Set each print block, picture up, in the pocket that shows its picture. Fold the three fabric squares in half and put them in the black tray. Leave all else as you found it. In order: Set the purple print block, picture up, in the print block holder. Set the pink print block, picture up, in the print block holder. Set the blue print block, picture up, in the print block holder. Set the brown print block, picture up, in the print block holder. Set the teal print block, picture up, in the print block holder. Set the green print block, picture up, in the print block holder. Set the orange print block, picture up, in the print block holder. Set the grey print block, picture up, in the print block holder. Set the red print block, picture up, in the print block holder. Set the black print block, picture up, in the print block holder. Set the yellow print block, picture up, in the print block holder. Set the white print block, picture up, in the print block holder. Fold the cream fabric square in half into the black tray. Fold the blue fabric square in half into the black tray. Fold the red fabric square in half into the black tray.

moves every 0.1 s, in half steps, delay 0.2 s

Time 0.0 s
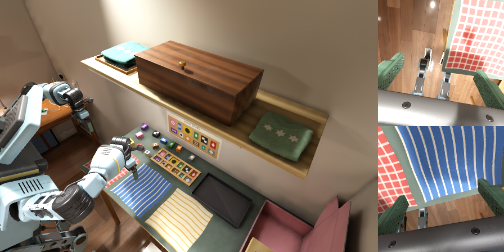C542 R427725400500600499575500434110e410661325 L352705466501600499575499434110e280664492

hold
B500499500
B501495500
B503490500
B505486500
B506482500
B507477500
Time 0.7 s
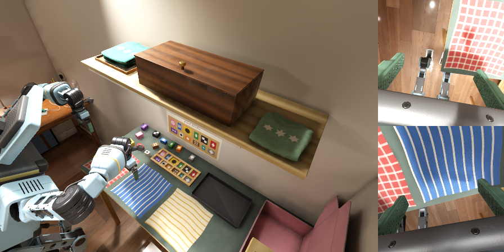C542 R429725398500600499575500434110e413661324 L355705465501600499575499434110e284664491

B508474500
B508471500
B509468500
B510466500
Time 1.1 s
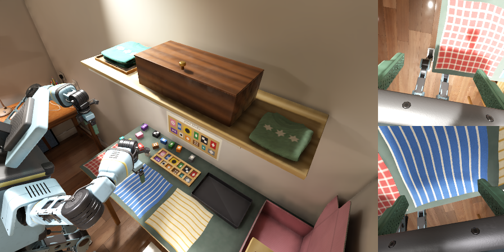C542 R440725394500600499575500434110e424661319 L365705461501600499575499434110e294664486

B511465499
B511463499
B511463500
B511464500
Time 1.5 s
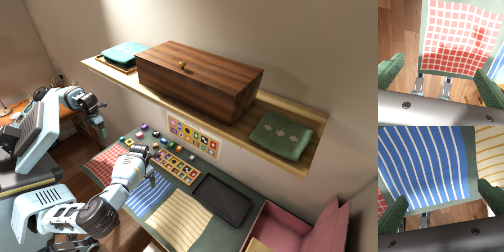C542 R454725387500600499575500434110e439661312 L379705454501600499575499434110e309664479

B511465500
B510466500
B509468500
B509470500
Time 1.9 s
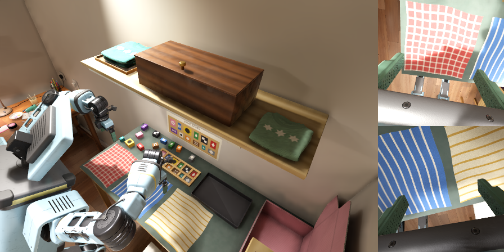C542 R469725380500600499575500434110e454661305 L395705447501600499575499434110e324664472

B508473500
B507477500
B506481500
B504486500
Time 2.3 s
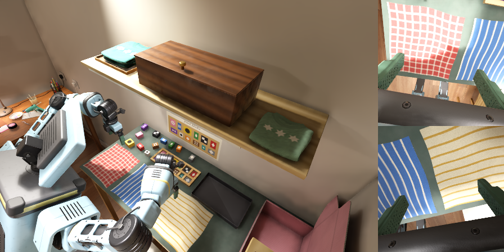C542 R482725374500600499575500434110e465661300 L407705441501600499575499434110e336664467

B503490500
B502494500
hold
hold
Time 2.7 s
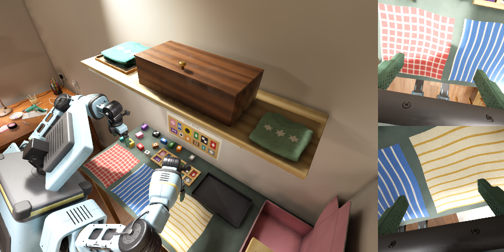C542 R487725372500600499575500434110e470661298 L412705438501600500575499434110e340664465

hold
hold
hold
hold
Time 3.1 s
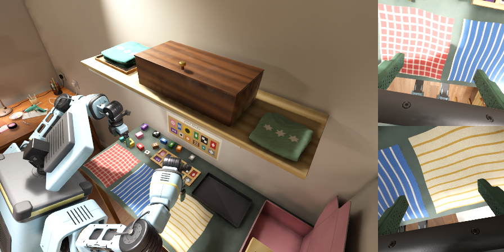C542 R487725372500600499575500434110e470661298 L412705439501600499575499434110e340664465

hold
L500500496496498497500
L502502490491494496500
L504502486486490496500
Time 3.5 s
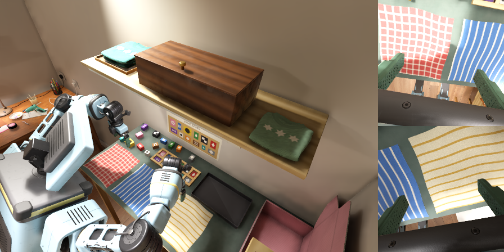C542 R487725372500600499575500434110e470661298 L412705438501600499575499434110e340664465

L507502483483488493500e490504507
L507502478477486492500e487504509
L507498471473482492500e484510513
L508494468468476492500e483516516
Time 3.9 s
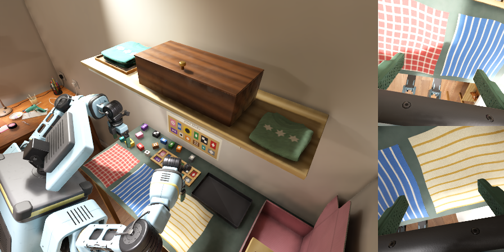C542 R487725372500600499575500434110e470661298 L414705435506599488580488441110e338665467

L509490466464472492500e477514517
L511484465457470491500e474516519
L512474464452466491500e472518520
L513466466448462496500e470522521
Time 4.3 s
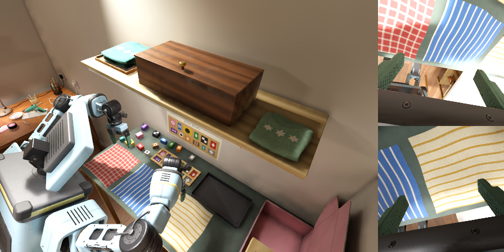C542 R487725372500600499575500434110e470661298 L415704428516592465588470462110e333668471

L515456469443460499500e467522520
L516448475436458500500e466526521
L517438484432454505500e461528521
L517430498427452507500e456526519
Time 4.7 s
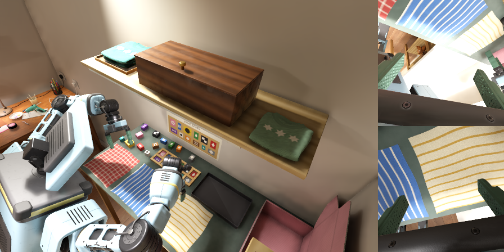C542 R487725372500600499575500434110e470661298 L419695421533571438592461504110e326673475

L518426513423452509500
L518420529419452514500
L516420546412452518500
L513426566408452520500e448528512
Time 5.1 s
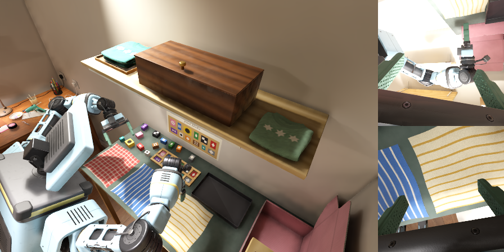C542 R487725372500600499575500434110e470661298 L422679422555534424583485554110e317680479

L510432586406454523500
L506444604401454523500
L498460619397456523500
L490478630397458523500
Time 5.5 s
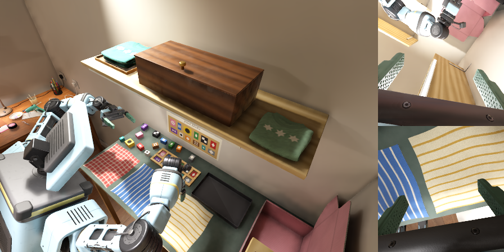C542 R487725372500600499575500434110e470661298 L425663438579495439556545569110e305686481

L482498637396458522500
L473520639396458522500
L462542641393460521500
L451562633394458518500
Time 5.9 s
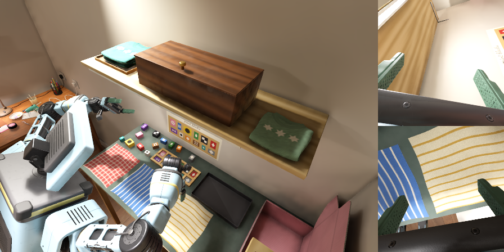C542 R487725372500600499575500434110e470661298 L422661467596478481527593525110e293692481

L443578622398456516500
L433590613404456515500
L425596606412454513500
L415596595419450514500
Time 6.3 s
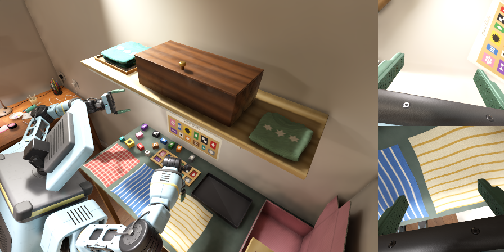C542 R487725372500600499575500434110e470661298 L411676496597495525517588455110e281697479

L408598583425448513500e458502484
L403598565430448513500
L401596548433450511500
L399592531439450510500
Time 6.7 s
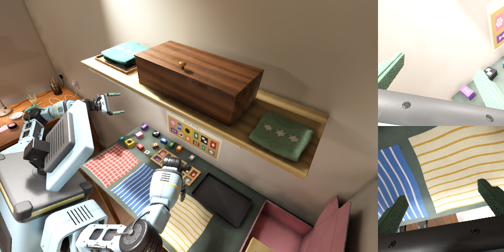C542 R487725372500600499575500434110e470661298 L391698516580528553535550421110e271699476

L399586518445452511500
L401578505448454512500
L407570495452456512500
L412562488456458512500
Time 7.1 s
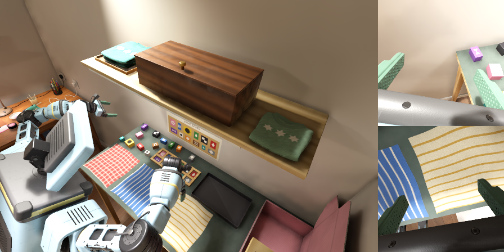C542 R487725372500600499575500434110e470661298 L369717522555560558562517424110e264700472

L416556484461462512500
L422548478465466512500
L432538475470470512500
L441530475474472511500
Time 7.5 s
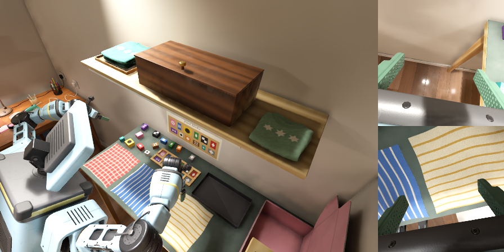C542 R487725372500600499575500434110e470661298 L349731518532581549582502443110e258701469

L449524477478476510500
L457520480481480508500
L465516482486484508500
L475510486489490506500
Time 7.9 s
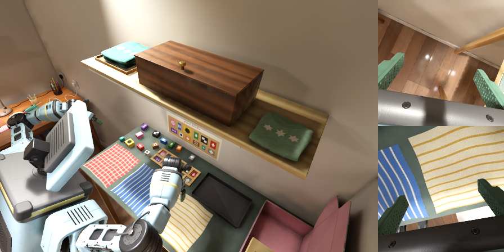C542 R487725372500600499575500434110e470661298 L337737513517591538592499461110e255701466

L485506492495494503500
L491502496496496502500
hold
hold
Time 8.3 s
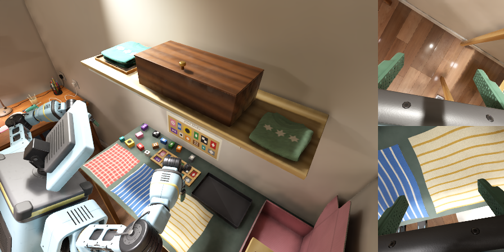C542 R487725372500600499575500434110e470661298 L332739511511594533595500468110e254701466

hold
B502499498
B510494491
B521487479
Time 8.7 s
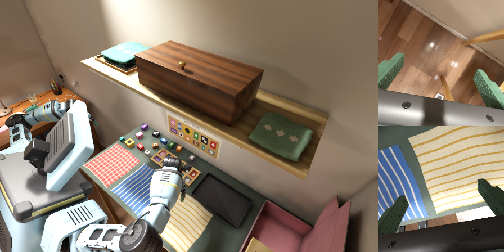C542 R487725372500600499575500434110e470661297 L332739511511594532595500468110e255701466

L508502502 B533479468
B542473459
B547469455
B548468453
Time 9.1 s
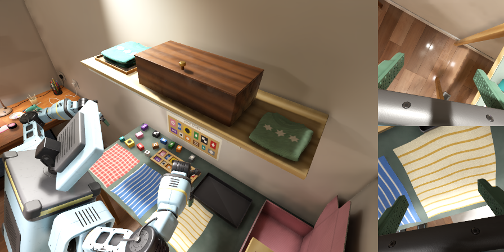C542 R504725363500600499569500427110e480661290 L362739515514594531591500460110e281701477

B546470456
B540475461
B530481470
B518488481
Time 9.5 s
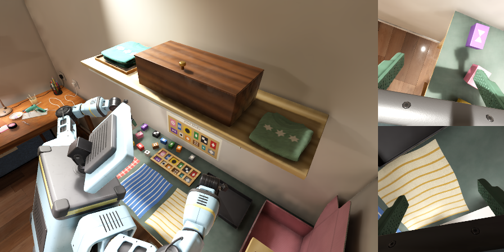C542 R529725346499600500558500419110e495661278 L409739517517594529585500448110e323701490

hold
hold
hold
hold
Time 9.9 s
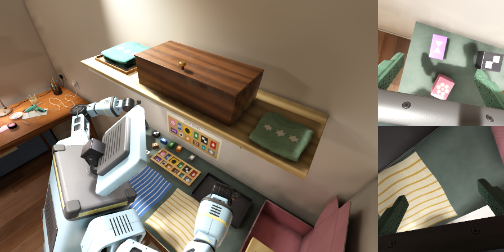C542 R534725342499600500555500417110e498661274 L419739516518594528583500445110e333701492

hold
hold
hold
hold
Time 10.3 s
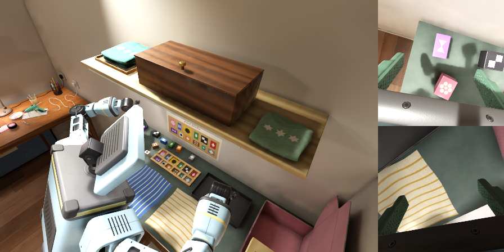C542 R534725342500600499555500417110e498661274 L419739516519594528583500445110e333701492

hold
hold
L501502502
L502506504500500500494
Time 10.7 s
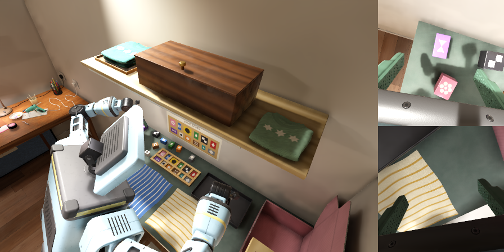C542 R533725342500600499555500417110e498661274 L419739516519594528583500445110e333701492

L504512507
L505516509500500500494
L507522512500500500494
L508526514500500500494
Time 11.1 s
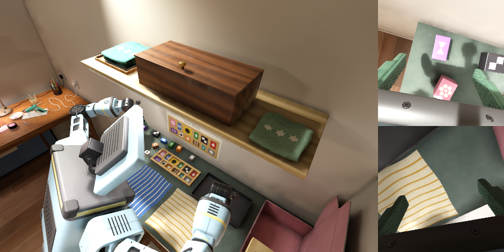C542 R533725342500600499555500417110e498661274 L419741517519594528583500445100e333702492

L508526514500500500494
L508524514500500500494
L508526514500500500494
L507526512500500500494
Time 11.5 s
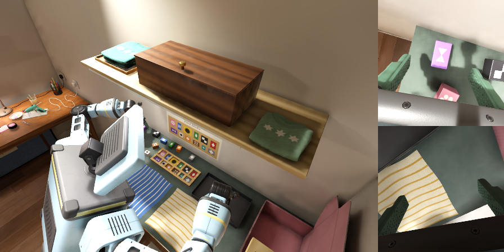C542 R533725342500600499555500417110e498661274 L421747520519594528583500445088e335703493

L506526511500500500494
L505528509500500500494
L505526509502500499494
L504522507500500500494
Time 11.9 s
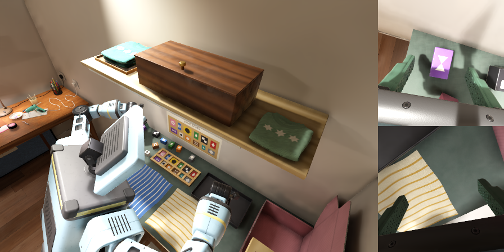C542 R533725342500600499555500417110e498661274 L423753523518594528584500445076e336704494

L505516504500500500494
L504508503500500500494
L501502502500500500494
L500500500500500500494
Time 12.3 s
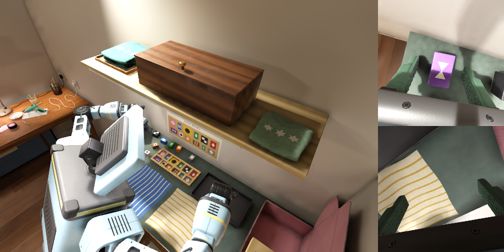C542 R533725342500600499555500417110e498661274 L423757524518594528584500445064e337705494

L500500500500500500494
L500500500500500500494
L500500500500500500494
L500500500500500500494
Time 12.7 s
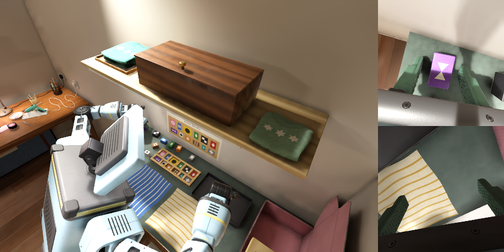C542 R533725342500600499555500417110e498661274 L423757524518594528584500445053e337705494

L500500500500500500494
L500500500500500500494
L500500500500500500494
L500500500500500500494
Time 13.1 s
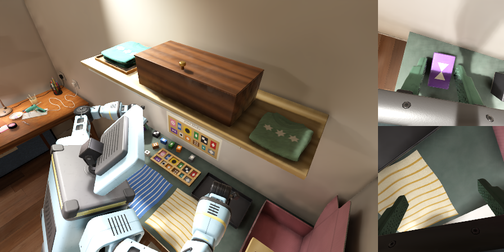C542 R533725342500600499555500417110e498661274 L423757524518594528584500445041e337705494

L500500500500500500494
L500500500500500500494
L500500500500500500494
hold
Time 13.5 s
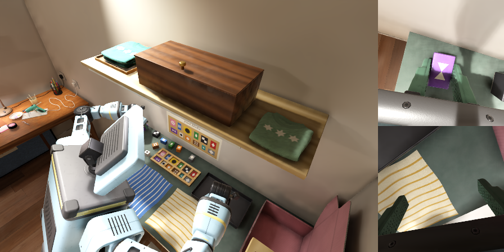C542 R533725342500600499555500417110e498661274 L423757524518594528584500445030e337705494

L500500500500500500494
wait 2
L499494498
L499486498
L496472497
L495460496
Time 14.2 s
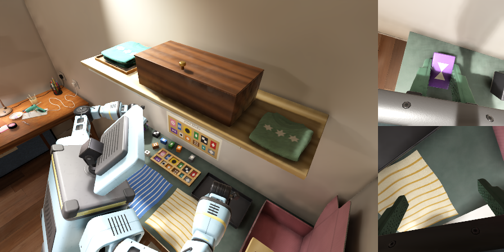C542 R533725342500600499555500417110e498661274 L423755524518594528584500445029e337705494

L498452492500502500500
L501450488500504500500
L506458481500510500500
L512470471500516500500
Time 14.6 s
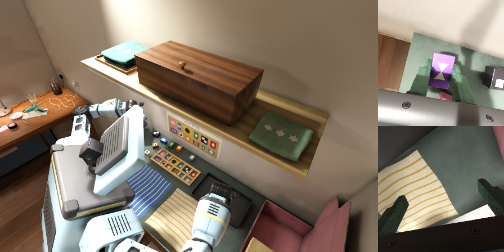C542 R533725342500600499555500417110e498661274 L423745522519594528583500444029e336703494

L518484461500524500500
L523494454500530500500
L525500450500532500500
L527500449500534500500
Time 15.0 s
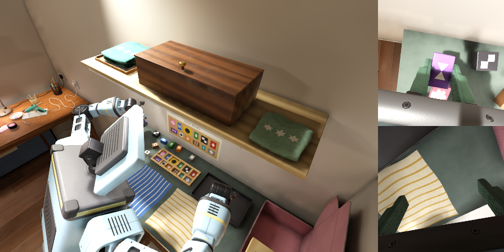C542 R533725342500600499555500417110e498661274 L426741514524594525572500430029e337703494

L527500449500534500500
L525500450500534500500e509496504
L524500448500534500500e514492504
L526500447500532500500
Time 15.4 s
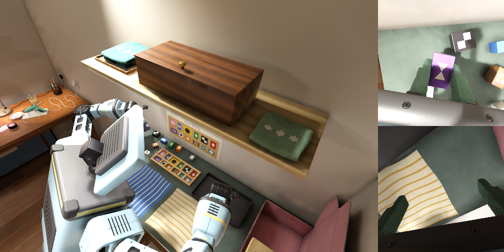C542 R533725342500600499555500417110e498661274 L432741503529594518551500414029e340702495

L526500447500532500500
L524500448498534501500
L525500450498534501500
L524500448500534500500
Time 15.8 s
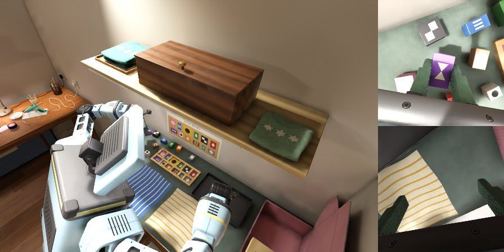C542 R533725342500600499555500417110e498661274 L438741491532594510528501404029e344702496

L524500448499534498500
L524500448499532498500
L524500448500532500500
L524500448500534500500e537496505
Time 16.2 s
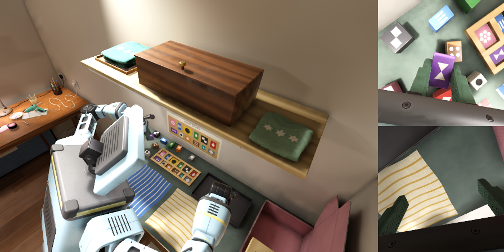C542 R533725342500600499555500417110e498661274 L443741480534594501503500400029e350703497

L524500448500534500500e539494504
L524498448500532500500
L524498448500534500500
L523500449500534500500
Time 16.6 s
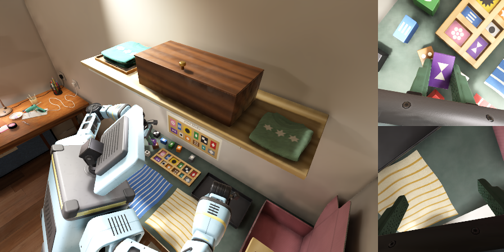C542 R533725342500600499555500417110e498661274 L448741468533594492477500403029e358702499

L523500449500532500500
L523502449499532498500
L520504453499530498500
L517508459500526500500
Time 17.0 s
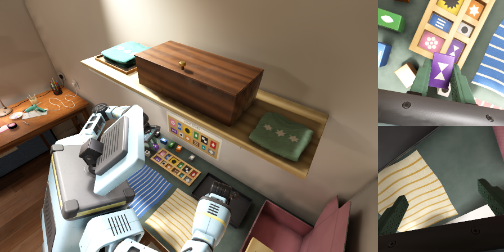C542 R533725342500600499555500417110e498661274 L453741457530594484453500412029e368703499

L513518470500520500500
L508526482500512500500e515506499
L504530491500506500500e506506499
L501530497
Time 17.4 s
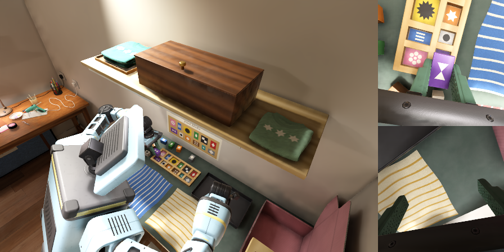C542 R533725342500600499555500417110e498661274 L456745450527594480440500420029e374705498

L500524500
L499516503
hold
hold
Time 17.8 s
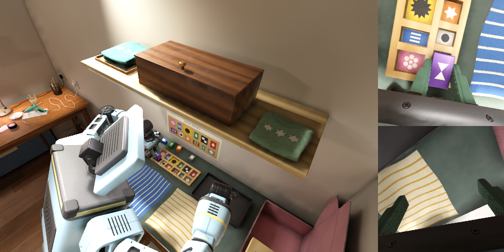C542 R533725342500600499555500417110e498661274 L457750450527594479439500421029e374707498

hold
L500500500
L501502497
L501504497
L501504497
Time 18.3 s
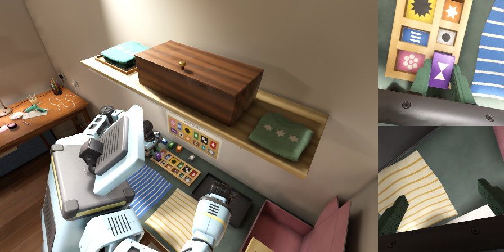C542 R533725342500600499555500417110e498661274 L457751450527594480439500421029e374707498

L499506498
L500508500
L500510500
L500510500
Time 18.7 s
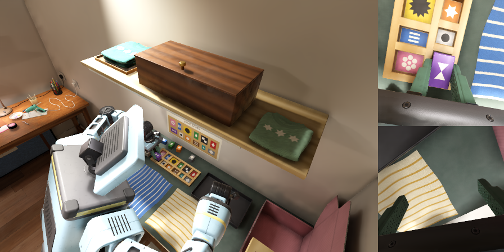C542 R533725342500600499555500417110e498661274 L457752449527594480439500421029e374708498

L500510500
L500510500
L500508500
L500506500
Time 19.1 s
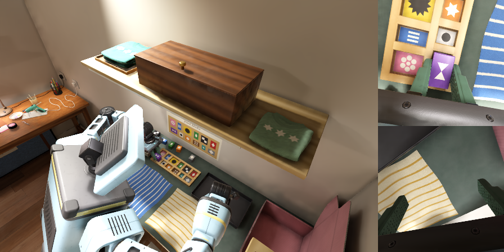C542 R533725342500600499555500417110e498661274 L457754449527594480439500421029e374709498

hold
hold
hold
L500500500501500502510
L500500500501500502506
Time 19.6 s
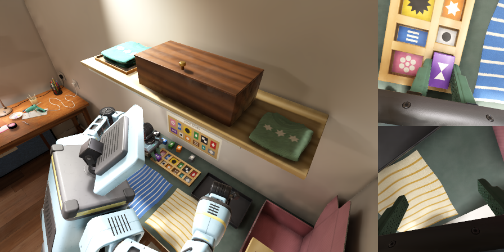C542 R533725342500600499555500417110e498661274 L457755449527594480439500421029e374709498

hold
hold
hold
hold
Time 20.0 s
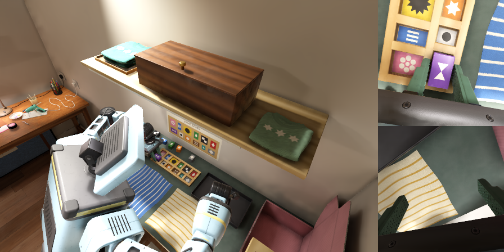C542 R533725342500600499555500417110e498661274 L457755449527594480439500421035e375709498

L500494500
L500488500
L500476500
L498468501
L497464506500496500500
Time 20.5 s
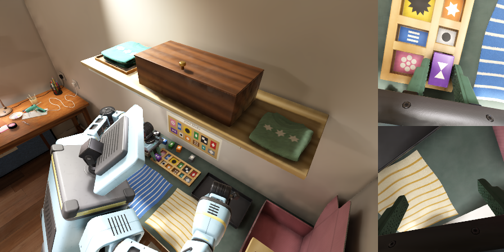C542 R533725342500600499555500417110e498661274 L457752449526594480439500421035e375708498

L490466512498490501504
L481476524498482501500
L472486533501476502503
L469492539501470502500e454488502
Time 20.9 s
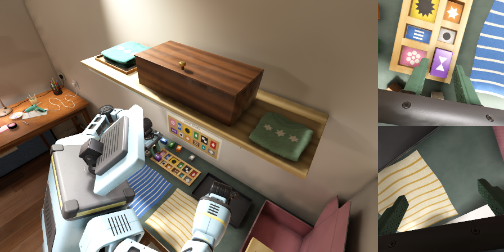C542 R533725342500600499555500417110e498661274 L454745452528594481446499416039e371705498

L466498543499466503504e448488501
L465500544499466503500
L463500545499466503504
L463500545499466503500
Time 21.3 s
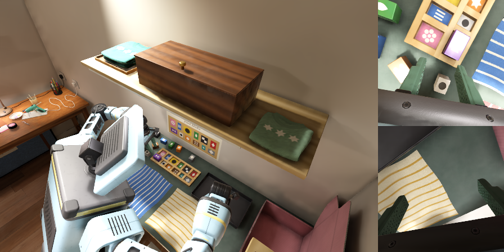C542 R533725342500600499555500417110e498661274 L447744461530595489468499405046e360703499

L463500545499466503503
L463500545501464502500
L463500545501464502500
L463500545499466503500
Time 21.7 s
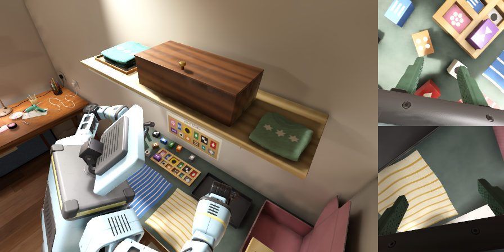C542 R533725342500600499555500417110e498661274 L439744471530595497494498400053e349703497

L463500545500466504500
L463500545500466504500
L463500545499466503500
L463498545501466502500
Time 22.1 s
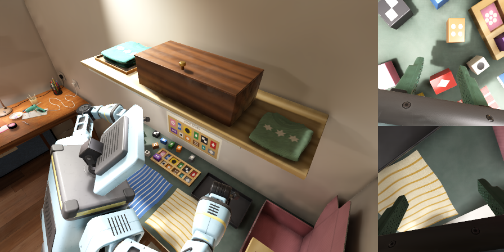C542 R533725342500600499555500417110e498661274 L431744481528596504521498402053e340703495

L463498545501466502500
L463500545499464503500
L463500545499464503500
L465502541499468503500
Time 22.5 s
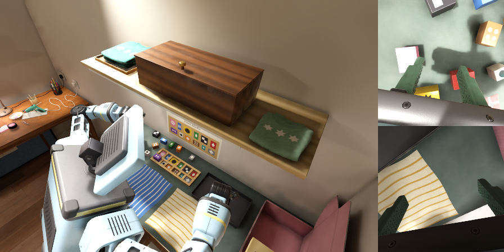C542 R533725342500600499555500417110e498661274 L422744491524596511546499411053e333702492

L471508536501474502500
L481516528501480502500
L491526521501488502500
L500532513501494502500
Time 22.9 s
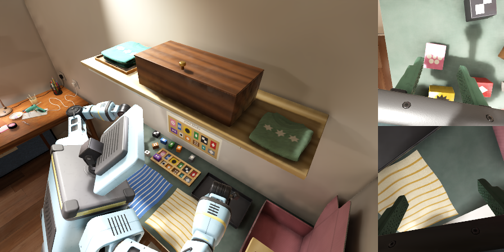C542 R533725342500600499555500417110e498661274 L416746499520597516563499423053e328702490

L505536509
L507536505
L506532503
L505522504
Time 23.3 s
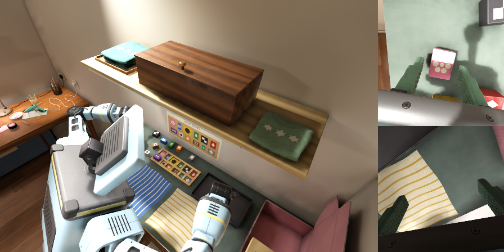C542 R533725342500600499555500417110e498661274 L417753502519597517565500424053e329703491

L504512503
hold
L500502500
L500500500500500500494
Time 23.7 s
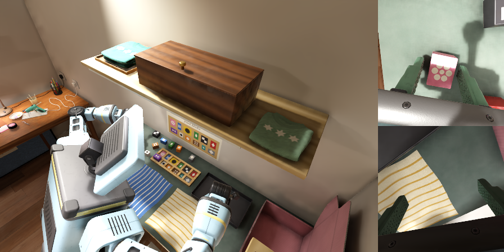C542 R533725342500600499555500417110e498661274 L418757502519597517565500424053e330704491

hold
L500500500499500498494
L500500500499500498494
L500500500500500500494
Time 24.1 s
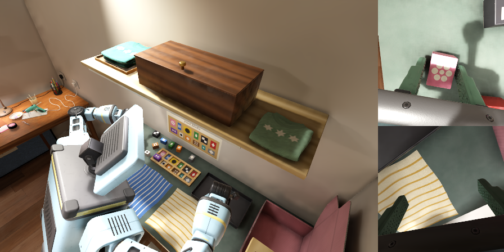C542 R533725342500600499555500417110e498661274 L418757502519597516565500424044e329704491

L500500500500500500494
L500500500500500500494
hold
hold
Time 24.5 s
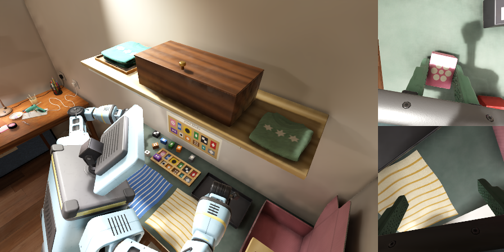C542 R533725342500600499555500417110e498661274 L417757502520597516565500424035e329704491

L500500500500500500494
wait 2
L500494500
L500486500
L500472500
L502462499
L505454497
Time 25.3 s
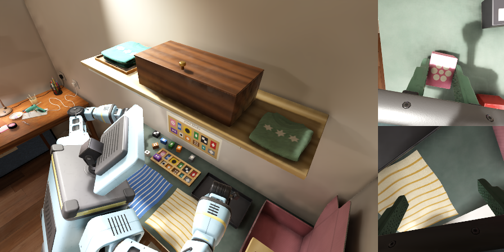C542 R533725342500600499555500417110e498661274 L417753502520597516565499424035e329703491

L510450493
L522458481500496500500
L538470469500494500500e544492519
L554484453501494502500e563488525
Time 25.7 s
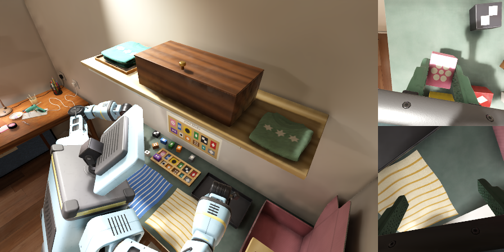C542 R533725342500600499555500417110e498661274 L420744500520597516566499425035e333703492

L566494442500492500500e581494525
L572498436500492500500
L574500435500492500500
L574502435498490501500
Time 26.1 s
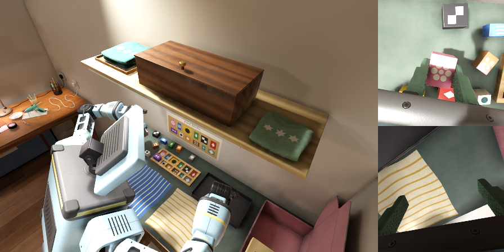C542 R533725342500600499555500417110e498661274 L434741488518597518570500429035e350701497

L574502435497490499500
L574500435499492498500e606496495
L572500436500492500500e604494490
L566504442500492500500e594492484
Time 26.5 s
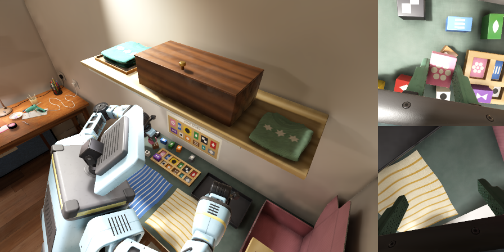C542 R533725342500600499555500417110e498661274 L450741474517597519575500434035e373701498

L558510451500494500500
L540520465499496498500
L524530478
L510530490500498500500
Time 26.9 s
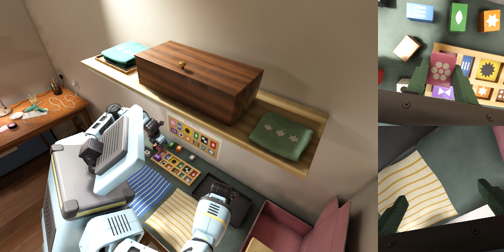C542 R534725342500600499555500417110e498661275 L462744463515597520579500438035e390701495

L503528496
L500522500
L500514500
L500506500
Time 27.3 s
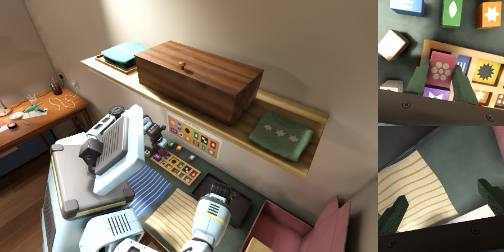C542 R533725342500600499555500417110e498661274 L464750461515597520579501439035e392704494

hold
hold
L499500503
hold
L497502504502500499500
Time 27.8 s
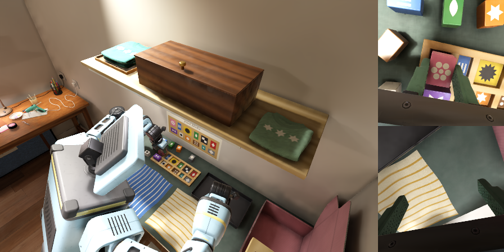C542 R533725342500600499555500417110e498661274 L464751461515597520579500439035e392705494

L497504504
L499508503
L500510500
L500510500
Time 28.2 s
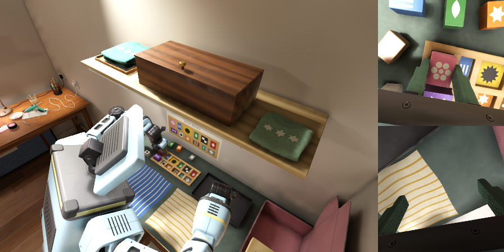C542 R533725342500600499555500417110e498661274 L463752462515597521579501439035e391705494

L500510500
L500510500
L500510500
hold
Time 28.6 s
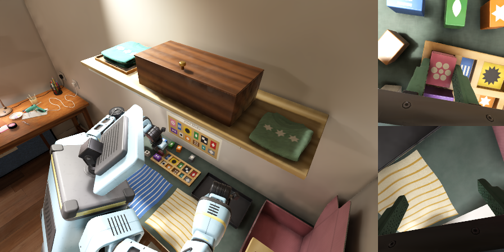C542 R533725342500600499555500417110e498661274 L463754462515597521579501439035e391706494

hold
L500502500500500500510
L500502500500500500506
L500500500
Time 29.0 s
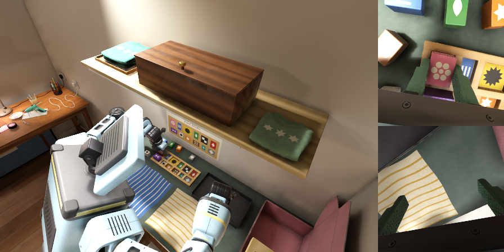C542 R533725342500600499555500417110e498661274 L463754462515597521579501439043e391706494

hold
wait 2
L500494500
L500488500
L500478500
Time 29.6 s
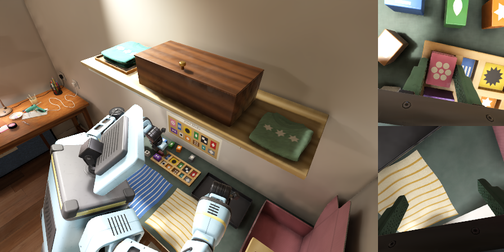C542 R533725342500600499555500417110e498661274 L463754462515597521579501439041e391706494

L501468502500498500503
L499462514502498499500
L495464530504496498517
L492472552505492497500e471480509
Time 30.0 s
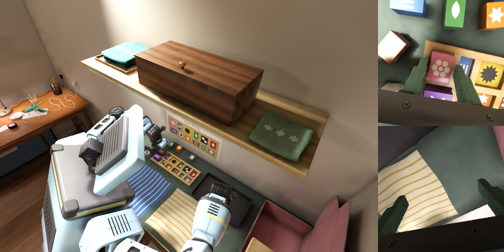C542 R533725342500600499555500417110e498661274 L464749463516596521580501439044e391704495

L490484574506490494500
L490496578506490494500
L491506573507490496500
L497518554505492497500
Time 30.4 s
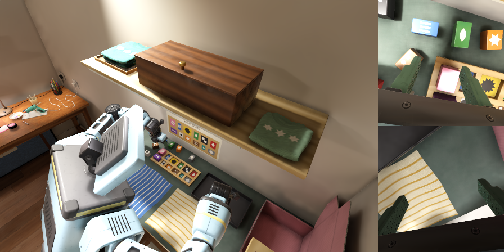C542 R533725342500600499555500417110e498661274 L462743475517595526583500444061e383701497

L503528535504496498500
L505534522
L506536515
L506534511
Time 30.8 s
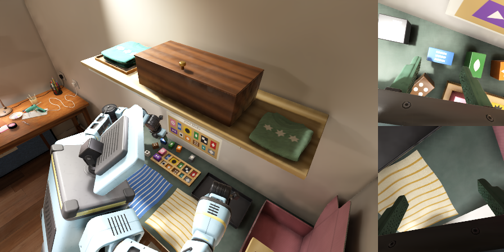C542 R533725342500600499555500417110e498661274 L462748486517594530585501448061e380704497

L506530508
L503522505
L502512504
L501506502e498496501
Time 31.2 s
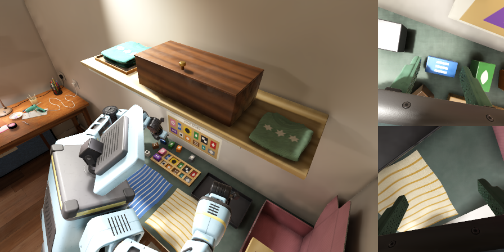C542 R533725342500600499555500417110e498661274 L463755488517594530586501448061e380707497

hold
hold
L500498500500500500460
L500500500500500500460
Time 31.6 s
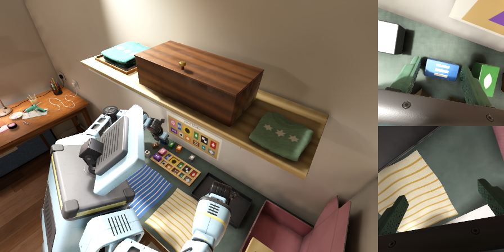C542 R533725342500600499555500417110e498661274 L463756489518594530585500448061e380707497

L500500500500500500460
L500500500500500500460
L500500500500500500490
L500500500500500500490
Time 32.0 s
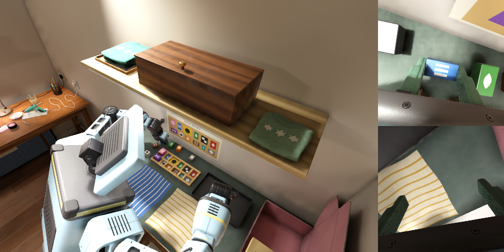C542 R533725342500600499555500417110e498661274 L463756489518594530585501448045e380707497

L500500500500500500490
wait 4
L500494500
L499486498
L498470496
L497458495
L496452493
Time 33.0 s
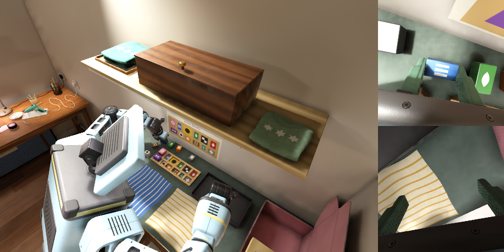C542 R533725342500600499555500417110e498661274 L463753488518594530585500448045e380705497

L496450493500504500500
L501458488500512500500
L504472486500518500500
L507486483500526500500
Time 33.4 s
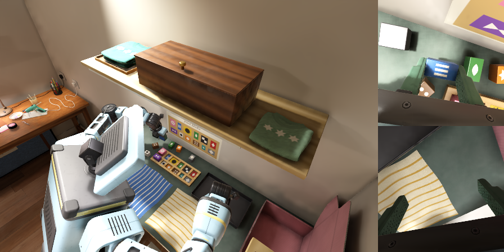C542 R533725342500600499555500417110e498661274 L462743486519594529583500444045e380702497

L509496479500532500500e494492501
L508500477500534500500
L508498477500534500500
L510500476500534500500
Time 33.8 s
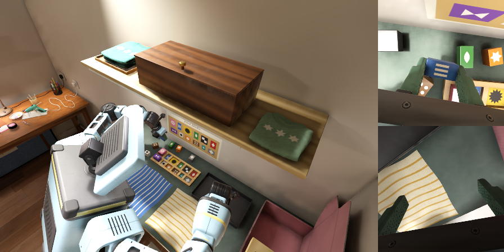C542 R533725342500600499555500417110e498661274 L464741482525594524569500427045e379700498

L510500476500534500500
L510500476500534500500
L508500477500534500500
L508500477500534500500
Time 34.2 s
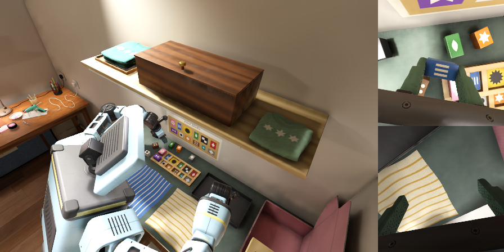C542 R533725342500600499555500417110e498661274 L466741477530594517547500412045e379701498

L508500477500534500500
L508500477500534500500
L510500476500534500500
L508500477500534500500e508498498
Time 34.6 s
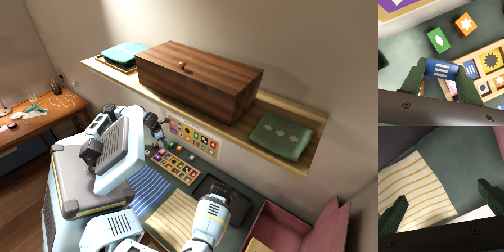C542 R533725342500600499555500417110e498661274 L468741472533594508523501403045e379702498

L508500477500534500500e506498499
L507500476500532500500e506498499
L507500476500532500500
L508500477500534500500
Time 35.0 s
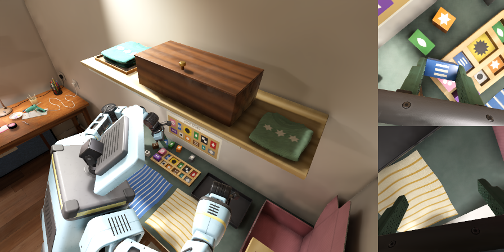C542 R533725342500600499555500417110e498661274 L469741467534594499497501400045e381702497

L507500478500534500500
L507500478500534500500
L506500477500534500500
L506500477500534500500
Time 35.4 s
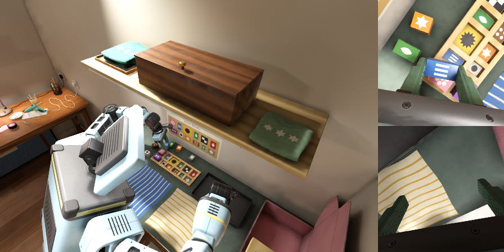C542 R533725342500600499555500417110e498661274 L471741462533594491471501404045e383703497

L506500477500534500500
L507504478500532500500
L506510481500526500500
L504518486500520500500
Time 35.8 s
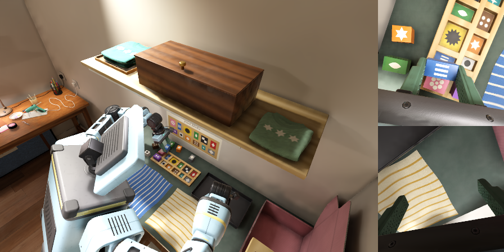C542 R533725342500600499555500417110e498661274 L472741456529594482447500415045e386704496

L502526492500514500500
L500532496e500508500
L500532500
L498522501
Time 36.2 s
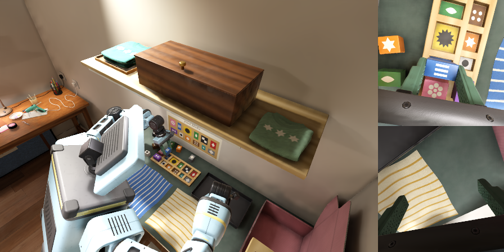C542 R533725342500600499555500417110e498661274 L473747454527594479438500421045e387706496

L500514500500500500500
L500508500
hold
hold
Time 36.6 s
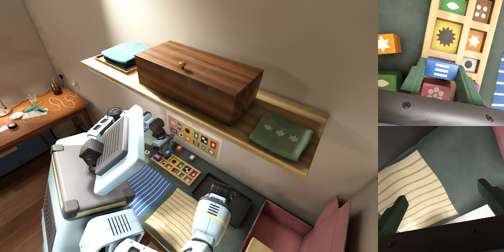C542 R533725342500600499555500417110e498661274 L473750454527594479438500421045e387708496

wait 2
L500500500
L499504498
L497506499500502500500
L497506499
L499506498
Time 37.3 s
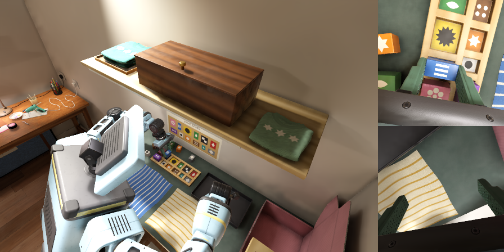C542 R533725342500600499555500417110e498661274 L473751454527594479438500422045e387708496

L500508500
L500510500
L500510500
L500510500
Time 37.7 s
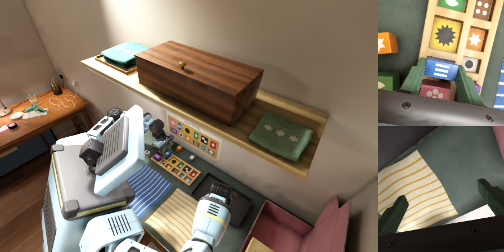C542 R533725342500600499555500417110e498661274 L472753454527594479438500422045e387709496

L500508500
L500506500
hold
hold
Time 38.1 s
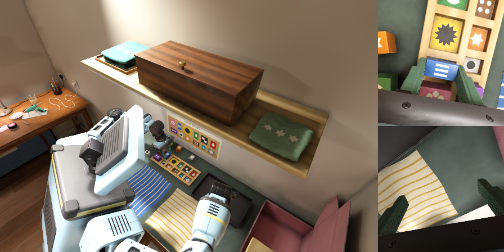C542 R533725342500600499555500417110e498661274 L472755454527594479438500422045e387710496

L500500500
hold
L500500500500500500510
L500500500500500500506
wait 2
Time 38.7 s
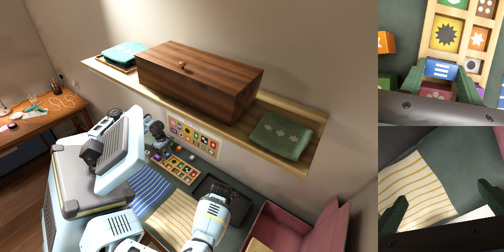C542 R533725342500600499555500417110e498661274 L472755454527594479438500422053e387710496

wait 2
L500496500
L500488500
L500476500
L500468500
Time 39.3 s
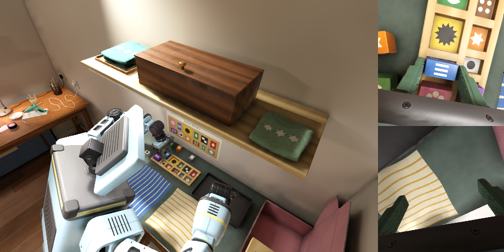C542 R533725342500600499555500417110e498661274 L472754454527594479438500422051e387710496

L496464502500496500500
L492466506501490502500
L486474512501484502500
L482484517499478503500
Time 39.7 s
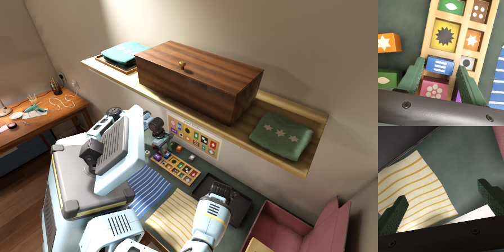C542 R533725342500600499555500417110e498661274 L472746455527594480440500420051e386706496

L476492522499470503500e472486506
L472498524499466503497
L472500524501466502500
L470500525502468504500
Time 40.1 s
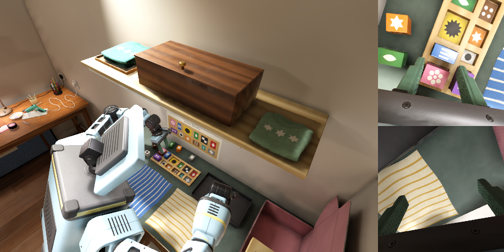C542 R533725342500600499555500417110e498661274 L467744459529595486459499409050e380704497

L470498525500468504500
L470500525499466503500
L470500525499466503500
L470498525500466504500
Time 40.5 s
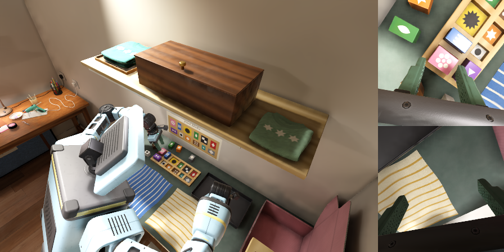C542 R533725342500600499555500417110e498661274 L460744465530595494484499401048e373703498

L472498524500466504500
L471500522501466502500
L469500523502466504500
L470500525500468504500e473488501
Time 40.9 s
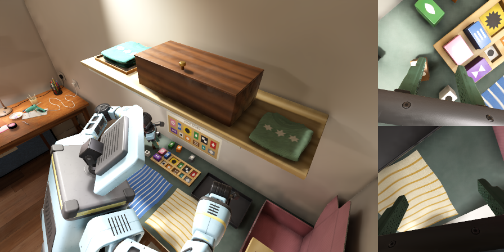C542 R533725342500600499555500417110e498661274 L454743470528596502510499400048e368703499

L474504523499470503500e475492500
L478508519499474503500
L487518514501482502500
L498526510501490502500
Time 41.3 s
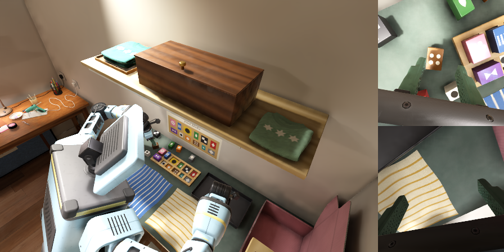C542 R533725342500600499555500417110e498661274 L448744475525597508532500405048e363702499

L506534506
L507538505
L507534505
L508528502
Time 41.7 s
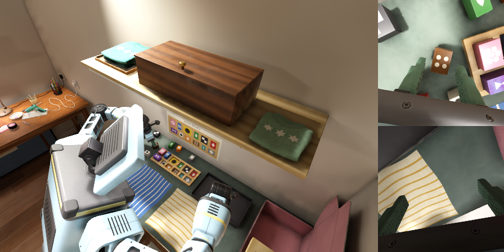C542 R533725342500600499555500417110e498661274 L448751477523597510537500407048e363705499

L505520502
L503514501
hold
hold
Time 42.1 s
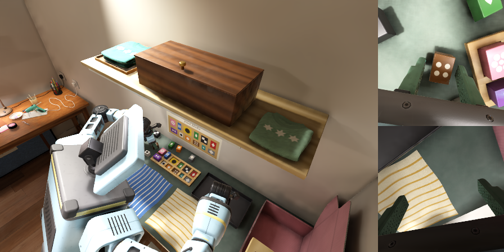C542 R533725342500600499555500417110e498661274 L449756477523597510537500407048e364707499

L500500500500500500460
L500500500500500500460
L500500500500500500460
hold
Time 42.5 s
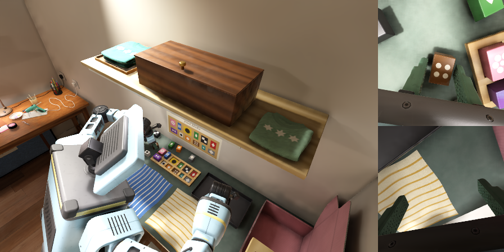C542 R533725342500600499555500417110e498661274 L450756477523597510537500407029e364707499

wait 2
L500494500
L500486500
L500472500
L502458499
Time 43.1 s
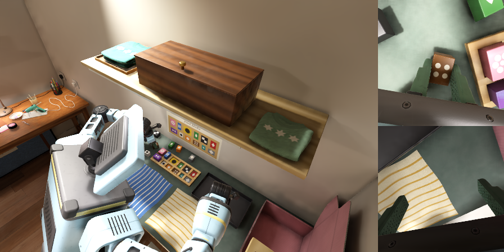C542 R533725342500600499555500417110e498661274 L450755477523597510537500407029e364706499

L504450498500502500500
L507450492500504500500e510476502
L515458481500512500500
L523470467500518500500
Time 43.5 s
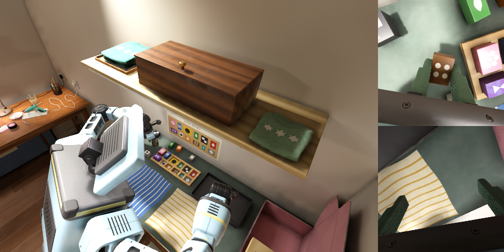C542 R533725342500600499555500417110e498661274 L450746477524597509536500407029e365702499

L535484456500526500500
L541496446500532500500
L544500442500532500500
L544500442500532500500
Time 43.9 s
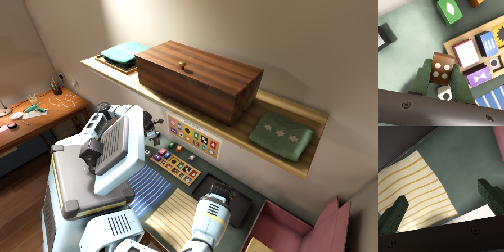C542 R533725342500600499555500417110e498661274 L456741469525597505520500402029e375701498

L543500441499534498500e557496488
L543500441499534498500e556494486
L544500442500534500500
L542502443500534500500
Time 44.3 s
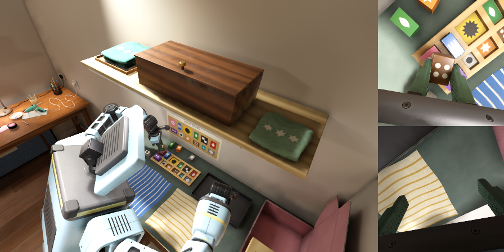C542 R533725342500600499555500417110e498661274 L466741456526597499495500400029e388700496

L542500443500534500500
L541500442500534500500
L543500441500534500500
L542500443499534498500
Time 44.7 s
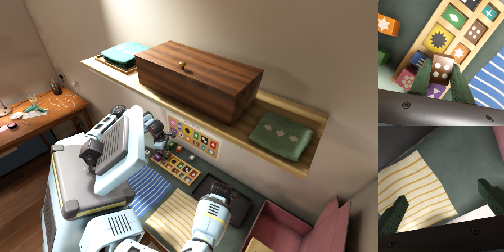C542 R533725342500600499555500417110e498661274 L475741443524597492469500405029e401701491

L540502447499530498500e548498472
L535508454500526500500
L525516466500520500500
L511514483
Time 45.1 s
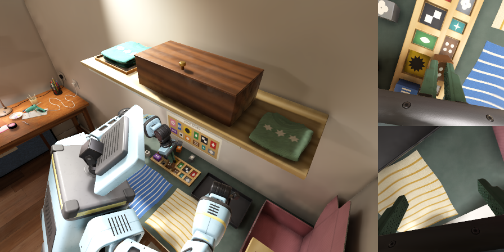C542 R533725342500600499555500417110e498661274 L484741431521597486447500415000e413701484

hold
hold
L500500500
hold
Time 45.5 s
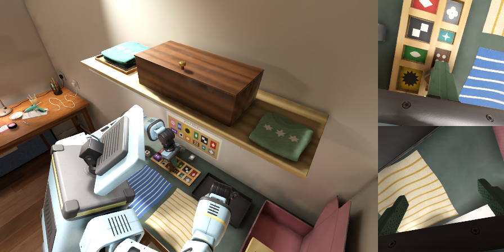C542 R533725342500600499555500417110e498661274 L486743427520597485441500419000e414702483

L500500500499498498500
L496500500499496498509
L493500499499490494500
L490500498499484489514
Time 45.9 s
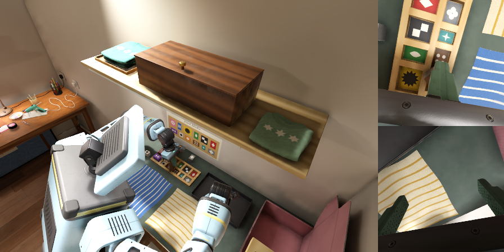C542 R533725342500600499555500417110e498661274 L486743427521597485443500418001e414702483

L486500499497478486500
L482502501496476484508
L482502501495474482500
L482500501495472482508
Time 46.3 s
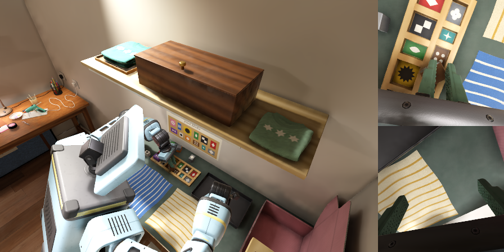C542 R533725342500600499555500417110e498661274 L483744427533593487456504410023e409704486

L482500501496472484500
L482500501498474483507
L482502501497474481500
L480502501495474482508e481506508
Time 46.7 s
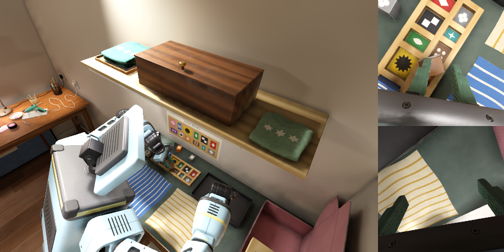C542 R533725342500600499555500417110e498661274 L479744427548588494476506403038e403706490

L480500501496472484500
L480498501496472484508
L480502501496474484500
L481502503498474483508
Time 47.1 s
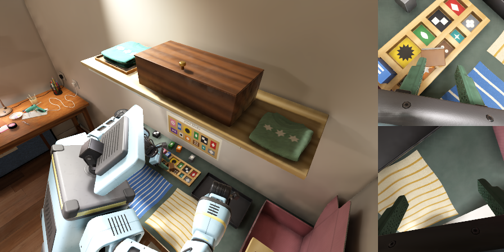C542 R533725342500600499555500417110e498661274 L475744428560580502498504400054e400708491

L483500502496476484500
L485500501497478486500
L488502502499484489500
L494500501499490494500
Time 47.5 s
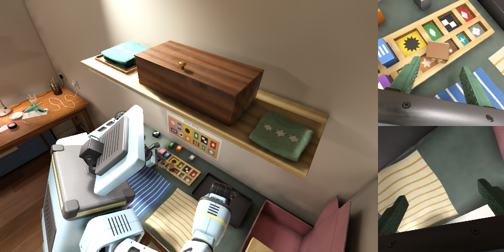C542 R533725342500600499555500417110e498661274 L471744428568573512517501401062e400712491

L497500499
hold
hold
L503502501
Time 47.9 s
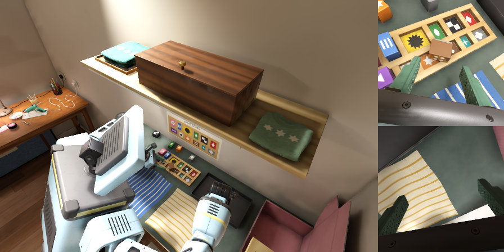C542 R533725342500600499555500417110e498661274 L470744428569571515521500402062e400713490

L505504502
L509510504
L514514506
L518516508e498502501
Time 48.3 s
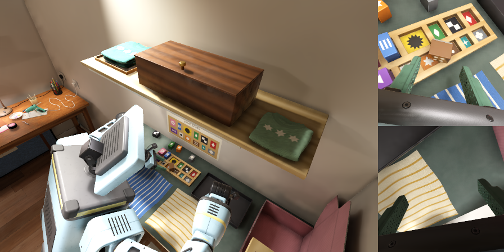C542 R533725342500600499555500417110e498661274 L471745429569571515521500402062e400714490

L522518507501502502500
L522520507
L520520507
L517518507
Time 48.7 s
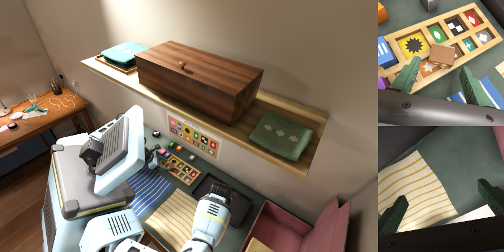C542 R533725342500600499555500417110e498661274 L476749430569571515520501402062e401715490

L516516505
L513514502
L511510503
L508508502
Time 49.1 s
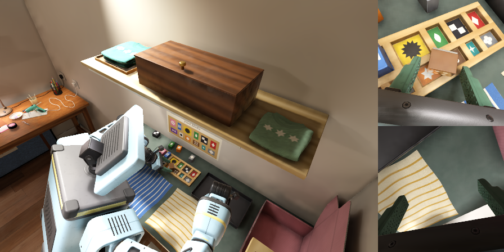C542 R533725342500600499555500417110e498661274 L479753431568571515521501402062e401717489

L505504502
L502502499
hold
hold
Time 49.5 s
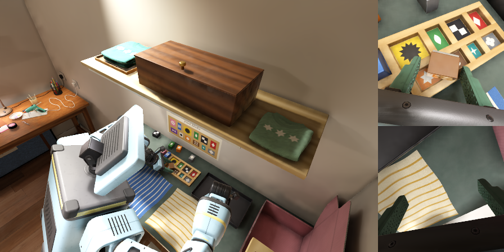C542 R533725342500600499555500417110e498661274 L480754432569571515520501402062e401718489

L500500500502500499492
hold
L500500500500500500492
hold
L500500500500500500492
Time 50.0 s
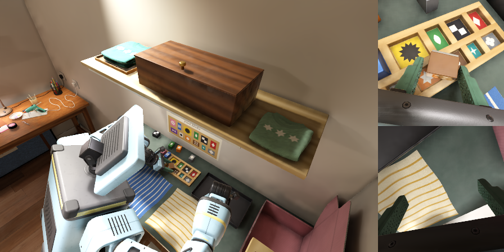C542 R533725342500600499555500417110e498661274 L480754431569571515520501402048e402718489

hold
L500500500500500500492
hold
hold
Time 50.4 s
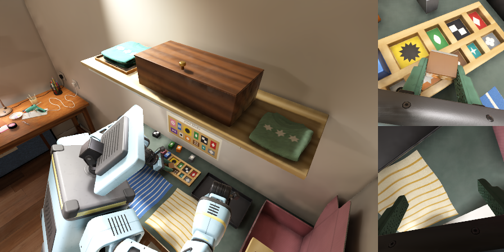C542 R533725342500600499555500417110e498661274 L480754431569571515520501402041e402718489

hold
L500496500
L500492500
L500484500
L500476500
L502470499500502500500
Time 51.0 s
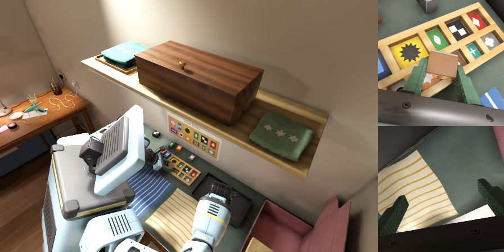C542 R533725342500600499555500417110e498661274 L480753432569571515520501402041e402717489

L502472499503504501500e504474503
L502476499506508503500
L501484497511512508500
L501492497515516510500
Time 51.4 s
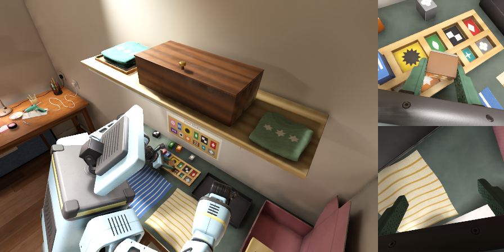C542 R533725342500600499555500417110e498661274 L481747431569571515518503402042e403712489

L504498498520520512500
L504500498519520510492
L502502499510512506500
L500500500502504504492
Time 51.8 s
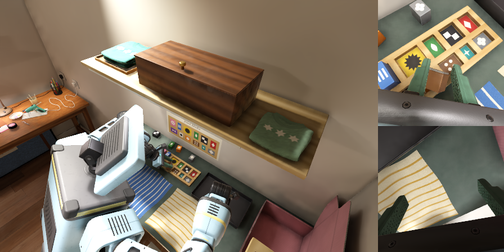C542 R533725342500600499555500417110e498661274 L481745431565574515504516401033e405708489

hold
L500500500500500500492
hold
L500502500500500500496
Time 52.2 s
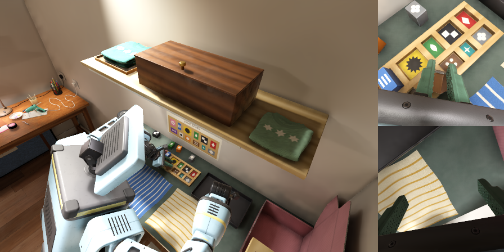C542 R533725342500600499555500417110e498661274 L481745431564576514500518402013e405707489

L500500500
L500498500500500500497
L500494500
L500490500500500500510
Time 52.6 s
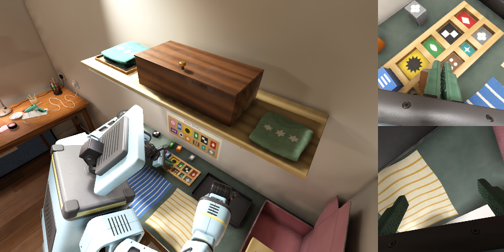C542 R533725342500600499555500417110e498661274 L481745431564576514500518402000e405707489

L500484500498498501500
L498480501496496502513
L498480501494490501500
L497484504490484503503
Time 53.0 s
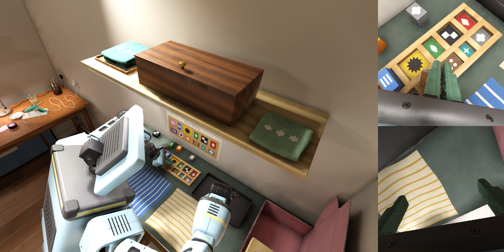C542 R533725342500600499555500417110e498661274 L481742431563576514501517402013e405706488

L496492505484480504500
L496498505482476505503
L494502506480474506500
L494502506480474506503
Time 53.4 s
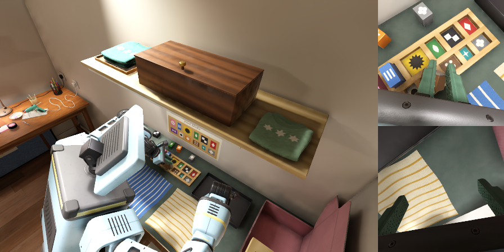C542 R533725342500600499555500417110e498661274 L480740432560579515514508401019e406706488

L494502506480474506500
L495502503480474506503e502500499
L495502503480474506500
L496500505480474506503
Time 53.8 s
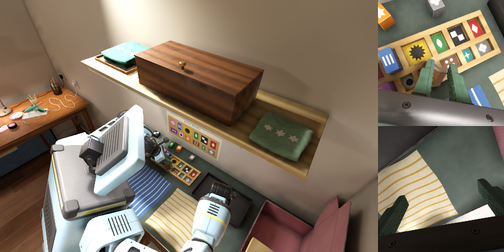C542 R533725342500600499555500417110e498661274 L479740433553584514533495406025e407707488

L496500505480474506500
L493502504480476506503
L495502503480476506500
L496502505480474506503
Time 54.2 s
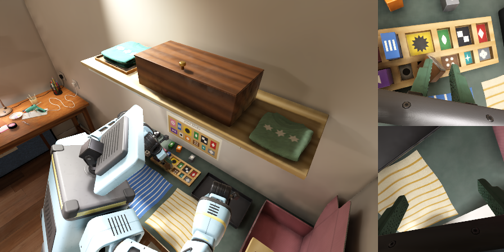C542 R533725342500600499555500417110e498661274 L478740433546588511552484416031e406709488

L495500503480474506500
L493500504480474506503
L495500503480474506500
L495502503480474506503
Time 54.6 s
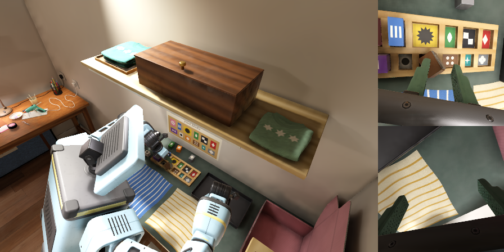C542 R533725342500600499555500417110e498661274 L476740434541591506568475431037e406711488

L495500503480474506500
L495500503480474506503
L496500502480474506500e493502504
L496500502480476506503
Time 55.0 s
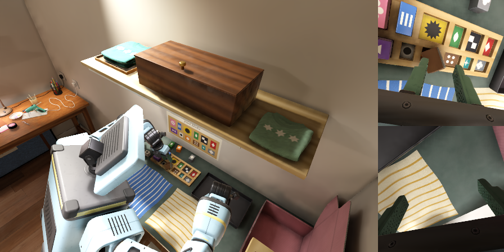C542 R533725342500600499555500417110e498661274 L475740435536593500581469450043e404713488

L495500503482476505500
L495500503482474505503
L495500503480474506500
L496500502480474506503
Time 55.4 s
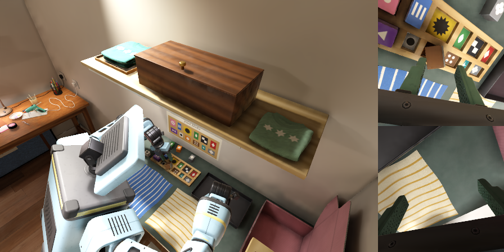C542 R533725342500600499555500417110e498661274 L474741435532594493590467472049e403714489

L496500502482478505500
L496500502485482506500
L497500499490486503500
L500500500494492501500
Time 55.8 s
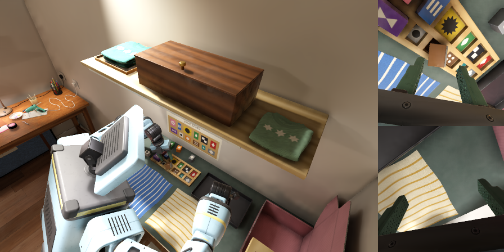C542 R533725342500600499555500417110e498661274 L473740436530594486595469493052e401716490

hold
L500500500500498500500
hold
hold
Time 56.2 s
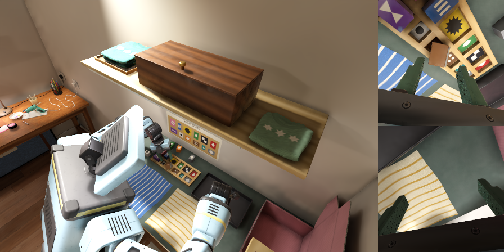C542 R533725342500600499555500417110e498661274 L473741436530594483595470500052e400717490

L500502500
L500506500
L502514499
L504520498
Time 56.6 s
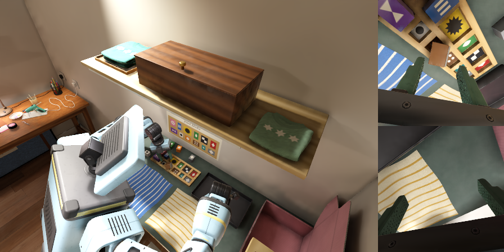C542 R533725342500600499555500417110e498661274 L473741435530594484595470500052e400717490

L504524495498502501500
L506526494
L506526494
L504526495
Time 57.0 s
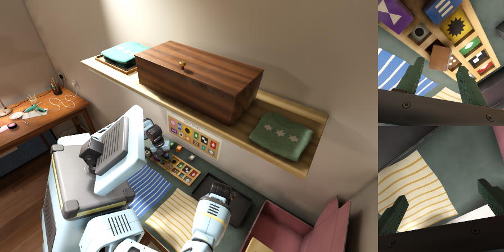C542 R533725342500600499555500417110e498661274 L474745435529594483595470500052e400720489

L504524495
L507520496
L507518496
L505516497
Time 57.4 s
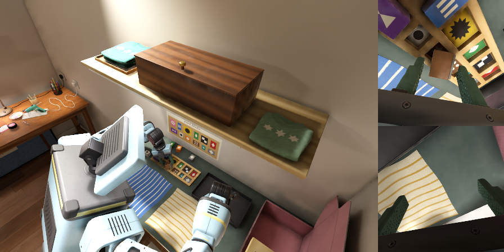C542 R533725342500600499555500417110e498661274 L475751434529594483595470500052e400723488

L504510498
L502506499
L500504500501500502497
L500504500501500502460
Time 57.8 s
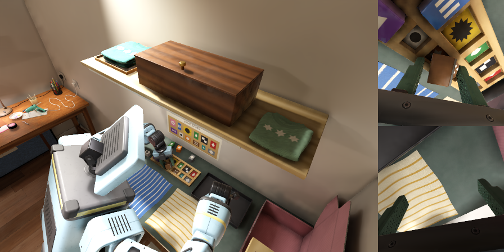C542 R533725342500600499555500417110e498661274 L476753433529594483595470500052e401724488

L500502500500500500460
L500500500499500498462
hold
hold
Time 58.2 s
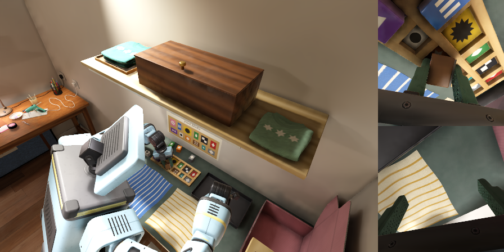C542 R533725342500600499555500417110e498661274 L476754433529594483596471499033e401724488

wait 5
L500498500
L500494500e501488502
L500490500
L501486502
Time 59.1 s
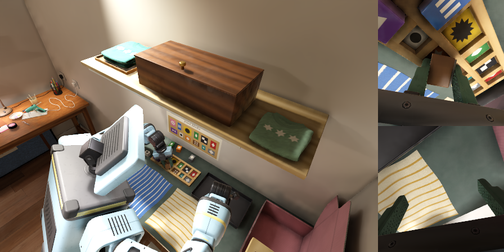C542 R533725342500600499555500417110e498661274 L476753433529594483596470499033e401723488

L500484500
L502482499
L502482499
L500484500
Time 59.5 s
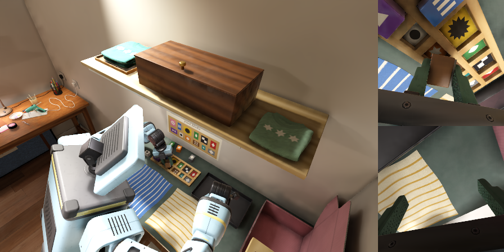C542 R533725342500600499555500417110e498661274 L476750433529594483595470499033e402721488

L500490500
L500494500
hold
hold
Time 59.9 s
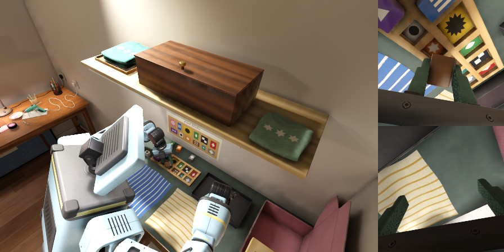C542 R533725342500600499555500417110e498661274 L476747433529594483595470499033e402720488

hold
L499500498502502499500
L498500496504508498500
L497500495505514497500
L497500490507520496500
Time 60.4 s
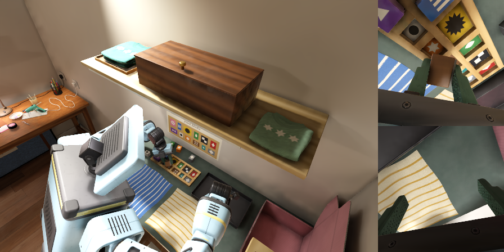C542 R533725342500600499555500417110e498661274 L476747433529594483595470496033e402720488

L496500488507526496500
L495500487508532494500
L494500485510532493500
L494502485510532493500
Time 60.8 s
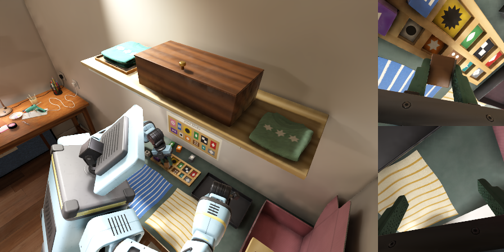C542 R533725342500600499555500417110e498661274 L475747430530594483591467476033e403720488

L497500486510532493500
L495500487509532495500
L495500487509532495500
L494500485510532493500
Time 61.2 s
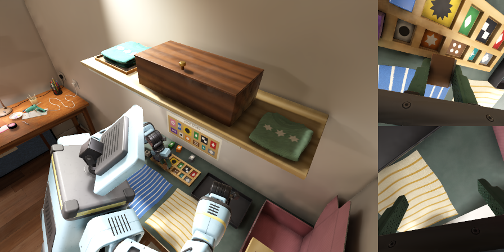C542 R533725342500600499555500417110e498661274 L474748427530594482581465453033e403719488

L494500485510532493500
L495500487510532493500
L495500487511530494500e504490500
L495500487511530494500e506492499
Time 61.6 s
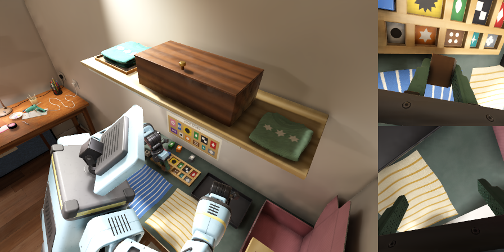C542 R533725342500600499555500417110e498661274 L473748424531593481564465432033e404719487

L494500485508532494500e505496497
L494502485508532494500e504496498
L495500487510532493500
L495500487511532494500
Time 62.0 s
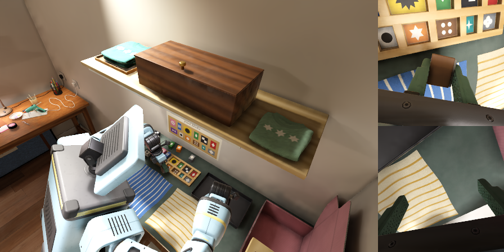C542 R533725342500600499555500417110e498661274 L472748421530593481545468416033e405718487

L495500487511532494500
L495500487508532494500
L494500485508532494500
L494502485510532493500
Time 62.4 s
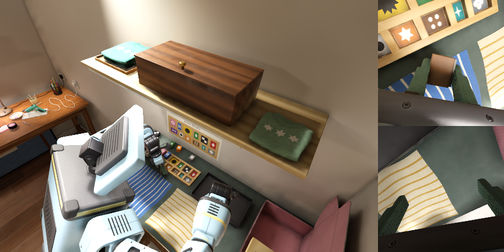C542 R533725342500600499555500417110e498661274 L471748418530593480521473406033e406717487

L494502485510532493500
L495500487511530494500
L495500487511530494500
L494500485508532494500
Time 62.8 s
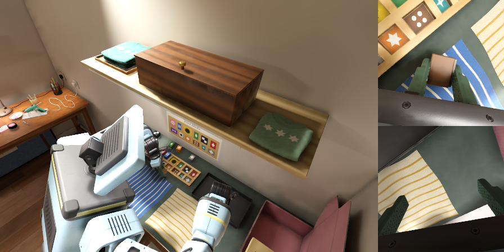C542 R533725342500600499555500417110e498661274 L469748415530593480496480402033e407717486

L494500485508532494500
L495500487510532493500
L495500487510532493500
L494500485511532494500
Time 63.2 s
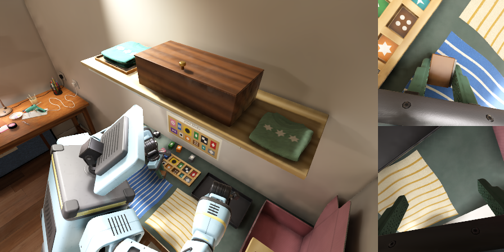C542 R533725342500600499555500417110e498661274 L468748412530593479471488405033e409716485

L494502485511532494500
L495502487508530494500e507490496
L496506488506526494500
L496510493507520496500
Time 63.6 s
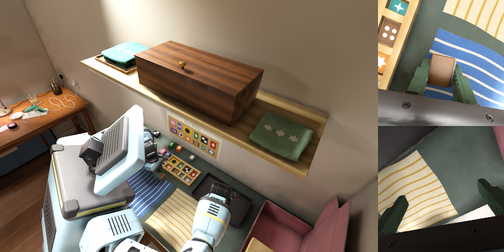C542 R533725342500600499555500417110e498661274 L467749409529593478448496414033e411715484

L497518495505514497500
L498524496
L499526498500502500500
L500522500
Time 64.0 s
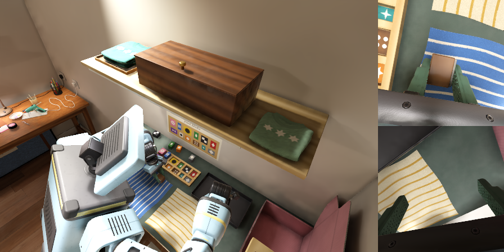C542 R533725342500600499555500417110e498661274 L466752407529593478439500421033e411717484

L500516500
L500510500
hold
hold
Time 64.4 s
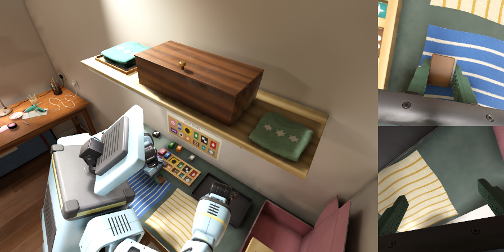C542 R533725342500600499555500417110e498661274 L466756407528593478439500421033e410719484

hold
L500502500
L500504500
L500506500
L500508500
L500508500499500498500
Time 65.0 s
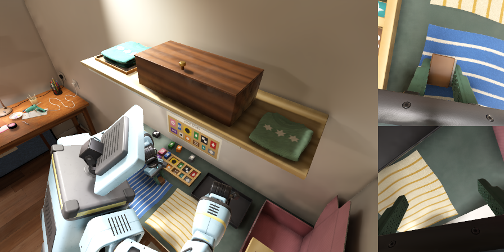C542 R533725342500600499555500417110e498661274 L466757407528593478439500421033e410719484

L500504500499502498517
hold
hold
hold
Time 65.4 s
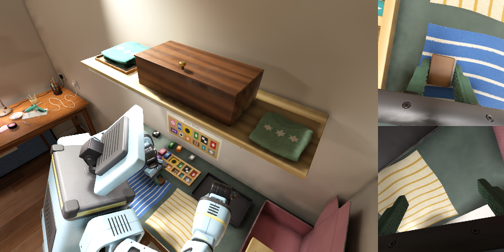C542 R533725342500600499555500417110e498661274 L466758407529593478438500421049e409720484

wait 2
L500496500
L500492500
L500482500
L500472500
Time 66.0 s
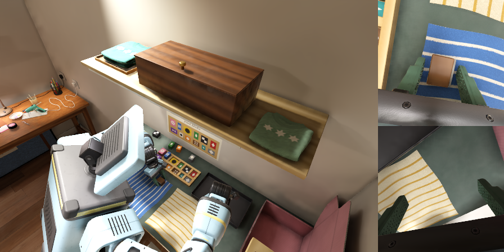C542 R533725342500600499555500417110e498661274 L466757407529593478438500421050e410720484

L500468500498502501500
L500470500498506501500
L504476503497514499500
L505484502495520498503
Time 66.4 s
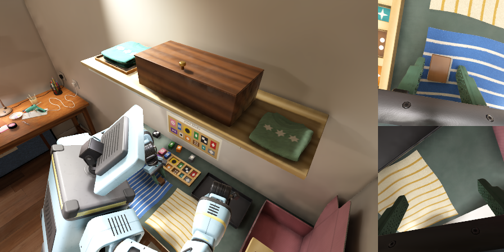C542 R533725342500600499555500417110e498661274 L466751407528593476437499423050e410717484

L506494503490526498500
L506500503490532498500
L506502503490534498500
L506502503490534498500
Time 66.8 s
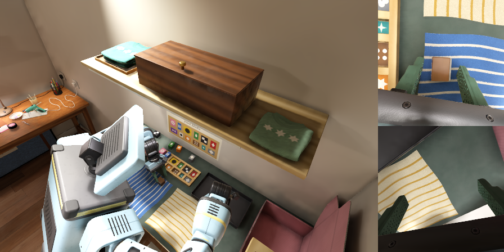C542 R533725342500600499555500417110e498661274 L468749408523591466423496437053e408718486

L505500504490532498500
L505500504490532498500
L505502504490534498503
L505502504492534498500
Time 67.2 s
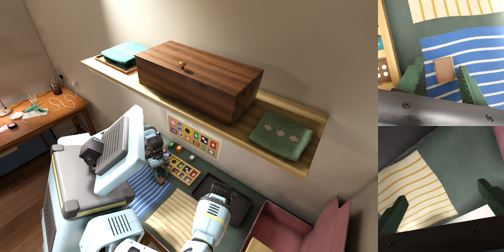C542 R533725342500600499555500417110e498661274 L469749409514588454409492459053e407721486

L505502504492534498500e508504494
L503500505491534500500
L503500505491532500500
L503502505490532498500
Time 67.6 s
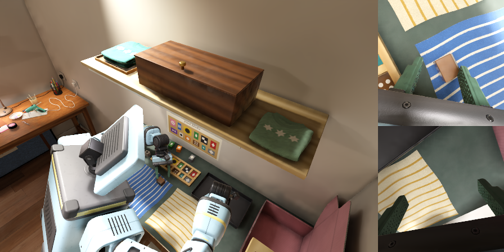C542 R533725342500600499555500417110e498661274 L470749410501584445402491484056e408722484

L506500506490534498500
L506500506490534498503
L504502507490532498500
L504502507492532498500
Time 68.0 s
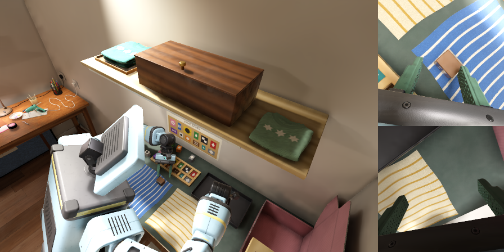C542 R533725342500600499555500417110e498661274 L471749411487579440401492511059e412725481

L504500507492534498500
L502500508491534500500
L502500508491532500500
L504500507490532498503
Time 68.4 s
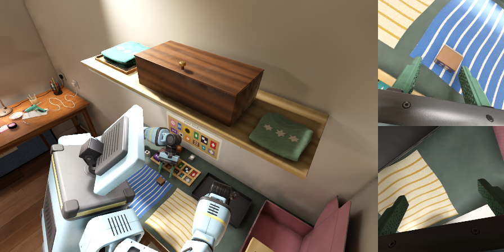C542 R533725342500600499555500417110e498661274 L471749413472575440407494536059e417726476

L504502507492530498500e525490482
L504502507495526498500e521478489
L501500506496518500500e514480492
L502500504497510499500
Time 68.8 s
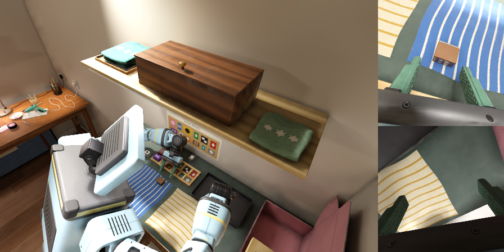C542 R533725342500600499555500417110e498661274 L472749414459571443417498556062e423723472

hold
L500500500500502500500
hold
hold
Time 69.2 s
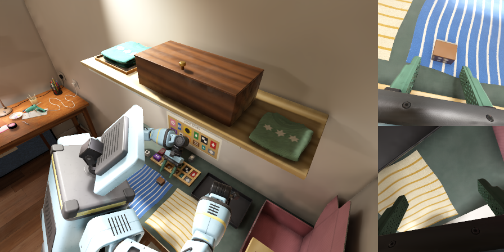C542 R533725342500600499555500417110e498661274 L472749415457571444420499560062e424722471

L497502499
L496504497
L494508494
L490510490500502500500
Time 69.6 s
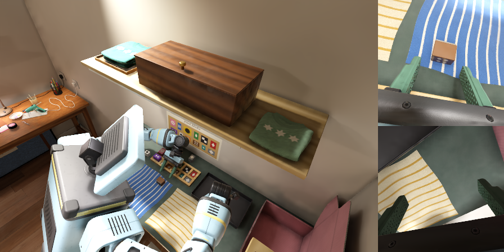C542 R533725342500600499555500417110e498661274 L472750415457571444420499561062e424723472

L486514487e496504505
L485516485500502500500
L485516485
L486514487500502500500
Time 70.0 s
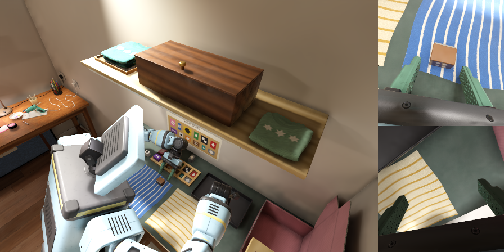C542 R533725342500600499555500417110e498661274 L469753412456571445421499562062e423724472

L489514488
L491514487
L492514489
L494510492
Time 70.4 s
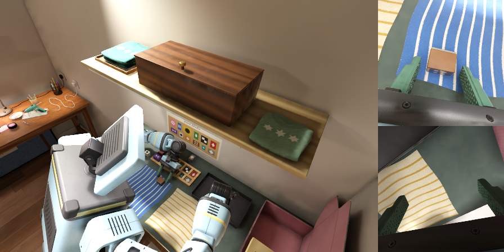C542 R533725342500600499555500417110e498661274 L466756409456571445422499562062e421726472

L495506496
L498504496
hold
hold
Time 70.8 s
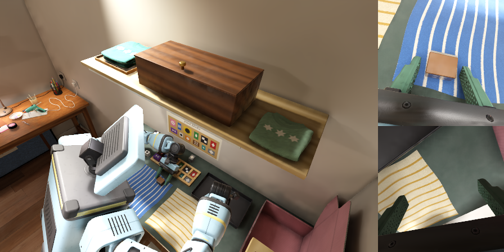C542 R533725342500600499555500417110e498661274 L465757408455571445422499562062e421728472

L500500500500500500460
L500500500500500500460
L500500500500500500460
L500500500500500500460
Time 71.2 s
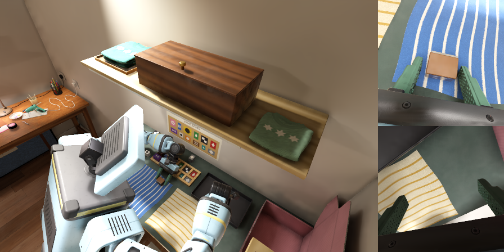C542 R533725342500600499555500417110e498661274 L465757408455571445422499562043e421728472

L500500500500500500490
L500500500500500500490
L500500500500500500490
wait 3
L500498500
L500496500
L500490500
L500484500
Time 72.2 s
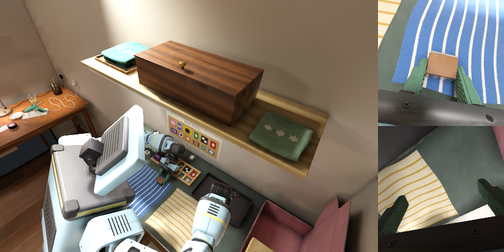C542 R533725342500600499555500417110e498661274 L465757408455571445422499562041e421728472

L500480500
L500478500
L503480501502500499500
L504482503506500494500
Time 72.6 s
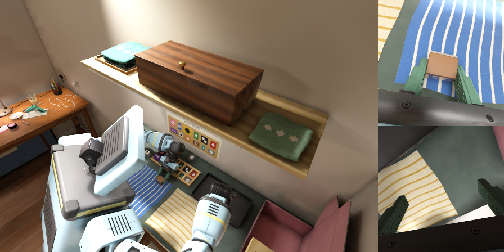C542 R533725342500600499555500417110e498661274 L465753408456571445422499562041e421726473

L506488506513500491500
L510494510518500486500
L514500513523500483500e504466507
L516500514527500479500
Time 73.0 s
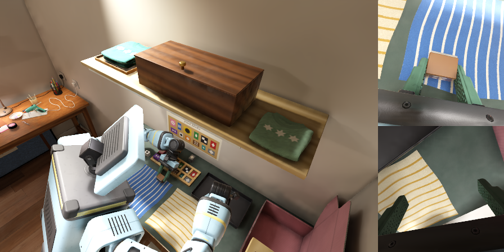C542 R533725342500600499555500417110e498661274 L467750409461578452422499562041e422722473

L516500514527500479500
L515500515527500479500
L515500515527500479500
L516498514527500479500
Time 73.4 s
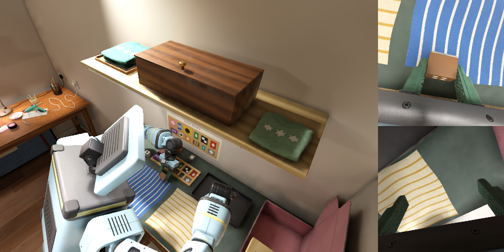C542 R533725342500600499555500417110e498661274 L470751412474592469422499562041e423715474

L516498514527500479500
L515498515527500479500
L515498515528500480500
L516498514528500480500
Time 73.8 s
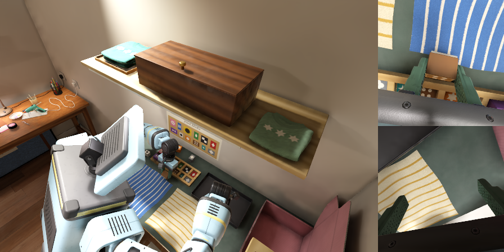C542 R533725342500600499555500417110e498661274 L474750415490599489421499562041e424709474

L517496516527500479500
L516496517527500479500e506470494
L515494515527500479500
L516494514527500479500
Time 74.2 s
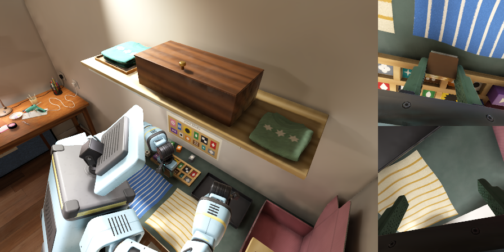C542 R533725342500600499555500417110e498661274 L478750419506599511421498561041e426704473

L516494514528500480500
L516494514528500480500
L515494515527500479500e509466486
L515492515527500479500e508452485
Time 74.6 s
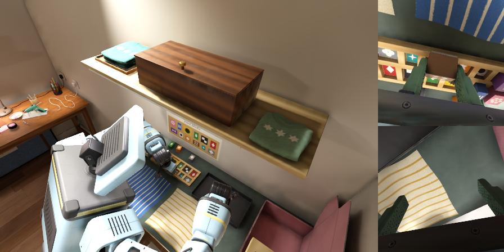C542 R533725342500600499555500417110e498661274 L481748422522593531421498561041e428699470

L515492515527500479500e510460481
L514494513526500481500
L512496510523500483500
L510500510519500485500e509482484
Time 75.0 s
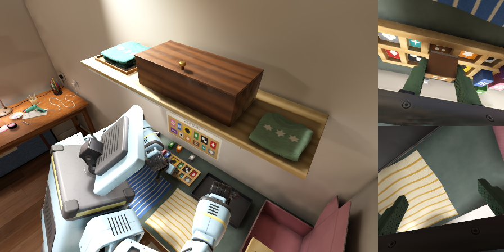C542 R533725342500600499555500417110e498661274 L484747425536580549421498561041e430691466

L506506506513500491500e508478485
L504508503506500494500e505482488
L502510499e503494494
L500506500
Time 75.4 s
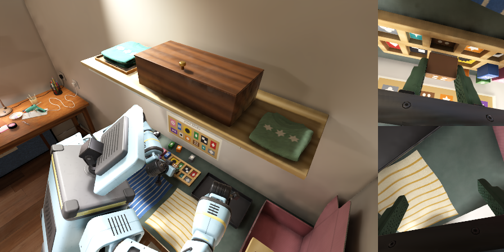C542 R533725342500600499555500417110e498661274 L486748427542571557420499561041e432687463

hold
hold
hold
L501502502
L501504502
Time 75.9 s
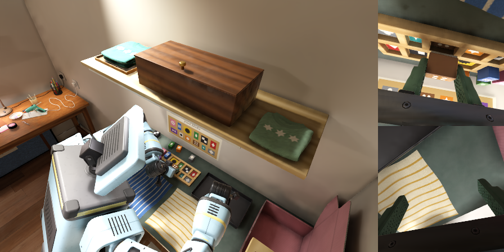C542 R533725342500600499555500417110e498661274 L486749427542571557420499560041e432687463

L501504502
L501504502
L501506502503500501500
L501506502
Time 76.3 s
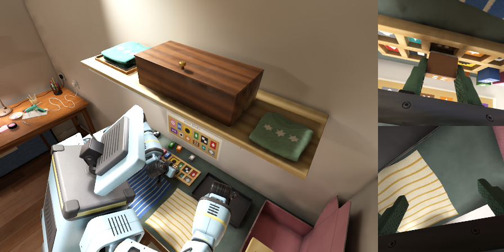C542 R533725342500600499555500417110e498661274 L486749427542571557420499560041e432688463

L503506501
L503506501
L501506502
L501506502
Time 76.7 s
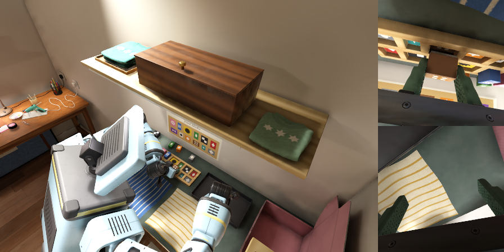C542 R533725342500600499555500417110e498661274 L487751427542570558420498560041e432689462

L501510502
L500512500
L500512500
L500510500
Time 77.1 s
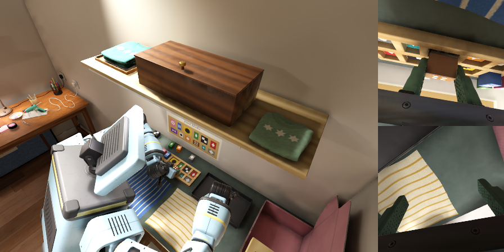C542 R533725342500600499555500417110e498661274 L487753428542570558420498560041e433690463

L500508500
L500508500
hold
hold
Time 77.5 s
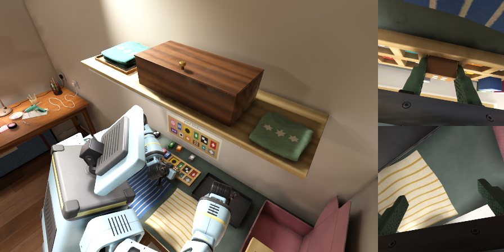C542 R533725342500600499555500417110e498661274 L487755427542570558420498560041e433691462

hold
L500504500498500501510
L500504500500500500508
hold
hold
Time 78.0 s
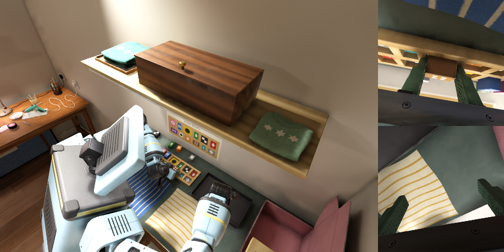C542 R533725342500600499555500417110e498661275 L486755428542570558420498560048e433691463

hold
hold
L505500497
L505494497
L505482497
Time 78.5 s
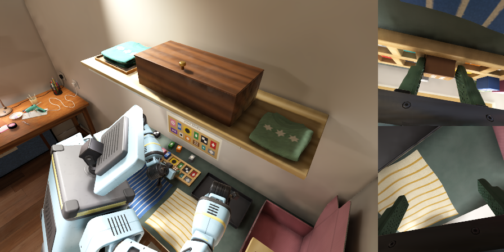C542 R533725342500600499555500417110e498661274 L486755428542570558420498560048e433691462

L502470499
L498460501
L496458502498500501500
L490462507496496500500
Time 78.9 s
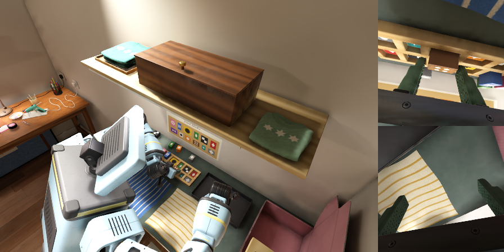C542 R533725342500600499555500417110e498661274 L487750427542570558420498560049e432688463

L478470514494492501500
L460480526488486499500e469480530
L445490536483480498500e454466541
L433496545479476500500e443478551
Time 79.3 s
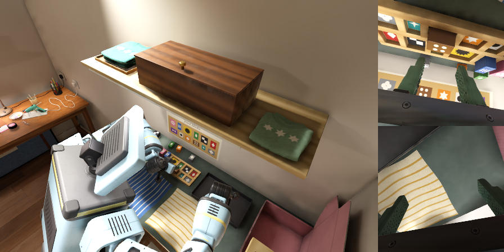C542 R533725342500600499555500417110e498661274 L483742430539572556418500557049e427684468

L428500548478474501500e435496560
L426504549477474499500e428508561
L425502547477474499500
L425500547478474501500
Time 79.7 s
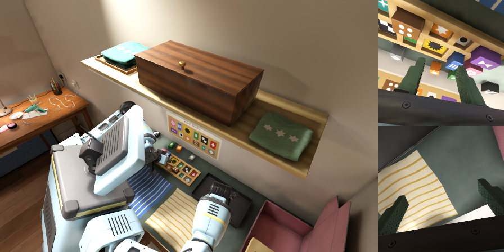C542 R533725342499600499555500417110e498661274 L469742440531581550409509540049e413681480

L427502546478474501500
L427502546477474499500
L427502546477474499500
L428500548478474501500e386516534
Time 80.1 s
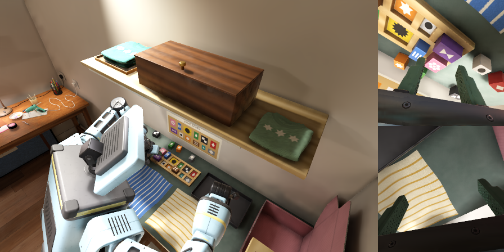C542 R533725342500600499555500417110e498661274 L452742450522589541403515520049e393685492

L428500548478474501500e383518524
L429500545477476499500e378520513
L429500545478476498500
L427502546479474500500
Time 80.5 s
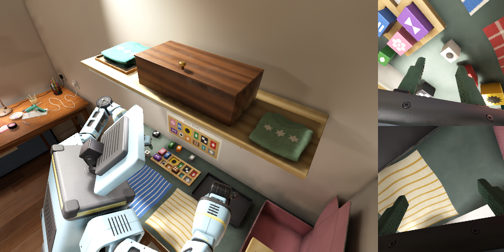C542 R533724342500600500555500417110e498661274 L436741461516595528402518497049e366689498

L430498547478474501500
L430500547477474499500
L430498547477474499500
L429498545478474501500
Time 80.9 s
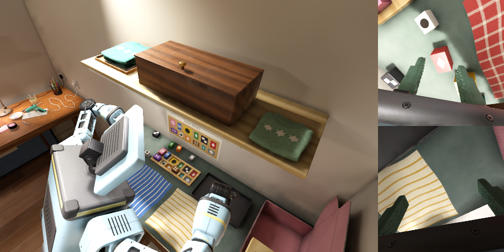C542 R533725342500600500555500417110e498661274 L420742471513598514404516475049e340697495

L429500545479474500500
L430500547479474500500
L430498547478476501500
L431498544477476499500e444528455
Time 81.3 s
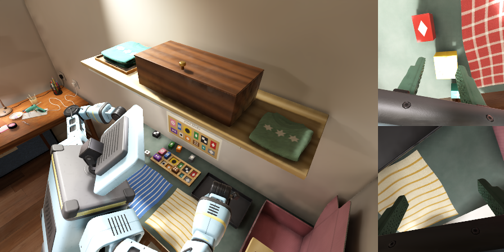C542 R533725342500600499555500417110e498661274 L405742481513599499412511454049e320703485

L436500541478476498500e454526461
L447508533484480500500e468518470
L463516524488484502500
L482526512492490502500
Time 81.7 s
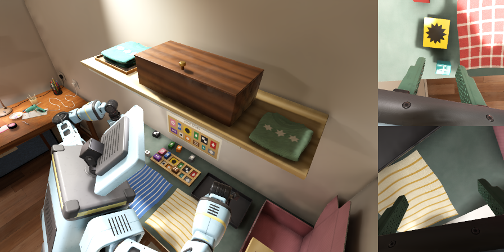C542 R533725342500600499555500417110e498661274 L390741490516598485422503438049e309708477

L496532500
L502536495
L505538493500500500500
L508534494
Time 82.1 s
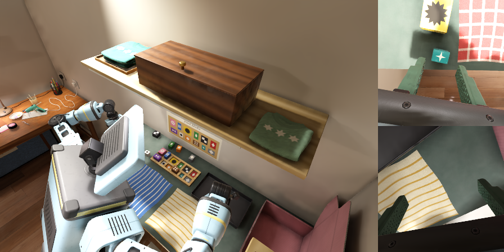C542 R533725342500600499555500417110e498661274 L387747492516597481425499433049e307709475

L506530494
L504522495
L503514496
hold
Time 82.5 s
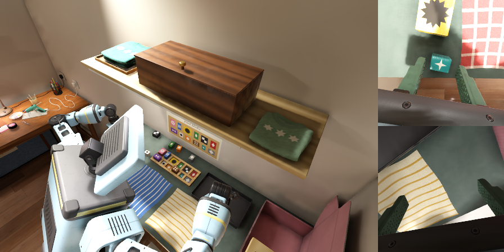C542 R533725342500600499555500417110e498661274 L388755491516597480425499433049e307708475

hold
L500500500500500500460
L500500500500500500460
L498500501500500500460
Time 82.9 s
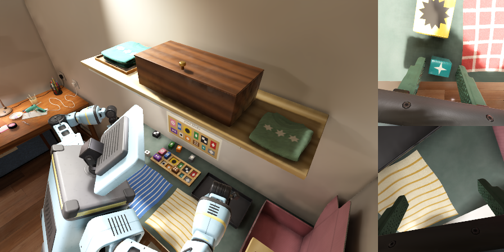C542 R533725342500600499555500417110e498661274 L388756491516597481425499433047e307708475

hold
L500500500
hold
hold
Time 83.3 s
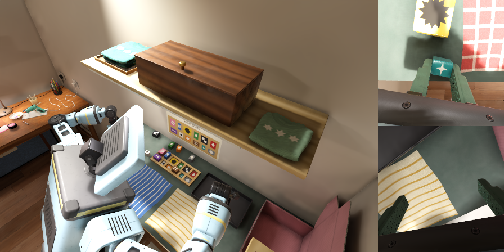C542 R533725342500600499555500417110e498661274 L388756491516597481425499433029e307708475

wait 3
L500498500
L500496500
L500492500
L500488500
L500482500
L500476500e500506500
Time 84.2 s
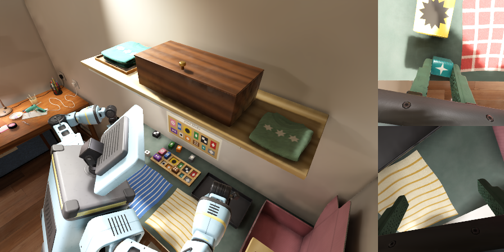C542 R533725342500600499555500417110e498661274 L388755491516597481425499433029e307708475

L500468500e505504504
L502464499e502502504
L507466496
L512468493
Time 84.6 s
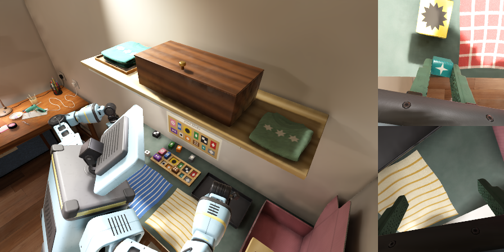C542 R533725342500600499555500417110e498661274 L388749491516597481425499433029e307709475

L522476486500498500500
L535482477
L548490467499498498500
L557496463
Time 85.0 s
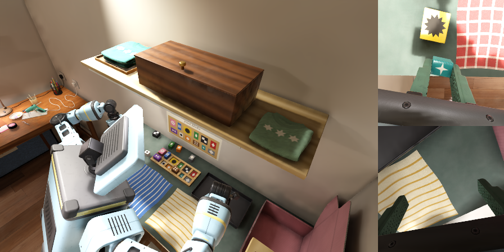C542 R533725342500600499555500417110e498661274 L392742488516597481426499433029e311707479

L561500461500496500500
L562500460
L564500459499496498500
L564500459
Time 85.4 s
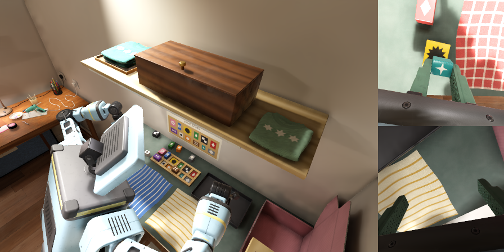C542 R533725342500600499555500417110e498661274 L404742480516597482427499431029e321703486

L564500459500498500500
L564500459500496500500
L562500460
Re500502500 L562500460499498498500e570476521
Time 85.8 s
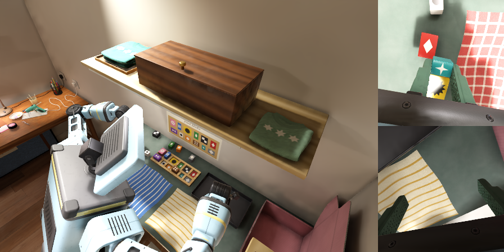C542 R533725342500600499555500417110e498661274 L418742471517597482429499430029e335699493

L564500459499496498500
L562500460
L562500460498498501500
L564500459498496501500
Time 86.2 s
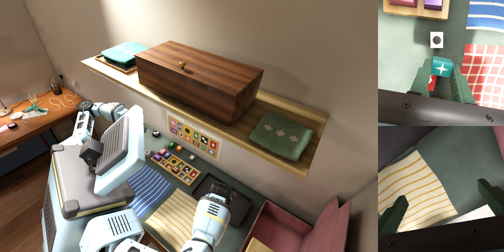C542 R533725342500600499555500417110e498661274 L432742462518597482431500428029e352694497

L565500461
L562500460501498497500e580484496
L562500460499496498500e575478492
L562502460e576486489
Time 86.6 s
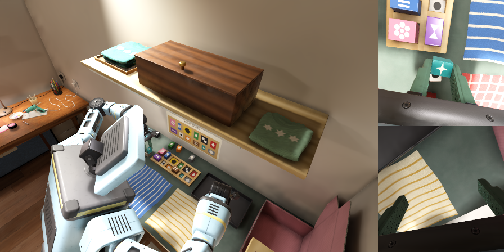C542 R533725342500600499555500417110e498661274 L447742452518597482432499426029e370691498

L562502460500498500500e578492485
L564500459502496499500e578492481
L564498459e575492478
L562502460499496498500e570492474
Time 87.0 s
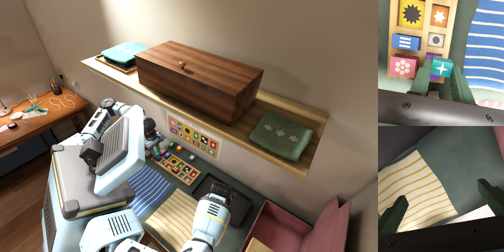C542 R533725342500600499555500417110e498661274 L460742443518597483434499425029e388688494

L563498462499496498500
L562500460
L564500459500498500500
L564502459500496500500
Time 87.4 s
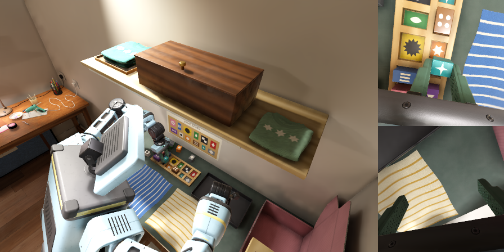C542 R533725342500600499555500417110e498661274 L474742434519597483436499423029e403687488

L562502460499496498500e561498461
L557502463499496498500e553496460
L549506469e543502466
L540512477e535508472
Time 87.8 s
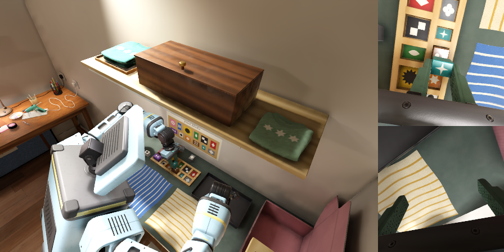C542 R533725342500600499555500417110e498661274 L488743425519597484438499421029e417687479

L526522484e524508481
L514526492502498499500e513514491
L507524496e507512496
L502524499
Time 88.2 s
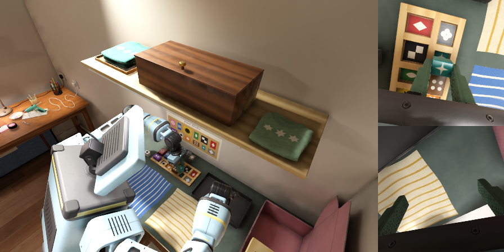C542 R534725342500600499555500417110e498661274 L496746420520597484439499421029e422689474

L500514500
L498506501
L498504501
hold
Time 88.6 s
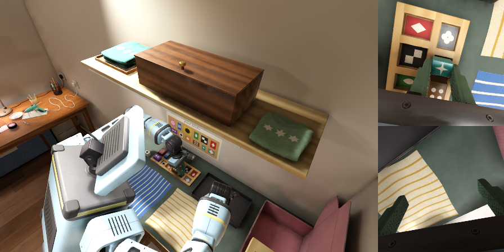C542 R533725342500600499555500417110e498661274 L496750420520597485439500420029e423690474

hold
L499500498
hold
L500502496498502501500
L499506494
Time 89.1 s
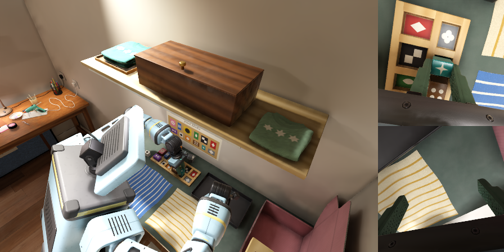C542 R533725342500600499555500417110e498661274 L496751420520597485440500420029e423690474

L498508496
L499510498
L500512500
L500512500
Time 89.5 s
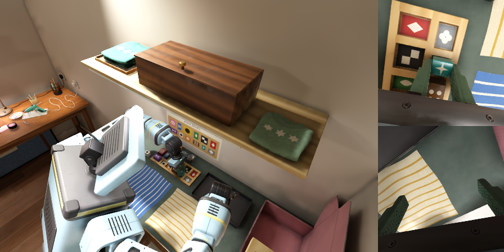C542 R533725342500600499555500417110e498661274 L496752419519597484439499421029e423692474

L500510500
L500512500
hold
hold
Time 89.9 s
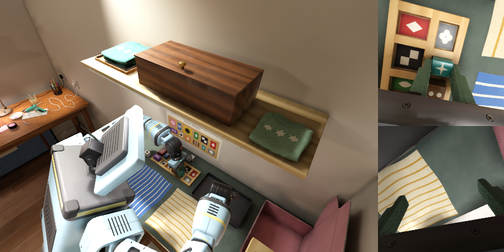C542 R533725342500600499555500417110e498661274 L496753419520597484439499421029e423692474

L500510500
L500508500
L500502500500500500500
L500496500
L500490500
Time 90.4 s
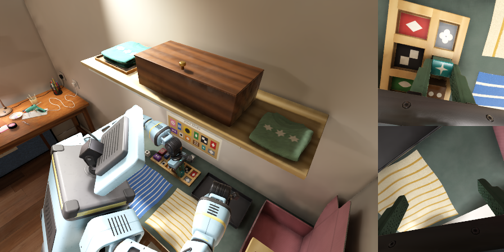C542 R533725342500600499555500417110e498662274 L496754419520597484439499421029e423693474

L498494501
hold
L498502501
L498506501
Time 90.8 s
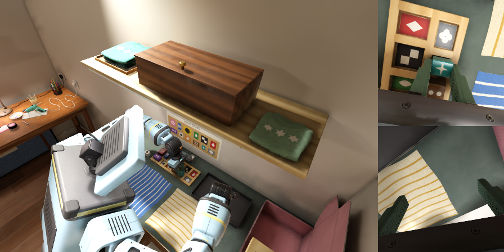C542 R533725342500600499555500417110e498661274 L495752419520597484439500421029e423692475

L500508500
L500506500
L500504500
hold
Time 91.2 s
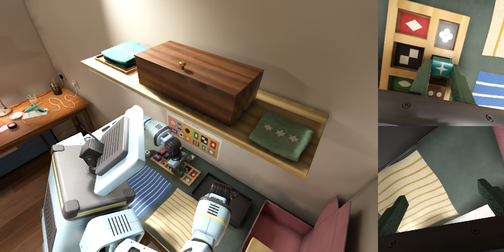C542 R533725342500600499555500417110e498661274 L495754419520597484439499421029e423693475

hold
hold
L500500500500500500510
L500500500500500500506
hold
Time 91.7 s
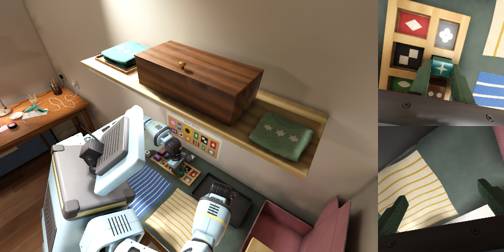C542 R533725342500600499555500417110e498661274 L495754419520597484439500421029e423693475

hold
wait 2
L500496500
L501490502
L501480502
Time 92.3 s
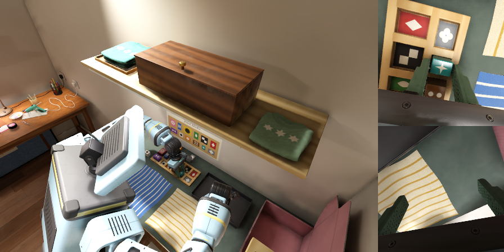C542 R533725342500600499555500417110e498661274 L495754419520597484439499421035e423693475

L500470500e496482500
L500464500500498500500e498476496
L497462504500496500500e492478502
L495470512500490500500e489480506
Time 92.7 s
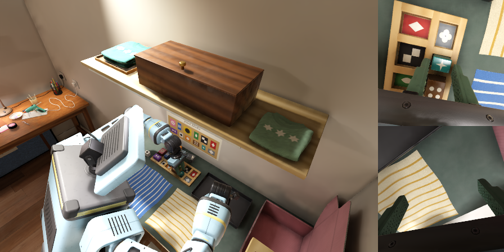C542 R533725342500600499555500417110e498661274 L495748419520597484439500420035e422689475

L493480520500482500503
L492488527499474498500
L488494533501470497500
L486498537502468499500
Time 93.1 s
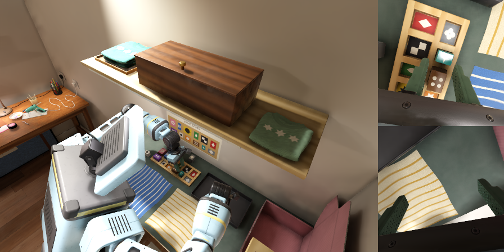C542 R533725342500600499555500417110e498661274 L494743424523596487450500413038e419686477

L488498536499466498500
L488500536499466498500
L487500539502466499503e479486511
L487500539502466499500e477486512
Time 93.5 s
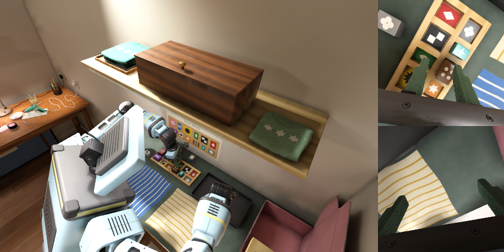C542 R533725342500600499555500417110e498661274 L491742432527596493474501403038e413684481

L486498537499466498500e479490511
L484502538500466500500
L484500538502466499500
L486498537501466497500
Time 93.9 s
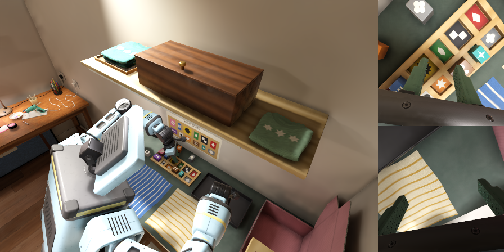C542 R533725342499600499555500417110e498661274 L488742440529596501500501400041e409682483

L487500539501468497500
L484500538500468500503
L484498538500466500500e481492508
L486498537501466497500e482486505
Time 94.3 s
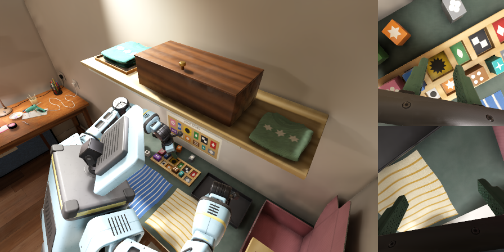C542 R533725342500600499555500417110e498661274 L485742449529595509526502403044e404681486

L486500537501466497500
L486500537500466500500
L484500538500466500500
L484498538501466497500
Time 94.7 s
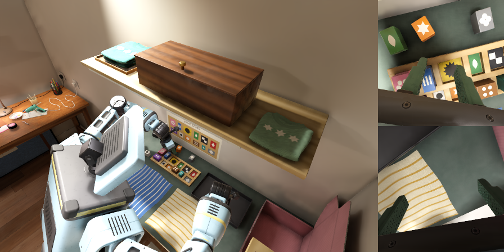C542 R533725342500600499555500417110e498661274 L482742457526595517550502413044e401679487

L484500538502466499500
L484500538502466499500
L484498538501466497500
L485500535499468498500e488492502
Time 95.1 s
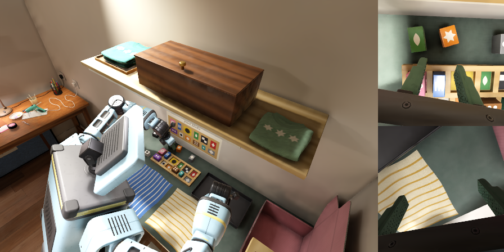C542 R533725342500600499555500417110e498661274 L478742466522594524571501430044e398679488

L486504533500470500500e492496502
L490512528502476499500e497508504
L497520524502484499500e497508504
L501530520500492500500
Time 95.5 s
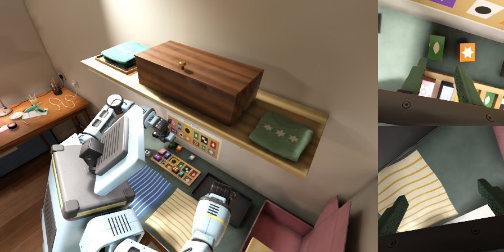C542 R533725342500600499555500417110e498661274 L475742473518594529585500447044e396679489

L505534513
L507536512
L507536512
L506534511
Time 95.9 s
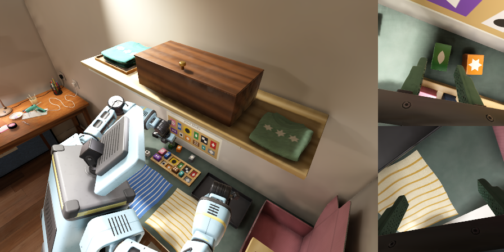C542 R533725342500600499555500417110e498661274 L476750476517594530587500450044e397683490

L505530509
L503522505
L502512504
hold
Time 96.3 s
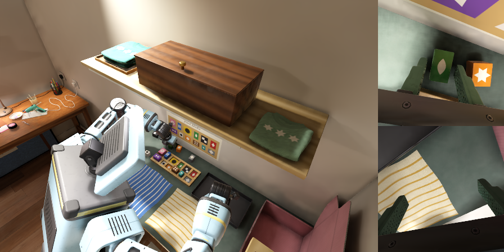C542 R533725342500600499555500417110e498661274 L477756478517594530587500450044e398687490

hold
L500500500500500500460
L500500500500500500460
L500500500500500500460
L500500500500500500471
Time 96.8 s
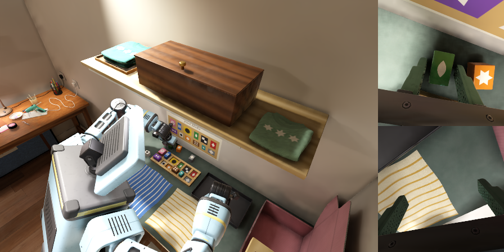C542 R533725342500600499555500417110e498661274 L477757479517594530587500450036e398687490

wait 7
L500498500
L500492500
L500486500
L499482498
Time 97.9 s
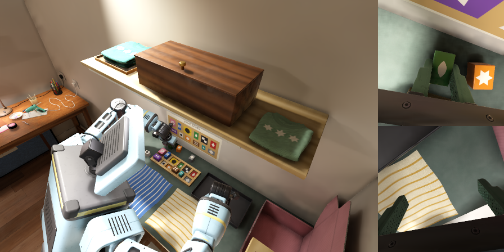C542 R533725342500600499555500417110e498661274 L477757479517594530587500450027e398687490

L498476496e496482497
L498470496
L498466496
L498466492
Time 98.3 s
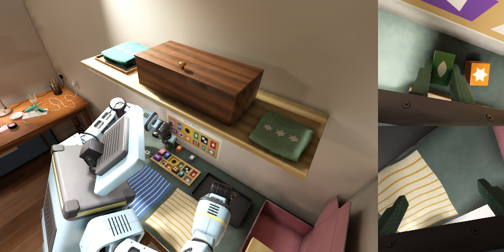C542 R533725342500600499555500417110e498661274 L477752478517594530587500450027e397683490

L501466486
L508472473500502500500
L514482463500504500500
L521490450500504500500e533488480
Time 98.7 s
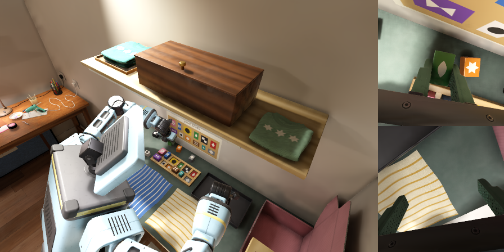C542 R533725342500600499555500417110e498661274 L477744476517594530587500450027e398680489

L527494440500504500500e542484473
L531496436500506500500
L532498433500506500500
L531502431500506500500
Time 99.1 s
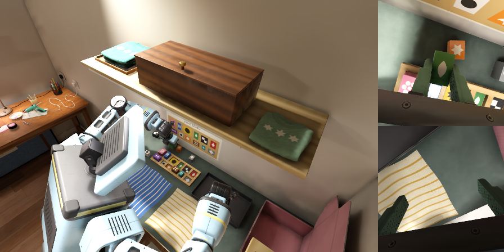C542 R533725342500600499555500417110e498661274 L482742464518594529585501447027e406678483

L532500433500506500500
L530500434500506500500e545494462
L528504437499506498500e542498464
L524510448499506498500e536504469
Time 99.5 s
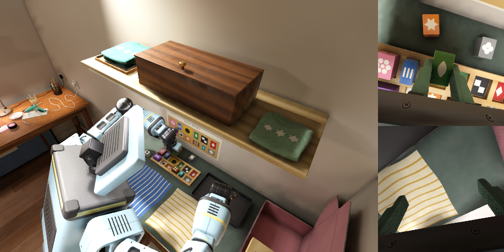C542 R533725342500600499555500417110e498661274 L489742449519594529582501443027e417678476

L518516461e528506476
L512520476500502500500
L507524487
L503524494
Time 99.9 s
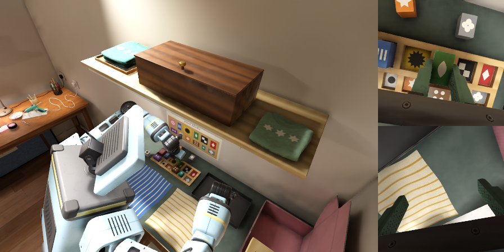C542 R533725342500600499555500417110e498661274 L493745438520594528580500440027e423679470

L501522497
L500514500
L500508500
L500504500
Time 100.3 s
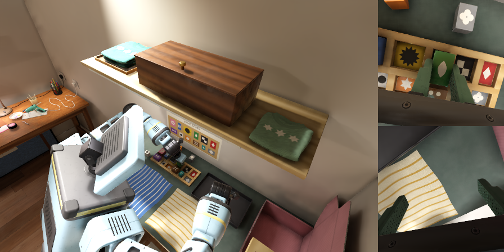C542 R533725342500600499555500417110e498661274 L494750437520594528580500440027e425681470

hold
hold
L498500501
L498502501
L499504503
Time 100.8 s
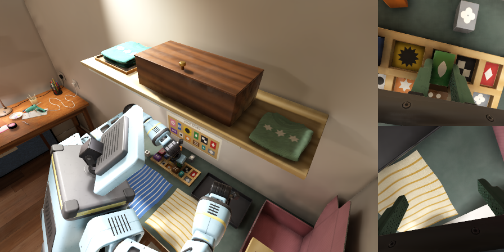C542 R533725342500600499555500417110e498661274 L494751437520594528580500440027e425682470

L499506503
L499506503
L500506500
L500508500
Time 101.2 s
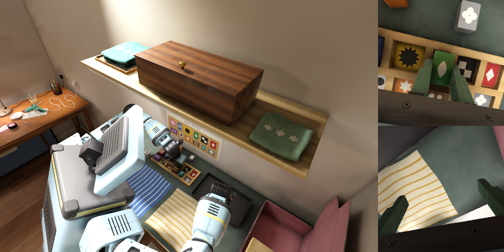C542 R533725342500600499555500417110e498661274 L494752438520594528580500440027e424682470

L500510500
L500512500
L500512500
L500508500
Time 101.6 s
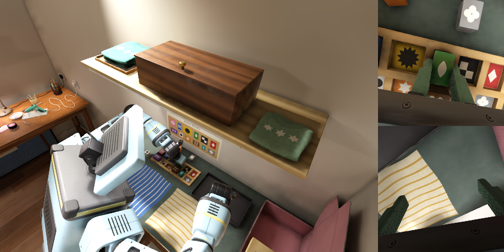C542 R533725342500600499555500417110e498661274 L494754438520594528580500440027e425684470

L500506500
hold
hold
hold
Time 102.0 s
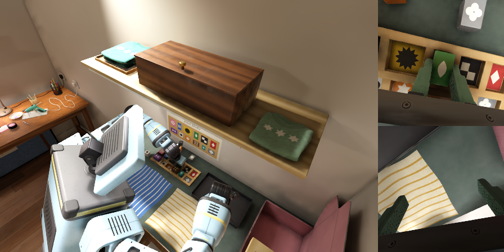C542 R533725342500600499555500417110e498661274 L494755438520594528580500440027e425684470

L500500500500500500510
L500500500500500500506
hold
hold
hold
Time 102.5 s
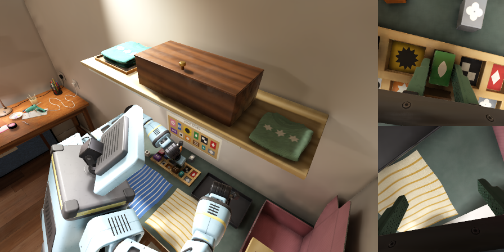C542 R533725342500600499555500417110e498661274 L494755438520594528580500440033e425684470

hold
L500496500
L500490500
L500478500
L498470501
L498462505500498500500e492472498
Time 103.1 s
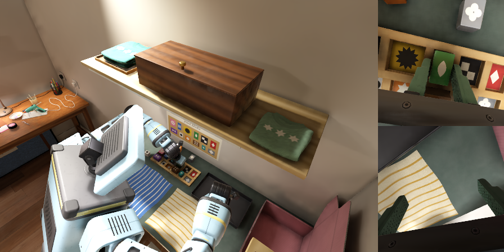C542 R533725342500600499555500417110e498661274 L494754438520594528580500440033e425683470

L499460514500496500508e488474502
L495468532502490499500e483486511
L489478556502484499508e476490519
L483486579502476499500e470492525
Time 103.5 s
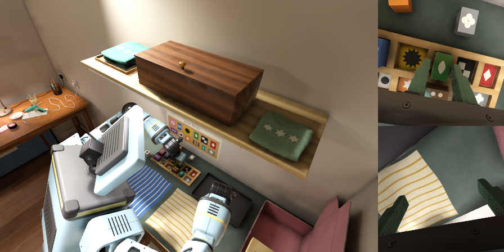C542 R533725342500600499555500417110e498661274 L493746440520594528581500442041e422679471

L481494592504472498500
L484504588504474498500
L489512572502480499500
L495522550502488499500
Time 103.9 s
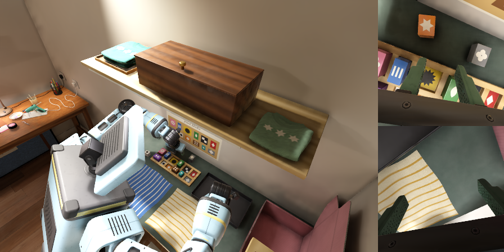C542 R533725342500600499555500417110e498661274 L490743457515593533591500458046e415679478

L500530534503494501500
L502534521
L506536515e506512499
L505534513
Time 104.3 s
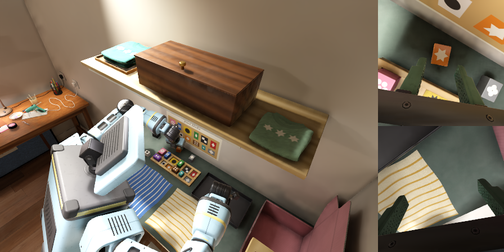C542 R533725342500600499555500417110e498661274 L489749468512593536594501465046e414683480

L503528510
L504518507
L502514504
hold
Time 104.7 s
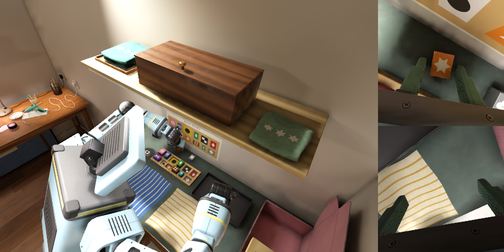C542 R533725342500600499555500417110e498662274 L490755470512593536594501465046e415685480

L500502500
L500500500499500498460
L500500500499498498460
L500500500500500500460
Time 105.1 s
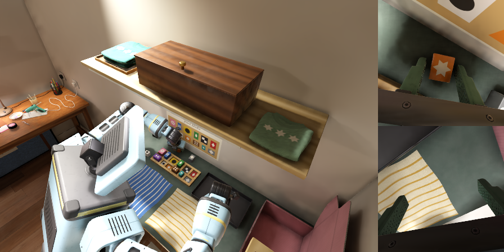C542 R533725342500600499555500417110e498662274 L490757471513593536594501465046e414686480

L500500500500500500470
hold
hold
hold
hold
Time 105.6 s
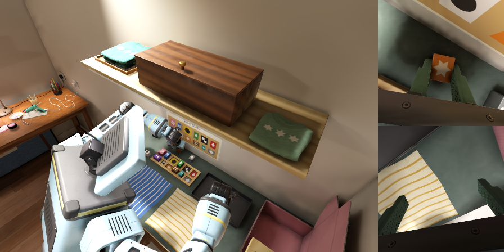C542 R533725342500600499555500417110e498662274 L490757471513593536594500466029e414686480

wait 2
L500498500
hold
L500492500
L500488500
L499480498
L498474496
L498468496
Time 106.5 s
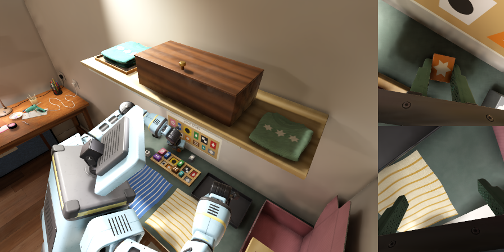C542 R533725342500600499555500417110e498662274 L490755471513593536594500466029e414685481

L495466496
L495466496500502500500
L496468493500506500500e491480500
L494474489500512500500e489480501
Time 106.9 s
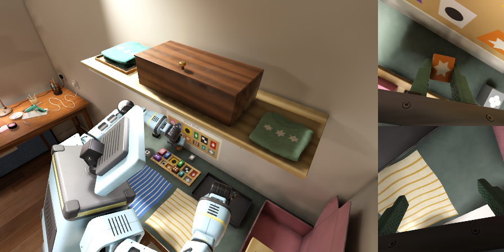C542 R533725342500600499555500417110e498662274 L490748470513593535594500466029e412681481

L495480487500518500500
L494492485500524500500
L494494480500530500500
L491500480500532500500
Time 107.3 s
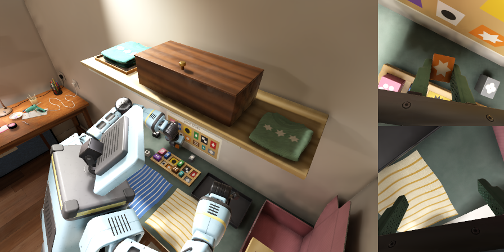C542 R533725342499600499555500417110e498661274 L489742467517593534590500455029e410678481

L493500479500534500500
L493500479500534500500
L493500479500534500500e484498508
L493500479500534500500e485494506
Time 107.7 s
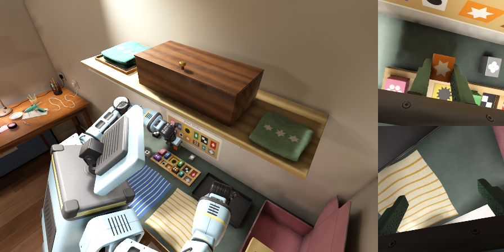C542 R533725342500600499555500417110e498661274 L487742463525593529576500435029e406679484

L493500479498534501500e486500508
L493500479498534501500
L493498479500532500500
L493500479500532500500
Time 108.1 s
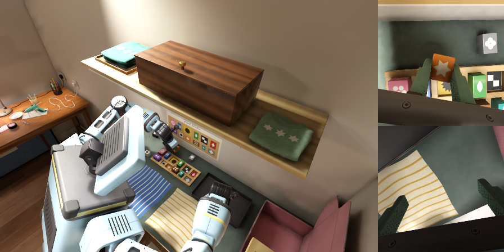C542 R533725342500600500555500417110e498661274 L485742458531593521556500417029e402679486

L492500477500534500500
L490500478500534500500
L490500478500534500500
L492500477500534500500
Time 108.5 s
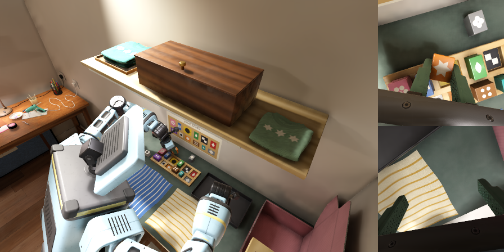C542 R533725342500600499555500417110e498661274 L484742453535593512533500406029e399681488

L492500477500534500500e489502506
L490500478500534500500e492498502
L490500478500534500500
L490500478500534500500
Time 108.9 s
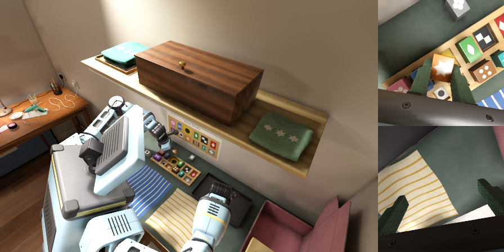C542 R533725342500600499555500417110e498661274 L482742448537593503507500400029e397681489

L491498480500532500500
L490500478500532500500
L490500478500534500500
L490500478500534500500
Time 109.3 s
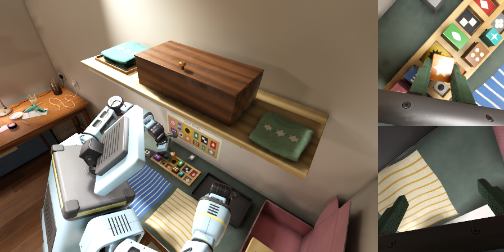C542 R533725342500600499555500417110e498661274 L480742444536593493482500402029e396683490

L489500479500534500500
L489500479500532500500
L490504481500530500500e502500499
L492510484500526500500e504502498
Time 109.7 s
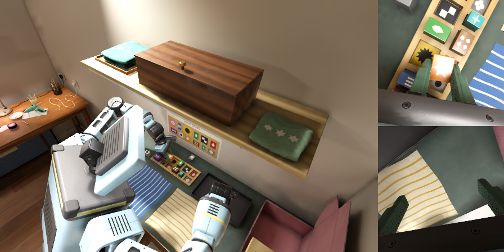C542 R533725342500600499555500417110e498661274 L477742439534593484457500410029e395686491

L493514488500520500500e503508501
L495522491501514502500e505514502
L500522496500508500500
L498528496
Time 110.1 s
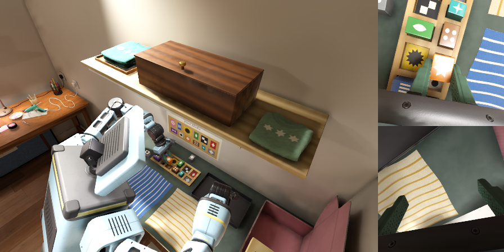C542 R533724342500600500555500417110e498661274 L476744435530593478441500419029e396687491

L499520498
L500514500
L500510500
hold
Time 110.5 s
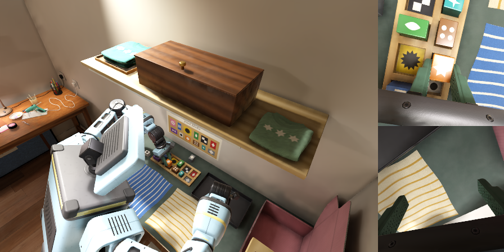C542 R533725342500600499555500417110e498661274 L475750435529593477439500421029e396690491

L500502500
hold
hold
hold
L501502502
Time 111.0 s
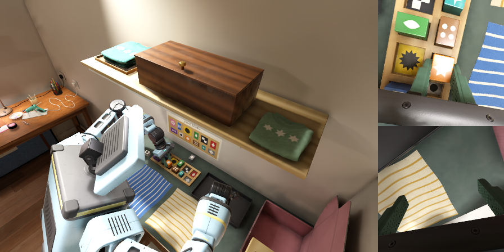C542 R533725342500600499555500417110e498661274 L475751435529593477439500420029e397690491

L501504502
L500504500
L500506500500502500500
L500508500
L500510500
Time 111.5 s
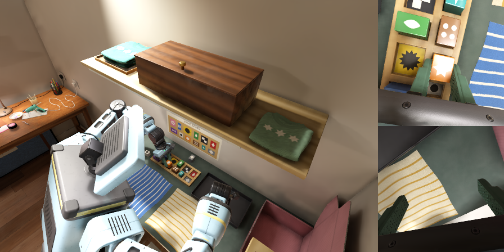C542 R533725342500600499555500417110e498661274 L475752435529593477439500421029e397691492

L500510500
L500510500
L500510500
L500510500
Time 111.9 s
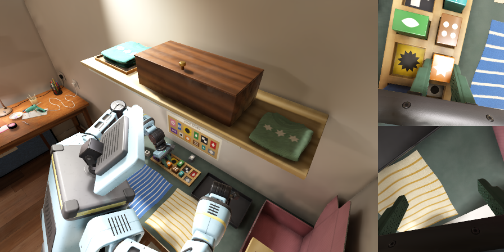C542 R533725342500600499555500417110e498661274 L476754435529593477439500421029e397692492

L500506500
hold
L498500501
hold
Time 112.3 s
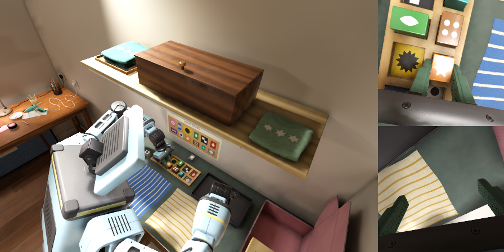C542 R533725342500600499555500417110e498661274 L476755435529593477439500421029e397692492

L500500500
L500500500500500500510
L500500500500500500506
hold
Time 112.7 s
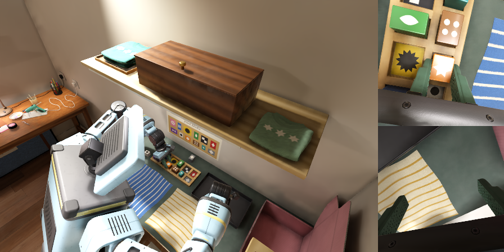C542 R533725342500600499555500417110e498661274 L475755435529593477439500421031e397693492

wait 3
L500496500
L500490500
L500478500
L500470500
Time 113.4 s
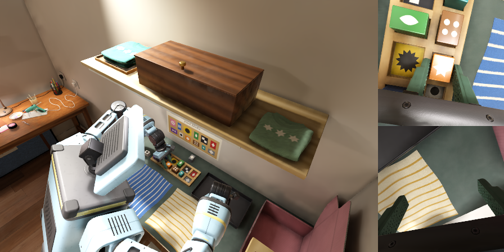C542 R533725342500600499555500417110e498661274 L475755435529593477439500421035e397692492

L503464501500498500500
L505464502500496500500e501478497
L508470502500490500500e503478494
L514478504500482500503e504484495
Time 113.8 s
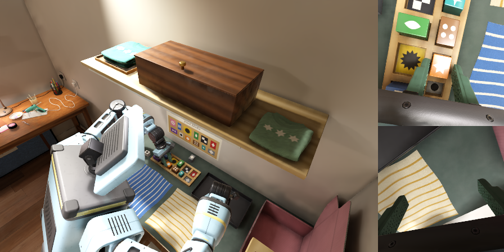C542 R533725342500600499555500417110e498661274 L476748435529593478440500420035e396688491

L519488506500474500500e510484493
L524494507500470500505
L527500508499466503500
L527498508498466501500
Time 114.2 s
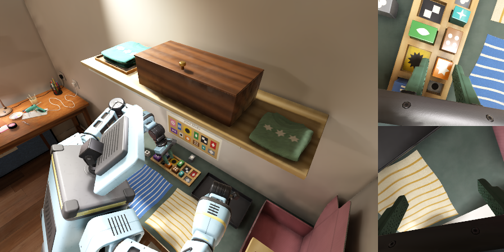C542 R533725342500600499555500417110e498661274 L479744436532593482453500412040e399685490

L527500508500466500500
L525500509500466500505
L525500509501466502500
L525500509501466502500e525486482
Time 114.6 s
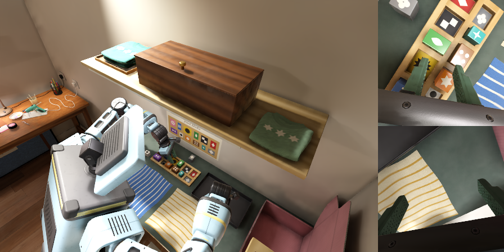C542 R533725342500600499555500417110e498661274 L485744438535593491477499403045e403683487

L524500507500466500500e524482481
L525498509500466500503
L525498509500466500500
L525498509500466500500
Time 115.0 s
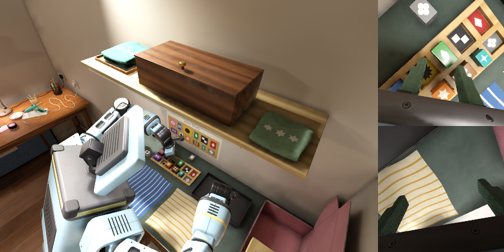C542 R533725342500600499555500417110e498661274 L491744440536593501503499400048e409681483

L524500507500466500500
L524500507500466500500
L525500509501466502500
L524500510501466502500
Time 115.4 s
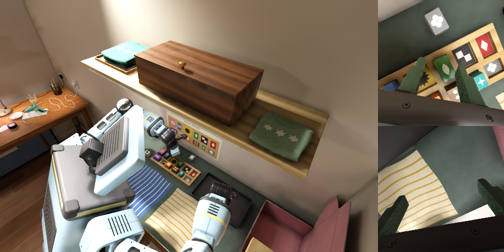C542 R533725342500600499555500417110e498661274 L496743442534594510530499404048e415680478

L523500508500466500500e529494473
L523500508500466500500e524490473
L523498508500466500500
L524500507500466500500
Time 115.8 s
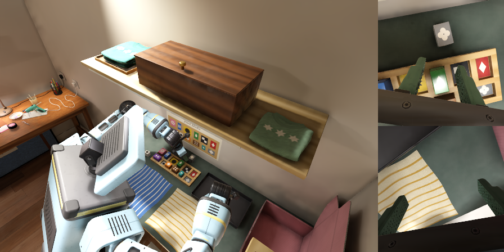C542 R533725342500600499555500417110e498661274 L501743444530594519554500416048e421679472

L524500507500466500500
L523502508498468501500
L518506508501472502500
L516512509501478502500
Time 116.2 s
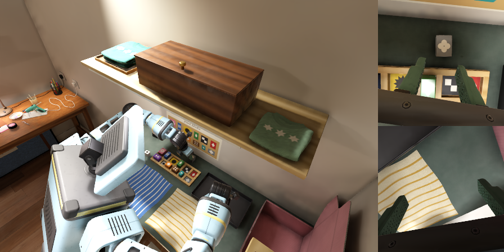C542 R533725342500600499555500417110e498661274 L507743445523594525574500432048e427680466

L515522510500486500500
L510530510500492500500
L508536511
L508536511e506516499
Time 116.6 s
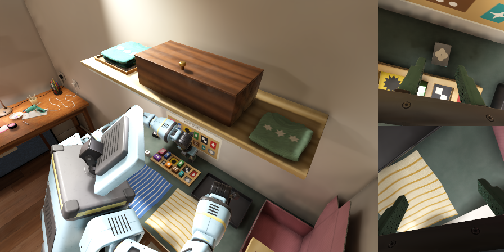C542 R533725342500600499555500417110e498661274 L510747447519594528583501444048e430683463

L507534510e504512498
L506528508
L504520507
L502512504
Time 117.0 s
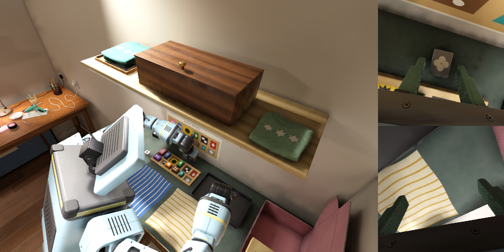C542 R533725342500600499555500417110e498661274 L512754450518594529583501445048e432687463

L501506502
hold
hold
L500500500500500500460
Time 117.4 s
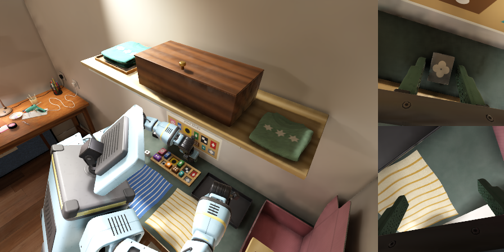C542 R533725342500600499555500417110e498661274 L512757450518594529583501445048e432688463

L500500500500500500460
L500500500500500500460
hold
hold
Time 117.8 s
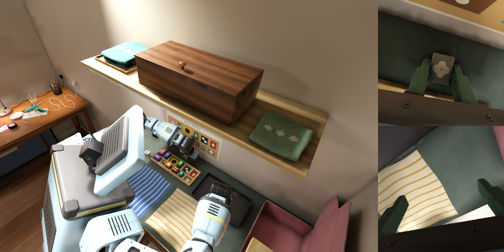C542 R533725342500600499555500417110e498661274 L512757450518594529583501445029e432688463

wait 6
L500498500
L500492500
L500486500
L499480498
L496474497
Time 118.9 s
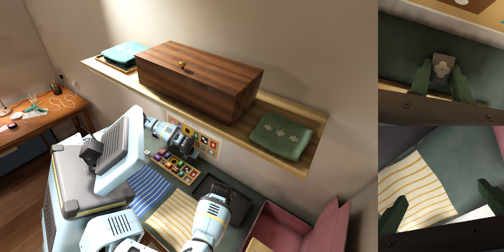C542 R533725342500600499555500417110e498661274 L512756450518594529583501445029e432687463

L496468497
L497464495
L496464493500504500500
L495468491500506500500
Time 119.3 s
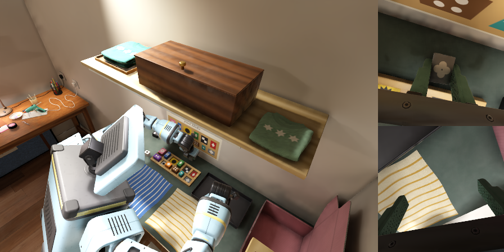C542 R533725342500600499555500417110e498661274 L512749450518594529583501445029e431684463

L498474488500512500500
L498482483500520500500e492482502
L498492479500526500500
L497496477500530500500
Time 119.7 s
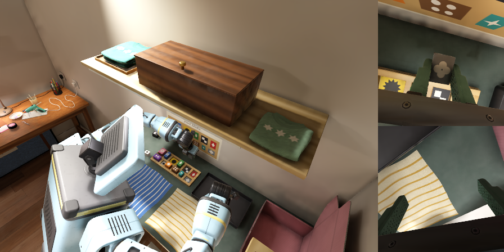C542 R533725342500600499555500417110e498661274 L511743447521594527579501438029e429680464

L497498474500532500500
L497500474500534500500
L497500472500534500500
L497500472500534500500
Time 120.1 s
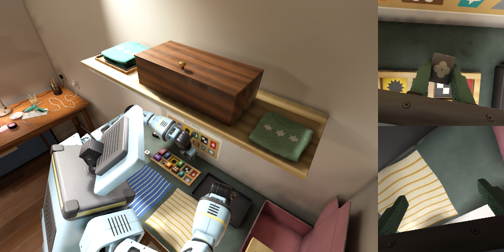C542 R533725342500600499555500417110e498661274 L510742442526594522562501422029e428680466

L497500474500534500500
L497500474500534500500
L497500472500534500500e494498506
L497500472498534501500
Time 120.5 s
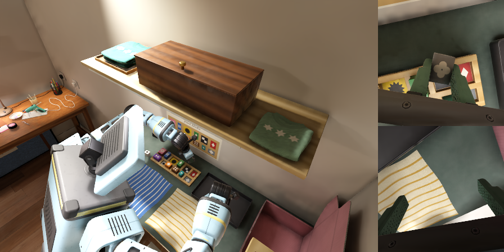C542 R533725342500600499555500417110e498661274 L510742436531594514540501408029e426681468

L497500472498534501500
L496500475500534500500
L495500473500534500500
L497500472500534500500
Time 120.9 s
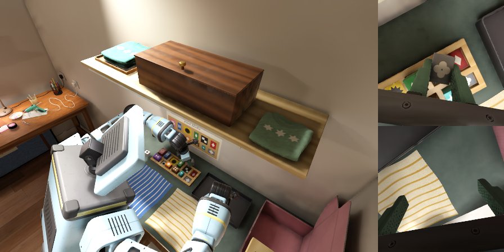C542 R533725342500600499555500417110e498661274 L509742430533594505514500401029e426682469

L497500472500534500500
L495500473500534500500e501506502
L495500473500534500500e502504499
L495498473500534500500e502504499
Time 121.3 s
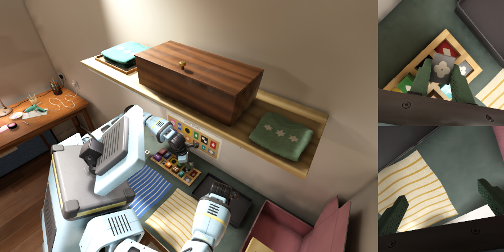C542 R533725342500600499555500417110e498661274 L508742424533594496488500401029e426684470

L494502472500534500500
L497498472499534498500
L495502473500534500500
L494502476500532500500
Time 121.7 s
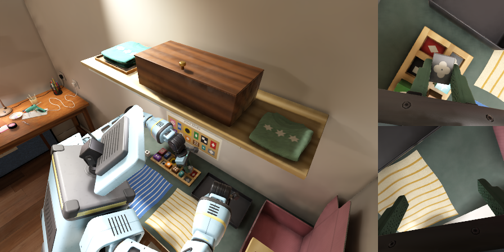C542 R533725342500600499555500417110e498661274 L507742418531594488462500407029e426686470

L495508478500526500500
L496514484500520500500
L497520490500514500500
L499524494500508500500
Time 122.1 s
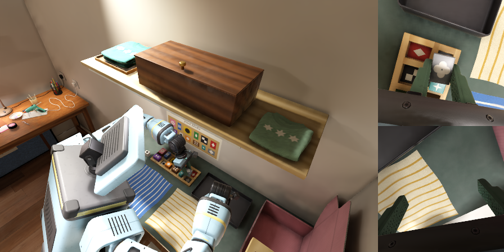C542 R533725342500600499555500417110e498661274 L505743413528594481443500418029e428689469

L501526497e504510498
L500522500e502504499
L500516500
L500510500
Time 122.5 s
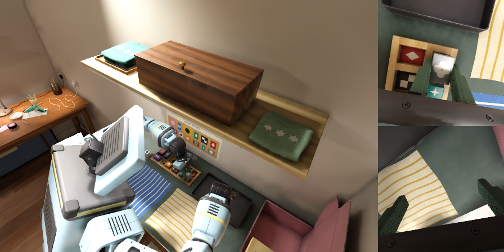C542 R533725342500600499555500417110e498661274 L505749412527594480438500421029e428692469

L500504500
hold
hold
hold
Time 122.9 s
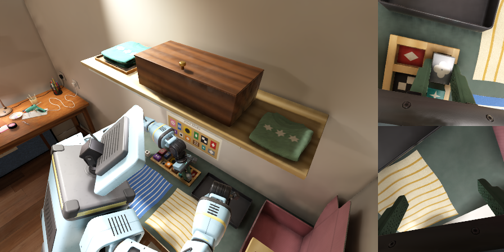C542 R533725342500600499555500417110e498661274 L505751412527594480439500421029e428692469

hold
L500502500
L500504500
L500506500
L500506500
L500508500
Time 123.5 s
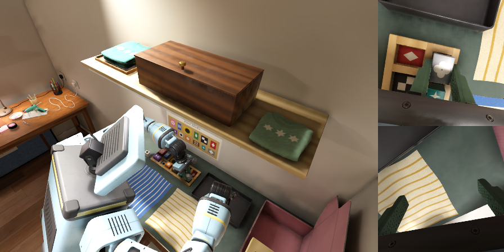C542 R533725342500600499555500417110e498661274 L505751412527594480439500421029e428693469

L500510500
L500510500
L500510500
L500510500
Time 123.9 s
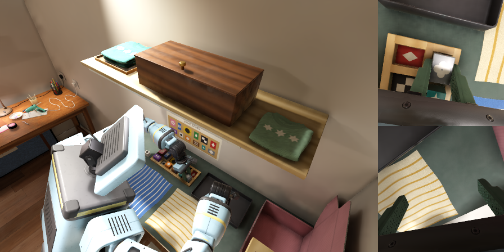C542 R533725342500600499555500417110e498661274 L505753412527594480439500421029e429694469

L500508500
L500506500
hold
hold
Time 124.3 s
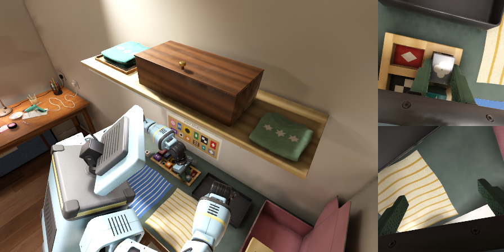C542 R533725342500600499555500417110e498661274 L505755412527594480439500421029e429695469

hold
L500500500500502500510
L500500500500502500506
hold
hold
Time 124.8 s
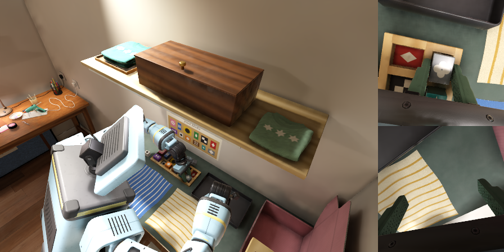C542 R533725342500600499555500417110e498661274 L505755412526594479438500422037e429695469

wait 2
L500496500
L500490500
L500478500
L498470501
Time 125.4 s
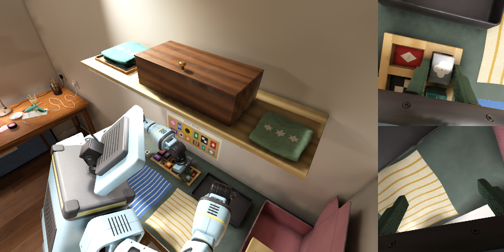C542 R533725342500600499555500417110e498661274 L505755412526594479438500422035e429695469

L496464502
L490464507500500500503e491474505
L476470519
L458478532501502502500
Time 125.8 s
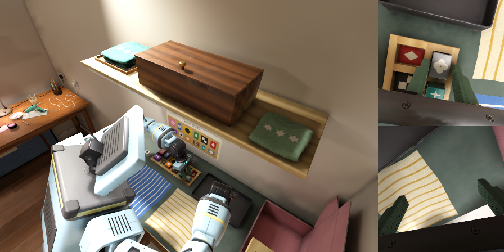C542 R533725342500600499555500417110e498661274 L505748412526594479438500422035e427690470

L440488546
L427492555501504502505
L420498559501504502500e426492556
L419500561501504502503
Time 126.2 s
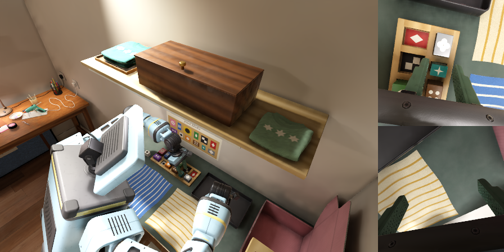C542 R533725342499600499555500417110e498661274 L494744420526594480437500422043e416689480

L418500562502502504500
L418500562502502504503
L419500561502504504500
Re500502500 L418500560e406504532
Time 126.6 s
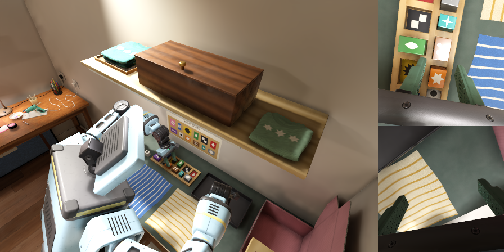C542 R533725342500600499555500417110e498661274 L476743434524595480435500424049e397689491

L417500561502504504500e402500525
L418500562
L419500561502502504500
L419500561502504504500
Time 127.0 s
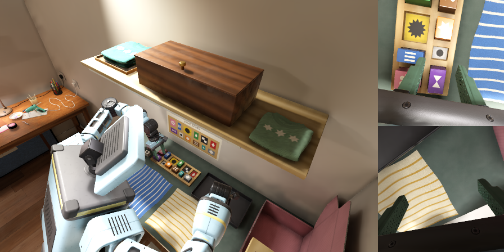C542 R533725342500600499555500417110e498661274 L458743448522596481433500426049e376690497

L419500561
L418500562503502501500
L419500561504502503500
L423502559502504504500
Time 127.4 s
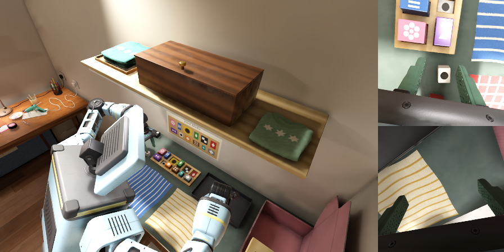C542 R533725342500600499555500417110e498661274 L440743462521596481432500427049e353695498

L436506550
L452514537501502502500
L473522521
L489530508
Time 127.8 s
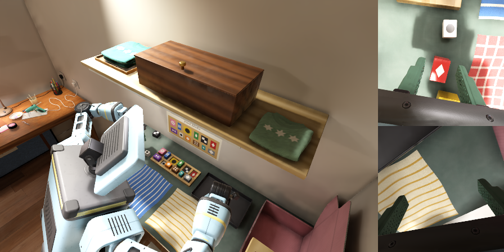C542 R533725342500600499555500417110e498661274 L425744474519596481430500429049e337699494

L501536497501500502500
L505538493
L508534494
L506528494e507496505
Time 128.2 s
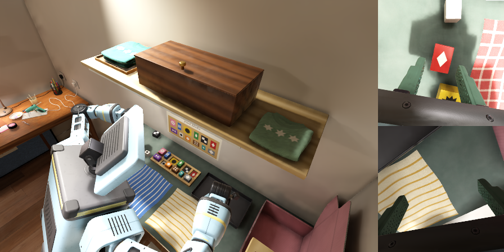C542 R533725342500600499555500417110e498661274 L423751475518597482430500429049e336701493

L504520495
L504512498
hold
hold
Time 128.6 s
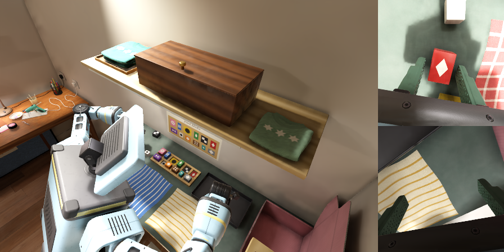C542 R533725342500600499555500417110e498661274 L424757474518597482430500429049e337701494

L500500500500500500460
L500500500500500500460
L500500500500500500460
L500500500500500500468
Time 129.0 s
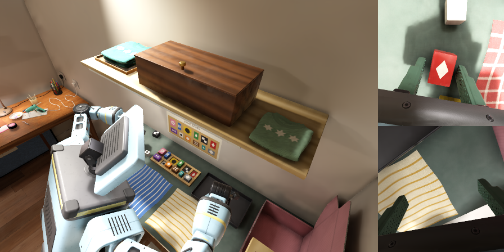C542 R533725342500600499555500417110e498661274 L424757474518597482430500429038e337701494

hold
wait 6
L500496500
L500492500
L500488500
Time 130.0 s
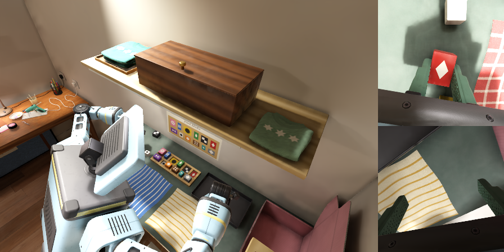C542 R533725342500600499555500417110e498661274 L424757474518597482430500429031e337701494

L500480500
L500472500
L500466500
L502464499
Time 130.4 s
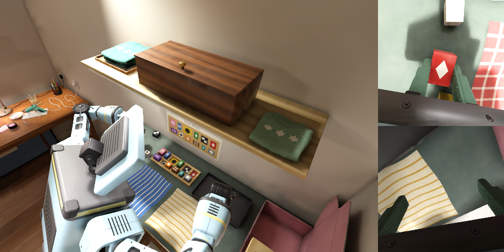C542 R533725342500600499555500417110e498661274 L424753474518597482430500429031e337700494

L507464496500496500500
L514468492500492500500
L526476484500486500500
L540484477500480500500
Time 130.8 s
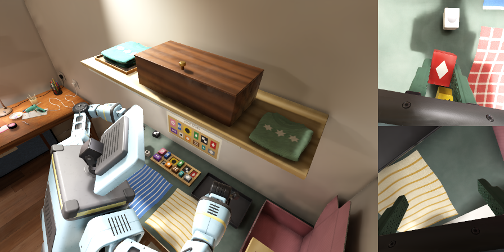C542 R533725342500600499555500417110e498661274 L425745473519597483432500427031e339698494

L553490472500474500500
L562496467499468498500e565478511
L564500463499466498500
L564500463500466500500
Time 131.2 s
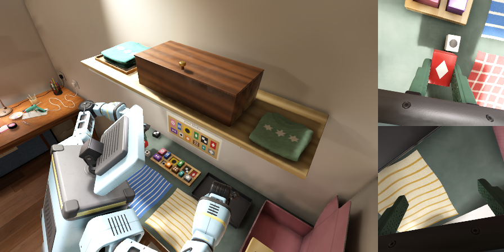C542 R533725342500600499555500417110e498661274 L436743467522597487447500415031e350695497

L566500462498466501500
L566500462499466498500
L564500463499464498500e582478492
L564498463500464500500e580472489
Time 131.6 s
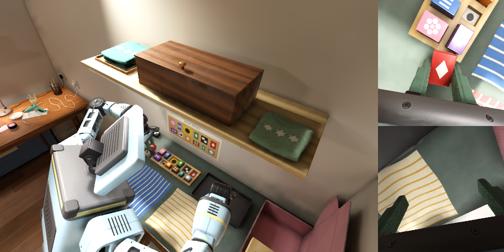C542 R533725342500600499555500417110e498661274 L451743458524597493471500404031e368691498

L564498463500466500500
L564500463500466500500
L565498465499466498500
L564500463499464498500
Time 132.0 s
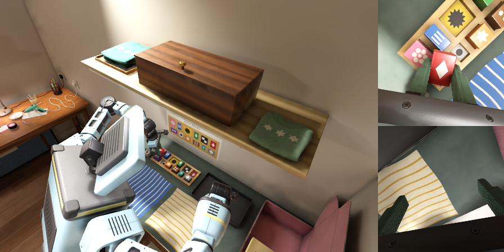C542 R533725342500600499555500417110e498661274 L465742450525597500498500400031e387686494

L564500463500464500500
L564500463500466500500e578484458
L564500463500466500500
L563498464499466498500
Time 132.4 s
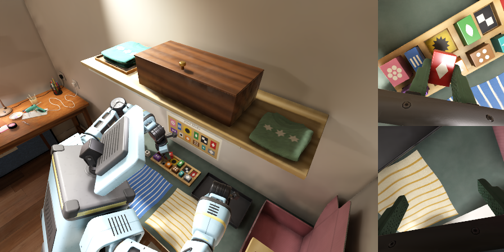C542 R533725342500600499555500417110e498661274 L479743442524597507524500403031e405683486

L563500464499466498500
L564500463500466500500
L564500463500466500500e566496437
L563500464502466499500e562494433
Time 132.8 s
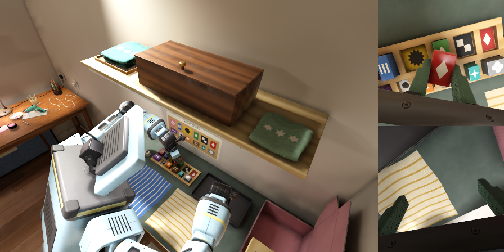C542 R533725342500600499555500417110e498661274 L493743434522597513549500413031e420683474

L563500464501466497500
L558504464499468498500
L552506470500472500500
L541512476500476500500
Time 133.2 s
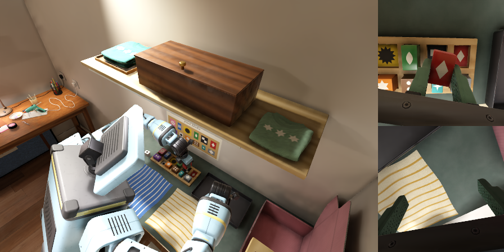C542 R533725342500600499555500417110e498661275 L507743426518597518570500429031e433683459

L530518484502484499500
L518522491502492499500
L507524496499496498500
L502522499
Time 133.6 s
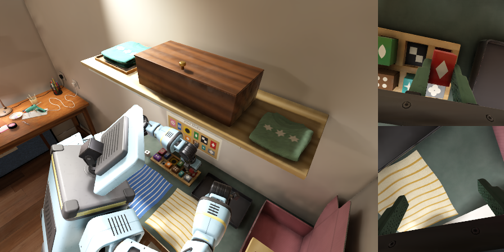C542 R533725342500600499555500417110e498661274 L514747422515597521579501438031e439687450

L500516500
L500510500
hold
hold
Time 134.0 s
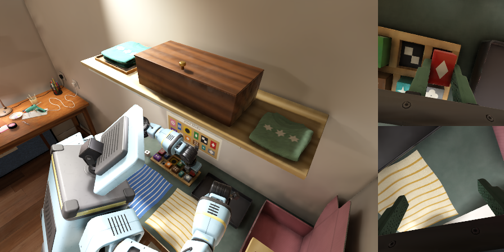C542 R533725342500600499555500417110e498661274 L514750421516597521579500439031e440689450

L500500500
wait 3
L500502500
L500504500
L500506500
L500506500
L498508501e503494496
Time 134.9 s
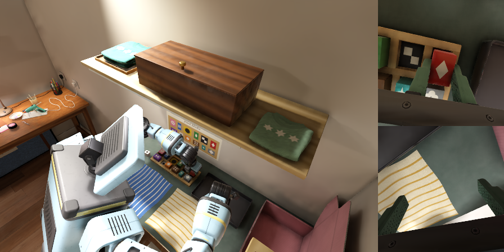C542 R533725342500600499555500417110e498661274 L514751422516597521579500439031e440690450

L498510501e503494496
L500510500e504504498
L499512498
L500510500
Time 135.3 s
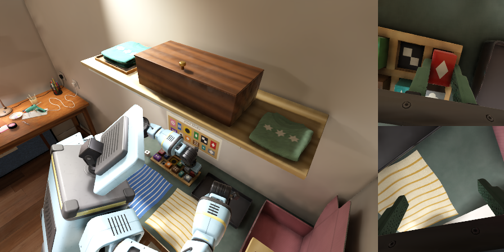C542 R533725342500600499555500417110e498661274 L514753422516597521579500439031e440689450

L500508500
L500506500
hold
hold
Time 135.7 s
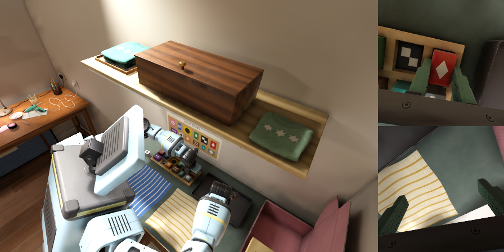C542 R533725342500600499555500417110e498661274 L514755422516597521579500439031e440691450

hold
L500500500501500502510
L500500500501500502506
L500500500500500500500
hold
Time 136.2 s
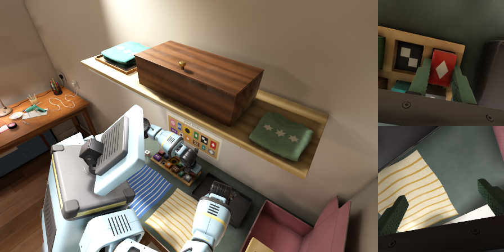C542 R533725342500600499555500417110e498661274 L514755422515597521579501439041e440691450

hold
hold
L500496500
L500490500
L500478500
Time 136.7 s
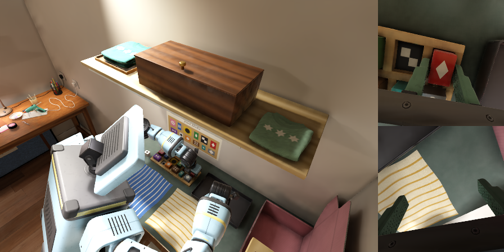C542 R533725342500600499555500417110e498661274 L514755422516597521579500439037e440691450

L500470500
L497464504
L491464509500500500504
L478468523
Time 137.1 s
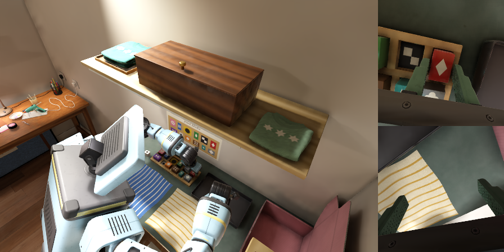C542 R533725342500600499555500417110e498661274 L514750422516597521579500439037e439688450

L464478539502498499505
L451488556502496499500e457476559
L439494569502496499506e445478570
L433498574504496498500e436486575
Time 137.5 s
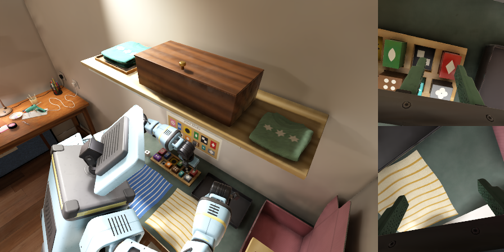C542 R533725342500600499555500417110e498661274 L508744428516596522580500440046e433683460

L431500578504496498506e430492574
L431498578e427488566
L430500576502496499505
L431498575504496498500
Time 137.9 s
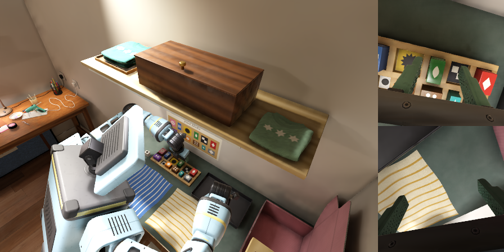C542 R533725342500600499555500417110e498661274 L493743445517595524581500442058e418680476

L432500577504496500500
L432500577e420502545
L432498577502496499500e414498539
L432498577504496498500
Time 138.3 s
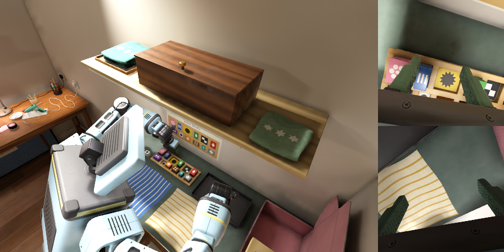C542 R533725342500600499555500417110e498661274 L478743462518595527583500444063e400681488

L431500575504496498500
L431498575504496498500
L432500577504496500500e411516520
L434500576504496500500e412510513
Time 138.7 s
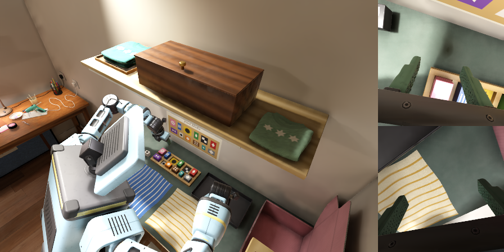C542 R533725342500600500555500417110e498661274 L463743479519594529584500446063e380683495

L437500572504496498500
L447506562
L462514552502498499500
L481524537
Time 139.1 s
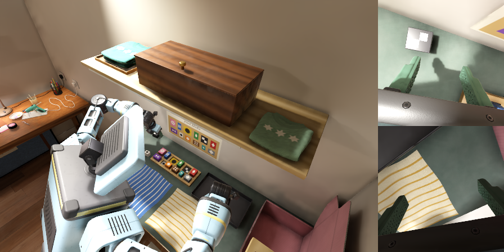C542 R533725342500600499555500417110e498661274 L449743495519593532586500448063e362687497

L496532522
L504536516
L507536512
L508532511
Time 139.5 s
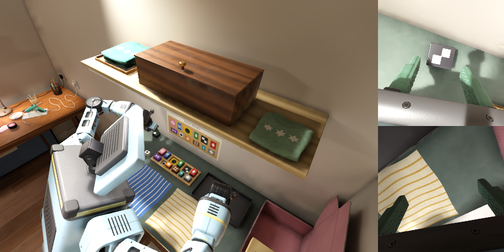C542 R533725342500600499555500417110e498661274 L446749503519593533586500449063e359691498

L507528510
L506520506e509500500
L502512504
L501504502
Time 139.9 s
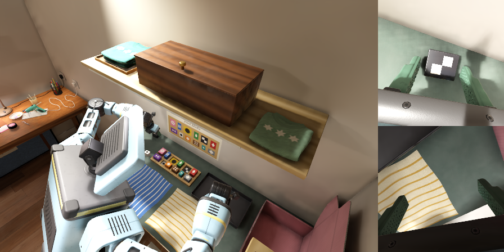C542 R533725342500600499555500417110e498661274 L447756505519593533586500449063e361692498

hold
hold
L500500500500500500460
L500500500500500500460
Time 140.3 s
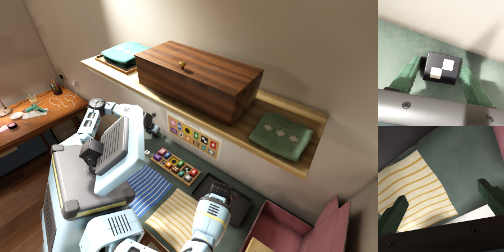C542 R533725342500600499555500417110e498661274 L447757506519593533586500449063e361692498

L500500500500500500460
L500500500500500500490
L500500500500500500490
L500500500500500500490
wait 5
L499498498
L499492498
L500486500
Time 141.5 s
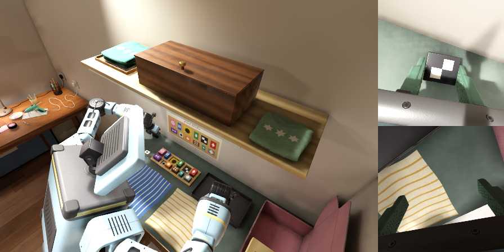C542 R533725342500600499555500417110e498661274 L447757506519593533586500449045e361692498

L500480500
L499472498
L497466495
L497464495
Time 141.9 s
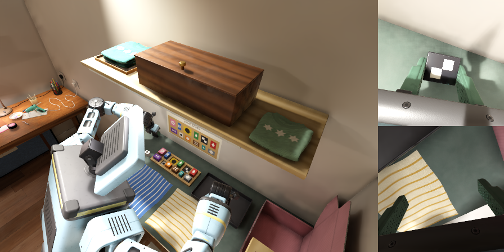C542 R533725342500600499555500417110e498661274 L447753505519593533586500449045e360691498

L500464491500504500500
L506468486500508500500
L515476476500514500500
L523484467500520500500e517484498
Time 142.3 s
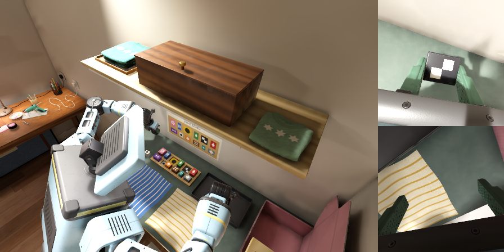C542 R533725342500600499555500417110e498661274 L447745504520593532585500447045e360689497

L535490459500526500500
L541496453500532500500
L542500448500534500500
L544500447500534500500
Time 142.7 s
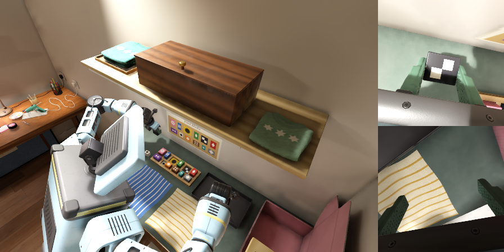C542 R533725342500600499555500417110e498661274 L453742496525593528575500434045e365686497

L542500448500534500500e537490496
L542500448500536500500e534488495
L542498448500536500500
L542498448500534500500
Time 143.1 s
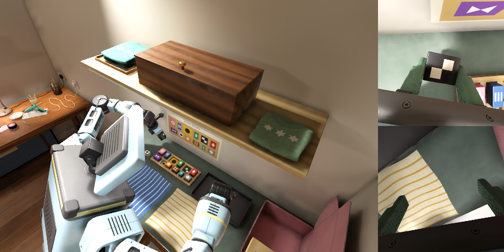C542 R533725342500600499555500417110e498661274 L462742484531593521555501416045e373685496

L544500447499534498500
L542502448500534500500
L542500448500534500500e544496490
L541498446500534500500e544494488
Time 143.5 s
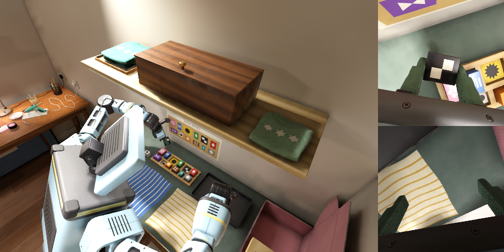C542 R533725342500600499555500417110e498661274 L472742472536593512530500405045e382685495

L541500446500536500500e544500488
L540500447500536500500e547504486
L542498448499534498500e546502484
L541500446499534498500e545502483
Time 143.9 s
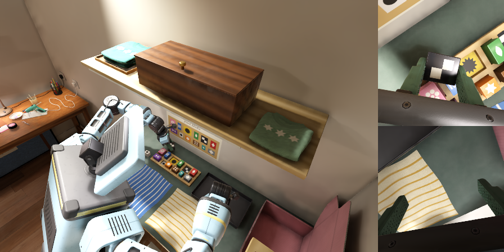C542 R533725342500600499555500417110e498661274 L481742460537593502504501400045e392684492

L540502447500534500500e547508482
L540498447500534500500e548506479
L540498447500534500500e549506476
L541500449500534500500e548506475
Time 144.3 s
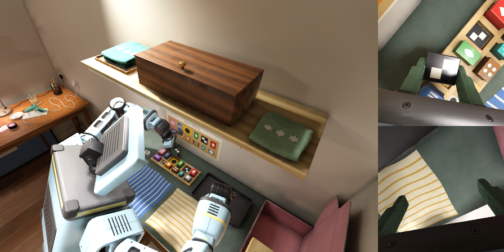C542 R533725342500600499555500417110e498661274 L490742449536593492478500403045e403685488

L539500450500534500500
L537502451499532498500
L532508458500528500500
L525512466500522500500
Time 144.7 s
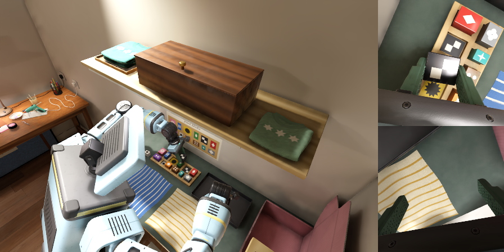C542 R533725342500600499555500417110e498661274 L499742437533593482453500412045e413687482

L517518477500514500500
L510524488500508500500
L504526495
L502524499
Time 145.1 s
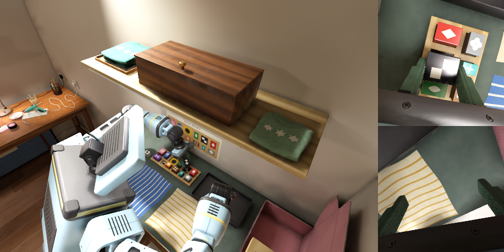C542 R533725342500600499555500417110e498661274 L504746430529593478440499420045e419691478

L500516500
L500508500
hold
hold
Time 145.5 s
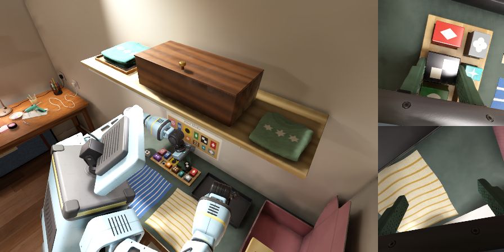C542 R533725342500600499555500417110e498661274 L504750430529593477440500420045e419693478

L500500500
L500500500500502500500
hold
hold
hold
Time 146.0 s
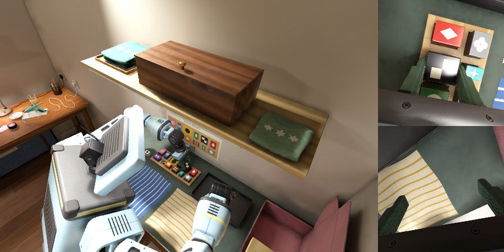C542 R533725342500600499555500417110e498661274 L504750430529593477439500421045e419694478

L500502500
L500504500
L497506499
L497508499
L498508501
L500508500e498500501
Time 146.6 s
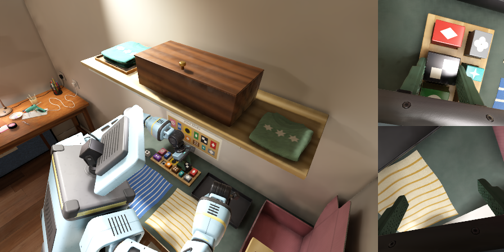C542 R533725342500600499555500417110e498661274 L504751430529593477439500421045e419694478

L500510500e498500501
L500510500
L500510500
L500508500
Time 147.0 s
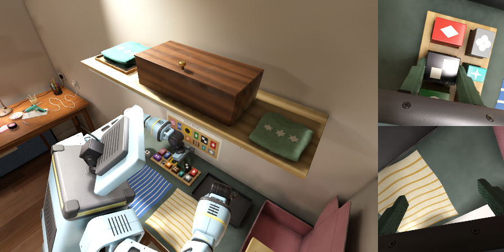C542 R533725342500600499555500417110e498662274 L504753430529593477439500421045e419695478

L500508500
hold
hold
hold
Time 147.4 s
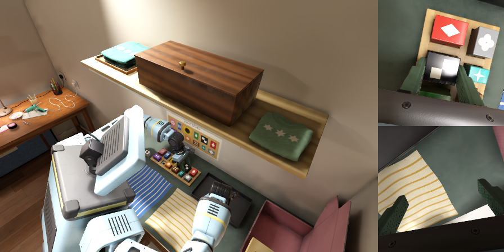C542 R533725342500600499555500417110e498661274 L504755430529593477439499421045e420696478

L500498500500500500510
L500500500500500500505
L500500500
hold
hold
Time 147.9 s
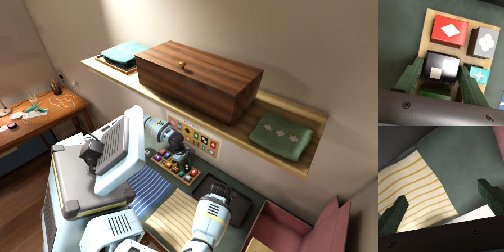C542 R533725342500600499555500417110e498661274 L504755430529593477439499421050e420696478

hold
L500496500
L500490500
L500480500
L498472501
L495464503
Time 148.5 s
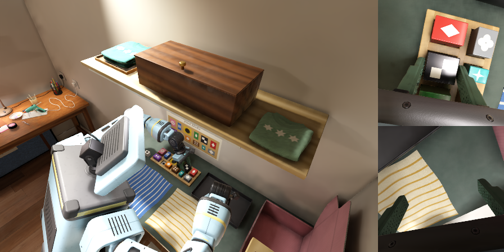C542 R533725342500600499555500417110e498662274 L504754430529593477439500421050e419695478

L489462506e490472503
L475468513e476478515
L456478524501502502504e459488529
L435492535502504504500e444490539
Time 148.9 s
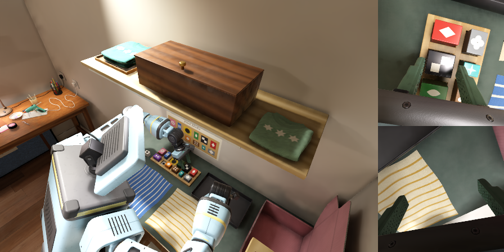C542 R533724342500600499555500417110e498661274 L502745431529593477439500421050e416690480

L421490542503504501503
L411498545501504502500
L409498546502504504503
L410502548502504504500e412502536
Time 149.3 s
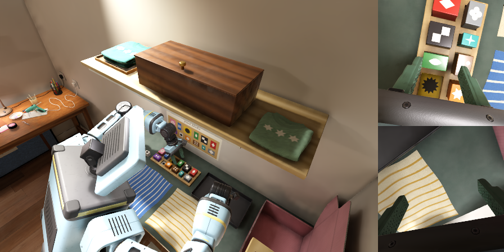C542 R533725342500600500555500417110e498662274 L487744439528594478437500422057e401689489

L410500548502506504500e410502528
L410500548502506504500e406502523
L409502546502504504504
L409498546502504504500
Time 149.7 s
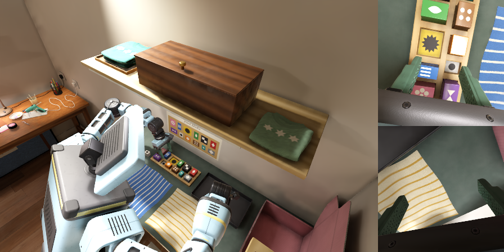C542 R533725342500600499555500417110e498661274 L467743450525594478434500425060e381690496

L410500548502504504500
L410500548504504503500
L410500548504504503500
L410500548502504504500
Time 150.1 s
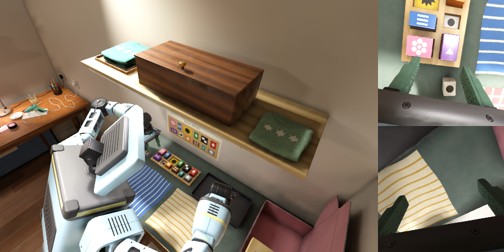C542 R533725342500600499555500417110e498661274 L447743460523595479432500427064e358693498

L410500548502504504500
L412500547502504504500
L412500547502504504500
L412500547502504504500
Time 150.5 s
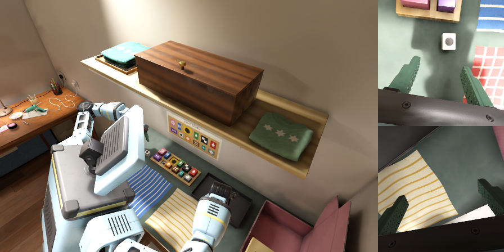C542 R533725342500600499555500417110e498661274 L427743471521596480430500429064e337699494

L413502545503504505500
L427508537504504503500
L447514528
L470524516501502502500
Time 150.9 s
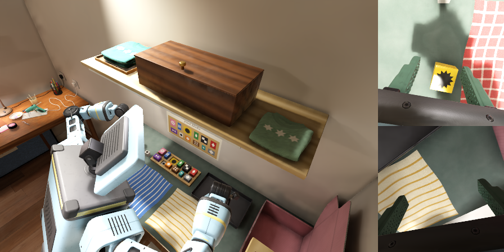C542 R533725342500600499555500417110e498661274 L408743481518596481428500431064e320703486

L488530504e493510495
L501536497501500502500
L505536493
L507532492
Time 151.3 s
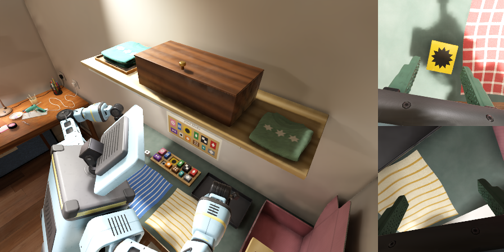C542 R533725342499600499555500417110e498662274 L402749484517597481427500432064e316705483

L506530494
L505520497
L504512498
hold
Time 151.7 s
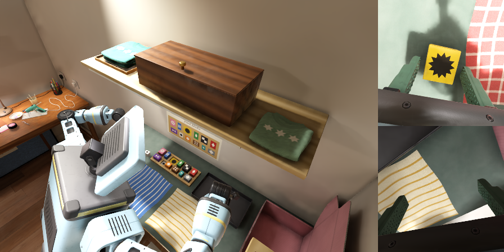C542 R533725342500600499555500417110e498662274 L403756483517597481427500432064e317705484

hold
L500500500500500500460
L500500500500500500460
L500500500500500500460
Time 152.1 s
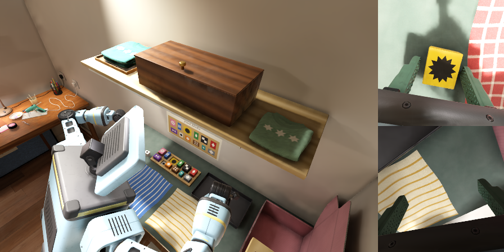C542 R533725342500600499555500417110e498662274 L404757482517597481427500432064e317705484

L500500500500500500460
L500500500500500500490
L500500500500500500490
L500500500500500500490
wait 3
L500498500
hold
L500492500
L500488500
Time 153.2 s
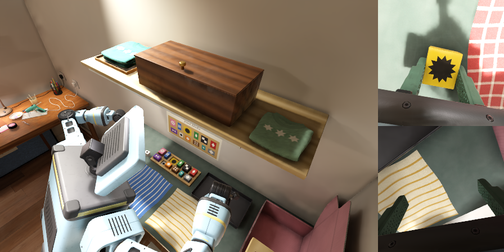C542 R533725342500600499555500417110e498662274 L404757482517597481427500432045e317705484

L500482500
L500474500
L500468500
L502464499
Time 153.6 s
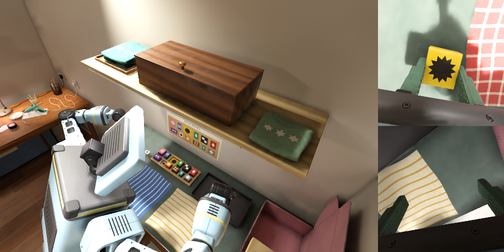C542 R533725342500600499555500417110e498662274 L404754482517597481427500432045e317705484

L505466497
L511468494
L524474489500498500500
L537482485
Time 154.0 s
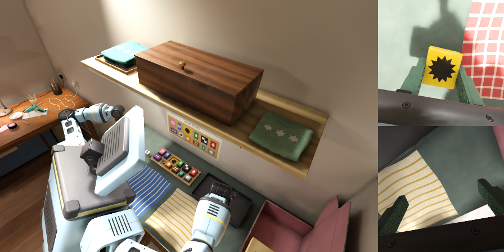C542 R533725342500600499555500417110e498662274 L405746482517597481427500432045e319704485

L551490477500498500500
L560494472499496498500
L565498470499496498500
L568500470500496500500
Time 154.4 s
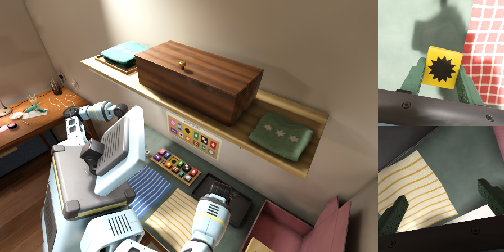C542 R533725342500600499555500417110e498662274 L414743478518597482428500431045e329702491

L568500470500496500500
L570500469499496498500e571482523
L567500469499496498500e573480518
L567498469500496500500
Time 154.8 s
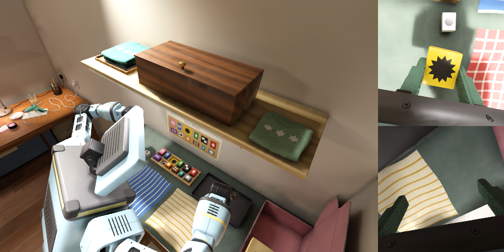C542 R533725342500600499555500417110e498662274 L429743471518597482430500428045e345699496

L568498470500496500500
L570498469499496498500
L568500470499496498500
L568500470502496499500
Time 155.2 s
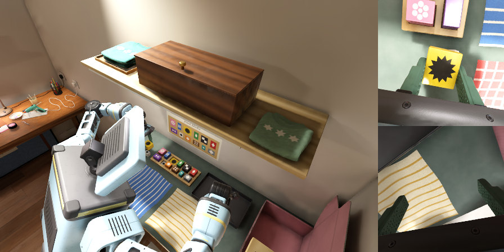C542 R533725342500600499555500417110e498662274 L444742464519597483432500426045e362696498

L567500469502494499500e576486493
L569500468e576488489
L568500470499496498500e574492485
L568500470499496498500e568492484
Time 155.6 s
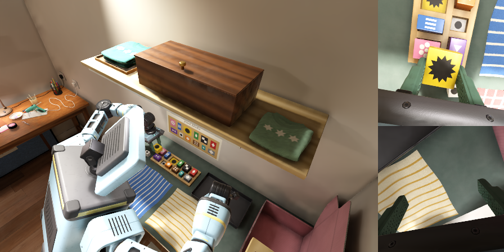C542 R533725342500600499555500417110e498662274 L459743457520597484435501424045e380694497

L566500471500496500500
L562502471500496500500
L553506476
L542512482499498498500
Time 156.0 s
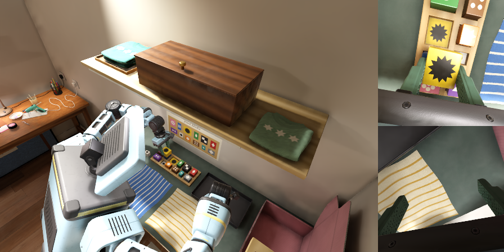C542 R533725342500600499555500417110e498662274 L474743450520597484438500422045e395693493

L527518488
L514524492502498499500
L506524499
L502522499500500500500
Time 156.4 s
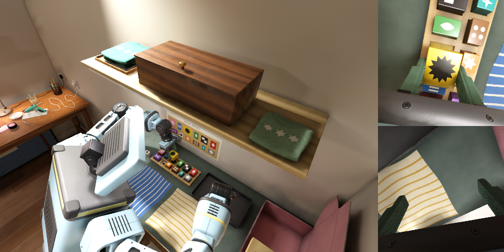C542 R533725342500600499555500417110e498662274 L482746447521597484439500421045e402695490

L500516500
L500510500
hold
hold
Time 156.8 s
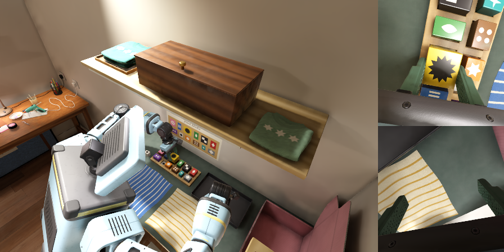C542 R533725342500600499555500417110e498662274 L482750446521597485439501421045e402697490

hold
L498500501
L498502501
L500504500
L500506500
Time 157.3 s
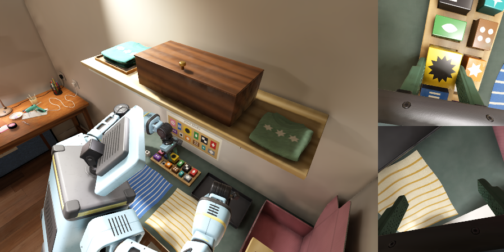C542 R533725342500600499555500417110e498662274 L482751446521597485439501421045e402697490

L500506500
L500508500e502498499
L500508500e500498500
L500508500e500502500
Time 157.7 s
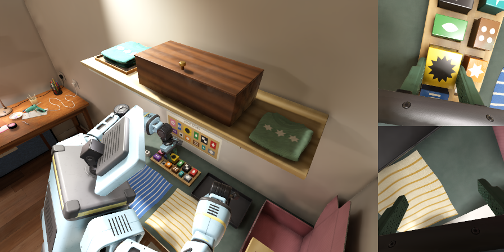C542 R533725342500600499555500417110e498662274 L482752446521597485439501421045e402697490

L500510500e500504500
L500510500
L500510500
L500506500
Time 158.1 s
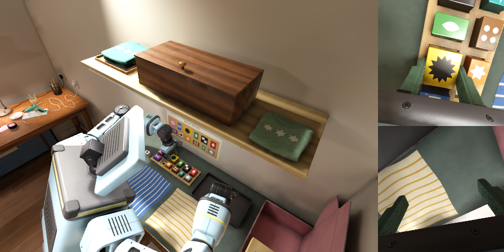C542 R533725342500600499555500417110e498662274 L482754446521597485439501421045e402698490

hold
hold
L500500500500500500510
L500500500500500500505
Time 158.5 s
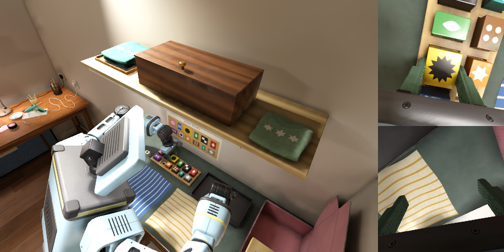C542 R533725342500600499555500417110e498662274 L482755446521597485439501421045e402698490

hold
hold
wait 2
L500496500
L500490500
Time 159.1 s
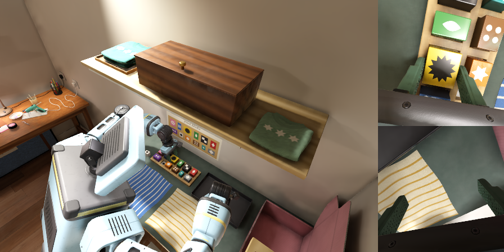C542 R533725342500600499555500417110e498662274 L482755446521597485439501421050e402698490

L500478500
L500470500
L498464501500498500500
L496462502500496500500
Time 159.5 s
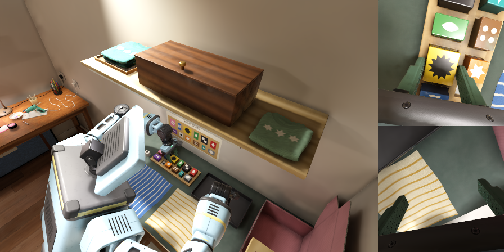C542 R533725342500600499555500417110e498662274 L482751446521597485439501421050e402697490

L490468503500488500500
L484478504499480503497
L476488506499474503500e479480507
L472496506498470501500
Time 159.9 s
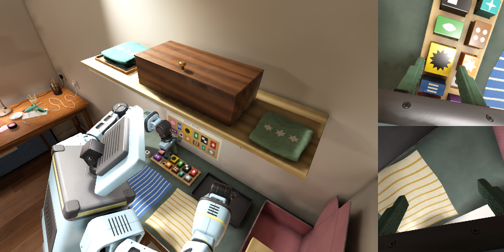C542 R533725342500600499555500417110e498662274 L480744447522597487447500415050e400693491

L467500506499466503500
L467500506499466503500
L468500508499466503500
L468500508499466503500
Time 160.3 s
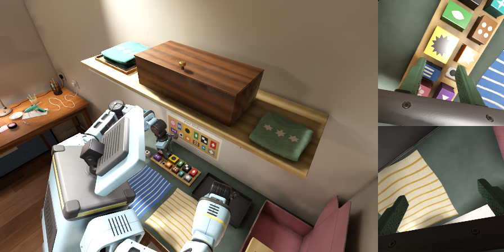C542 R533725342500600499555500417110e498662274 L473744449523597492469499405047e394691493

L468500508499466503497
L468500508499466503500
L468500508499466503500
L468498508499466503500e479486502
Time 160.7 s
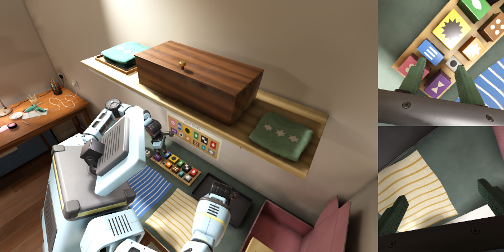C542 R533725342500600499555500417110e498662274 L466744451523597498495499400044e389690494

L468498508499466503500
L465498507499466503500
L466498509499464503500
L468502508499464503500
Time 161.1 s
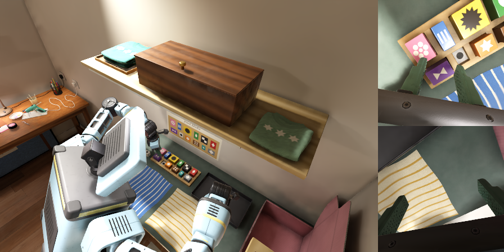C542 R533725342500600500555500417110e497663274 L459743452521598503521498402044e384688495

L467500506499466503500
L465500507499466503500
L467500506499466503500
L467500506499466503500
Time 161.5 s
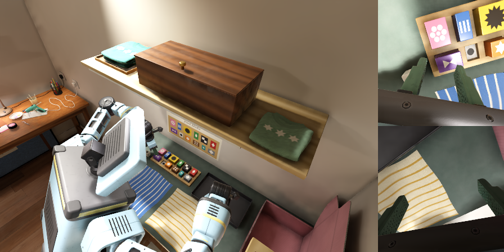C542 R533725342500600499555500417110e498663274 L452743454518598508547499412044e379688496

L467500506499466503500
L466500509499466503500e482494501
L465500507499466503500e480492501
L467500506499466503500e480492501
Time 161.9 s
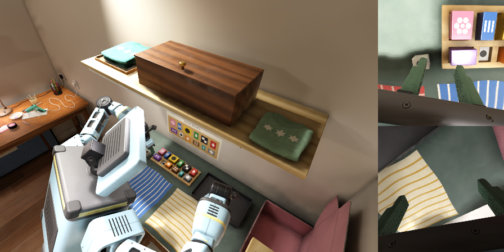C542 R533725342500600499555500417110e498663274 L444743456514598512568499427044e375687497

L472508506499470503500e485500501
L479512507499476503500e489504501
L486520508499484503500e491514505
L494528506500492500500e496518505
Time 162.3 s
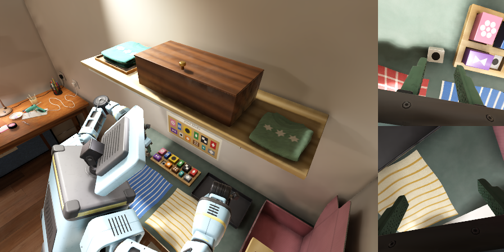C542 R533725342500600499555500417110e498662274 L438745457509599514583500445044e372687497

L498536505e499516503
L503540505
L506536506500500500500
L503530505
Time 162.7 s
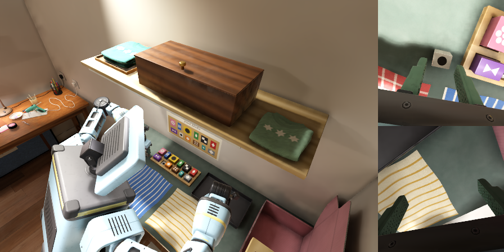C542 R533725342500600499555500417110e498662274 L437752459509599515585500448044e371691498

L502522504
L501514502
hold
hold
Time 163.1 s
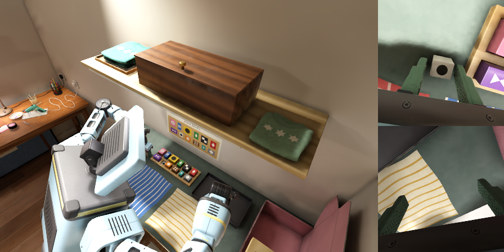C542 R533725342500600499555500417110e498662274 L438757460509599515585500448044e372693498

L500500500500500500460
L500500500500500500460
L500500500500500500462
hold
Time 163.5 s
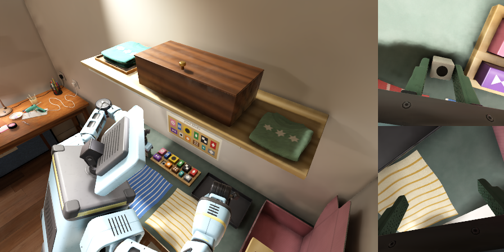C542 R533725342500600499555500417110e498662274 L438757460509599515585500448029e372693498

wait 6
L500498500
L500496500
L500492500
L500488500
L500480500
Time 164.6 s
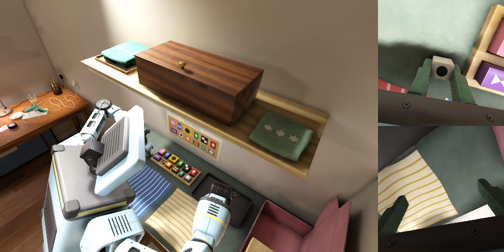C542 R533725342500600499555500417110e498662274 L438757460509599515585500448029e372693498

L500474500
L500468500
L500464500
L504464498500504500500e498478496
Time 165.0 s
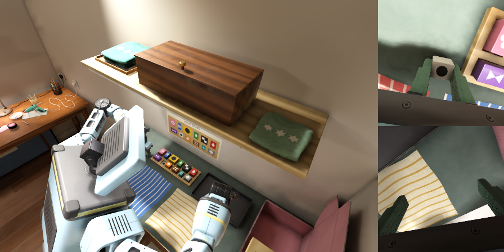C542 R533725342500600499555500417110e498662274 L438752460509599515585500448029e371691498

L505468497500508500500
L509476495500514500500
L512482493500520500500
L516492492500526500500
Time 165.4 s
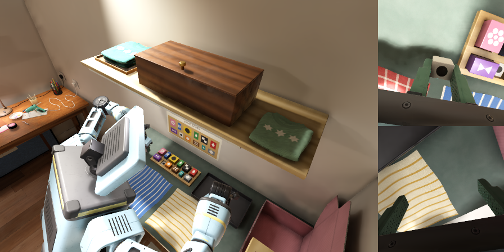C542 R533725342500600499555500417110e498662274 L439745459509599514583500444029e371687497

L519496490500530500500
L521498489500534500500
L521500489500534500500
L520502487500534500500
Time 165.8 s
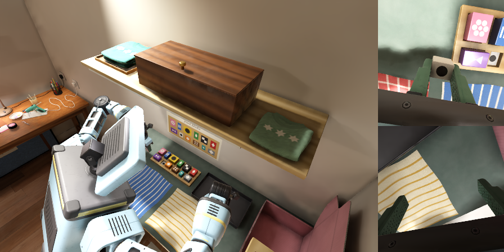C542 R533725342500600499555500417110e498662274 L442743457512599512569500428029e374687497

L520500487500534500500
L521500489499536498500e511498499
L521500489499536498500e512494496
L520500487500534500500
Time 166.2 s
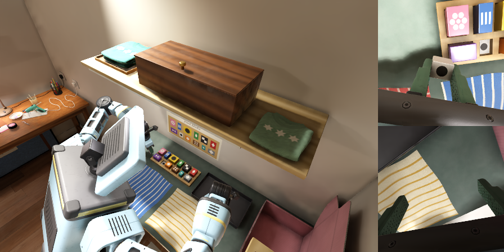C542 R533725342500600499555500417110e498662274 L447743454514599508548500412029e377687496

L520500487500534500500
L521496489502534499500
L518502488500534500500
L520502487500534500500
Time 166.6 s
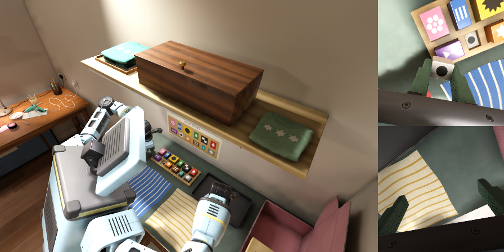C542 R533725342500600499555500417110e498663274 L452743451516599504523500403029e381687496

L520500487500534500500
L520498487499534498500
L520500487499534498500
L518502488500534500500
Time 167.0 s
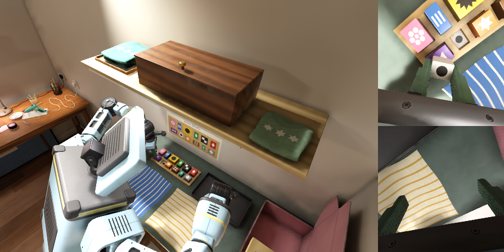C542 R533725342500600499555500417110e498663274 L456743449516599499496500400029e385689495

L519500490500534500500e520498494
L518498488500534500500e520498494
L518500488500534500500e521500493
L518504488500534500500
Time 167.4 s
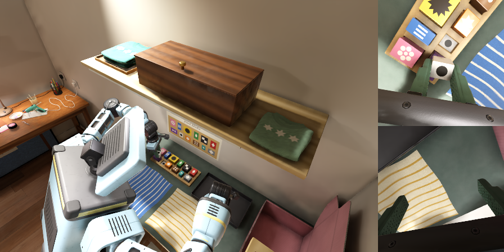C542 R533725342500600499555500417110e498662274 L460742446516599494470499405029e389689494

L519502490502532499500
L515506490502528499500
L511512492500522500500
L509520495499514498500
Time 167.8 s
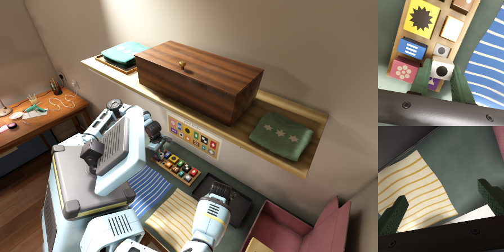C542 R533725342500600499555500417110e498662274 L464743443514599491447500415029e394690493

L505524497499508498500
L502524499500504500500
L500522500
L500516500
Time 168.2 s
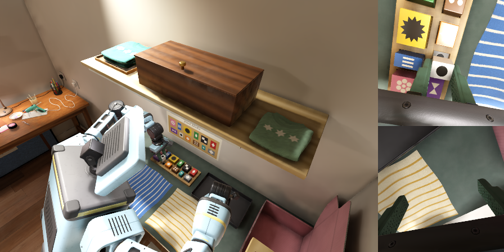C542 R533725342500600499555500417110e498662274 L466748442513599489439500421029e395693493

L500510500
hold
L500502500
hold
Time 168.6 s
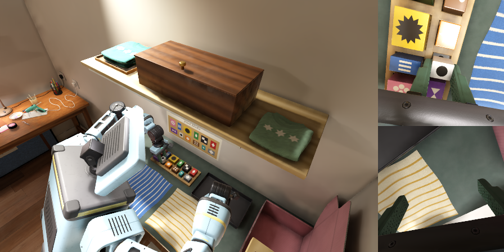C542 R533725342500600499555500417110e498662274 L466751442513599489439500421029e395694493

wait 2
L500502500
L500504500
L500506500
L500506500
L499508498
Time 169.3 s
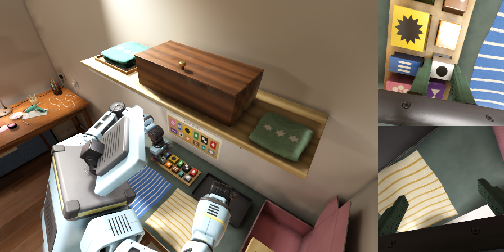C542 R533725342500600499555500417110e498662274 L466752442513599489439500421029e395695493

L499510498
L500510500
L501510502
L500510500
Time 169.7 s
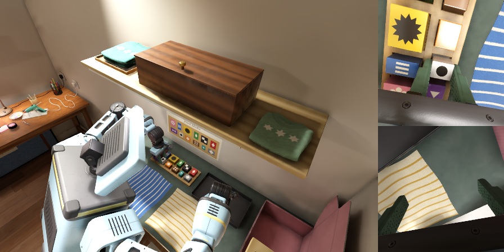C542 R533725342500600499555500417110e498662274 L466754442513599489439500421029e396696493

L500508500e500498500
L500506500e500498500
Le500498500
hold
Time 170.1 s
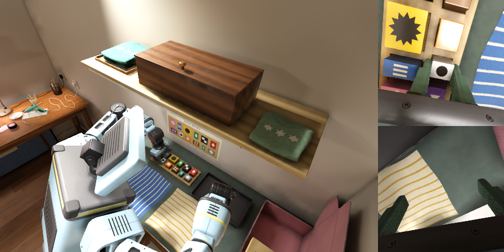C542 R533725342500600499555500417110e498662274 L466756442513599489439500421029e396696493

hold
L500500500500500500510
L500500500500500500505
hold
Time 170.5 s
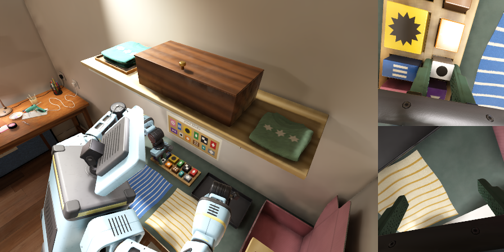C542 R533725342500600499555500417110e498662274 L466756442513599489439500421029e396696493

hold
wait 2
L500496500
L500490500
L500480500
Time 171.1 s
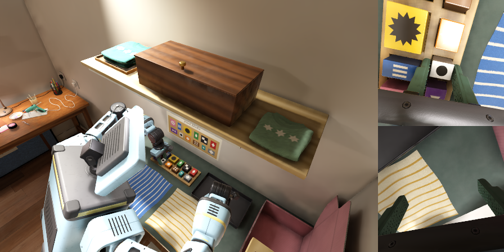C542 R533725342500600499555500417110e498662274 L466756442513599489439500421034e396696493

L502470499
L501464497
L502462492500500500503
L506468477501498502500
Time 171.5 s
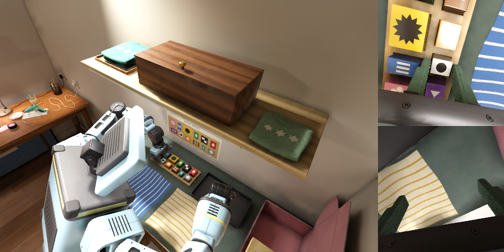C542 R533725342500600499555500417110e498662274 L466750442513599489439500421034e396693493

L508476460502496504503
L514486441503494505500e551478473
L517492425504494507504e563476462
L516498416504494507500e570476453
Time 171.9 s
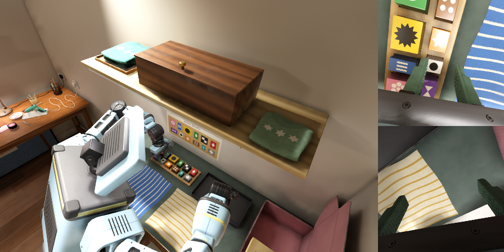C542 R533725342500600499555500417110e498662274 L467744435512599491441499419040e403689489

L515500415504492507504
L518498415506492506500
L517500414504494507504
L519498413504494507500
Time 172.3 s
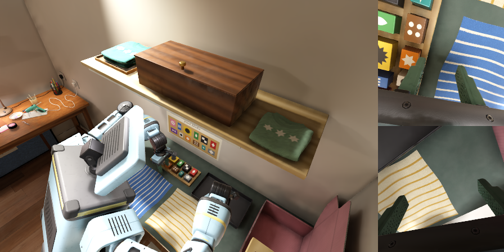C542 R533725342500600499555500417110e498662274 L471743417507600495445499416048e419685477

L518498415504492507504e561488427
L516498424503492505500e546484434
L512500434502494504500e539492441
L509498454502496504500
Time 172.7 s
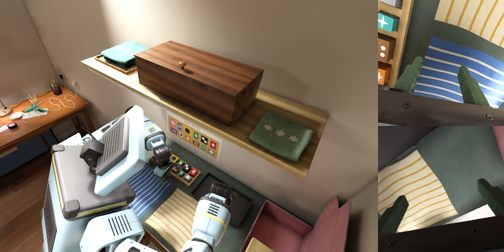C542 R533725342500600499555500417110e498662274 L475743398501600499450500413056e432682461

L505500472
L502500487
hold
hold
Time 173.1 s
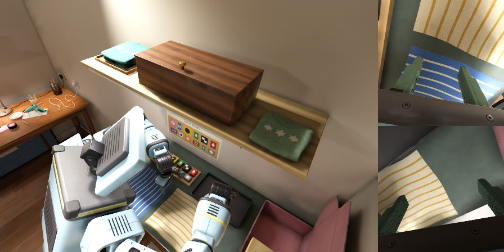C542 R533725342500600499555500417110e498662274 L476743389499600500452500412056e436682455

B500500499
B498499489
B495498472
B492498456
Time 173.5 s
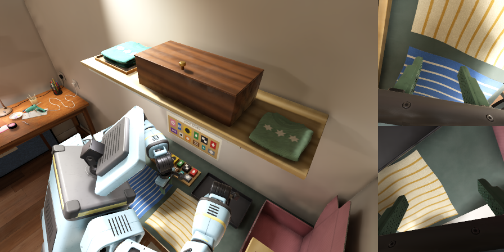C542 R533725340500600499554500416110e496662273 L477743388499600500451499413056e437682454

L498498496502500499500 B491497450
B492497455
B495498469
B498500487
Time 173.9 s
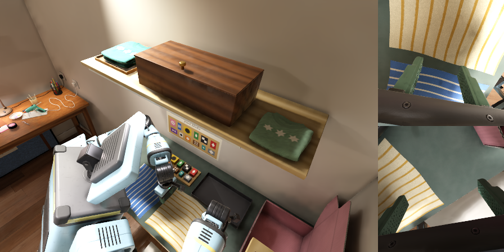C542 R527725317500600500542500409110e482662256 L478743372500600500440500420056e448682443

L502502504
hold
hold
hold
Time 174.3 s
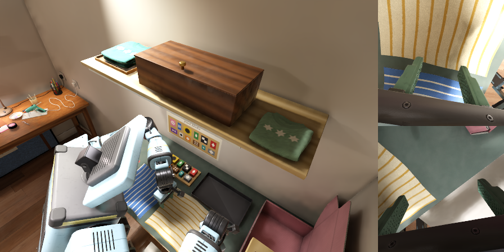C542 R526725314500600499540500409110e479662253 L478743370500600500438500422056e449682441

hold
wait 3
R501500497
R502498492502500499500
R502496487
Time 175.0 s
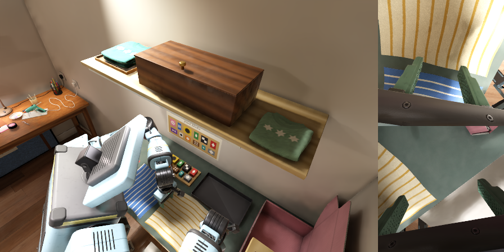C542 R526725313499600499540500409110e479662253 L478743370500600500438500422056e449682441

R503496485503498496500e489500488
R506496481503498496500e485498485
R506494477504498498500e485502481
R505494472505498497500e482506475
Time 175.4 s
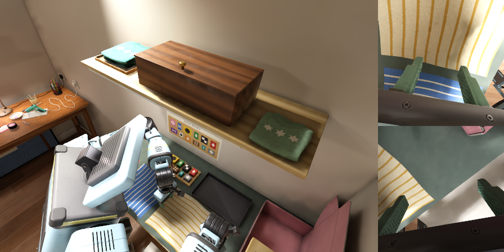C542 R527724310501600501541500409110e477663250 L478743370500600500438500422056e449682441

R505496468506496494500e479508473
R505498468506496494500e478512471
R504498466507496496500e477514469
R503498464509494495500e474516469
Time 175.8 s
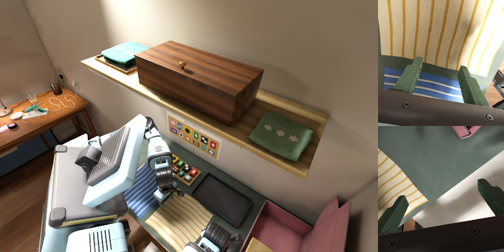C542 R528723304504600505543503410110e473665244 L478743370500600500438500422056e449682441

R503500464508492494500e473522467
R502504465508492494500e475528466
R501508468511490494500e475530466
R501510472512488493500e476532468
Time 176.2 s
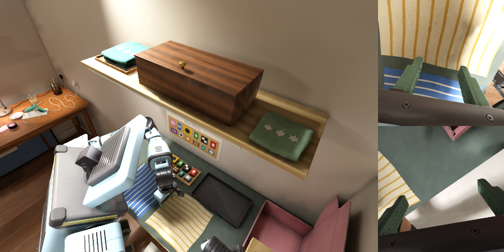C542 R529723296508599512548507412110e467670237 L478743370500600500438500422056e449682441

R500514475512488493500e479538470
R499518480512486493500e483544473
R498520488512482493500e487546475
R498522496512480493500e491548480
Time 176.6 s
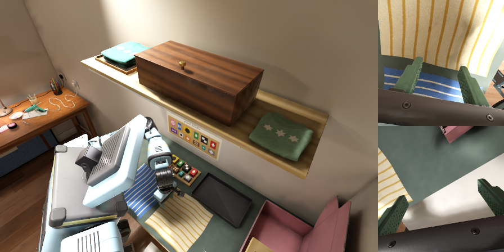C542 R529726290511597522556513418110e462678230 L478743370500600500438500422056e449682441

R497524504512480493500e492552481
R497526511512478493500e497554486
R499528519512474493500e504556491
R500530525514472492500e510554497
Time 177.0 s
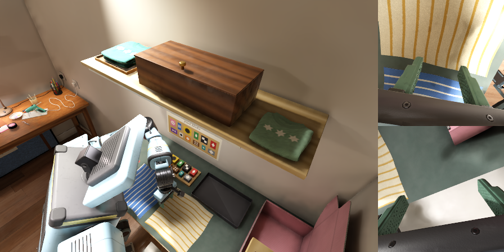C542 R528730291512593534569517429110e460690226 L478743370500600500438500422056e449682441

R502532533512470493500e517556502
R503530539511468494500e522556507
R499526546510466493500e526550511
R493520551507464492500e529542516
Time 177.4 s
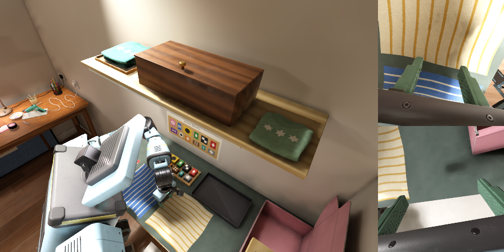C542 R527736298509589545584518448110e464702226 L477743370500600500438500422056e449682441

R488514554504464491500e534532521
R488512554502462490500e536528524
R487510552498462492500e541524530
R488508550496462493500e538514529
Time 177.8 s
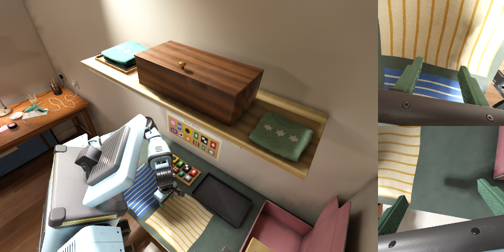C542 R526740309501587550596514474110e471710231 L478743370500600500438500422056e449682441

R485508549495462491500e537512530
R484504547494462489500e539504536
R485500544492462489500e540496537
R488498541490462490500e537494535
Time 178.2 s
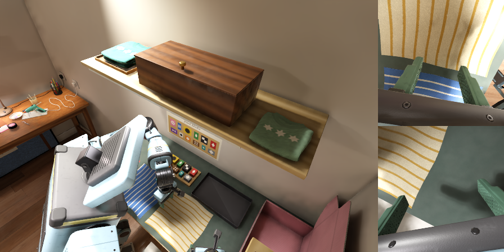C542 R523742320492588547600507503110e480712238 L478743370500600500438500422056e449682441

R488496536490462490500e536488537
R488494533489464488500e532480535
R490492528487466489500e529476532
R493492524487468489500e528474535
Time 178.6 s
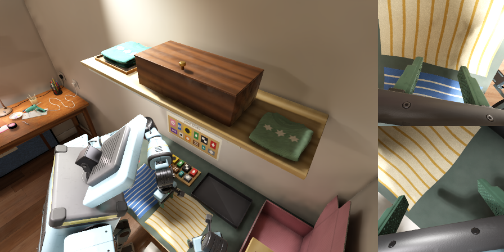C542 R520741328488592537595500532110e488709246 L478743370500600500438500422056e449682441

R493492522486470487500e524474532
R494490519486472487500e521470532
R496488514485474490500e519472526
R498488510485478490500e516470526
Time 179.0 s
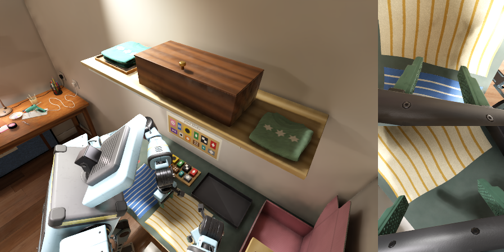C542 R518740334489596524584496554110e493703253 L478743370500600500438500422056e449682441

R499488507486480491500e512470523
R501486506488482490500e510468522
R500492504488484490500e509474520
R501492502489486492500e508478514
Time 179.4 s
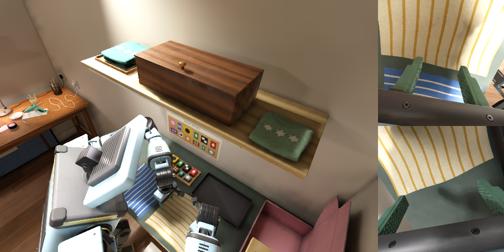C542 R518737336493599512573497568110e496697259 L478743370500600500438500422056e449682441

R501490502490488494500e504480516
R502490499493490495500e503484510
R502494499494492497500e502484508 Le498496501
R500496500495494498500
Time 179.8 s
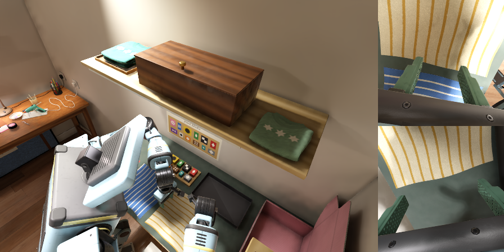C542 R518735336498600503566499575110e498692262 L478743370500600500438500422056e449682441

R500496500496496497500
hold
hold
R499506503 L500502500
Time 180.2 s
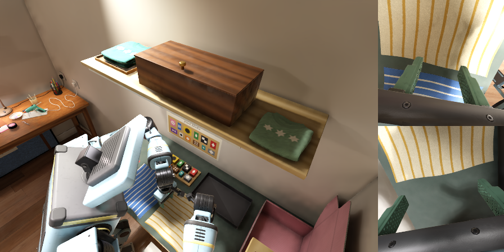C542 R519734336500600500563500578110e498691263 L478743370500600500438500422056e449682441

R497512504500500500483 L500504500
R492522506 L500508500
R490532510500500500466 L500512500
R487540514 L499516498
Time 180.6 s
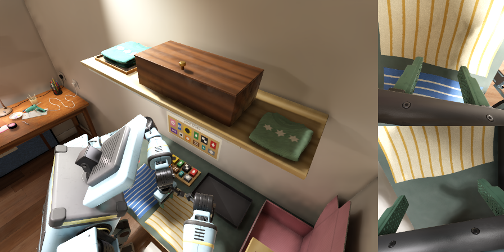C542 R518735337500600500563500578102e498692263 L478744370500600500438500422056e449682441

R487546514500500500477 L499518498
R487548514e504510503 L500518500
R489544513500500500494 L500520500
R490540510 L500526500
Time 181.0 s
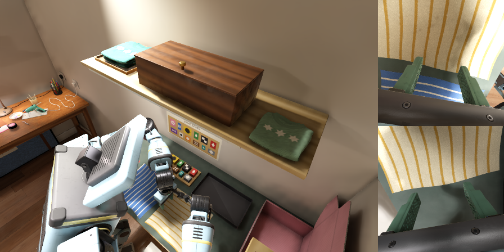C542 R515745339500600500562500578057e499695264 L478747370500600500438500422056e450684441

R494540506 L500530500
R499536503 L500530500
R498534501 L500530500
R500528500 L500526500
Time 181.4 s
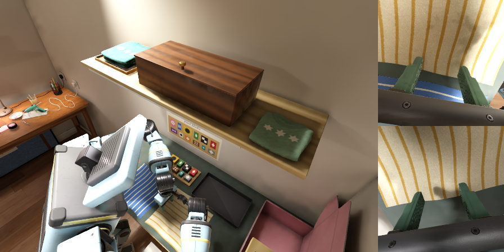C542 R513754341500600500562500578056e500698266 L478753370500600500438500422056e451688441

R500522500 L500522500
R500516500 L500518500
R499514498 L500514500
R500510500 L500510500
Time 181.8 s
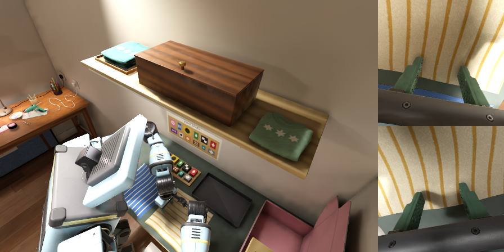C542 R513759341500600500562500578056e500700266 L478759370500600500438500422056e451691441

R500508500 L500508500
R500506500
L500504500
hold
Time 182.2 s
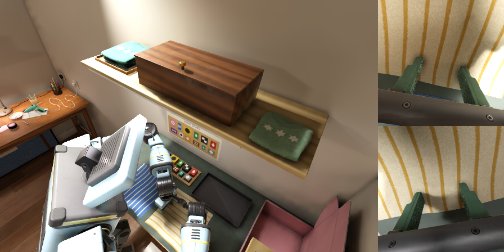C542 R513761341500600500562500578056e500701266 L478760370500600500438500422056e451691441

hold
R500506500502500499495 L500504500500500500495
hold
hold
hold
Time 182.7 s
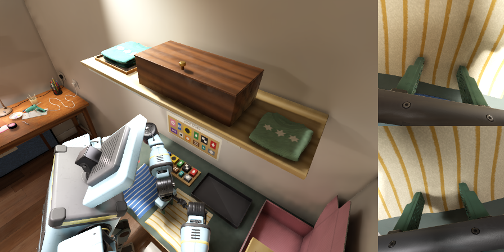C542 R513761341500600499562500578051e500701266 L478760370500600501438501422051e451691441

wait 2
R504506503503500501495 L501504502500500500495
hold
R504506503502500499500
L501504502501500502497
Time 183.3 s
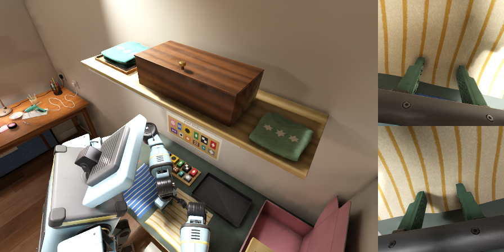C542 R513761341499600500562501578047e500701265 L478760369500600500438501422047e451691441

hold
L503504501500500500500
R503506501502500499494 L503504501500500500497
L501504502500500500496
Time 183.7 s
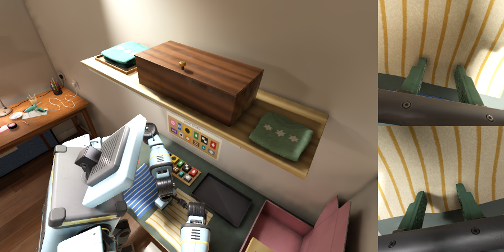C542 R513761341500600500562501578047e500701266 L478760370500600501438500422045e452692441

hold
hold
R504506503502500499494 L501504502500500500495
hold
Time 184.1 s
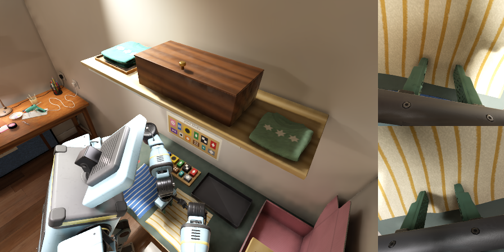C542 R513761341500600500562501578042e500701265 L478760370500600501438501422041e452692441

R504506503502500499494 L501504502500500500494
hold
R504506503502500499494 L503504501500500500494
hold
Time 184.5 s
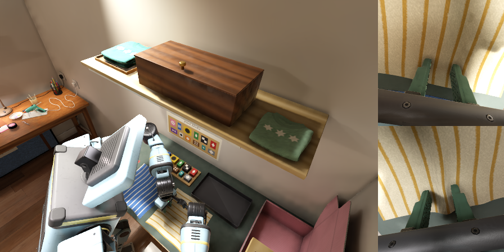C542 R513761341500600500562500578032e500701265 L478760369500600501438501422031e451692441

hold
R503506501500500500494 L501504502500500500495
hold
hold
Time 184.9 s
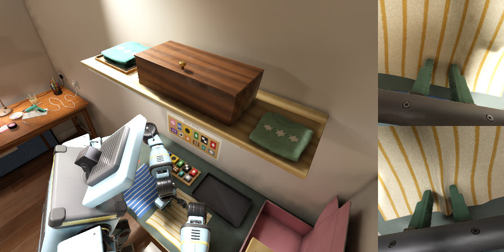C542 R513761341500600500562501578022e500701266 L478760369500600501438501422022e452692441

R503506501502500499494 L501504502500500500494
hold
hold
R503506501500500500492 L503504501500500500492
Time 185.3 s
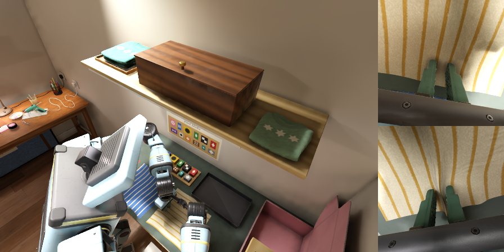C542 R513761341500600500562500578016e500701265 L478760369500600500438501422016e451692441

R503506501500500500492 L503504501500500500492
R502506499500500500495 L501504502500500500495
hold
hold
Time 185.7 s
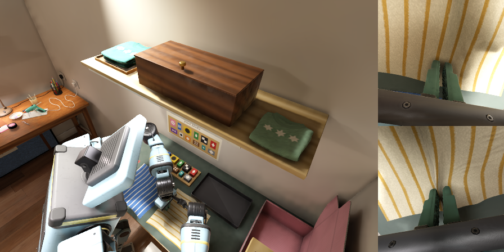C542 R513761341500600500563500578006e500701265 L478760370500600500438501422007e451692441

hold
hold
hold
hold
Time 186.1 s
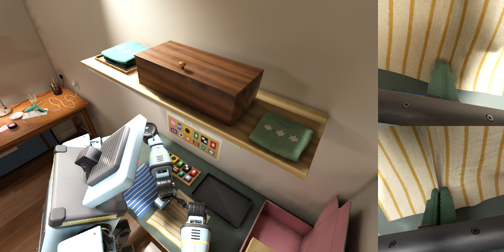C542 R513761341500600500562500578002e500701265 L478760370500600500438501422000e451692441

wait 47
L500500500
L500498500
L502492499
L502486499500500500518
L503488501
L504494503500500500531
L504496503
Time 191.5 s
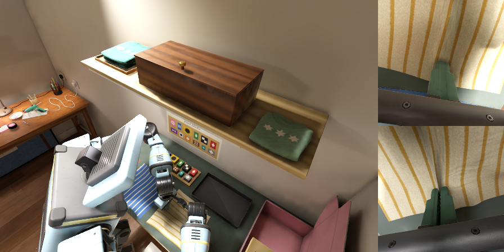C542 R513761341500600500562500578002e500701265 L478758369500600500438501422010e451690441

L504496503500500500519
L504496503
L503498501500500500508
L501500502
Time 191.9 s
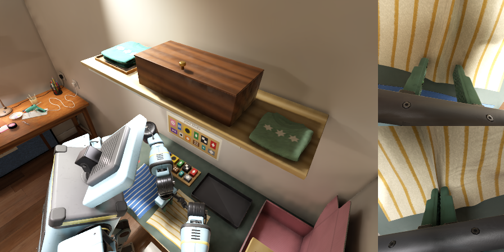C542 R513761341500600500562500578002e500701265 L479757370500600501438501422051e451690441

L501504502
L501508502
L502510499
L502510499e501498497
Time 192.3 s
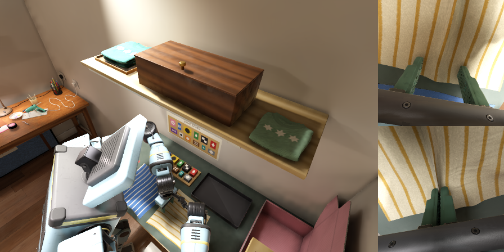C542 R513761341500600500562500578002e500701265 L479758370500600501438501422056e451690442

L502510499
L500510500
L500510500
L500510500
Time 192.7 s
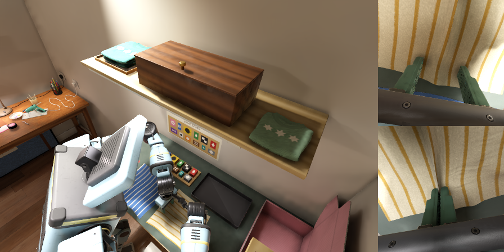C542 R513761341500600500562500578002e500701265 L479760370501600501438501422056e451691441

hold
L502508499
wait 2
L500508500500500500492
hold
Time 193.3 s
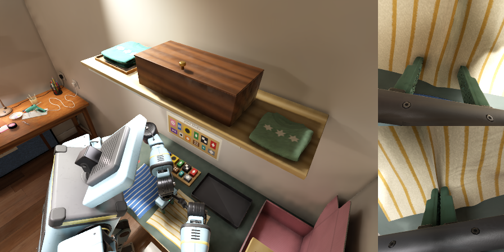C542 R513761341500600500562500578002e500701265 L479760370500600501438501422056e451691441

hold
hold
L503508501500500500490
hold
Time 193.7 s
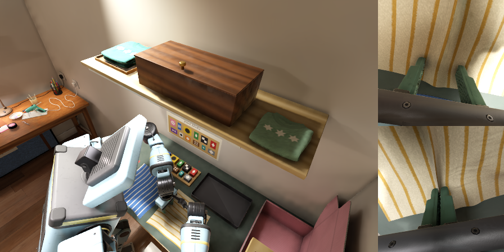C542 R513761341500600500562500578002e500701265 L479760370500600500438501422049e451691441

hold
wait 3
R502502499 L502500499
hold
hold
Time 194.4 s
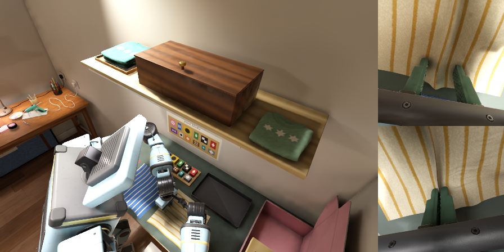C542 R513761341500600500562500578002e500701265 L479760370500600501438501422039e451691441

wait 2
L501504502
hold
L500506500
hold
L500508500
L500508500500500500494
hold
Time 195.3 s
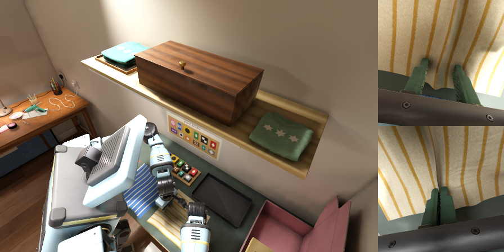C542 R513761341500600500562500578002e500701265 L479760370500600500438501422039e451691441

hold
hold
L501508502501500502493
hold
L500508500500500500493
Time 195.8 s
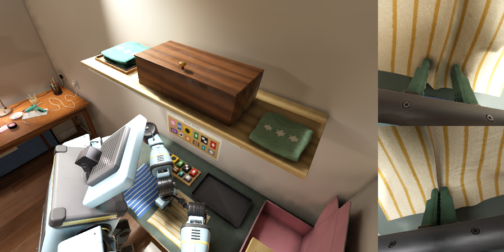C542 R513761341500600500563500578002e500701265 L479760370500600500438501422028e451691441

hold
L500508500500500500493
hold
L500510500500500500492
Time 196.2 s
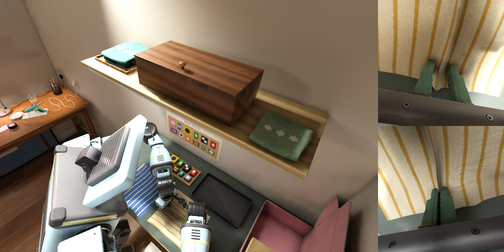C542 R513761341500600500563500578002e500701265 L479760370500600500438501422016e451691441

L500508500500500500492
hold
hold
hold
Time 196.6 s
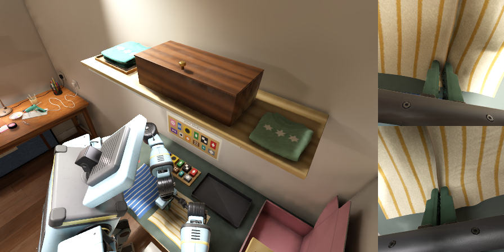C542 R513761341500600500563500578002e500701265 L479760370500600501438501422007e451691441

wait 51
R500500500
R500498500 L501506502
R501496502 L501502502
R501492502 L500498500500500500495
R500488500 L500492500
R499484498 L500484500
R499480498 L500478500
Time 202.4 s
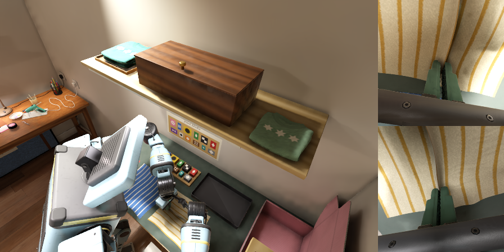C542 R513759341500600500563500578002e500701265 L479760370500600501438501422002e451691441

R498476501 L498476501
R498472501 L500472500
R500468500 L500468500
R500466500 L500466500
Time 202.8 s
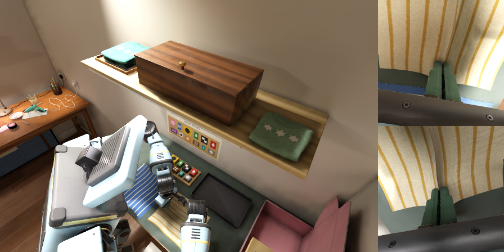C542 R513754341500600500563500578002e500699265 L479754370500600500438500422002e451688442

R501466502 L500466500
R501466502 L501466502e495476498
R504466503 L504466503
R504466503 L505466504
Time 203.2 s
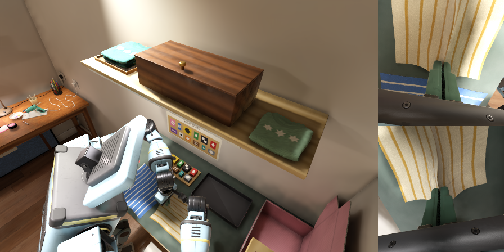C542 R513746341500600500563500578002e500696266 L479747370500600501438501422002e450684442

R505466504 L506466506
R504466507 L506464506
R504466507e500478509 L506466506e496492502
R506464508 L506466508e494482501
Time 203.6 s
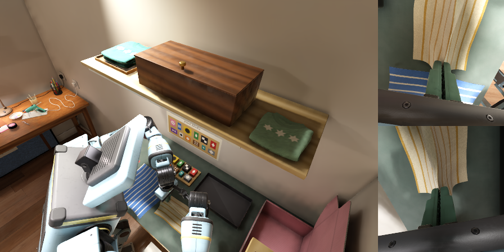C542 R514739342500600500563500578002e500693267 L480739371500600500438500422002e448681442

R508464507 L506466508
R510468510 L510466510
R511470512 L511470512
R513470516 L513470516
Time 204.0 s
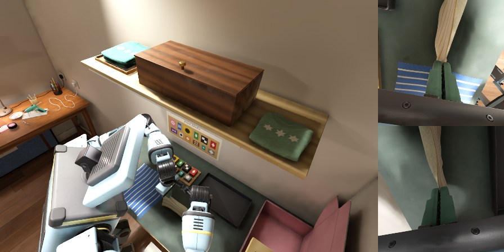C542 R516731344500600500563500578002e500688270 L481731373500600500438500422002e447677443

R513472516 L513472516
R512476514 L512476514
R510480510 L511480512
R506488508 L506488508
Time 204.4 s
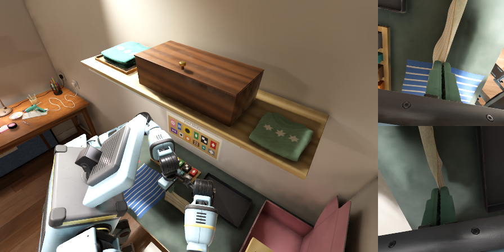C542 R519725348500600500563500578002e501686274 L484725376500600500438500422002e446675444

R505492504 L505492504
R502496504
hold
hold
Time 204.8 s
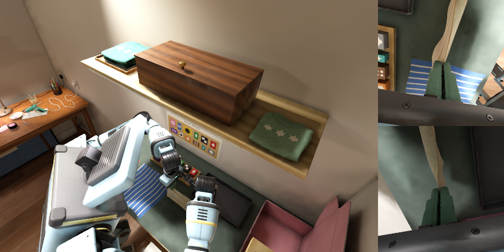C542 R520723349500600500563500578002e502685276 L485723378500600500438500422002e446675444

hold
hold
hold
hold
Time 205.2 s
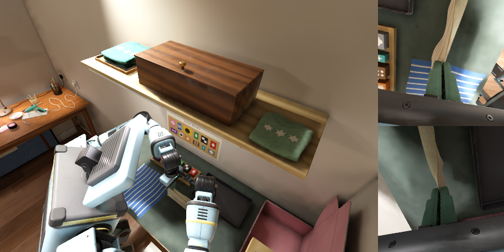C542 R520723349500600500563500578002e502685276 L485723378500600500438500422002e446675444

hold
hold
hold
hold
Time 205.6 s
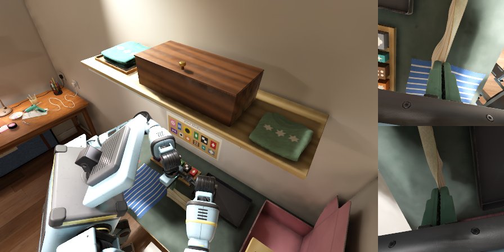C542 R520723349500600500563500578002e502685276 L485723378500600500438500422002e446675444

hold
R505500502 L505500502
R511500503502500499500 L511498503501500497500
R522498507 L519498506
R532496508504500498500 L530496509501498497500
R543496513504500495500 L542496511502498495500
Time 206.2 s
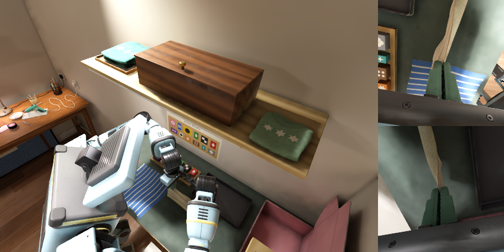C542 R522723349500600500563499578002e502685277 L487723378501600501437501422002e446675443

R551496516504498495500 L550494514503500494500e503496485
R557494517504498495500 L553492515503500494500e502494483
R559494516504500495500 L556492515502500492500e506498481
R557496517504500495500 L556492515502500492500
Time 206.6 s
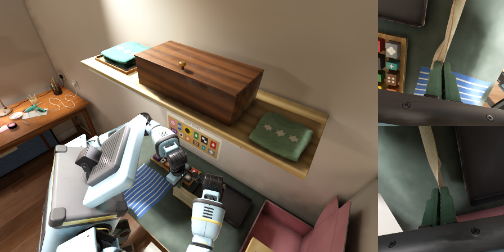C542 R531722352502600503562496579002e503686281 L497722381504600502438504422002e447675440

R557496517506498494500 L556494515502500492500
R556496520506498494500e503498526 L555496518502500492500
R554498521508500494500e504496529 L553496519504500491500
R553500524508500494500e503500530 L551496523506500490500
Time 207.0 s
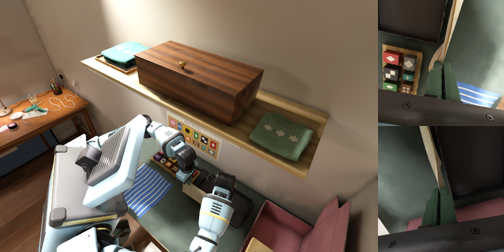C542 R544721356505600508561491579002e505685288 L509720384510599504438509422002e449675435

R550504525510500493500e504506529 L547502525508500489500
R548498526511500492500e503506526 L549500528510500488500
R546496527510500490500e500498525 L548498526510500488500
R546506527509500491500 L545506528510500488500
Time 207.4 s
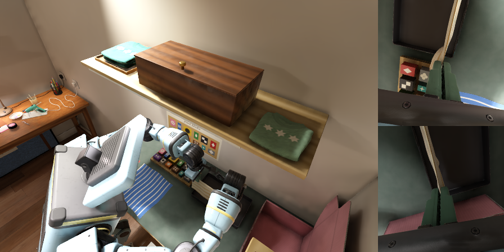C542 R556721361510598514560483578002e505686295 L520720389517598508439517422002e450676431

R547500529510500490500 L545502528510500488500
R543508529511500492500 L543506529509500491500
R539508527511500492500 L540508528509500491500
R537510526510502493500 L537512528509502491500
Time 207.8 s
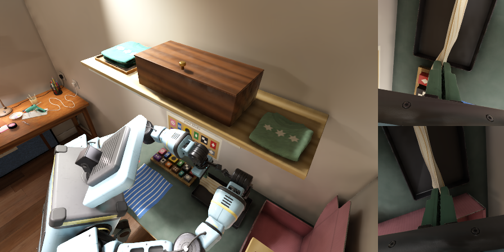C542 R566721368516596522559473576002e506687302 L530720395525596515441527424002e452678427

R533514528508502494500 L533514528507500492500
R529516530508500494500 L529514528508500494500
R528516526508500494500 L526516527508500494500
R523516522506500494500 L521514523506500494500
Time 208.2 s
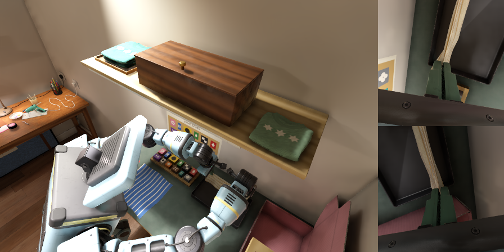C542 R574724374521594528558465574002e506690309 L538723401531593520443535426002e453682425

R518512517504500495500 L517510518505500497500e506520494
R513506511 L512508514504500498500e504520498
R506504508501500497500 L506506508e505512497
Le504504498
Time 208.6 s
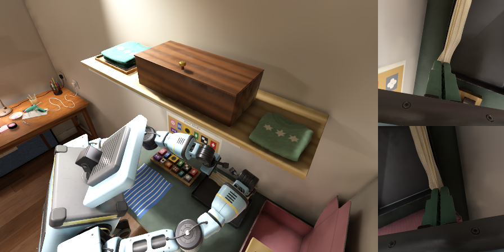C542 R578727378524592532556460572002e505692314 L543726406533591524444540427002e454685424

L500500500
hold
hold
hold
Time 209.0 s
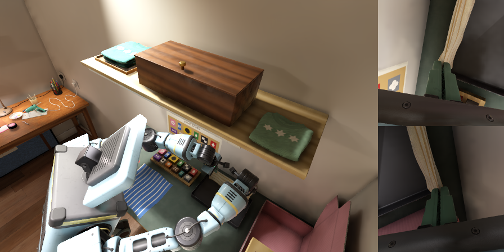C542 R579727379525591532556459572002e505692314 L543726407534591524444540428002e454686424

hold
hold
hold
hold
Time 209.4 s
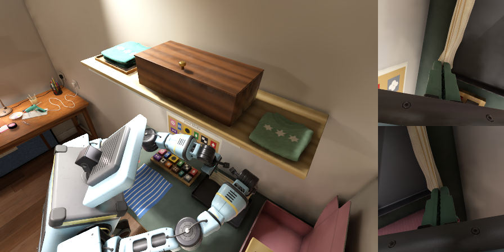C542 R579727379525591532556459572002e505692314 L543726407534591524444540428002e454686424

R500502500 L500502500
R500506500 L499504498
R499512498 L498510496
R496514497 L495514496
R494518494 L494518494
R492520493501500502500 L491522491
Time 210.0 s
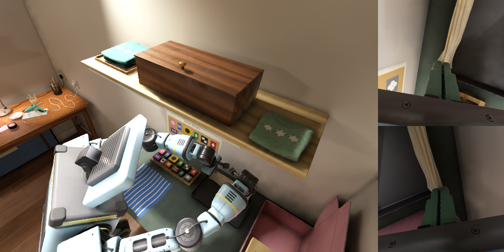C542 R578729379525591532556459572002e506693313 L543728406534591524444540428002e454687425

R492522489499500503500 L489524488498500501500
R491522487 L490522485
R490522485498500501500 L490522485499500503500
R487522484496500502500 L487522484497500504500
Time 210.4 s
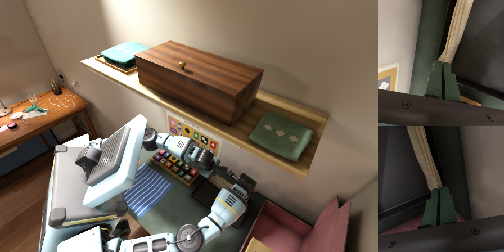C542 R577733377524592532556460572002e507696307 L541733404533591524444540427002e454689427

R486524482 L487522484
R486524482497500504500e502504474 L487524484496500502500
R488524482497500504500 L486526482497500504500
R487522484496500502500 L486524482497500504500
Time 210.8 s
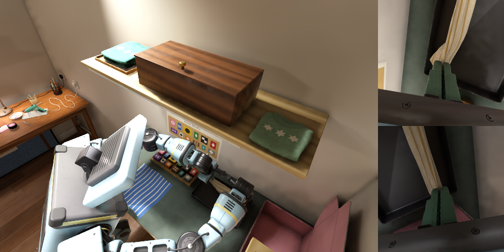C542 R574739373523592530557462573002e507697301 L538737401532592523443538427002e455691428

R486524482496500502500 L488522482497500504500
R486524482496500502500 L486524482497498504500
R488524482497500504500 L485524481497498504500
R487524484496500505500 L486524482497500504500
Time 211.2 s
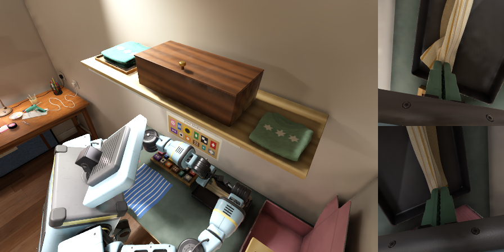C542 R571744369521594528557465574002e507699296 L535743397529593521442535426002e455694428

R487524484 L488522482496500505500
R487522484496500502500 L489522483496500505500
R488522482495500503500 L486522482496500505500e503502496
R488522482496500505500 L486522482497500504500e501502497
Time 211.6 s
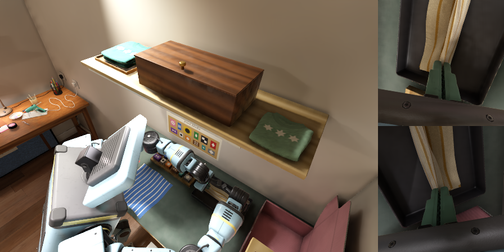C542 R568749366519595525558468575002e507702293 L532748393526595518442531425002e455696428

R486522482496500505500 L487522484497500504500
R487522484 L487522484496500505500
R488520486496500502500 L489518483
R488516486496500502500 L490518485497500504500
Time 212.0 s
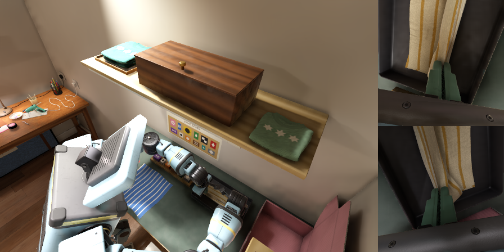C542 R565754362517596522559472576002e507703289 L529753389523596516441527424002e455698428

R491512487496500502500 L490514490
R494510489 L493510490498500501500
R494508494499500503500 L494508494498500501500
L498508496
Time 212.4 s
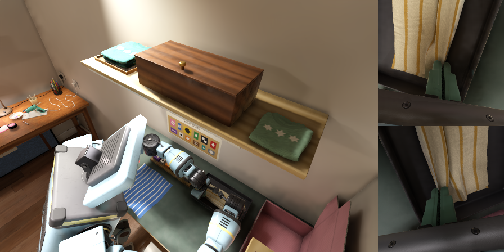C542 R563757359516597520559475576002e507704287 L527756386522597515440525424002e456700427

R500502500
R500500500
hold
hold
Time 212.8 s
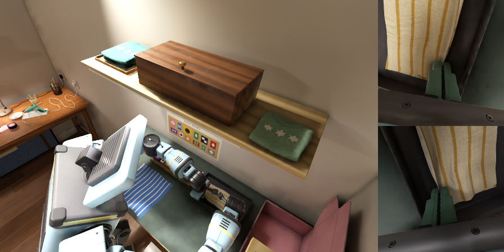C542 R562758358515597520560475576002e507705287 L527757385521597514440524423002e456700427

L500500500
R500500500500500500518 L500500500500500500518
hold
hold
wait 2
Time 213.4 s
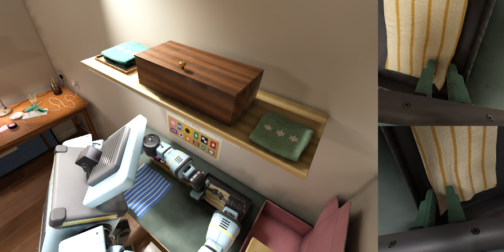C542 R562758358515597520560475576020e507705286 L527757385521597514440524423020e456700427

R500498500 L500498500
R500496500 L499496498
R499492498e500488500 L499492498500500500503
R498486496498500501505 L497488499498500501505
R498478496496500502500 L496480497496500502500
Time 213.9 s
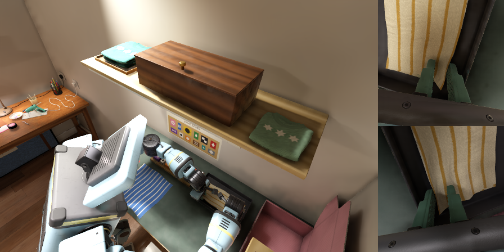C542 R562757358514597520560476576020e507704286 L527756385521597514440524423023e456699427

R496476497495500503503 L496474497496500502503
R496470497495500503500 L498468496496500505500
R494466497496498505509 L496464497494500506509
R492458498494498506500 L492460498494498506500
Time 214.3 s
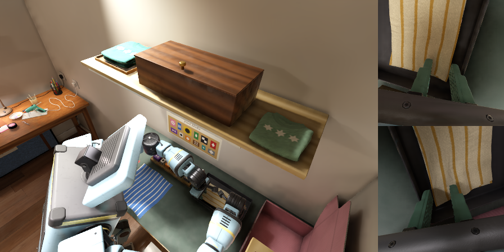C542 R561752357513598517560479577028e507701288 L526751385519598511440521423028e455697427

R489454497492500506508 L489456497494500506509
R487454498492500506500 L487454498495500507500
R487456498493500504503 L487454498495500507500
R490466498495500503500 L490466498494500506500
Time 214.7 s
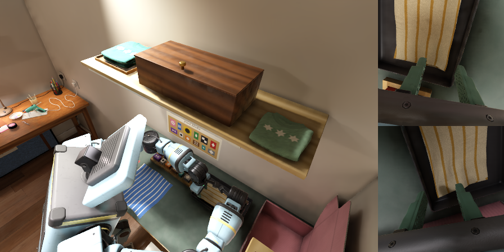C542 R559742357508599512560486578045e507696290 L524741384514599507439514422046e455693428

R493480499496500505500 L493478499
R497492499
R500496500500500500500 L500498500501500502503
hold
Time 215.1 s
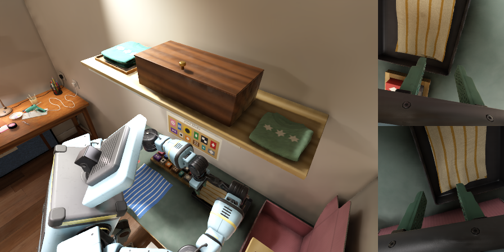C542 R558737356506599509561490579048e507693292 L522736384512599504439511421046e454691428

R500500500 L499500498500500500500
hold
L500500500500500500503
L500500500500500500503
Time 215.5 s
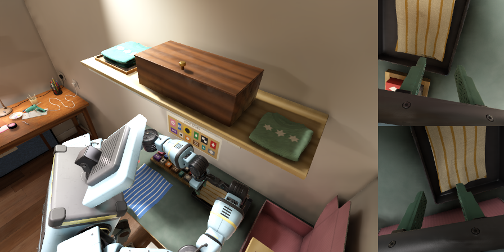C542 R558737356506599509561489579048e506693292 L522736384511599504439510421046e455691428

hold
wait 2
R494500501 L495502503
R486502503 L487502505
R472502508498502501500e499494489 L473502510499500503500e490494532
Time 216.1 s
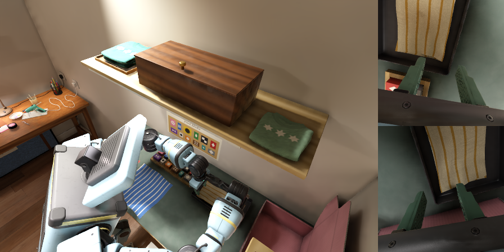C542 R558737356506599509561489579048e506693292 L522736384511599504439510421049e454691429

R458502511e498490488 L459502513499502503500
R442502515498502501500 L444502519499502503500
R431500519498504501503 L433502520499502503500
R425510520497504504500 L428510523497504504500
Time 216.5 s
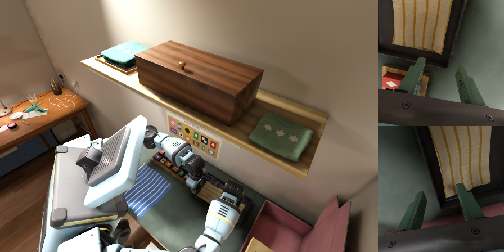C542 R550737358506600508562490578048e506692289 L515736386511599504438510422049e452689438

R425506520497502504500 L426506524497504504503
R424506518497502504500 L426506524498502505500
R424504518499504503500 L426504524500502504500
R423504521499504503500e499490503 L426504524500504504500
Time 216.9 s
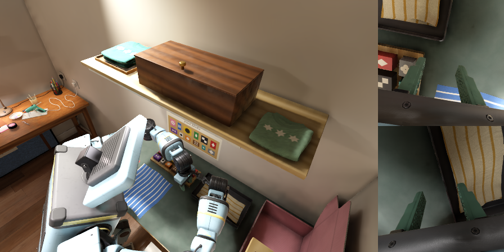C542 R534739363505600506563492577051e506692287 L499738391509600502436507423052e446691453

R423506521497502504500 L426506524498504505500
R423506521497502504500 L425506524498504505500
R423506521497504504503 L424506523e465498546
R425504520 L425506522500502504500
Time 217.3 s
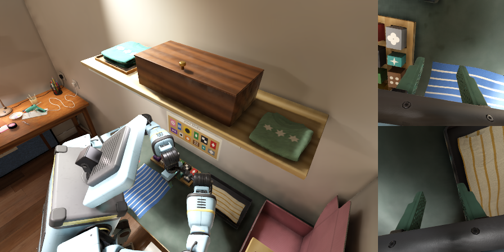C542 R517740367503600504566494575051e506691289 L483739397506600502434505425052e440692464

R424504518496502502500 L426506524498504505503
R422506519497504504500 L426506524498504505500
R423506521 L427506525498502505500
R425506520499502503500e499488537 L428504523498502505500
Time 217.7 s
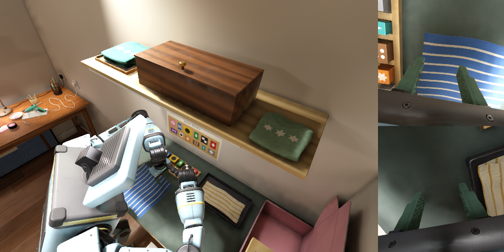C542 R500741371502600502568497574054e506690294 L466740402503600501432503427055e432693473

R428504518496504502500 L432504521499504503500
R439504517 L441504518499504503500
R450504513499502503500 L452504517
R466502509 L467502511
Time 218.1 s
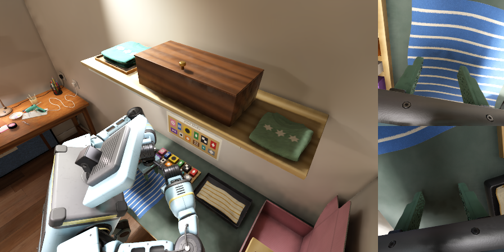C542 R484742376501600501570499572054e506688303 L451741407501600500430501428055e424694480

R480502504 L480502506501500502500
R490502503 L492502502
R498500501
hold
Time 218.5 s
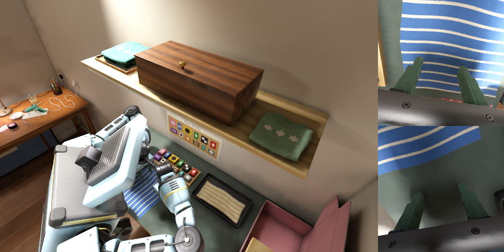C542 R477743378500600501570499571054e506688306 L445742409500600500430500428055e421694483

hold
B499500501
B491503509
B477507522
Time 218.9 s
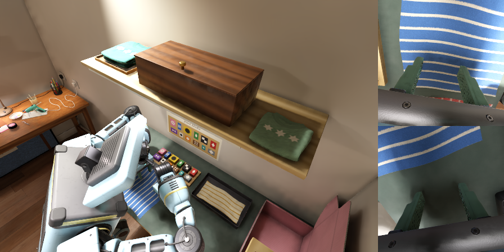C542 R477743378500600501570499571054e506688306 L444742409500600500430500428055e421694483

B465510532
R488496499499500498500 L488496499 B463511533
B472508524
B489503510
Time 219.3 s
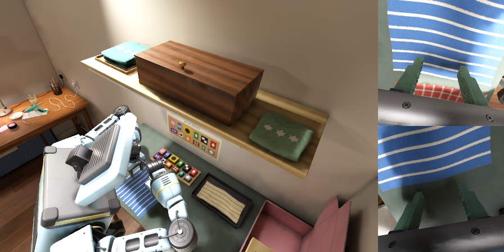C542 R460742383500600501564499577054e496688314 L425742412500600500436500423055e396694483

hold
hold
hold
hold
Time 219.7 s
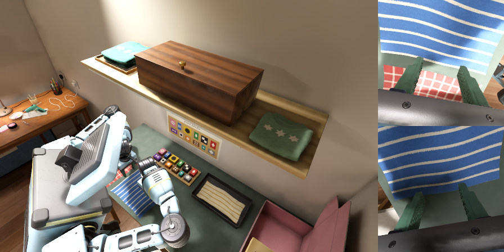C542 R459743384500600500563500578054e494688316 L423742413500600500438500422055e391694483

hold
hold
hold
hold
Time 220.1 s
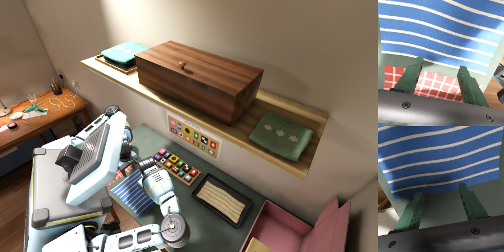C542 R458743384500600500563500578054e494688316 L422742413500600500438500422055e391694483

hold
R500504500 L500504500
R500510500 L500510500
R500520500 L500520500
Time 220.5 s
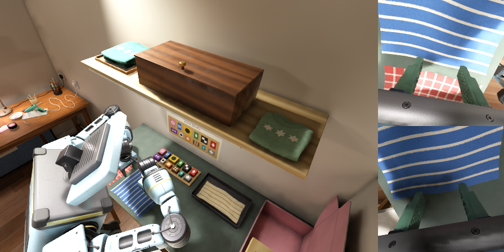C542 R458743384500600500563500578054e494688316 L422742413500600500438500422055e391694483

R500528500 L500528500
R500536500 L500536500
R500542500 L501540502
R503542501 L501542502
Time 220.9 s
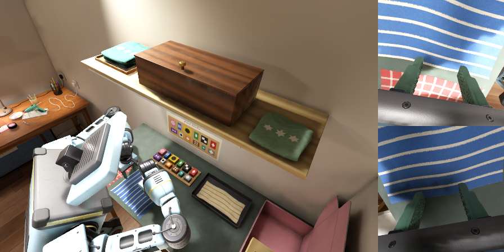C542 R458749384500600500563500578054e494692316 L422748413500600500438500422055e392698483

R500540500 L500540500
R500534500 L500534500
R500528500 L500526500
R500520500 L500520500
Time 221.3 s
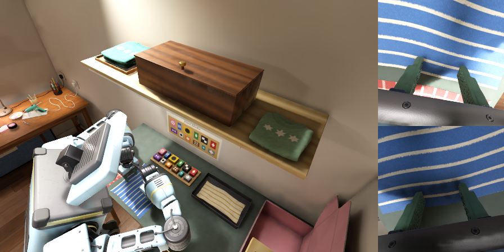C542 R458757384500600500562500578054e495697317 L422757413500600500438500422055e392704484

R500514500 L500516500
R500510500 L500510500
R500508500 L500508500
Re500494500 L500506500
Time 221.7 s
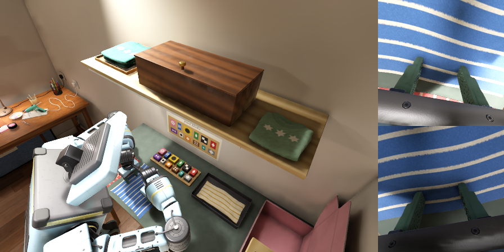C542 R458761384500600500562500578054e495699317 L422760413500600500438500422055e392706484

R500506500 L500506500
hold
hold
R500506500500500500497 L500508500500500500496
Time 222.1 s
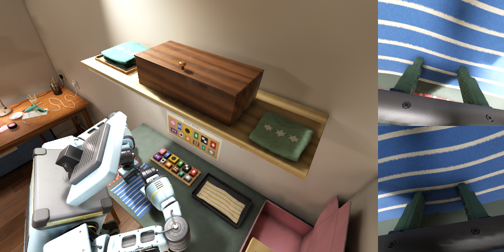C542 R458761384500600500562500578054e495698317 L422760413500600500438500422055e392706484

R500506500500500500492 L500508500500500500490
hold
R504506503502500499494 L501508502500500500495
hold
R504506503502502499494 L501508502500500500494
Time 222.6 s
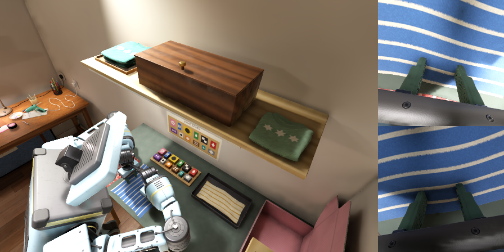C542 R457761384500600500562500578042e495698317 L422760413500600501438500422042e392706484

hold
R504506503502500499494 L501508502500500500493
hold
R504506503502500499494 L501508502500500500494
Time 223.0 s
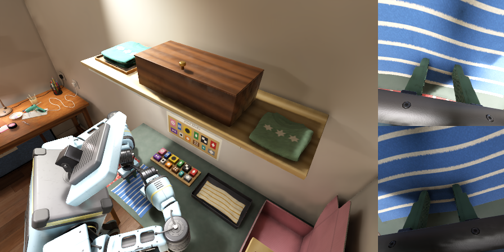C542 R457761384500600500563500578032e495698317 L422760413500600501438500422032e392706484

hold
R504506503500500500494 L501508502500500500494
hold
hold
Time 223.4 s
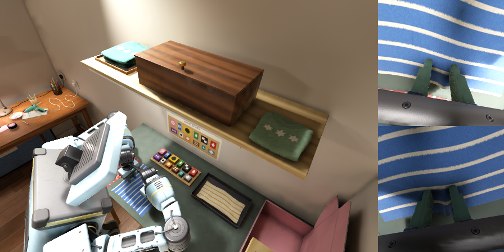C542 R457761384500600500563500578021e495698317 L422760413500600501438500422023e392706484

R504506503502500499495 L502508504500500500493
hold
hold
hold
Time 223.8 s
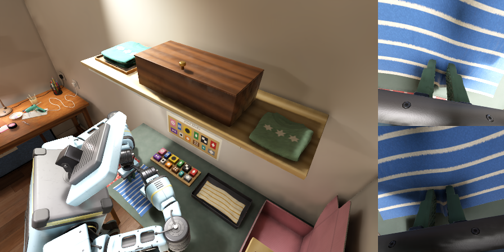C542 R457761384500600500563500578017e495698317 L422760413500600500438500422017e392706484

R504506503500500500491 L502508504500500500491
R504506503500500500491 L502508504500500500491
R503506501 L501508502500500500495
L501508502500500500495
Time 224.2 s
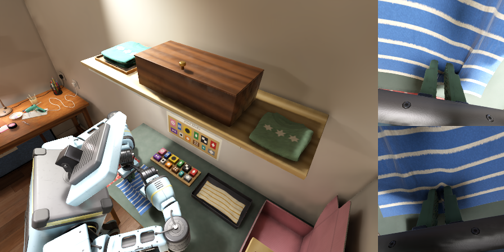C542 R458761384500600500563500578008e495698317 L422760413500600500438500422010e392706484

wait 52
R503504501 L501506502
R503500501 L501502502
R503496501 L501498502
R502492499500500500495 L499494503
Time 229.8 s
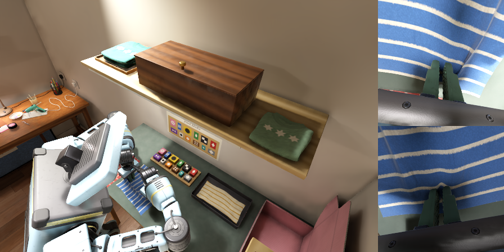C542 R458761384500600500563500578008e495698317 L423760413500600500438500422007e392706484

R502486499 L499488503
R500484500 L500484500e500482500
R500486500 L500486500
R500486500 L500488500
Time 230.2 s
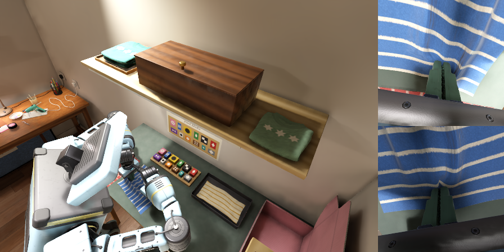C542 R458759384500600500563500578002e495697317 L423758413500600500438500422002e392704484

R500490500 L500490500
R500494500 L500492500
R500498500
hold
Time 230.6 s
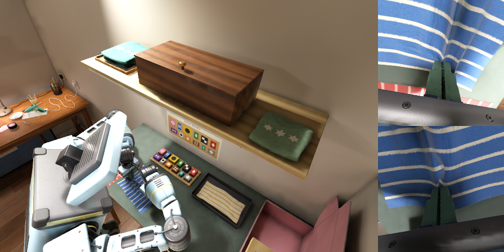C542 R458756384500600500563500578002e495696316 L423756413500600500438500422002e392702484

hold
hold
R500498500 L498498501
R500494500 L500494500
R500488500 L500490500
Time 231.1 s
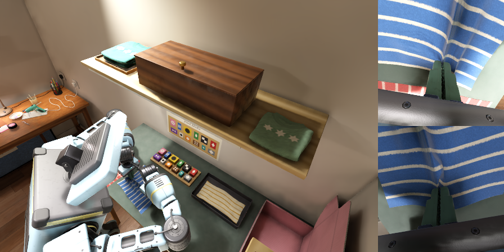C542 R458756384500600500563500578002e495696316 L423755413500600500438500422002e391702484

R502484499 L500484500
R502478499 L500476500
R500472500 L500472500
R500468500 L500470500
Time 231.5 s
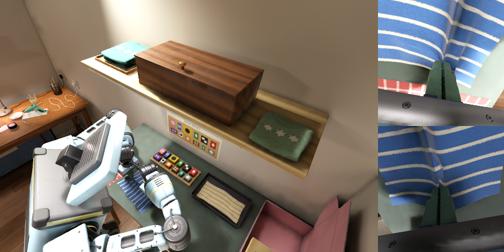C542 R458753384500600500563500578002e494694316 L423752413500600500438500422002e391700484

R500468500 L501470502
R501468502 L501468502
R501468502 L502468504
R504468503 L502468504
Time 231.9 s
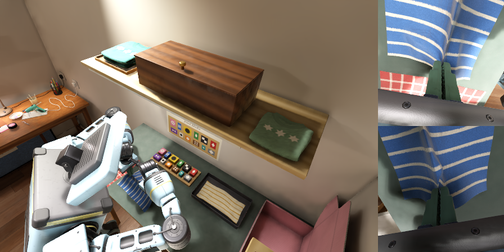C542 R458746384500600500563500578002e494690316 L423746413500600500438500422002e391696483

R505466504 L505466504
R505466504e495474498 L505466504
R503466505 L503468505
R503468505 L505468504
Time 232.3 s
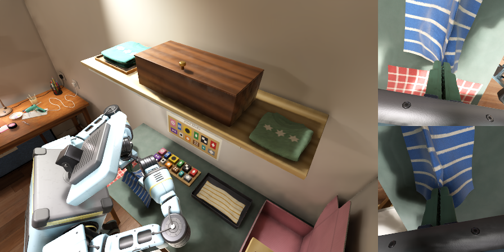C542 R459738385500600500563500578002e493686316 L423738414500600500438500422002e391692483

R505468504 L506468506
R508468507 L506468508502500499500
R507470510 L507470510
R508472511 L508470511
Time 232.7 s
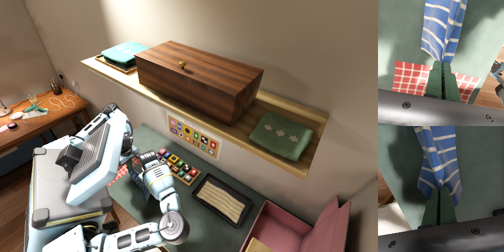C542 R460731386500600500563500578002e492682316 L424731415500600500438500422002e390689483

R510472510 L509472513
R510476510 L510478510
R509482509 L508482507e494486501
R506488506 L506488506
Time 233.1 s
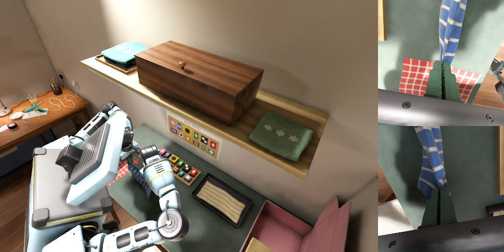C542 R462725389500600500563500578002e491680318 L426725417501600501438501422002e389686483

R502492504 L503492505
hold
hold
hold
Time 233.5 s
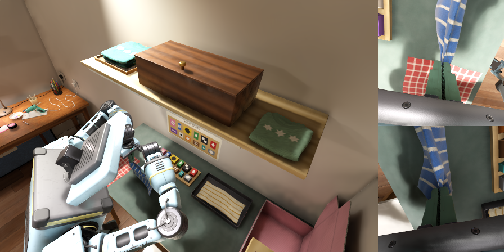C542 R463722390500600500563500578002e491679319 L427722418500600501438501422002e388685483

hold
hold
hold
hold
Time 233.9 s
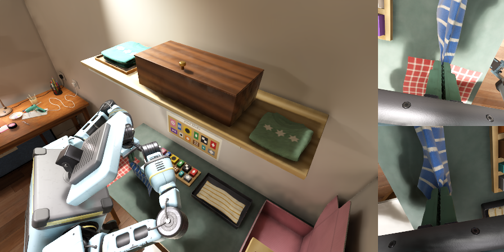C542 R463722390500600500563500578002e491679319 L427722418501600501438501422002e388685483

hold
hold
hold
hold
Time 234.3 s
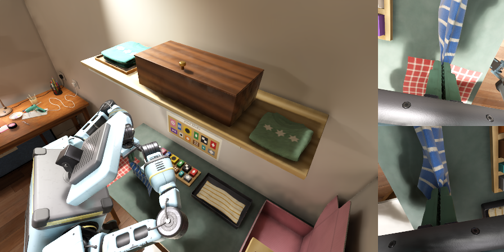C542 R463722390500600500563500578002e491679319 L427722418501600501438501422002e388685483

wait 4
B502499498
B512496489
B526492476
B536489467
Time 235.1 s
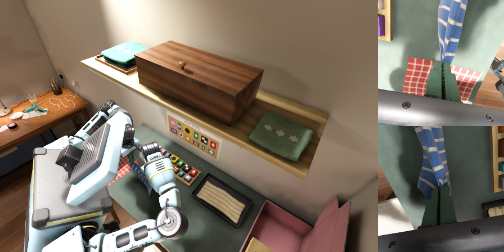C542 R464722389500600500564500577002e492679318 L429722418501600501437501423002e392685483

B536489468
B527492477
B511497490
R488494499501500497500
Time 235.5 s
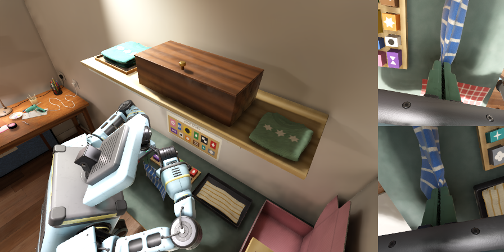C542 R485723383499600500571501571002e504679309 L453723415500600501430500428002e419685483

hold
hold
hold
hold
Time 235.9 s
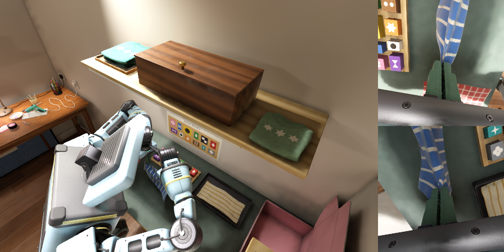C542 R483722383500600501571499571002e504679309 L451722415501600501430501429002e419685483

hold
hold
hold
hold
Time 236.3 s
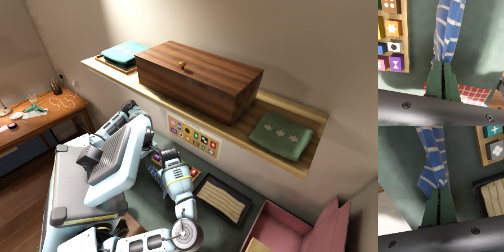C542 R483722383500600501571499571002e504679309 L451722415501600501430501429002e419685483

hold
hold
hold
hold
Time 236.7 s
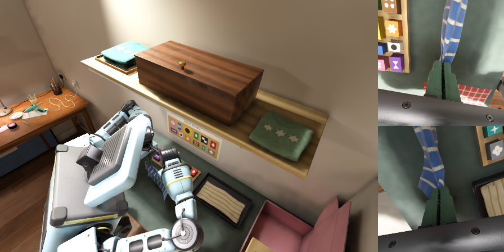C542 R483722383500600501571499571002e504679309 L451722415501600501430501429002e419685483

hold
hold
hold
hold
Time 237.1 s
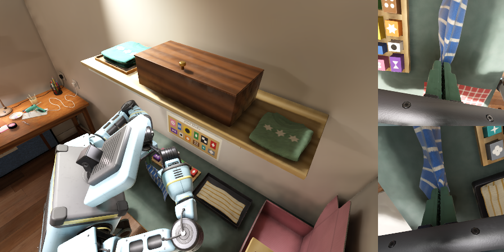C542 R483722383500600501571499571002e504679309 L451722415501600501430501429002e419685483

hold
hold
hold
hold
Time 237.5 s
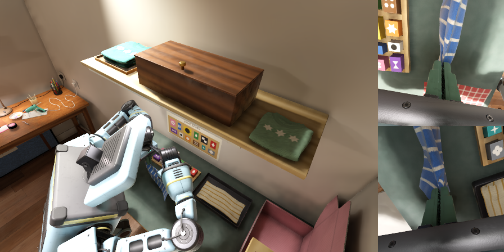C542 R483722383500600501571499571002e504679309 L451722415501600501430501429002e419685483

hold
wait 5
R505500497 L505500497
R513498495500498500500 L512498493500498500500
R525498491 L522498486
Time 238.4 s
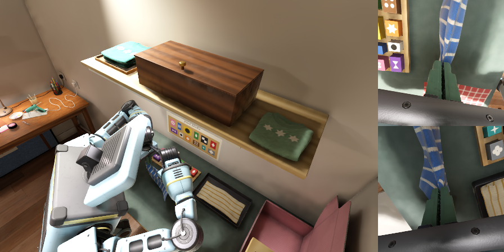C542 R483722383500600501571499571002e504679309 L451722415501600501430501429002e419685483

R537496485502496499500 L533496480501496497500
R549494478501494497500 L545494474501494497500
R559494475501494497500 L553492467499494498500
R564494475501494497500 L558492464499494498500
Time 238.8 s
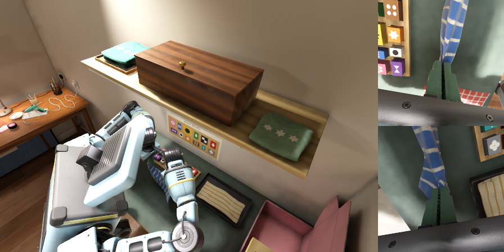C542 R490722380500600501569499573002e505681304 L457721412502600501432502427002e425684478

R565492474501492497500 L561492465501494497500
R565492474502492499500 L561492465501494497500
R567494473502494499500e499500469 L559492466500494496500
R567494473503494496500e498498471 L562492467500494496500
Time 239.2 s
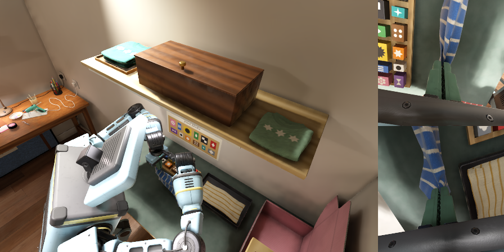C542 R504720375501600502565498576002e505683298 L470720404502600501435502424002e434682469

R566494476503496496500 L564492470502496495500
R567496478503498496500 L565496474502498495500
R570496478503498496500 L567498478502498495500e526490455
R570496478504498495500 L568498479501498493500
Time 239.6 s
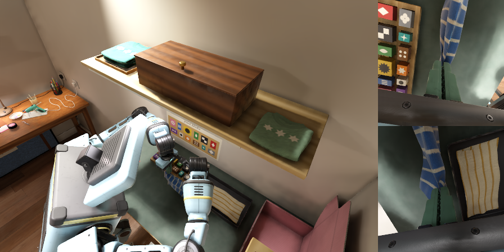C542 R519719369503600504562495579002e505684293 L484718397505600502438505422002e442681459

R570498478504500495500 L568496479502500492500
R569498481504500495500 L571496480503502494500
R570498483504500495500 L571498480503500494500
R568498486506500494500 L568500486502500492500
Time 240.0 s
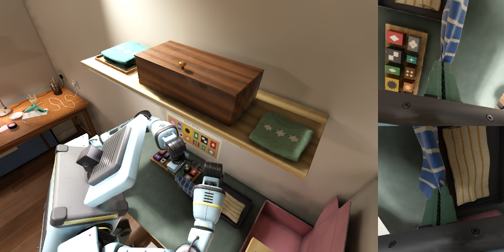C542 R534718364505600507561492579002e505685291 L499718392509599503439508421002e447679448

R563498491506500494500e501500506 L564498493504500491500
R557500501506500494500e501498515 L558498503506500490500
R553500510508500494500e501496520 L555500509506502490500
R551502518509500491500 L551502518509502491500
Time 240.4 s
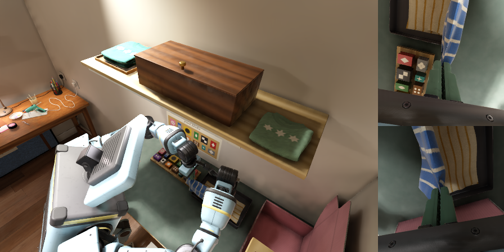C542 R549718362508599511560486579002e506685293 L513717389515599506440514422002e451679437

R549498524510500490500 L548498522510500490500
R547504525511500492500 L545502526508500489500
R545500526511500492500 L545502526508500489500
R544502527511502492500 L545504528510500490500
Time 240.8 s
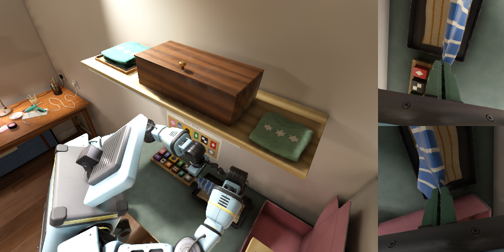C542 R560718366514597518559478578002e506686299 L524717393521597512440523423002e452680432

R540506528510502490500 L541506526510502490500
R536508529510500490500 L537508528509500491500
R534508529510500493500 L533510532509500491500
R532512530510500493500 L530510531510500493500e499502494
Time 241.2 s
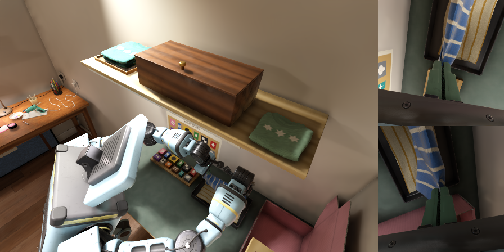C542 R569719372520595526558468575002e506688305 L534718399529594518442532425002e453681428

R528514531510500493500 L529512530510500493500
R525510525508500494500 L524510523508500494500
R520506521506500494500 L518508520506500494500
R512506514504500495500 L513506516505500497500
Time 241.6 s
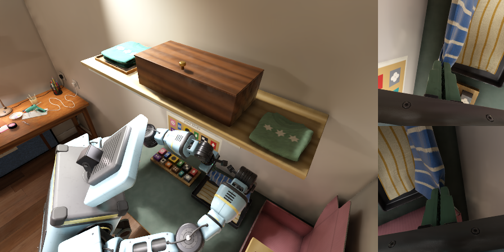C542 R576722378525591532556459572002e506690311 L541721406534591525444541428002e454683427

R509504509 L509504509504500498500
R504502503502500499500 L504500503
hold
hold
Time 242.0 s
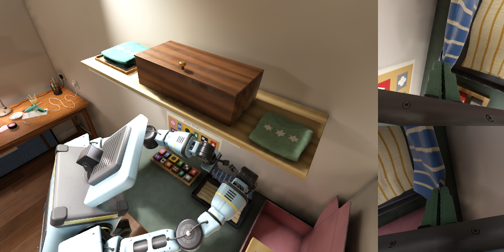C542 R578723381527590535555456571002e506691314 L543722408536589527445544429002e454684426

hold
hold
hold
hold
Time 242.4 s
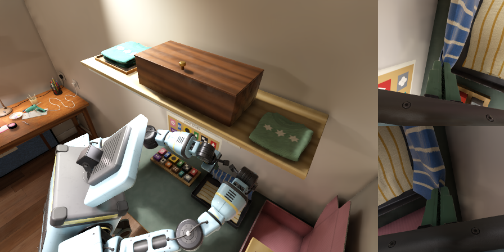C542 R578723381527590535555456571002e506691313 L543722408536589527445544429002e454683426

hold
hold
hold
hold
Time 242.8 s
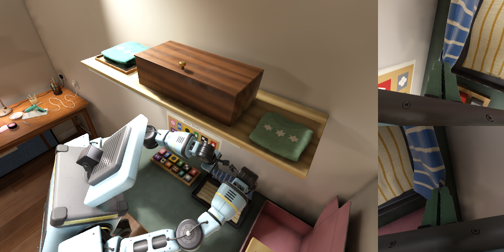C542 R578723381527590535555456571002e506691313 L543722408536589527445544429002e454683426

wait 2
R504500503 L501502502
R506500506502500499500 L506502506502500499500
R509502513504500498500 L509502513503500496500
R516504517504500495500 L512504518504500495500
R519506522506500494500 L517506523507500496500
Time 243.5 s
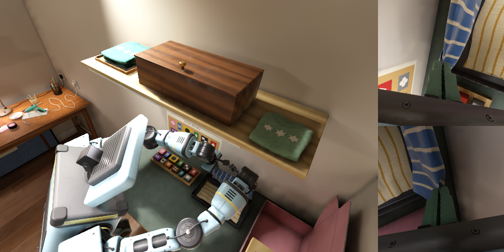C542 R580723382527589536554455571002e506691315 L544722410537588528445545430002e454684426

R521508523508500494500 L518508525507500496500
R518512520506500494500 L516512521506500494500
R516516517 L512516518504500495500
R511522512502502499500 L509522513
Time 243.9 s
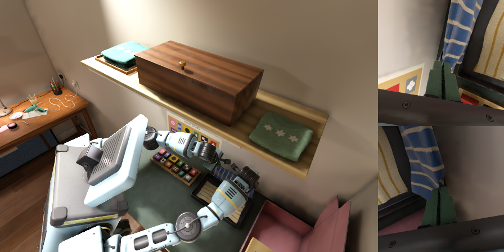C542 R584725387531586540552449569002e505693321 L548724415540586532447550432002e455686426

R506526508502502499500 L506526508
R503528501 L503528501
R500524496 L496526497
R494522489498500501500 L490522490498500501500
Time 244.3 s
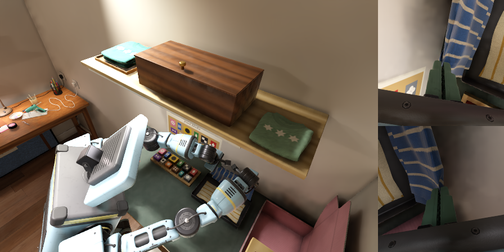C542 R585730389532586541552448568002e504696324 L550729417541585533447551432002e455689427

R487522484496500502500e511506460 L487520484
R483520477496500502500 L485520481497500504500
R482518475496500502500 L481522478497500504500
R482522475497500504500 L481522476496500505500
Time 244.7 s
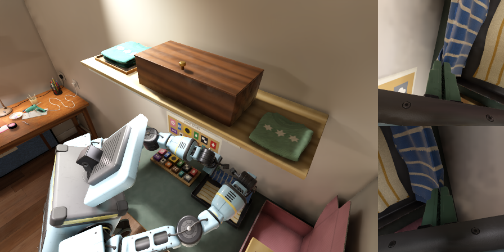C542 R583735386531587539553450569002e506698315 L547734414540586532447550432002e455690429

R483520477497500504500 L481518478
R483518477496500502500 L483518477495500503500e500498504
R483518477495500503500 L482520475496500505500
R482520475494500506500 L481518476496498505500
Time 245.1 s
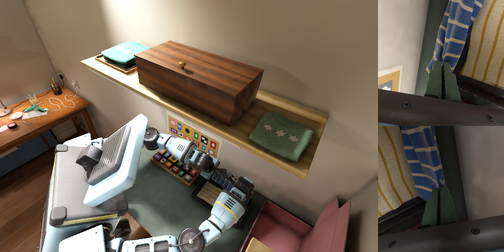C542 R579739380529588537554453570002e508700306 L543739408538588529446547430002e455691431

R482518475494500506500 L481520476494498506500
R482520475494500506500 L481520478494500506500
R483520477493500504500 L482520475495500507500
R483520477493500504500 L483520477495500507500
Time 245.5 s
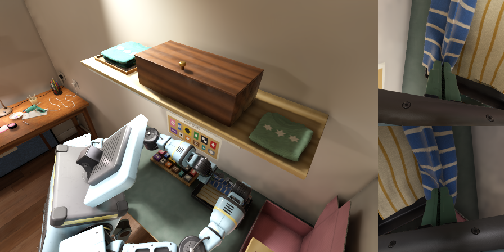C542 R575743375526591533556458572002e508702301 L539743403534590526444542428002e455692431

R483520477496500505500e498500476 L481520476494500506500
R482518475496500505500 L481520478496500505500
R483516477496500505500 L483518477496498505500
R482520475493500504500 L481520476497498506500
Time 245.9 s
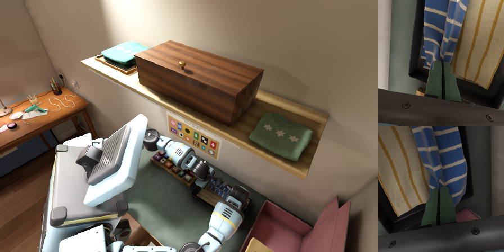C542 R571748370523593530557463573002e508702295 L535747398531592523443537427002e456694431

R483518477493500504500 L481516478496500505500
R483516477494500506500 L483516477494500506500
R484516479496500505500 L484516479494500506500
R484516479495500503500 L483516477496500505500
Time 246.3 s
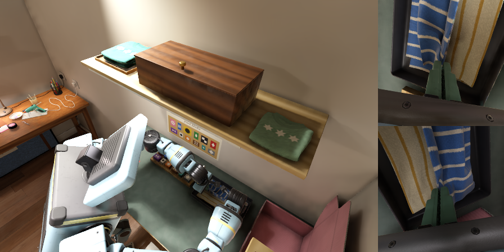C542 R567752365520595525558468575002e508704291 L531751393527594519442532425002e456696430

R484514479495500503500 L482514480496500505500
R485512481496500505500 L485512481496500505500
R488512482496500505500 L487510484497500504500
R490510485 L488510486497500504500
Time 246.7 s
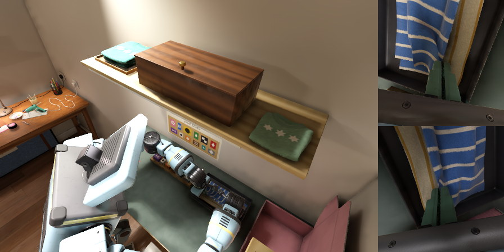C542 R563755360517596522559472576002e507705287 L528754388524596516441527424002e456698430

R492506489496500502500 L492508489497500504500
R495504491 L494506492
R497502495
L497502499
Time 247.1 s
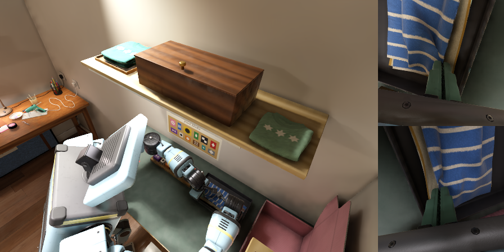C542 R561756358516597520559475577002e507705285 L526756386522597515440525424002e456699430

R500502500
L500500500
hold
hold
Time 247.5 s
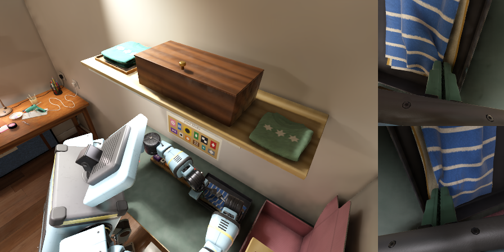C542 R561757358516597520559475577002e507705285 L525756386522597515440525424002e456700430

R500500500498500501518 L500500500498500501518
hold
hold
hold
hold
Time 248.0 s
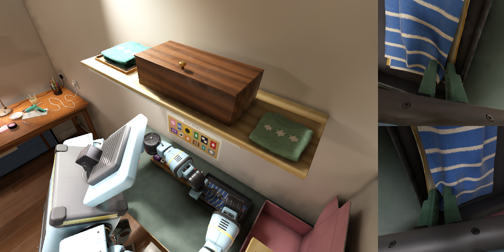C542 R561757358515597519559476577020e507705285 L525756386521597514440524423020e456700430

R500498500 L500498500
R500496500 L500496500
R499492498 L499492498500500500503
R499486498500500500505 L499486498500500500505
R496480497498500501500 L498480496498500501500e498482501
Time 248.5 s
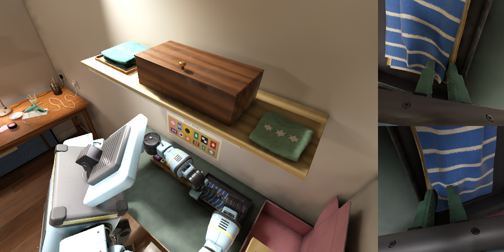C542 R561756358515597519559476577020e507705285 L525756386521597514440524423020e456699430

R496474497496498505503e501480506 L496474497496500502503
R496468497496498505500 L496468497496500505500
R496462497495500503509 L496464497494500506509
R491460496494500506500 L491460496494500506500
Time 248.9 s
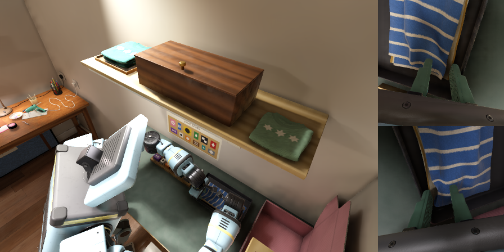C542 R561751357513598517559478578028e507701286 L525751385520597512440522423028e456696430

R487456498492500506509 L489456497494500506509
R487454498492500506500 L487454498493498508500
R487456498492500506500 L487454498493498508500
R490466498493500504500 L490466498496500505500
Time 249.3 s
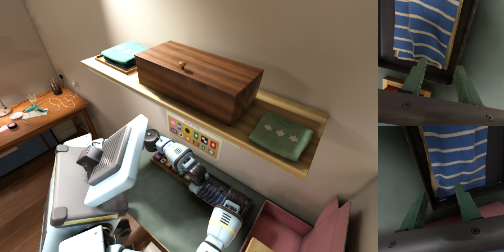C542 R559742356509599513560484579046e507697289 L523742384516598508439516422046e455692430

R493480499496500502500 L493480499497500504500
R497492499 L497490499
L500496500500500500503
hold
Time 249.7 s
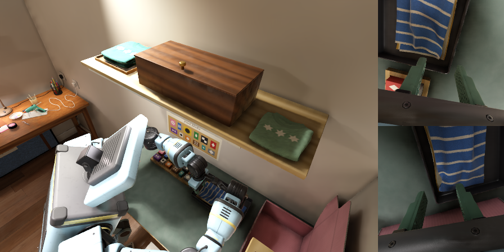C542 R557736356507599509560489579046e507694290 L521735384512599504439510421046e455690430

hold
hold
hold
R495500503 L496502502
R487500505498502501503 L490502507500502500500
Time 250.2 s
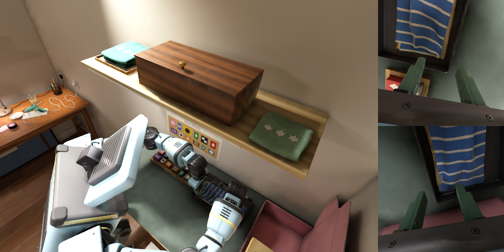C542 R557736356507599509560489579046e507694290 L521735384512599504439511421049e455690430

R476500511498504501500 L479502516501504502500
R464502517498506501500e499494494 L469502523499506503500e488496541
R449502523499508503500e499492494 L460502531499508503500e482496555
R438502529499510503500 L451502535499510503500e479500563
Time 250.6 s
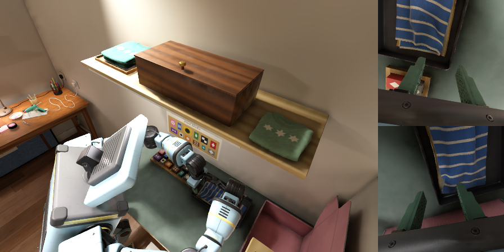C542 R553736358507599508562490578049e507694290 L518735386511599505438511423049e454690437

R432506530499512503500 L444504539500510504500e476502565
R430504531499512503500 L443504542500512504500e471500565
R430504531497510504500 L443504542500512504500
R429502533499510503503 L443502542499510503503
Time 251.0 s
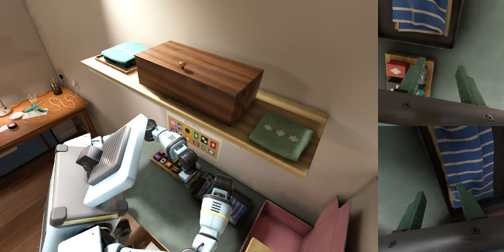C542 R539737364506600507568491572049e507693290 L507736395509599504432509427049e448690451

R428506532499512503500 L441506543498510505500
R428504532497512504500 L443504542498512505500
R428504532497510504500 L443504542500512504500
R430504531499510503500 L443504542500512504500e460500549
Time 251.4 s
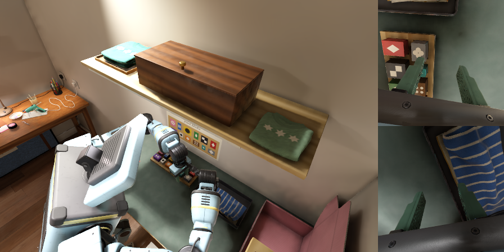C542 R524737371505600505575493566052e507692294 L494737404507600502426507434052e441691464

R428504532499512503500e500492530 L443504542500510504500
R428504532499512503500e498486535 L443502542499510503500
R431504532497510504500 L441504543499512503500
R430504531497510504503 L441506543500512504503
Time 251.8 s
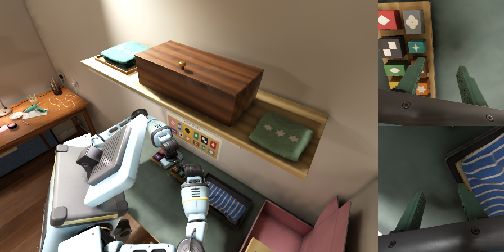C542 R508738378504600504580495560052e507691300 L482737413505600502420505440052e431692476

R428502532499512503500 L443502542500510504500
R428504532499512503500 L445502541500510504500
R430504531499510503500 L445504541500510504500
R436502530497510504500 L447504540500510504500
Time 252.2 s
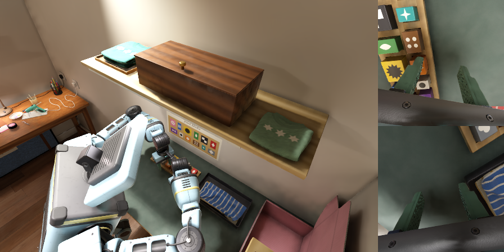C542 R492739385502600502585497552055e506690310 L469738423503600501415503447055e419694485

R445502525499508503500 L454502533499510503500
R456502519498506501500 L464502526501508502500
R471502513498504501500 L477502517501504502500
R484502508501504502500 L488502511501502502500e483492507
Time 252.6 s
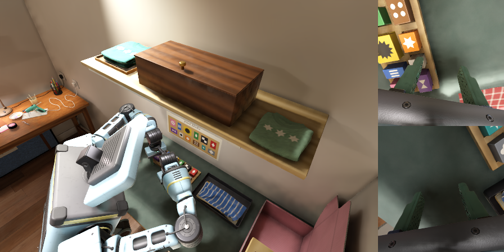C542 R479740391501600501588499547055e505689319 L458739431501600500411501454055e409696491

R493502504501502502500 Le494492501
L498500501
R500500500
hold
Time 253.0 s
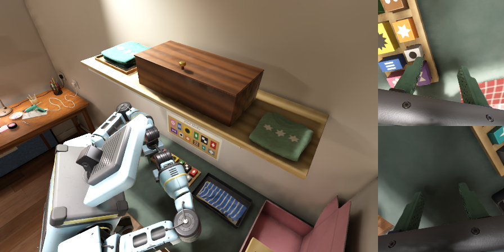C542 R476740392500600500589500545055e504689321 L456739433500600501410501456055e407695492

B499500501
B491503511
B477509528
B465513544
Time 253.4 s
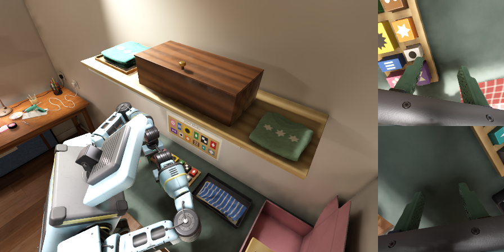C542 R475740393500600500589500545055e503689322 L455739433500600501411500455055e403695492

L488496502499500498500 B459515550
B462514546
B473510533
B488504516
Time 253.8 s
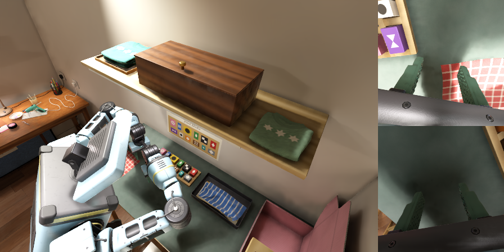C542 R452740403500600500583500556055e489689337 L426739441500600501417500444055e366695492

B495504512
B490511523
B481519539
B473525551
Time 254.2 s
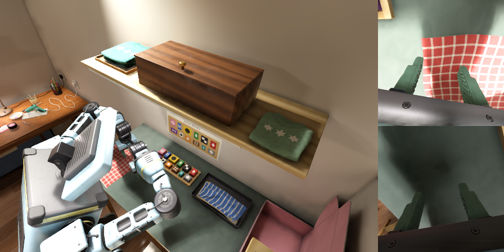C542 R443740407500600500579500561055e483689344 L415739443499600501421500439055e352695491

B469528557
B470527556
B475523548
L504500498 B482517535
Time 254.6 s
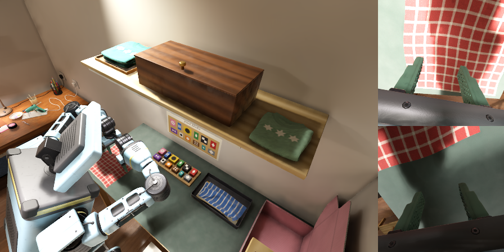C542 R416740421500600500568500573055e465689366 L382739453500600500432500427055e311695490

B491509518
hold
hold
hold
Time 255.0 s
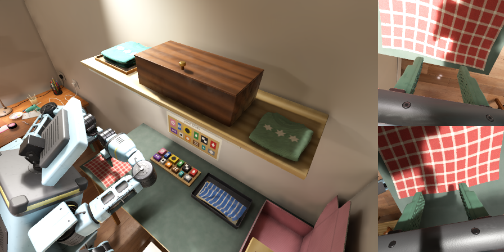C542 R399740427500600500561499579055e457689375 L363739455500600501438501421055e295695487

hold
hold
hold
hold
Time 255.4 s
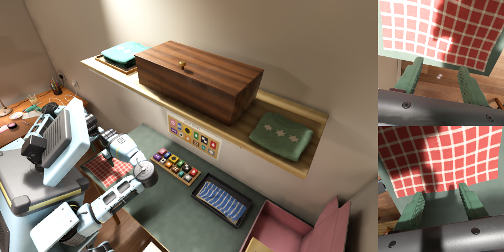C542 R401740427500600500562500579055e457689374 L365739455500600501438500421055e296695487

R500504500 L502504499
R500508500 L500508500
R502518499 L501518502
R504526500 L503526501
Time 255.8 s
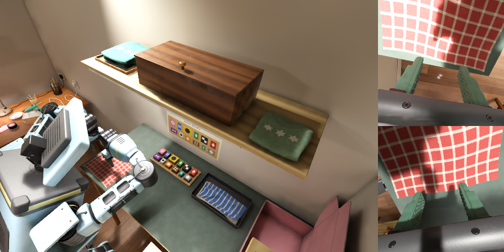C542 R401740427500600500562500579055e457689374 L365740455500600500438500421055e296696487

R504534500 L504534500500502500500
R502538499500502500500 L505538502
R503540501 L505540502
R504542500 L504540500
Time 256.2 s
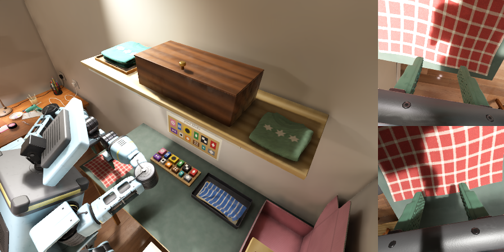C542 R401747427500600500562500579055e458693374 L366746455499600500437500422055e296699488

R504540500 L504538500
R502536499 L504536500500502500500
R502528499 L503530501
R502524499500502500500 L503524501
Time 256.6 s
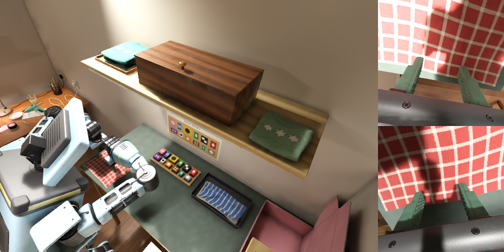C542 R402756427500600500562500578055e459699374 L367755455499600500437500422055e297704488

R502518499e500502500 L503518501
R500512500 L500514500
R500508500 L500510500
R500508500 L500508500
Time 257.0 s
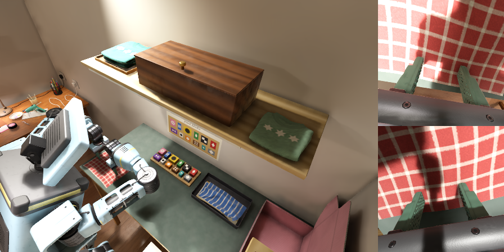C542 R402760427500600500563500578055e459700374 L368760456499600500437500422055e297706488

L500506500
R501506502 L500508500
hold
hold
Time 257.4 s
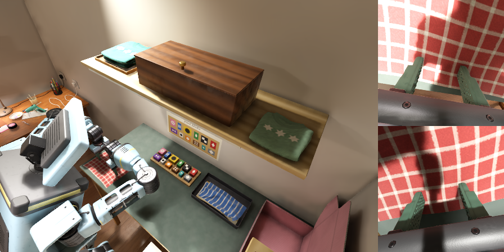C542 R402761427500600500563500578055e459700374 L367760455499600500437500423055e297706488

R500506500500500500496 L500508500500500500496
hold
hold
hold
R501506502500500500494 L501508502502500499494
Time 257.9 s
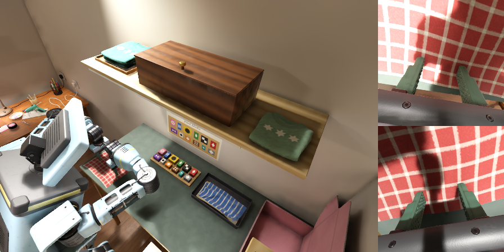C542 R402761426500600500563500578052e459700374 L367760455499600500437500423052e297706488

hold
L501508502
hold
R501506502502500499494 L501508502500500500494
Le498496501
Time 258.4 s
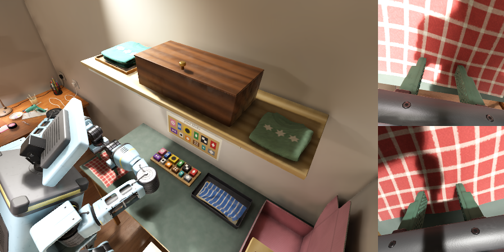C542 R402761426500600500563500578047e459700374 L367760455499600501437500423047e297706488

hold
hold
R504506503500500500495 L502508504502500499494
hold
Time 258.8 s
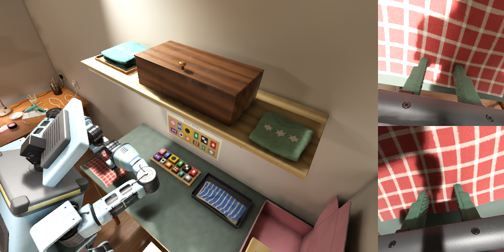C542 R402761426500600500563500578041e459700374 L367760455499600501437500423042e297705488

R504506503
hold
hold
hold
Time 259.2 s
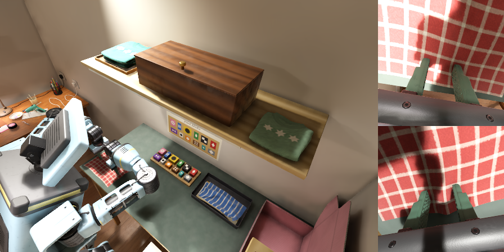C542 R402761426500600500563500578037e459701374 L367760455499600501437500423036e298705488

hold
R504506503500500500494 L502510504499500498494
hold
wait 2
R504506503502500499494 L502510504502498499494
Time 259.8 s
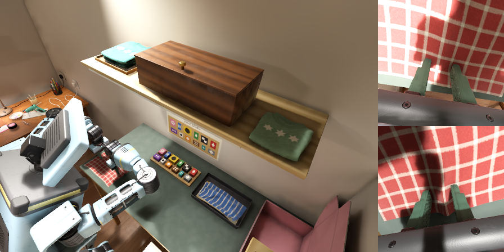C542 R402761426500600500563500578031e459701374 L367760455500600500436500423032e297706488

hold
L502510504500500500500
R504506503500500500495 L502510504500500500494
hold
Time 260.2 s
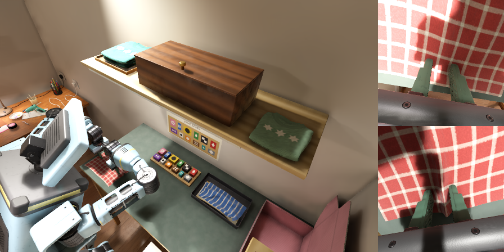C542 R402761426500600501563500578026e459701374 L367760455499600500437500422027e297706488

R504506503499500498494 L501510502502500499493
hold
hold
hold
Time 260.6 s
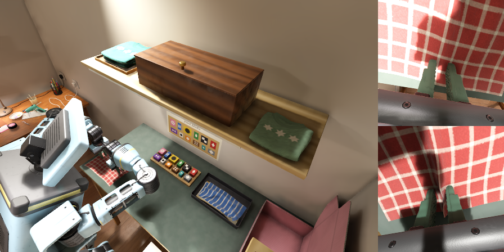C542 R402761426500600500563500578016e459701374 L367760455499600501437500422016e297706488

R504506503500500500494 L502506504
R504506503500500500492 L502502504
R503506501502500499494 L502498504
L501494502500500500512
R500506500500500500500
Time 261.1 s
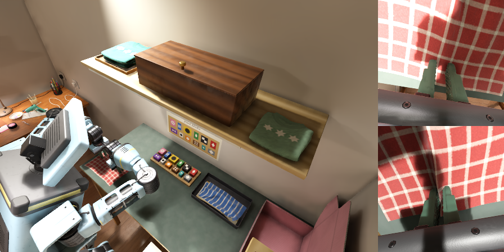C542 R402761427500600500563500578002e459701374 L367760455499600501437500422015e297705488

L500496500500500500524
hold
hold
hold
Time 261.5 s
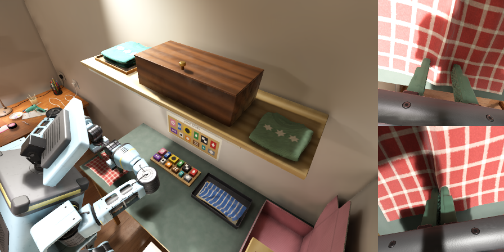C542 R402761427500600501563500578002e459701374 L367759455499600501437500422040e297705488

hold
R500504500
R500500500
R500496500
R500490500
R500484500
R500482500
R500482500
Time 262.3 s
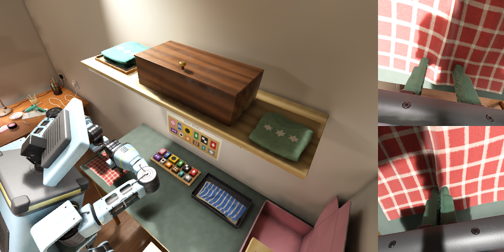C542 R402760427500600500563500578002e459700374 L367759456499600501437500422040e297705488

R500482500
R500486500
R500490500
hold
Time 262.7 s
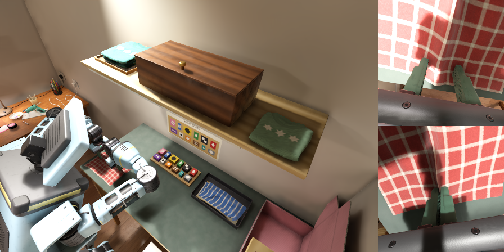C542 R402756427500600501563500578002e459698374 L367759456499600501437500422040e297705488

hold
hold
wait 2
L503504501
L503508501
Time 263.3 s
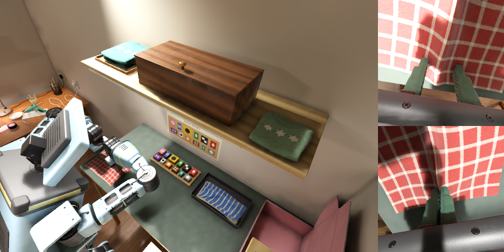C542 R402755427500600500563500578002e459697374 L367759456499600501437500422040e297705488

L501510502
L500508500
L500508500
L500508500500500500495
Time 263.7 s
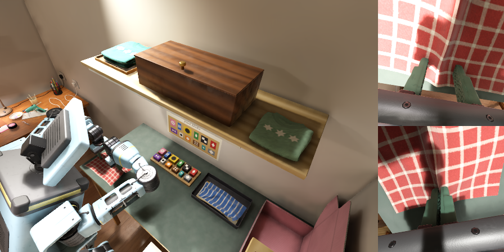C542 R402755427500600501563500578002e459697374 L368760456499600501437500422040e298706488

hold
hold
hold
L501508502500500500494
hold
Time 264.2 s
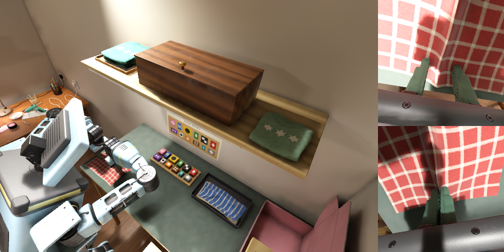C542 R402755426500600500563500578002e459697374 L368760456499600501437500422036e298706488

L501508502502500499494
hold
L498508501499500498494
hold
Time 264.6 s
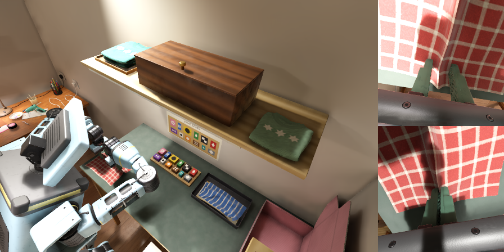C542 R402755426500600500563500578002e459697374 L368760456499600501437500422026e298706488

L502508504500500500494
hold
hold
hold
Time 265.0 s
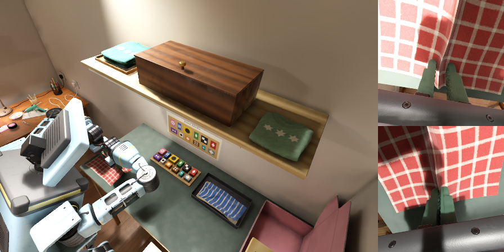C542 R402755426500600501563500578002e459697374 L368760456499600500437500423016e297706488

L501508502502500499492
L501508502502500499492
hold
hold
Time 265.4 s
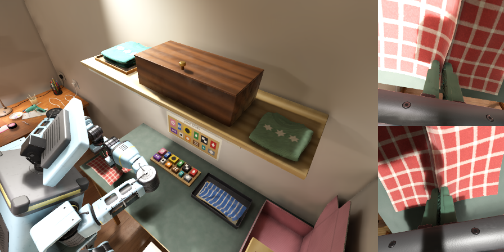C542 R402755426500600501563500578002e459697374 L368760456499600501437500423007e298706488

L501508502500500500495
hold
hold
hold
hold
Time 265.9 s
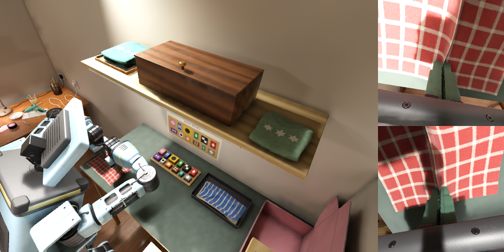C542 R402755426500600500563500578002e459697374 L368760456499600501437500423002e298706488

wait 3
L499506503
hold
L501502502
R501498502 L499498503
L498492501
R500498500 L500486500
R500496500 L500482500
R500494500 L500478500
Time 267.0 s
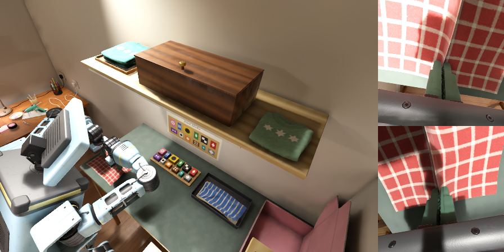C542 R402754427500600500563500578002e459697374 L368759456500600501437500423002e297705488

R500492500 L500474500
R500488500 L500472500
R500484500 L500470500
R500478500 L500470500
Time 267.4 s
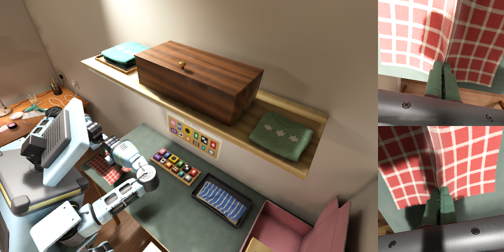C542 R402752427500600500563500578002e459696374 L368753456500600501437501423002e297703488

R500472500 L500468500
R500468500 L500464500e504478498
R500466500 L500464500e505476497
R499466498 L502464499e504478498
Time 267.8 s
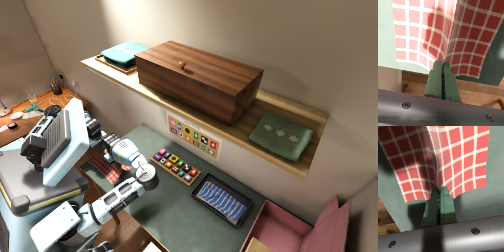C542 R402746427500600501563500578002e459693374 L367746456499600501437500423002e298699488

R499464498 L502464499
R500462500 L500464500
R502464499 L500462500
R502462499e500476496 L502462499
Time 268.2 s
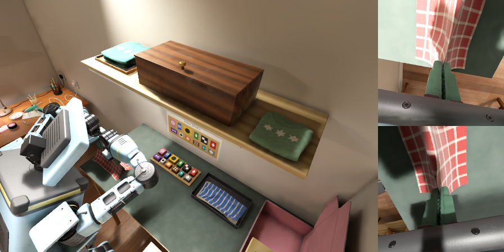C542 R402738427500600501563500578002e458689373 L368738456499600501437500423002e298694487

R502462499e497474495 L502462499e504490500
R501462497e497476495 L501462497e505478497
R501462497 L501464497
R504462498 L504464498502500499500
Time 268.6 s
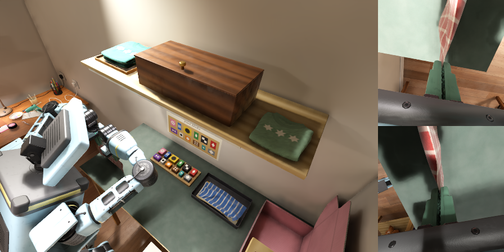C542 R403730426500600500563500578002e458684372 L368729455499600501437500423002e299691487

R504468498 L504466498
R503468496 L504466498
R503470496 L503472496e506478494
R504476498 L503476496e505474493
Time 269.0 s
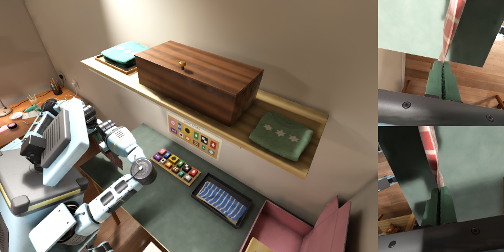C542 R403722426500600500563500578002e457680371 L368721455500600501437501423002e301686486

R504484498 L504482498e502478495
R502488499 L502490499e497480495
L500496500
hold
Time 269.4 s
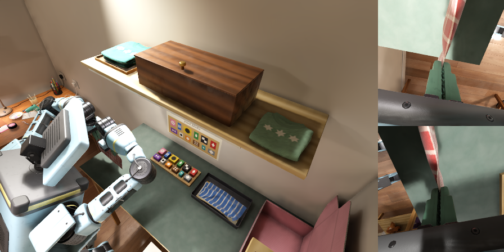C542 R404718425500600500563500578002e457678371 L369717454500600502437501423002e301681485

hold
hold
hold
hold
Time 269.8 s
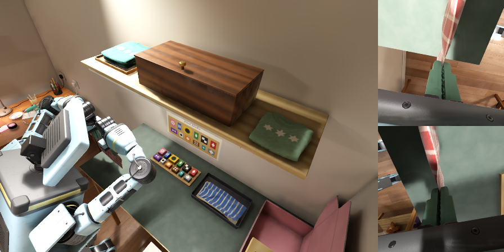C542 R404718425500600500563500578002e457678371 L369717454500600501437501423002e301681485

hold
B502498496
B508492484
B515483468
B521475455
R511502499501500502500 B524471447
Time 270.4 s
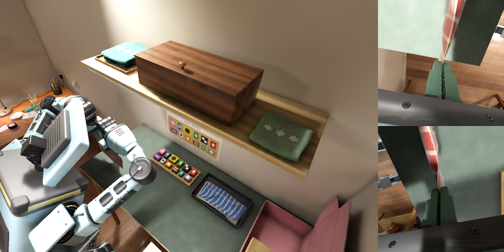C542 R408718423501600500565499576002e462678365 L374717453501600501434501425002e312681486

L505500497501500502500 B525470444
B524472447
B520477456
B514484470
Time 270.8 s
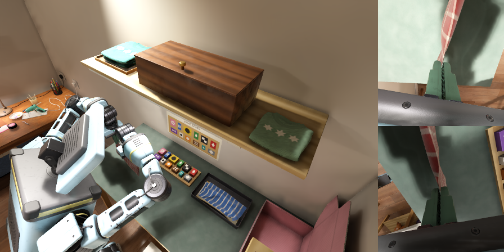C542 R437718410500600501577500564002e480678343 L408717445499600502423501436002e352681487

B507492485
B507496489
B518493477
B532486460
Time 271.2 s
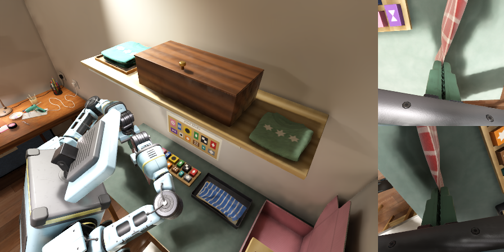C542 R450718401500600501582500558002e486678334 L424717438499600502418501443002e368681486

B540482450
B538482453
B527487466
B511495485
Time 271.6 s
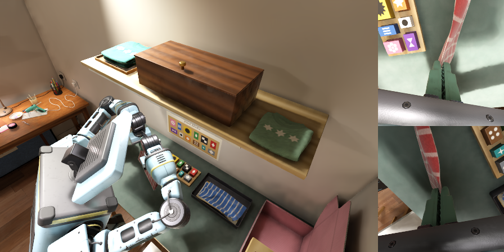C542 R471718393500600501588500547002e500678320 L450718433500600502412501453002e403681487

hold
hold
hold
hold
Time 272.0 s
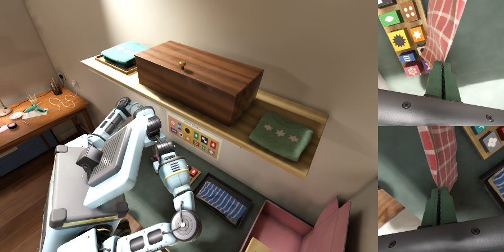C542 R477718389500600501590499543002e502678317 L458717430500600502410501457002e409681486

hold
L498500501
hold
hold
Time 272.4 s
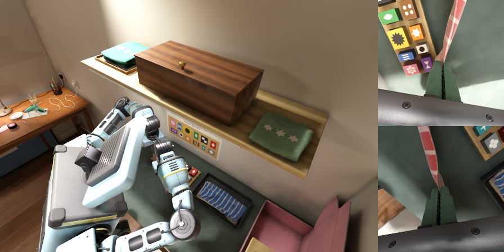C542 R477718389500600501590500543002e502678317 L458717430500600502410501457002e409681486

hold
hold
hold
hold
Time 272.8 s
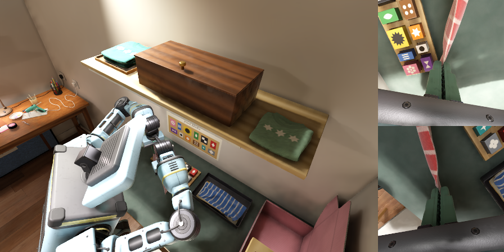C542 R477718389500600501590500543002e502678317 L458717430500600502410501457002e409681486

hold
hold
R505500497500498500500 L503500496500498500500
R513500495500496500500 L507500492500496500500
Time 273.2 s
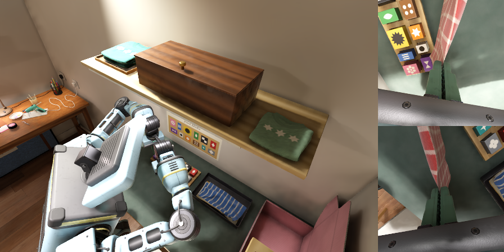C542 R477718389500600501590500543002e502678317 L458717430500600502410501457002e409681486

R526500493500494500500 L517500484499494498500
R537500489502490499500 L524500478499490498500
R551500484501486497500 L531500470501486497500
R559500480501482497500 L539500463501482497500
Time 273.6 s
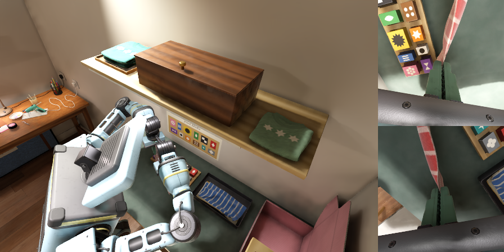C542 R481718388500600501588499547002e503680314 L460717427501600501412501453002e413680484

R566500478501480497500 L542500459500480496500
R567500478501480497500 L543500457498480496500
R569500477501480497500 L544500459499480498500e539484463
R569500477501480497500 L544500459501480497500
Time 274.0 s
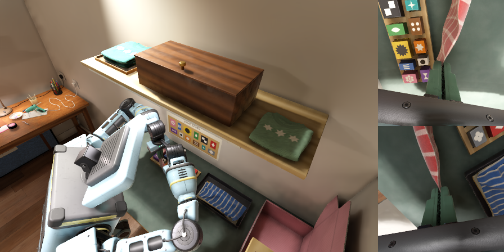C542 R494718383502600502581498559002e504683307 L469717419503600502419503442002e422678477

R568500479503480496500e503504471 L543498457500480496500
R568500479504480498500 L544500459498480496500
R568500479501482497500 L545500460500480496500
R567502478501484497500 L548502463500484496500
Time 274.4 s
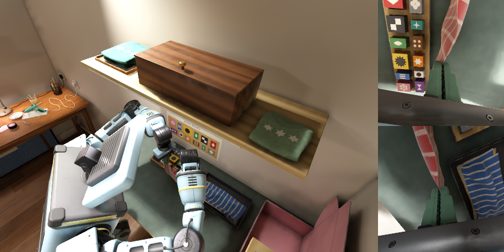C542 R509718378503600504571496570002e505684301 L478717410504600503429505430002e431675468

R566502478503486496500 L550500466502488495500
R566500478504490495500 L555500471502492495500
R564500479504496495500 L559500475502496495500
R564502479504498495500 L561502479502498492500e525496457
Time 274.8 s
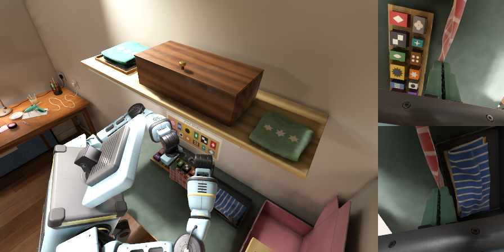C542 R524718373504600505562493578002e506687298 L489717401507600504438507422002e438675458

R564502479504500495500 L561502479502500492500e525494453
R564500479506500494500 L564500479502500492500
R563500482506500494500e500500491 L563500482505500493500
R560502486506500494500e500498500 L561500488504500491500
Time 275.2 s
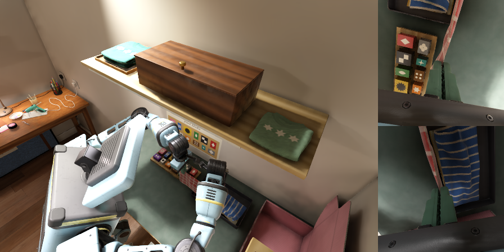C542 R538718369506599509561489579002e506688296 L503718396511599505439511422002e444674448

R557502492506500494500e500500504 L558502494504500491500
R556504502508500494500e501502511 L556504502507502492500
R553502510509500491500 L553502510509502491500
R550504514509502491500 L550504516508500489500
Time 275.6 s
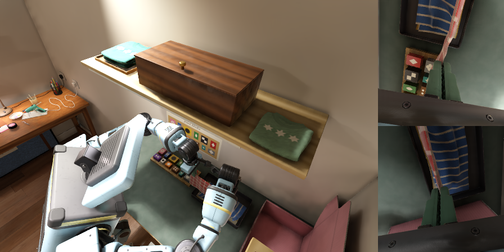C542 R552719366510598514560483578002e506688297 L516718394517598509440517422002e448675438

R548504517510502493500 L547504520508500489500
R545504521510500493500 L546504523509502491500
R544506522510500493500 L544506522509502491500
R543508525510500493500 L540508524509500491500
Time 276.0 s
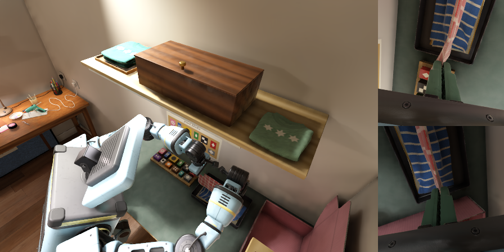C542 R563720369515597521559474576002e506689302 L527719397524596514441526424002e451677432

R537510528509500491500 L537510528509500491500
R533510528509500491500 L534510529509500491500
R531512529510500493500 L529510530510500493500
R529512528510500493500 L527510529510500493500
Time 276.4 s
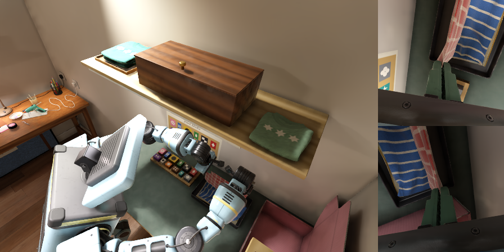C542 R571722375521594528557465574002e506691309 L536721403530593520442535426002e452680429

R524510523508502494500 L522510524508500494500
R517508518506502494500 L518508520506500494500
R511506512504500495500 L511506512505500497500
R509502509 L506504508504500498500
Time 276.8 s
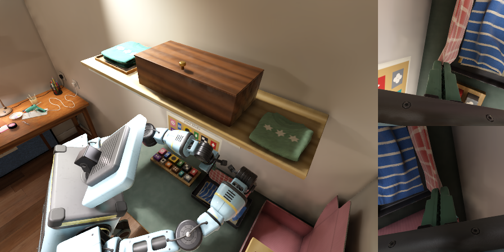C542 R577724381525591533556458572002e505692314 L541723408535590526444542428002e453682428

hold
hold
hold
hold
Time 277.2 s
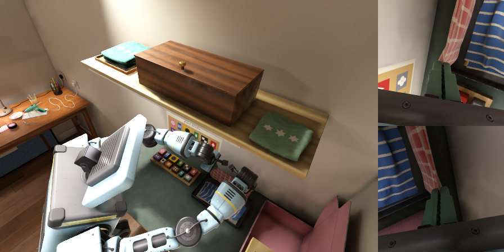C542 R578724382526590535555456571002e505692316 L543724410536589528445544429002e453682428

hold
hold
hold
R500504500 L500502500e499494498
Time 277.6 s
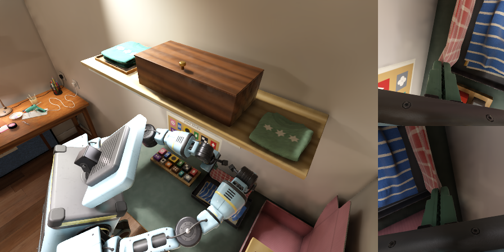C542 R578724382527590535555456571002e505692316 L543724410536589528445544429002e453682428

R499508498 L500508500
R501514497 L499514498
R500520496 L498522496
R497524495 L497524495
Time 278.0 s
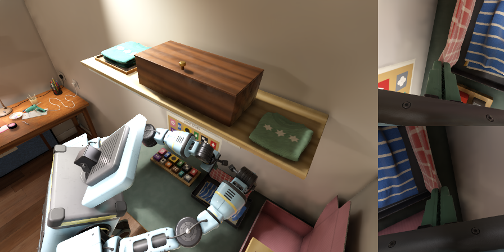C542 R578725382527590535555456571002e505693315 L543725410536589528445544429002e453682428

R496528493 L496526493
R493526490 L493524490498500501500
R492524489498500501500e505508475 L490524490
R491522487 L489522488496500502500
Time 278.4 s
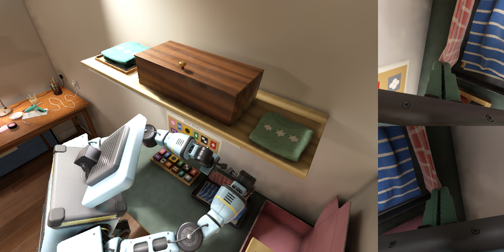C542 R578731381527590535555456571002e507697310 L542730408536589528445544429002e453685429

R488520486496500502500 L488522486497500504500
R488522482497500504500 L489520483497500504500
R488524482497500504500 L488524482497500504500
R488522482495500503500 L486524482496500505500
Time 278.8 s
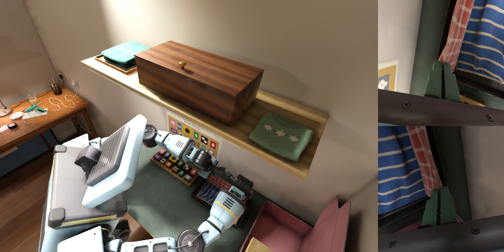C542 R575736378526591533555458572002e507699305 L539735406535590526444542428002e454687430

R487522484495500503500 L486522482496498505500e503502496
R487522484496500505500 L486522482496498505500
R488524482496500505500 L486522482497500504500
R488522482495500503500 L486524482497500504500
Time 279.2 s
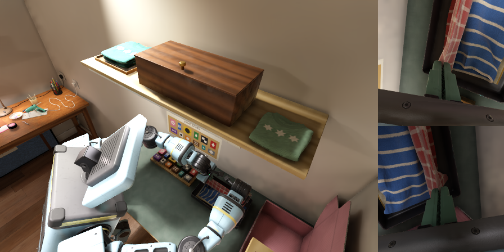C542 R572741374523592530556462573002e507701301 L537740402532592523444538427002e454688430

R486522482495500503500 L486522482496500505500
R486520482 L486520482496500505500
R485520481497500504500 L486520482496500505500
R485518481496500505500 L485518481496500505500
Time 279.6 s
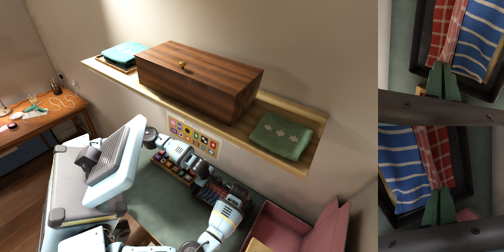C542 R569746370521594527557466574002e508704296 L534745398529593521442534426002e454690430

R486518482495500503500 L485518481497500504500
R486518482495500503500 L486518482497498504500
R486518482496500505500 L486518482496498505500
R488516482496500505500 L486516482496500505500
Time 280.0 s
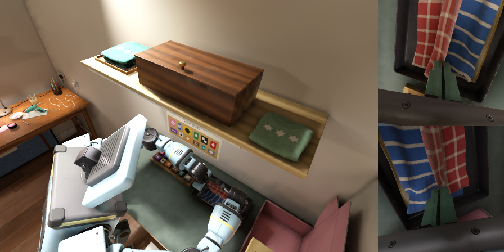C542 R566750366519595524558469575002e507705292 L530749394526595519442531425002e455692430

R489514483495500503500 L487514484496500505500
R491512487496500502500 L491510487497500504500
R493508490496500502500 L493508490497500504500
R496506493e501494497 L494506494
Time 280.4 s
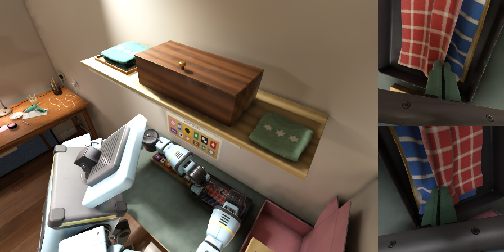C542 R563753362516596521559474576002e507706290 L528752390523596516441527424002e455694430

R498504496498500501500 L496504497498500501500
hold
L500502500
R500500500
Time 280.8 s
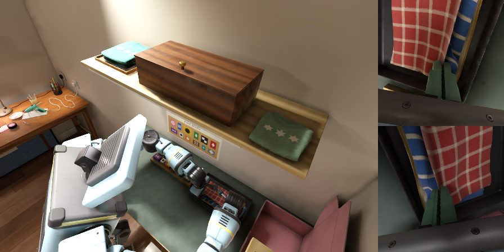C542 R562755361515597519559475577002e507706289 L527754389521597515441525423002e455695430

hold
R500500500500500500518 L500500500500500500518
hold
hold
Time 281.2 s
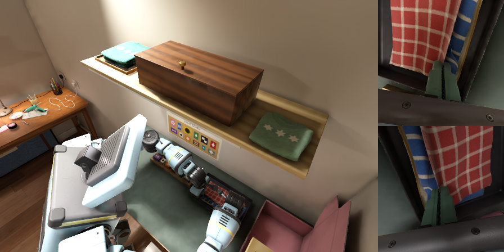C542 R562755361515597519559475577002e507706289 L527754389521597515441525423003e455695430

hold
hold
R500498500 L500498500
R500496500 L500496500
R499492498500500500503 L500492500500500500503
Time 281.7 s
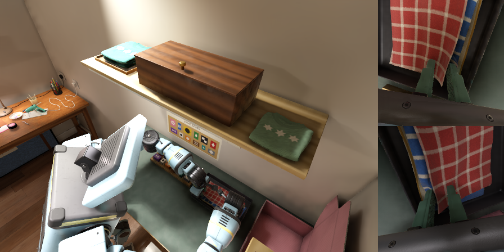C542 R562755361515597519559475577020e507706289 L527754389521597515441525423020e455695430

R497488499499500503505 L499486498498500501505
R497480499 L498478496
R498474496496500502503 L496474497496500502503e498484501
R497468495495500503500 L496470497496500505500e496482500
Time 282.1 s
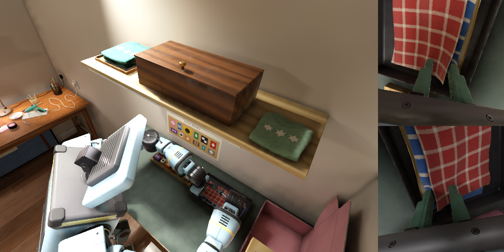C542 R562752361514597519560476577025e507704289 L526751388521597514441524423025e455694430

R494466497494500506509 L496466497494500506509e497484499
R492464498492500506500 L493462495494500506500e499484498
R489460497492500506509 L489458497494500506509e498480501
R486456499494500506500 L487456498492500506500
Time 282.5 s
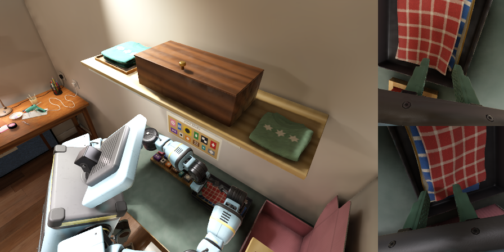C542 R561744360511598514560482578037e507700292 L525743388517598510440518422037e454690430

R487458498493500504500 L486460499495500507500
R490472498493500504500 L490470498497500506500
R493480499 L495482498497500504500
R497492499 L496492497
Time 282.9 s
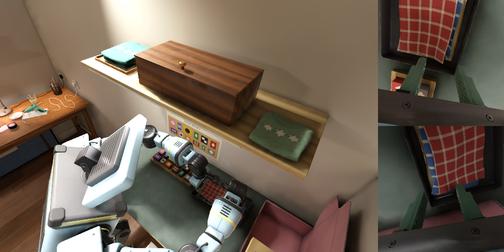C542 R558736359507599509561488579046e507696295 L522735387513599506439512422046e453686430

R499496498498500501500 L499498498500500500503
R500500500 L500500500
hold
hold
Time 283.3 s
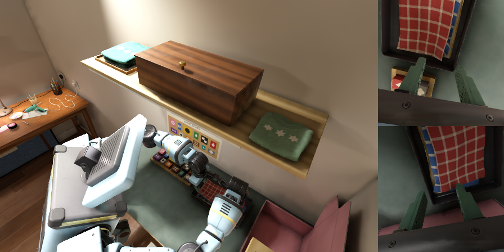C542 R558734359507599508561489579046e507695295 L522734387512599505439511422049e453686430

hold
R495500498 L496500500
R487498498500500500507 L488500502498500501504
R478496496501502502500 L475496504499502503500
R465494498499504503514 L463494506499504503508
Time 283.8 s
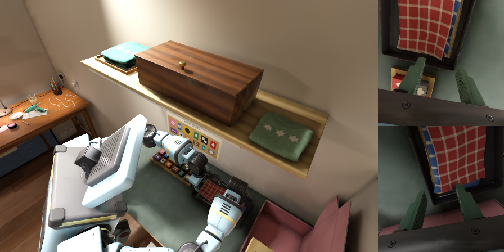C542 R556734359507599508561489579047e507695294 L521734387512599505439511422052e453686432

R451494497498504501500e497492474 L449494507499504503500
R442492493498506501507 L437492509499504503508
R434490492497506504500 L430490510500506504500
R433492493497506504508 L429492511498506505507e478490548
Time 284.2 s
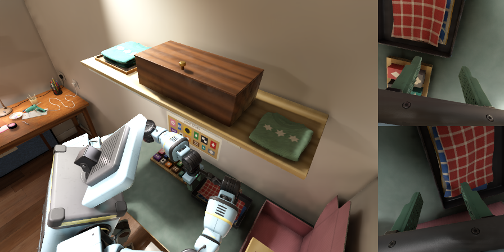C542 R546733358506600507564490576068e506694288 L510732389510599504436510423068e450683441

R433490493497506504500 L429490511498506505500e474486548
R433490493497506504507 L429492511498506505507e475488543
R433488493497506504500 L428490509498506505500
R431494494497506504507e495490482 L428492509498506505508
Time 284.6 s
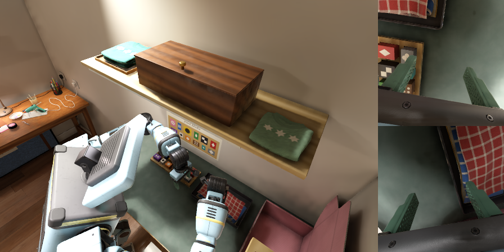C542 R532731357504600505568493573083e505694282 L495730391508600503433507427082e444681452

R433492493497506504500 L429490511500506504500
R433490493497506504508 L429490511500506504507
R433490493497506504500 L429492511498506505500
R433492493497506504507 L430492510498506505508
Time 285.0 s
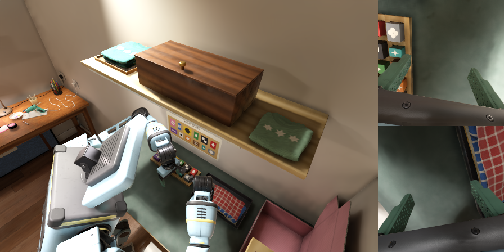C542 R516729355503600503571496570098e504692279 L479728394505600502429505430097e439680460

R434492495497506504500 L430492510500506504500e474490528
R438492495497506504505 L434490508500506504505e473486526
R447492494 L445492507498506505500
R457494496498502501500 L456496507
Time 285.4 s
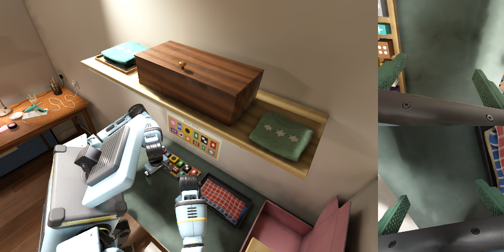C542 R502727354501600501575498567110e504691278 L463726396502600501426503433110e433678467

R471496497498504501500e500490500 L471496504499502503500
R483498498e496488500 L483496502
R493500499e500498500 L492500502
Re501504502
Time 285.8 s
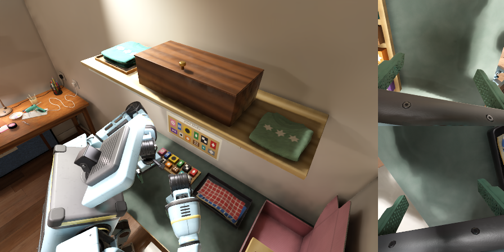C542 R495726353501600500576499565110e504689278 L456725397500600501424501435110e430677470

L500500500
hold
hold
hold
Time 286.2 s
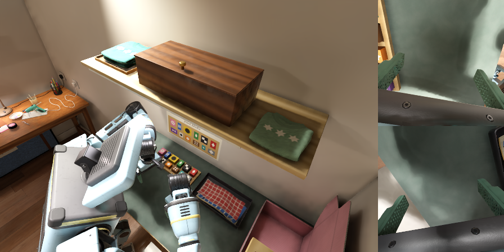C542 R495726353501600500576499565110e504689278 L456725397500600501424500435110e430677470

hold
hold
hold
hold
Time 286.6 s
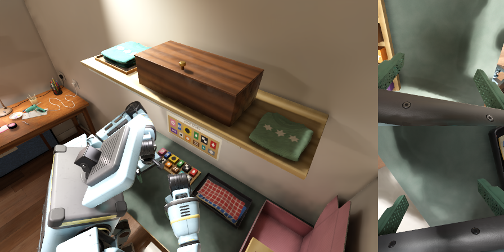C542 R495726353500600500576499565110e504689278 L456725397500600501424500435110e430677470

hold
hold
hold
hold
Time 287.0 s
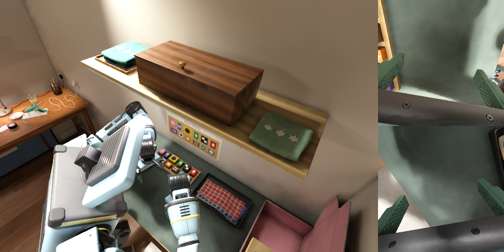C542 R495726353500600500576499565110e504689278 L456725397500600501424500435110e430677470

done
